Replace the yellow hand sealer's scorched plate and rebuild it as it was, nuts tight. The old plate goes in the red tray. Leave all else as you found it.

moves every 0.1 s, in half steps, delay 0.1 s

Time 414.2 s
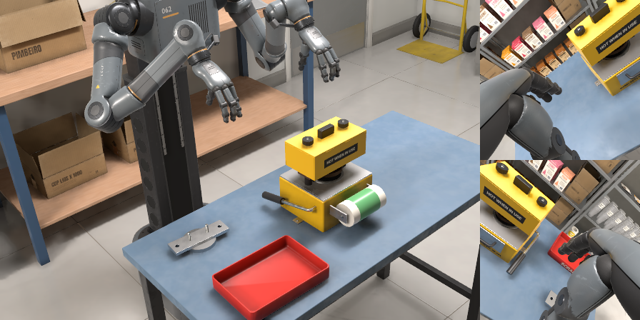C532 R476696637500600499564499423096t517487622i529606624m506607625r482607621e389705652 L548702698500600500436500576096t517513622i529394623m506393625r482393621e514717776

hold
B505500500
B518500500
B534500500
B545500500
B548500501
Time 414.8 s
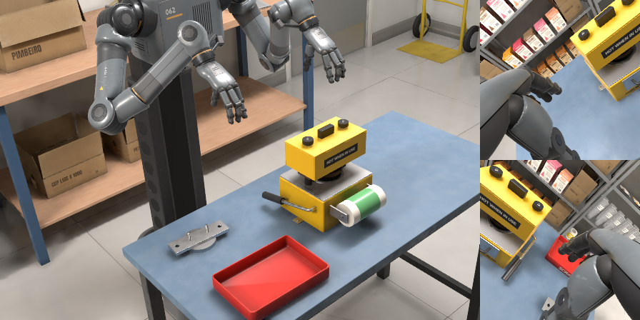C532 R482695630501600499564498423096t517487622i529606624m506607625r482607621e394705646 L553701692501600500436501576096t517513622i529394623m506393625r482393621e518717771

B543500501
B530500501
B513500500
hold
hold
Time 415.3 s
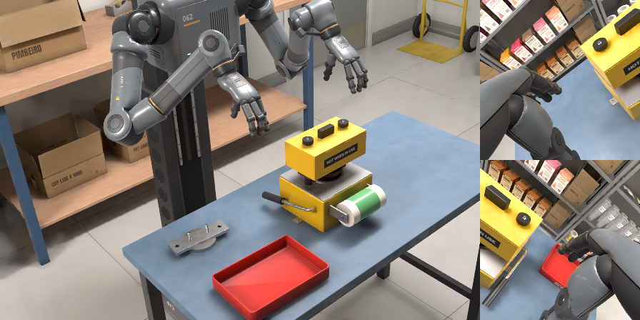C532 R494696616500600500564500423096t517487622i529606623m506607625r482607621e406705632 L565702678500600501435499576096t517513622i529394623m506393625r482393621e530717757

hold
hold
hold
hold
hold
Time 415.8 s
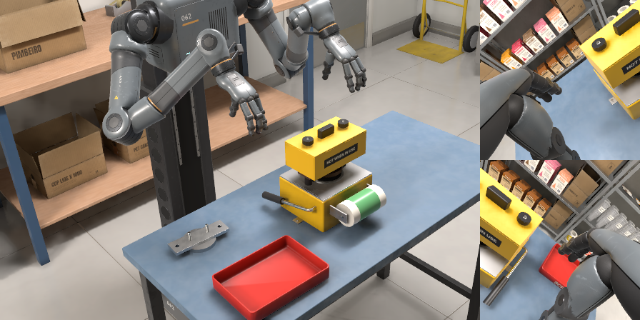C532 R493696617500600499564499423096t517487622i529606623m506607625r482607621e406705632 L564702678500600501435500576096t517513622i529394623m506393625r482393621e530717757

hold
Rr500499500
Rr502480501
Rr504448488
Rr505437459
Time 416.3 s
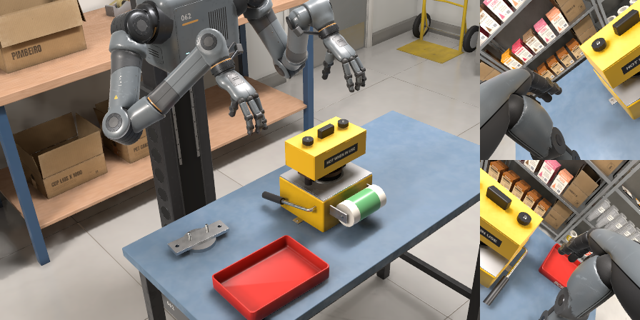C532 R493696617500600499564499423096t517487622i529606623m506607625r483595622e406705632 L564702678500600500436500576096t517513622i529394623m506393625r482393621e530717757

Rr503456448
Rr501483459
hold
Rr500500494
R502500500t500502501i500498501m500497500 L502500500
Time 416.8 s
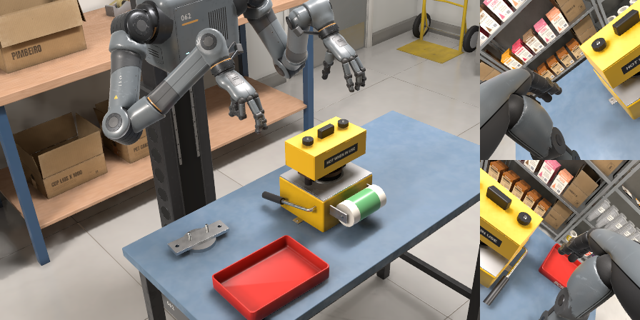C532 R493696617500600499564499423096t517487622i529606623m506607625r487540569e406705632 L564702679500600500436500576096t517513622i529394623m506393625r482393621e530717757

R518502500500504500500t500508502i499492501m500492500 L507500504
R540504496500508500500t500511502i499489501m500488500 L519500508
R564506495500514500500t500511501i499488500m500488500 L536500512
R583508493500518500500t500512500i499489500m500488500 L556500518
R593510493500520500500t500510500i499488500m500488500 L571500523
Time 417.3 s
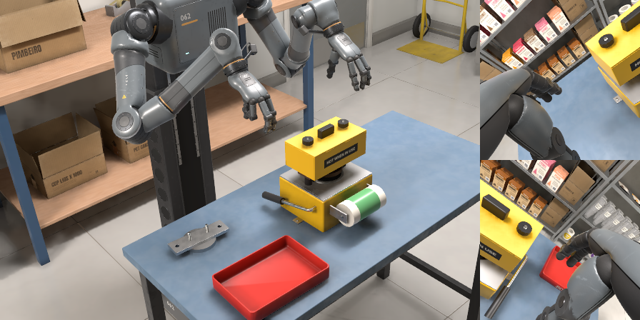C532 R503697616500600499558499419078t517499624i528593625m506594625r487540567e413703630 L570702680500600500436500576096t517513622i529394623m506393625r482393621e531717758

R595510494500520500500t500510500i499488500m500488500 L582500530
R593510493500520500500t500512500i499489500m500489500 L591498532
R587508494500520500500i500495500m500495500 L599498535
R571506494500516500500t500503500i500497500m500496500 L601498536
R550506496498510500500t500502500 L601500536
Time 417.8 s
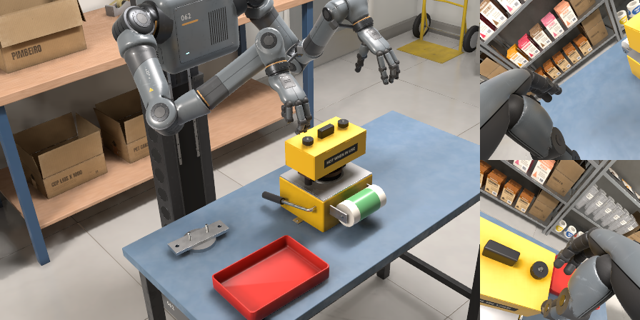C532 R527699614499600500542500409047t517515624i526578625m506579625r487540567e437698630 L594701689500600500436500576096t517513622i529394623m506393625r482393621e537713759

R525504497498506498500t500502500i500497500m500497500r500500499 L595498532
R506500499t501512498i499493499m500493498r500500497 L586496530500500498500
Rt500501500i500499500m500499500r500500499 L570498525
Ri500502500m500501500r500500501 L559500521
L542500515
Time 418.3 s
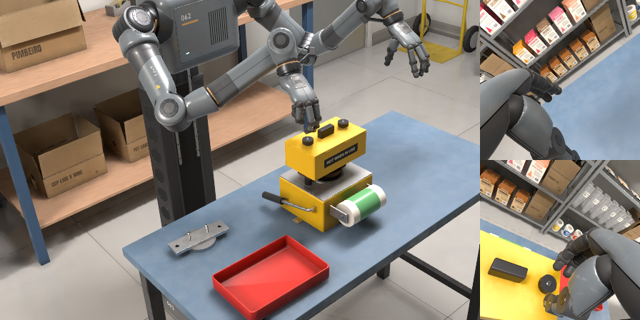C532 R532699614500600499538499408037t517520623i526574624m506574624r487540565e443696631 L617701697500600500436500577096t517513622i529394623m506393625r482393621e546707760

Rr500500501 L527498510
L511498504
hold
hold
hold
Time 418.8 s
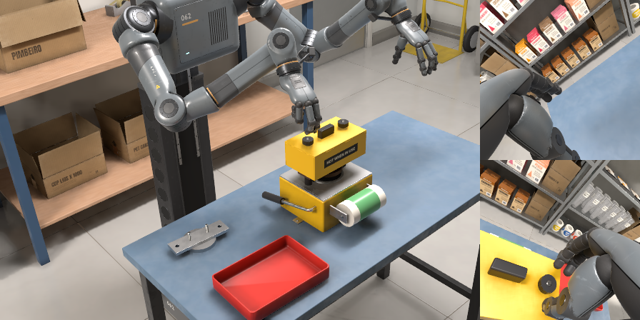C532 R532699613500600499538499408044t517516624i526577625m506577624r487540567e443696631 L622701699500600500436500577096t517513622i529394623m506393625r482393621e548704760

R504496493
R507494487
R507508487502498500500
R504528493
R501540496500500500500
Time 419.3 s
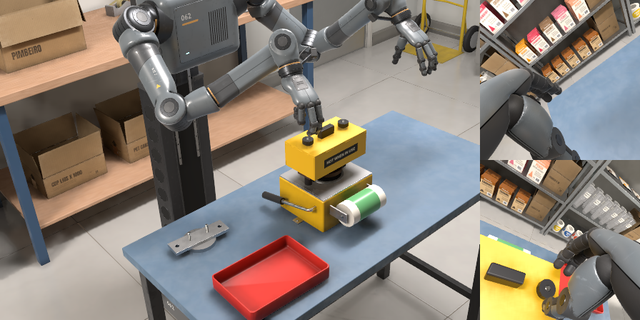C532 R533700611500600500539500408044t517516624i526577625m506577624r487540567e443695630 L622701699500600500436500576096t517513622i529394623m506393625r482393621e548704760

R500538500
R498524502e488504498
Re493498494
hold
R500500500
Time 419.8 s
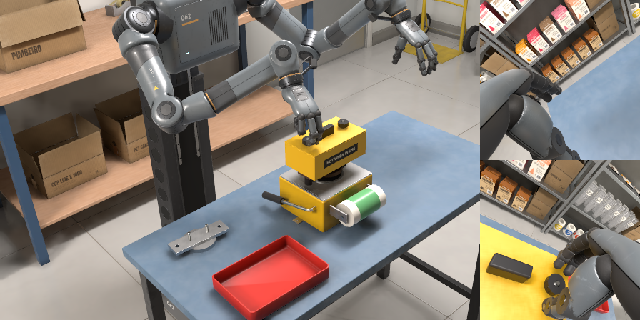C532 R533707611500600500539500408044t517516624i526577625m506577624r487540567e441697631 L622701699500600500436500576096t517513622i529394623m506393625r482393621e548704760

hold
R500504500
R500508500
R500512500
R500512500
R500512500
R500512500
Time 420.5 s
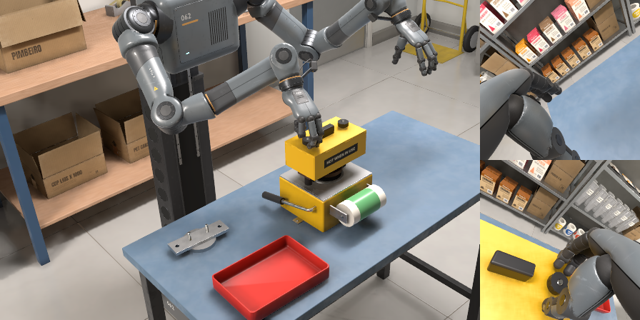C532 R533709611500600500539500408044t517516624i526577625m506577624r487540567e440698631 L622701699500600500436500576096t517513622i529394623m506393625r482393621e548704760

R500500500
hold
hold
hold
hold
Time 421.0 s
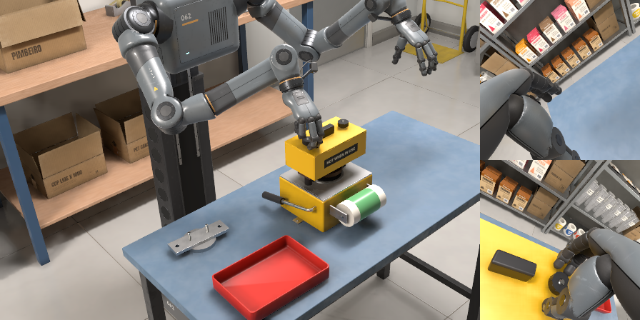C532 R534710611500600500539500408044t517516624i526577625m506577624r487540567e440698631 L622701699500600500436500576096t517513622i529394623m506393625r482393621e548704760

hold
R498498500t500502500i500499500m500499500
R500498498t500506500i500495500m500495500
R500498498
R500498500t500506500i500495500m500495500
Rt500505500i500495500m500495500
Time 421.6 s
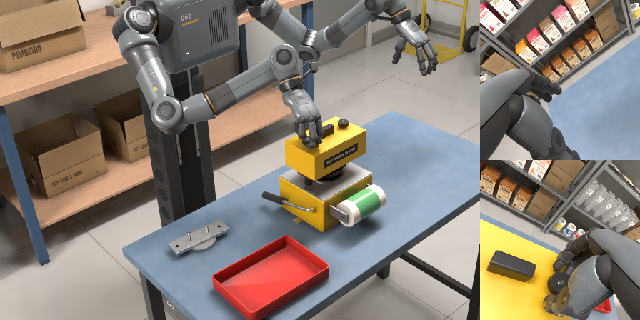C532 R534709611500600500539500408035t517521624i526573625m506572624r487540567e440698631 L622701699500600500436500576096t517513622i529394623m506393625r482393621e548704760

Rt500505500i500495500m500496500
Rt500505500i500495500m500496500
Rt500505500i500495500m500495500
Rt500505500i500495500m500501500
Rt500500499i500498500m500501500
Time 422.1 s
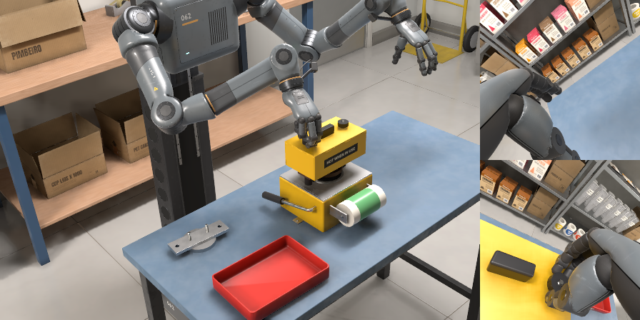C532 R534709611500600500539500408023t517527624i525566625m506567625r487540567e440698631 L622701699500600500436500576096t517513622i529394623m506393625r482393621e548704760

Rt501515495i500494498m500493497r500500499
Rt503530488i499486495m500485494r500500497
Rt503530489
Rt504533487i499484495m500484494r500500497
R500498500500494500500r500500497
R498498500500480500500r500500497
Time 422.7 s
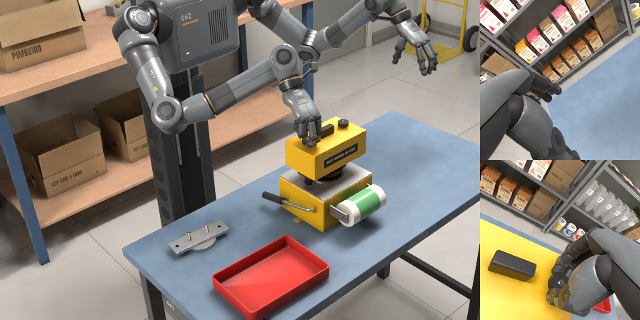C532 R534709611500600500539500408019t517530623i525564624m506567624r487540563e440698631 L622701699500600500436500576096t517513622i529394623m506393625r482393621e548704760

R498498500500466500500t504532486r500500497
R498500500500462500500t504536483i499482493m500482492r500500497
R500498500500462498500t503540480i498479492m500481491
R500498500500460498500t502543477i498477490m500479490r500501497
R500498500500460500500i498476490m500480490
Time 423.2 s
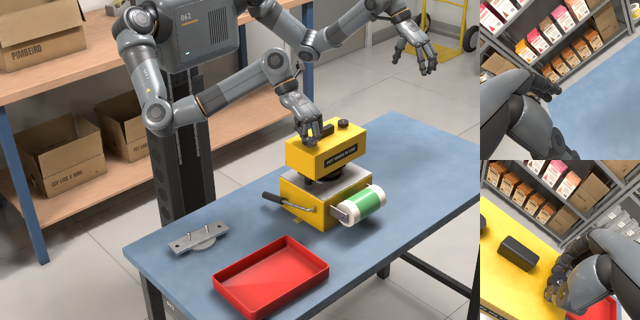C532 R533709611500600500565500424018t522531623i525565625m506565624r487540559e434698629 L622701699501600500436500576096t517513622i529394623m506393625r482393621e548704760

R500498500500460500500
R500498500500460498500t499542477r500501499
R500498500500460498500
R500498500500460500500
R500498500500460500500
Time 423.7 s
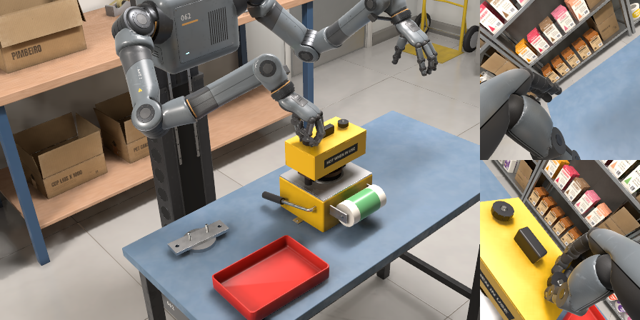C532 R533709611500600500588500452018t520531623i525564624m506565624r487542557e428697626 L622701699500600500436500576096t517513622i529394623m506393625r482393621e548704760

R498498498500460500500
R498498498502462498500
R499498496502468498500
R499498496500482500500i498479491r500501500
hold
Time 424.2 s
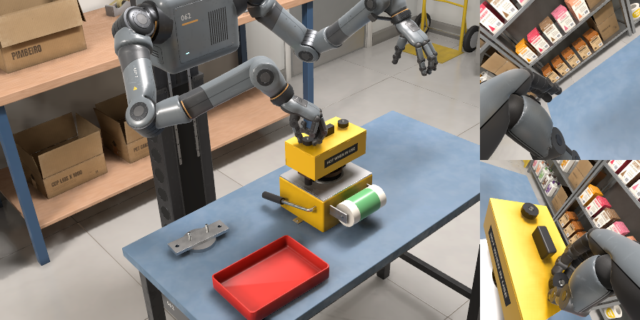C532 R533709612500600500599500484018t515531623i525564624m506567624r487542557e425694623 L622701699501600500436500576096t517513622i529394623m506393625r482393621e548704760

hold
hold
R500500500500500500500
hold
hold
hold
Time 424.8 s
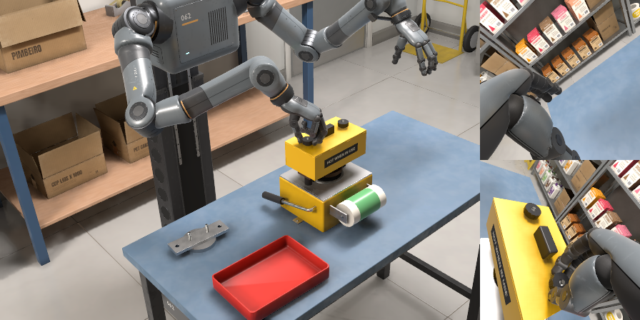C532 R533710612500600500599500485018t515531623i525563624m506567624r486543557e425694623 L622701699500600500436500576096t517513622i529394623m506393625r482393621e548704760

R500500500500500500500
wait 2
Rt508542477m500476489
Rt506535484i499483493m500481491
Rt502514496i499493498m500492498
Rt500499500i500501500m500501500
Ri500501500
Rt500499500i500502500m500502500
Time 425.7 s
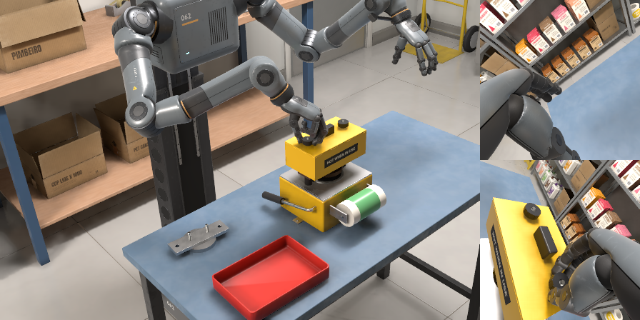C532 R533709612500600500599500485020t515529623i525564624m506568625r486543557e425694623 L622701699500600500436500576096t517513622i529394623m506393625r482393621e548704760

Rt500499500i500502500m500502500
Rt500495500i500505500m500505500r500500501
Rt501487500i501511500m500510500r500499505
Rt502483500i501515500m500514500
Rt502485500i501515500m500514500r500499505
Ri501509500m500508500r500499505
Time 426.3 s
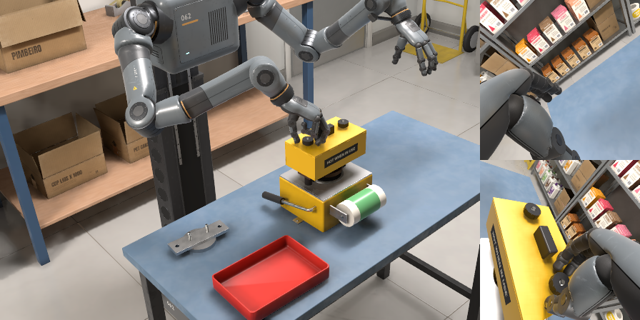C532 R533710612500600500599500485044t516517624i526576625m506579625r487542561e425694623 L622701699500600500436500576096t517513622i529394623m506393625r482393621e548704760

Rm500502500
Rr500499503
Rm500498500r500499502
hold
hold
R507498495
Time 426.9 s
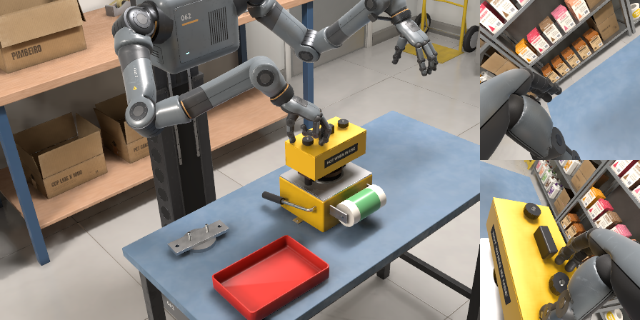C532 R533710612500600500599500485060t517508623i527585625m506585625r487540567e425694623 L622701699500600500436500576096t517513622i529394623m506393625r482393621e548704760

R514496493500502500500
R516496493
R513500495
R509500496
hold
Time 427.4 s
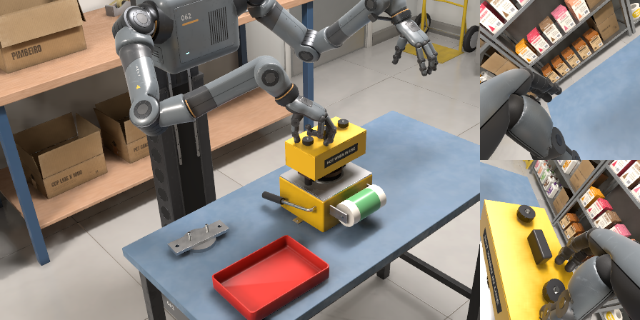C532 R536709610500600500599500484060t517508623i527585625m506585625r487540567e428693623 L622701699500600500436500576096t517513622i529394623m506393625r482393621e548704760

hold
hold
R514500484
R529500469
R540500474
R545500489500500500500t500504500
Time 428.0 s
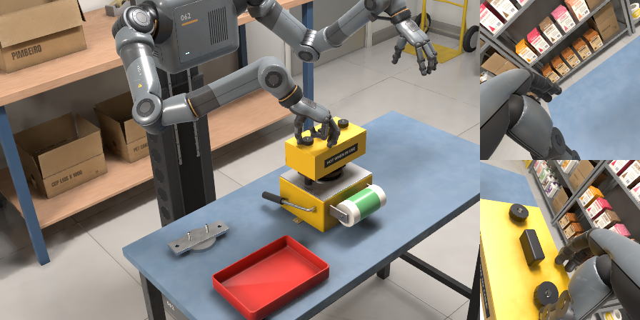C532 R540709606500600500599500484064t516504623i527585625m506585625r487540567e433690622 L621701699501600500436500576096t517513622i529394623m506393625r482393621e548704760

R543498509
R535498530t503508501
R516498542t505508501 L501500504
R492500545t507504501
R467500532t506499501
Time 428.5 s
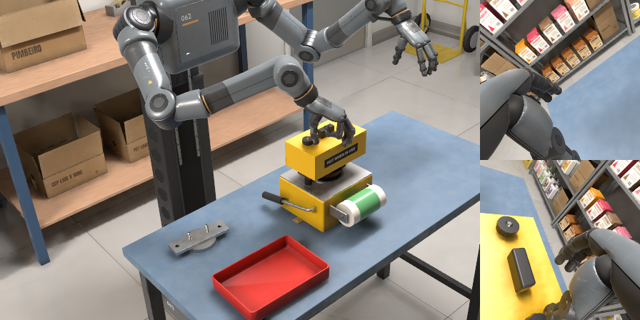C532 R548709609500600500599500485056t513513623i527585625m506585625r487540567e439689623 L622701698500600500436500576096t517513622i529394623m506393625r482393621e548704760

R452500512t504496500 L496498499
R455500489t500495500
R465502470t497492500 L499500496
R486502460t495493500 L499500496
R507500457t492495499
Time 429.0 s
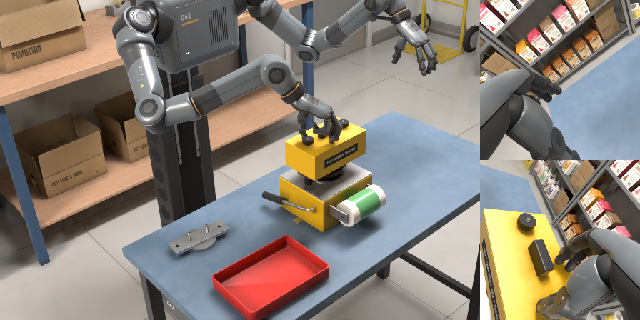C532 R539709612500600500599500484058t524511624i527585625m506585625r487540567e431692623 L622701699500600500435500576096t517513622i529394623m506393625r482393621e548705760

R531500468t492500499 L501500496
R546500487t494504499 L504502501
R545500510t497507500 L504502503
R535498528t501507500
R514498540t504507501 L501498504
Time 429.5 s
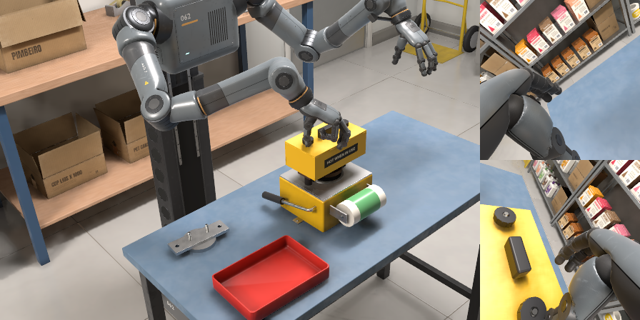C532 R545709605500600500599500484065t511504622i527585625m506585625r487540567e437689623 L622701698501600500436500577096t517513622i529394623m506393625r482393621e548705759

R493498543t508504501 L499498504
R471500533t508499501
R454502515t507495501
R451502490t504492501 L496498497
R461502471t500490500
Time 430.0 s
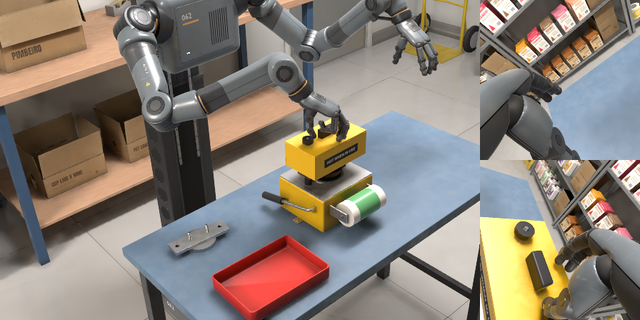C532 R543708614500600500599500485051t520517623i527585625m506585625r487540567e435692624 L622701700500600500435500576096t517513622i529394623m506393625r482393621e548704760

R484502460t496490500 L497498493
R507502457t494493500
R529502467t493498500
R544500487t494503500 L504502501
R545500510t495507500 L504502503
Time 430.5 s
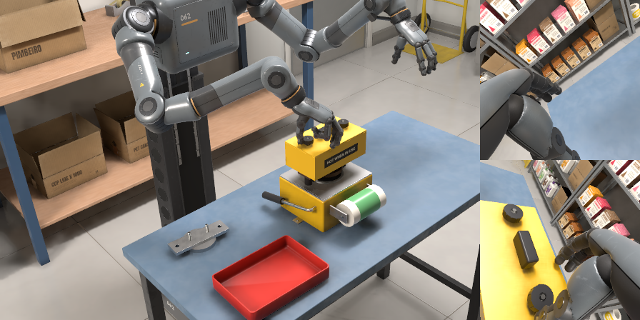C532 R540709605500600500599500484069t519499623i527585625m506585625r487540567e433690622 L621701698501600500436500576096t517513622i529394623m506393625r482393621e548704759

R537498528t499511500
R518498543t504511501 L501500506
R494498546t508509501
R471500539t511503501 L499498506
R455500517t509497501 L497498504
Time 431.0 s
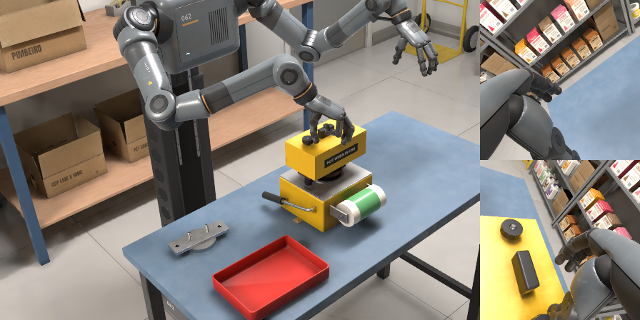C532 R546708612500600500599500485052t513517623i527585625m506585625r487540567e437691624 L622701699500600500436500576096t517513622i529394623m506393625r482393621e548704760

R453502490t506492501 L496498497
R461504469t502490501
R482504457t498490500 L498500491
R504504454t495491500
R528502465t494497499
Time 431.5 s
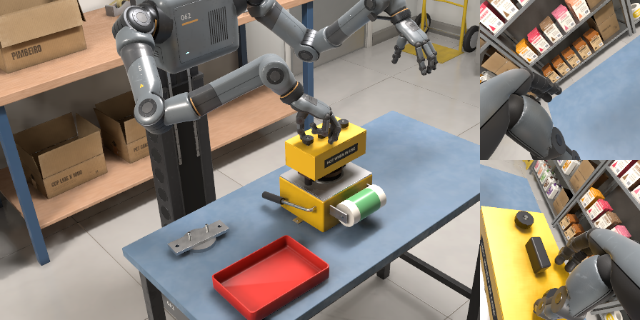C532 R539708610500600500599500484061t526507624i527585625m506585625r487540567e431692623 L621701699501600500435500576096t517513622i529394623m506393625r482393621e548704760

R544502485t493503500
R547500510t493508500 L504502503
R539498531t497510500
R519498545t502510500 L502500509
R496498546t507508501
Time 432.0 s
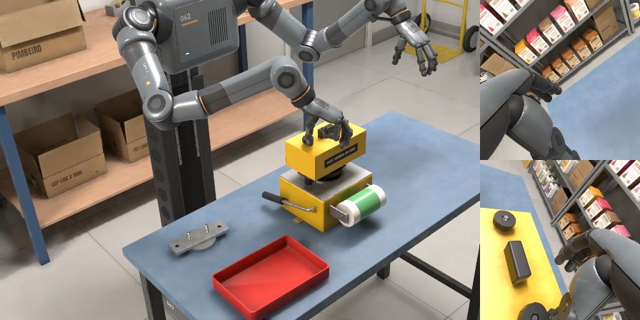C532 R546709606500600500599500484065t509504622i527585625m506585625r487540567e438689623 L622701698501600500436500577096t517513622i529394623m506393625r482393621e548705759

R473498539t510503501
R453500519t509496501
R444502492t506492501 L496498497
R448504475t502489501
R465504474t499489501 L498498491
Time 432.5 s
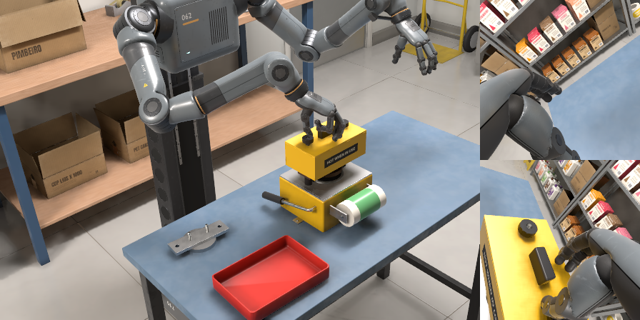C532 R541708613500600500599500485052t521517623i527585625m506585625r487540567e433693624 L622701700500600500435500576096t517513622i529394623m506393625r482393621e548705760

Rt497493500 L499500494
Rt497499500
R505498505t497501500 L503502507
Rt498502500
R500498498
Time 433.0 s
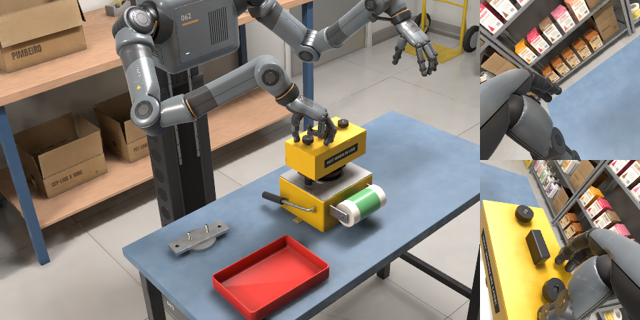C532 R536708610500600500599500484062t518507624i527585625m506585625r487540567e429693623 L622701698500600500436500576096t517513622i529394623m506393625r482393621e548704759

R512500482 L498498498
R527500469
R540500474
R545500489t500503500
R542500513
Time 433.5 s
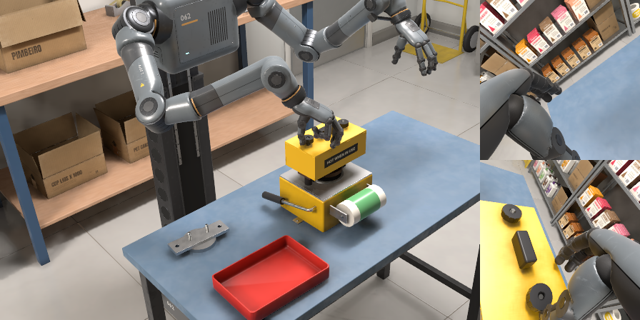C532 R542708604500600500599500484063t515505624i527585625m506585625r487540567e436689623 L622701698501600500436500577096t517513622i529394623m506393625r482393621e548704760

R532500531t503504500
R512500539t504501500 L499500504
R488498538 L498498502
R466500526t502497500
R453500509e458512493
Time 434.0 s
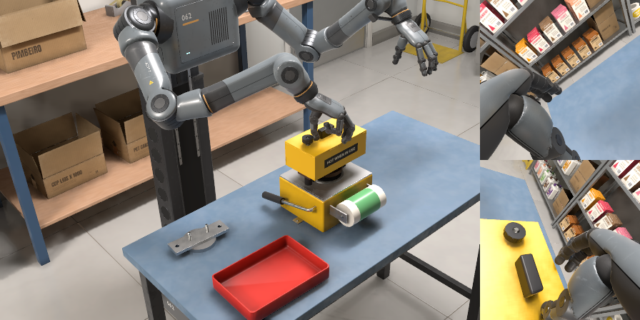C532 R547708612500600500599500485056t518512624i527585625m506585625r487540567e439690624 L622701699500600500435500576096t517513622i529394623m506393625r482393621e548704760

R451500488t499496500
R454500474t497496500
R471502482t497498500
Rt498500500
hold
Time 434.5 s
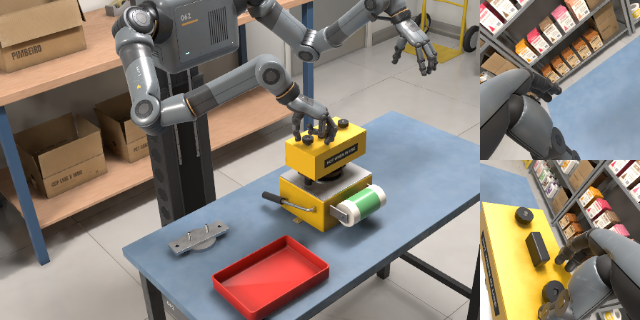C532 R536708610500600500599500484061t518508624i527585625m506585625r487540567e429693623 L621701698501600500436500576096t517513622i529394623m506393625r482393621e548704760

R502498500t499501500
R500498500t500503500i500497500m500497500
R494498501t500505500i500495500m500495500
R487500503m500495500
R483500505t500505500i500495500m500495500
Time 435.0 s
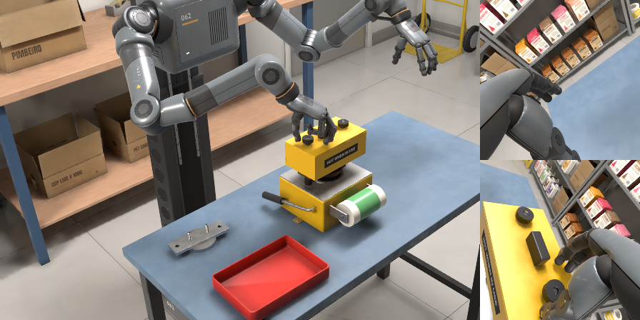C532 R536708610500600500599500484056t517510624i527583625m506583625r487540567e428693623 L622701699500600500436500576096t517513622i529394623m506393625r482393621e548704760

R485498505t500504500i500495500m500495500
R491498504t500504500i500495500m500495500
Rt500504500i500495500m500495500
Rt500504500i500495500m500495500
Rt500504500i500495500m500495500
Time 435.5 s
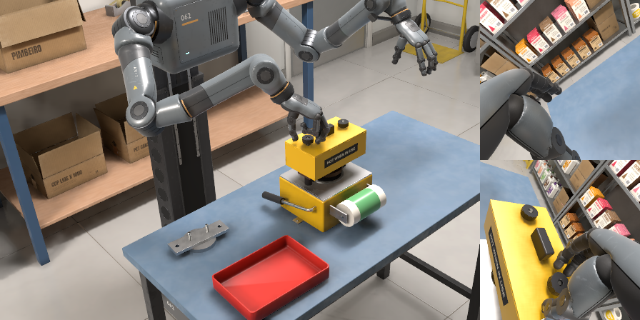C532 R533708611500600500599500484043t517516624i526575625m506575625r487540567e426693623 L622701699500600500436500576096t517513622i529394623m506393625r482393621e548704760

Rt500504500i500495500m500494500
R500498500t500504500i500495500m500495500
Rt500505500i500495500m500494500
Rt500505500i500495500m500494500
Rt500505500i500495500m500499500
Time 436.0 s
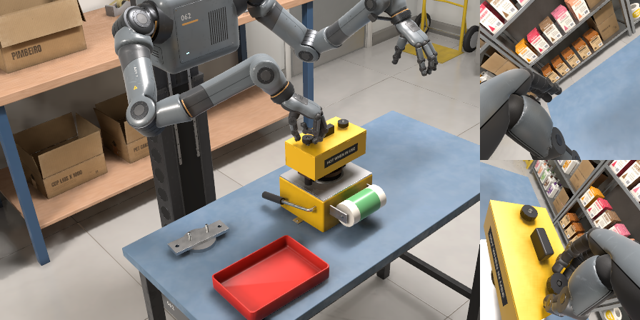C532 R533708611500600500599500484029t517522624i525568625m506568625r487540567e426693623 L622701699500600500436500576096t517513622i529394623m506393625r482393621e548704760

Rt500505500i500495500
Rt500505500i500501500m500501499
Rt500505499i500497499m500495498
Rt501510497i499493498m500491497r500500497
Rt501513496i499491497m500489496
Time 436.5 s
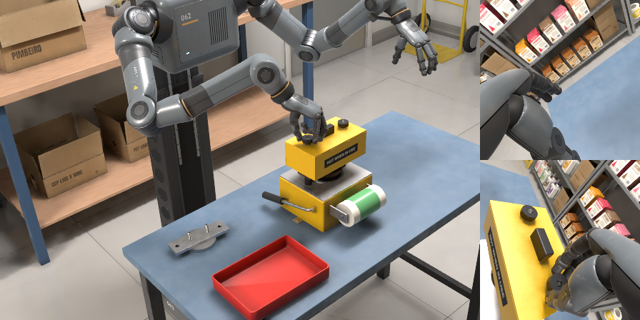C532 R533708611500600500599500484023t517527624i525566625m506567625r487540567e426693623 L622701699500600500436500576096t517513622i529394623m506393625r482393621e548704760

R500484500t501513496i499491497m500490497r500500497
R498464500t501514496r500500497
R494454501500502500500t501516496r500500497
R485458503500506500500r500500497
R460466504500514500500r500500497
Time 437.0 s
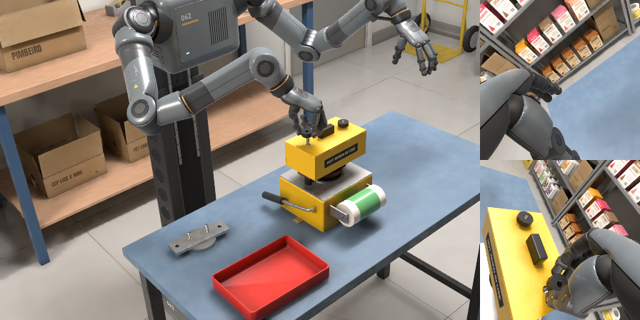C532 R532701611500600500599500483021t517527623i525563624m506565625r487540562e427691621 L622701699500600500436500576096t517513622i529394623m506393625r482393621e548704760

R431474506500520500500
R410492510500526500500t502517495i499492498m500491496r500501497
R398510509500528500500t502519495i499491498m500490496
R398532509502530502500
R406552511502530502500r500501499
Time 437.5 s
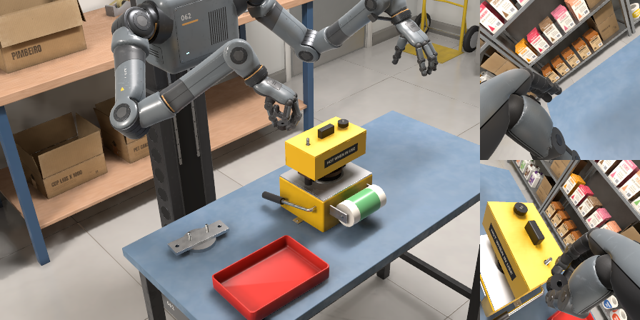C532 R514698613501600500594499465021t517527623i525563624m506565625r487541558e412695623 L622701699500600500436500576096t517513622i529394623m506393625r482393621e548704760

R418570509500530502500
R431584508500530502500
R443594506500530502500
R456600507500530502500
R468604506500530502500
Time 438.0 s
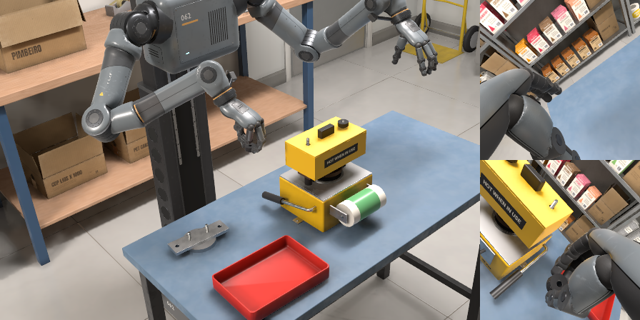C532 R493717615501600500580499440020t517527623i525563625m506565625r487542557e390703636 L622701699500600500436500576096t517513622i529394623m506393625r482393621e548704760

R476606505500530502500
R485608503500528502500
R491608504500528500500
R495606503500520500500e501520535
R498604502e499512522
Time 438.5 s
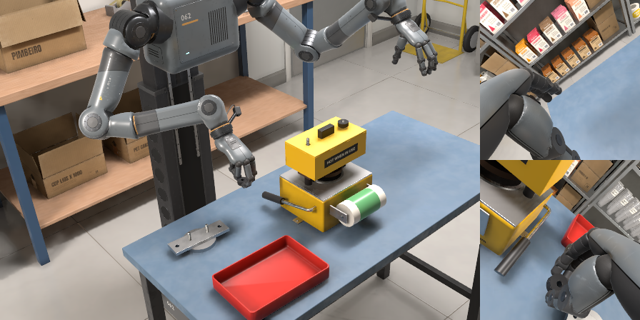C532 R488745616500600500561500421020t517527623i525563625m506565625r487542557e384711650 L622701699500600500436500576096t517513622i529394623m506393625r482393621e548704760

R500588500e501508516
R500566502e501508515 L500500500
R500536502
hold
hold
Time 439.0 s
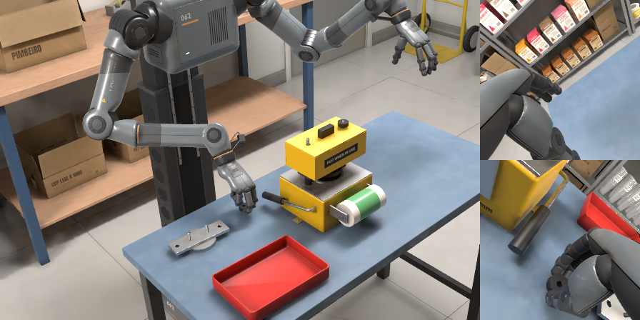C532 R488766616500600500558500419020t517527623i525563625m506565625r487542557e385713654 L622701699500600500436500576096t517513622i529394623m506393625r482393621e548704760

hold
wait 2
R500502500
R500506500
R500510500
R500512500
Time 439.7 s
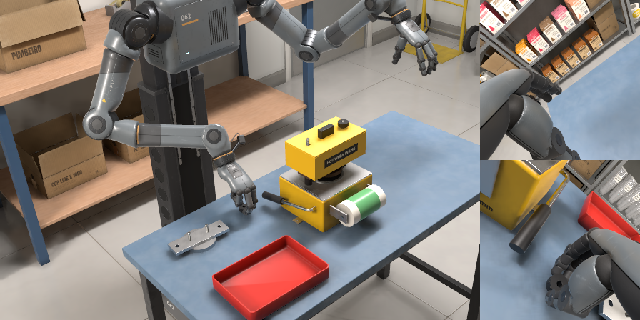C532 R488766616500600500558500419020t517527623i525563625m506565625r487542557e385713655 L622701699500600500436500576096t517513622i529394623m506393625r482393621e548704760

R500512500
R500510500
R500500500
hold
hold
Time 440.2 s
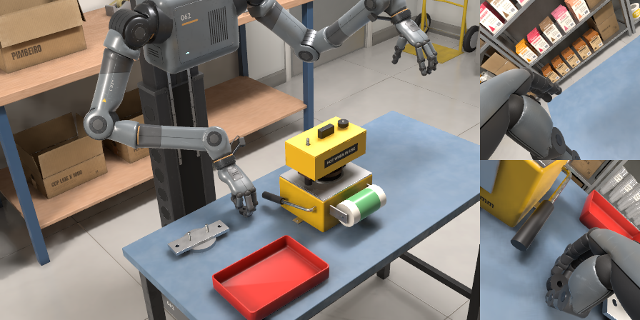C532 R488768616500600500558500419020t517527623i525563625m506565625r487542557e385714655 L622701699501600500436500576096t517513622i529394623m506393625r482393621e548704760

hold
hold
hold
Rt502516495i499492497m500492497r500501500
Rt501507498i500497499m500497499
Rt500499500i500501500m500501500r500499500
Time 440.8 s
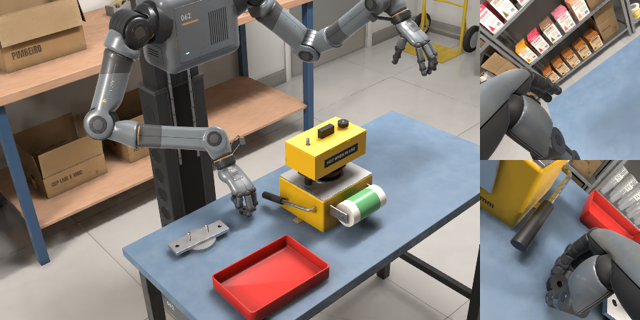C532 R488768616500600500558500419020t517527623i525563625m506565625r487542557e385714655 L622701699500600500436500576096t517513622i529394623m506393625r482393621e548704760

Rt500499500i500501500r500499500
Rt500499500i500502500m500502500
Rt500498500i500502500m500502500
Rt500496500i500505500m500505500
Rt500490500i501511500m500510500r500499505
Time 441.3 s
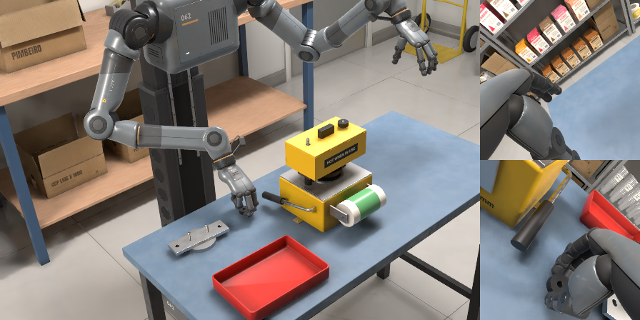C532 R488768616500600500558500419025t517524623i525566625m506567625r487542557e385714655 L622701699500600500436500576096t517513622i529394623m506393625r482393621e548704760

Rt500493500
Rr500500507
Rr500500505
Ri500501500r500500504
hold
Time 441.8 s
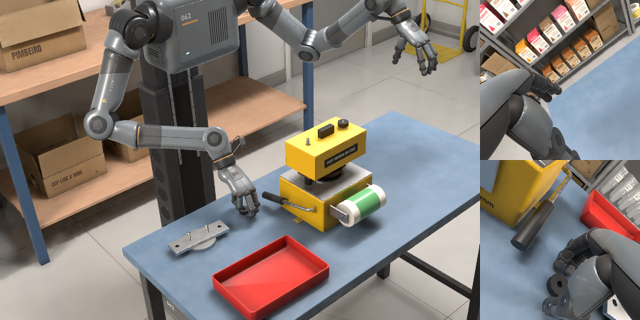C532 R488768616500600500558500419044t517517623i526576625m506577625r487541565e385714655 L622701699500600500436500576096t517513622i529394623m506393625r482393621e548704760

Rr500500502
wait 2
R500476500
R500448500
R500420500
R500402498
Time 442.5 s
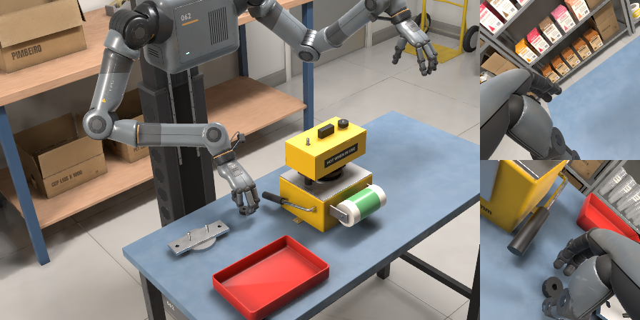C532 R488763616500600500558500419044t517516623i526577625m506577625r487541567e384713654 L622701699500600500436500576096t517513622i529394623m506393625r482393621e548704760

R500392498e504486472
R502390498e511488468
R508390500500502500500e525494467
R518390502500504500500e546498465
R533396507500506500500
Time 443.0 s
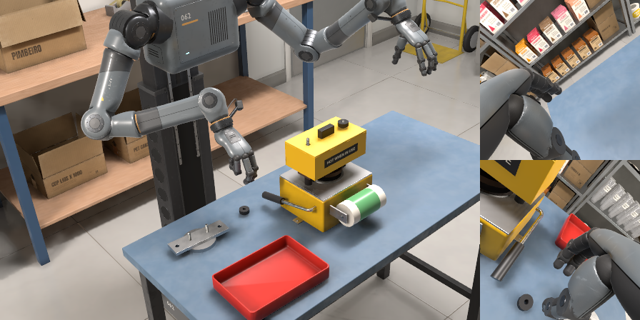C532 R488735616500600500558500418044t517516623i526577625m506577625r487541567e387710648 L622701699500600500436500576096t517513622i529394623m506393625r482393621e548705760

R551404511500506502500
R565410514502506502500
R572414515502506500500
R578422518500506500500
R582428519500506500500
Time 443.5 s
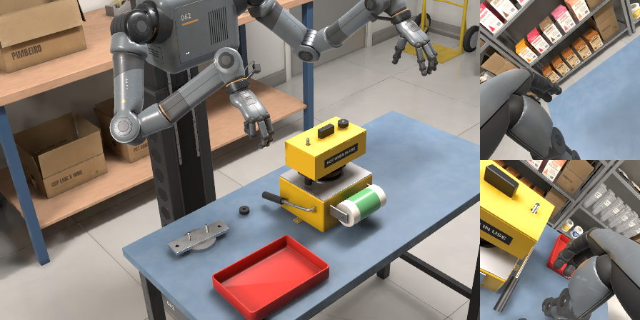C532 R502709619500600500553500415044t517516623i526577625m506577625r487541567e412710637 L622701699501600500436500576096t517513622i529394623m506393625r482393621e548704760

R586432520500506500500e613456477
R590438521500506500500e595426455
R594444520500506500500e584410450
R596452520500506498500e584416471
R599462523500506498500e588432500
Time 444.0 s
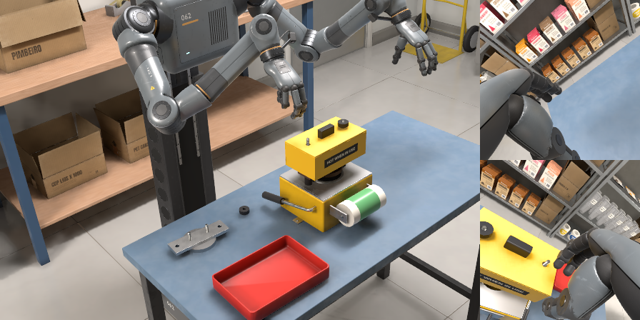C532 R525692625499600500548501412044t517516623i526577625m506577625r487541567e441694628 L622701699501600500435500576096t517513622i529394623m506393625r482393621e548704760

R603474524500506498500
R603496526500506498500e575448524
R595522524498506498500e556442514
R576552516498506498500e533448501
R553578509500506498500e516472501
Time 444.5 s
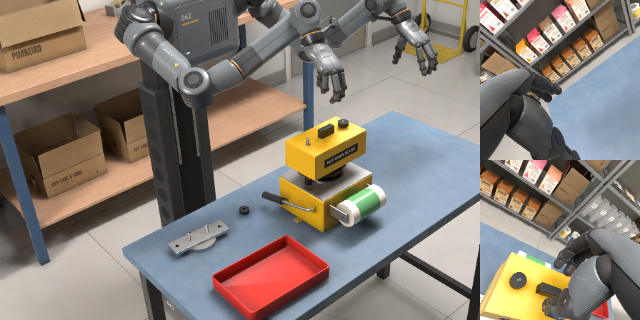C532 R552687631499600500542500409044t517516623i526577625m506577625r487541567e462677631 L622701699501600500435500576096t517513622i529394623m506393625r482393621e548704760

R528588502e501490496
R510584500501502496500e491508494
R498564498e488520498
R498540500e492516500
R500516502
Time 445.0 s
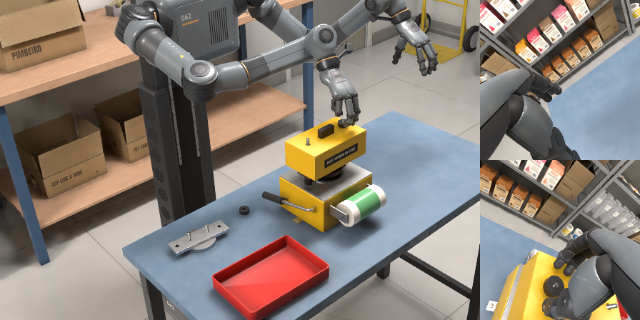C532 R560707632500600500539500408044t517516623i526577625m506577625r487541567e463674631 L622701699500600500436500576096t517513622i529394623m506393625r482393621e548705760

hold
hold
hold
R498500498t500503500i500497500m500497500
Rt500505500i500495500m500494500
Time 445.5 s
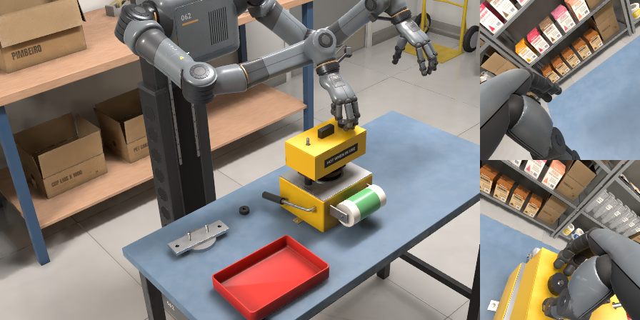C532 R560709632500600500539500408044t517516623i526577625m506577625r487541567e463675631 L622701699500600500436500576096t517513622i529394623m506393625r482393621e548704760

hold
Rt500504500i500495500m500494500
Rt500504500i500495500m500494500
Rt500504500i500495500m500494500
Rt500504500i500495500m500494500
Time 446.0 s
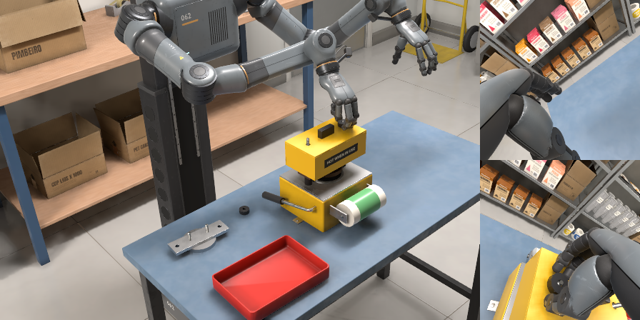C532 R560709632500600500539500408030t517523624i526569625m506568625r487541567e463675631 L622701699500600500436500576096t517513622i529394623m506393625r482393621e548704760

Rt500504500i500495500m500499499
R500500502t500504500i500495500m500500499
Rt500504500i500495500
Rt501508498i500496499m500493498r500500499
Rt503525491i499487495m500484494r500500497
Rt504532487i499483493m500481492
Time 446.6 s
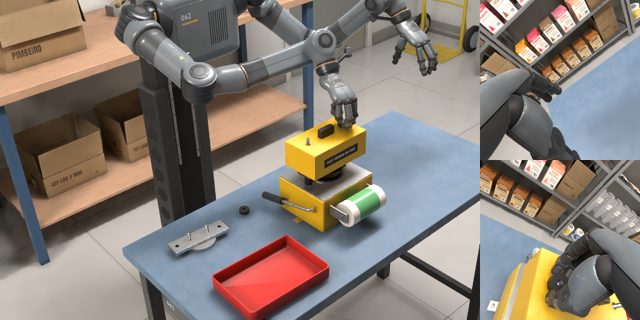C532 R560709632500600500539500408022t517528624i525565625m506567625r487541567e463675631 L622701699500600500436500576096t517513622i529394623m506393625r482393621e548704760

Rt504533486i499483493m500481492r500500497
Rt504536483i498481493m500479491r500500497
Rt505540480i498479491m500477489r500500497
Rt506541478i498478491m500476488r500500497
Rr500500497
hold
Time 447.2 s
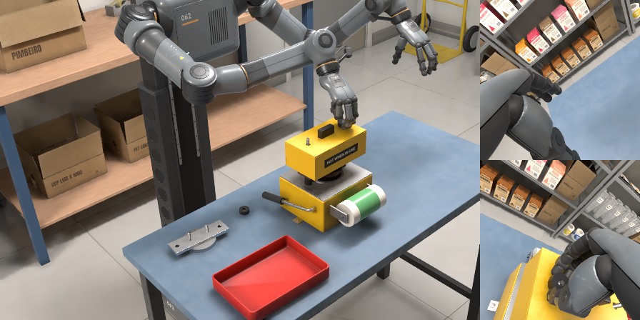C532 R560709632500600500539500408018t517530623i525563624m506566625r487541561e463675631 L622701699500600500436500576096t517513622i529394623m506393625r482393621e548704760

Rr500501497
hold
R498498500
Rr500501499
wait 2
R496498499500484500500
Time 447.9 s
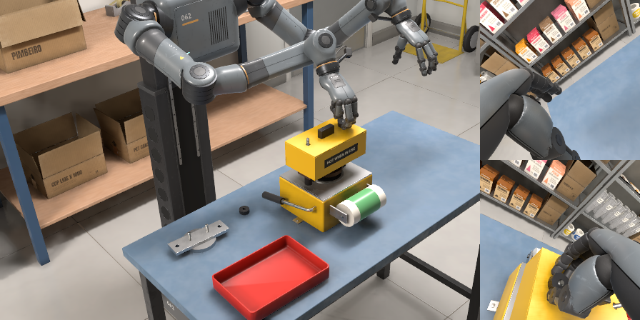C532 R560709632500600500539500408018t517530623i525563624m506566625r486542557e463675631 L622701699500600500436500576096t517513622i529394623m506393625r482393621e548704760

R496496499500468500500
R496496499502462500500
R498496500502462500500
R498496502500460498500
R500496502500460498500t500540479i498477490m500479490
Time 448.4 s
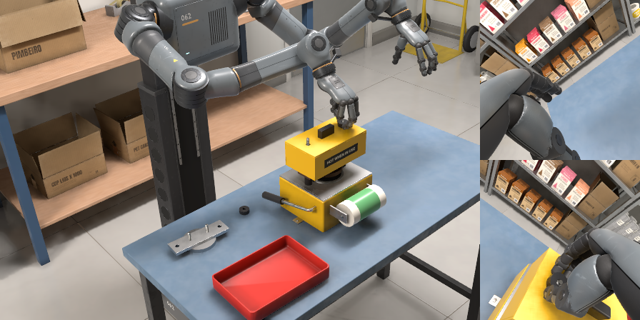C532 R560709632500600500564500423017t522530623i525564624m506563624r486542557e458675626 L622701698500600500436500576096t517513622i529394623m506393625r482393621e548704760

R500496502500460500500
R499496504500460500500e475490481
R497496504500460498500t497540479i498476490m500481490
R498496502500460498500
R498496502500460500500t496540479
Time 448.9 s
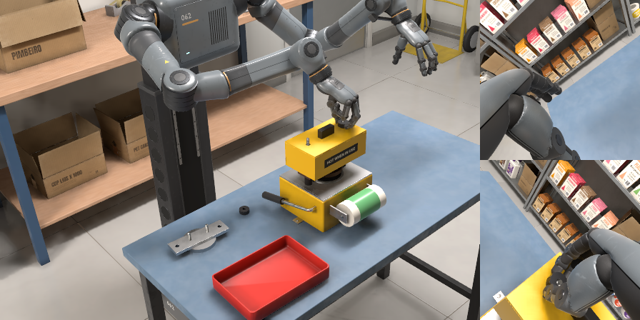C532 R559710632500600500587500450017t523530623i525564625m506563624r486542557e451674621 L622701698500600500436500576096t517513622i529394623m506393625r482393621e548704760

R498496500500460500500
R496496497502460500500m500477488
R497496495502464500500
R497496493500478500500
Rt507540480i498479491m500475488
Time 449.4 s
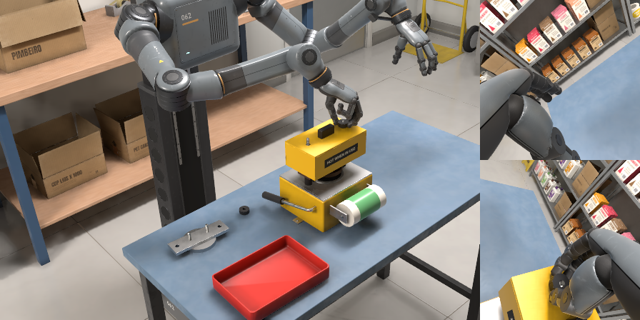C532 R559710633500600500599500484018t513530622i525562624m506567625r486542557e447673619 L622701699500600500435500576096t517513622i529394623m506393625r482393621e548704760

hold
hold
R498500500500500500500
Rt508540480
hold
hold
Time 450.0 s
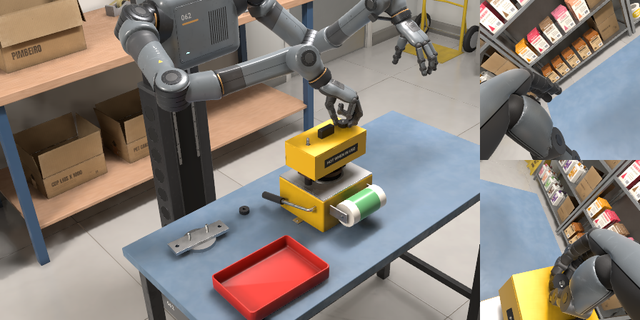C532 R559710633501600500599499486018t513530622i525562624m506567625r486542557e446673618 L622701699500600500436500576096t517513622i529394623m506393625r482393621e548704760

R498500500500500500500
hold
Rt509540480
hold
Rt506530488i499485494m500482492
Rt501509498i500495499m500494499
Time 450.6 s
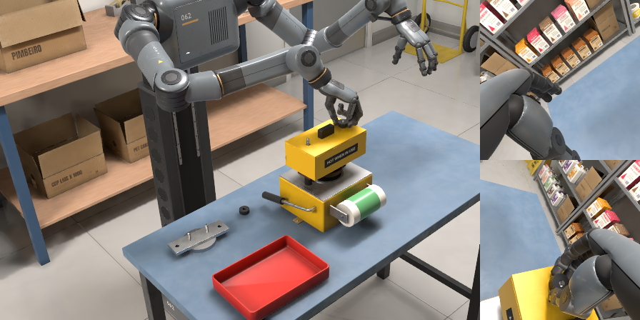C532 R559710633501600499599499486018t515530623i525562624m506566625r486542557e446673618 L622701699500600500436500576096t517513622i529394623m506393625r482393621e548704760

Rt499500500i500501500m500501500
Rt499499500i500501500m500501500
R498500502t499499499i500501499m500502499
Rt499498500i500501500m500502500
Rt500493500i501506500m500505500r500499502
Rt502489500i501513500m500511499r500499505
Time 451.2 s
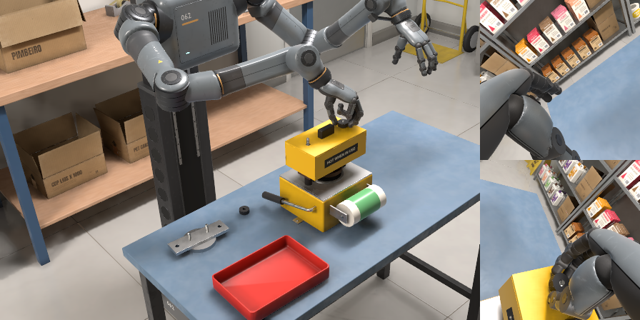C532 R559710633501600500599499486024t514527623i525565624m506570625r486542557e446673618 L622701699500600500436500576096t517513622i529394623m506393625r482393621e548704760

Rt502485501i502517500m500515500r500499505
Rt502486501i501515500m500513500r500499506
Ri501508500m500506500r500499505
Rt501496500r500499504
hold
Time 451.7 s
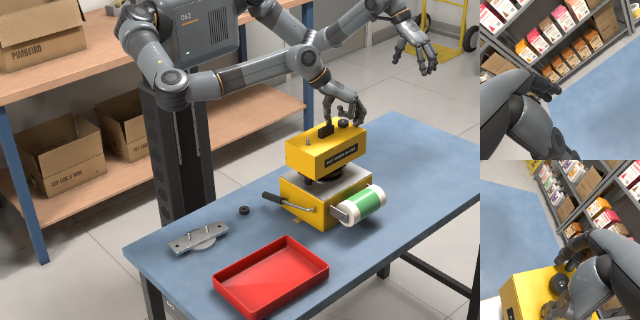C532 R559710633501600500599499486059t516509624i527584625m506586625r487541564e446673618 L622701699500600500436500576096t517513622i529394623m506393625r482393621e548704760

Rr500500501
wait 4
R502500500500502500500
R502500500502504502500
hold
R500500500500500500500
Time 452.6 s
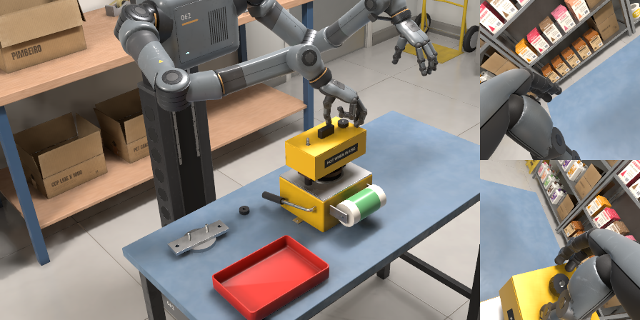C532 R559710633500600500599500484060t517509624i527585625m506585625r487540566e447673619 L622701699500600500436500576096t517513622i529394623m506393625r482393621e548704760

hold
hold
R503498496
R508496491
R514496491
R516498493
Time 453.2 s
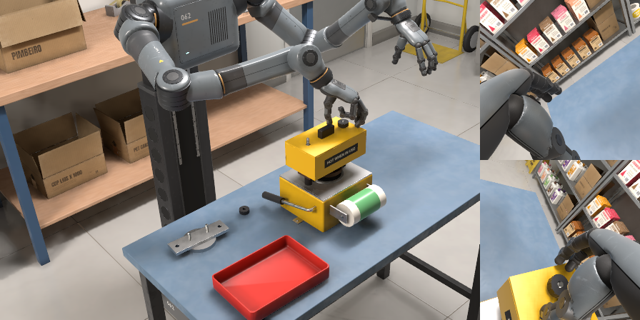C532 R560709632500600500599500484060t517509624i527585625m506585625r487540566e448673619 L622701699501600500436500576096t517513622i529394623m506393625r482393621e548704760

R511498496
R505498497
hold
hold
R502500498
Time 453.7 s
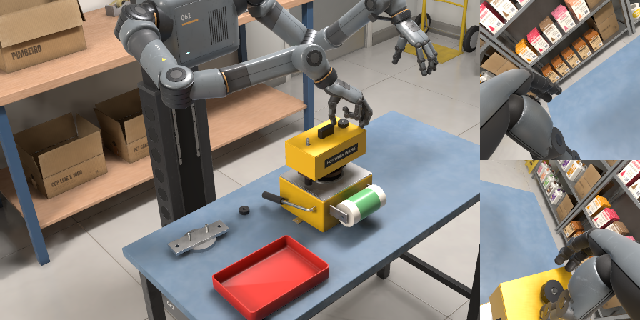C532 R562709631500600500599500484060t517509624i527585625m506585625r487540566e450672620 L622701699500600500436500576096t517513622i529394623m506393625r482393621e548704760

R514500484
R529500471
R538500473
R546500487
R543500509t501507500
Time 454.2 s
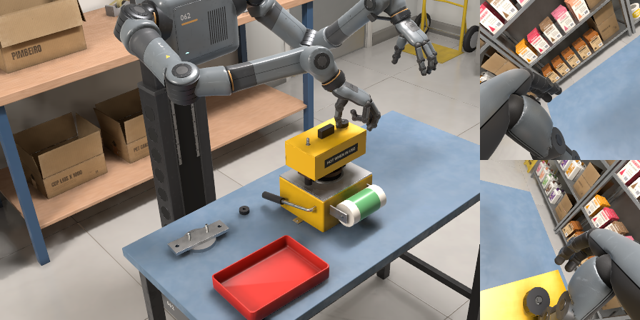C532 R568709626500600500599500484066t515503623i527585625m506585625r487540566e454670622 L621701699501600500436500576096t517513622i529394623m506393625r482393621e548704760

R535498528t503508500
R514498540t505508501
R492498547t507505501 L499498504
R468500534t507500501
R454500513t505496500
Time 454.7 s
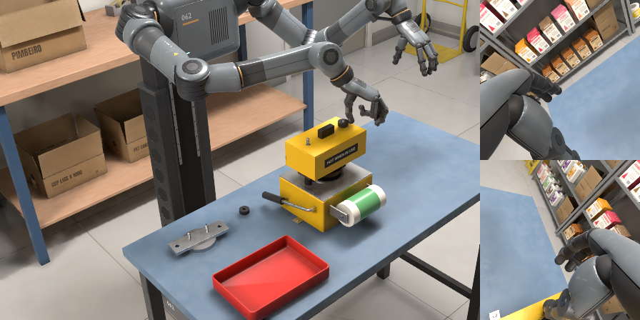C532 R573709633500600500599500485053t517516624i527585625m506585625r487540566e459670625 L622701699500600500436500576096t517513622i529394623m506393625r482393621e548704760

R455502489t502494500
R465502470t499493500e468496477
R486502460t496492500e484492486 L499500496
R508502455t494494500e502490498
R530502465t493500500
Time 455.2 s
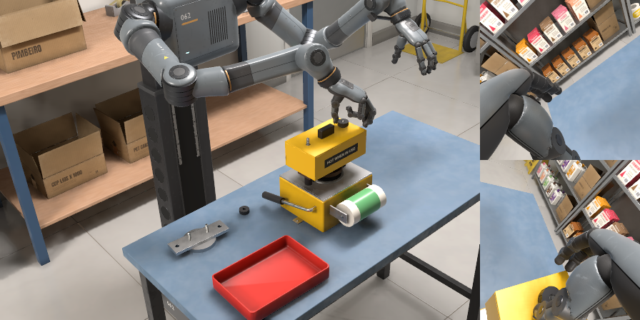C532 R565709630500600500599500484065t523504623i527585625m506585625r487540566e452671621 L621701699501600500435500576096t517513622i529394623m506393625r482393621e548704760

R545500483t493505500
R545500510t495509500
R537498530t498510500
R516498542t502509501 L501500506
R492498545t505506501
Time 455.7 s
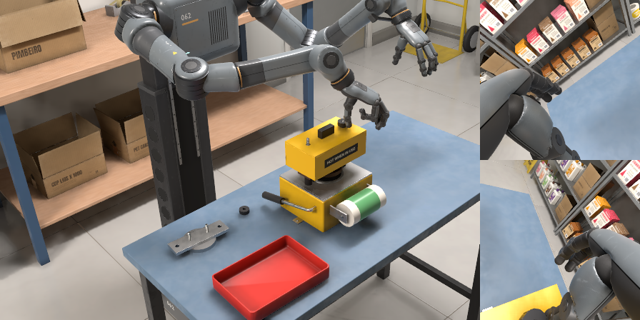C532 R574709628500600500599500484059t510509623i527585625m506585625r487540566e459668625 L622701698500600500436500577096t517513622i529394623m506393625r482393621e548704759

R469500532t506501501
R454500513t506496501
R453502490t504491500 L496498497
R463502470t500487500
R483502455t497487500 L497498493
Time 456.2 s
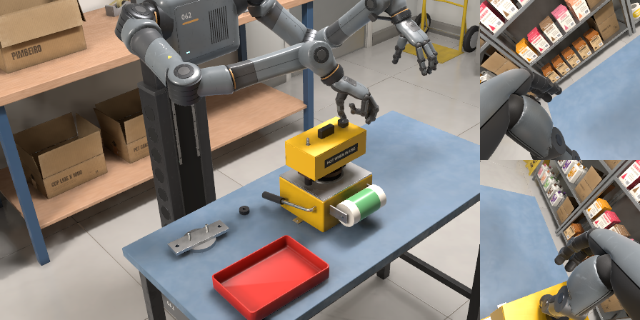C532 R566708634500600500599500485052t523517624i527585625m506585625r487540566e454671622 L622701700500600500435500576096t517513622i529394623m506393625r482393621e548704760

R504502450t493490500
R528502463t492497500
R544502485t493503500
R545500510t495506500 L503502505
R535498530t499508500
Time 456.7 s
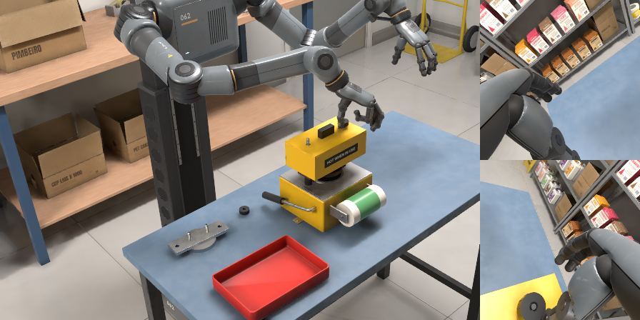C532 R570709625500600500599500484069t514500623i527585625m506585625r487540566e456670623 L621701698501600500436500577096t517513622i529394623m506393625r482393621e548704759

R514496542t503509500 L501500506
R492498545t507507501e495502497
R470500537t509501501 L499498504
R454500517t508495501
R453502492t505490501 L496496499
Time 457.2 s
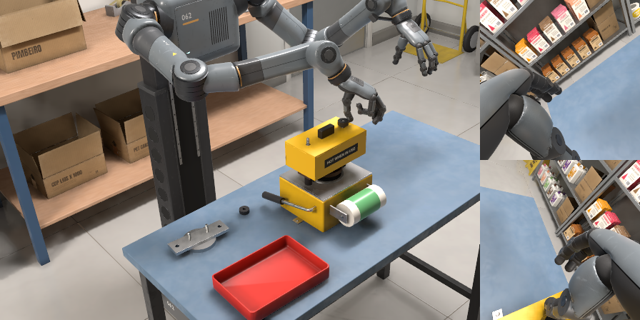C532 R571708634500600500599500485050t517519623i527585625m506585625r487540566e458669624 L622701699500600500435500576096t517513622i529394623m506393625r482393621e548704760

R461504469t501488500 L495498495
R482504457t497489500 L498500491
R504504452t494492500 L499500494
R528502465t493498500
R544500487t493503500 L502502498
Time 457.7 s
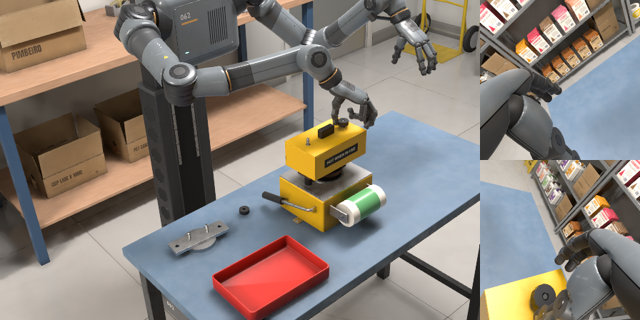C532 R567708626500600500599500484069t519500623i527585625m506585625r487540566e454670622 L621701698501600500436500576096t517513622i529394623m506393625r482393621e548704760

R545500511t495507500 L504502503
R535498530t499509500
R514498542t503509501 L501500506
R492498545t507507501
R471500539t510502501
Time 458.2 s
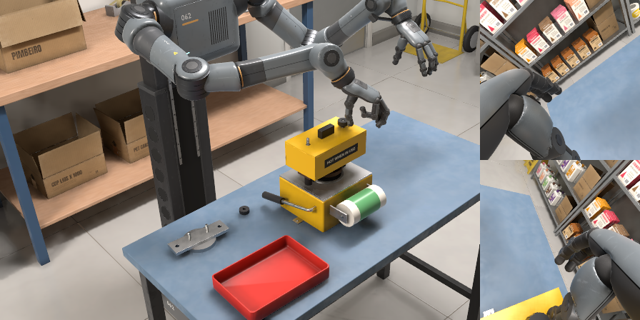C532 R574708630500600500599500485055t508513623i527585625m506585625r487540566e460669625 L622701698500600500436500577096t517513622i529394623m506393625r482393621e548704760

R455502519t509495501
R446504495t506491501e453506470
R446502474t502489501e453504470 L497498495
R467502475t499492500 L498498491
R488502487t497496500
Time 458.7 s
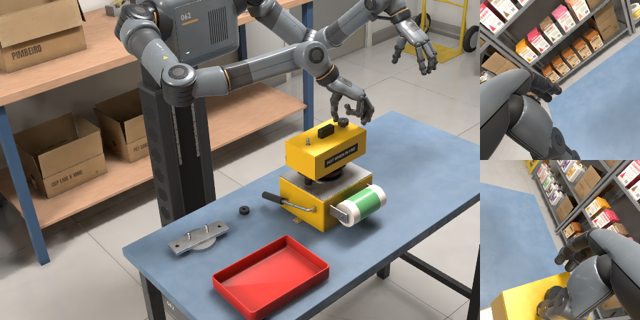C532 R563708632500600500599500484059t521509624i527585625m506585625r487540566e451671620 L622701699501600500435500576096t517513622i529394623m506393625r482393621e548704760

Rt496499500
R503500507t497501500 L503502507
R502500500 L499500504
R512500482
R527500469
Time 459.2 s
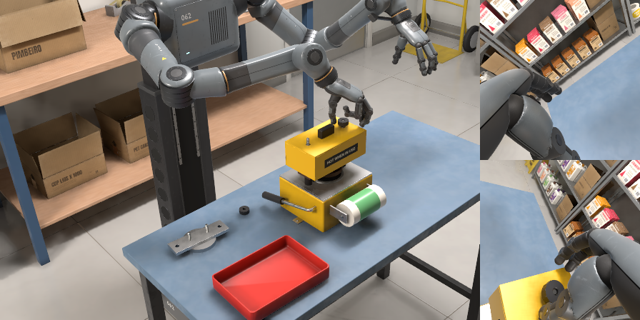C532 R563708631500600500599500484061t517507624i527585625m506585625r487540566e450671619 L622701699500600500436500576096t517513622i529394623m506393625r482393621e548704760

R540500474
R545500491t500503500
R542498513
R531498529t503504500
R508500539
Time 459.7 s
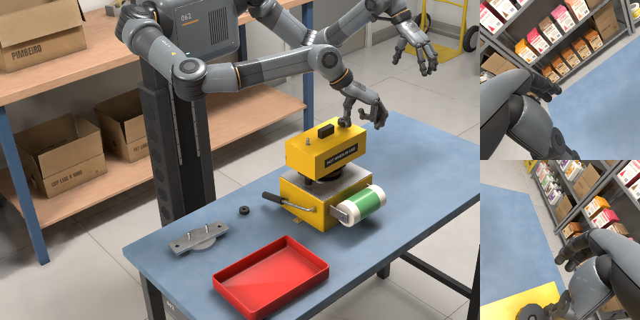C532 R573708627500600500599500485058t514510624i527585625m506585625r487540566e458668624 L622701698500600500436500576096t517513622i529394623m506393625r482393621e548704760

R486500538t503499500
R466500524t501498500
R455500509t500495500
R451502490t498495500
R454500474t496495499e459498473 L498498498
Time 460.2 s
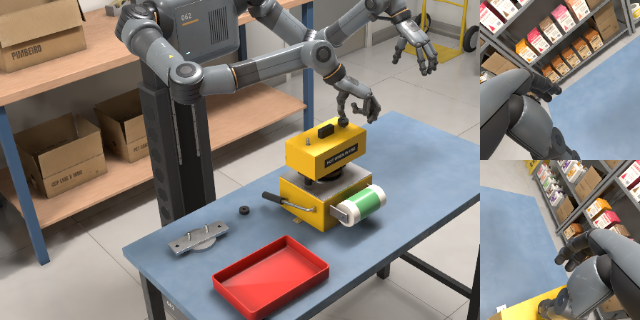C532 R567708635500600500599500484058t520510624i527585625m506585625r487540566e456671623 L622701699500600500435500576096t517513622i529394623m506393625r482393621e548704760

R472500480t496498499e473496482
Rt498499500
Rt500501500 L502502502
hold
hold
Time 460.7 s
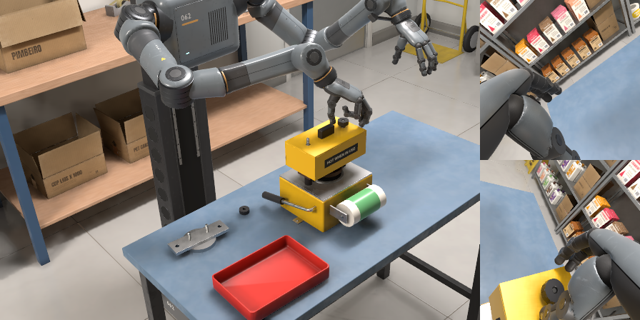C532 R562708631500600500599500484061t516507623i527585625m506585625r487540566e449671619 L622701699500600500436500576096t517513622i529394623m506393625r482393621e548704760

R500500500
R496500501t500506500i499495500m500495500
R491498504
R487498505t500506500i500495500m500495500
R485498503t500505500i500495500m500495500
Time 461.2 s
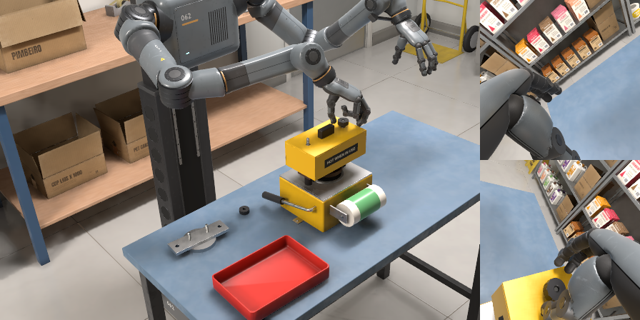C532 R561708632500600500599500484052t517513623i527580625m506581625r487540566e449671619 L622701699500600500436500576096t517513622i529394623m506393625r482393621e548704760

R487498501i500495500m500495500
R494500501t500504500i500495500m500495500
Rt500504500i500495500m500495500
Ri500495500m500495500
Rt500503500i500495500m500495500
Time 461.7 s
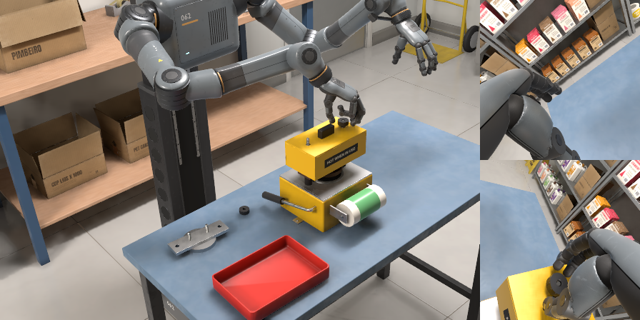C532 R559708632500600500599500484039t517518623i526573625m506574625r487540566e447672618 L622701699500600500436500576096t517513622i529394623m506393625r482393621e548704760

Rt500503500i500495500m500495500
Rt500503500i500495500m500495500
Rt500503500i500495500m500495500
Rt500504500i500495500m500495500
Ri500498500m500495500
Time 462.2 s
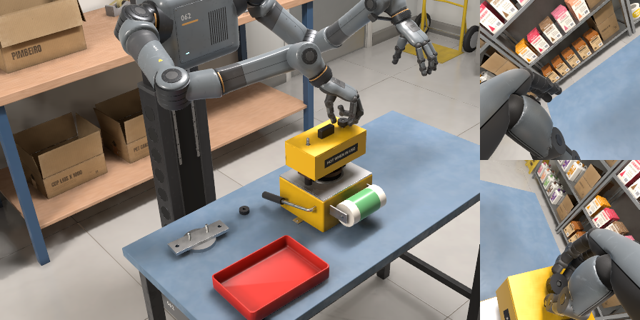C532 R559708632500600500599500484028t517522623i525566625m506567625r487540566e447672618 L622701699500600500436500576096t517513622i529394623m506393625r482393621e548704760

Rt500504500i500501500m500499500
Rt500501500i500498499m500499499
Rt500507499i500494499m500496498r500500499
Rt501510498i499493499m500493498r500500497
Rt501512497i499492498m500492497
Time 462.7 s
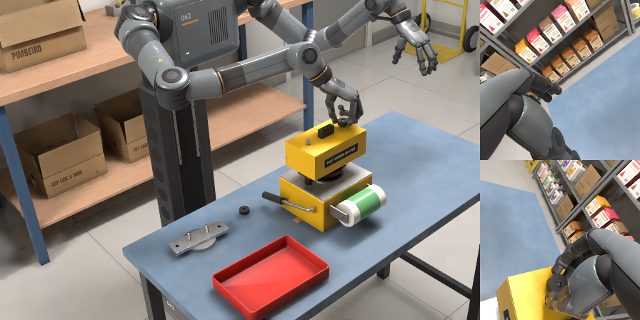C532 R559708632500600500599500484023t517525623i525565625m506565624r487540566e447672618 L622701699500600500436500576096t517513622i529394623m506393625r482393621e548704760

Rt501512497r500500497
Rt501512497r500500497
Rt501512497
Rt501513497r500500497
Ri499492498r500500497
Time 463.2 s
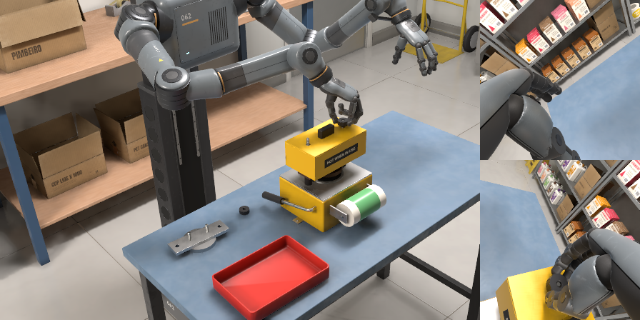C532 R559708632500600500599500484022t517526623i525564625m506564624r487540561e447672618 L622701699500600500436500576096t517513622i529394623m506393625r482393621e548704760

hold
R498492500t501514496m500493497r500501498
R498474500r500501498
R498454502500502500500t501515496i499491497m500492497
R495442505500508500500t501516496r500501499
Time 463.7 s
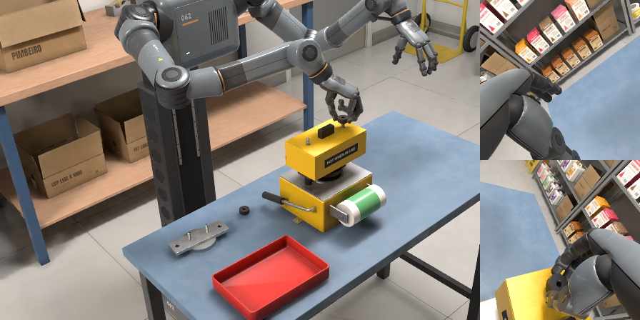C532 R559704632500600500599500484021t517526623i525564625m506564624r487541558e447671618 L622701699500600500436500576096t517513622i529394623m506393625r482393621e548704760

R488446516500514500500
R478456536500520500500i499491497m500491497r500501499
R466480556500524502500t502517495
R456508574500528502500
R452536582500532500500e500528510
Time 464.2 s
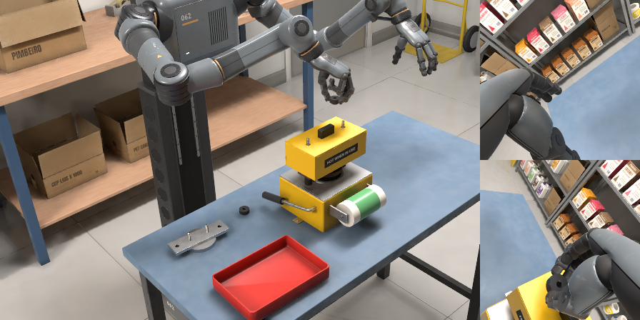C532 R553695641500600500595500468021t517526623i525564624m506563624r486542556e447668617 L622701699500600500436500576096t517513622i529394623m506393625r482393621e548704760

R453556578500534500500e503534515
R456572571500534502500e508542522
R462582564500534502500e512548529
R468588557500534502500e511552533
R471594549500534500500e511552535
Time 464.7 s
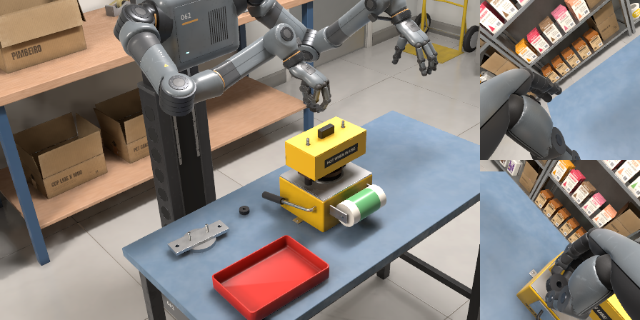C532 R542712660500600500580500440021t517526623i525564624m506564624r486542556e448678622 L622701699500600500436500576096t517513622i529394623m506393625r482393621e548704760

R475598542500534500500e508552539
R478602534502534502500e507550542
R482604527500534502500e507550546
R487606522500534500500e504548548
R490606516500534500500e504544548
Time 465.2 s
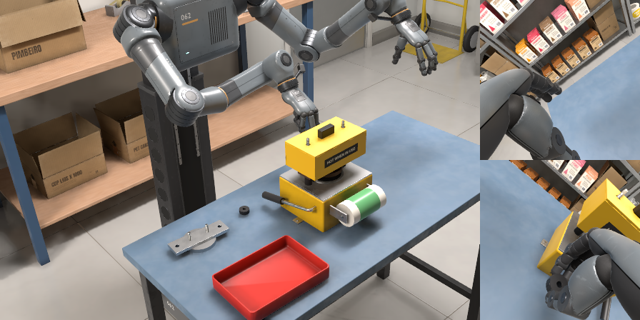C532 R536740670500600500557500418021t517526623i525564624m506564624r486542556e451692633 L622701699501600500436500576096t517513622i529394623m506393625r482393621e548704760

R494604511500534500500e504540550
R495596505500528500500e503534546
R498576502500516500500e501524533
R498552500500506498500e500514518
R498526500
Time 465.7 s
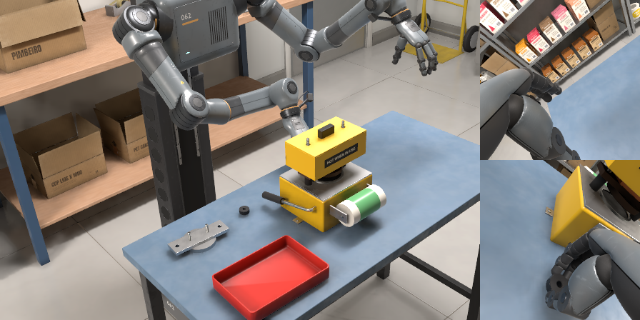C532 R535764672500600500536500407021t517526623i525564624m506564624r486542556e452702645 L622701699500600500436500576096t517513622i529394623m506393625r482393621e548704760

R498506500500500500500
hold
hold
R502500500
R500506500
R500510500
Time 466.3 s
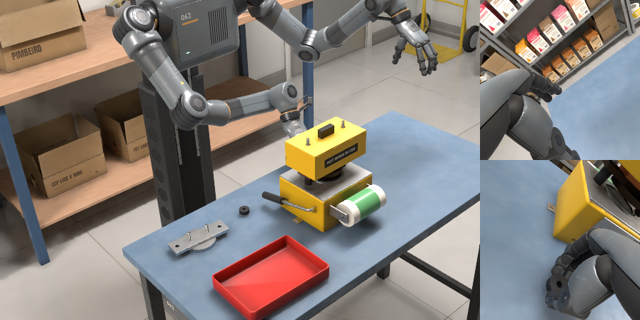C532 R535766672500600500535500406021t517526623i525564624m506564624r486542556e452703646 L622701699500600500436500576096t517513622i529394623m506393625r482393621e548704760

R500512500
R500510500
R500510500
R500512500
R500500500
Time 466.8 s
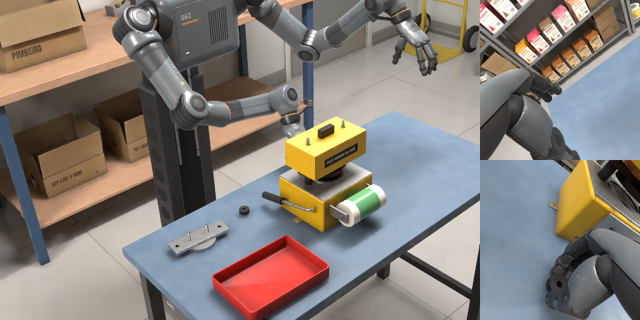C532 R535769672500600500535500406021t517526623i525564624m506563624r486542556e452703647 L622701699500600500436500576096t517513622i529394623m506393625r482393621e548704760

hold
R500500500
hold
hold
hold
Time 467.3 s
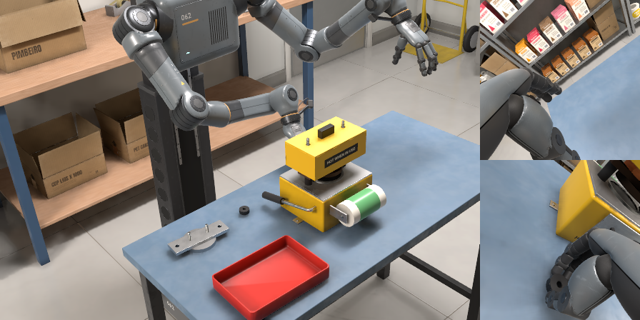C532 R535769672500600500535500406021t517526623i525564624m506563624r486542556e452703647 L622701699500600500436500576096t517513622i529394623m506393625r482393621e548704760

Rt501513497i500493499m500494498
Rt500505499i500498499m500498499
Rt500499500i500501500m500501500
Rt500499500m500501500
Rt500498500i500502500m500502500
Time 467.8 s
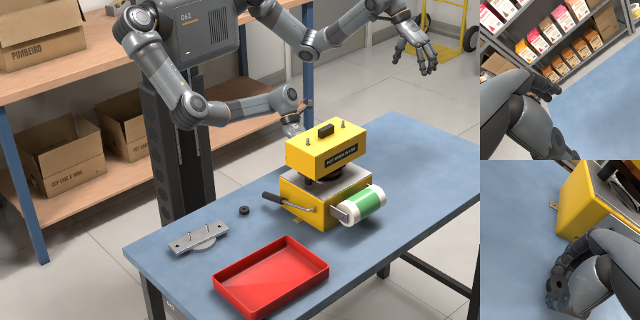C532 R535769672500600500535500406023t517525623i525565624m506564625r486542556e452703647 L622701699500600500436500576096t517513622i529394623m506393625r482393621e548704760

Rt500498500i500502500m500502500
Rt500495500i501507500m500508500r500499502
Rt500491500i501510500m500511500r500499505
Rt500494500i501509500r500499505
Rr500499505
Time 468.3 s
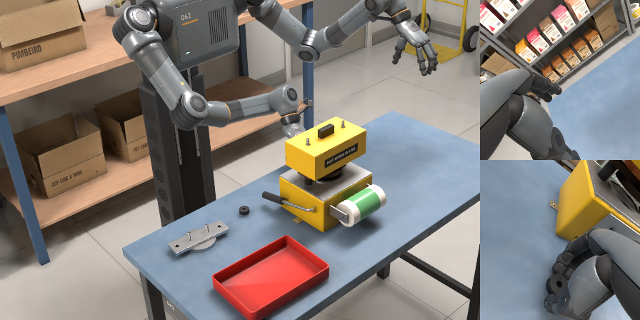C532 R535769672500600500535500406036t517520623i526572624m506572625r487542558e452703647 L622701699500600500436500576096t517513622i529394623m506393625r482393621e548704760

Rr500499505
Rr500499505
hold
hold
R500488500
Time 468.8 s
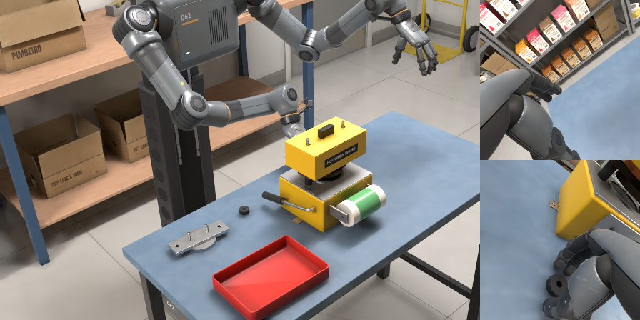C532 R535769672500600500535500406044t517516623i526577624m506577625r487540566e452703647 L622701699500600500436500576096t517513622i529394623m506393625r482393621e548704760

R500478500
R500474500
R500476500
R500484498
hold
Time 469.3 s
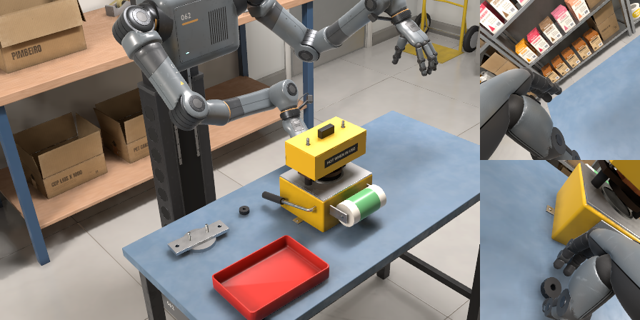C532 R535764672500600500535500406044t517516623i526577624m506577625r487540566e452703646 L622701699500600500436500576096t517513622i529394623m506393625r482393621e548704760

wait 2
Rt500499501i500502501
Rt500493502i501509502m500505501r500499505
Rt500483501i502519501m500515501r500503526
Rt500476499i502521500m500524501r498529550
Rt501478497i502520497m500524499r496557549
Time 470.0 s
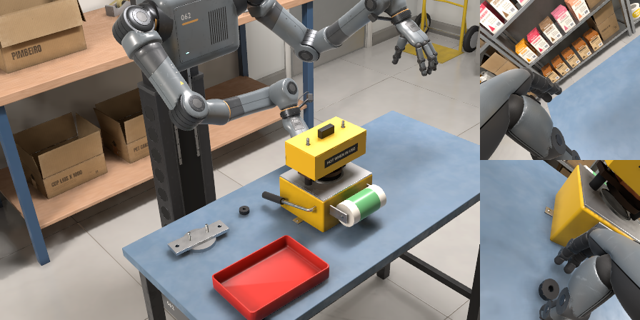C532 R535763672500600500535500406066t516505625i527590626m506586626r487539582e452703646 L622701699500600500436500576096t517513622i529394623m506393625r482393621e548704760

Rm500516498r495558529
Rr497536508
Rr498517498
Rt500499500m500501500r499510498
hold
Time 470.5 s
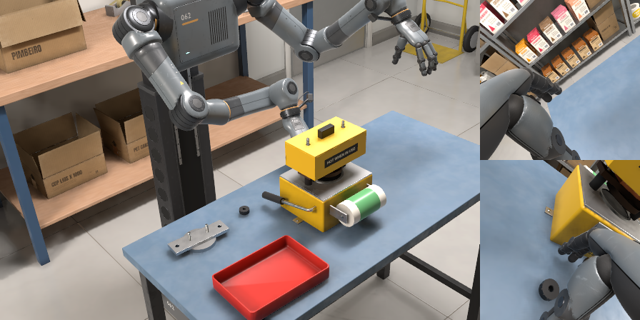C532 R535763672500600500535500406096t517488622i529606624m506606624r483601622e452703646 L622701699500600500436500576096t517513622i529394623m506393625r482393621e548704760

hold
R500478500t500502500i500495501m500498500r500499500
R500452500t500507502i499489501m500492500r501492500
R500428500t500511502i499485501m500488500r501488500e506482483
R500410500t500515501i499488500m500488500r501489500e510478480
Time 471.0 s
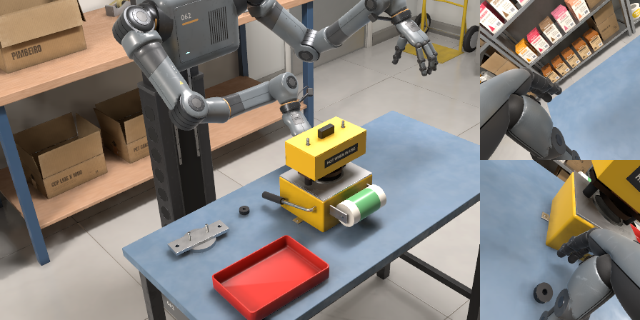C532 R535756672500600500535500406092t517491623i528598625m506602624r483602621e452702645 L622701699500600500436500576096t517513622i529394623m506393625r482393621e548704760

R500400500t500513500i499488500m500488500r501489500e514478484
R500398498t499510500i499488500m500488500r501488500e516474483
R503396495500494500500t499511500i499488500m500488500r501489500e524450466
R502396488500490500500t500513500i499488500m500488500r501489500e525426450
R505400475500488500500i499490500m500488500r501488500e516430452
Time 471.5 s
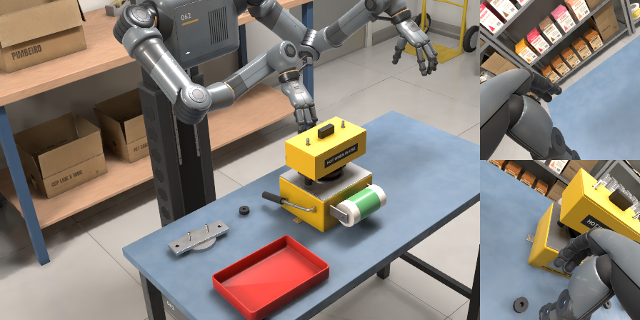C532 R535729671501600500538500408055t517510624i526578625m506583624r484584621e455694638 L622701699500600500436500576096t517513622i529394623m506393625r482393621e548704760

R510404461500486502500t500509500i500495500m500489500r501488500e506432454
R513412448500486502500t500508500i500497500m500495500r500495500e497414444
R516420436500486500500t500503500m500496500r500496500e490392439
R516432424502486500500t500503500e475404444
R518442416502486500500i500497500e466438458
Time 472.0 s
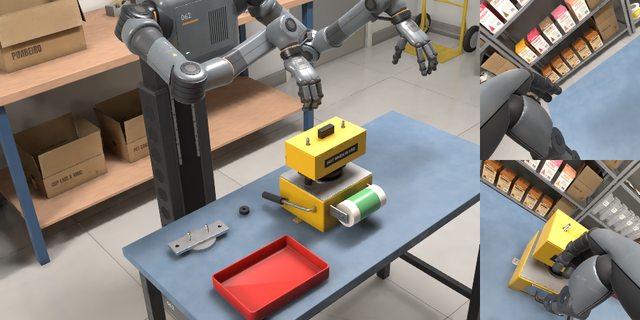C532 R538705658500600500550500413033t517522624i526571625m506571624r485572621e457671624 L622701699500600500436500576096t517513622i529394623m506393625r482393621e548704760

R521456408500486500500t500509498i500494499m500497499e462462467
R523468403500486498500t500501500i500500499m500499500e463474474
R523482399500486498500i500502500m500501500e464484478
R521496400498488500500m500501501e468502485
R516514415498488500500
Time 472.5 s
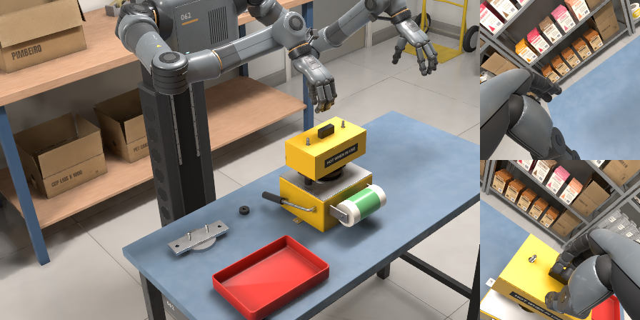C532 R544696633500600500561500420029t517524624i526569624m506570624r485570621e447659615 L622701699500600500436500576096t517513622i529394623m506393625r482393621e548704760

R514530435500490498500
R508544463500494498500
R503550486
R500542500
R500528502
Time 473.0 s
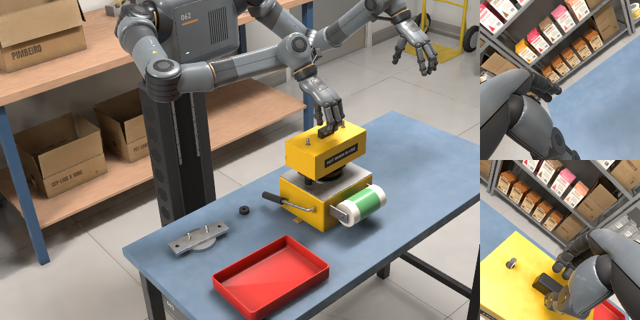C532 R547706621500600500565500424030t517523624i526570625m506570625r485570621e442664614 L622701699500600500436500576096t517513622i529394623m506393625r482393621e548704760

R500516502
R500504500
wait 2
Rt500506500i500495500m500494500r500494500
hold
Rt500506500i500495500m500494500r501494500
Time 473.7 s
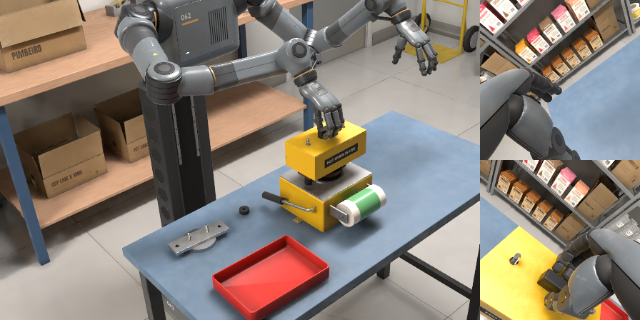C532 R547708621500600500565500424028t517524624i526569625m506569625r485569621e442666614 L622701699500600500436500576096t517513622i529394623m506393625r482393621e548704760

Rt500505500i500495500m500494500r501494500
Rt500505500i500495500m500494500r501494500
Rt500500499i500495500m500494500r501494500
Rt500499499i499495500m500499499r501494500
Rt502519494i499491497m500494497
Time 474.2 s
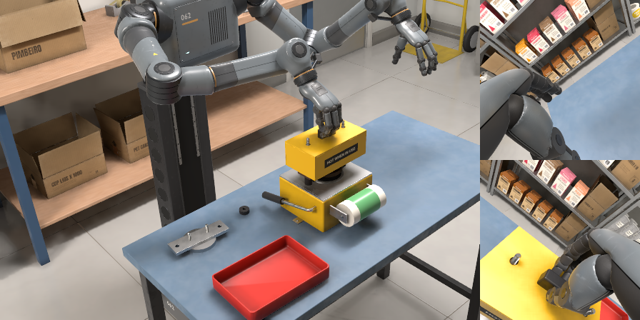C532 R547708621500600500565500424015t517530624i525562625m506561626r486560621e442666614 L622701699500600500436500576096t517513622i529394623m506393625r482393621e548704760

Rt504538485i499483493m500490495r500495498
Rt507549473i498477488m500486493r501492497
Rt507546474i498476488
Rt507546474i498475488m500485493
Rr501491496
hold
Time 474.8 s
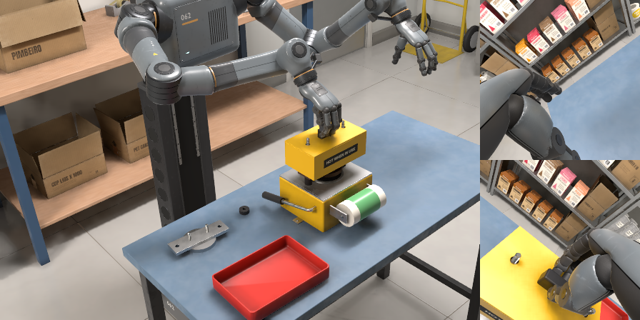C532 R547708621500600500565500424011t517532623i525560625m506560625r487558622e442666614 L622701699500600500436500576096t517513622i529394623m506393625r482393621e548704760

hold
R500476498
R500450498
R500426500
R500416502e509460496
R500410502e509454496
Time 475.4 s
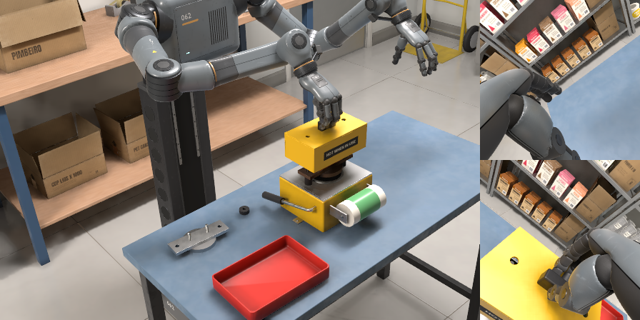C532 R547700621500600500565500424011t517532623i525560625m506560625r487557622e443662614 L622701699500600500436500576096t517513622i529394623m506393625r482393621e548704760

R500410502e511458498
R504416509e518462504
R512418523e529462510
R524426550e545460520 Le502502500
R537438575e561464529
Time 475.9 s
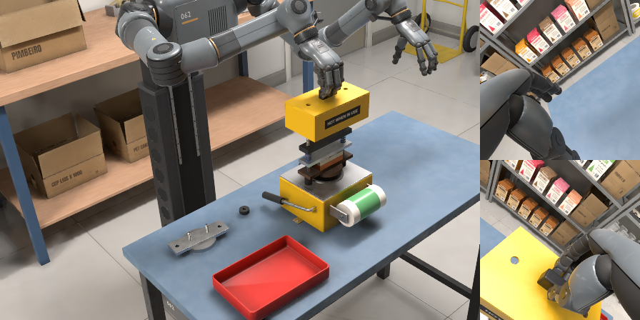C532 R548675624500600500565500424011t517532623i525560625m506560625r487557622e449649615 L622701698500600500436500576096t517513622i529394623m506393625r482393621e548704760

R546454591e569470541
R551470599e571474550
R551492599e570486556
R549506598e565492559
R547522596e557494559
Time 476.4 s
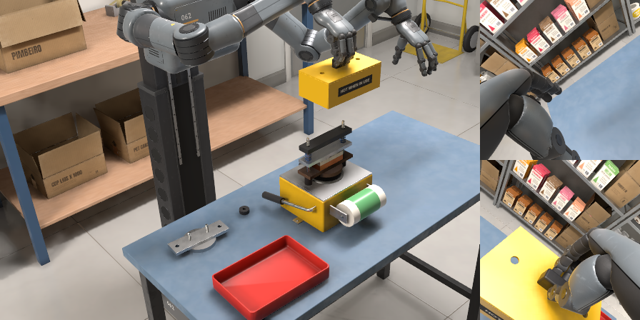C532 R560668646500600500565500424011t517532623i525560625m506560625r487557622e464645625 L622701699500600500436500576096t517513622i529394623m506393625r482393621e548704760

R544540593e549490557
R540556584e542494554
R536568573e538508553
R528584559e531530545
R523594548e526538540
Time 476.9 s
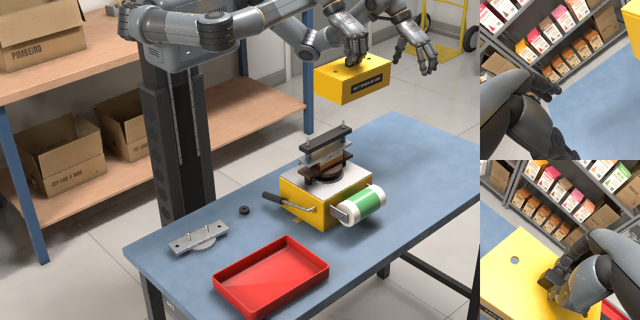C532 R572680670500600500565500424011t517532623i525560625m506560625r487557622e478644641 L622701699500600500436500576096t517513622i529394623m506393625r482393621e548704760

R515602536e514544530
R511606525e513532525
R505606515e508510518
R501608506500502500500e505522517
R500608502e502542519
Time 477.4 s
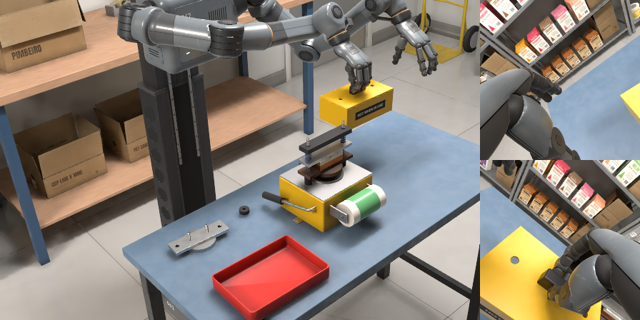C532 R577708679500600500565500424011t517532623i525560625m506560625r487557622e482652649 L622701699500600500436500576096t517513622i529394623m506393625r482393621e548704760

R498608500e502552521
R498606500e497552522
R498602502e497550526
R498584502
R498560500
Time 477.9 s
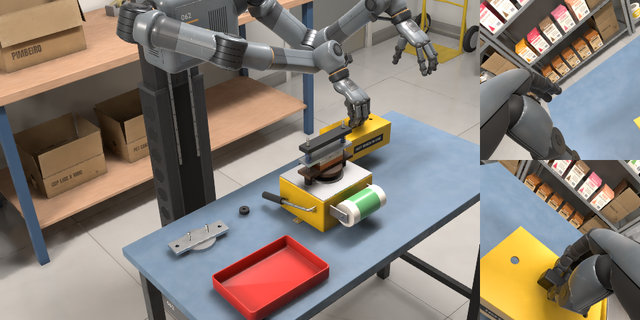C532 R577738679499600500564501424011t517532623i525560625m506560625r487557622e483665656 L622701699500600500436500576096t517513622i529394623m506393625r482393621e548704760

R498530500500500498500
R498508500
hold
hold
R498500502
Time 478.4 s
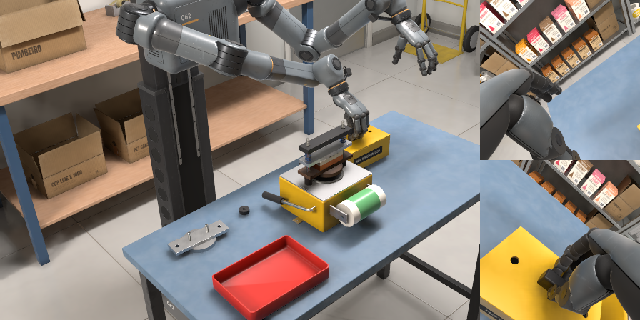C532 R577746679500600500565500424011t517532623i525560625m506560625r487557622e482670659 L622701699500600500436500576096t517513622i529394623m506393625r482393621e548704760

R498506500
R500510500
R500510500
R498510502
R498508500
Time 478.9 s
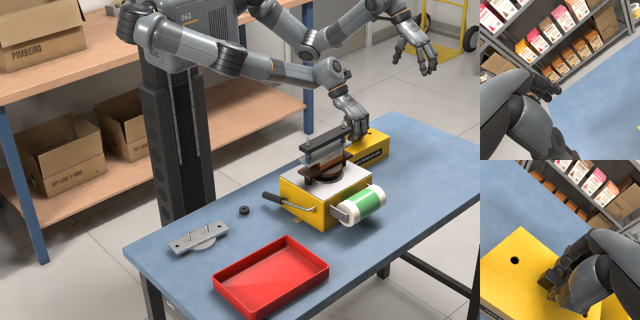C532 R577749679500600501565500424011t517532623i525560625m506560625r487557622e482671660 L622701699500600500436500576096t517513622i529394623m506393625r482393621e548704760

R498496500
hold
R502498498
Ri498474487m500486494r501491496
hold
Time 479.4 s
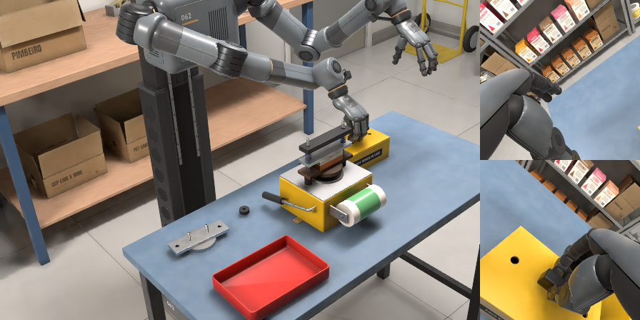C532 R577749679500600500565500424011t517532623i525560625m506560625r487557621e482671660 L622701699500600500436500576096t517513622i529394623m506393625r482393621e548704760

hold
R498500500t504532487i499483493m500491496r500494497
Rt501508498i500496499m500498499r500499499
Rt500499500i500501500m500501500r500501500
Rt500499500i500501500m500501500r500502500
Rt500499500i500502500m500502500r500502500
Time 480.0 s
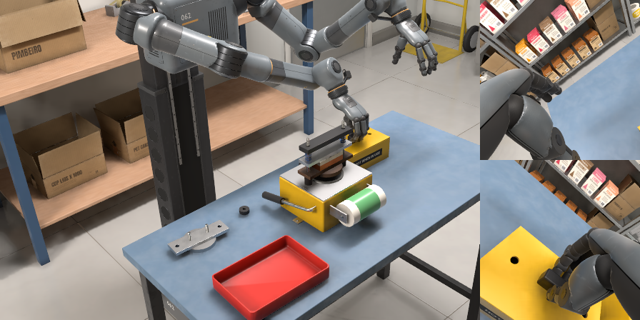C532 R577749679500600500565500424014t517530624i525561625m506561625r486558621e482671660 L622701699500600500436500576096t517513622i529394623m506393625r482393621e548704760

Rt500499500i500502500m500502500r500502500
Rt500494499i501507499m500507499r499509500
Rt500491499i501508499m500508499r499510500
Rt500494500i501506500r499509500
Rt500498500
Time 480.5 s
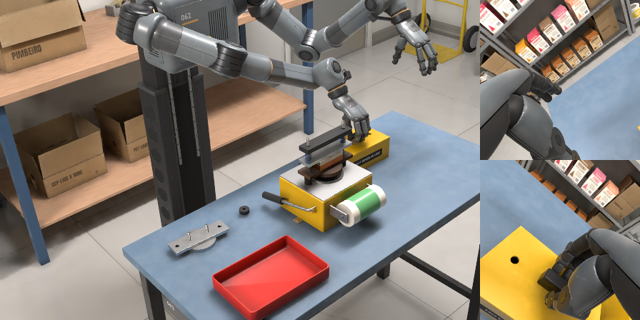C532 R577749679500600500565500424029t517523623i526569624m506568624r486568621e482671660 L622701699500600500436500576096t517513622i529394623m506393625r482393621e548704760

hold
Ri500499500
Rt500501500
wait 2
R500476500t500496500i500505500m500505500r500504499
R500450500t500492500i501509500m500508500r499508499
R500424498i501508500
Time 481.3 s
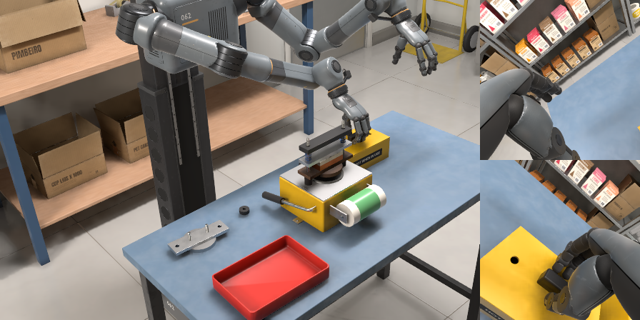C532 R577747679500600500565500424031t517523623i526571625m506571624r485571621e482670659 L622701699500600500436500576096t517513622i529394623m506393625r482393621e548704760

R498408498e506448471
R497398493m500502500e505424468
R493398484e498432463
R483404466
R474414450
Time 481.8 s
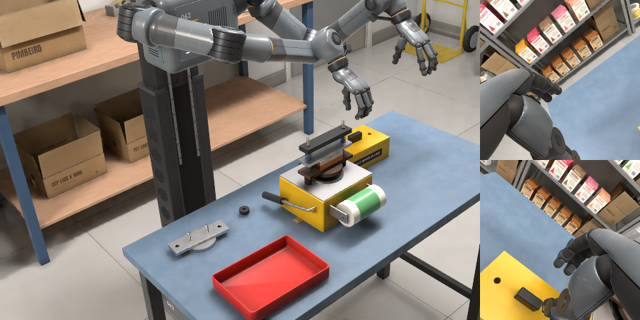C532 R576723677501600500565500424047t517515623i526578625m506578624r485579621e482656650 L622701699500600500436500576096t517513622i529394623m506393625r482393621e548704760

R467424432500498502500
R461434424
R458442418
R457452415e444468437
R455462411
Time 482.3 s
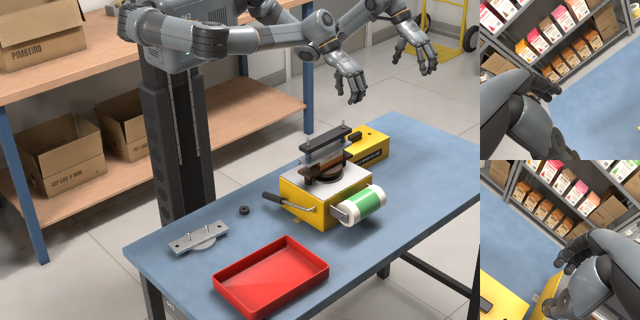C532 R567703660500600500565500424047t517515623i526579625m506579624r485579621e471646632 L622701699500600500436500576096t517513622i529394623m506393625r482393621e548704760

R454468409
R452478408
R452486406e432488455
R452500408500498500500
R455516415
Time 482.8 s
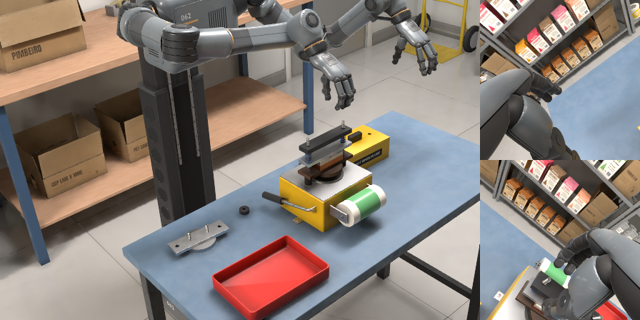C532 R554695635500600500565500424047t517515623i526579625m506579624r485579621e453642617 L622701699500600500436500576096t517513622i529394623m506393625r482393621e548704760

R466538438
R482552461
R493564484
R499568496e506526499
R500554502
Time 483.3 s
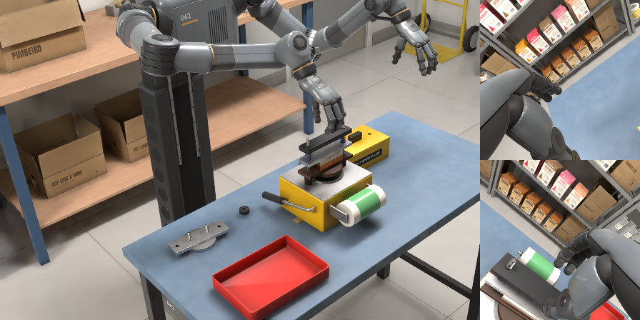C532 R546708621500600500566500425047t517515623i526579625m506579624r485579621e443648612 L622701699500600500436500576096t517513622i529394623m506393625r482393621e548704760

R498532500
R498516500
hold
hold
hold
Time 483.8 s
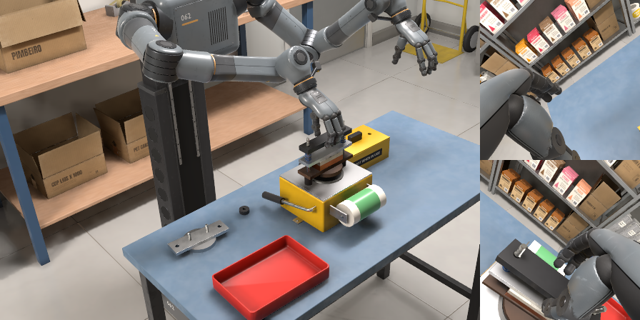C532 R546714621500600500566500425047t517515623i526579625m506579624r485579621e444650612 L622701699500600500436500576096t517513622i529394623m506393625r482393621e548704760

Rt500505500i500495500m500495500r500496500
hold
Rt500505500i500495500r500496500
Rt500504500i500495500m500496500r500496500
Rt500504500i500495500m500496500r500496500
Rt499500500i500495500m500496500r500496500
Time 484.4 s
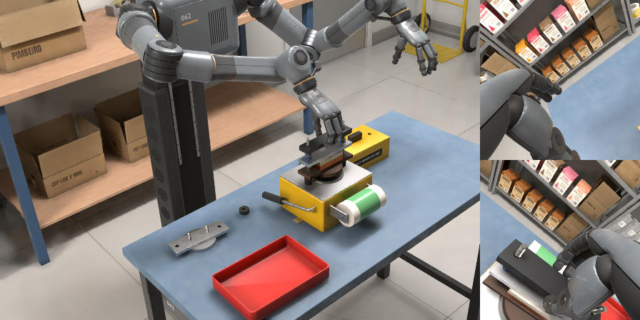C532 R546714621500600500566500425035t517520624i526572625m506573624r485573621e444650612 L622701699500600500436500576096t517513622i529394623m506393625r482393621e548704760

Rt500498500i500500499m500496500r500496500
Ri500501500m500495500r500496500
Ri500501500r500496500
Rt500507499i500497500m500500499r500496500
Rt501518497i499491498m500498499
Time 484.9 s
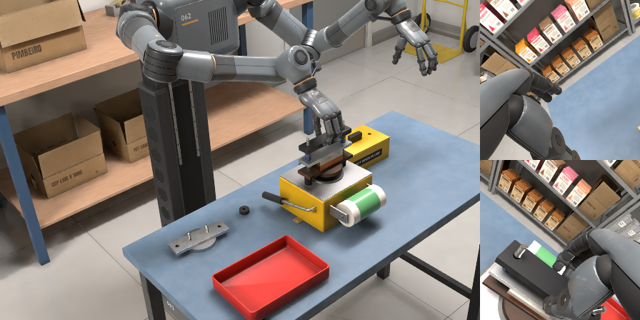C532 R546714621500600500566500425035t517519624i526571625m506568625r486567621e444650612 L622701699500600500436500576096t517513622i529394623m506393625r482393621e548704760

Rt502526494i499486497m500495498
Rt502526493i499486496m500493498r500496499
Rt502526492i499485496m500491497
hold
Rt502526493
hold
R500486500
R500464500
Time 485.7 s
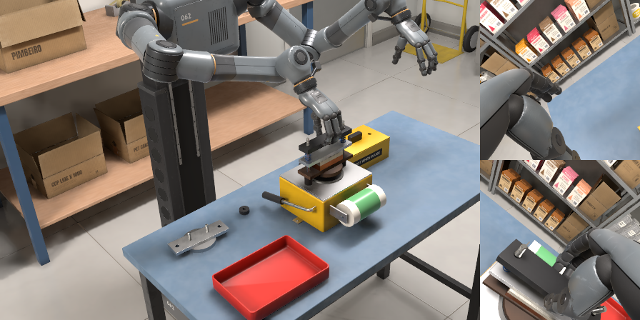C532 R546714621500600500566500425030t517522623i526569624m506569624r486567621e444650612 L622701699500600500436500576096t517513622i529394623m506393625r482393621e548704760

R500442500
R496432499
R482430488e479462493
R461436471e454464486
R438446454500502500500e430470481
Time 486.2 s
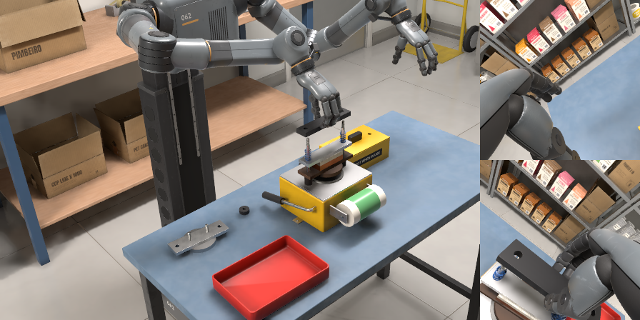C532 R544698619500600500566500425030t517522624i526569624m506568624r486567621e441644611 L622701699500600500436500576096t517513622i529394623m506393625r482393621e548704760

R420458442e415472484
R411472436500502502500
R409486436500502502500
R411502438500502500500
R411520438500502500500e407496505
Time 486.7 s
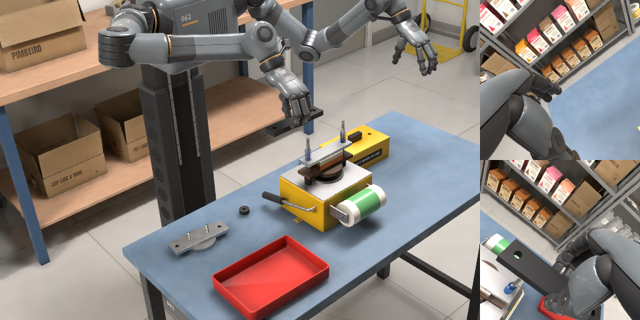C532 R522691604500600500565500424030t517522624i526569624m506568624r486567621e418638608 L622701699500600500436500576096t517513622i529394623m506393625r482393621e549705760

R414540441e420502510
R423558447500502502500e432510510
R434576455e449522510
R449588463500504500500e464526507
R459600471e479534504
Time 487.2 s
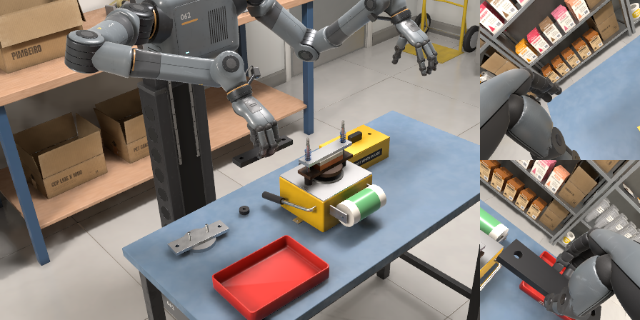C532 R501705590500600500563500423030t517522624i526569624m506568624r486567621e397640610 L622701699500600500436500576096t517513622i529394623m506393625r482393621e548704760

R471604482500502500500e490542500
R482608490e503550495
R489610494500502500500e515552495
R494612499e517556497
R500610502e520564500
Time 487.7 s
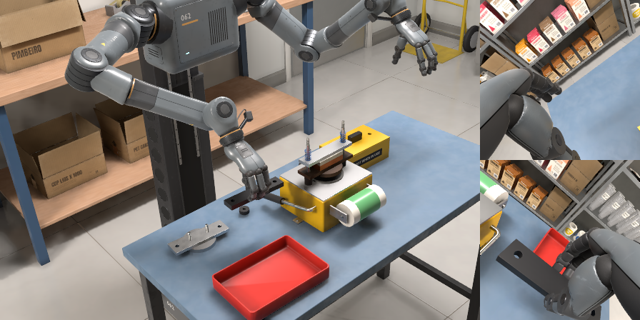C532 R496734585500600500562500421030t517522624i526569624m506568624r486567621e396651610 L622701699501600500436500576096t517513622i529394623m506393625r482393621e548704760

R500610502e524566503
R500608502e523566507
R500596502e521560508
R500576502e516548510
R500546502e511530506
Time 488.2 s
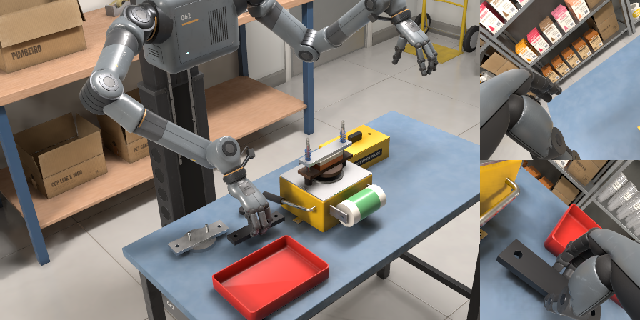C532 R496762586500600500562501421030t517522624i526569624m506568624r486567621e402668611 L622701699500600500436500576096t517513622i529394623m506393625r482393621e548704760

R500518500
R500502500
hold
hold
R500500500
R500506500
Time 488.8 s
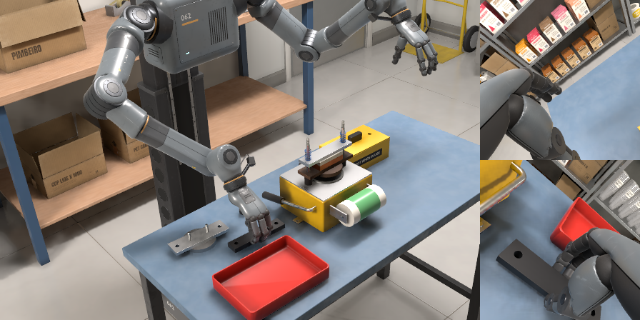C532 R496766586500600500562500421030t517522624i526569624m506568624r486567621e403672612 L622701699500600500436500576096t517513622i529394623m506393625r482393621e548704760

R500510500
R500510500
R500510502
R500498500
hold
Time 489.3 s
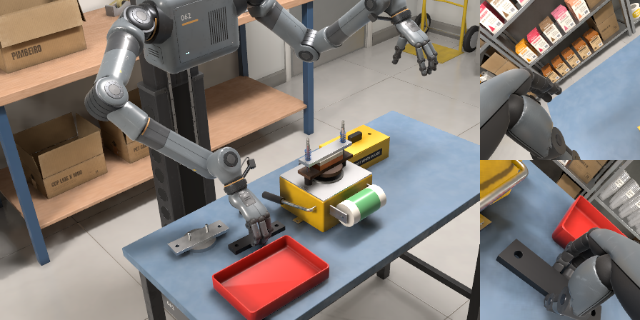C532 R496768586500600500562500421030t517522624i526569624m506568624r486567621e404674612 L622701699501600500436500576096t517513622i529394623m506393625r482393621e548704760

R500500500
hold
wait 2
Rt501525493i499486497m500493498r500495499
Rt500512498i500493499m500497499r500498499
Rt500499500i500501500m500501500r500501500
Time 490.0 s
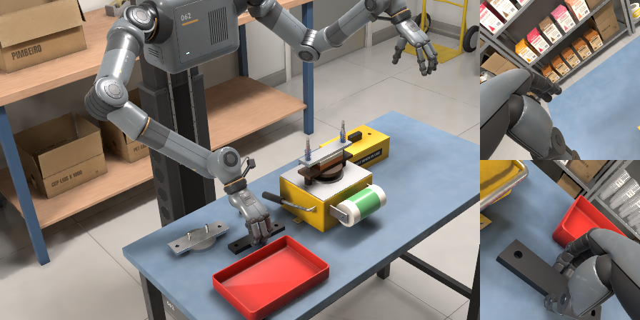C532 R496768586500600500562500421030t517522624i526569625m506569624r486567621e404674612 L622701699500600500436500576096t517513622i529394623m506393625r482393621e548704760

hold
Rt500499500i500502500m500502500r500502500
Rt500499500i500502500m500502500r500502500
Rt500497500i500503500m500503500r500504500
Rt500493500i501507500m500507500r499509500
Rt500495500m500507500
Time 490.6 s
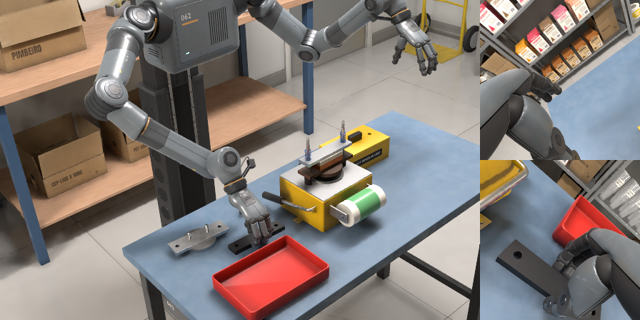C532 R496768586500600500562500421038t516518624i526573625m506572624r485571621e404674612 L622701699500600500436500576096t517513622i529394623m506393625r482393621e548704760

Rt500498500
hold
hold
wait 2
R500476500t500498500i500503500m500502500r500503500
R500450500
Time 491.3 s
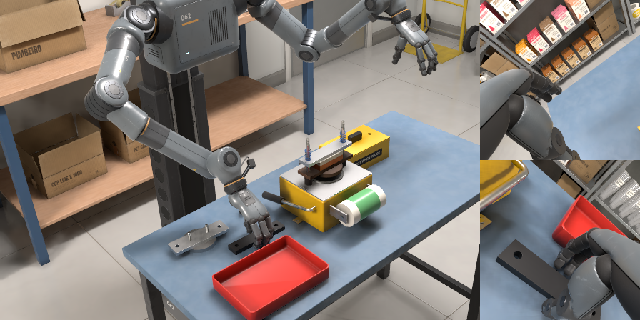C532 R496768586500600500562500421047t516515624i526578625m506579625r485578621e404674612 L622701699500600500436500576096t517513622i529394623m506393625r482393621e548704760

R500424498m500502500
R500406500
R500394498e477430491
R502392500e481432494
R505392503e484436497
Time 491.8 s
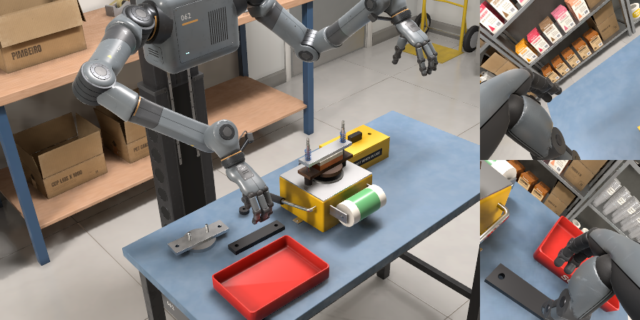C532 R496745585500600500561500421051t516513624i527581625m506581625r484581621e398661610 L622701699500600500436500576096t517513622i529394623m506393625r482393621e548704760

R511394506
R525398516500498500500
R541404527
R555414538500498500500
R564424544e549478490
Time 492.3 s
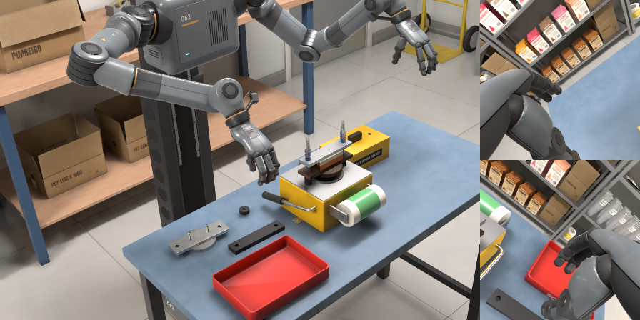C532 R502718590501600500562499422051t516513624i527581625m506581625r484581621e397648610 L622701699501600500436500576096t517513622i529394623m506393625r482393621e549705760

R572434548500496502500e560478488
R575440551e571482493 Le498498500
R578448555500498500500e578488496
R580454558
R584460559500498500500
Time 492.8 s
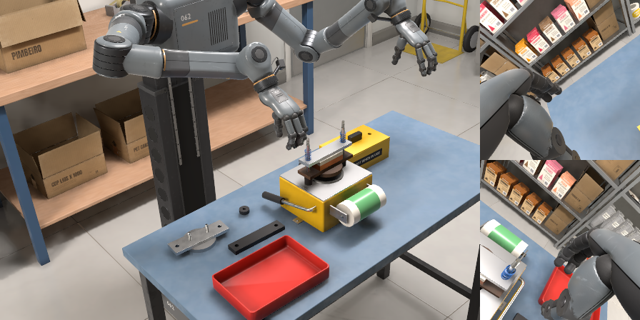C532 R522701604500600500564500423051t516513624i527581625m506581625r484581621e414643607 L622701699501600500436500576096t517513622i529394623m506393625r482393621e548705760

R584474559500498500500
R584490559500498500500e589500515
R578506555500498498500e582506519
R556528543500498498500e560518517
R532552525500498500500e535528509
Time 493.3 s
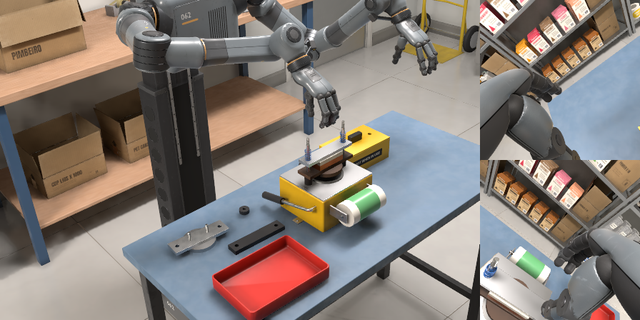C532 R544698619500600500565500424051t516513624i527581625m506581625r484581621e438643610 L622701699501600500436500576096t517513622i529394623m506393625r482393621e548704760

R512572509e519534506
R502590502e511544504
R498588500e507542504
R498578500
R498556502
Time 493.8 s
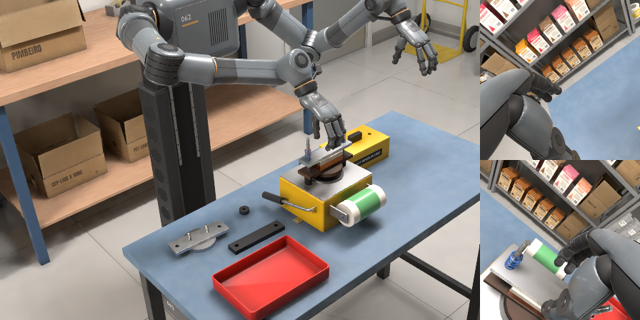C532 R546719621499600500566500425051t516513624i527581625m506581625r484581621e444652613 L622701699501600500436500576096t517513622i529394623m506393625r482393621e549705760

R500532502
R500514500
hold
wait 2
Rt500506500i500495500m500495500r500495500
hold
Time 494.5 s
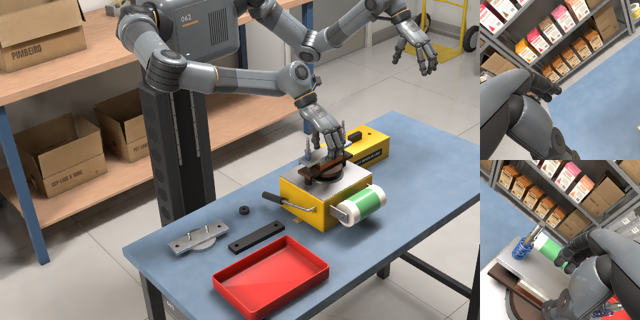C532 R546725621500600500566500425051t516513624i527581625m506581625r484581621e445657613 L622701699500600500436500576096t517513622i529394623m506393625r482393621e549705760

Ri500495500m500495500r500495500
Rt500504500i500495500m500495500r500495500
Rt500504500i500495500m500495500r500495500
Rt500499500i500495500m500495500r500495500
Ri500499500m500495500r500495500
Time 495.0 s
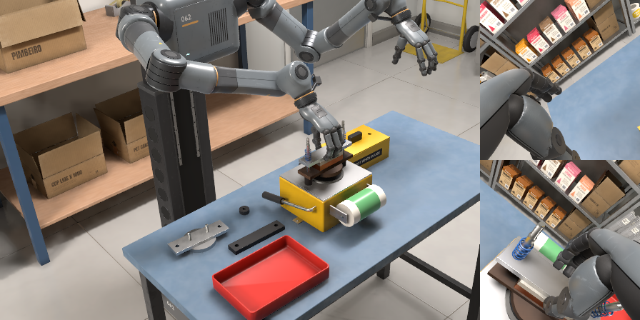C532 R546725621500600500566500425038t516519624i526574625m506573625r485574621e445657613 L622701699500600500436500576096t517513622i529394623m506393625r482393621e549705760

Rt502518496i499491498m500496499r500495500
Rt504537488i499482495m500492497
Rt506549479i498475491m500488495r501493498
Rr501492498
R500500500t506547479i498473491m500485495
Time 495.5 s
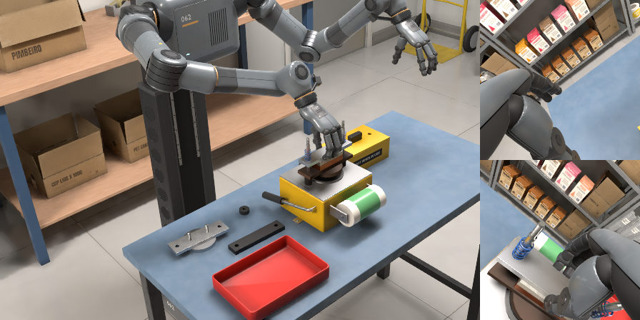C532 R546725621500600500566500425034t517521623i526571624m506571624r485570621e445657613 L622701699500600500436500576096t517513622i529394623m506393625r482393621e549705760

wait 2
Rm500486495
R500492500
R500478500
R500458498
R500438500
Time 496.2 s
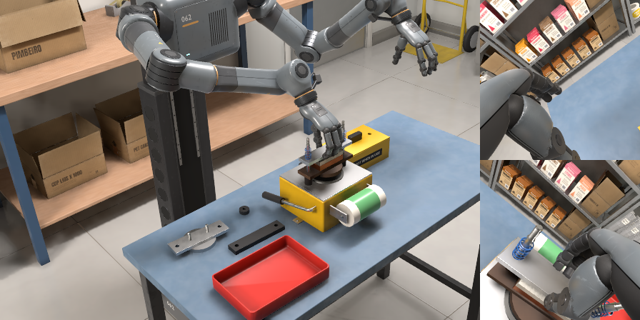C532 R546723621499600500566500425033t516521623i526571625m506571624r485570621e444656613 L622701698500600500436500576096t517513622i529394623m506393625r482393621e549705760

R500428500e495462497
R500422500e495458497 Le497494504
R500430500e495462495
R498442500
R490444490
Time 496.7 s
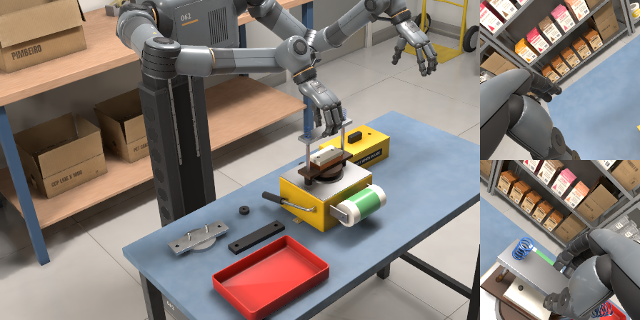C532 R546706621500600500566500425033t516521623i526571625m506571624r485570621e443648612 L622701699500600500436500576096t517513622i529394623m506393625r482393621e548705760

R472450480
R453456470500502500500
R441464461
R434474455e428482485
R432484453500502500500e425484488
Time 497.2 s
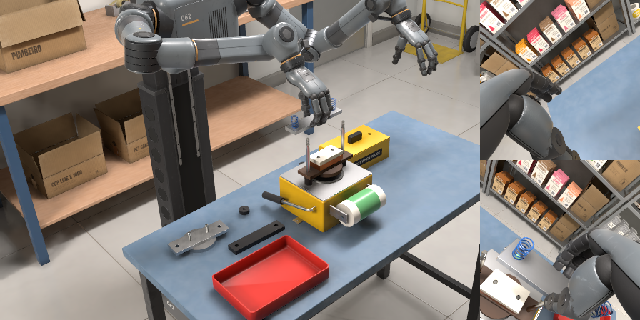C532 R536695613500600500565500424033t516521623i526571625m506571624r485570621e433643609 L622701699500600500436500576096t517513622i529394623m506393625r482393621e548704760

R432492453e428490493
R432500453e427492497
R434508453e433496500
R434516455500502500500e432496504
R435526458
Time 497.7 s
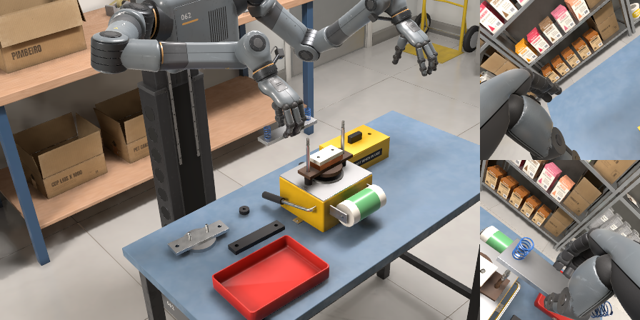C532 R518695601500600500564500424033t516521623i526571625m506571624r485570621e413640608 L622701699500600500436500576096t517513622i529394623m506393625r482393621e548704760

R439536461500502502500
R447544462500502502500
R452554467
R457560472500502500500
R464566478
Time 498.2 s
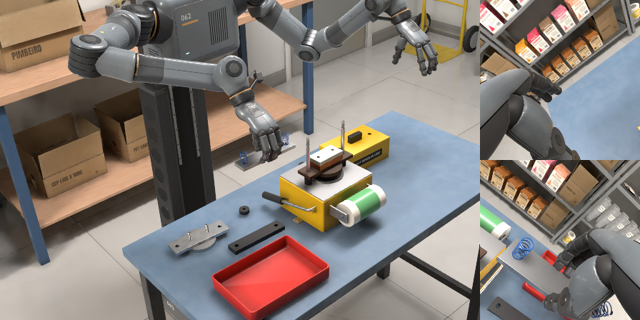C532 R503708591500600500563500423033t516521623i526571625m506571624r485570621e398643609 L622701699500600500436500576096t517513622i529394623m506393625r482393621e548704760

R471570482e485522503
R477574485500502500500e496526501
R482576490e500532498
R489578496e509536498
R492580498500502500500e513544499
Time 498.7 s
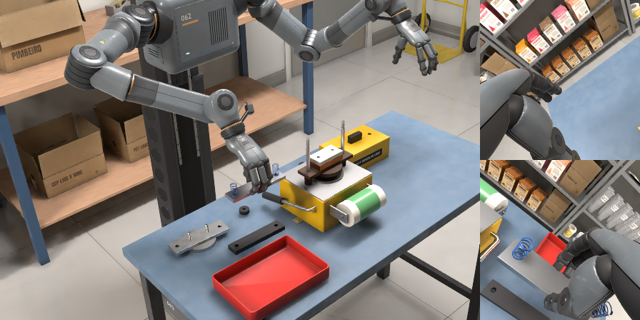C532 R497729586499600500562500422033t516521623i526571625m506571624r485570621e395650610 L622701699500600500436500576096t517513622i529394623m506393625r482393621e548704760

R494578499e510542500
R498576502e514542501
R500572502e518544502
R500560502e514538503
R498544502e507528504
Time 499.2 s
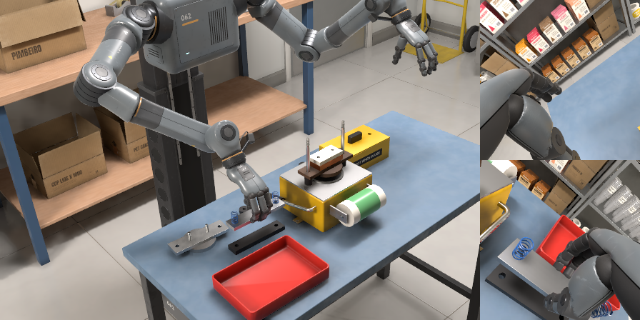C532 R496750586499600500561501421033t516521623i526571625m506571624r485570621e399662610 L622701699500600500436500576096t517513622i529394623m506393625r482393621e548704760

R498524502e504516503
R500508502e504506501
Re500500500
hold
hold
hold
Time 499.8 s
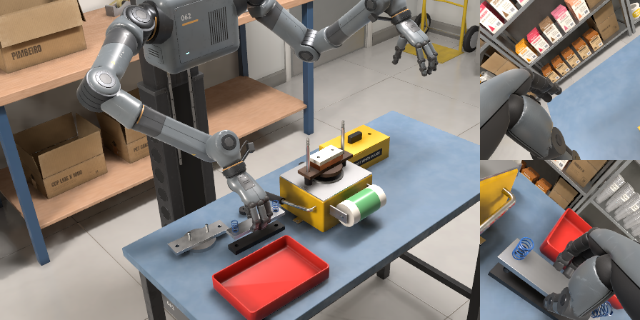C532 R496755586500600500561500421033t516521623i526571625m506571624r485570621e400666611 L622701699500600500436500576096t517513622i529394623m506393625r482393621e548704760

hold
R500494500
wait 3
R499514504498500502500
R499534504
R499542504500500502500
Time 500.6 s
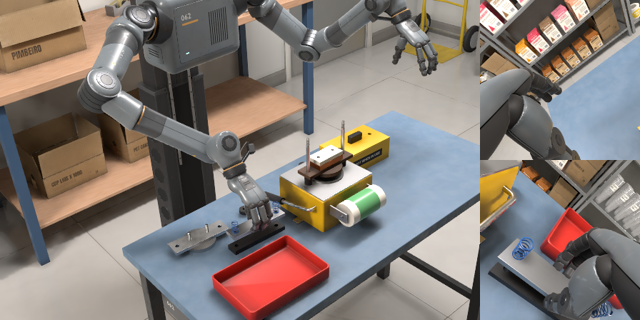C532 R496758586499600499561500421033t516521623i526571625m506571624r485570621e401667611 L622701699500600500436500576096t517513622i529394623m506393625r482393621e548704760

R500536502
R499526504
R498514502
Rt505546479r501491497
R500498500
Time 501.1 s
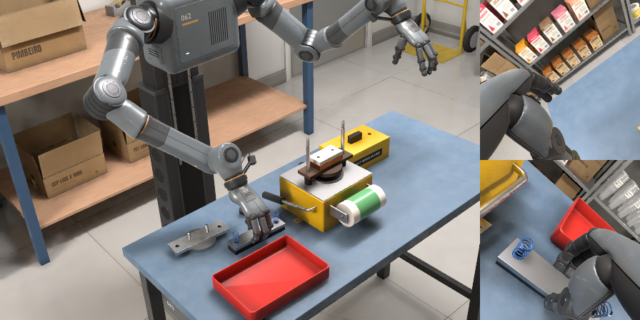C532 R496766586498600499561500421033t516521623i526571625m506571624r485570621e403673612 L622701699500600500436500576096t517513622i529394623m506393625r482393621e548704760

hold
hold
R500502500t504537487i498480494m500489496r500494498
Rt501513498i500493499m500496499r500498500
R498500502t500499500i500501500m500501500r500501500
Rt500499500i500501500m500501500r500501500
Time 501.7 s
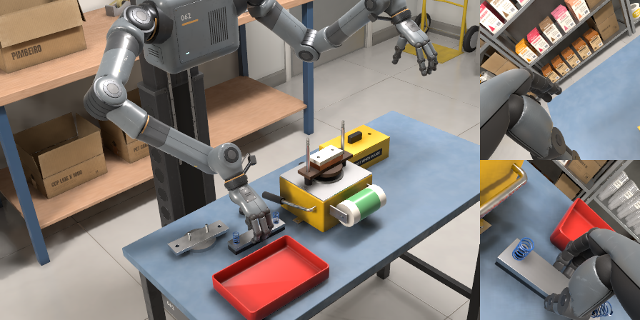C532 R496766586499600499561500421036t516519624i526572625m506572625r485570621e403673612 L622701699501600500436500576096t517513622i529394623m506393625r482393621e548704760

Rt500499500i500502500m500502500r500502500
Rt500499500i500502500m500502500r500502500
Rt500495499i501506500m500506500r499506500
Rt501491499i501510500m500509500r499510500
Rt501494500i501507500m500507500r499508500
Rt501498500i500502500m500503500
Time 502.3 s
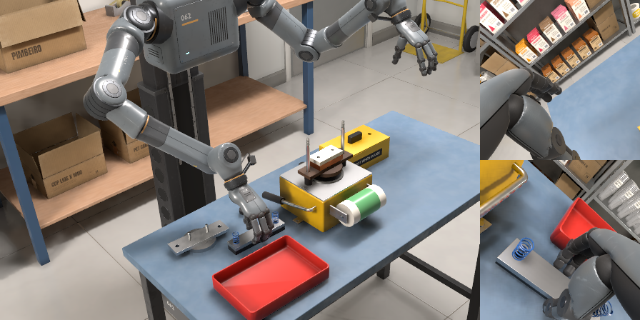C532 R496766586498600499561500421048t516514623i526579625m506578625r485577621e403673612 L622701699500600500436500576096t517513622i529394623m506393625r482393621e548704760

Ri500499500
hold
hold
R500476500t500497501i500504500m500504500r500504500e499478494
R500450500
R500422498t500497500
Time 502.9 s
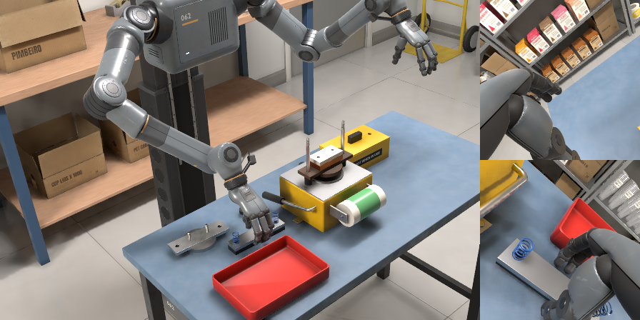C532 R496764586498600499561500421054t517511623i527581625m506582625r484582621e403671612 L622701699500600500436500576096t517513622i529394623m506393625r482393621e548704760

R502404500500498500500
R507392504
R511390506e489438494
R518392512502498500500e495440495
R527394518e505448495
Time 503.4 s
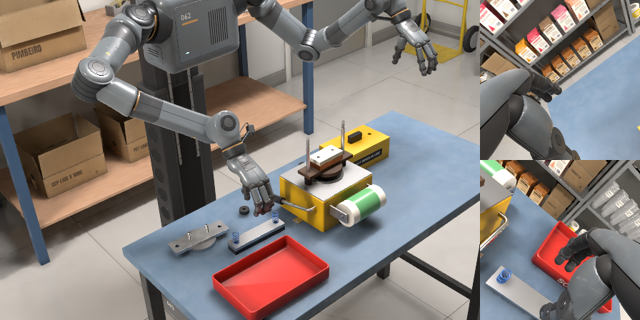C532 R497739587499600499562500422060t517509623i527585625m506585625r484585621e398657610 L622701699500600500436500576096t517513622i529394623m506393625r482393621e548704760

R536398524500498500500e513456495 Le498498502
R545404530500498500500
R556412536
R563420542500498500500
R571430550
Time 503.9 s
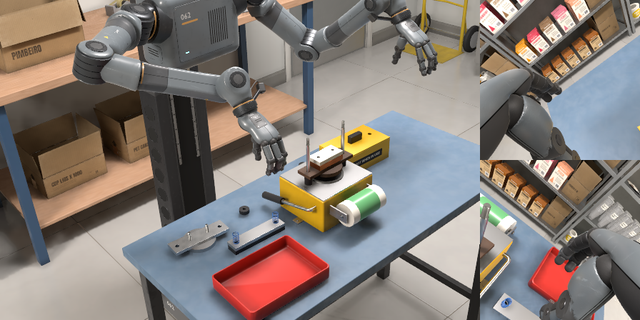C532 R507712594499600499563500423060t517508623i527585625m506585625r484585621e402646608 L622701699501600500436500576096t517513622i529394623m506393625r482393621e548704760

R578440555500498500500e577480496
R584454559
R586466559500498498500
R589482562
R587498561500498498500
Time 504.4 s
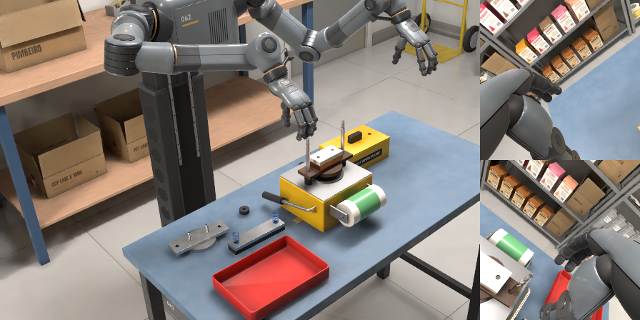C532 R528698609499600499565500424060t517508623i527585625m506585625r484585621e423643608 L622701699501600500436500576096t517513622i529394623m506393625r482393621e549705760

R576516555e584508520
R560530543500498500500
R534548524
R511566508
R500582500
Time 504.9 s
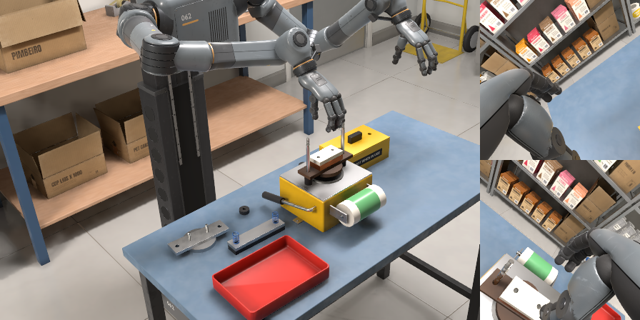C532 R546703621499600499566500425060t517508623i527585625m506585625r484585621e443647612 L622701699500600500435500576096t517513622i529394623m506393625r482393621e548704760

R496594497500500498500
R498592502e505542505
R500582502
R500558502
R498534500
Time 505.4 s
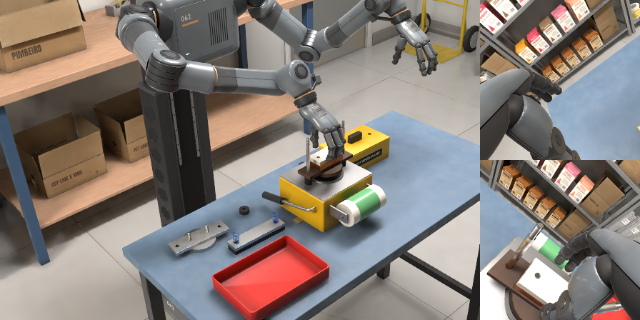C532 R546726621500600500566500425060t517508623i527585625m506585625r484585621e445658614 L622701699500600500436500576096t517513622i529394623m506393625r482393621e549705760

R500514500
hold
hold
hold
R498500500t500506500i500495500m500495500r500495500
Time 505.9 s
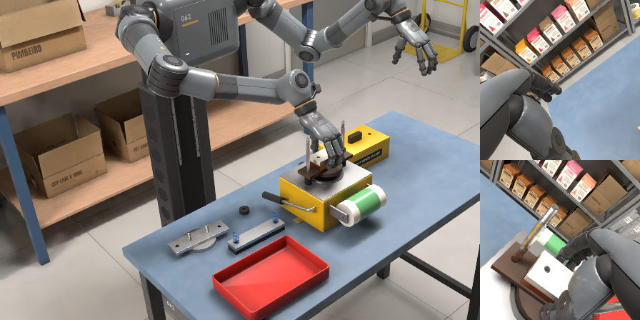C532 R546731621500600500566500425060t517508623i527585625m506585625r484585621e445661614 L622701699501600500436500576096t517513622i529394623m506393625r482393621e549705760

hold
Rt500506500m500495500r500495500
Rt500505500i500495500m500495500r500495500
Ri500495500m500495500r500495500
Rt500504500i500495500m500495500r500495500
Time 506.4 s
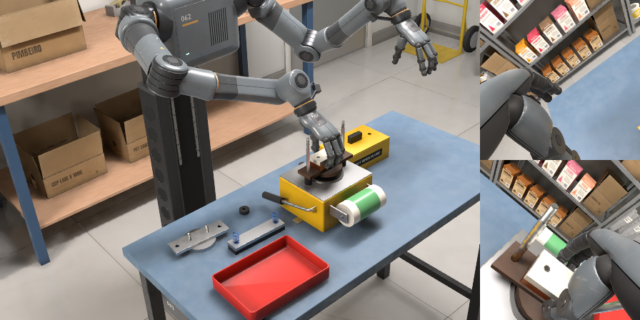C532 R546731621500600500566500425048t517515623i527580625m506579625r485579621e445661614 L622701699500600500436500576096t517513622i529394623m506393625r482393621e549705760

Rt500499500i500495500m500495500r500495500
Rt501500500i500499500m500499500r501494500
Rt501518497i499490498m500495498
Rt503538489i499481495m500491497r500496499
Rt505549481i498474492m500487496r501493498
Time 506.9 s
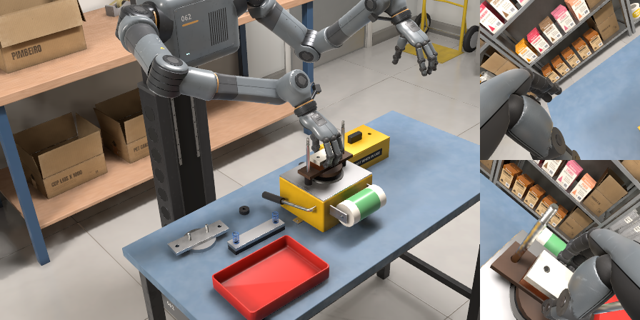C532 R546731621500600500566500425043t517516623i526575625m506575625r485573621e445661614 L622701699500600500436500576096t517513622i529394623m506393625r482393621e549705760

hold
Rt506547481i498472492m500485496
Ri498472491
hold
Rt506547480m500485495
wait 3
R500500500
hold
hold
R500482500
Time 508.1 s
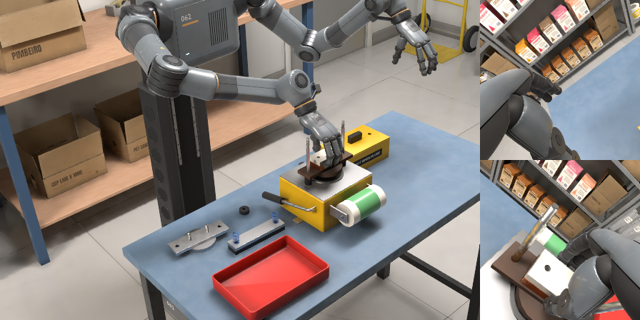C532 R546731621500600500566500425039t516518623i526574625m506574625r485573621e445661614 L622701699500600500436500576096t517513622i529394623m506393625r482393621e549705760

R500462500
R502436498e495464493
R500420500e495456493
R500414500e495460495
R500418502e497460495
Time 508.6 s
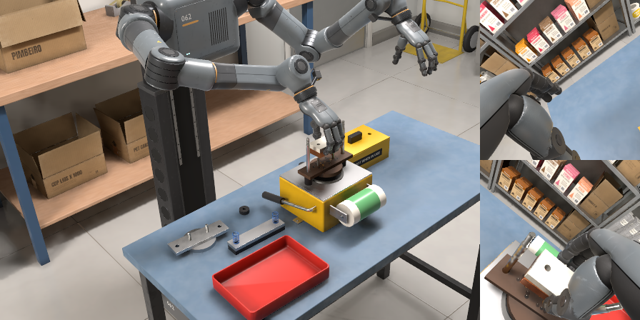C532 R546718621500600500566500425039t517518623i526574625m506574625r485573621e444655613 L622701699500600500436500576096t517513622i529394623m506393625r482393621e549705760

R500424500e499462496
R498428500e495466497 Le500502500
R491434492e487466495
R475450484
R454460468500502500500
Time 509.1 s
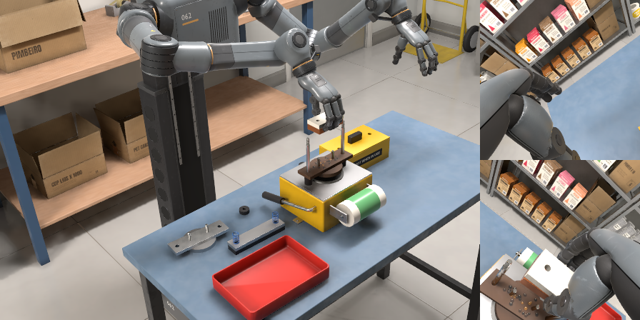C532 R545700620500600500566500425039t517518623i526574625m506574625r485573621e442646612 L622701699500600500436500576096t517513622i529394623m506393625r482393621e548704760

R430472453
R418486442500502500500
R413498439500502500500e407490486
R412514441500502500500e407490495
R414526443500502500500e412500500
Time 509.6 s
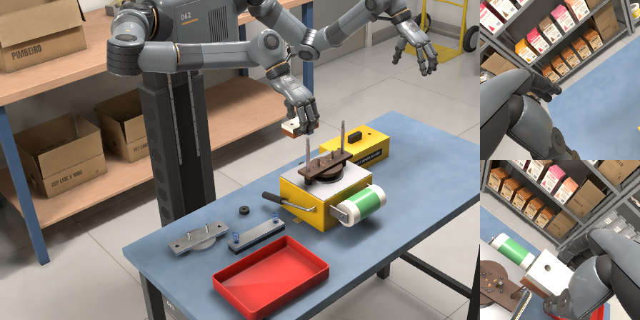C532 R526697606500600500565500424039t517518623i526574625m506574625r485573621e422643607 L622701698500600500436500576096t517513622i529394623m506393625r482393621e548704760

R419542446e422508504
R425550449500504500500e429504507
R429570456
R441574461
R452582465500502502500
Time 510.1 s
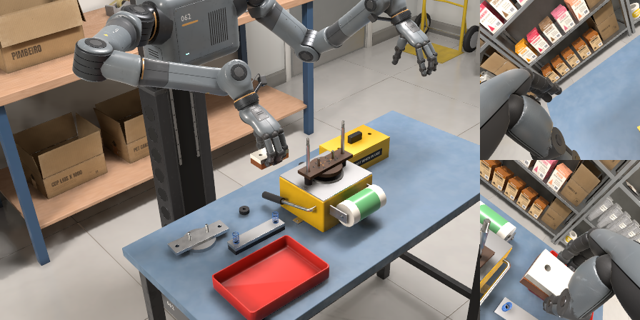C532 R505712593500600500563500422039t517518623i526574625m506574625r485573621e401645609 L622701698500600500436500576096t517513622i529394623m506393625r482393621e548705760

R459592473500504502500
R467596481
R476598487e500542502
R485594493500502500500e508544502
R490584498e512546502
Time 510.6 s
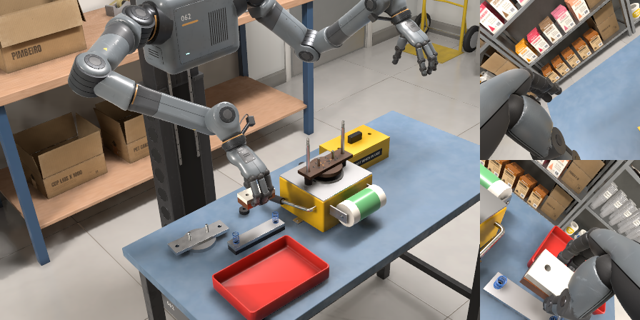C532 R497738586499600500561501421039t517518623i526574625m506574625r485573621e397655610 L622701698500600500436500576096t517513622i529394623m506393625r482393621e548705760

R496564501498502500500e512536502
R500544502
R500520502
hold
hold
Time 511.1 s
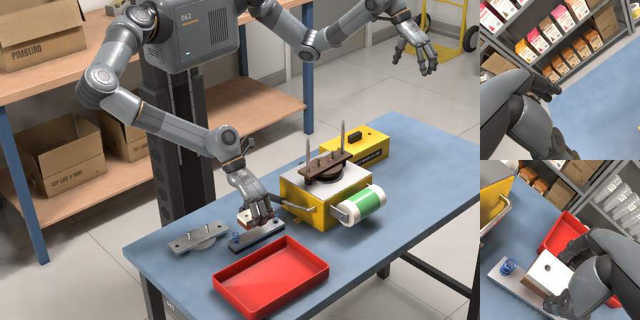C532 R496752586499600500560500420039t517518623i526574625m506574625r485573621e400664610 L622701699500600500436500576096t517513622i529394623m506393625r482393621e548704760

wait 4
R500494502
hold
hold
R500494500
R500504500500498500500
R498520502500492500500
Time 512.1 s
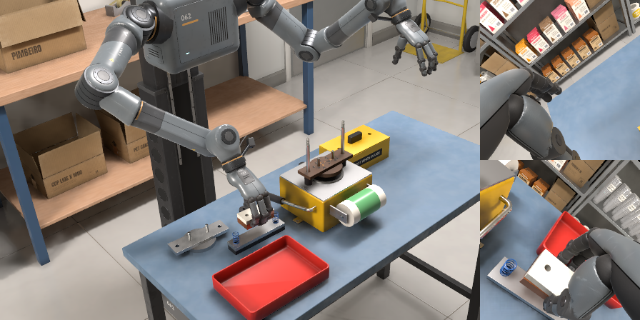C532 R496752586500600500560500420039t517518623i526574625m506574625r485573621e399664610 L622701699500600500436500576096t517513622i529394623m506393625r482393621e548704760

R497536504500492500500
R497542504500496498500
R500538502
R500524502
R500510500
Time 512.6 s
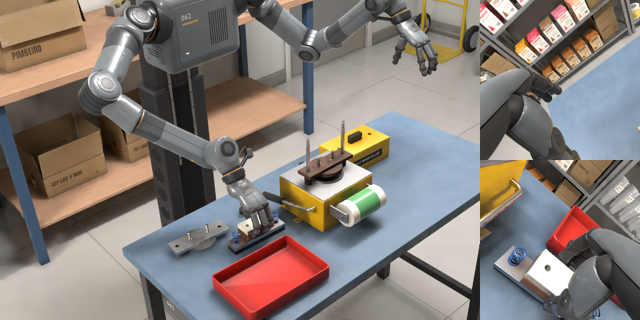C532 R496761586500600500564500423039t517518623i526574625m506574625r485573621e401670612 L622701698500600500436500576096t517513622i529394623m506393625r482393621e548704760

hold
hold
R498500502
hold
R500496500
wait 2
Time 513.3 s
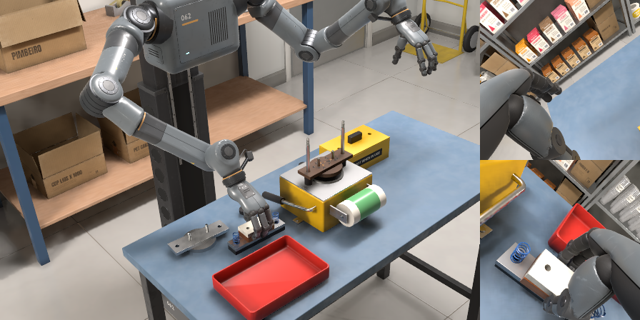C532 R496762586500600500564500423039t517518623i526574625m506574625r485573621e401671612 L622701699500600500436500576096t517513622i529394623m506393625r482393621e548704760

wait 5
R500500502t504535489i499480495m500489497r500495499
Rt501511498i500494499m500497499r500498500
Rt500499500i500501500m500501500r500501500
Rt500499500i500501500m500501500r500501500
Rt500499500i500502500m500502500r500502500
R498500500t500499500i500502500m500502500r500503500
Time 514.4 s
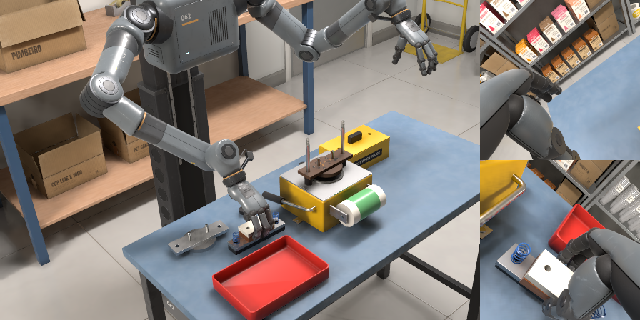C532 R496762586500600500564500423044t517515623i526576625m506576625r485575621e401671612 L622701699500600500436500576096t517513622i529394623m506393625r482393621e548704760

Rt500494500i501506500m500506500r499506500
Rt500489500i501511500m500511500r499511500
Rt500492500i501509500m500509500r499508500
Rt500497500i500504500m500504500
Rt500501500i500499500
hold
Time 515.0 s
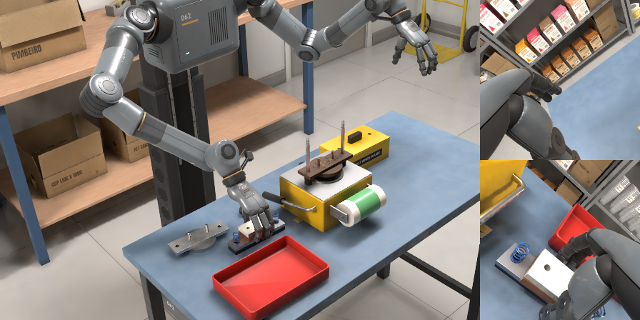C532 R496762586500600500564500423062t517507624i527586625m506586625r484585621e401671612 L622701699500600500436500576096t517513622i529394623m506393625r482393621e548704760

Rt500501500
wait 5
R500502500
hold
hold
R500496500i500501500m500501500r500501500
R498478500t500494500i501506500m500506500r499507500
R498456500t500488500i501512500m500512500r499512500
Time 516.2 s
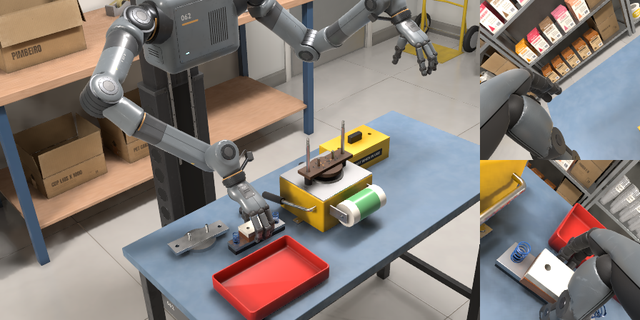C532 R496762586500600500564500423062t517508624i527586625m506586625r484586621e400670612 L622701699500600500436500576096t517513622i529394623m506393625r482393621e548704760

R500430500t500484500i501516500m500516500r499516500
R502410500t500484498i501514499m500516500r499516500
R507398504i501509498e489436492
R512394509500498502500
R520396512
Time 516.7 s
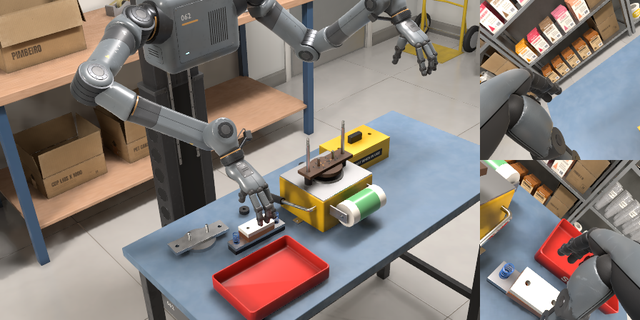C532 R496743587501600500564499423096t516489622i529604624m506606625r482606622e397659610 L622701699500600500436500576096t517513622i529394623m506393625r482393621e548704760

R527400518502498500500
R536404524
R545408530
R553414538e540470492
R560424543500498500500e549470492
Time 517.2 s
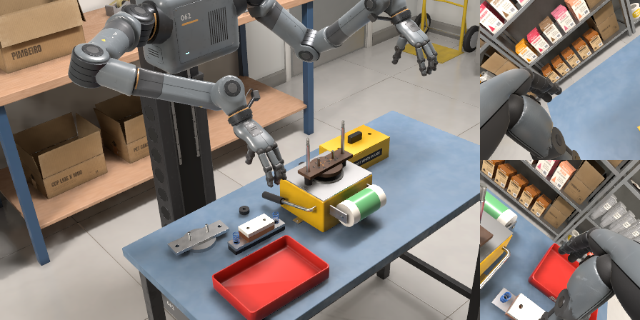C532 R504717592500600500565500424096t516487622i529606623m506607625r482607621e399648609 L622701699501600500436500576096t517513622i529394623m506393625r482393621e548704760

R568434547e561478492
R573444552e571490493
R578454555500498500500e582494497
R581468560
R583482561
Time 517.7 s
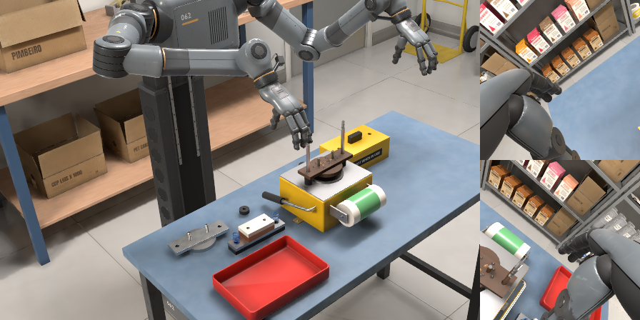C532 R522700605500600500566500425096t516487622i529606623m506607625r482607621e416643607 L622701699501600500436500576096t517513622i529394623m506393625r482393621e548704760

R585492561
R576512555500498500500
R562528546e568514516
R537542528e543514511
R516554514
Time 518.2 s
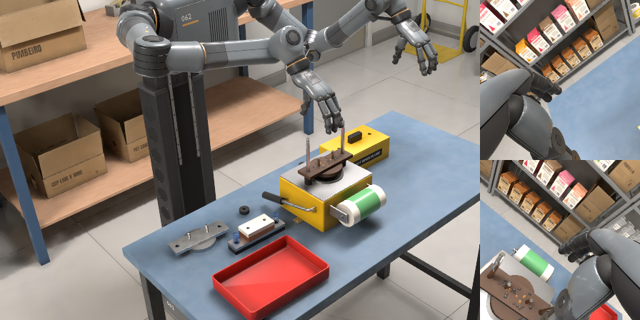C532 R544701621499600500567501426096t516487622i529606623m506607625r482607621e441646611 L622701699500600500436500576096t517513622i529394623m506393625r482393621e548704760

R502574502
R498588500
R498596500
R500594500e507542508
R498588502
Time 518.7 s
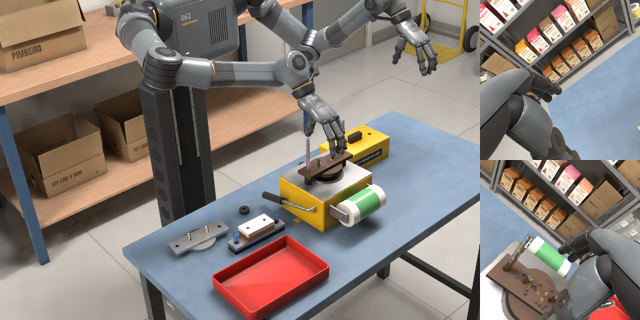C532 R545721621500600500567500426096t516487622i529606623m506607625r482607621e443656613 L622701699501600500436500576096t517513622i529394623m506393625r482393621e548704760

R498576502
R498554500
R500532500
R500514500
hold
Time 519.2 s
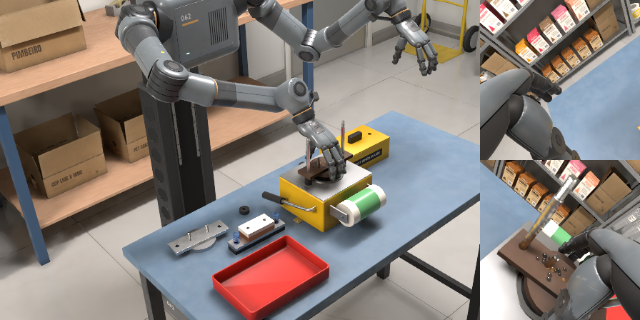C532 R545738621500600500567500426096t516487622i529606623m506607625r482607621e444665615 L622701699501600500436500576096t517513622i529394623m506393625r482393621e548704760

hold
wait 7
Rt500505501i500496501m500499499r500499500
Rt500511502i499490502m500495500r500495500
hold
Rt500508501i500498501m500495500
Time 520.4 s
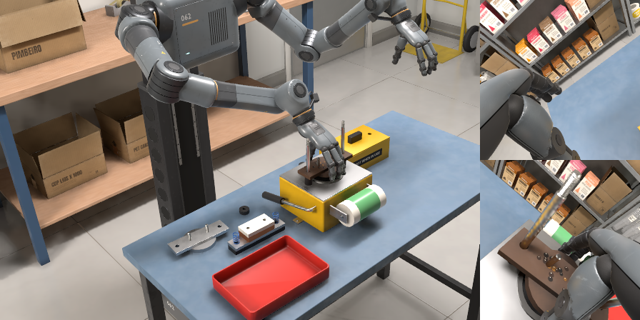C532 R545738621500600500567500425096t517492623i529603624m506605625r482606622e444665615 L622701699500600500436500576096t517513622i529394623m506393625r482393621e548704760

Rt500501500m500496499r500497499
Rm500496500r500496499
Rt501513501i499489502r501494500
Rt502534500i498478503m500491501
Rt503552494i498468502m500486500
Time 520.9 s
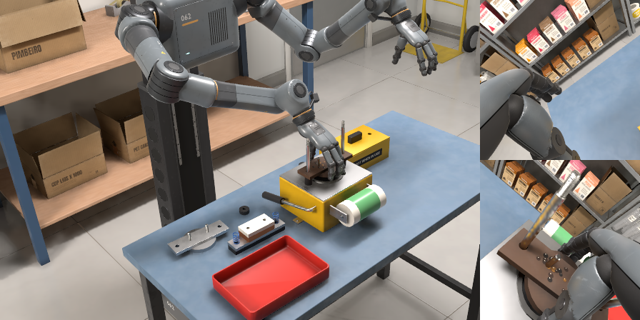C532 R545738621500600500567500425089t516496623i529602625m506601624r483598621e444665615 L622701699500600500436500576096t517513622i529394623m506393625r482393621e548704760

Rt504553493i498468502m500485501
Rt504553492i497467501m500483500r500498500
Rt505552492
hold
Rt505552491m500483500
R498494500
R498488500
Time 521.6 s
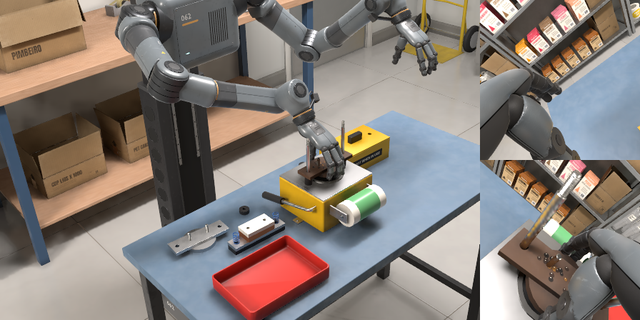C532 R545738622500600500566500425085t515500624i529601624m506601624r483594621e445665615 L622701699500600500436500576096t517513622i529394623m506393625r482393621e548704760

R500474500
R500458500
R500446500
R500440498
R500440498
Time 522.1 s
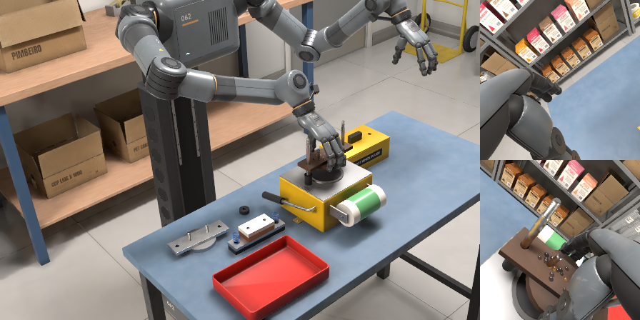C532 R545730622500600500566500425085t515500624i529601624m506602624r483594621e444662614 L622701699500600500436500576096t517513622i529394623m506393625r482393621e548704760

R500440498
R500442498
R500442500
R500440500
R500442500
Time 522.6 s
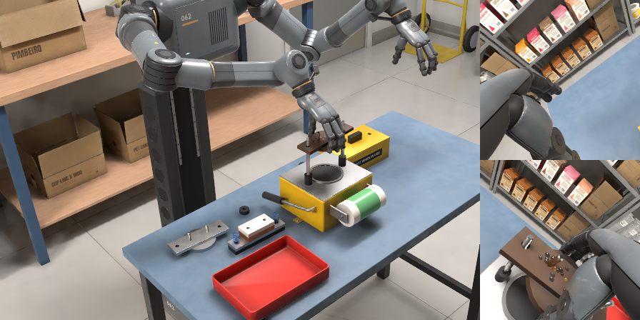C532 R545716622500600500566500425085t514500624i529601624m506602624r483594621e442656612 L622701699500600500436500576096t517513622i529394623m506393625r482393621e548704760

R500444500
R500448502498498498500
R500464502
R500482502500500500500
hold
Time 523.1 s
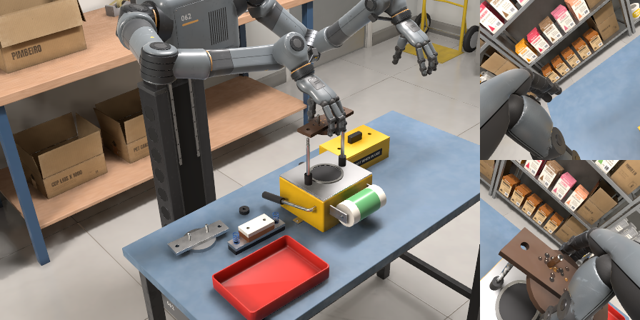C532 R545704622501600500567499426085t513500624i529601624m506602624r483594621e441651611 L622701699500600500436500576096t517513622i529394623m506393625r482393621e548704760

hold
R495482493
R489464483
R476454460e466474487
R460460438e448472485
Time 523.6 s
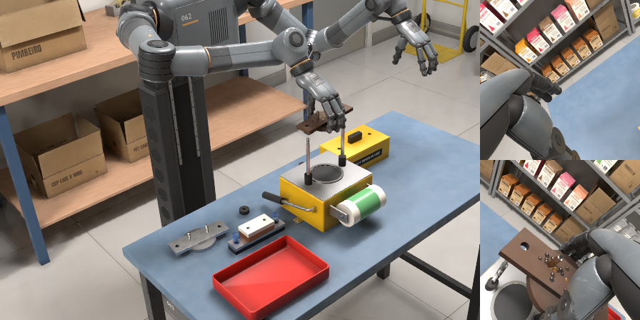C532 R544700619500600500567500426085t513500624i529601624m506602624r483594621e440649611 L622701699500600500436500576096t517513622i529394623m506393625r482393621e548704760

R450472418500502500500e438480485
R444486408e432492486
R443498404500502500500e433494490 Le500498500
R443508404e436498493
R444518406500502502500e444504496 Le502506498
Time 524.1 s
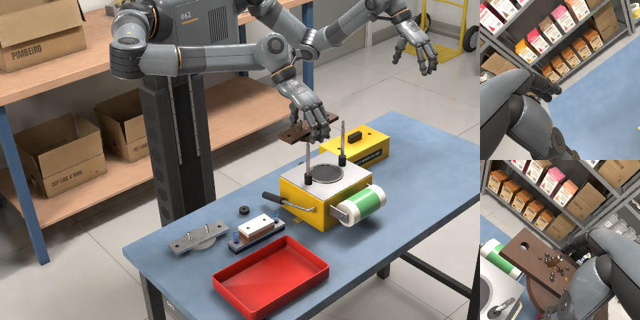C532 R530696596500600500566500425085t513500624i529601624m506602624r483594621e424645607 L622701699500600500436500576096t517513622i529394623m506393625r482393621e548704760

R446522409498502500500e449500499
R445538413
R447540413500502500500
R448550417
R451556422498502500500
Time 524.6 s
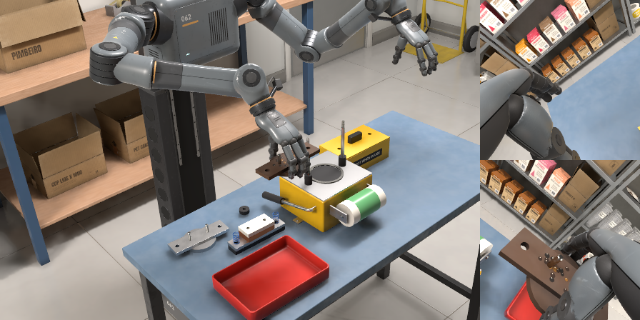C532 R516706572500600500565500424085t513501624i529601624m506602624r483594621e411647607 L622701699500600500436500576096t517513622i529394623m506393625r482393621e549705760

R456566427498502500500e490522500
R459574434e498524500
R465584444500502500500e504532501
R467590452e508542502
R475596462498502500500e518548502
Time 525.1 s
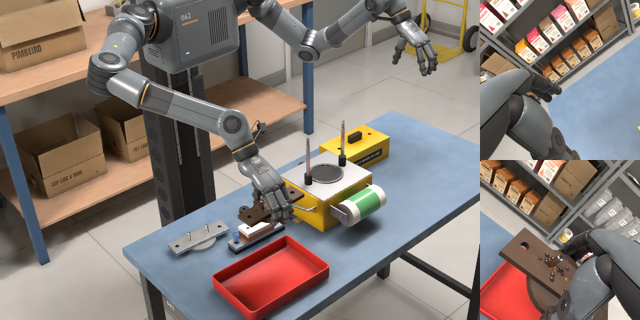C532 R505726554500600501564501423085t513501624i529601624m506602624r483594621e408654608 L622701699500600500436500576096t517513622i529394623m506393625r482393621e548704760

R481598472498502500500e519550506
R487596483498502500500e523552507
R492588490e527550508
R498570498500502500500
R500548502
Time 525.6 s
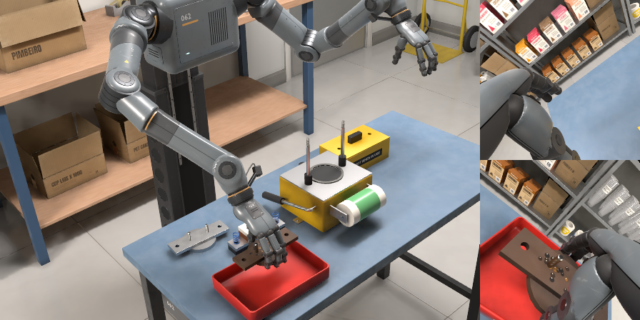C532 R501752547499600500563501422085t513501624i529601624m506602624r483594621e414667609 L622701698501600500436500576096t517513622i529394623m506393625r482393621e548704760

R501522504
hold
hold
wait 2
R500496500
R503490495
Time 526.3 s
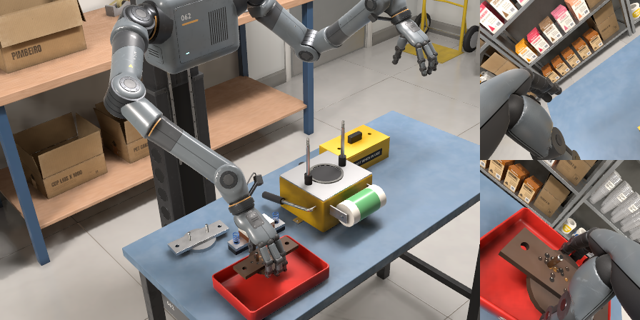C532 R501757548499600500563501422085t513501624i529601624m506602624r483594621e416672611 L622701699500600500436500576096t517513622i529394623m506393625r482393621e548704760

R507482485
R512480480
R510488480
R509498486
R503512495
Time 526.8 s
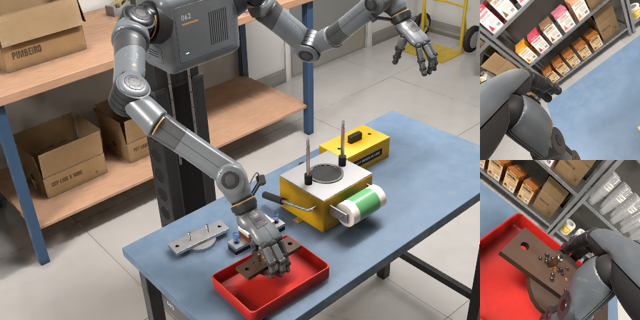C532 R503755544499600501563501422085t513501624i529601624m506602624r483594621e420671610 L622701699500600500436500576096t517513622i529394623m506393625r482393621e548704760

R500514500
hold
hold
R498496500
hold
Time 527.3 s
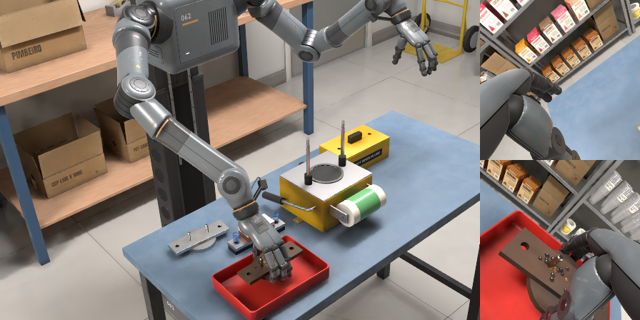C532 R503757543499600501563501422085t513501624i529601624m506602624r483594621e422673611 L622701698500600500436500576096t517513622i529394623m506393625r482393621e548704760

hold
R500494502
R500504502
R500522502
R500534502
R500534502
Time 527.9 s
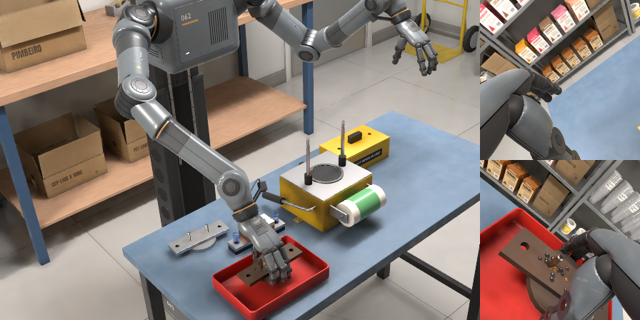C532 R503760543500600500562501422085t513501624i529601624m506602624r483594621e423674612 L622701699500600500436500576096t517513622i529394623m506393625r482393621e548704760

R500524500
hold
R500496500498500500500
hold
hold
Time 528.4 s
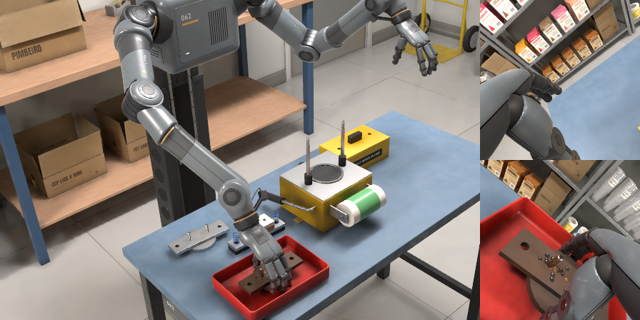C532 R503766543499600500563500422085t513501624i529601624m506602624r483594621e426678614 L622701699500600500436500576096t517513622i529394623m506393625r482393621e548704760

R500496502
hold
hold
R500498500
R500504500
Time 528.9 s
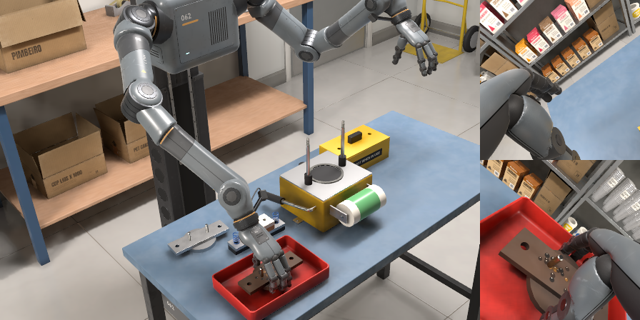C532 R503766543500600500563500422085t513501624i529601624m506602624r483594621e426678614 L622701699500600500436500576096t517513622i529394623m506393625r482393621e548704760

R500508502
R500508502
R500506500
R500506500
R500496502
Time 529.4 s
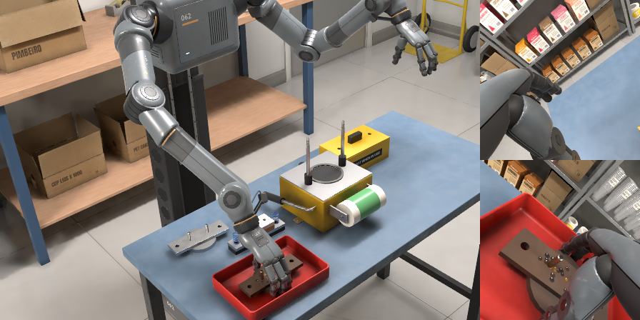C532 R503768543500600500563500422085t513501624i529601624m506602624r483594621e427679615 L622701699500600500436500576096t517513622i529394623m506393625r482393621e548704760

hold
hold
hold
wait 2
R500498500t507545494i498472502m500485500
Rt503519501i499488503m500494501
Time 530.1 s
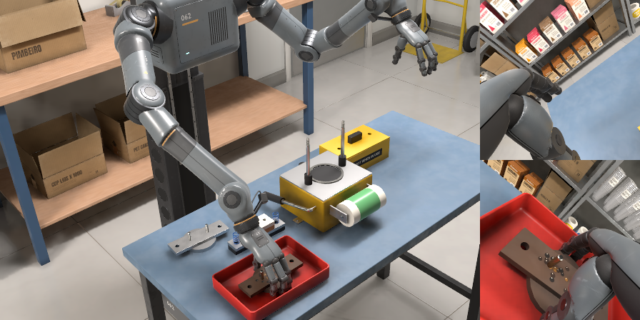C532 R503768543500600500563500422085t513501624i529601624m506602624r483594621e427680615 L622701699500600500436500576096t517513622i529394623m506393625r482393621e548704760

Rt500499500i500501500m500501500
Rt499499500m500501500r500501500
Rt499499500i500501500m500502500r500503500
Rt500499500i500502500m500502500r500504500
R498500502t500497500i500503499m500504500r499506500
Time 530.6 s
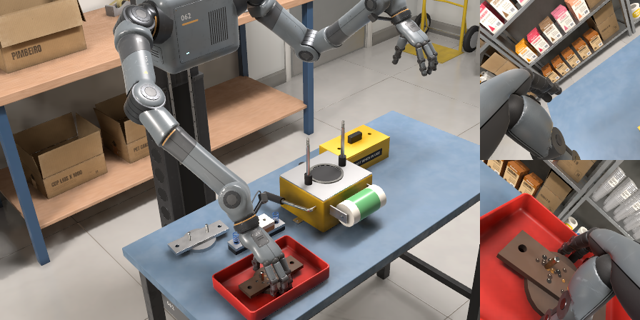C532 R503768543500600500563500422090t513497623i529604624m506604624r483596621e427680615 L622701699500600500436500576096t517513622i529394623m506393625r482393621e548704760

Rt502490498i500503499m500503500r499510500
Rt503491499i500501500r499508500
hold
Rt502498500
R500500500
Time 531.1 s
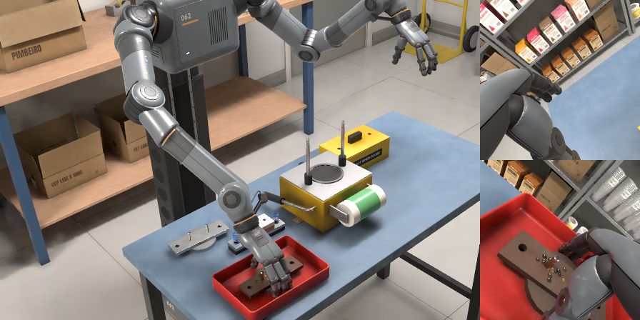C532 R503768543500600500563500422096t516487622i529606623m506607625r482606621e427679615 L622701699500600500436500576096t517513622i529394623m506393625r482393621e548704760

Rt501500500
Rr500501500
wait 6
R500476500
R500448500
R498424498
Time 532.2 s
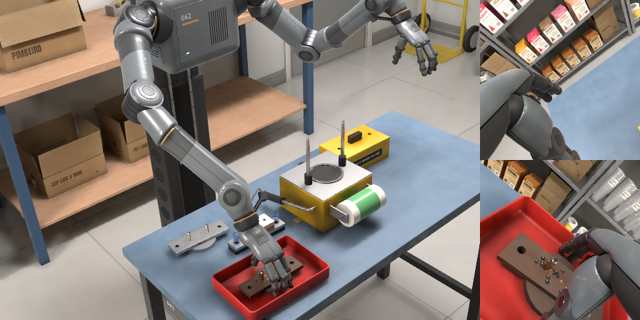C532 R503764543500600500563500422096t517487622i529607623m506607625r482607621e426679614 L622701699500600500436500576096t517513622i529394623m506393625r482393621e548704760

R495416503
R480420518
R460434536e419448487
R440450553502502500500e407452497
R425466566e398456507
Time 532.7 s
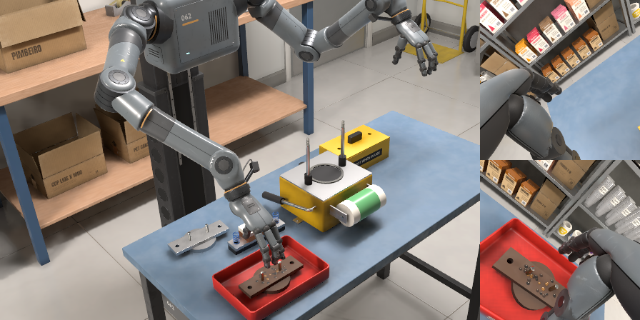C532 R497745548500600499562499422096t517487622i529607623m506607625r482607621e411666609 L622701699500600500436500576096t517513622i529394623m506393625r482393621e548704760

R417480572502502500500
R415492574502502500500
R417500574
R417508574502502500500
R415516574
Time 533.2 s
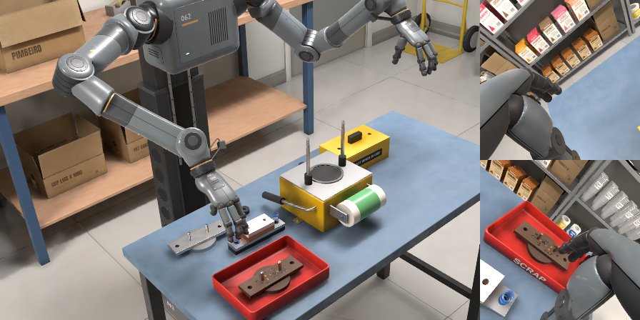C532 R476741567500600499561499421096t517487622i529607623m506607625r482607621e385657614 L622701699500600500436500576096t517513622i529394623m506393625r482393621e548705760

R417522574
R424532568502502500500
R437540556e466486524
R460546536e486502509
R482544517
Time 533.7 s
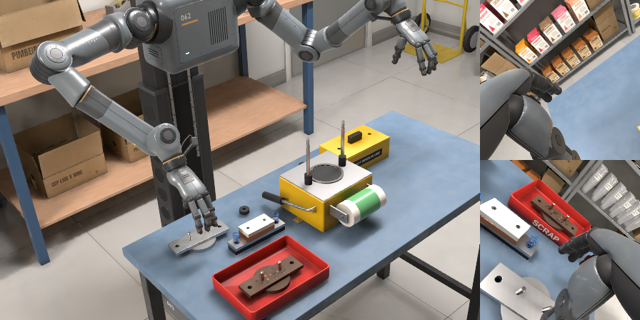C532 R456748585500600499559499420096t517487622i529607623m506607625r482607621e370651623 L622701699500600500436500576096t517513622i529394623m506393625r482393621e548704760

R495530505
hold
hold
hold
hold
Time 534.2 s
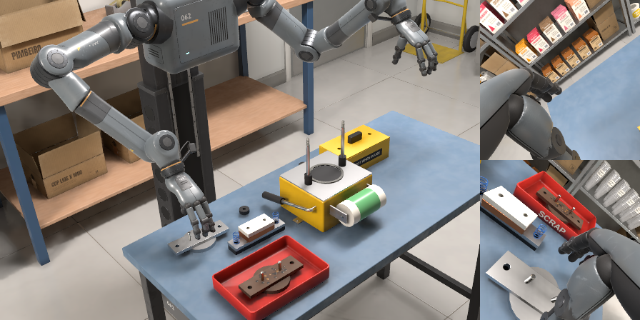C532 R455753586500600500560500420096t517487622i529607623m506607625r482607621e369654624 L622701699500600500436500576096t517513622i529394623m506393625r482393621e548704760

R498514502
R497528504
R497538504
R500542502
R500548500
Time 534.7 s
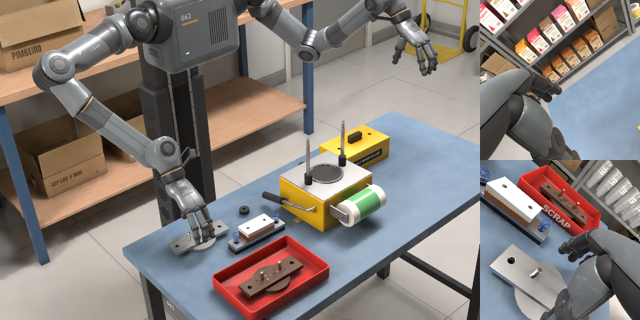C532 R455760586500600500559500420096t517487622i529607623m506607625r482607621e370657623 L622701699500600500436500576096t517513622i529394623m506393625r482393621e548704760

R500548500
R500538500
R500522500
hold
R500502502
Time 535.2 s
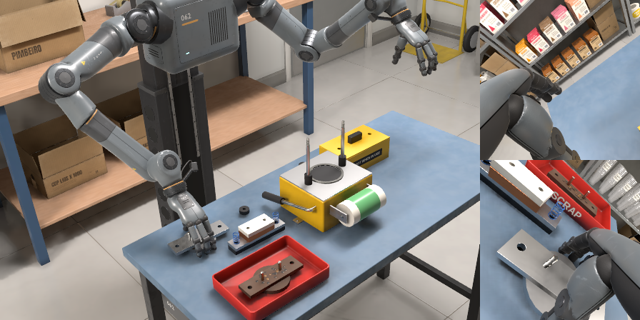C532 R455769586500600500560500420096t517487622i529607623m506607624r482607621e372666623 L622701699500600500436500576096t517513622i529394623m506393625r482393621e548704760

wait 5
Rm500499500
hold
Rt500507502i499494502m500498501r500498500
Rt500511502i499490502m500494501r500495500
Rm500495500
Ri500499500r500496500
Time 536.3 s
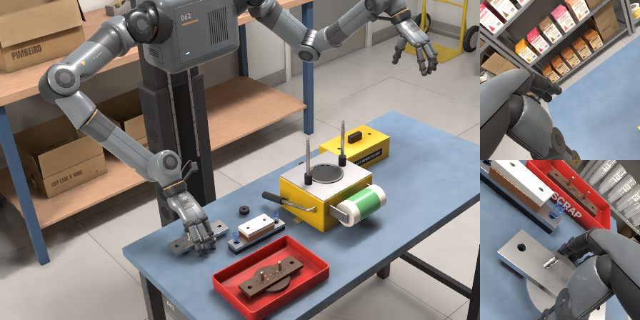C532 R455769586500600499559500420092t517495624i529601625m506605625r482604621e372666624 L622701699500600500436500576096t517513622i529394623m506393625r482393621e548704760

Rt500499500m500495500r500496500
Rm500494500
Rt500499500r500496500
Rt500505501i500496501m500498500r500495500
Rt501525502i499485503m500493501
Rt502545498i498474503m500487501
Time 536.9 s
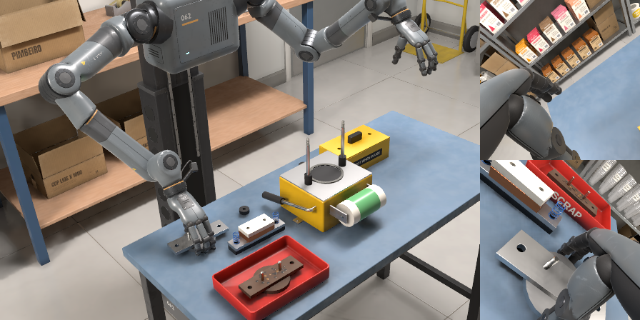C532 R455769586500600500560500420090t516494623i529602624m506600624r483597621e372666623 L622701699500600500436500576096t517513622i529394623m506393625r482393621e548704760

Rt503553494i498469502m500483500
Ri498469502
Rt505550493i498468501m500482500
hold
Rt507550493
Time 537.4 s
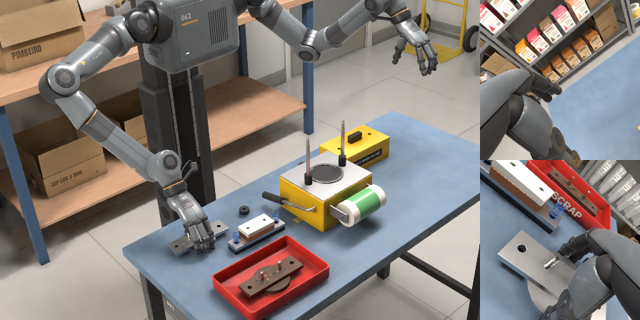C532 R455769587500600500559500420085t514499624i529600625m506601624r483595621e372666624 L622701699500600500436500576096t517513622i529394623m506393625r482393621e548704760

hold
Re494510507
Re486520516
Re483532523
R498502500e480536528
Re481538531
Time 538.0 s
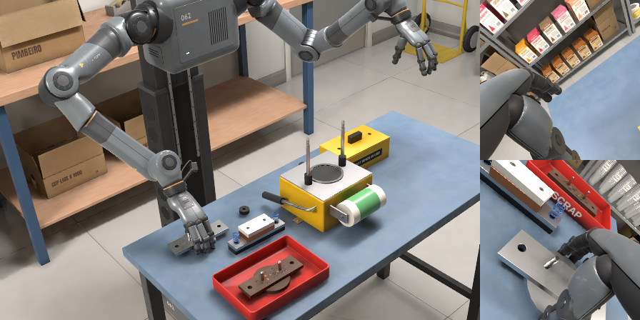C532 R455769586500600500560500420085t515500624i529601625m506601624r483595621e369670626 L622701699500600500436500576096t517513622i529394623m506393625r482393621e548704760

Re483542533
Rt507550494e484544536
R498502500e485548540
R498502500500502500500e489550543
Re493546542
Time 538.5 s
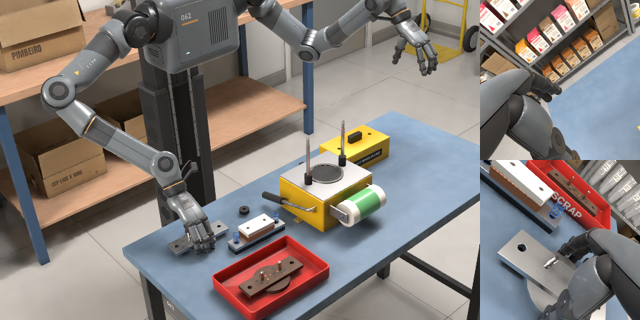C532 R455769586500600500560500420085t515499624i529601625m506601624r483595621e365681636 L622701699500600500436500576096t517513622i529394623m506393625r482393621e548704760

R498502500
hold
hold
hold
R498482500
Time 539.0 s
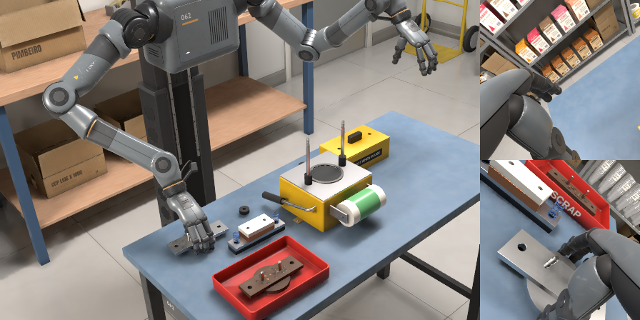C532 R455769586500600499560500420085t516499624i529601625m506601624r483595621e364687641 L622701699500600500436500576096t517513622i529394623m506393625r482393621e548704760

R500460500
R507428497
R508406502
R514390503500498498500
R521386507
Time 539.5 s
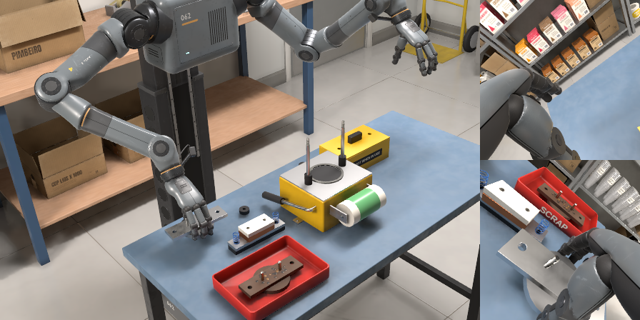C532 R455753587500600500559500420085t516499624i529601625m506600624r483595621e361678638 L622701698500600500436500576096t517513622i529394623m506393625r482393621e548704760

R529386508500498500500
R536390512
R547394518500498500500
R555398522
R564406524500498500500
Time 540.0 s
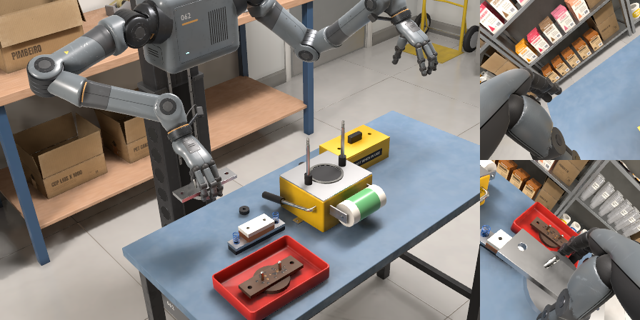C532 R465725590500600500561500421085t516499624i529600625m506600624r483595621e361663632 L622701699501600500436500576096t517513622i529394623m506393625r482393621e548704760

R574414528
R581426531500498500500
R587434535
R593444536500498500500
R598450539
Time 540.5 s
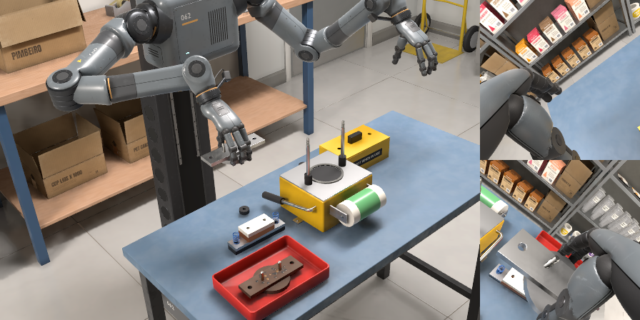C532 R485705598500600500562500421085t516499624i529600625m506600624r483595621e377669621 L622701699501600500436500576096t517513622i529394623m506393625r482393621e548704760

R602460542500496498500
R603466542
R603476542
R603482544500498500500e617502490
R603490544e613496497
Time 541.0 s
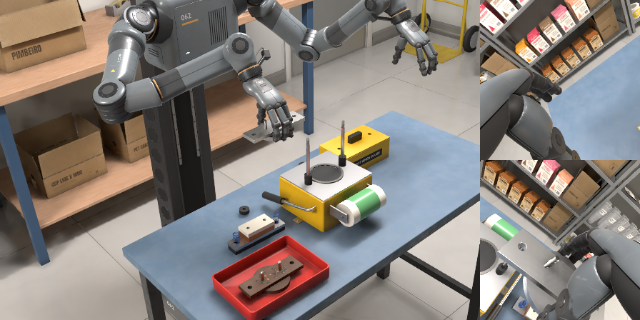C532 R513697609500600500563500422085t516499624i529601625m506600624r483595621e408676613 L622701699501600500436500576096t517513622i529394623m506393625r482393621e548704760

R603494542498498498500e607496506
R600502541498498498500t507550494i497467502m499482500e601500517
R594506540e590494521
R577510533
R556512524500498498500
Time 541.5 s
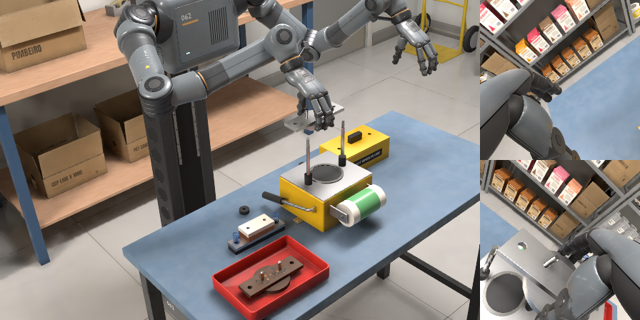C532 R540698620499600499564500423085t518499624i529601625m506600624r483595621e437675615 L622701699501600500435500576096t517513622i529394623m506393625r482393621e548704760

R530518512
R509520504t503550493m499482500
R498512500
hold
hold
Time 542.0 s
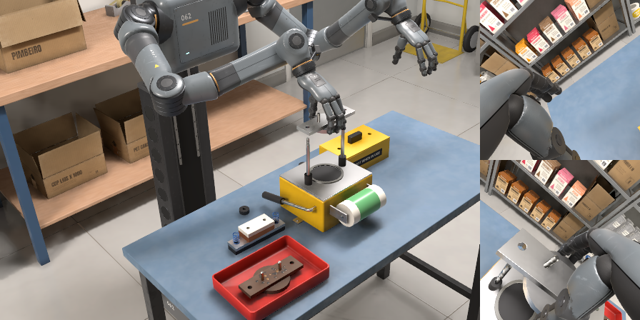C532 R545702622500600500564500424085t517499624i529601625m506600625r483595621e443676618 L622701699500600500436500576096t517513622i529394623m506393625r482393621e548704760

hold
R500514500500496502500
R498528500497494504500
R498522500
R498504500500498500500
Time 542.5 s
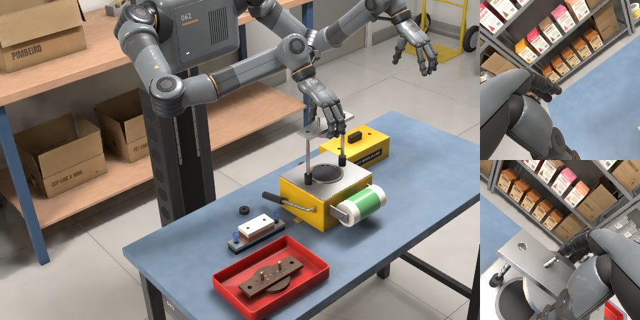C532 R545707622498600499566500425085t517499624i529601625m506600625r483595621e443677618 L622701699500600500436500576096t517513622i529394623m506393625r482393621e548704760

hold
hold
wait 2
R500498500
R500502500
R500506502
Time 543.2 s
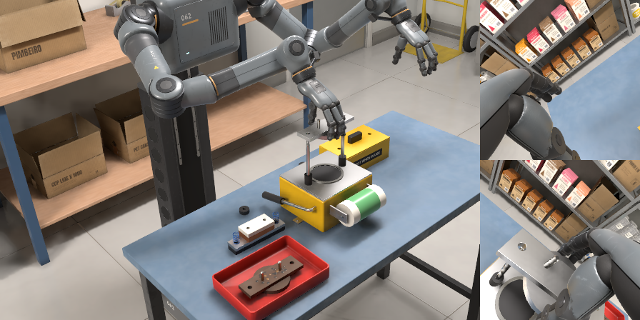C532 R545707621498600499567500426085t517499624i529601625m506600625r483595621e442677618 L622701699500600500436500576096t517513622i529394623m506393625r482393621e548704760

R500508502
R498508502
R498510500
R498510500
R500508502
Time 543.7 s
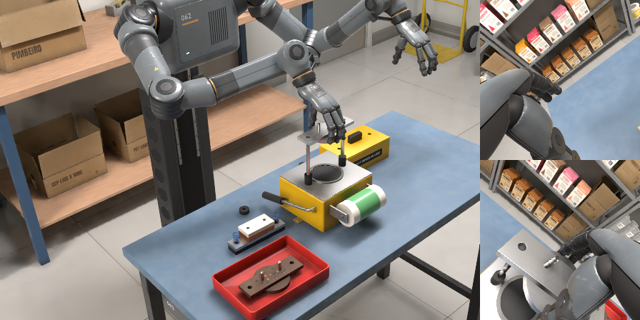C532 R545710621498600499567501426085t517499624i529601625m506600625r483595621e442679619 L622701699500600500436500576096t517513622i529394623m506393625r482393621e548704760

R500506502
R500508502
R498508500
R498508500
R498508500
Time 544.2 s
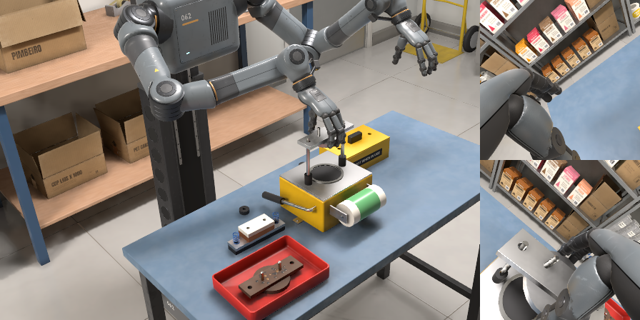C532 R545713622498600499567500426085t517499624i529601625m506600625r483595621e442680619 L622701699500600500436500576096t517513622i529394623m506393625r482393621e548704760

R500508502
R500504502
hold
Rt504549494
hold
Rt503551493i498468502m500484500
R498506500
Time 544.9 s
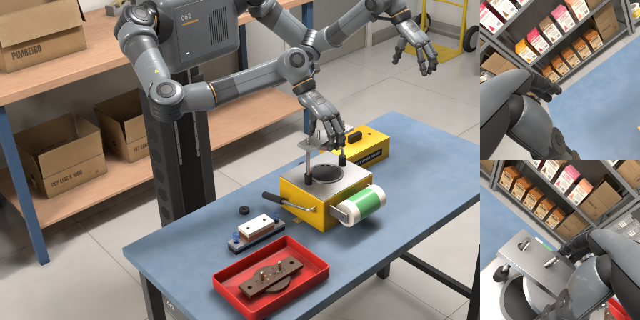C532 R545715622498600499567501426085t517499624i529601625m506600625r483595621e441681620 L622701699500600500436500576096t517513622i529394623m506393625r482393621e548704760

R498522502
R500538502
R500546502
R498548502
R498550502
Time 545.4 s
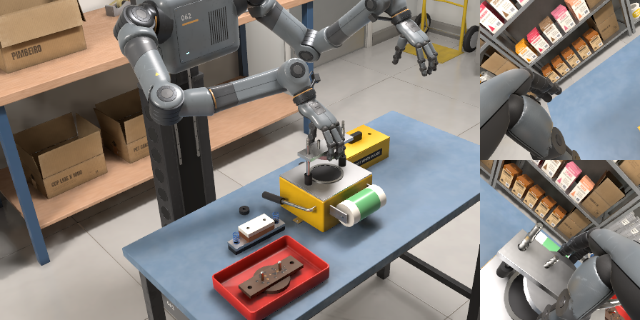C532 R545724622498600499566501425085t516500624i529601625m506601625r483595621e441684621 L622701699500600500436500576096t517513622i529394623m506393625r482393621e548704760

R500548502
R498544502
R498532502500500500500
R498522502
R498512502
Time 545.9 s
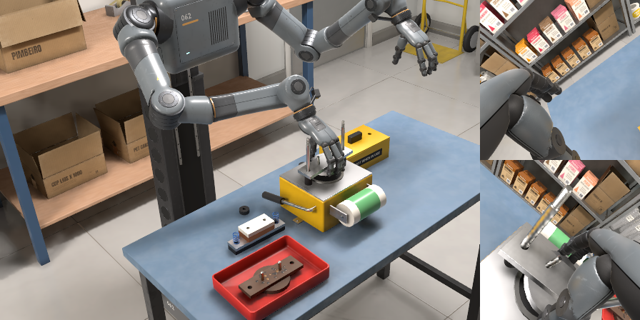C532 R545736622498600499566501425085t515500624i529601625m506601625r483595621e440689624 L622701699500600500436500576096t517513622i529394623m506393625r482393621e548704760

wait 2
R498498502t504546495i498471502m500485500
Rt501521501i499487503m500493501
Rt500499500i500501500m500500501
Rm500501500r500501500
Rt500498500i500501500m500501500r500502500
Rt500499500i500501500m500502500r500503500
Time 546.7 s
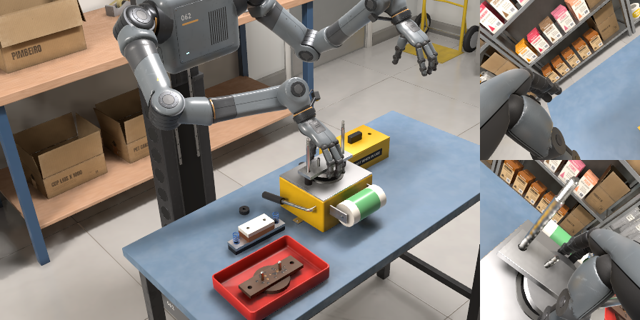C532 R545737622498600499566501425089t515498624i529604624m506603625r483595621e440689624 L622701699500600500436500576096t517513622i529394623m506393625r482393621e548704760

R500500500t500497500i500502500m500503500r500505500
Rt501493499m500504500r499510500
Rt501492498i500502499r499508500
Rm500501499r499506499
Rt501496499
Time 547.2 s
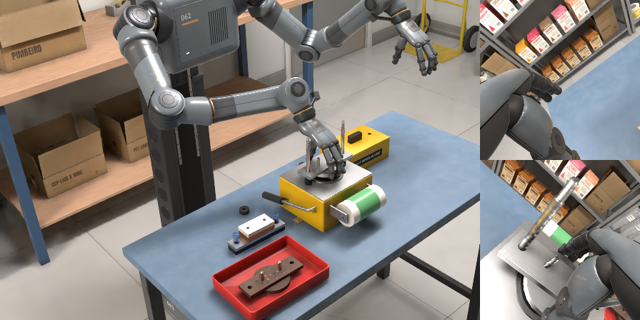C532 R545737622498600499566501425096t516492623i529605624m506607625r482605622e440689624 L622701699500600500436500576096t517513622i529394623m506393625r482393621e548704760

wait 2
Rm500500501
Ri500503499
hold
Ri500503499
Ri500501500
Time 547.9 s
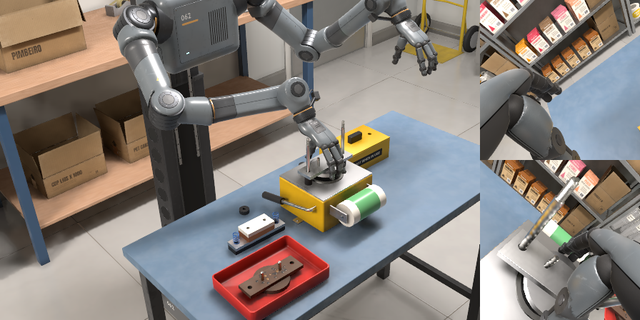C532 R545737622498600499566501425096t517488622i529607623m506607625r482607621e440689624 L622701699500600500436500576096t517513622i529394623m506393625r482393621e548704760

Ri500499501
Rt500501500i500498501m500499500r500498500
R500482500t500506502i499493502m500493500r501492500
R500458500t500511501i499488501m500488499r501487500
R500430500t500515501i499489501m500489500r501487500
R500410500t500513500i499489500m500489500r501487500e510466484
R500400500t500510500i499490500m500489500r501494500e512460482
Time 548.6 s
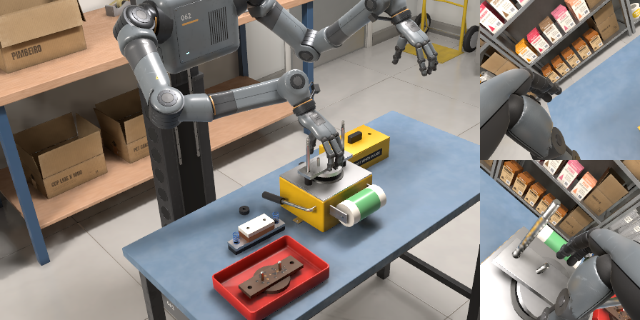C532 R545729622498600499566501425081t517498624i528595625m506596624r483595621e440687623 L622701699500600500436500576096t517513622i529394623m506393625r482393621e548704760

R500398500t500507500i500494500m500495499r500495500e514462484
R500412500t500502500i500501500m500499500r500499500e515468489
R500432498t500501500i500498500m500497500r500497500e514474493
R489464492t501514499i499492500m500495500e498486491
R474496480t500499500i500501500m500499500r500499500
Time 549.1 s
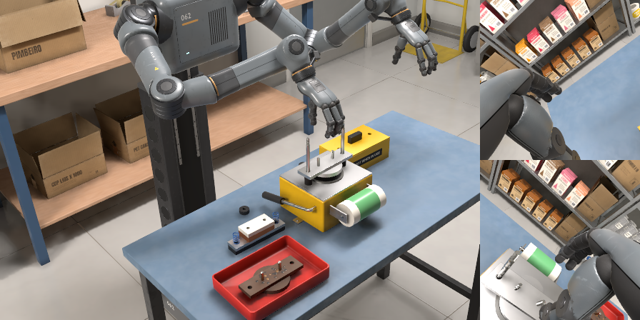C532 R545705622498600499566500425064t517508624i527588625m506588624r484587621e443678619 L622701699500600500436500576096t517513622i529394623m506393625r482393621e548704760

R454524466500502500500t500498500i500500499m500499500r500499500
R438544454
R427554448500502500500i500499500
R423558447500502498500e410516491
R425560447500502498500e409512495
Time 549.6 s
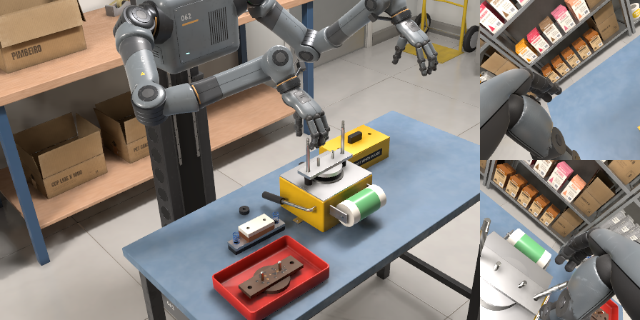C532 R532711612498600499566500424060t517509624i527585624m506585624r484585621e428682616 L622701699500600500436500576096t517513622i529394623m506393625r482393621e548704760

R425562447500502500500e414510500
R425564447500502500500e419508505
R427566448500502500500e422504510
R427568448500504500500e430502512
R429570450
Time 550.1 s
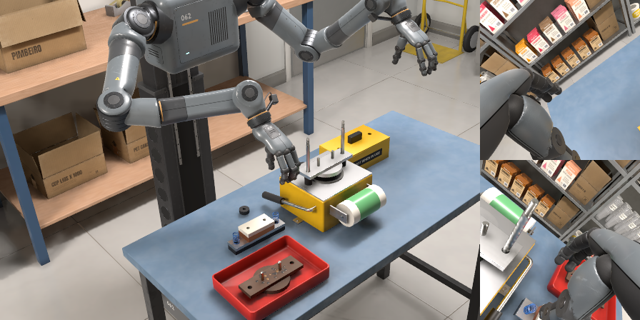C532 R512728598499600499564500423060t517509624i527585625m506585624r484585621e405684616 L622701699500600500436500576096t517513622i529394623m506393625r482393621e548704760

R434574453500502500500
R443574459
R459570471500502498500
R478558487
R493536496
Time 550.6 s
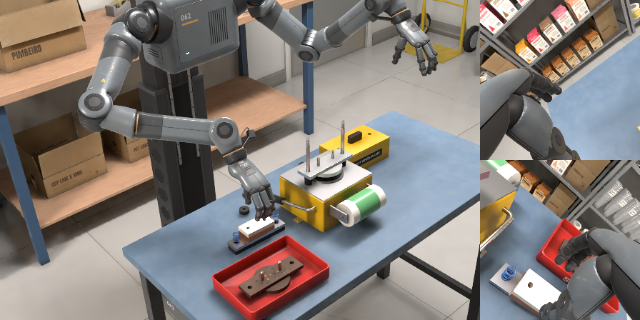C532 R497747587500600500563500422060t517509624i527585625m506585624r484585621e392686621 L622701699500600500436500576096t517513622i529394623m506393625r482393621e548704760

R498514500
hold
hold
R500514500
R502530500500502502500
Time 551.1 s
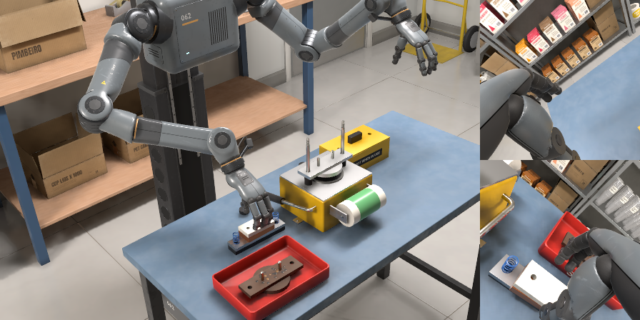C532 R496752586500600500563500422060t517509624i527585625m506585624r484585621e392688622 L622701699500600500436500576096t517513622i529394623m506393625r482393621e548704760

R502540502
R502540502500500500500e509512506
R500532502
R500520500
R498510500
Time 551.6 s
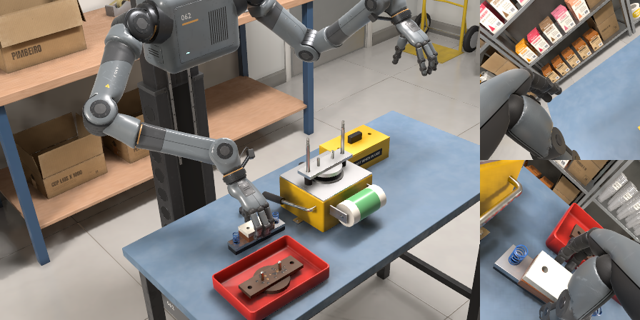C532 R496761586499600500562500422060t517509624i527585625m506585624r484585621e394691624 L622701699500600500436500576096t517513622i529394623m506393625r482393621e548704760

hold
hold
hold
Rt500505500i500496500m500495500r500495500
R500500500
Ri500496500m500495500r500495500
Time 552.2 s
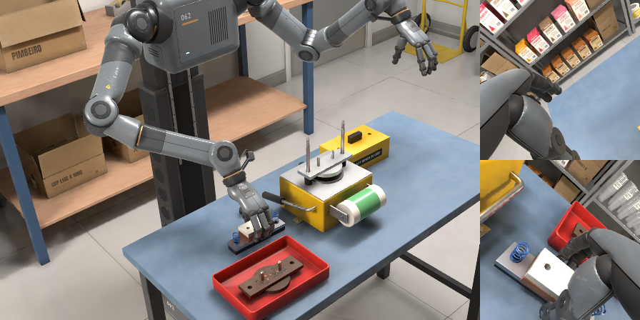C532 R496763586500600500562500422056t517510624i527583625m506583624r484583621e394692624 L622701699500600500436500576096t517513622i529394623m506393625r482393621e548704760

Rt500504500i500495500m500495500r500495500
Rt500504500i500495500m500495500r500495500
Ri500495500m500495500r500495500
Rt500504500i499494500m500495500r500495500
Rt500499500i499494500m500501500r500495500
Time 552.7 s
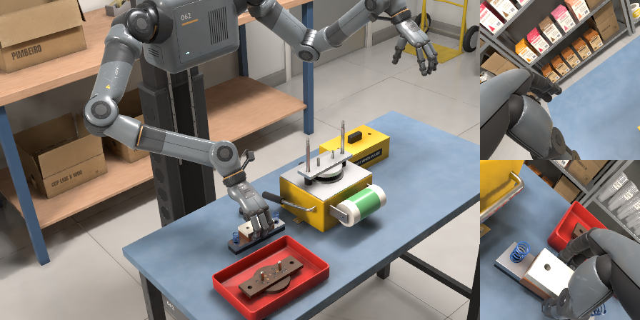C532 R496763586500600500562500422044t517516624i526577625m506576625r485576621e394692624 L622701699500600500436500576096t517513622i529394623m506393625r482393621e548704760

Rt500501500i500499500m500499500r500495500
Rt501520497i499491498m500495499r500498500
Rt503539489i499482495m500489497r500496499
Rt505549481i498474492m500486496r500494499
hold
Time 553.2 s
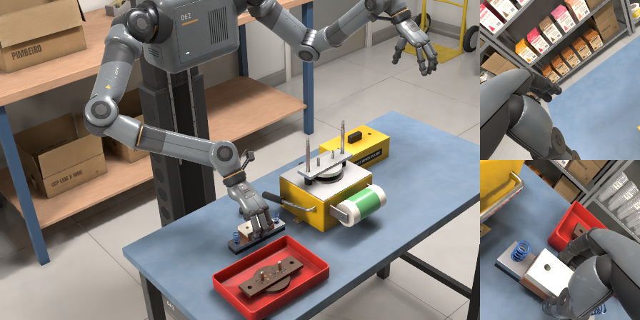C532 R496763586500600500562500422040t517518624i526574625m506574624r485573621e394692624 L622701699500600500436500576096t517513622i529394623m506393625r482393621e548704760

Rt505548480i498471491m500484495
Rr501492498
hold
hold
hold
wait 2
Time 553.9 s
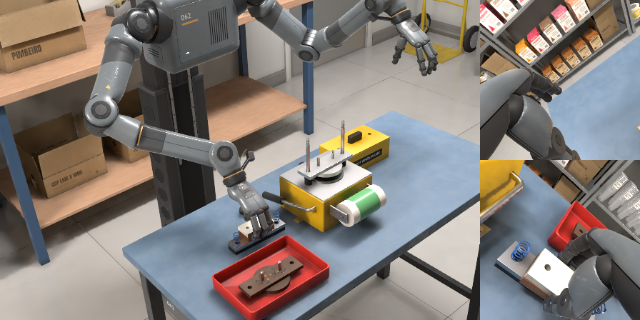C532 R496763586500600500562500422039t516518624i526574625m506574624r485574621e394692624 L622701699500600500436500576096t517513622i529394623m506393625r482393621e548704760

R500482500
R500462500
R502436498
R502418500
R505404503
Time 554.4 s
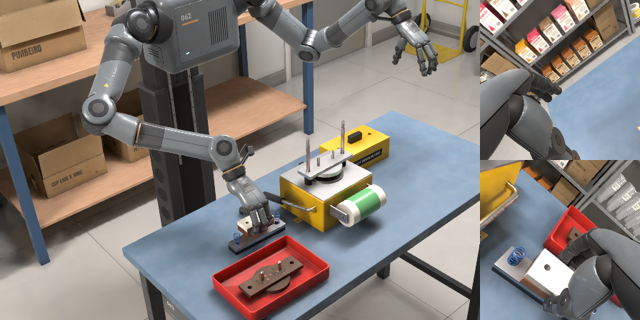C532 R496756586500600500562500422039t516518624i526574625m506574625r485573621e393689623 L622701698500600500436500576096t517513622i529394623m506393625r482393621e548704760

R509394504500498500500e495456476
R516392510e501454476
R522392513500498500500e509460477
R529394518500496500500e519468479
R536398524e529472480
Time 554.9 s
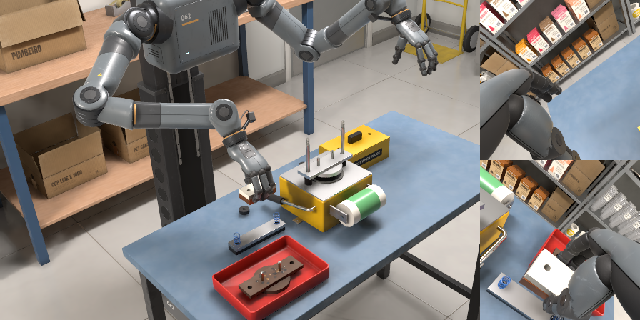C532 R499730588500600500563500422039t516518624i526574625m506574625r485573621e392679617 L622701698500600500436500576096t517513622i529394623m506393625r482393621e548704760

R543404529500498500500e543474478
R550410535500498500500t507548479
R559416541
R566422547500498500500
R571434550500496500500
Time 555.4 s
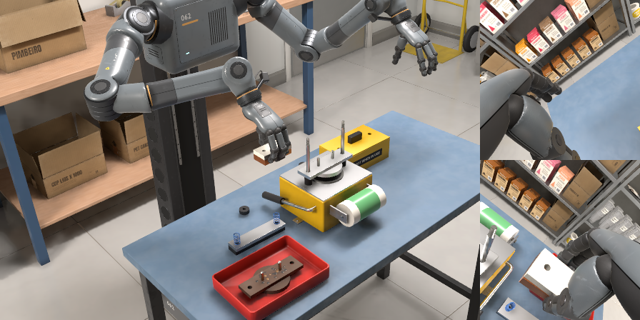C532 R511706596500600499565500424039t517518624i526574625m506574625r485573621e404673612 L622701698501600500436500576096t517513622i529394623m506393625r482393621e548704760

R574444555
R578458557500498500500
R582470558
R584488559500498498500e589490515
R578504557500496498500e578492518
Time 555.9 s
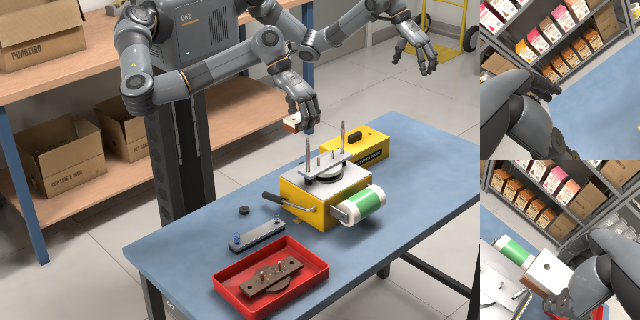C532 R531694610499600500566500425039t518518624i526574625m506574625r485573621e429671612 L622701699501600500436500576096t517513622i529394623m506393625r482393621e548704760

R562524546
R542540531498498500500
R521556517
R505568507
R498578502
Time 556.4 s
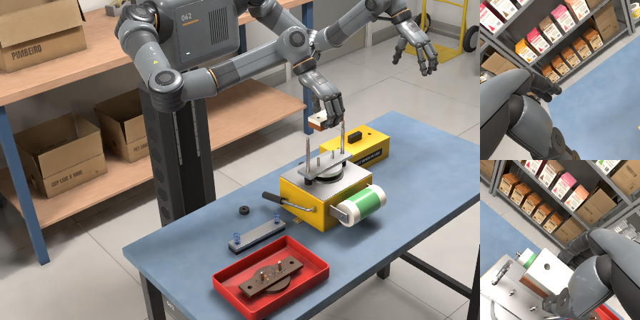C532 R546702621499600499568500426039t518518624i526574625m506574625r485573621e443673617 L622701699500600500435500576096t517513622i529394623m506393625r482393621e548704760

R496578499
R498562502e491522506
R500542502e493512505
R498520502e498506502
Re498502500
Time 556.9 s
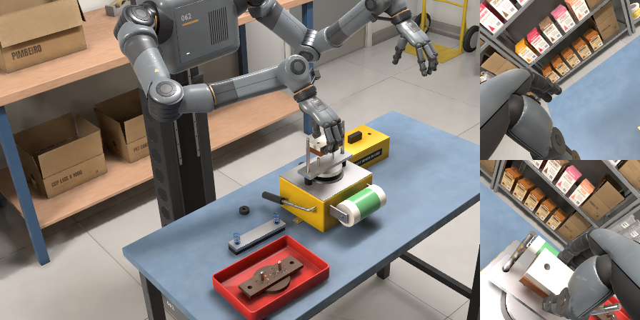C532 R546721621499600499568500426039t518518624i526574625m506574625r485573621e441680619 L622701698500600500436500576096t517513622i529394623m506393625r482393621e548704760

hold
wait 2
Rt505547480
R500498502
R500502502500498500500
R500506502500496500500
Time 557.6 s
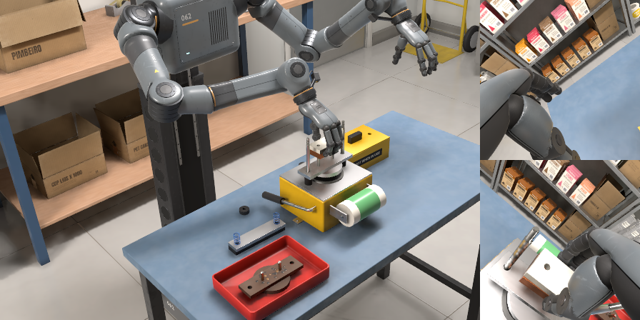C532 R546722621500600499568500426039t518518624i526574625m506574625r485573621e440681619 L622701699500600500436500576096t517513622i529394623m506393625r482393621e548704760

R498508500
R498508500
R498506502
R500506502
R500506502
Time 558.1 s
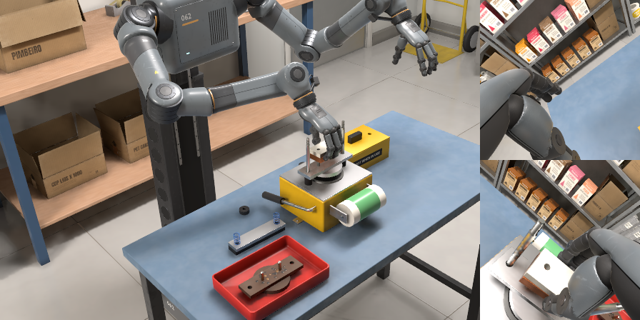C532 R546725621499600499569500428039t518518624i526574625m506574625r485573621e440682620 L622701699500600500436500576096t517513622i529394623m506393625r482393621e548704760

R500508502
R500508502
R498508502
R498508502
R498508502
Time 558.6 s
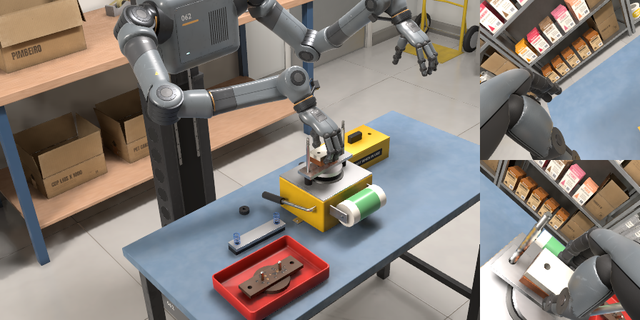C532 R546728621499600499569500427039t518518624i526574625m506574625r485573621e440683620 L622701699500600500436500576096t517513622i529394623m506393625r482393621e548704760

R498508502
R498508502
R498508502
R500508502
R500504502
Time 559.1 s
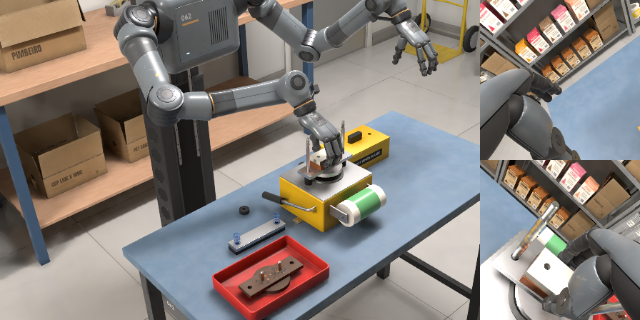C532 R546731621499600499569500427039t518518624i526574625m506574625r485573621e440685621 L622701699500600500436500576096t517513622i529394623m506393625r482393621e548704760

hold
Rt504547480
R500498500
hold
hold
hold
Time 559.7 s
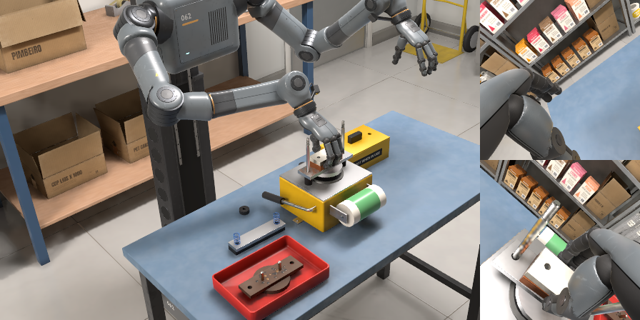C532 R546731621500600499569500427039t517518624i526574625m506574625r485573621e440685621 L622701699500600500436500576096t517513622i529394623m506393625r482393621e548704760

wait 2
R498500502t502535489i499479495m500489497r500495499
Rt500511498i500494499m500497499r500499500
Rt500499500i500501500m500501500r500501500
Rt500499500i500501500m500501500r500501500
Rt500498500i500501500m500501500r500502500
Rt500498500i500502500m500502500r500502500
Rt500494500i500505500m500506500r499506500
Rt500491499i501511499m500512499r499511500
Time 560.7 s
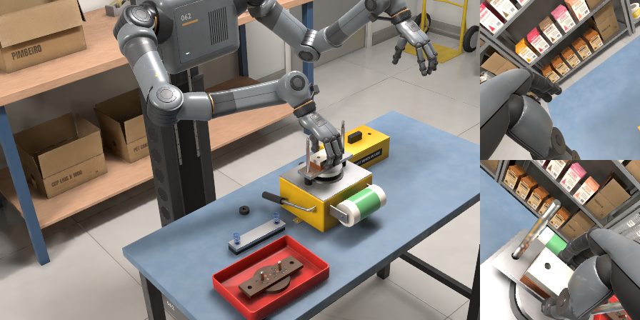C532 R546731621500600499569500428045t517515624i526578625m506577625r485576621e440685621 L622701699500600500436500576096t517513622i529394623m506393625r482393621e548704760

Rm500510500
Rt499496500i500504500m500505500r500505500
Rt499500500i500499500m500499500
Rr500499500
Rt500501500
Ri500499500
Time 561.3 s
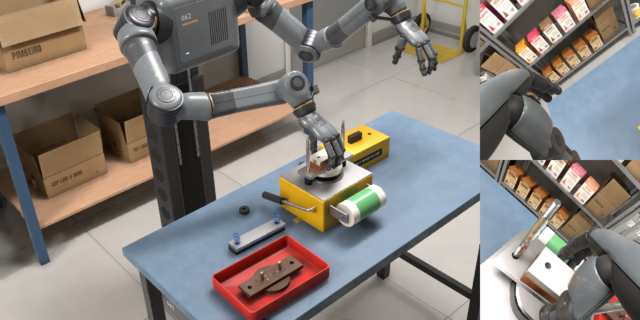C532 R546731621499600499569500428061t517508623i527585625m506586624r484585621e439685621 L622701699500600500436500576096t517513622i529394623m506393625r482393621e548704760

hold
R500494500t500504500i500496500m500497500r500497500
R500476500t500507500m500498500r500496500
R500452500t501522498i499488499m500494499
R500428500t500503500i500498500m500499500
R500410498t500497500m500498500
R500400500e512458484
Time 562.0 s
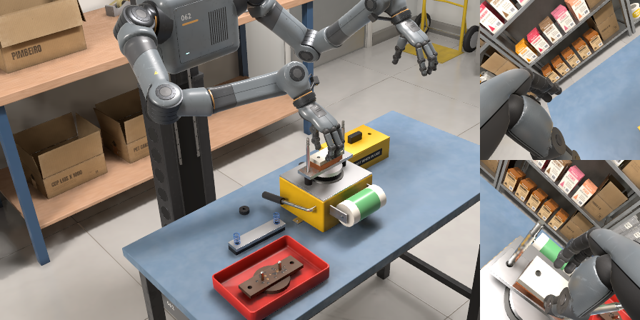C532 R546722621500600499569500428040t517522623i526576624m506581624r484582621e440682619 L622701699500600500436500576096t517513622i529394623m506393625r482393621e548704760

R498402500i500502500e510454484
R491406494
R481418486502502500500
R461442471
R442468457500502500500
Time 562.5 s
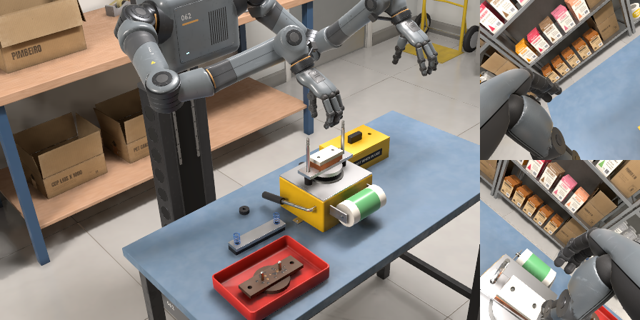C532 R544697620500600499569500427051t517513623i527581625m506581624r484581621e441672616 L622701699500600500436500576096t517513622i529394623m506393625r482393621e548704760

R425496447500504500500
R418518444
R418538444500502500500e406512490
R423548447500504500500e409512497
R427558450e414508502
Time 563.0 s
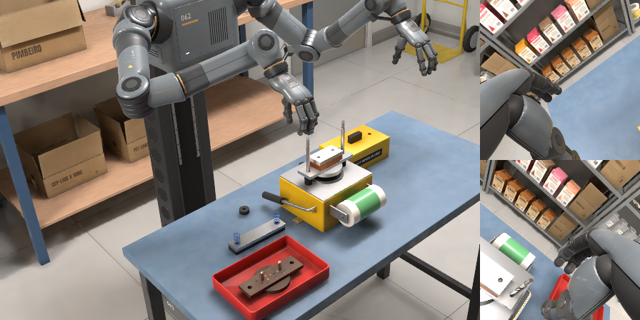C532 R525697606500600499567499426051t517513623i527581625m506581624r484581621e421673611 L622701699500600500436500576096t517513622i529394623m506393625r482393621e548704760

R430564453e421508508
R436572456500502502500
R439578459500504500500
R444584464500504500500
R450586467500504500500
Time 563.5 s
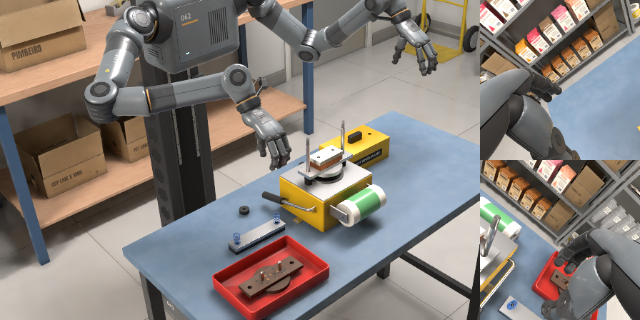C532 R507715594500600500565500424051t517513623i527581625m506581624r484581621e400676614 L622701699500600500436500576096t517513622i529394623m506393625r482393621e548704760

R459592473
R466596478500504500500
R473598484e488528518
R482594490e497528516
R491578496500502500500
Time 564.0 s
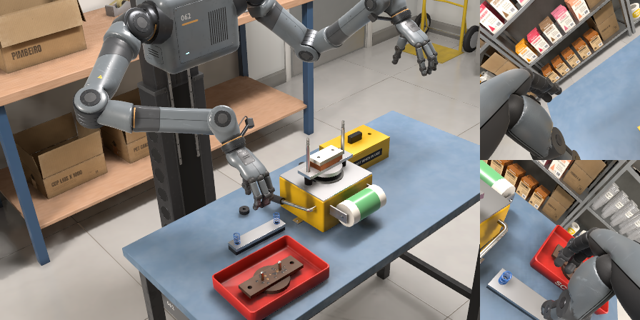C532 R496740587500600500563500422051t517513623i527581625m506581624r484581621e391683619 L622701699500600500436500576096t517513622i529394623m506393625r482393621e548704760

R496556499
R498528500
R500508500
hold
hold
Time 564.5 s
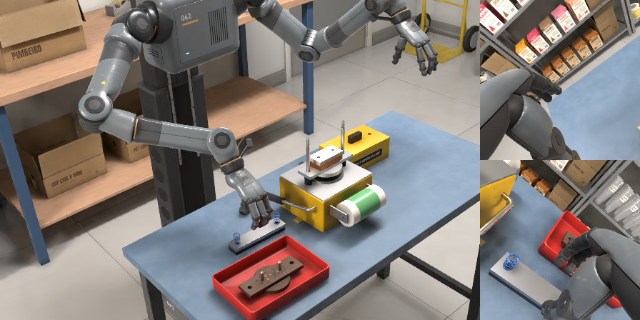C532 R495752586500600500562500422051t517513623i527581625m506581624r484581621e392688622 L622701699501600500436500576096t517513622i529394623m506393625r482393621e548704760

R503510496
R507522495
R507530497
R502534498
R500542500
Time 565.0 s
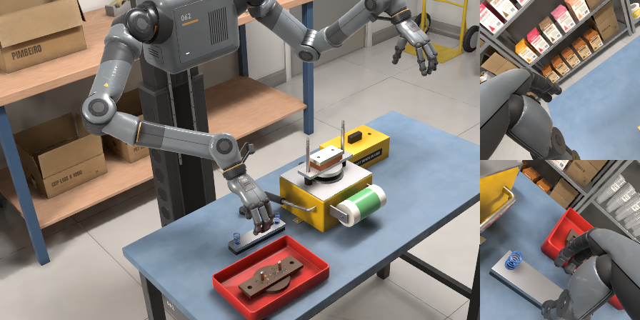C532 R496757585500600500562500422051t517513623i527581625m506581624r484581621e394690623 L622701699500600500436500576096t517513622i529394623m506393625r482393621e548704760

R498544502
R498536502
R500522500
hold
R500502500
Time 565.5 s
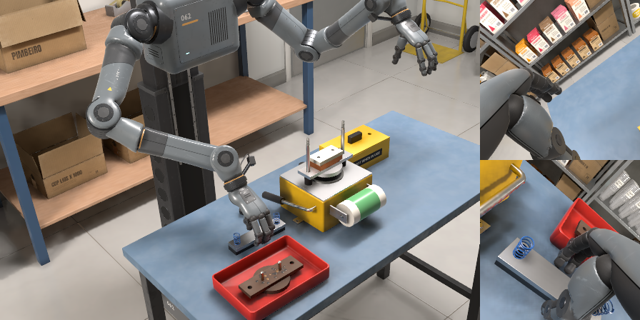C532 R496766585500600500562500422051t517513623i527581625m506581624r484581621e396694625 L622701699500600500436500576096t517513622i529394623m506393625r482393621e548704760

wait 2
Rt500505500i500495500m500495500r500495500
hold
Rt500505500i500495500r500495500
Rt500504500i500495500m500496500r500495500
Rt500503500i500495500m500496500r500495500
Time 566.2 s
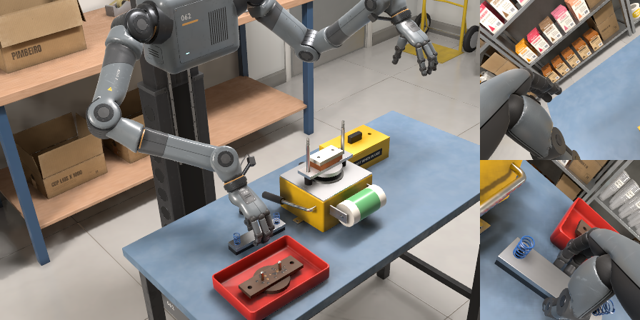C532 R496766585500600500562500422042t517517623i526576625m506576624r485577621e396694625 L622701699500600500436500576096t517513622i529394623m506393625r482393621e548704760

Rt500503500i500495500m500496500r500495500
Rt500499500i500501500m500496500r500495500
Rt501507499i500496499m500499500r500495500
Rt502526494i499486497m500494499r500496499
Rt504542484i498476493m500490496r500494498
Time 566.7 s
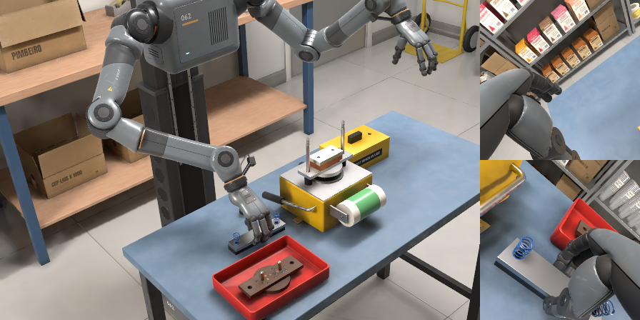C532 R496766585500600500562500422037t517519623i526573624m506572625r485570622e396694625 L622701699500600500436500576096t517513622i529394623m506393625r482393621e548704760

Rt505546480i498474491m500487495r501492498
Rt506546480i498472491m500486495r501493498
hold
hold
hold
hold
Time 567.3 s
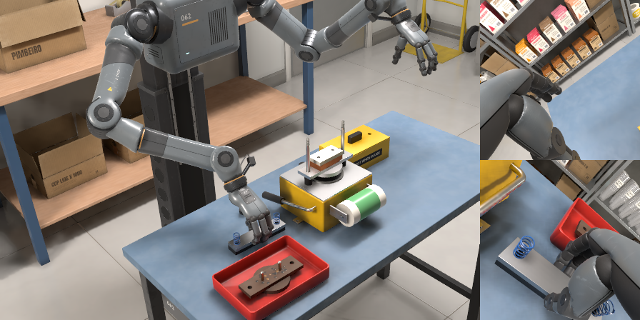C532 R496766585500600500562500422033t517522623i526572625m506572624r485571621e396694625 L622701699500600500436500576096t517513622i529394623m506393625r482393621e548704760

R500486500
R500468500e494482489
R500444498498500500500e489472483
R500426500
R500416500
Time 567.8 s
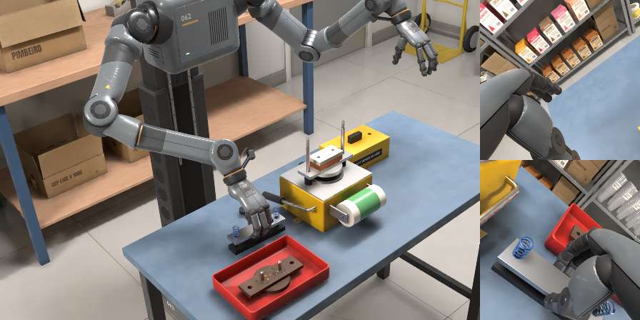C532 R496759585500600500562500421033t517522623i526572625m506571624r485571621e394691623 L622701698500600500436500576096t517513622i529394623m506393625r482393621e548704760

R502414500
R502412498
R502414500
R502416500e494460482
R502414500500498500500e495458483
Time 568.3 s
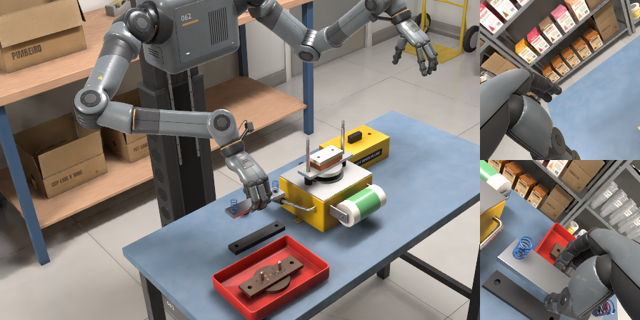C532 R496737585500600500562500422033t517522623i526572625m506571624r485570621e391683619 L622701698500600500436500576096t517513622i529394623m506393625r482393621e548704760

R505414503e501462484
R511416508500498500500e507468485
R516418512e511472486
R519418514500498500500e517474485
R526422520e526480485
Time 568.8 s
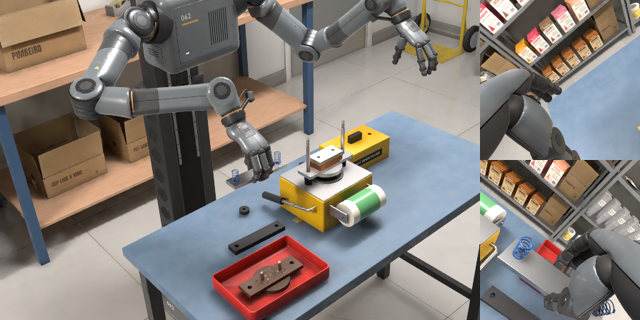C532 R499715587500600499563500422033t517522623i526572625m506571624r485570621e392674615 L622701699500600500436500576096t517513622i529394623m506393625r482393621e548704760

R534426524500498500500e538482484
R542434531
R548442535500498500500
R555452540
R558462543500498500500
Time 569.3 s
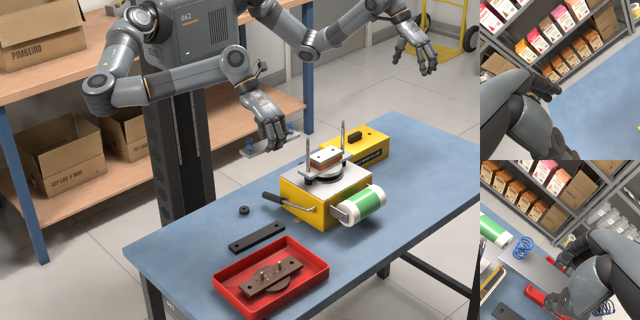C532 R509698595500600499564500424033t517522623i526572625m506571624r485570621e402670611 L622701699501600500436500576096t517513622i529394623m506393625r482393621e548704760

R561472548
R563480548500498500500
R565490549
R565498551500498500500
R565504551e567500510
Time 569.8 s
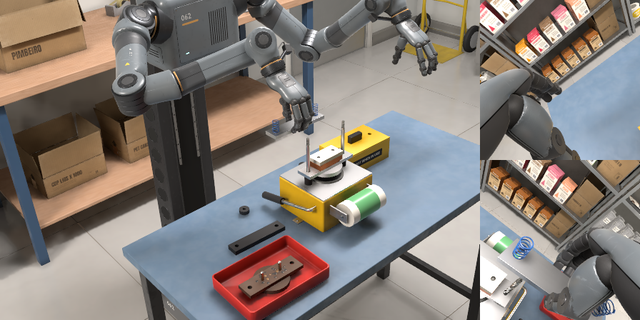C532 R527694607499600500565500424033t517522623i526572625m506571624r485570621e421670610 L622701699501600500436500576096t517513622i529394623m506393625r482393621e548704760

R563510548500498498500e565500514
R560514545500498498500e560502517
R554518544e555508520
R544518536500498500500e543506517
R532520525e530504512
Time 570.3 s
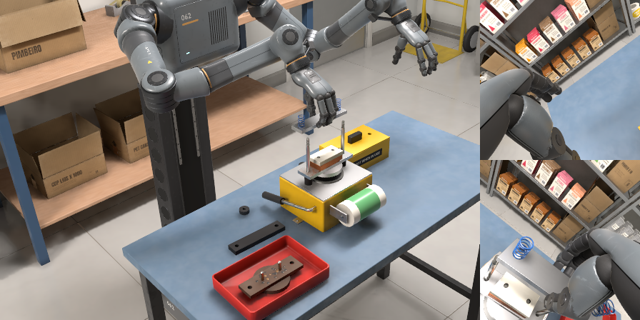C532 R543698619500600500567500425033t517522623i526572625m506571624r485570621e439671615 L622701699500600500436500576096t517513622i529394623m506393625r482393621e548704760

R516518514
R503518505
R498510502
hold
hold
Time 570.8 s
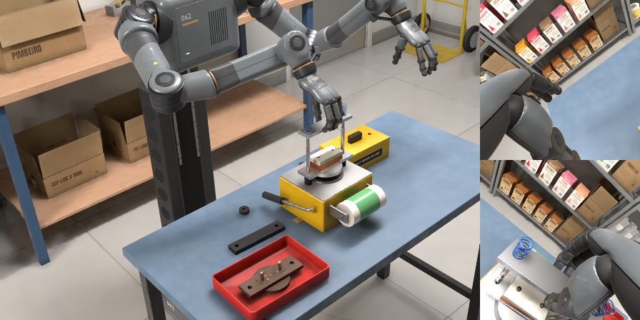C532 R546703621500600500567500426033t517522623i526572625m506571624r485570621e443673617 L622701699500600500436500576096t517513622i529394623m506393625r482393621e548704760

hold
R500498500502500498500
R500504498506500499500
R498508498506502499500
R500508500
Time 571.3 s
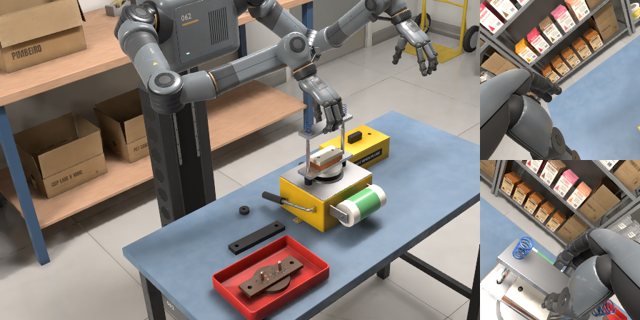C532 R546704621500600503567502426033t517522623i526572625m506571624r485570621e442674617 L622701699500600500436500576096t517513622i529394623m506393625r482393621e548704760

R500506502
R500506502
R498508502
R498508500
R498508500
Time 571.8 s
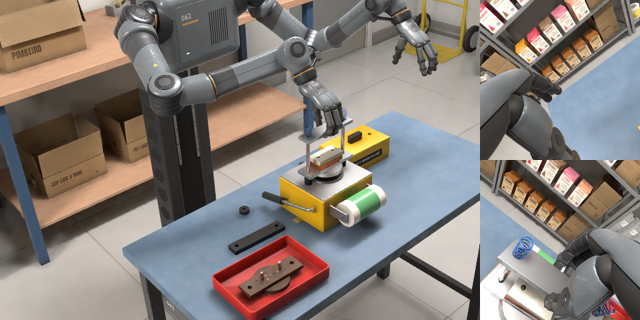C532 R546707621500600504566502425033t517522623i526572625m506571624r485570621e442675617 L622701699500600500436500576096t517513622i529394623m506393625r482393621e548704760

R500506502
R500508502
R500508502
R498508500
R498506500
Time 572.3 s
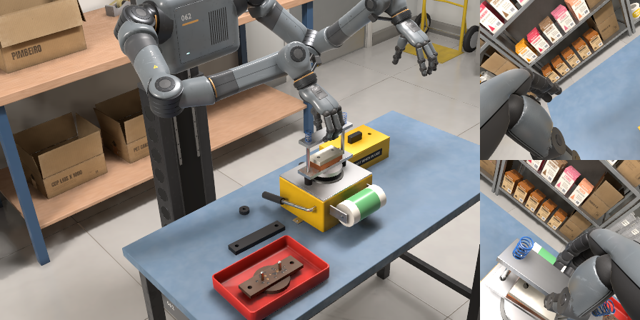C532 R547711621500600504566502425033t517522623i526572625m506571624r485570621e442677618 L622701699500600500436500576096t517513622i529394623m506393625r482393621e548704760

R498506500
R500506502
R500504502
hold
hold
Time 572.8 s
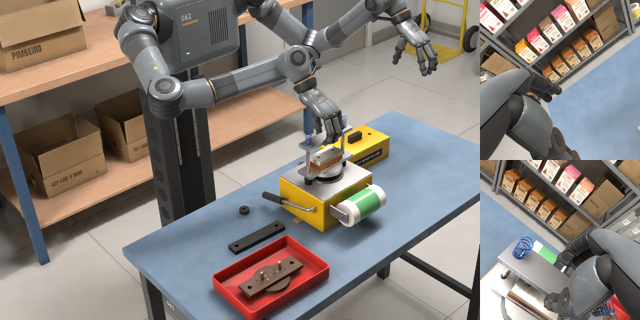C532 R547713621500600503566502425033t517522623i526572625m506571624r485570621e441678618 L622701699500600500436500576096t517513622i529394623m506393625r482393621e548704760

hold
hold
hold
R498496502
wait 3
R498504500
R498522500
R500538502
R500544502
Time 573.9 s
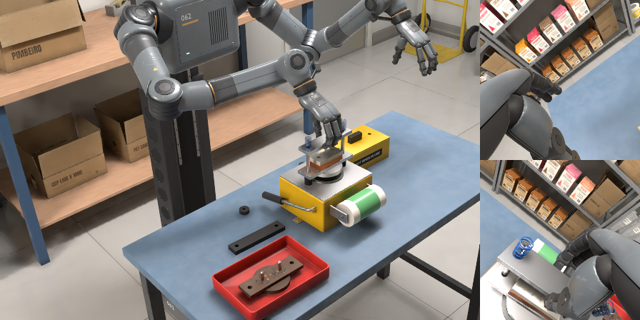C532 R546717621500600504566503425033t517522623i526572625m506571624r485570621e441679618 L622701699500600500436500576096t517513622i529394623m506393625r482393621e548704760

R500536502
R498526502
R498514502
hold
hold
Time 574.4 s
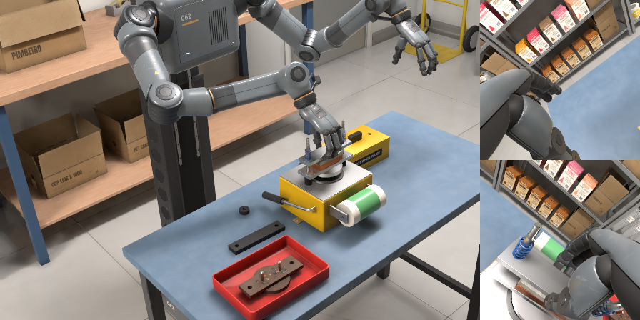C532 R546725621501600503566502425033t517522623i526572625m506571624r485570621e440683620 L622701699500600500436500576096t517513622i529394623m506393625r482393621e548704760

hold
R500496500500500500500
hold
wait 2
R500500500t505540484i498476493m500488497r500494499
Rt501518496i499490498m500495499r500498499
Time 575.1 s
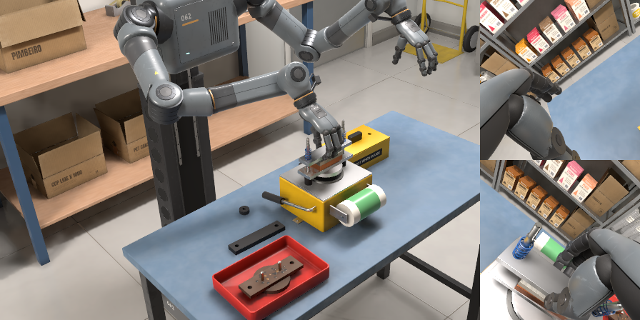C532 R546725621501600503566502425033t517521623i526571625m506571624r485570621e440683620 L622701699500600500436500576096t517513622i529394623m506393625r482393621e548704760

Rt500499500i500501500m500501500r500501500
Rt500499500i500501500m500501500
Rt500499500i500502500m500502500r500502500
Rt500499499i500502499m500503500r500503500
Rt500497499i500504499m500505500r500505500
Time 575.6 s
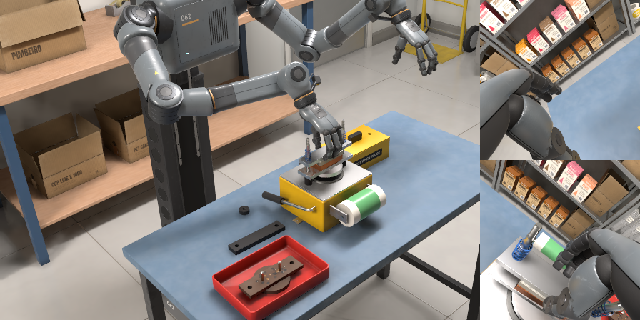C532 R547725621501600503566502425039t517518624i526574625m506573624r485572621e440683620 L622701699500600500436500576096t517513622i529394623m506393625r482393621e548704760

Rt500490500i501509500m500510501r499509500
Rt500493500i501507500m500507500
Rt500496500i500503500m500503500
Rt500501500
hold
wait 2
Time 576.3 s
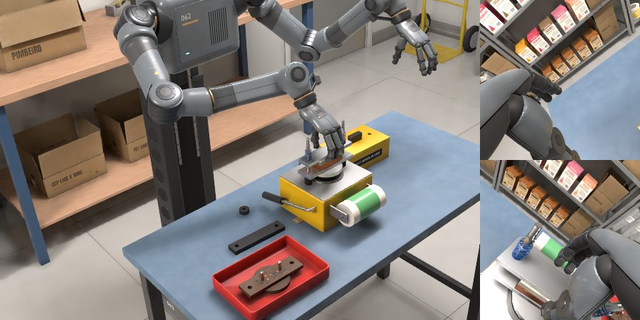C532 R547725621501600503566502425052t517512623i527581624m506581624r484581621e440683620 L622701699500600500436500576096t517513622i529394623m506393625r482393621e548704760

hold
hold
R500500500502500500500
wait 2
R500480500t500501500r500497500
R498456500t501509500i500496500m500498500
R498430500t500502500i500498500r500498500
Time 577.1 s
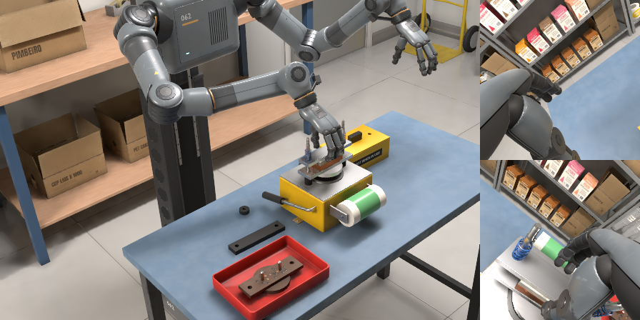C532 R547723621500600504566503425052t517512623i527581624m506581624r484581621e440682620 L622701699500600500436500576096t517513622i529394623m506393625r482393621e548704760

R500414500t500508499i500495500m500498500r500499500
R500408500t500498500i500500501e511458486
R493416494
R475432482i500501500
R454452468
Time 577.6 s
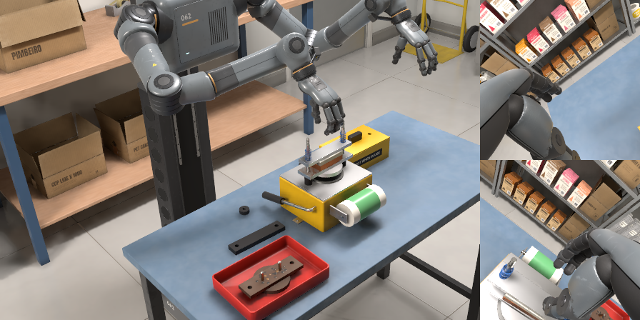C532 R546702621501600504566502425045t517517623i526578625m506579624r485579621e442674617 L622701699500600500436500576096t517513622i529394623m506393625r482393621e548704760

R432476453500502502500
R420498442
R417520439498502500500
R418534442
R421546447500502502500e409506497
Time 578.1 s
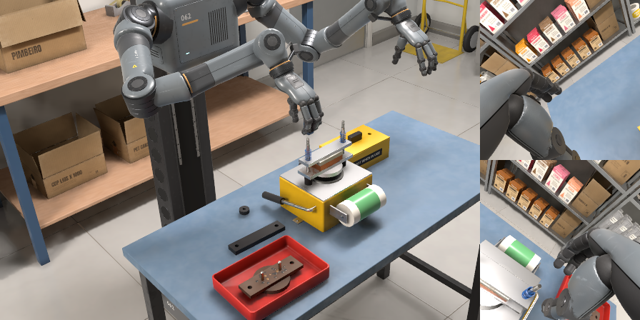C532 R526698607501600503565502424046t517515623i526578625m506578624r485579621e419674612 L622701699500600500436500576096t517513622i529394623m506393625r482393621e548704760

R425554449500502502500e414504502
R432566453e420510510
R438574456498502500500e430512514
R443580461
R448586466500502500500
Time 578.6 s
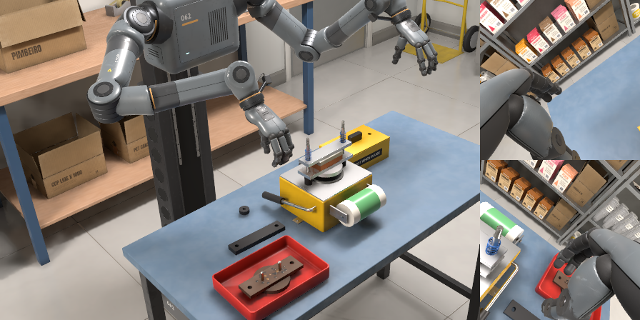C532 R509713595500600502564502424046t517515623i526578625m506578624r485579621e402676613 L622701699500600500436500576096t517513622i529394623m506393625r482393621e548704760

R457592471500504502500
R464596476
R471600482498502500500
R477602485
R482602490498502500500e500534518
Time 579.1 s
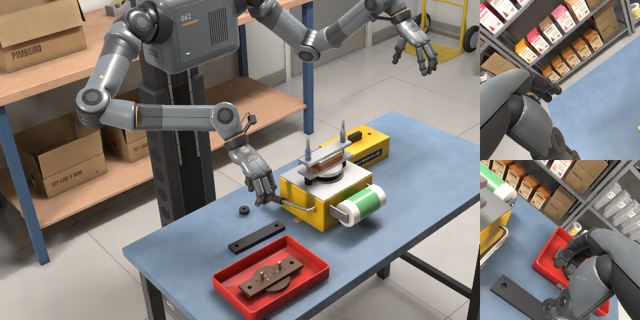C532 R498738587500600502563502422046t517515623i526578625m506578624r485579621e392683619 L622701699500600500436500576096t517513622i529394623m506393625r482393621e548705760

R489598496e506534518
R494580499
R498558502
R500530502
hold
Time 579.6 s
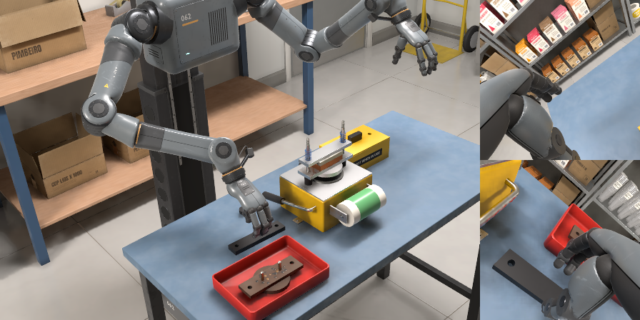C532 R496761586500600501562501422046t517515623i526578625m506578624r485579621e394691623 L622701699500600500436500576096t517513622i529394623m506393625r482393621e548705760

R500500500
hold
R500502498
R503514496500502502500
R503526496
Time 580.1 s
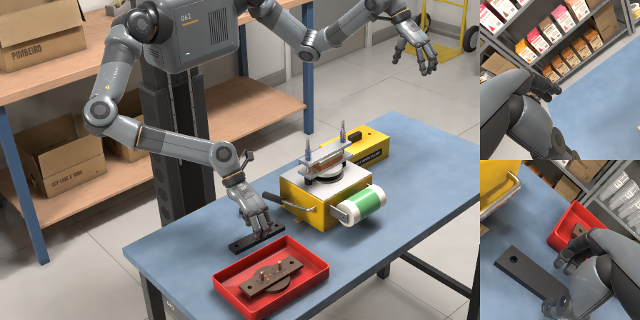C532 R495763586500600501562501422046t517515623i526578625m506578624r485579621e394692624 L622701699500600500436500576096t517513622i529394623m506393625r482393621e548705760

R502530498
R502526500
R500516500
hold
Ri500501500
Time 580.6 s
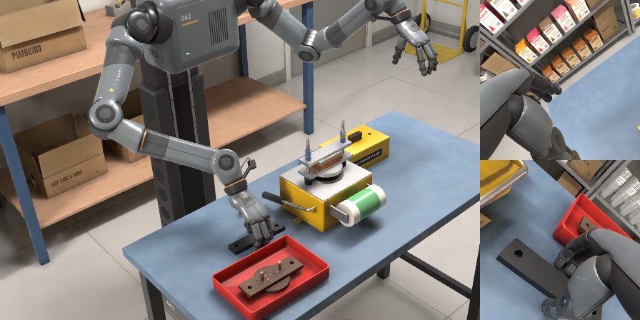C532 R496769585499600501561501421046t517515623i526578625m506578624r485579621e397695625 L622701699500600500436500576096t517513622i529394623m506393625r482393621e548705760

hold
Rt500503500i500497500m500498500r500497500
Rt500505500i500495500m500496500r500495500
Rm500496500
Rt500504500i500495500m500496500r500495500
Rt500504500i500495500m500496500r500495500
Rm500496500r500495500
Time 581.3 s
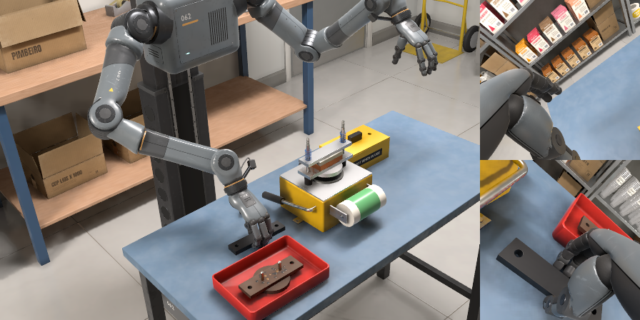C532 R496769585499600501561501421038t517520624i526574625m506574624r485574621e397695625 L622701699500600500436500576096t517513622i529394623m506393625r482393621e548705760

Rt500499500i500495500m500496500r500495500
Ri500501500m500496500r500495500
Ri500501500m500496500r500499500
Rm500496500r500501500
Rt500506500i500497500m500499500r500499500
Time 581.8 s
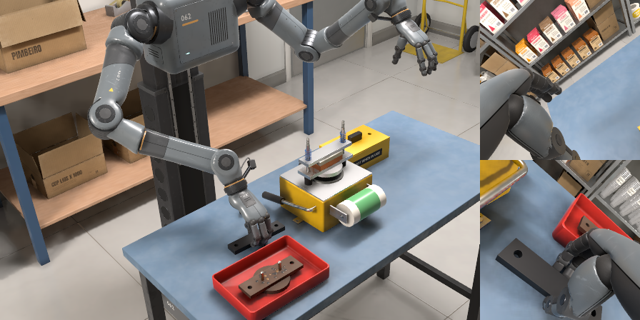C532 R496769585499600501561501421035t517519624i526571625m506569624r486567621e397695625 L622701699500600500436500576096t517513622i529394623m506393625r482393621e548705760

Rt501516497i499491498m500498499r500498499
Rt502525494i499486497m500495498r500496499
Rt502526492i499486496m500493497r500496499
Rt502527492i499485496m500491497
Ri499484496
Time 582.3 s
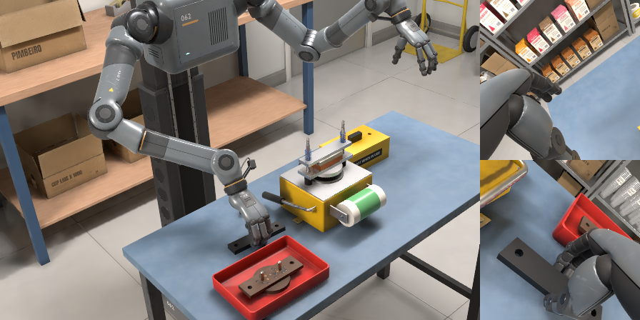C532 R496769585499600501561501421030t517522623i526569624m506569624r486567621e396695625 L622701699500600500436500576096t517513622i529394623m506393625r482393621e548705760

hold
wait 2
R500482500
R500462500
R500436498e487470483
R500418498e484460480
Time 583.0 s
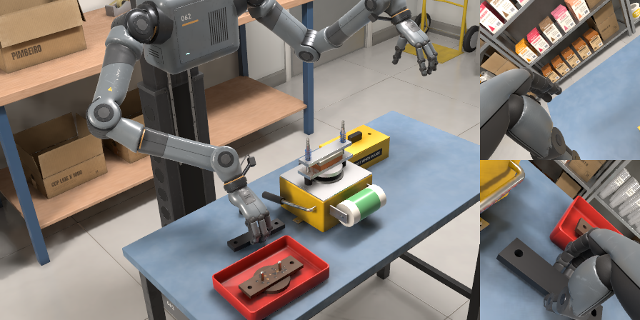C532 R496765585499600501561501421030t517522623i526569625m506568624r486567621e396694625 L622701699500600500436500576096t517513622i529394623m506393625r482393621e548705760

R502402498e484456478
R502396500500500500500e484456478
R502392500e486454479
R502392500e490452479
R507392504500498500500
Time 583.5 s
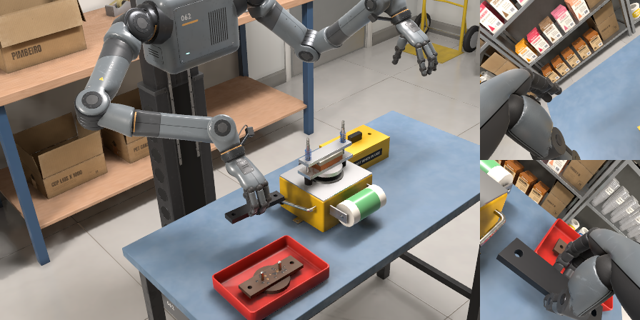C532 R496740585499600500561501421030t517522623i526569625m506568624r486567621e391683619 L622701699500600500436500576096t517513622i529394623m506393625r482393621e548705760

R515394507500496500500
R524398513502496500500
R530402521502496500500
R543408529
R555416538500498500500e557480479
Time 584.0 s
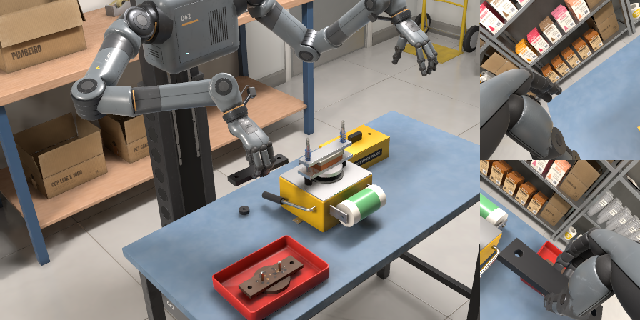C532 R500712588500600501563501423030t517522623i526569625m506568624r486567621e394673614 L622701699501600500436500576096t517513622i529394623m506393625r482393621e548704760

R566430547500496500500
R573446552
R580464558500496500500
R584476559500496500500
R585490561
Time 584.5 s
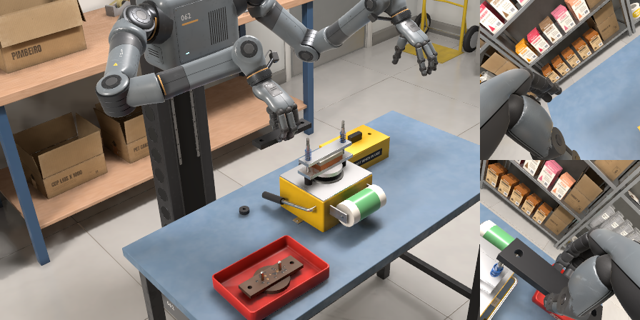C532 R521695603499600501566501425030t517522623i526569625m506568624r486567621e419671610 L622701699501600500436500576096t517513622i529394623m506393625r482393621e548704760

R585500563500498500500e592498511
R581512560500496500500e583496515
R572518554
R558520543500498498500
R540522531500498498500
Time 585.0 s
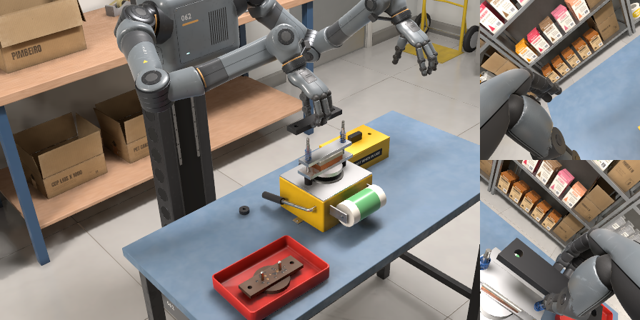C532 R540697617498600501567502426030t517522623i526569625m506568624r486567621e438670614 L622701699501600500435500576096t517513622i529394623m506393625r482393621e548704760

R521522517
R507522506
R500516500
hold
hold
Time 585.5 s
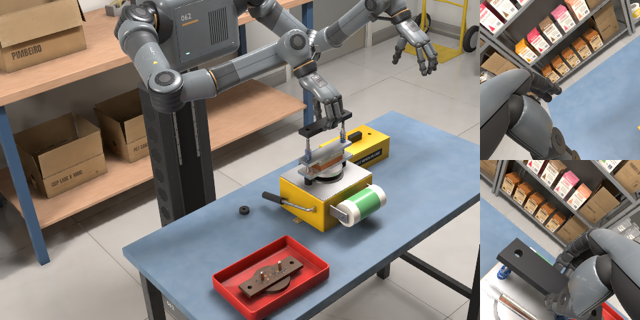C532 R546702621499600501568501427030t517522623i526569625m506568624r486567621e443673617 L622701699500600500436500576096t517513622i529394623m506393625r482393621e548705760

hold
R500500500
R500506500502500498500
R500510500
R500510500
R500510500
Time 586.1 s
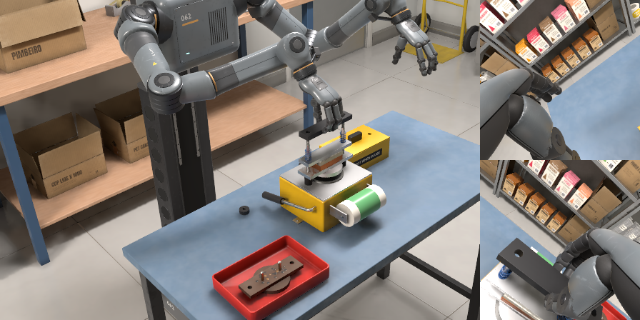C532 R546704621500600502568502427030t517522623i526569625m506568624r486567621e442674617 L622701699500600500436500576096t517513622i529394623m506393625r482393621e548705760

R498510502
R498510502
R500510500
R500510500
R500510500
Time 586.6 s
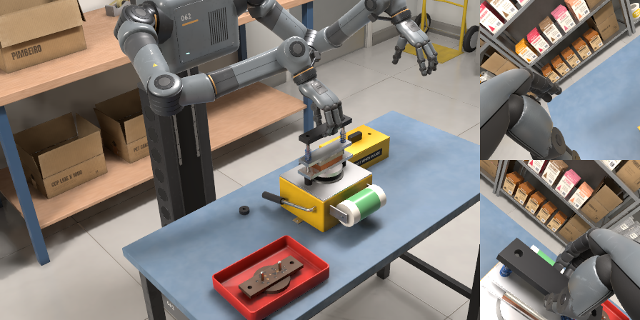C532 R546707621500600502568502427030t517522623i526569625m506568624r486567621e442675617 L622701699500600500436500576096t517513622i529394623m506393625r482393621e548705760

R500510502
R498512502
R498512500
R500510498
R500510500
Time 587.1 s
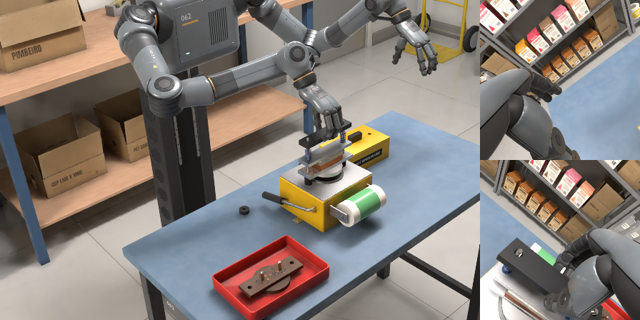C532 R546710621500600502568502427030t517522623i526569625m506568624r486567621e441676617 L622701699500600500436500576096t517513622i529394623m506393625r482393621e548705760

R500510500
R500510500
R498510500
R498510502
R500510502
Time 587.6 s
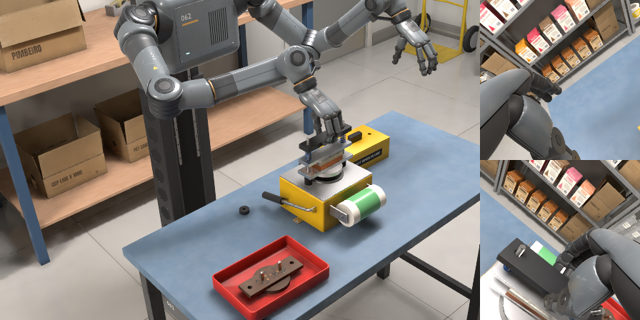C532 R546713621500600502568502427030t517522623i526569625m506568624r486567621e441678618 L622701699500600500436500576096t517513622i529394623m506393625r482393621e548705760

R500510500
hold
R498504500
hold
hold
R500500500
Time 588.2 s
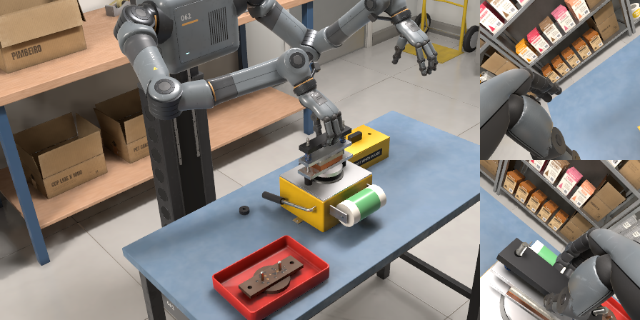C532 R546714621500600502568501427030t517522623i526569625m506568624r486567621e441678618 L622701699501600500436500576096t517513622i529394623m506393625r482393621e548704760

hold
Rt501526492
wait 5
Rt501519496i499489497m500494498r500498499
Rt500505499i500497499m500498499r500499500
Rt500499500i500501500m500501500r500501500
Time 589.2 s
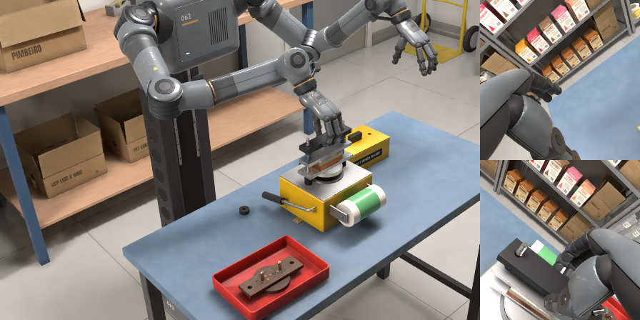C532 R547714621500600502568502427031t517522623i526569625m506568624r486567621e441678618 L622701699500600500436500576096t517513622i529394623m506393625r482393621e548705760

Rt500499500i500501500m500502500r500502500
Rt500499500i500502500m500502500r500502500
Rt500498500i500502500m500503500r500503500
Rt500495500i501507500m500506500r499508500
Rt500494500i501507500m500507500r499509500
Rt500497500m500506500
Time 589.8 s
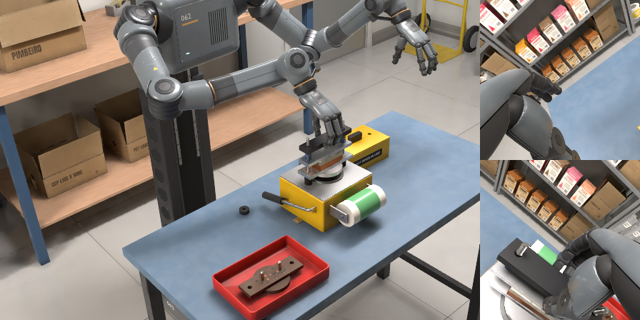C532 R547715621500600502568502427044t517516624i526576625m506575624r485575621e441678618 L622701699500600500436500576096t517513622i529394623m506393625r482393621e548705760

hold
hold
hold
R500480500t500505500i500496500m500497500r500497500
R500458500t500507500i500495500m500495500r500495500
R500436500i500495500
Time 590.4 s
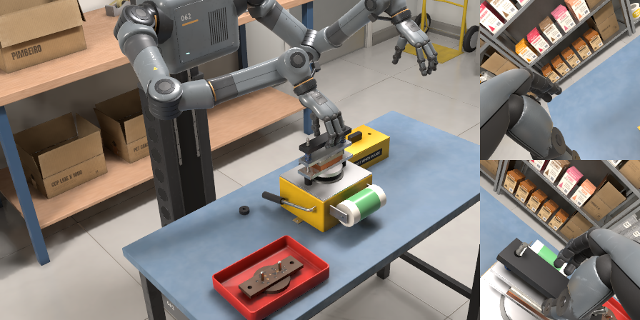C532 R546713621500600502568502427046t517515624i526578625m506578624r485578621e441678618 L622701699500600500436500576096t517513622i529394623m506393625r482393621e548705760

R503426505t500505500i500495500m500495500r500495500
R513432525t500499500i500499500m500501500r500496500
R525446548t500506499i500496499m500498500
R536466571500502500500t500501500i500498500m500498500e555480522
R545484585t500507499i500496500m500498500e563484532
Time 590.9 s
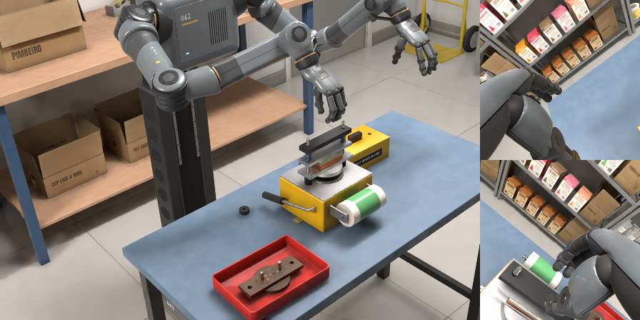C532 R549697626500600502568501427035t517522623i526572625m506574624r485571621e447672618 L622701699501600500436500576096t517513622i529394623m506393625r482393621e548705760

R548502592t501515497i499491499m500495499e565490540
R546516591t500502500i500499500m500499500
R544526591500502500500t500495501i500502500
R545534589e556484546
R543544585498500500500e550480545
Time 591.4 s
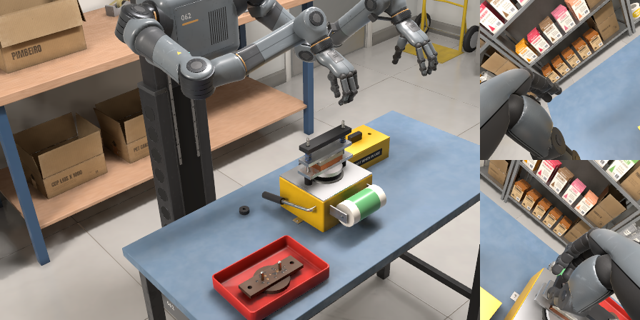C532 R561698649500600502567502426023t517529623i525567624m506570624r485570621e464670629 L622701699501600500436500576096t517513622i529394623m506393625r482393621e548704760

R541554578498500500500e544498552
R536564573
R533570568500502498500
R528578559e532500552
R522586550e532482543
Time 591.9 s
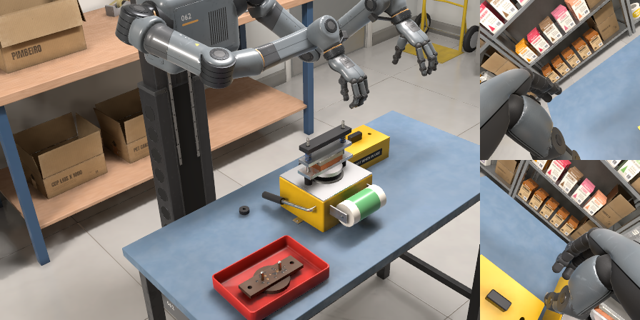C532 R572713670499600501566501425030t517524624i526570624m506570624r485570621e476670644 L622701699501600500436500576096t517513622i529394623m506393625r482393621e548705760

R517590534498502500500e524478540
R510592522e522484539
R506576509e514488530
R502556502500500498500e506496518
R500528500e502500509
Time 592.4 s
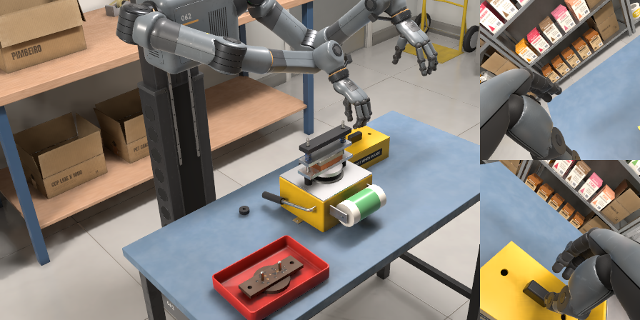C532 R577737679499600500565501424030t517524624i526570624m506570624r485570621e482666655 L622701699500600500436500576096t517513622i529394623m506393625r482393621e548705760

R498508500e498500500
Re500498498
hold
hold
R498512500500504500500
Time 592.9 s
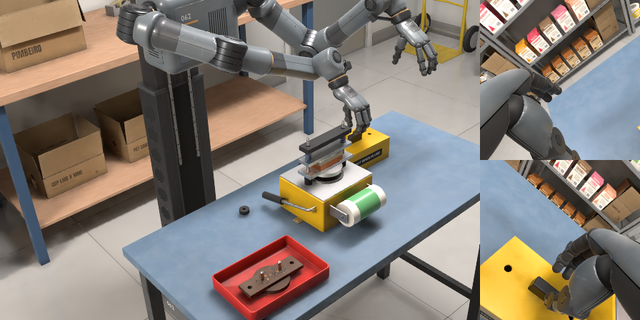C532 R577741679500600500565500424030t517524624i526570624m506570624r485570621e483666656 L622701699500600500436500576096t517513622i529394623m506393625r482393621e548705760

R496524499500506500500
R498532502
R500530500
R498526500
R498518500
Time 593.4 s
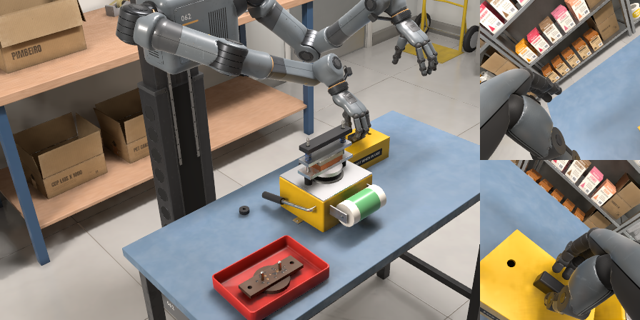C532 R576747678500600500563500422030t517524624i526570624m506570624r485570621e483670659 L622701699500600500436500576096t517513622i529394623m506393625r482393621e548705760

hold
R500502500
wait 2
Rt500503500i500498500m500498500r500497500
Rt500505500i500496500m500496500r500495500
Rm500496500
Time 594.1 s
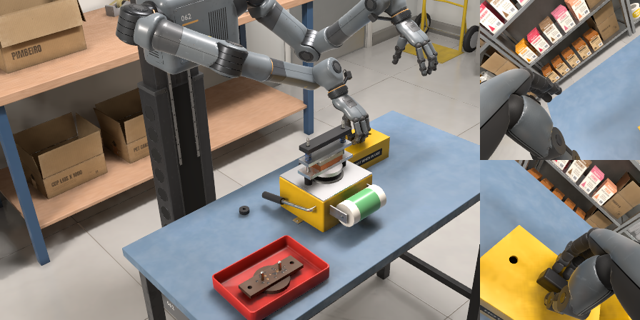C532 R576749678500600500563500422029t517524624i526569624m506570624r485570621e482671660 L622701699500600500436500576096t517513622i529394623m506393625r482393621e548705760

Rt500504500i500496500m500496500r500495500
Rt500504500i500496500m500496500r500495500
Rt500504500i500496500m500496500r500495500
Rt500499500i500496500m500496500r500495500
Ri500495500m500496500r500495500
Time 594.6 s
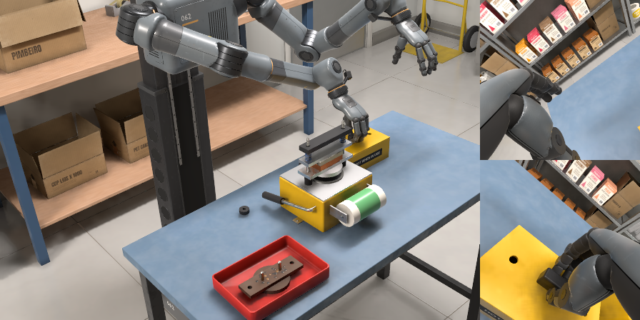C532 R576749679500600500563500422017t517530624i525563625m506563624r486562621e482671660 L622701699500600500436500576096t517513622i529394623m506393625r482393621e548705760

Ri500501500m500495500r500495500
Rt500502500i500499500m500501500
Rt502520494i499491497m500497498
Rt504536485i498481492m500493496r500495498
Rm500491496r500494498
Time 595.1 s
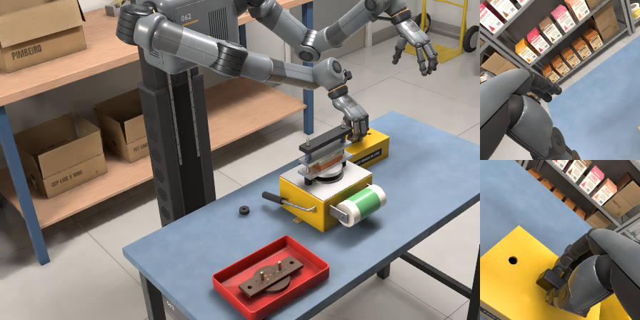C532 R576749678500600500563500422015t517530624i525561625m506561624r487557621e482671660 L622701699500600500436500576096t517513622i529394623m506393625r482393621e548705760

Ri498481492m500490496
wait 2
Rr500494498
R500496500
R500476500
R500450500t504534485i498480492r500495498
R500420498t505538482i498477490m500489495e504456472
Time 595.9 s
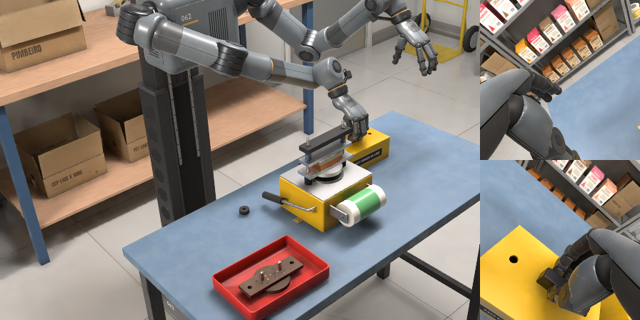C532 R576748679500600500563500422012t517532623i525561624m506560624r487555621e482670659 L622701699500600500436500576096t517513622i529394623m506393625r482393621e548705760

R500398500t506541478i498475488m500487494e506438471
R500388500t506543476i498473487r500494497e506422473
R500388500m500486493e503418478
R500386500t506542476e501412486
R500388500e498418491
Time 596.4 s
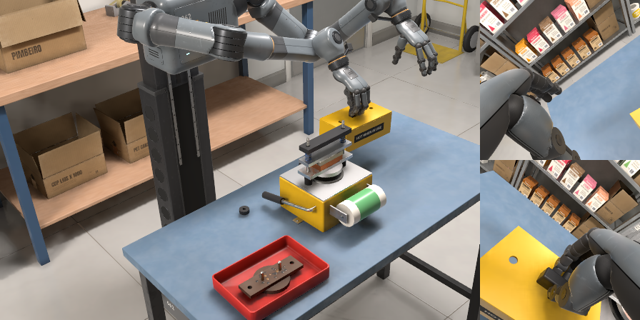C532 R576722678500600500563500422011t517533623i525561625m506561624r487555620e483654652 L622701699500600500436500576096t517513622i529394623m506393625r482393621e548705760

R498388500e494436491
R498388498e490446490
R495388487e488448487
R488394477e482450480
R480402459500498500500e473452466
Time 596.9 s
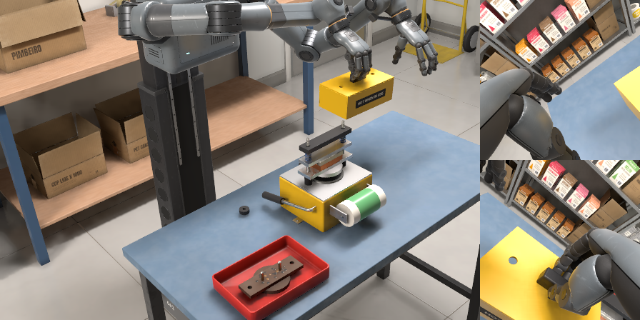C532 R576693678500600500563500422011t517533623i525561625m506561624r487554620e482636649 L622701699500600500436500576096t517513622i529394623m506393625r482393621e548705760

R471414443e463464451
R461432424e456484438
R455448415502498500500e449492432
R452466406e441492432
R451480404500498502500e438494438
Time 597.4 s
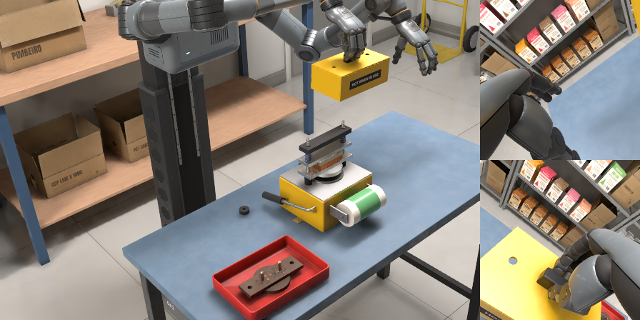C532 R567672661500600500564500423011t517533623i525561625m506561624r487554620e471629635 L622701699500600500436500576096t517513622i529394623m506393625r482393621e548704760

R451494404e435502441
R450504406500498500500e434508445
R450516406e429512448
R450524408500498500500e432516455
R456536417e440518465
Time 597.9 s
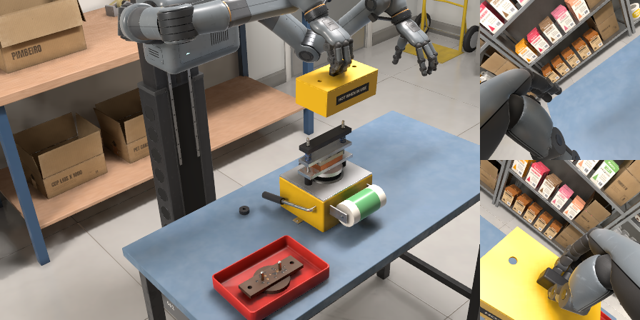C532 R554672636500600500566500424011t517533623i525561625m506561624r487554620e453630619 L622701699500600500436500576096t517513622i529394623m506393625r482393621e548704760

R465544431
R478552461
R491558486
R498566500
R500570502
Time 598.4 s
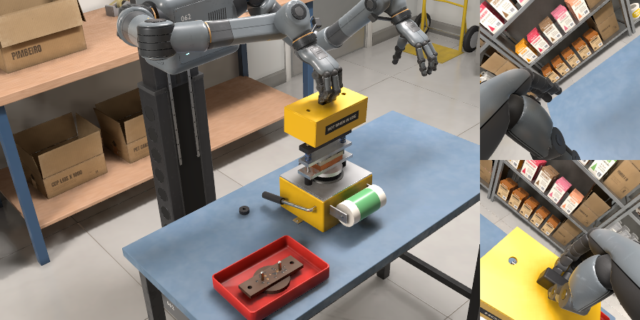C532 R546685621500600501566501425011t517533623i525561625m506561624r487554620e442636613 L622701698500600500436500576096t517513622i529394623m506393625r482393621e548705760

R500566502
R498554500e502524498
R498528502e504510501
R500506502
Rt508541477i498472486m500484492r500497499
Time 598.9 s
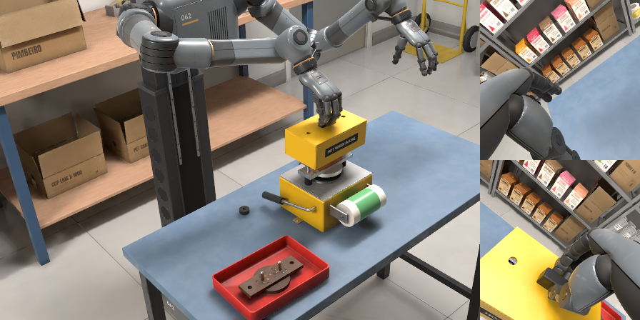C532 R546700621500600501566501425011t517533623i525561625m506561624r487554620e443644612 L622701699500600500436500576096t517513622i529394623m506393625r482393621e548704760

hold
R498498500
R496502501499502496500
R494504501500504492500
R496506501500504492500
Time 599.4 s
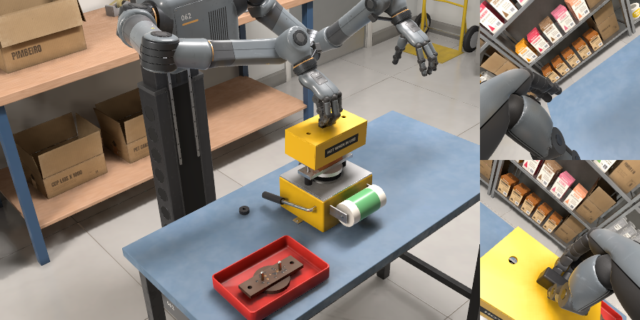C532 R546701621501600500566500425011t517533623i525561625m506561624r487553620e442644612 L622701699500600500436500576096t517513622i529394623m506393625r482393621e548704760

R498508502
R500510502500500500500
R500510500
R500508500
R498508502
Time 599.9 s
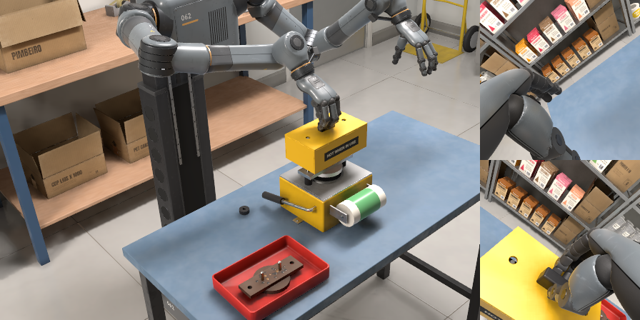C532 R546704621504600500564497423011t517533623i525561625m506561624r487553620e441646611 L622701699500600500436500576096t517513622i529394623m506393625r482393621e548704760

R498508502
R498508502
R500508500
R500508500
R500510500
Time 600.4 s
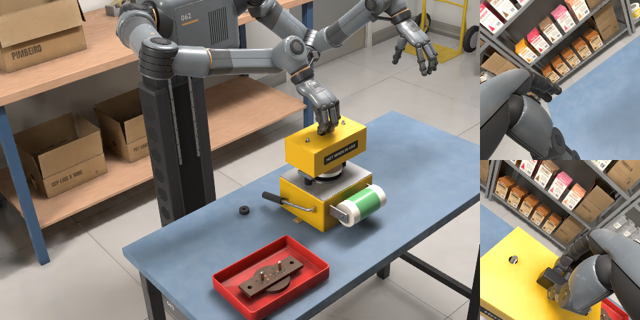C532 R546707621504600500564497423011t517533623i525561625m506561624r487553620e441648611 L622701699500600500436500576096t517513622i529394623m506393625r482393621e548704760

R498510500
R498508502
hold
hold
R500502500
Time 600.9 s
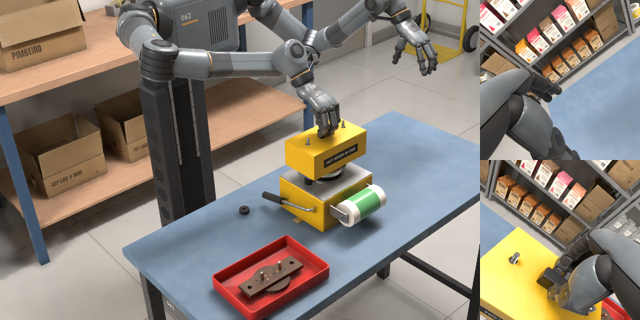C532 R546709621504600500564497423011t517533623i525561625m506561624r487553620e441649612 L622701699501600500436500576096t517513622i529394623m506393625r482393621e548704760

R500498500
hold
Rt507541477r500498500
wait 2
Rr500502501
R500500500t504529488i498481492m500490495
Rt501507498i500495499m500497499r500501500
Rt500499500i500501500m500501500
Rt500499500i500501500m500501500r500501500
Rt500499500i500502500m500502500r500502500
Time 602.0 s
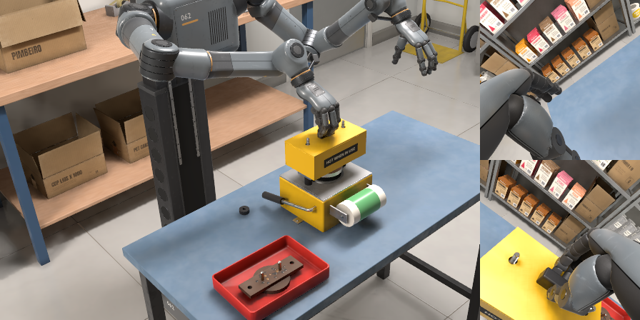C532 R546709621504600500564497423014t517531623i525562625m506562624r487554621e441649612 L622701699501600500436500576096t517513622i529394623m506393625r482393621e548704760

Rt500498500i500502500m500502500r500503500
Rt500493500i501506500m500507500r499510500
Rt500492500i501507499m500508500r498517501
Rt500495500i500505500m500505500r499516500
Ri500502500r499509500
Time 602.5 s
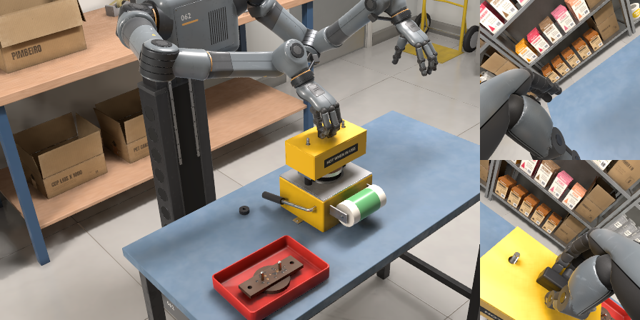C532 R546709621504600500564497423029t517524623i526569625m506570624r486566621e441649612 L622701699500600500436500576096t517513622i529394623m506393625r482393621e548704760

Rr500501500
hold
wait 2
R500486500
R500470500
R500464500
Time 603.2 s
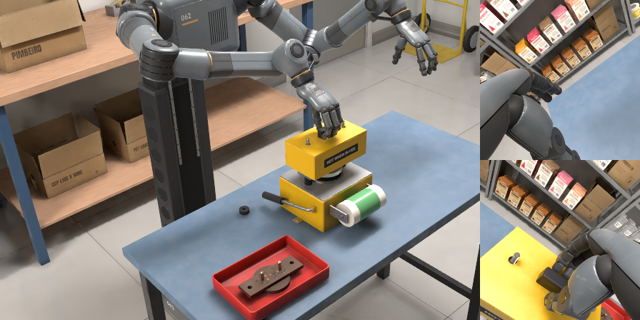C532 R546708621504600500564497423030t517523623i526570625m506570625r485570621e441649612 L622701699500600500436500576096t517513622i529394623m506393625r482393621e548704760

R498468500
R498480500
R500492500
hold
hold
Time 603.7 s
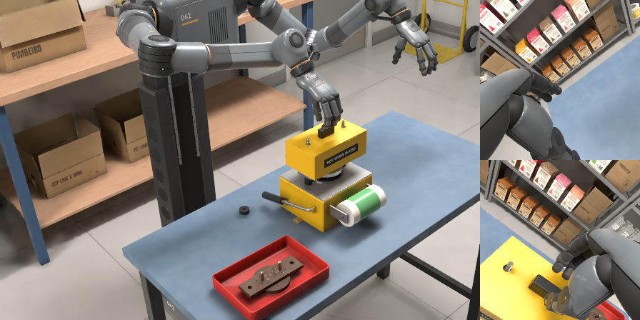C532 R546701621504600500564497423030t517523623i526570625m506570625r485570621e441646611 L622701699500600500436500576096t517513622i529394623m506393625r482393621e548704760

Rt499499500i500502500
Rt499492502i501511502m500506501r500495498
Rt499479502i502522502m500518502r502479485
Rt500470499i503530499m500530501r502472468
Rt501472497m500530499r501476454
Ri502515496m500521498r500491463
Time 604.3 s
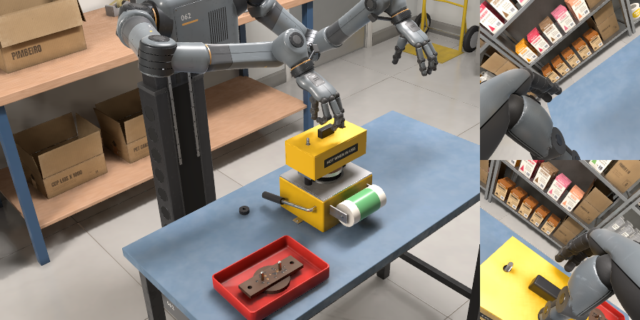C532 R546701621504600500564497423078t516500625i528596626m506592627r487545598e441646611 L622701699500600500436500576096t517513622i529394623m506393625r482393621e548704760

Rr500497481
Rm500503499r500499493
Rr500500496
R488494499t500504502i499490502m500494500
R468486497t500510502i498484502m500489500
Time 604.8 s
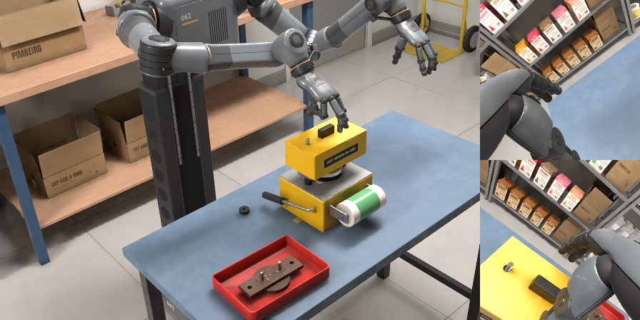C532 R546701621504600500564497424096t517487622i529606623m506607624r487540568e441646611 L622701699500600500436500576096t517513622i529394623m506393625r482393621e548704760

R440478493t500511501i499485501m500488500
R414476490500502502500t500511500i499489500m500488500e422478482
R398482491t499510500i499490500m500488500e407478484
R391494491502504502500t499512500i499489500m500488500e402480491
R394512490t500513500i499490500m500488500
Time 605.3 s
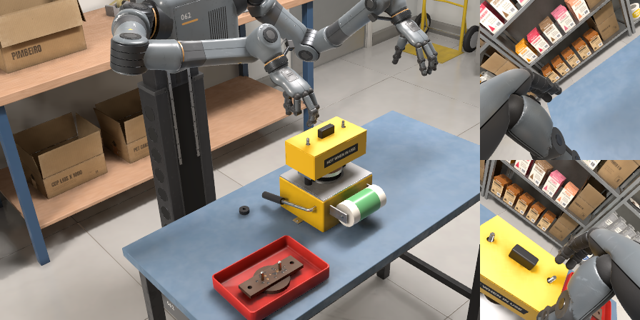C532 R526697619504600500563497423067t517503624i527585625m506588625r487540567e425642608 L622701699500600500436500576096t517513622i529394623m506393625r482393621e548704760

R398528491500502502500t500511500i500496500m500495500
R404548492499502504500t500503500i500498500m500495500
R412566492t500503500i500499500m500497500
R426582493502502502500i500497500m500498500
R440592495502504502500t501514498i499492499m500494499r500500498e455528509
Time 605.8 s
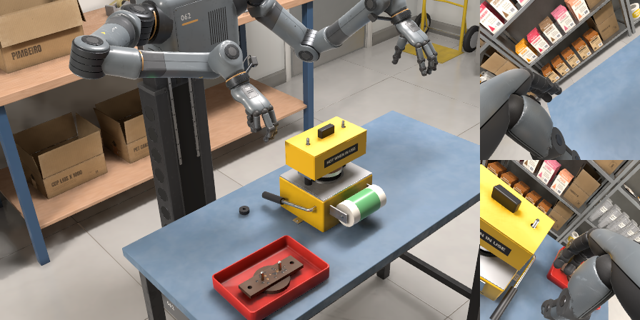C532 R500708617503600500562498421047t517514624i526577625m506578625r487540567e399643609 L622701699500600500436500576096t517513622i529394623m506393625r482393621e548704760

R454600496t500502500i500499500m500499500r500500499e474532505
R464604498500502502500i500502500r500500501
R471608500500502502500r500500501
R478608499500502502500t500497500
R484608499500502502500e516554501
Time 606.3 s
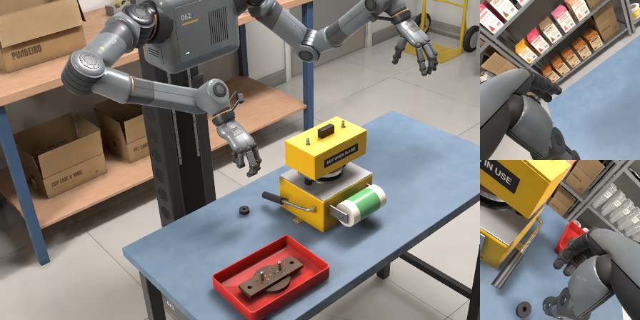C532 R489736616501600500560499420043t517517624i526576625m506577624r487540567e393654611 L622701699500600500436500576096t517513622i529394623m506393625r482393621e548704760

R490606500500504502500
R496592501
R498574502
R500546502
R500520500
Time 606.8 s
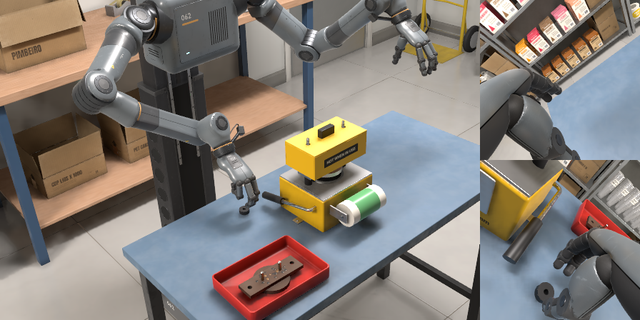C532 R488760616500600500558500419044t517516623i526577625m506577625r487540567e397668612 L622701699500600500436500576096t517513622i529394623m506393625r482393621e548704760

hold
R500498500
hold
R498504502
R498516502
R497524504
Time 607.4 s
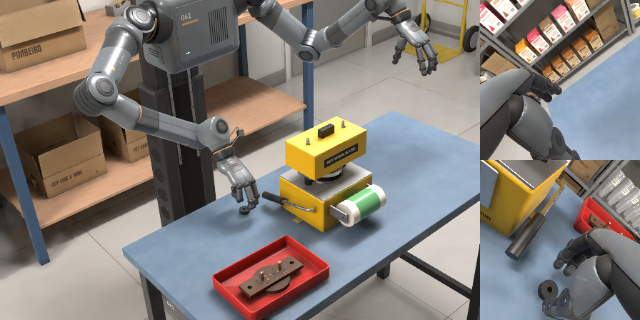C532 R487762616500600500558500419044t517516623i526577625m506577625r487540567e397670613 L622701699500600500436500576096t517513622i529394623m506393625r482393621e548704760

R497526504e508510502
R498522500
R500516498
R500512500
hold
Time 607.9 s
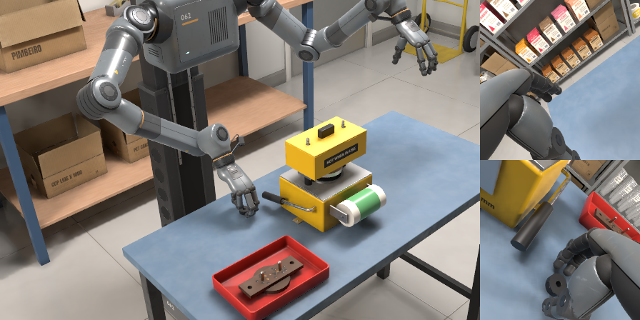C532 R487768617500600500558500419044t517516623i526577625m506577625r487540567e399673613 L622701699500600500436500576096t517513622i529394623m506393625r482393621e548704760

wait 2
Rt500505500i499495500m500495500
hold
Rt500505500i499495500m500495500
Rt500504500i499494500m500495500
Rt500504500i499494500m500495500
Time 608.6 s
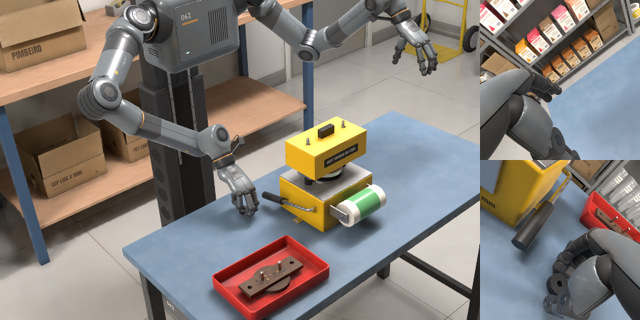C532 R487768617500600500558500419035t517521623i526572625m506572625r487540567e399674613 L622701699500600500436500576096t517513622i529394623m506393625r482393621e548704760

Ri499494500m500495500
Rt500504500i499494500m500495500
Rt500504500i499494500m500495500
Rt500501500i499494500m500495500
Rt500504499i500497499m500499499
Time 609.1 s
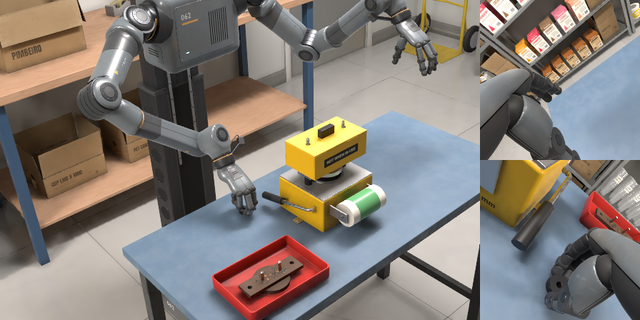C532 R487768617500600500558500419023t517525624i525564625m506566625r487540567e399674613 L622701699500600500436500576096t517513622i529394623m506393625r482393621e548704760

Rt501512497i500495498m500496498r500500497
Rt502521495i499493497m500494497
Rt502520494i499491497m500492497r500500497
Rt502520495i499489497m500490497r500500497
Rm500490496r500500497
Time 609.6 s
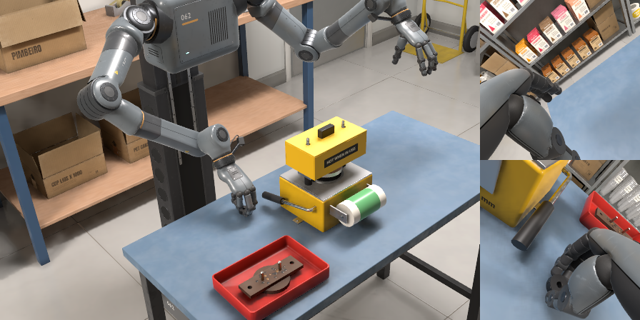C532 R487768617500600500558500419020t517527623i525563625m506565624r487540564e399674613 L622701699500600500436500576096t517513622i529394623m506393625r482393621e548704760

Rr500500497
Rr500500497
Re491508504
Rt502520494r500501497e476528515
R498500502e466542526
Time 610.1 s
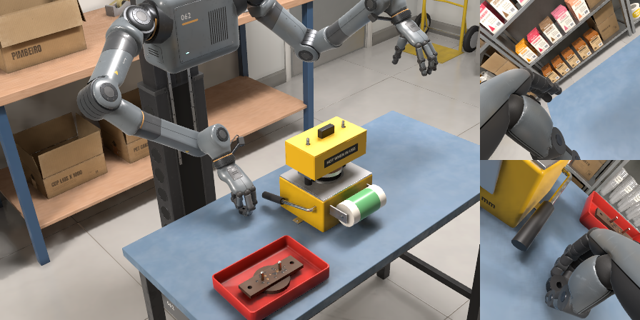C532 R487768617500600500558500419020t517527624i525562625m506564624r487540560e398674614 L622701699500600500436500576096t517513622i529394623m506393625r482393621e548704760

Re465546531
Rr500501499e468548536
Re469550539
Re473550541
R500502500500502500500e474550546
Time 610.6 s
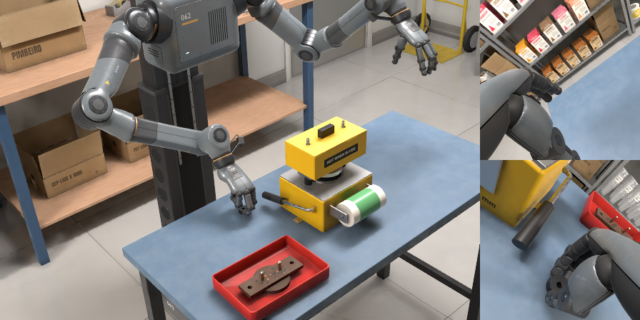C532 R487768617500600500559500419020t517527624i525562625m506564624r487542557e390686622 L622701699500600500436500576096t517513622i529394623m506393625r482393621e548704760

Re478550548
R498500500e483540539
Re492520521
hold
hold
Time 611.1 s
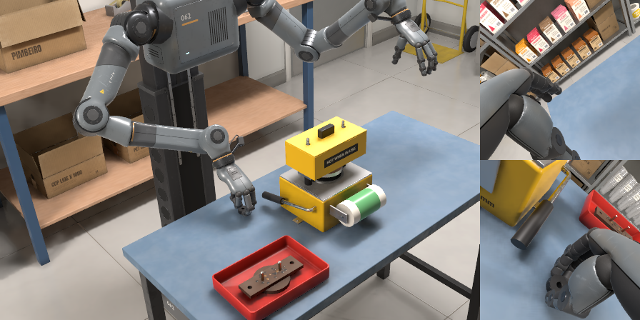C532 R487768617500600500558500419020t517527624i525562625m506564624r487542557e385697632 L622701699500600500436500576096t517513622i529394623m506393625r482393621e548704760

hold
R500476500
R500448500
R500420498500496500500
R502402498500492500500
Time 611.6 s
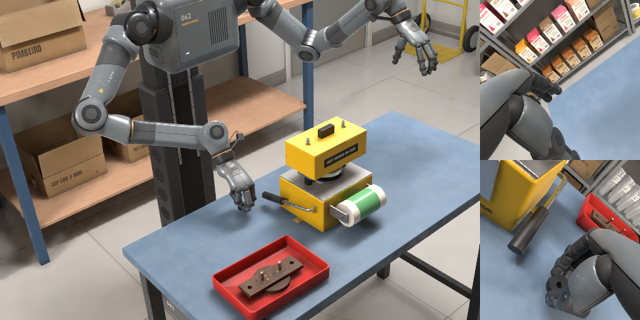C532 R487763617500600500558500419020t517527624i525562625m506564624r487542557e384695631 L622701699500600500436500576096t517513622i529394623m506393625r482393621e548704760

R505390497500484500500e487442467
R509386498500476500500e489430463
R517388497502470500500e495430464
R523390497502470500500e505434466
R534392495500470500500
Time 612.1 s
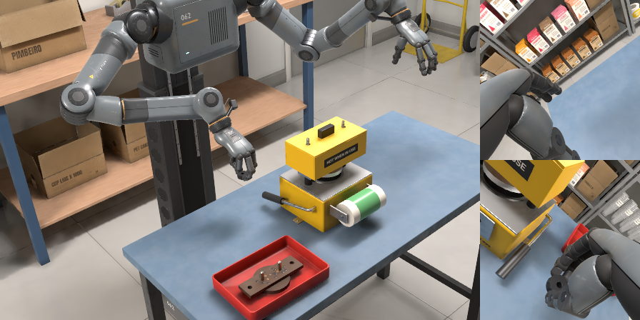C532 R489734617500600500571500430020t517527624i525562625m506564624r487542557e381680623 L622701699501600500436500576096t517513622i529394623m506393625r482393621e548704760

R544394493500470500500
R557402494500470500500
R567410492500470500500
R580422490502470498500
R590436490502470498500
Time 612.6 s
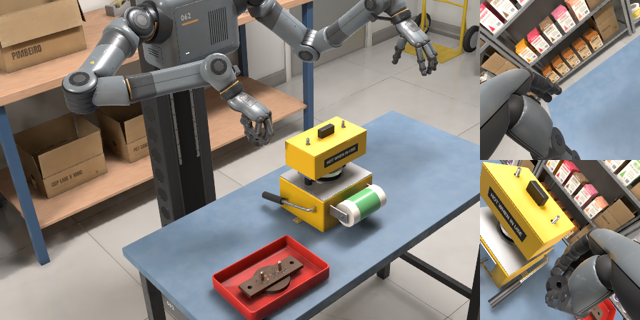C532 R502707615500600500588500453020t517527624i525562625m506564624r487542557e390668614 L622701699501600500436500576096t517513622i529394623m506393625r482393621e548704760

R600454490500470500500
R604472489500470500500
R594494489500474498500
R575512491498480498500
R542528495498488498500
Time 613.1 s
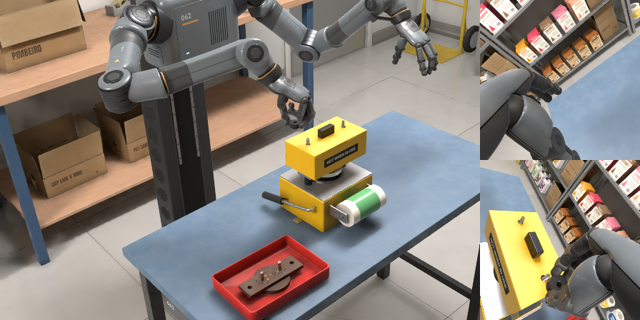C532 R527697612499600501598501478020t517527624i525562625m506564624r487542557e415667609 L622701699501600500435500576096t517513622i529394623m506393625r482393621e548704760

R515534497500494498500
R500524500
R498510500
hold
hold
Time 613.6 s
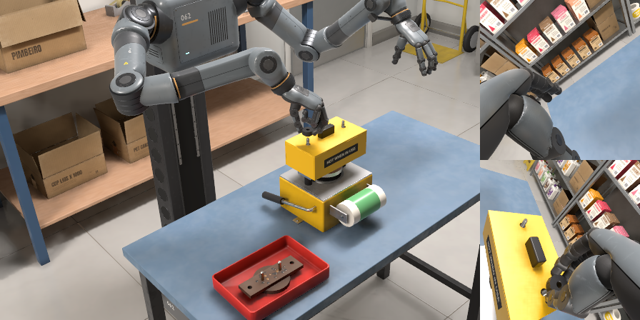C532 R533702611500600501599500485020t517527624i525562625m506564624r487542557e420670610 L622701699501600500436500576096t517513622i529394623m506393625r482393621e548704760

hold
R500502500
R500504498
R500508498
R500510500
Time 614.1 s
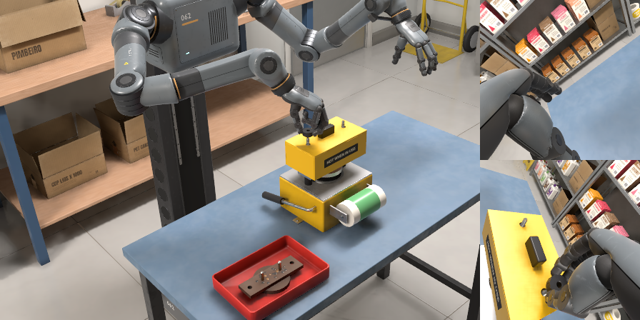C532 R533703611500600501599500484020t517527624i525562625m506564624r487542557e420670610 L622701699500600500436500576096t517513622i529394623m506393625r482393621e548704760

R500510502
R500510502
R500512500
R500514500
R500518500
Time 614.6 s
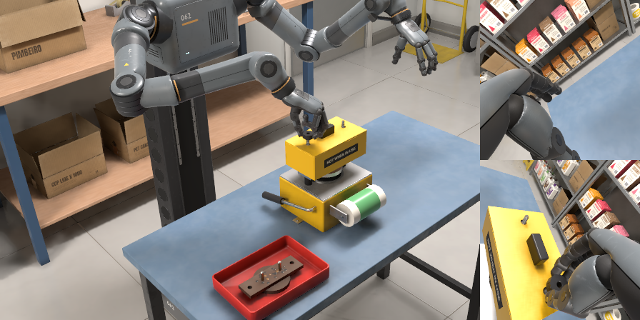C532 R533705611500600500599500484020t517527623i525562625m506564624r487542557e420671611 L622701699501600500436500576096t517513622i529394623m506393625r482393621e548704760

R502518498t501520494m500491497r500501499
hold
R500502500
hold
hold
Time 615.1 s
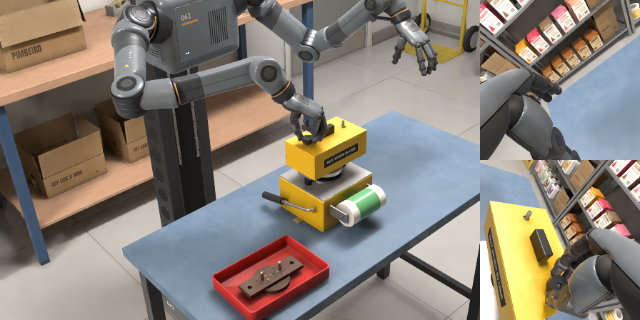C532 R533708611500600501599500484020t517526624i525561625m506564624r486543556e420672611 L622701699501600500436500576096t517513622i529394623m506393625r482393621e548704760

Rt501514496i500493497m500494498
Rt500504499i500498499m500498499
Rt500499500i500501500m500501500
Rt500499500i500501500m500502500
Rt500499500i500502500m500502500
Rt500498500i500503500m500503500
Rt500495500i501508500m500506500r500499502
Rt500488500i501514500m500511500r500498506
Rt500486500i502517500m500515500r500497507
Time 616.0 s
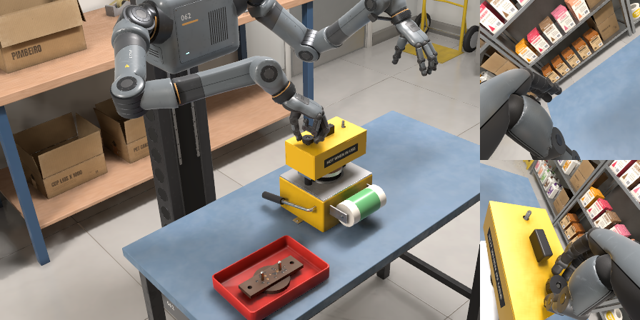C532 R534708611500600501599500484031t517521624i525568625m506569624r486543557e420672611 L622701699500600500436500576096t517513622i529394623m506393625r482393621e548704760

Rt500488500i501515500m500514500r500498507
Rt500495500r500499505
hold
Ri500501500r500500502
hold
R500500500
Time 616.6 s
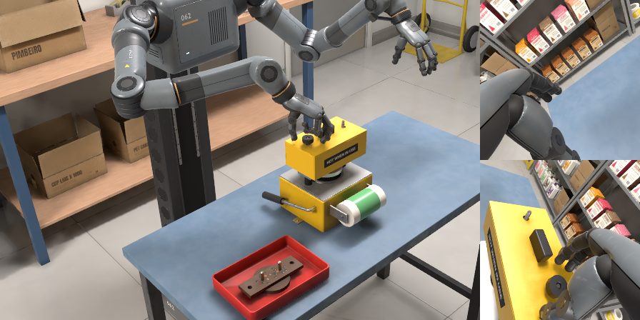C532 R534708611500600501599500484060t517509624i527585625m506585624r487540566e420672611 L622701699500600500436500576096t517513622i529394623m506393625r482393621e548704760

R505500497
R509500496
R513500495
R511500494
hold
R502500500
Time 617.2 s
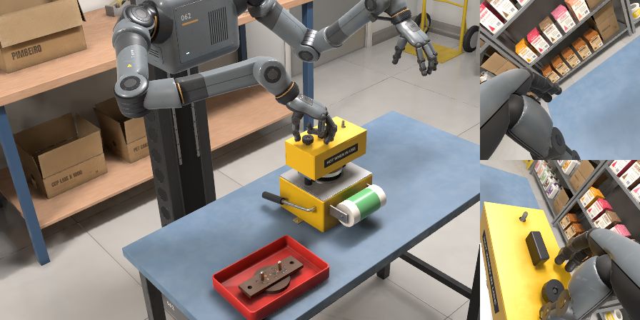C532 R536708610500600501599500484060t517509624i527585625m506585624r487540566e422672611 L622701699500600500436500576096t517513622i529394623m506393625r482393621e548704760

hold
hold
R518500512
R537500520e536496504
R546500514
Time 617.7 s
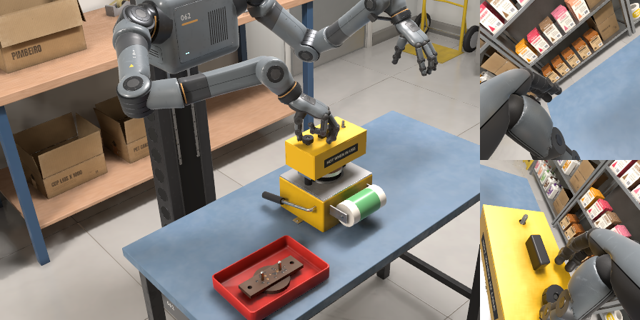C532 R538708612500600501599500484063t516506624i527585625m506585624r487540566e424673611 L622701699501600500436500576096t517513622i529394623m506393625r482393621e548704760

R549500500
R541500480t499511500
R526500463498500500500t496513500
R499502455t494509500
R475500462
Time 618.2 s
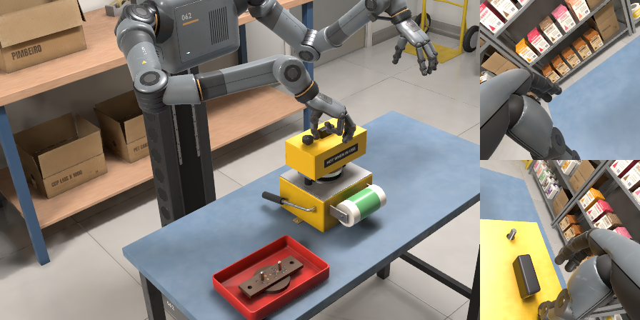C532 R548708609499600500599501484058t518511623i527585625m506585624r487540567e434671613 L622701699500600500435500576096t517513622i529394623m506393625r482393621e548704760

R461498483t499498500
R454498503t500496500
R463500521t502492500
R478500536t503490500
R501500543t505491500
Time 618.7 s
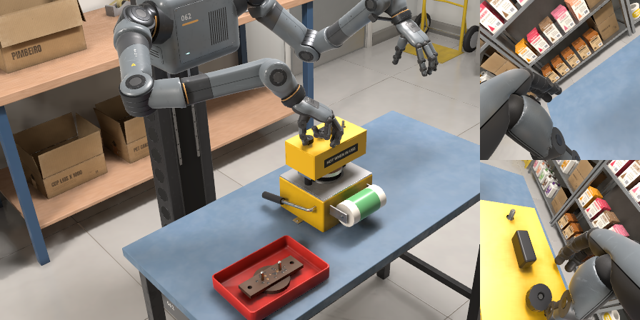C532 R539708606500600500599500484057t512511623i527585625m506585624r487540566e426671611 L622701698500600500436500577096t517513622i529394623m506393625r482393621e548704760

R520500539t506496500
R540500523t506500501
R550500504t505504501 L504502503
R543500482t502508501
R526502465t498511501
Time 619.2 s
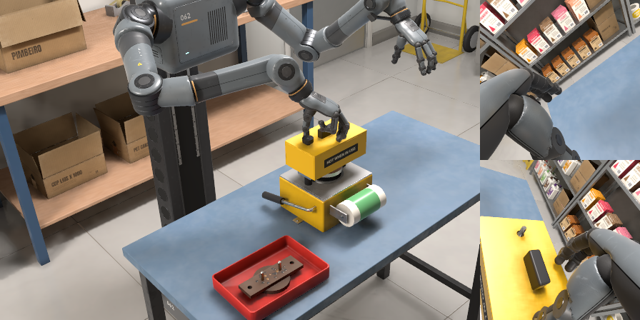C532 R546708613500600500599500484069t522500623i527585625m506585624r487540567e431672613 L622701699501600500436500576096t517513622i529394623m506393625r482393621e548704760

R498500459t496510500 L499500496
R475500462t494506499
R459500479t494502499e461494490 L495498495
R451502498t494496500 L496498497
R459502520t496491500
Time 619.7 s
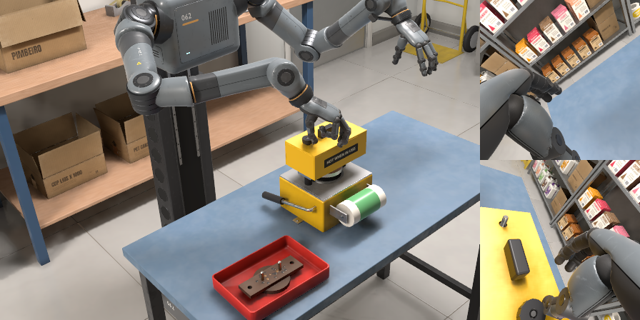C532 R543708605500600500599500484049t517520623i527585625m506585624r487540567e430671612 L622701698500600500435500576096t517513622i529394623m506393625r482393621e548704760

R474504535t499488501
R501502543t503488500 L499498504
R524500540t505492500
R540500525t507497500
R549500508t507503501 L503502505
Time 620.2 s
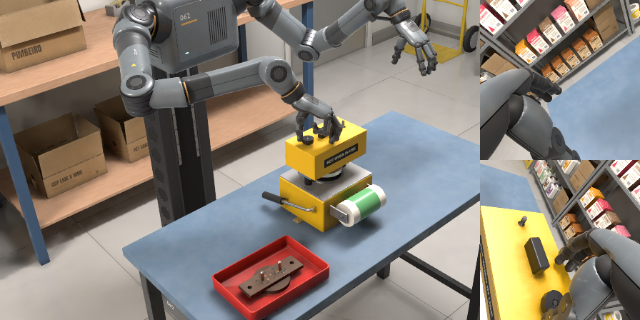C532 R540708612500600500599500484069t513500623i527585625m506585624r487540567e426672612 L621701698501600500436500577096t517513622i529394623m506393625r482393621e548704760

R546500485t504508501
R532502466t499511500 L506504499
R503502458t496511500 L503502496
R477502456t494509500 L497498493
R456500474t493504500 L493496492
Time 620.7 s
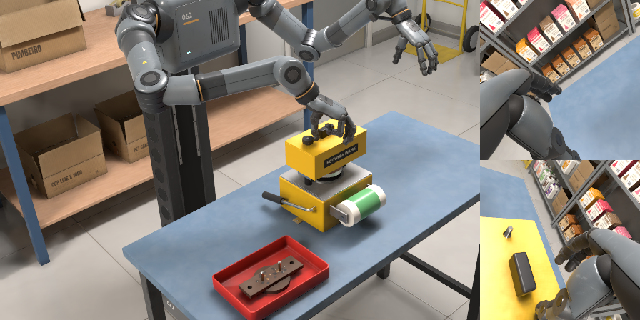C532 R548708608500600500599500484057t522511623i527585625m506585624r487540567e434671613 L622701700500600500435500576096t517513622i529394623m506393625r482393621e548704760

R450502496t493499500 L495496495
R457502518t495492500
R474502537t498488501
R499500543t502487501 L499500504
R524500542t505492501 L501500506
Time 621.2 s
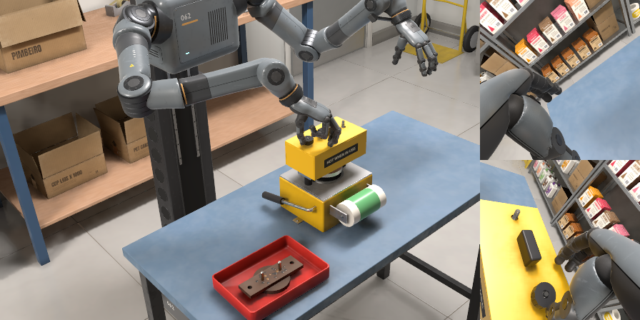C532 R538708608500600500599500484058t510510623i527585625m506585624r487540567e425672611 L621701698500600500436500577096t517513622i529394623m506393625r482393621e548704760

R542500525t507497500
R550502506t508503501 L503502505
R544500485t505510501e538488504
R532502466t499513500
R505502456t496514500
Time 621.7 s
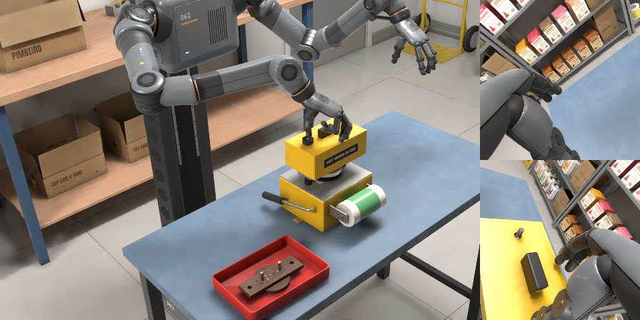C532 R547708612500600500599500484068t525500623i527585625m506585624r487540567e433672613 L622701700501600500436500576096t517513622i529394623m506393625r482393621e548704760

R477502456t495510500 L500500492
R456500476t494505500
R449500497t494500500 L495496497
R453502521t495493500
R462502537t498488500
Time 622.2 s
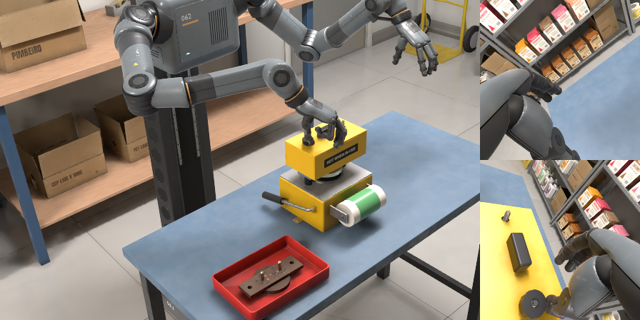C532 R540708605500600500599500484048t515521623i527585625m506585624r487540567e428671611 L622701698500600500435500576096t517513622i529394623m506393625r482393621e548704760

R479500532t502487501
R494500517t504491500 L501500504
Rt503497501
Rt502500500
R500500500t501502500
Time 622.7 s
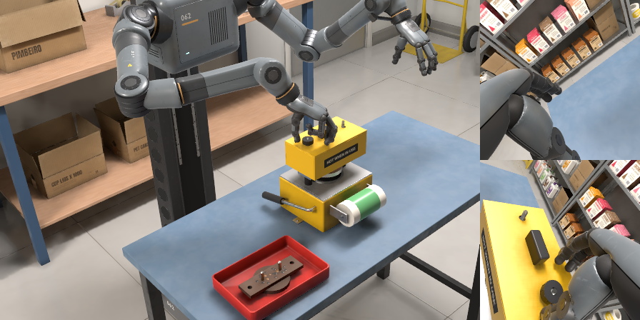C532 R536709610500600500599500484062t516507623i527585625m506585624r487540567e422672611 L622701699500600500436500577096t517513622i529394623m506393625r482393621e548704760

hold
R509498508
R528500522
R543500521
R551500509
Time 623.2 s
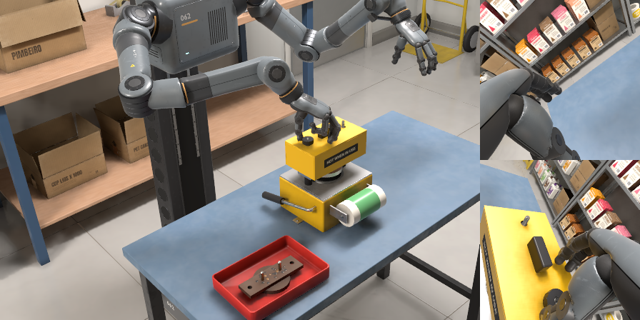C532 R540709613500600500599500484064t516505623i527585625m506585624r487540567e425672612 L621701699501600500436500576096t517513622i529394623m506393625r482393621e548704760

R548500488t501507501
R536502467t498509501
R512502453
R485500454
R465498472t499499500
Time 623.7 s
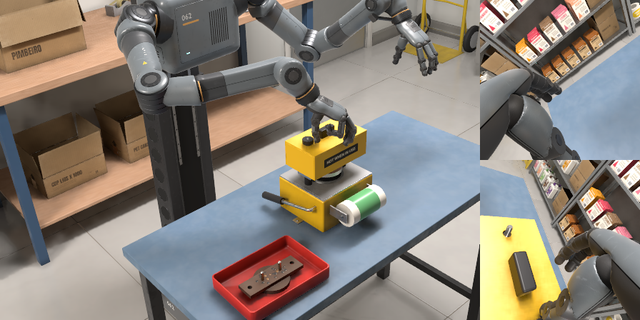C532 R548709607499600500599501484058t517511624i527585625m506585624r487540567e435672613 L622701699500600500435500576096t517513622i529394623m506393625r482393621e548704760

R452500494
R454500513t500495500e455498490
R467500532t502492500
R487500542t503492500
R510500547t505493499
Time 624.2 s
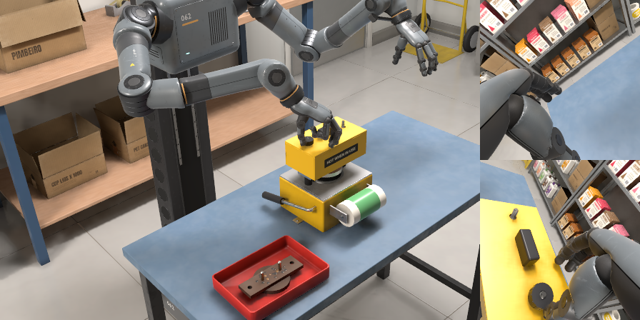C532 R538709607500600500599500484059t512509624i527585625m506585624r487540567e425671611 L622701698500600500436500577096t517513622i529394623m506393625r482393621e548704760

R533500536t506498500
R550500515t505502500
R549500490t502505500 L502502500
R535502469t500507500
R509502457t497506500
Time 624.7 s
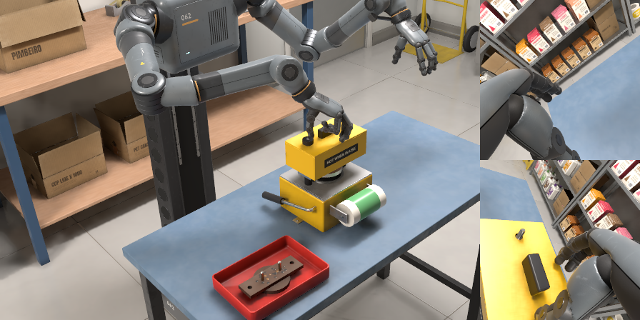C532 R547709612500600500599500484064t521504623i527585625m506585624r487540567e433672613 L622701699501600500435500576096t517513622i529394623m506393625r482393621e548704760

R484500458t496504500 L498498498
R465498472t497501500
R451500490t497498500 L498498500
R448500512t498495501
R454502533t499489501
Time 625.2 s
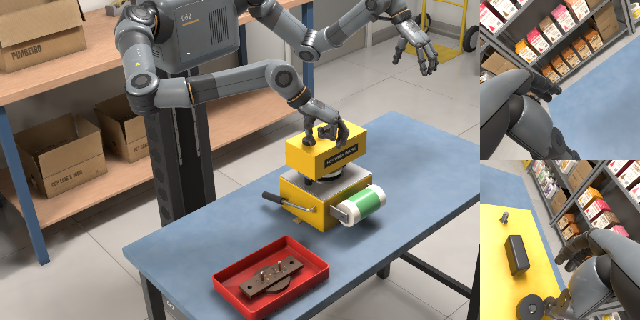C532 R542708604500600500599500484050t516519623i527585625m506585624r487540567e429671612 L622701699500600500435500576096t517513622i529394623m506393625r482393621e548704760

R467502540t502486501
R484502529t505486500
Rt503495500
Rt501501500
Rt500503500
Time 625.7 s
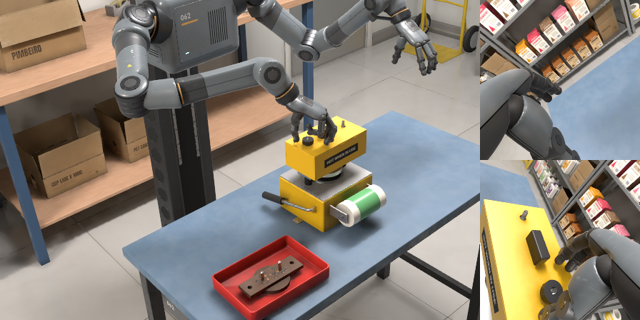C532 R536709610500600500599500484064t517505624i527585625m506585624r487540567e422673611 L622701699501600500436500576096t517513622i529394623m506393625r482393621e548704760

Rt500503500
R498494502t500502500i500498500m500497500
R500476502t500505500i500496500m500495500e501486496
R502454502500502500500t500505500e504474493
R502434509500510500500t500505500i500496500m500495500
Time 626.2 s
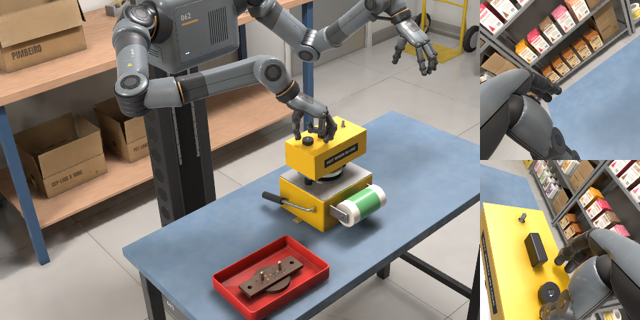C532 R536706610500600500599500484056t517510624i527583625m506582625r487540567e423672611 L622701699501600500436500576096t517513622i529394623m506393625r482393621e548704760

R499426522500518500500t500504500i500495500m500496500
R498434547500522500500t500504500
R497454571500524500500t500501500i500499500m500499500
R499484592500526502500t500508499i500496499m500496499r500500499
R499510600502526502500t500501500i500499500m500499500r500501500
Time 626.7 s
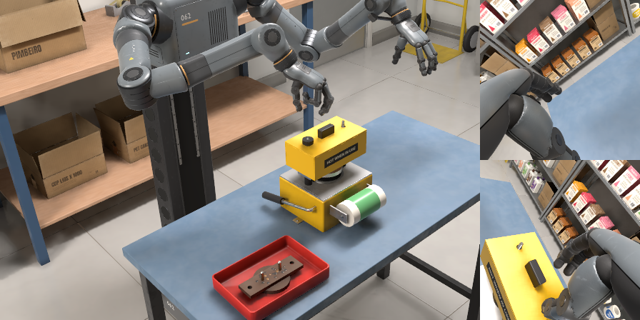C532 R536691625500600500593500464045t517516623i526577625m506577624r487540566e428666610 L622701699501600500436500576096t517513622i529394623m506393625r482393621e548704760

R499530600502528500500t500507499i500495499m500496499r500500499
R498544596500528500500t500498500i500501500m500502500r500500501
R497556589500528500500e546530524
R499566584500528502500m500503501e547532528
R498574577500528502500e546540534
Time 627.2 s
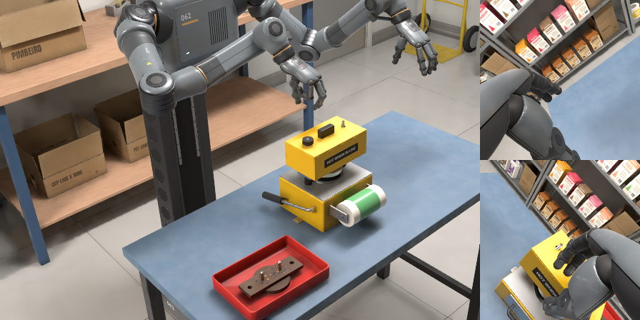C532 R536701647500600500582500443042t517517623i526576624m506577624r487540567e437673614 L622701699501600500436500576096t517513622i529394623m506393625r482393621e548704760

R497580571500528500500e543542538
R497584563500528500500
R499588555500528500500
R498594549500528500500
R497598542500528500500
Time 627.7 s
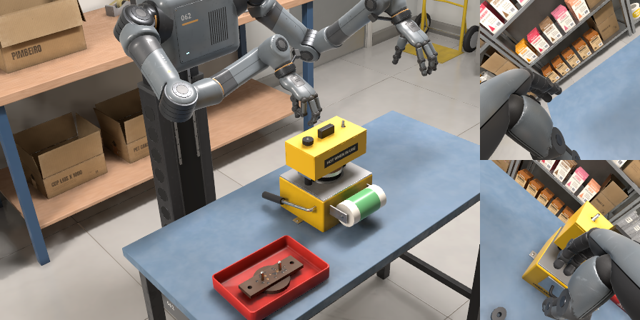C532 R535724664500600500564500423044t517517623i526577624m506578625r487540567e448684625 L622701699501600500436500576096t517513622i529394623m506393625r482393621e548704760

R499600535500528500500e517544546
R499600526500528500500e515538546
R498600518500528500500e509538547
R498596512500526500500e505536546
R499580506500518500500e503528535
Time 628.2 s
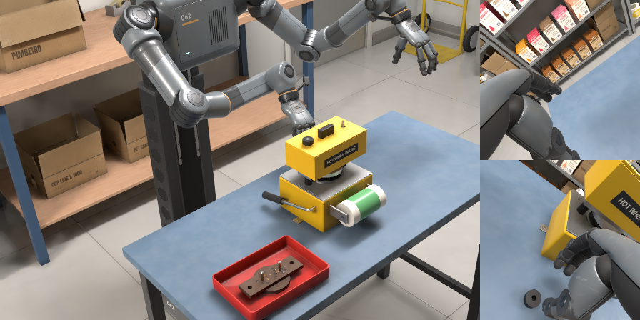C532 R535751672500600500542500409044t517516623i526577624m506578625r487540567e453696638 L622701699501600500436500576096t517513622i529394623m506393625r482393621e548704760

R499558504500510500500e499518522
R500530500
hold
R498500500
hold
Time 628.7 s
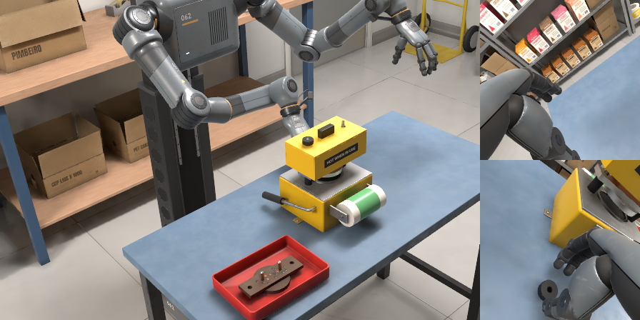C532 R535761672500600500536500407044t517516623i526577624m506578625r487540567e453701644 L622701699500600500436500576096t517513622i529394623m506393625r482393621e548704760

R500502500
R500516502
R497530504
R498532502
R498526500
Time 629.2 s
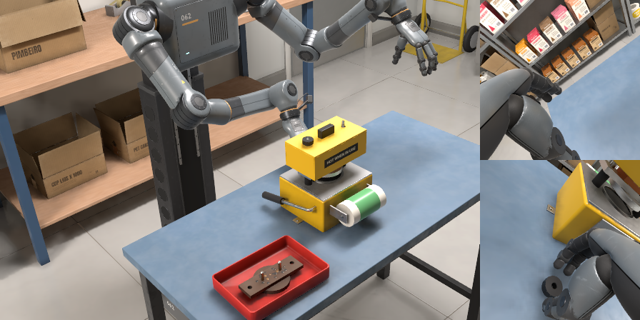C532 R535766672500600500536500407044t517516623i526577624m506578625r487540567e453702645 L622701699500600500436500576096t517513622i529394623m506393625r482393621e548704760

R498516498
hold
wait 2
Rt500505500i500496500m500495500
hold
Ri500496500m500495500
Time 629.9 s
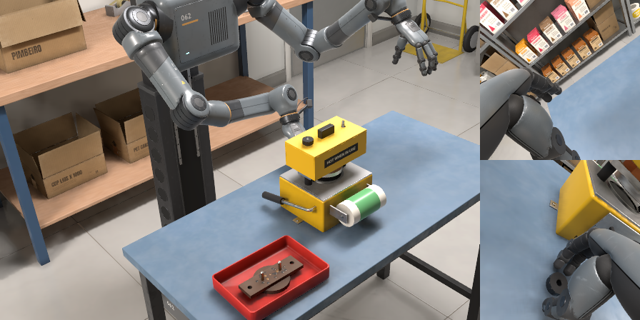C532 R535769672500600500536500407043t517517623i526576624m506577625r487540567e452703646 L622701699500600500436500576096t517513622i529394623m506393625r482393621e548704760

Rt500504500i500496500m500495500
Ri500496500m500495500
Rt500503500i500496500m500495500
Rt500503500i500496500m500495500
Rt500503500i500496500m500495500
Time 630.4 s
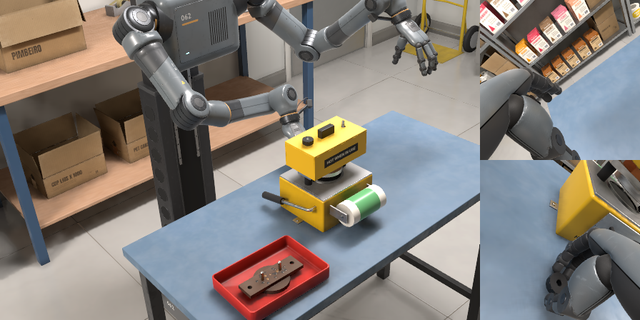C532 R535769672500600500536500407029t517523623i526569624m506568625r487540567e452702646 L622701699500600500436500576096t517513622i529394623m506393625r482393621e548704760

Rt500503500i500496500m500495500
Rt500499500i500496500m500494499
Rt500501500i500501500m500499499
Rt501509498i500498499m500497498r500500499
Rt501517496i500495498m500495497r500500497
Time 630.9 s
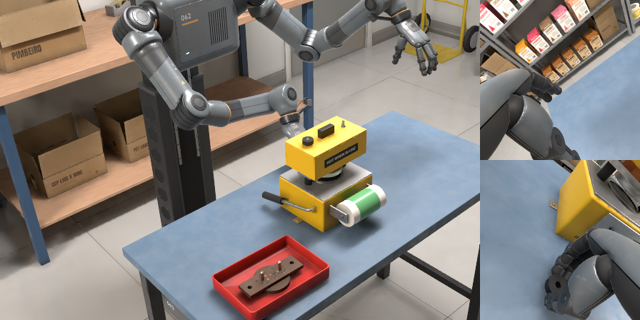C532 R535768672500600500536500407024t517523624i525565625m506563625r487540567e452702646 L622701699500600500436500576096t517513622i529394623m506393625r482393621e548704760

Rt502520495i499491498m500491497
Rt501518495i499491498r500500497
Ri499490497r500500497
Ri499490497m500490496r500500497
Rr500500497
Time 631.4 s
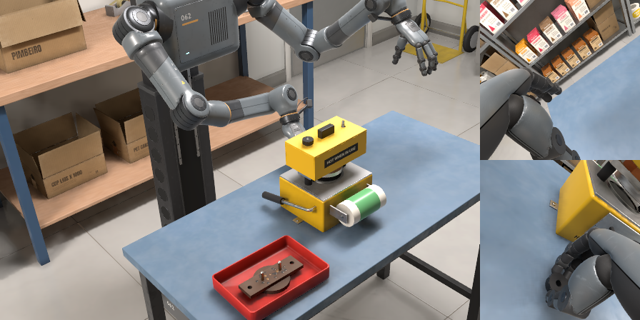C532 R535769672500600500536500407021t517527623i525565624m506563625r487540563e452702646 L622701699500600500436500576096t517513622i529394623m506393625r482393621e548704760

Rt502518495r500500497
R500488500
R500466500r500501497
R500442500e504484482
R500420500e507478477
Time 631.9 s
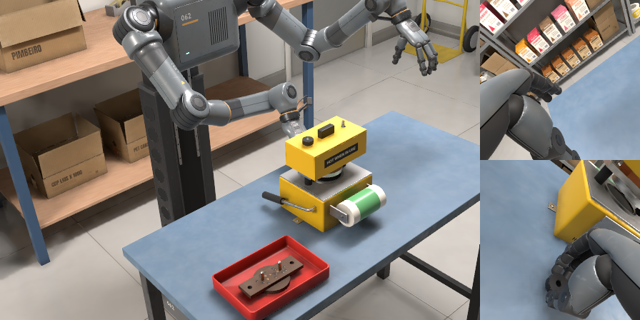C532 R535765672500600500536500407021t517527623i525565624m506563625r487540559e452702645 L622701699500600500436500576096t517513622i529394623m506393625r482393621e548704760

R502404498500492500500r500501499e504472470
R503398496500478500500e498466461
R504396491500468500500e495460454
R507398487500464500500e496456452
R512398482500464500500e497454454
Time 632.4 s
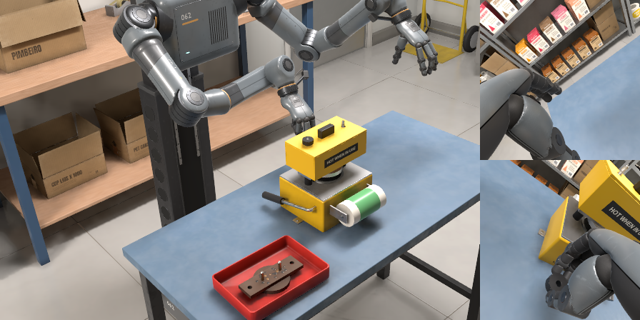C532 R535740672501600500548500413021t517527623i525565624m506563625r487542557e452694636 L622701699500600500436500576096t517513622i529394623m506393625r482393621e548704760

R515400477500464500500e495452458
R519404469502466500500e492450460
R523408460500466500500
R528414453500464500500
R534420444500464500500
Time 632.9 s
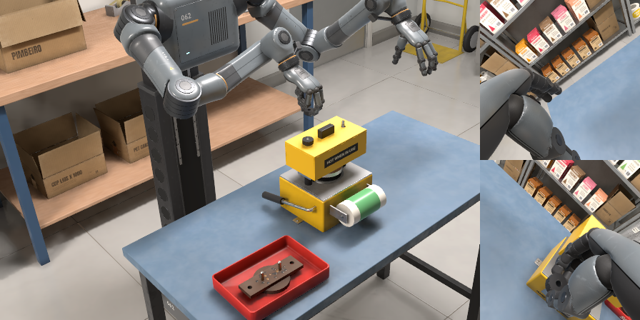C532 R540714664500600500574500433021t517527623i525565624m506563625r487542557e451681624 L622701699500600500436500576096t517513622i529394623m506393625r482393621e548704760

R540428435500466500500
R544438428500466500500
R547456422500466500500
R548472416500464498500e495468487
R548492420500466498500e496476491
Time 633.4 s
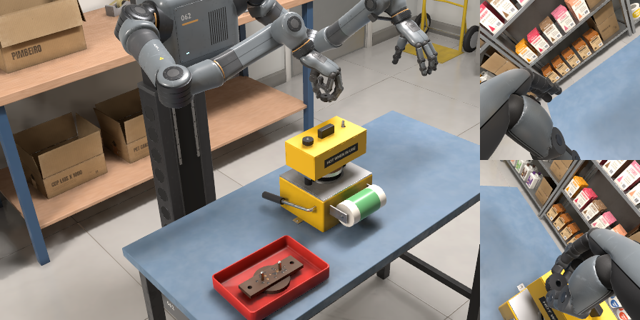C532 R550696647499600500592501461021t517527623i525565624m506563625r487542557e448670618 L622701699501600500436500576096t517513622i529394623m506393625r482393621e548704760

R539516431500472498500
R526534454500480498500
R513542478500488500500
R503534495500494500500
R500518500
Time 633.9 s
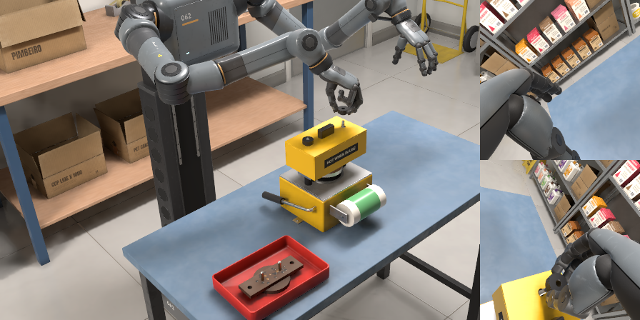C532 R559700632499600501599501483021t517527623i525565624m506563625r487542557e448668617 L622701699500600500436500576096t517513622i529394623m506393625r482393621e548704760

hold
hold
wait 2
R498502502
R498506502
R498510500
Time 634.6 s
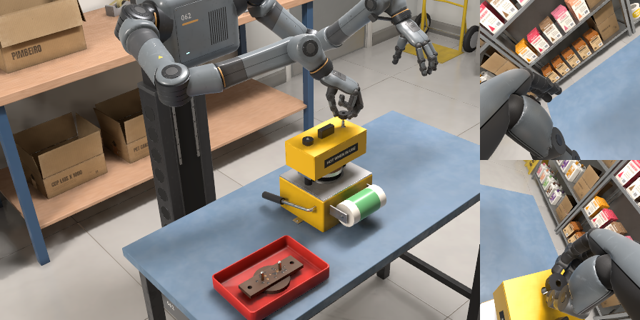C532 R559703632500600501599501484021t517527623i525565624m506563625r487542557e448669618 L622701699500600500436500576096t517513622i529394623m506393625r482393621e548704760

R500510500
R500510500
R500512500
R498512500
R498512502
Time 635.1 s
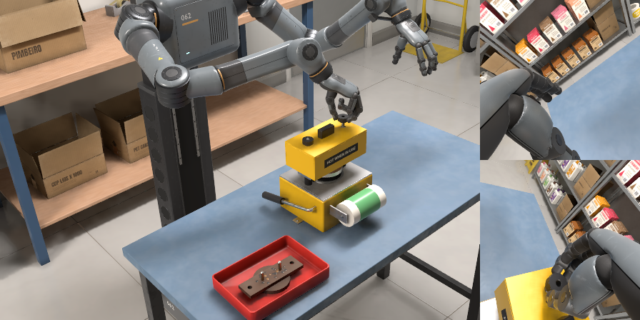C532 R559705632500600501599501484021t517527623i525565624m506563625r487542557e447670618 L622701699500600500436500576096t517513622i529394623m506393625r482393621e548704760

R500510502
R500510502
R500506500
hold
hold
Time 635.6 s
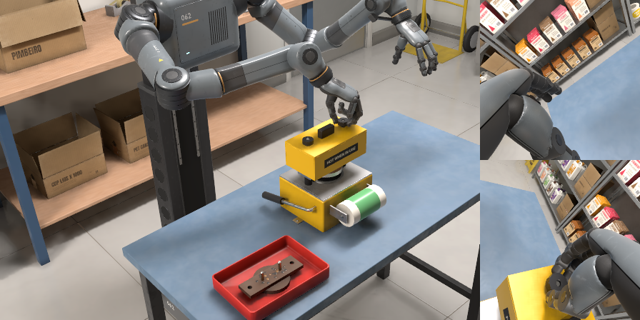C532 R559708632500600501599500484020t517527623i525565624m506563624r487542557e447672618 L622701699500600500436500576096t517513622i529394623m506393625r482393621e548704760

hold
Rt502513497i499493498m500494498r500501500
Rt501504499i500498499m500498499r500501500
Rt500499500i500501500m500501500r500499500
Rt500499500i500501500m500501500r500499500
Rt500498500i500502500m500502500
Rt500498500i500502500m500502500
Rt500494500i501506500m500509500r500500502
Rt500489500i501511500m500516499r500499505
Rt500484500i501516500m500518499r500500506
Rt500489500m500512500r500499506
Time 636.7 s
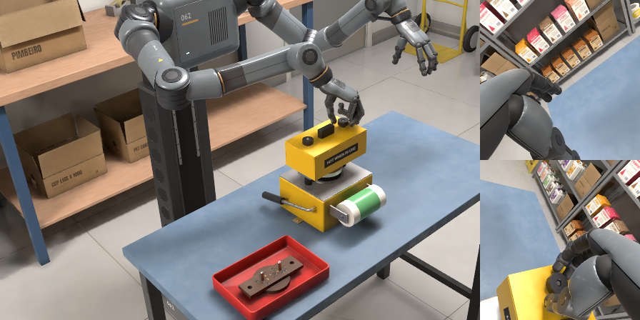C532 R559708632500600501599501484036t517520623i526573624m506573625r487541559e447672618 L622701699500600500436500576096t517513622i529394623m506393625r482393621e548704760

Rr500499505
Rt500498500
Rr500500502
hold
hold
R506500499
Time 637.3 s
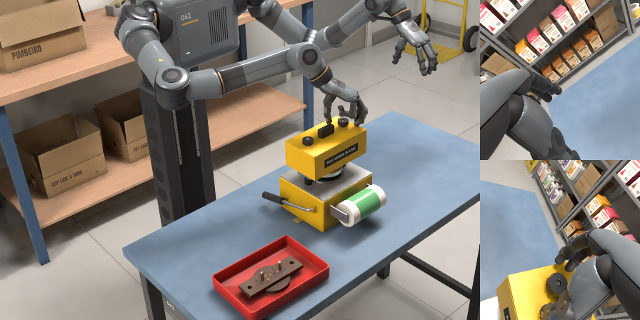C532 R559708632500600501599501484060t517508623i527585624m506585625r487540566e447672618 L622701699500600500436500576096t517513622i529394623m506393625r482393621e548704760

R513500499
R517500497
R515500497
hold
hold
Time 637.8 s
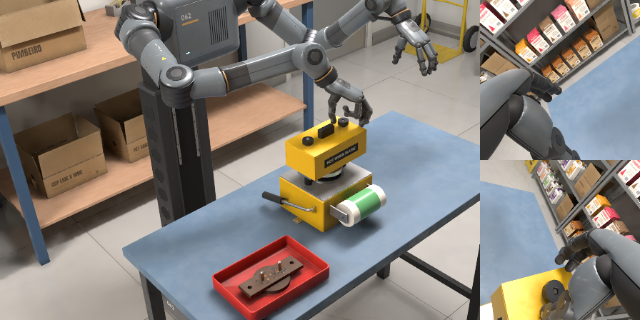C532 R563708631499600501599501484060t517508623i527585624m506585625r487540566e450671619 L622701699500600500436500576096t517513622i529394623m506393625r482393621e548704760

hold
R518500512
R537500520
R548500514
R549500500
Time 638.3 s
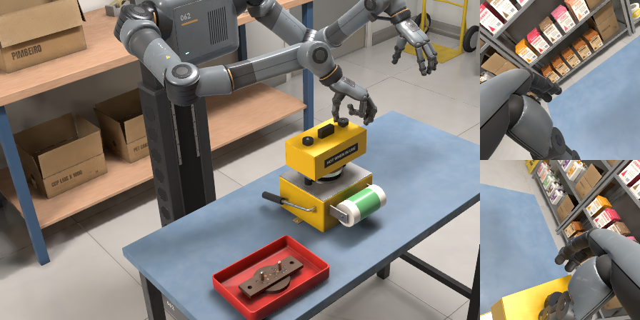C532 R567708634499600501599501484066t517502623i527585624m506585625r487540566e454671622 L621701698501600500436500576096t517513622i529394623m506393625r482393621e548704760

R539500478t499509500
R522502462t498509500
R497500456t496507500
R475500462
R459500479t498499500e463504474
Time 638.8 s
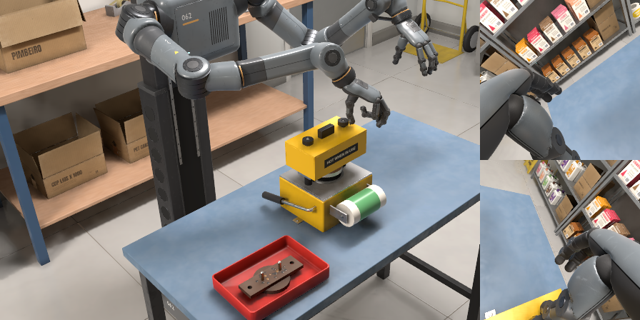C532 R573708628500600501599501484054t518514623i527585624m506585625r487540566e460668625 L622701699500600500435500576096t517513622i529394623m506393625r482393621e548704760

R453500498t498494500e457506472
R461502520t499490501e467508481
R476502538t501487501
R498500547t504488501
R520500541t507493500
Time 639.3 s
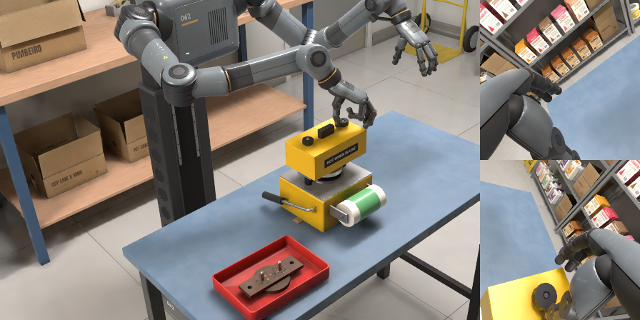C532 R565708630500600501599500484061t511507623i527585624m506585625r487540566e452670620 L621701698501600500436500577096t517513622i529394623m506393625r482393621e548704760

R540500525t507499500 L503502507
R548500504t506504500
R539500482t503508500
R522502464t499509500 L501500496
R499500457t497508500
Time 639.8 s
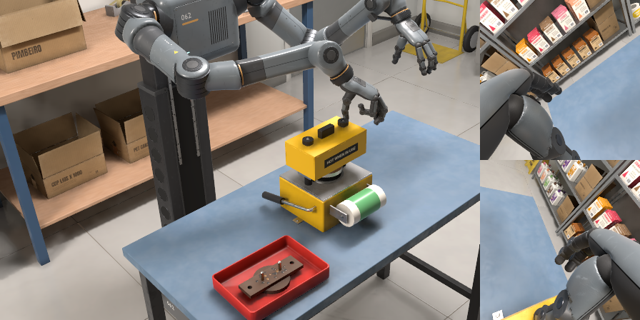C532 R574708633499600501599501484065t523503623i527585624m506585625r487540566e460669625 L622701700500600500435500576096t517513622i529394623m506393625r482393621e548704760

R476500460t494506500
R458502475t494501500 L497498495
R450502494t493496501
R455504517t495489501 L496498497
R472504537t499484501
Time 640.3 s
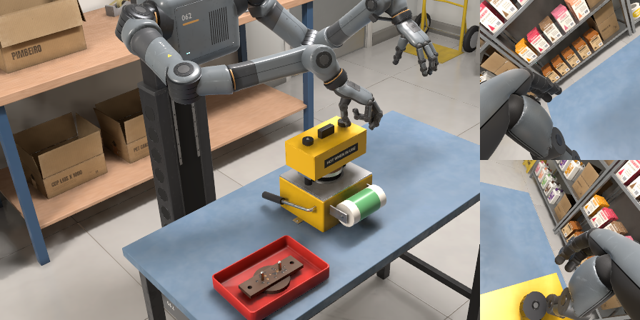C532 R567708626500600500599500484048t514520623i527585624m506585625r487540566e454669621 L622701698500600500435500576096t517513622i529394623m506393625r482393621e548704760

R498502547t503485500 L499498506
R522500541t506490500
R542500525t506496500e537486520 L503502507
R548500506t506502501
R539500482t503507501 L502500500
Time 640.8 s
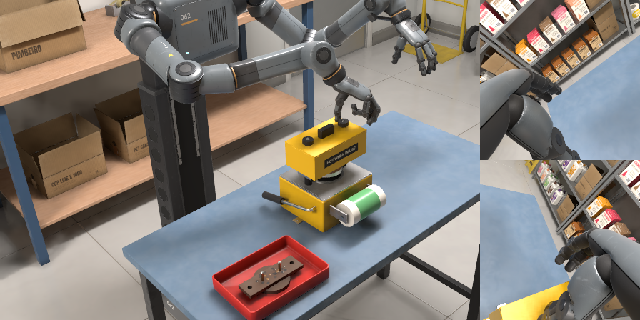C532 R570709634499600501599501484071t518498623i527585624m506585625r487540566e456670623 L621701699501600500436500577096t517513622i529394623m506393625r482393621e548704760

R524502464t500509501
R499500455t497511500 L499500494
R477502454t495510500
R458504469t493504499
R449504491t492498500 L497498493
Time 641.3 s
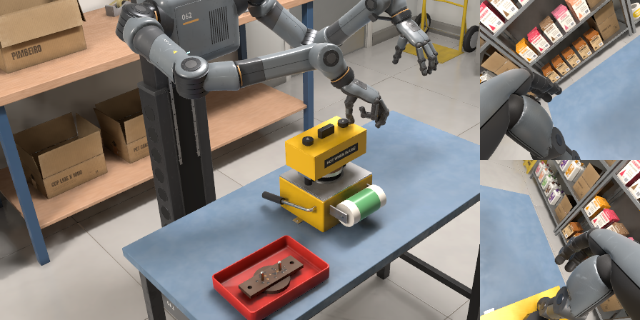C532 R572708628500600501599500484052t522517623i527585624m506585625r487540566e459668624 L622701699500600500435500576096t517513622i529394623m506393625r482393621e548704760

R454504515t492489500
R470504537t495482501 L496496501
R496502546t500481501 L497496505
R521500545t505487500 L500498508
R541500527t507494500 L504502509
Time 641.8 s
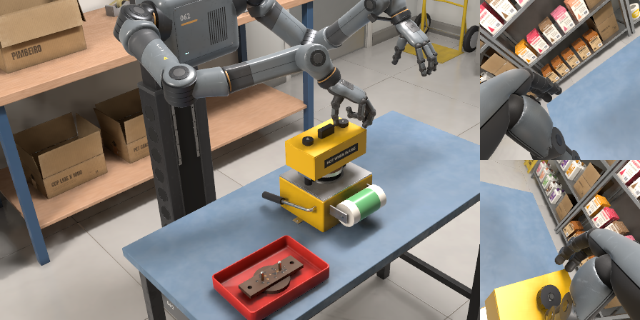C532 R565709631500600501599500484064t510504623i527585624m506585625r487540566e452671621 L621701698501600500436500577096t517513622i529394623m506393625r482393621e548704759

R548502506t507501501
R543500482t504507501
R526502463t500509501
R499502455t497511500
R475502456t494510500 L497500493
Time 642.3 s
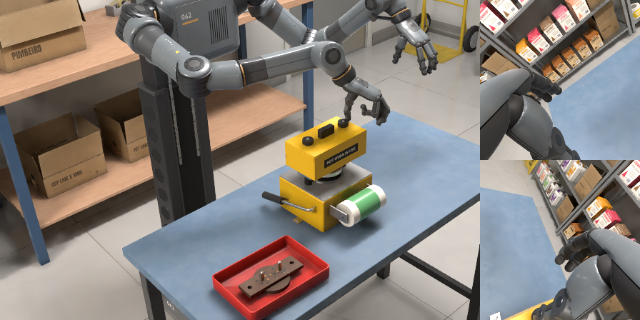C532 R575708632499600501599501484065t524504624i527585624m506585625r487540566e461669626 L622701700500600500435500576096t517513622i529394623m506393625r482393621e548704760

R455504470t492504499e460502469 L496498491
R447504491t492497500
R448504514t493489500
R456502534t496482501 L496496501
R475502533t501481501 L495496505
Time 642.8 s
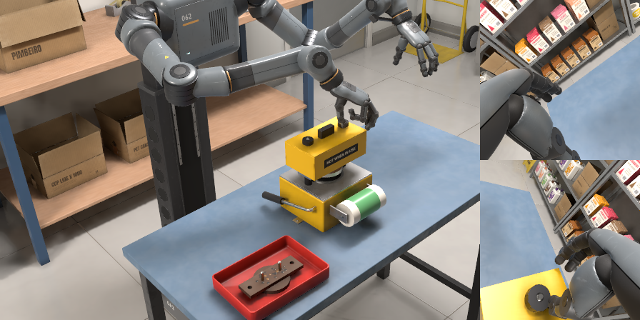C532 R563709628500600501599500484054t511515623i527585624m506585625r487540566e450670619 L622701697500600500436500577096t517513622i529394623m506393625r482393621e548704759

R493500521t504486500 L498498508
R503500507t504498500 L503502507
Rt503503500
Rt502505501
hold
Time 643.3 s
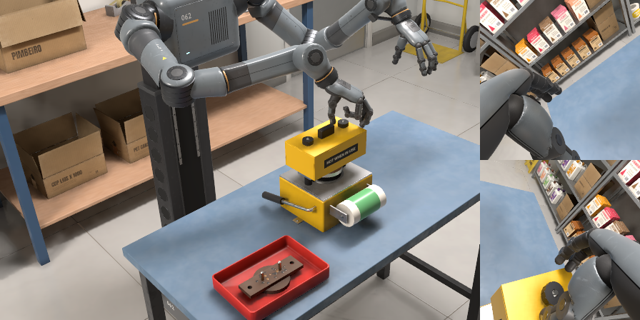C532 R563709631500600501599501484062t516506623i527585624m506585625r487540566e450671620 L622701699500600500436500577096t517513622i529394623m506393625r482393621e548704760

R496498499 L498498500
hold
hold
hold
hold
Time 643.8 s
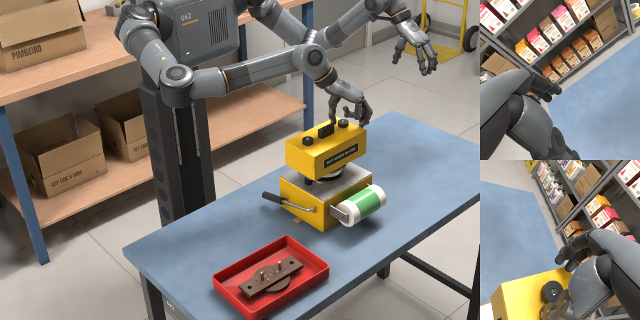C532 R563709631500600501599501484060t516508624i527585624m506585625r487540566e450671619 L622701699500600500436500576096t517513622i529394623m506393625r482393621e548704760

hold
R518500514
R536500524
R548500516
R549500500t501504500
R541500478t501510500
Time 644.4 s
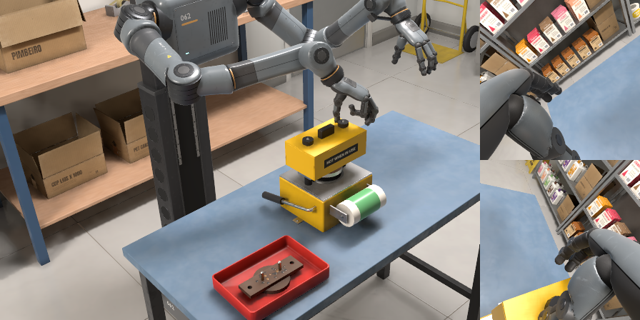C532 R568709634499600501599501484068t516500623i527585624m506585625r487540566e456670623 L621701699501600500436500576096t517513622i529394623m506393625r482393621e548704760

R527500459t499514500
R504500450t496515500
R478502450t493513500
R457502460t488511500 L498500491
R445504480t489503500
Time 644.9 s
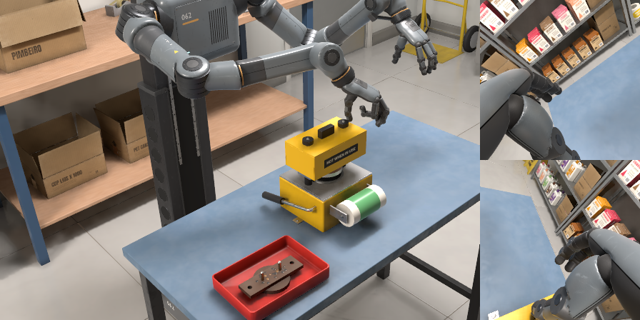C532 R573708629500600501599500483055t525514623i527585624m506585625r487540566e459669624 L622701700500600500435500576096t517513622i529394623m506393625r482393621e548704760

R447504511t491493500
R456502534t494485501e467508483
R475500533t498481501
R487502524t500474502 L498496508
R494504517t504478501 L498496508
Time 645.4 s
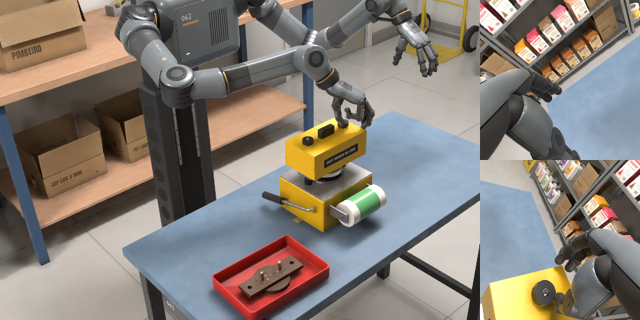C532 R563708629500600500599500483046t507523621i527585624m506585625r487540566e450670619 L622701697500600500436500577096t517513622i529394623m506393625r482393621e548704759

Rt507491500 L501500504
R502502498500500500500t507501501 L502502500
Rt505505501
R494500499t502506501i499494500m500495500 L498500498
R487498503t501505500
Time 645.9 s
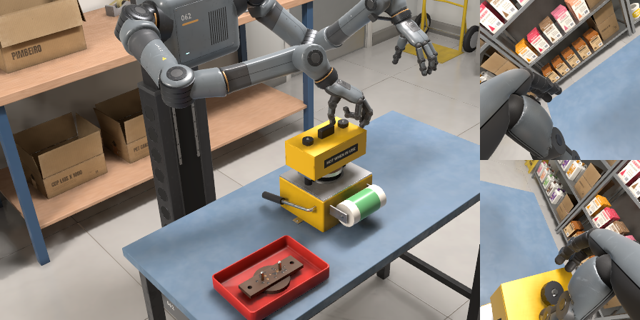C532 R563709631500600501599500484063t516506623i527585624m506585625r487540566e450671619 L622701699500600500436500576096t517513622i529394623m506393625r482393621e548704760

R485500505t500505500m500495500
R485502505t500504500i500495500m500495500
R487502503t500505500i500495500m500495500
Rt500504500m500495500
Rt500504500i500495500m500495500
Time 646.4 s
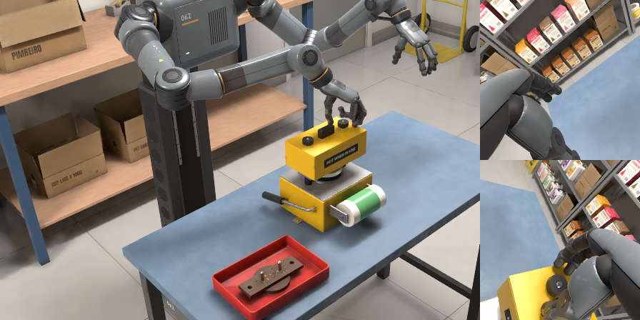C532 R559709632500600501599500484048t517513624i526577624m506577625r487540566e447672618 L622701699500600500436500576096t517513622i529394623m506393625r482393621e548704760

Rt500504500i500496500m500495500
Rt500504500i500496500m500495500
Rt500505500i500496500m500495500
Rt500505500i500496500m500495500
R500500500t500505500i500496500m500495500
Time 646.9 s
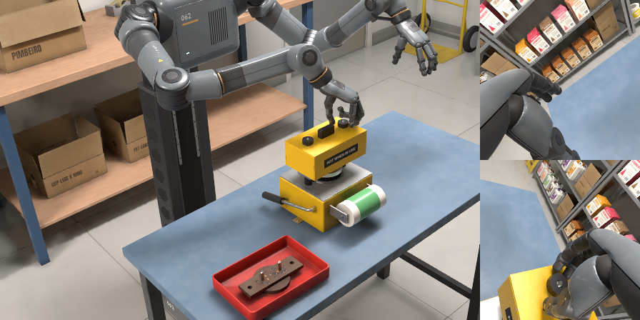C532 R559709632500600501599500484035t517519624i526571624m506570625r487540566e447672618 L622701699500600500436500576096t517513622i529394623m506393625r482393621e548704760

Rt500505500i500496500m500495500
Rt500505500i500496500m500495500
Rt500505500i500496500m500500499
Rt500502500i500501500m500501499
Rt502517495i499493498m500491496r500500499
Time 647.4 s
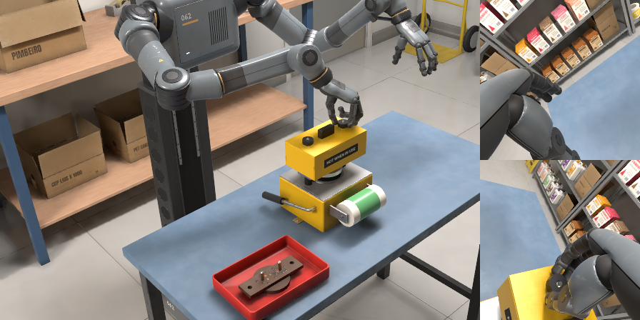C532 R559709632500600501599500484025t517525624i525566625m506566625r487540566e447672618 L622701699500600500436500576096t517513622i529394623m506393625r482393621e548704760

Rt503530489i499485495m500483493r500500497
Rt504532487i499483494m500481492
Rt504532488i499483494m500482493r500500497
Rr500500497
hold
Rt504532487r500500497
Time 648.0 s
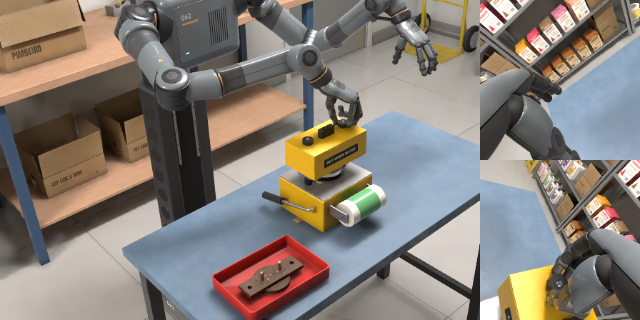C532 R559709632500600501599500484020t517527623i525564624m506564624r487540562e447672618 L622701699500600500436500576096t517513622i529394623m506393625r482393621e548704760

R500500500500502500500
R500500500500514500500r500501497
R500500500500528500500
R500500500500536500500t506536484i498481493m500480491r500501498
R500500500500538500500t507540481i498480492m500478489r500501498
R500500498500538502500t509544477i498479491m500476487
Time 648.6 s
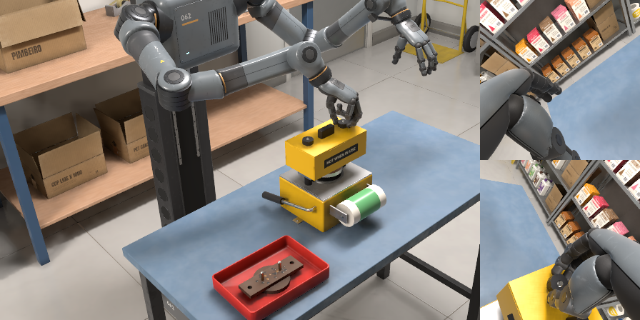C532 R560709633500600501595500468020t515528623i525563624m506565625r487541558e448673619 L622701699500600500436500576096t517513622i529394623m506393625r482393621e548704760

R498500498500538502500m500475487r500501499
R497500495500538500500
R497500495500536500500i499482492e516498510
R497500495500528502500
R495500495500518502500 L496498497
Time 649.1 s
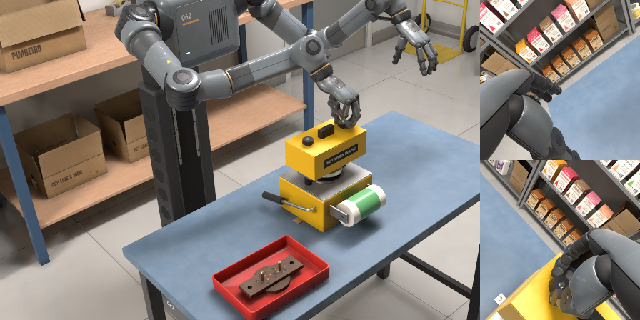C532 R560709633501600501579500438018t513529623i525561623m506566625r486543556e453675623 L622701699500600500435500576096t517513622i529394623m506393625r482393621e548704760

R493500494500514500500
R493500494500514500500t513542478
R493500494500514502500
R493500494502514502500
R496498499500498498500
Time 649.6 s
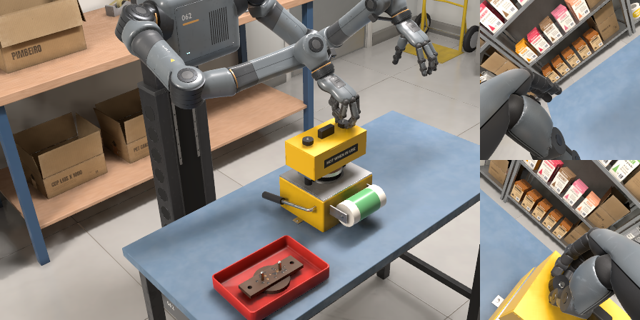C532 R560709633501600500570500428018t514529623i525561623m506566625r486543556e455675624 L622701699500600500435500576096t517513622i529394623m506393625r482393621e548704760

hold
R496498499500496500500
hold
L500498502
R496498499500496500500
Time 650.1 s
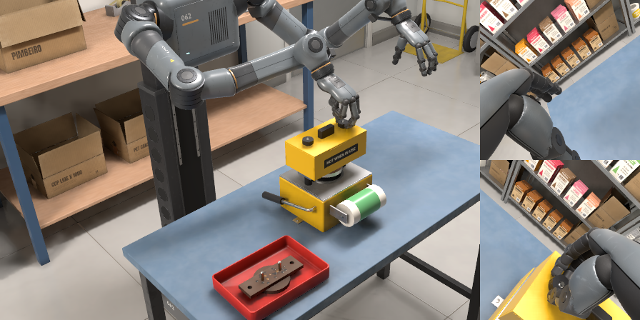C532 R560709633501600500571499430017t516529623i525561623m506565625r486543556e455675624 L622701698500600500436500576096t517513622i529394623m506393625r482393621e548704760

R496498497500484500500 L498498502
R495498497502470500500
R495498497502464502500
R495498497500468502500
R495498497500482500500
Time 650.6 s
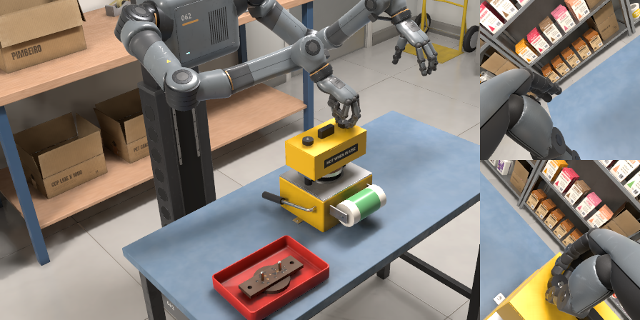C532 R560709632500600500584500446017t520530623i525562624m506564625r486543556e451674621 L622701699500600500436500576096t517513622i529394623m506393625r482393621e548704760

hold
Ri498479491
Rt503541478
R498498500500500500500
hold
Rt502541478
hold
R498500500500500500500
Rt501541479
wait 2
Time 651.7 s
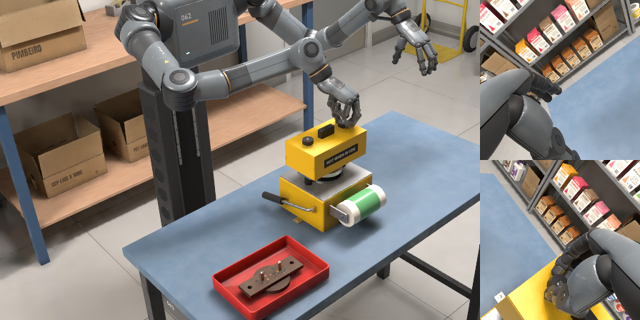C532 R560709632500600500586500450017t521530623i525563624m506564625r486543556e451674621 L622701699500600500436500576096t517513622i529394623m506393625r482393621e548704760

Rt501536483i499482493m500479489
Rt500516495i499492498m500491496
Rt500499500i500501500m500500501
Rt500499500i500501500m500501500
R498500500t500499500i500501500m500501500
Rt500499500i500502500m500502500
Rt499496500i500504500m500504500
Rt497490500i501512500m500510499r500499505
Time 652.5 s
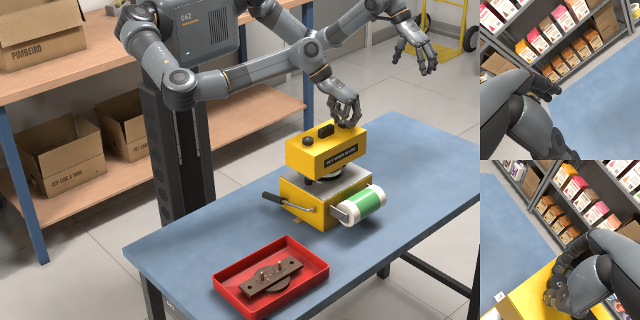C532 R560709632500600500587500450025t521526623i525567624m506567625r486543556e451674621 L622701699500600500436500576096t517513622i529394623m506393625r482393621e548704760

Rt496490500r500497506
Rt497494500i501506500m500505499r500498508
Rt498499500i500500501m500501500
Ri500498500r500500504
Ri500499500
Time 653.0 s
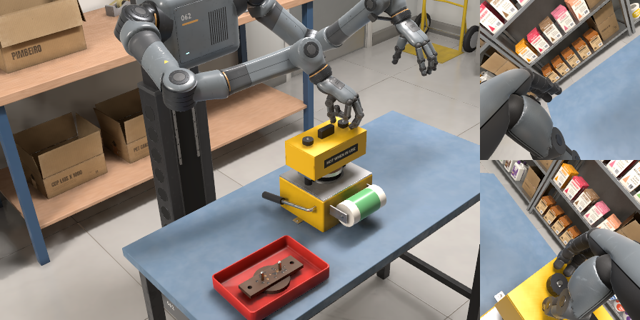C532 R560709632500600500587500450041t517518623i526576625m506575624r487540565e451674621 L622701699500600500436500576096t517513622i529394623m506393625r482393621e548704760

hold
Rr500500501
R500498500
R498480500500498500500
R496456499
R489436492500494500500
R481426484502486500500
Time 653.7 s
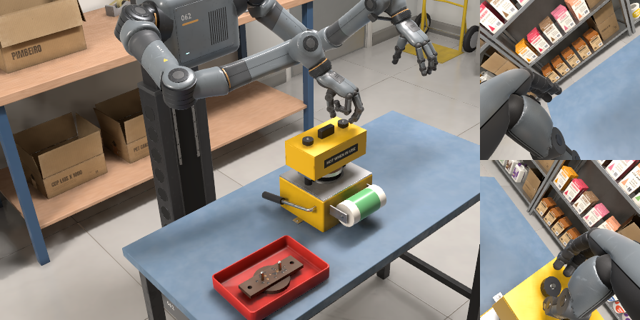C532 R559703632500600500587500451040t517518623i526575624m506575624r487540567e451673620 L622701699500600500436500576096t517513622i529394623m506393625r482393621e548704760

R460436467502480500500
R439454450500478500500
R425484437500478500500e416490464
R418506432500478500500e406500470
R423530437500478500500e410512481
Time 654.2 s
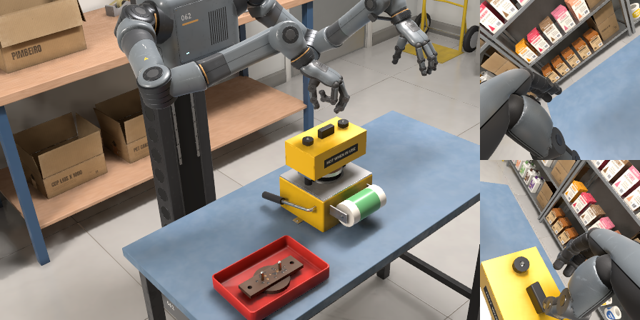C532 R545692621500600500595500469040t517518623i526575624m506575624r487540567e438668613 L622701699500600500436500576096t517513622i529394623m506393625r482393621e548704760

R435550448502478500500e420516491
R458560467502482500500
R481564486500490500500
R495554497
R500536500
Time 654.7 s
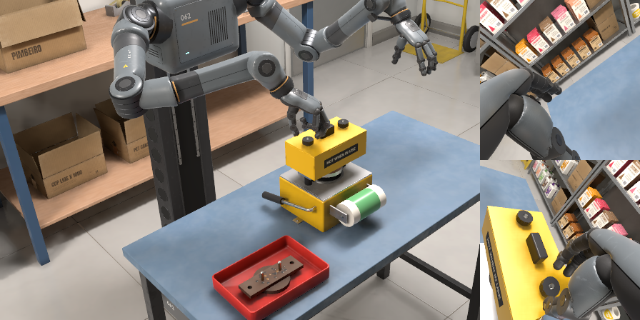C532 R532706611500600500599500483040t517518623i526575624m506575624r487540567e420672611 L622701699501600500436500576096t517513622i529394623m506393625r482393621e548704760

R500518500500500502500 L500500500
R500506500
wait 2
Rt500501500i500499500m500499500
Rt500504500i500496500m500496500
hold
Rt500504500i500496500m500496500
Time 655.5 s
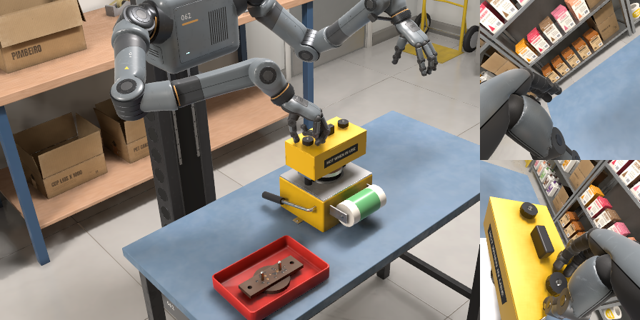C532 R533709611499600500599501483038t517519623i526574624m506574624r487540567e419674612 L622701699500600500436500576096t517513622i529394623m506393625r482393621e548704760

Rt500503500i500496500m500496500
Rt500503500i500496500m500496500
Rt500503500i500496500m500496500
Rt500503500i500496500m500496500
Rt500504500i500501500m500496500
Ri500501500m500501500
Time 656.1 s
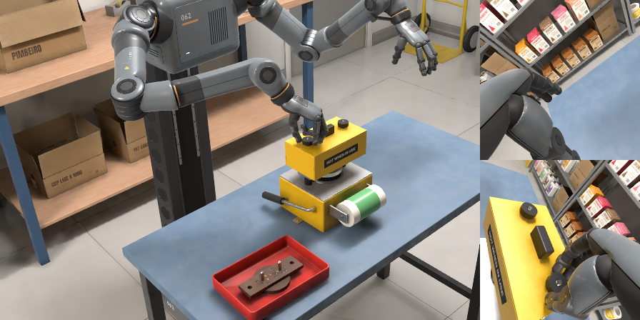C532 R533709611500600500599500483025t517525623i525567625m506567625r487540567e419674612 L622701699500600500436500576096t517513622i529394623m506393625r482393621e548704760

Rt500501500
Rt501513497i499492498m500493497r500500499
Rt503529489i499483495m500483493r500500497
Rt503531487i499482494m500482493
Rt503531488i499483495r500500497
Rr500500497
Rr500500497
Rt504530487r500500497
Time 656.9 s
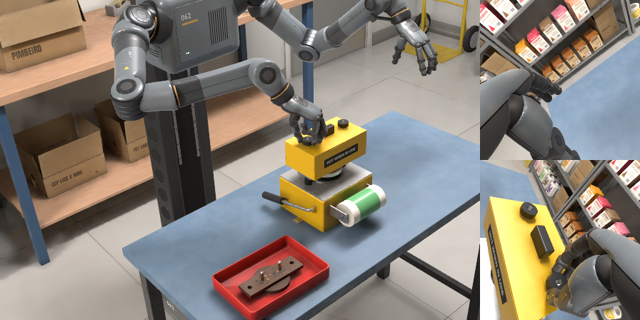C532 R533709611500600500599500483020t517529623i525566624m506565624r487540563e419674612 L622701699500600500436500576096t517513622i529394623m506393625r482393621e548704760

Rt504535484i498481493m500482492r500500497
hold
R500498500500512500500t504530487i499483494m500484493r500501497
R500500500500528500500t504532486i499482494m500483493
R500500500500536500500t504530487i499483494m500484493
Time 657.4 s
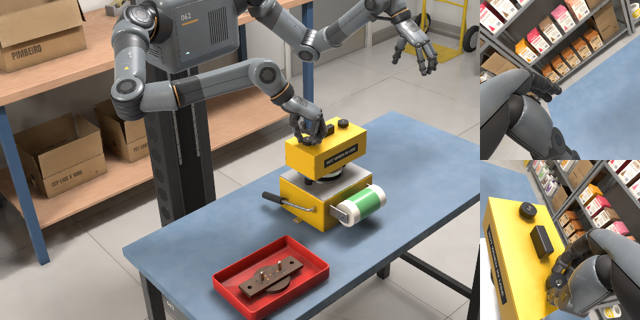C532 R533709611500600500598500480019t516529623i525565624m506565624r487540559e419675612 L622701699500600500436500576096t517513622i529394623m506393625r482393621e548704760

R500500500500538500500t506535484i499481493m500482492r500501499
R500500498500538500500t509538481i498479492m500479490
R498500498500538502500t512542478i498478491m500477489r500502499
R498500498500532502500
R498500498500522500500
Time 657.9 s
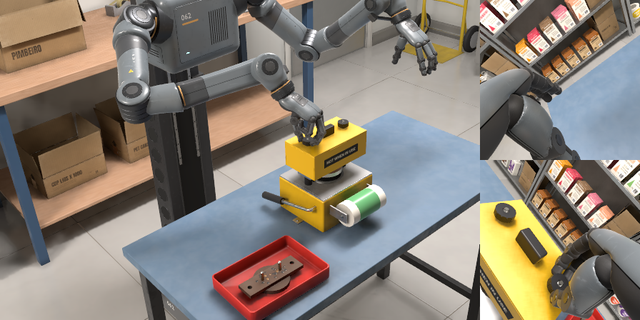C532 R533709611500600500586500449019t512530622i525564624m506566624r487542557e423678613 L622701699500600500435500576096t517513622i529394623m506393625r482393621e548704760

R498500498500514500500
R498500498500514502500
R498500498500514502500t514542478
R498500498500514500500
R498500498500514500500
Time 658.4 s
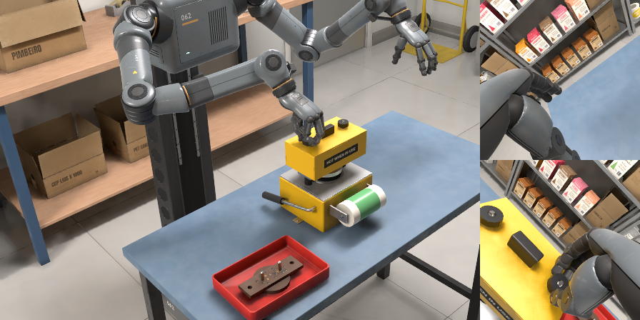C532 R533709611500600500577500436019t512530622i525564624m506565624r486543556e425679614 L622701699500600500435500576096t517513622i529394623m506393625r482393621e548704760

R498500498500514502500
R498500498500514502500
R498500498500514500500t514543477
R498500498500514500500
R498500498500514500500
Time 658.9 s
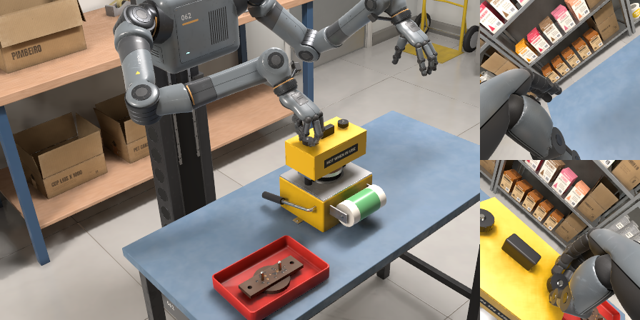C532 R533709611500600500569500428019t513529623i525564624m506565624r486543556e427680615 L622701699500600500436500576096t517513622i529394623m506393625r482393621e548704760

R498500498502514500500e510496500
R500500500500496500500
hold
hold
R500500500
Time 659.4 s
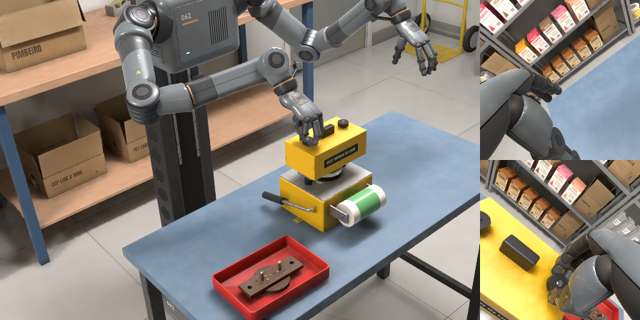C532 R533709611500600500567500426019t515529623i525564624m506565624r486543556e427679615 L622701699500600500436500576096t517513622i529394623m506393625r482393621e548704760

hold
R500500500500506500500
R500500500500512500500
R500500500500518502500t513543477
R500500500500522502500
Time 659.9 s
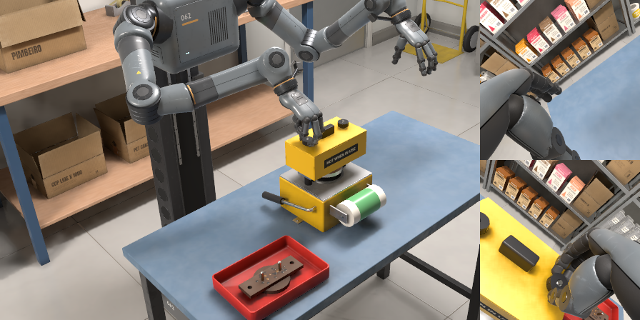C532 R533709611500600500565500424019t515529623i525564624m506565624r486543556e428680615 L622701699500600500436500576096t517513622i529394623m506393625r482393621e548704760

R500500500500518500500
R500500500500510500500
hold
hold
R500500500500510500500
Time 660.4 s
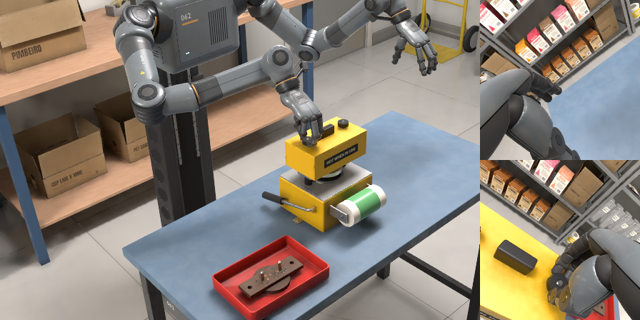C532 R533709611500600500557500418019t515529623i525564624m506565624r486543556e431680616 L622701699501600500436500576096t517513622i529394623m506393625r482393621e548704760

R500502500500518500500
R500502500500522500500
R500500500500522500500
Rt514543476
hold
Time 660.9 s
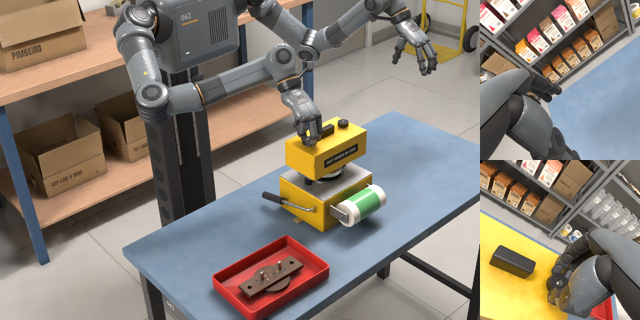C532 R533709611500600500546500411019t515529623i525564624m506565624r486543556e434681617 L622701699501600500436500576096t517513622i529394623m506393625r482393621e548704760

R500500500500504502500
hold
hold
R500502500500510500500
R500502500500518500500
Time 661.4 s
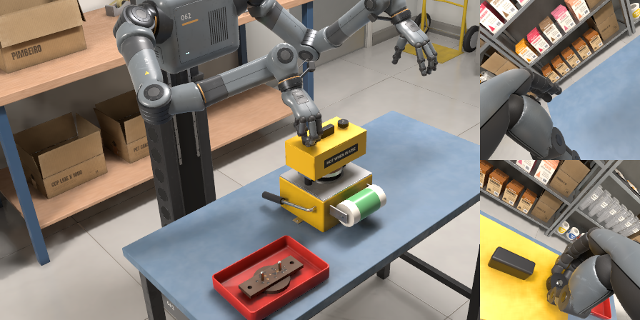C532 R533709611499600500544500410019t516529623i525564624m506565624r486543556e434681617 L622701699500600500436500576096t517513622i529394623m506393625r482393621e548704760

R500502500500522500500
R500502500500522500500
R500502500502516500500
hold
hold
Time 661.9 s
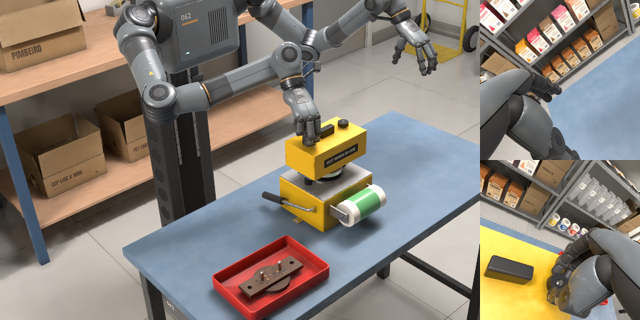C532 R533709611500600500531500405019t516529623i525565624m506565624r486543556e438682619 L622701699500600500436500576096t517513622i529394623m506393625r482393621e548704760

R500500500500486500500
R500500500500472500500
R500500500500466500500
R500500500500466500500
R502500502500478500500
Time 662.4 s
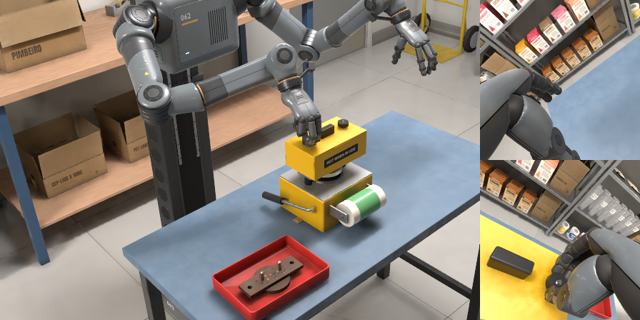C532 R533709611500600500547500412018t520529623i525565624m506564624r486543556e433682617 L621701699501600500436500576096t517513622i529394623m506393625r482393621e548704760

Rt506542477i498476490m500480489
R504500503
hold
R502500502500500500500
Rt504541478
hold
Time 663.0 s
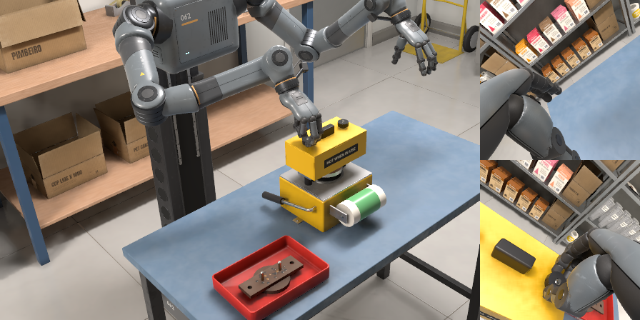C532 R533709611500600500556500417018t523530623i525566624m506563624r486543556e431681616 L621701699501600500436500576096t517513622i529394623m506393625r482393621e548704760

hold
Rt503536483i498479493m500483492
Rt501516495i499491498m500492497
Rt500499500i500501500m500501500
hold
Rt501499500i500501500m500501500
R500500502t501499500i500502500m500502500 L500500500
Rt500496500i500504500m500504500
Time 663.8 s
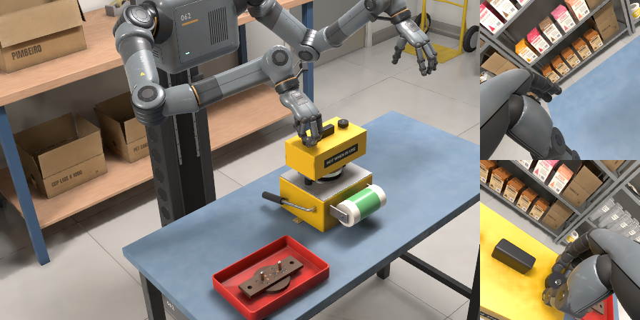C532 R533709611500600500556500417023t522527623i525568625m506566624r486543556e431681616 L622701699501600500436500576096t517513622i529394623m506393625r482393621e548704760

Rt497490500i501511500m500510500r500499505
Rt496492500m500511500r500497506
R500500498t496495500i500504500m500507500r500498507
Rt497499500i500498500m500501500r500498506
hold
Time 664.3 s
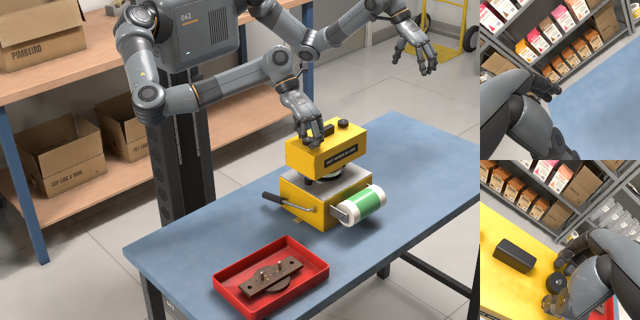C532 R533709611499600500556500417042t519519623i526577625m506577624r487541563e431681616 L622701699500600500435500576096t517513622i529394623m506393625r482393621e548704760

Rr500500503 L500500498
Rt499500500
hold
R500498500
R500482502500502500500
R502460502
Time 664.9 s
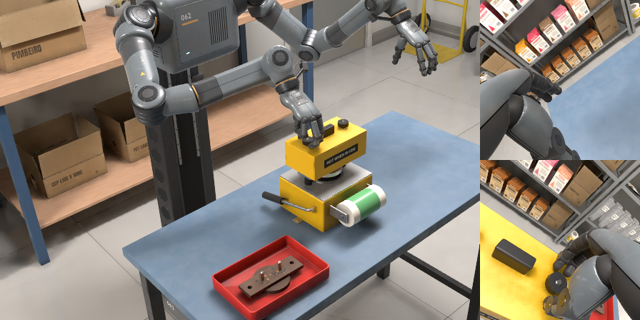C532 R533709611499600500556500417040t517519623i526575625m506575624r487541566e431681616 L622701698500600500436500576096t517513622i529394623m506393625r482393621e548704760

R505438503500490500500 L500500502
R509420506500478500500
R518414514500470500500 L500500502
R530418525500466498500
R544434536502464498500
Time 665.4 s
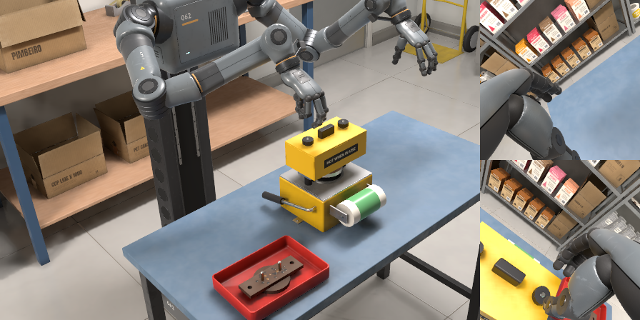C532 R535692612500600499566500425040t517519623i526575625m506575624r487541566e434675614 L622701699501600500436500576096t517513622i529394623m506393625r482393621e548704760

R556450546500464500500e546462504
R565476552500464500500
R566500555500464500500
R561530552500466498500
R552554544500466498500
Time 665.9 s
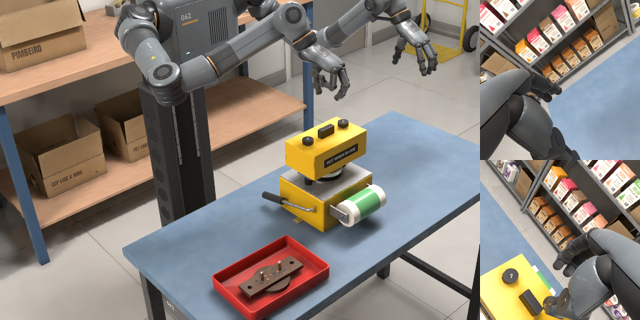C532 R550682625499600500587501451040t517519623i526575625m506575624r487541566e446667616 L622701699501600500436500576096t517513622i529394623m506393625r482393621e548704760

R538572533500466498500
R524582521500466498500 L498498498
R510584510500472498500
R502578502500482498500
R500558500
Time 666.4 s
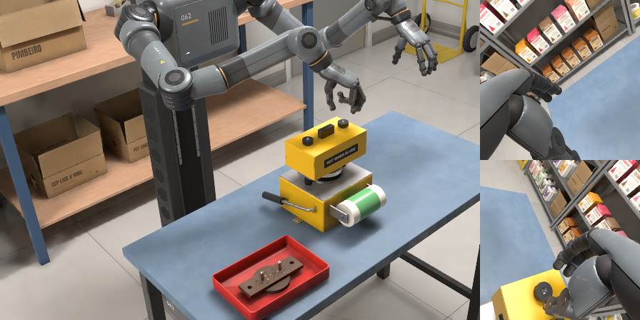C532 R559700632500600500598500480040t517519623i526575625m506575624r487541566e449674620 L622701699500600500435500576096t517513622i529394623m506393625r482393621e548704760

R500536500500498500500
R500516502 L500500502
R500506502
L500500502
hold
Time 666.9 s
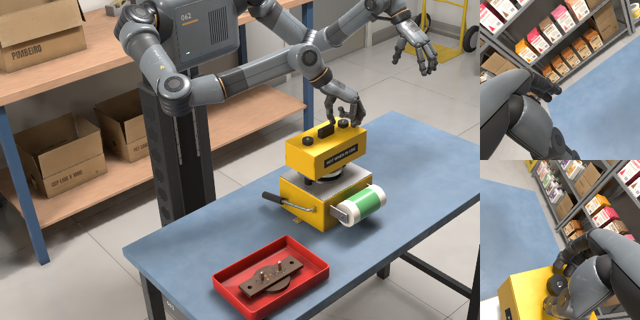C532 R560709633500600500599500484040t517519623i526575625m506575624r487541566e448678621 L622701699500600500436500576096t517513622i529394623m506393625r482393621e548704760

Rt500501500i500498500m500499500
Rt500504500i500495500m500495500
hold
Rt500504500i500495500m500495500
Rt500503500i500495500m500495500
Rt500503500i500495500m500495500
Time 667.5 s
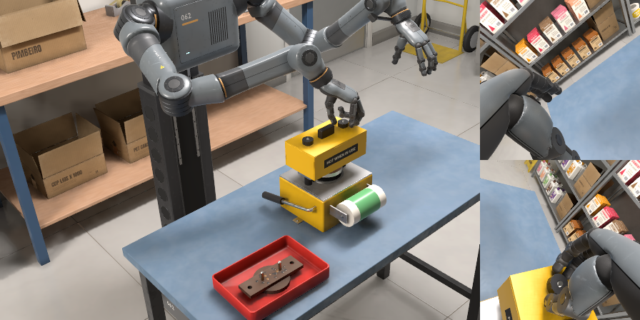C532 R559709633500600500599500483030t517523623i526569625m506570624r487541566e448678621 L622701699500600500436500576096t517513622i529394623m506393625r482393621e548704760

Rt500503500i500495500m500495500
Rt500503500i499495500m500499500
Rt500504500i499494500m500501500
Ri500497499m500497499
R498500500t502519495i499490497m500489496r500500498
Rt502525492i499487495m500486495r500500497
Rt503525491
R498500500t503529489i499485494m500485494r500500497
Rt504531488i499484494m500484493r500500497
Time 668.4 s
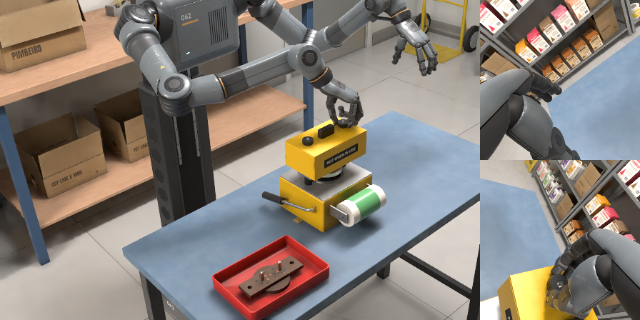C532 R560709633500600500599500484020t517528623i525563625m506565624r487541564e448678621 L622701699500600500436500576096t517513622i529394623m506393625r482393621e548704760

L498500498
Rt504532487i499483494m500483493r500500497
Rt504533486i499482493m500483492
R500500498500512500500t505534485m500482492r500501497 L500498500
R500500498500528500500
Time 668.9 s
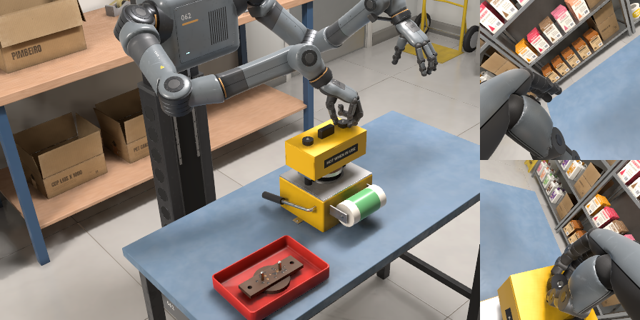C532 R559709633500600500598500483019t517528623i525563625m506565624r487541560e448678621 L622701699500600500436500576096t517513622i529394623m506393625r482393621e548704760

R500500498500536500500t506538481i498479491m500480490r500501498
R500500498500536500500t508542478i498477490m500478489r500501498
R501500496500536500500i498478490e514500509
R499498496500538500500i498479491m500477489r500501499
R499498494500532500500t514542478
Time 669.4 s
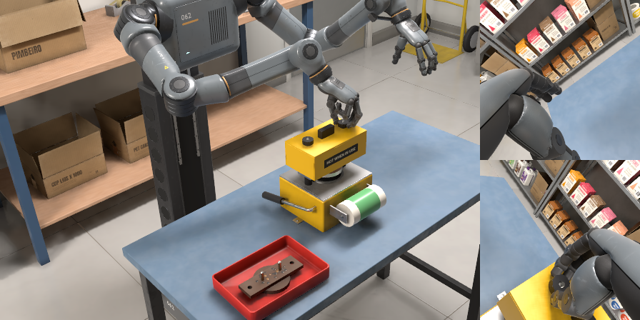C532 R560709633500600500588500453018t510528622i525561624m506566624r486542556e450680624 L622701699500600500435500576096t517513622i529394623m506393625r482393621e548704760

R497500493500522502500
R497498493498516502500
R498500498500500500500t517542478
hold
hold
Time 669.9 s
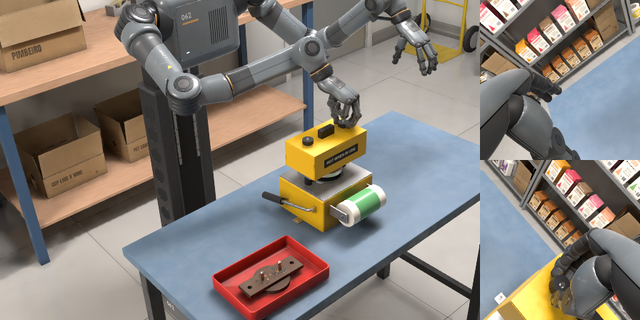C532 R560709633500600500583500444018t511528622i525560624m506566624r486543556e453680625 L622701699500600500436500576096t517513622i529394623m506393625r482393621e548704760

hold
hold
R498500498500510500500t517543478
R499500496500518500500
R497500495500522502500
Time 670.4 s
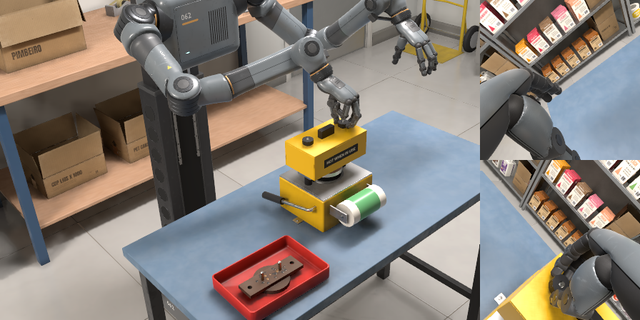C532 R560709633501600500581500442019t512528623i525561624m506566624r486543556e452680625 L622701699500600500436500576096t517513622i529394623m506393625r482393621e548704760

R497500495500520502500 L500500502
R497500495500514502500
L498498500
Rt516543477
L499498496
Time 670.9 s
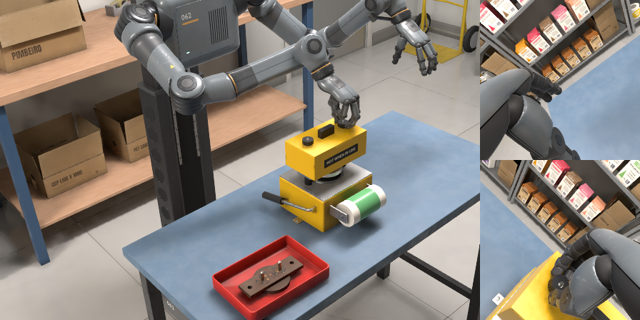C532 R560709633500600500575500434019t514528623i525561624m506566624r486543556e455680627 L622701699500600500436500576096t517513622i529394623m506393625r482393621e548704760

R497500495500506500500
R496500497500512500500
R496500497500518500500
R498500498500522500500
R498500498500522500500
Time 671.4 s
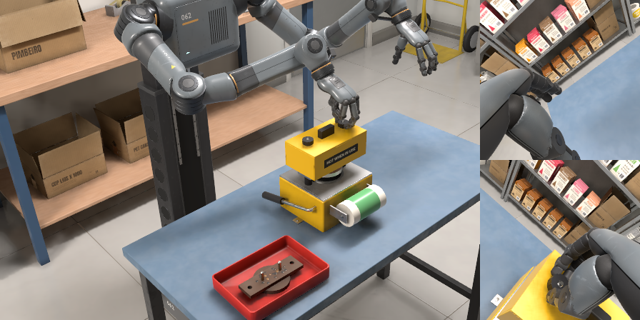C532 R560709632500600500570500428019t516528623i525562624m506565624r486543556e455681628 L622701699500600500435500576096t517513622i529394623m506393625r482393621e548704760

hold
R498500498500508502500
hold
L498500500
R496500497502500500500
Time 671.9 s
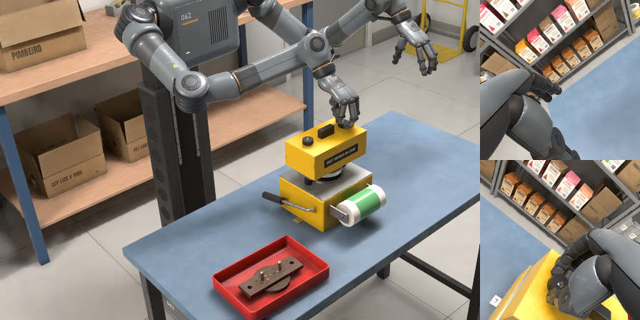C532 R560709632500600500564500424019t516528623i525562624m506565624r486543556e457681629 L622701699500600500436500576096t517513622i529394623m506393625r482393621e548704760

R496500497502488500500
R496500497500474500500
R496500499500466500500
R498500500500466500500e479494481
R498500500500480500500i498476490m500480490
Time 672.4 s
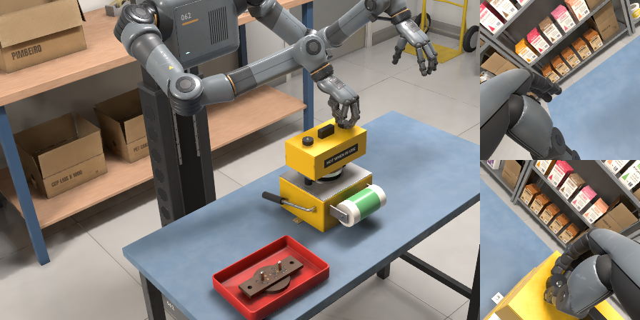C532 R560709632500600500579500439019t521528623i525563624m506564624r486543556e454681627 L622701699500600500436500576096t517513622i529394623m506393625r482393621e548704760

R500500502500494500500 L500498502
Rt505542478
hold
Rt504533486i498482493m500485493
Rt502512497i499494498m500495498
R500500502500500500500t501500500i500501500m500501500
Rt501499500i500501500
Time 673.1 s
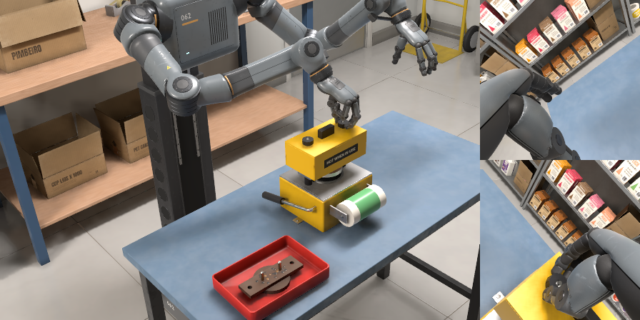C532 R560709632500600500583500444020t522527623i525564625m506564624r486543556e452680625 L622701699500600500436500576096t517513622i529394623m506393625r482393621e548704760

Rt501499500i500502500m500501500
Rt501498500i500502500m500501500
R500500502t500495500i501505500m500505500r500499502
Rt497491500i501510500m500511500r500499505
Rt495493500i501508500m500511500r500497506
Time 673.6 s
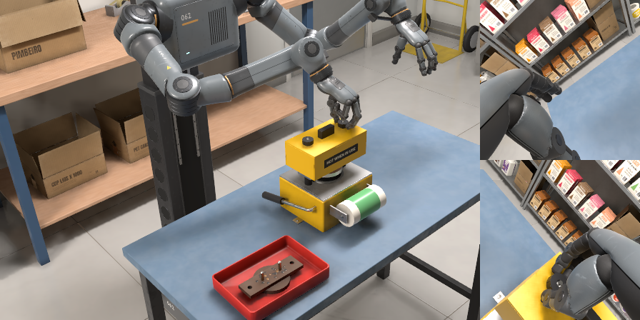C532 R560709632500600500583500444029t523523623i525568625m506569624r487542557e452680625 L622701699500600500436500576096t517513622i529394623m506393625r482393621e548704760

Rt495496500m500505500r500498507
Rr500499505 L500500498
Rt498500500m500498500r500500504
hold
hold
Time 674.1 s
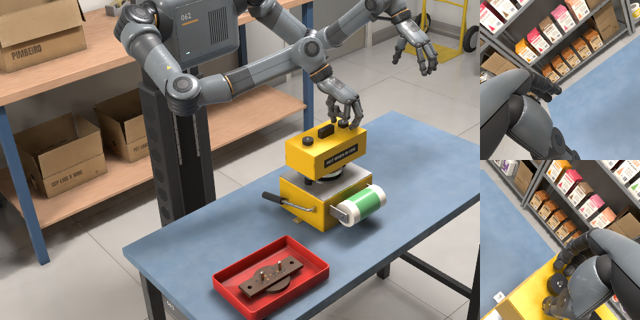C532 R560709632500600500583500444041t517518623i526575625m506576625r487540566e452680625 L622701699500600500435500576096t517513622i529394623m506393625r482393621e548704760

R498476500t500495500i501506500m500506500
R498448500t500489500i501511500m500512500
R494422507t500486500i501514500m500514500
R486408518
R470414537e504470489
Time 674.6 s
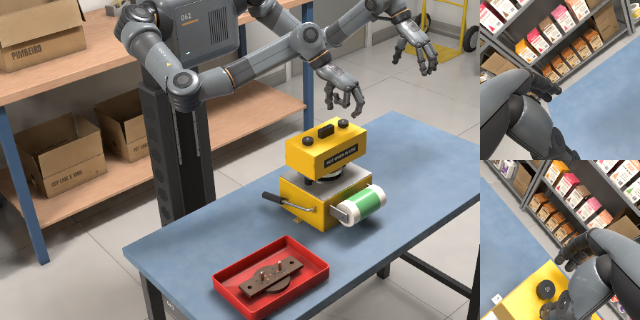C532 R559697633500600500583500444064t517507623i527587625m506587625r487540566e454677624 L622701699500600500436500576096t517513622i529394623m506393625r482393621e548704760

R456430552
R454458554
R462480543502500500500
R479494524
L500500500
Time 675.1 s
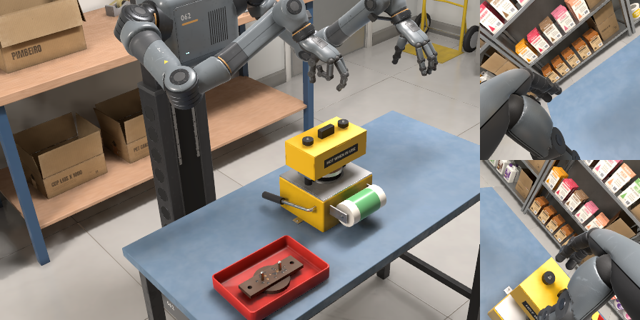C532 R549684645501600500583500444070t517503623i527590625m506590625r487540566e453674622 L622701699500600500436500576096t517513622i529394623m506393625r482393621e548704760

R500502502
hold
hold
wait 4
R500500502
hold
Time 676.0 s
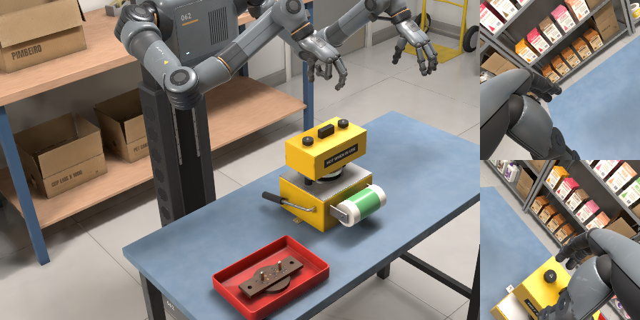C532 R548684646500600500583500444070t517503623i527590625m506590625r487540566e453674622 L622701699500600500436500576096t517513622i529394623m506393625r482393621e548704760

hold
hold
hold
hold
hold
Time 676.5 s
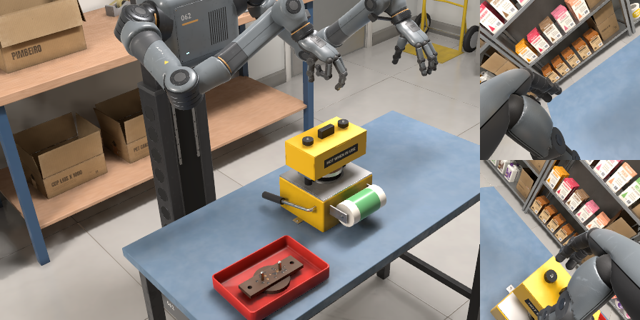C532 R548684646500600500583500444070t517503623i527590625m506590625r487540566e453674623 L622701699500600500436500576096t517513622i529394623m506393625r482393621e548704760

hold
hold
hold
hold
hold
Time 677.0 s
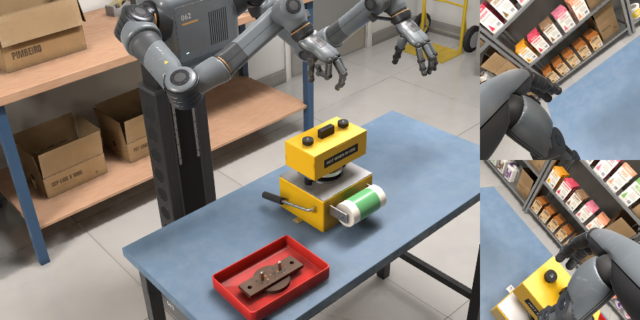C532 R548684646500600500583500444070t517503623i527590625m506590625r487540566e453674623 L622701699500600500436500576096t517513622i529394623m506393625r482393621e548704760

done
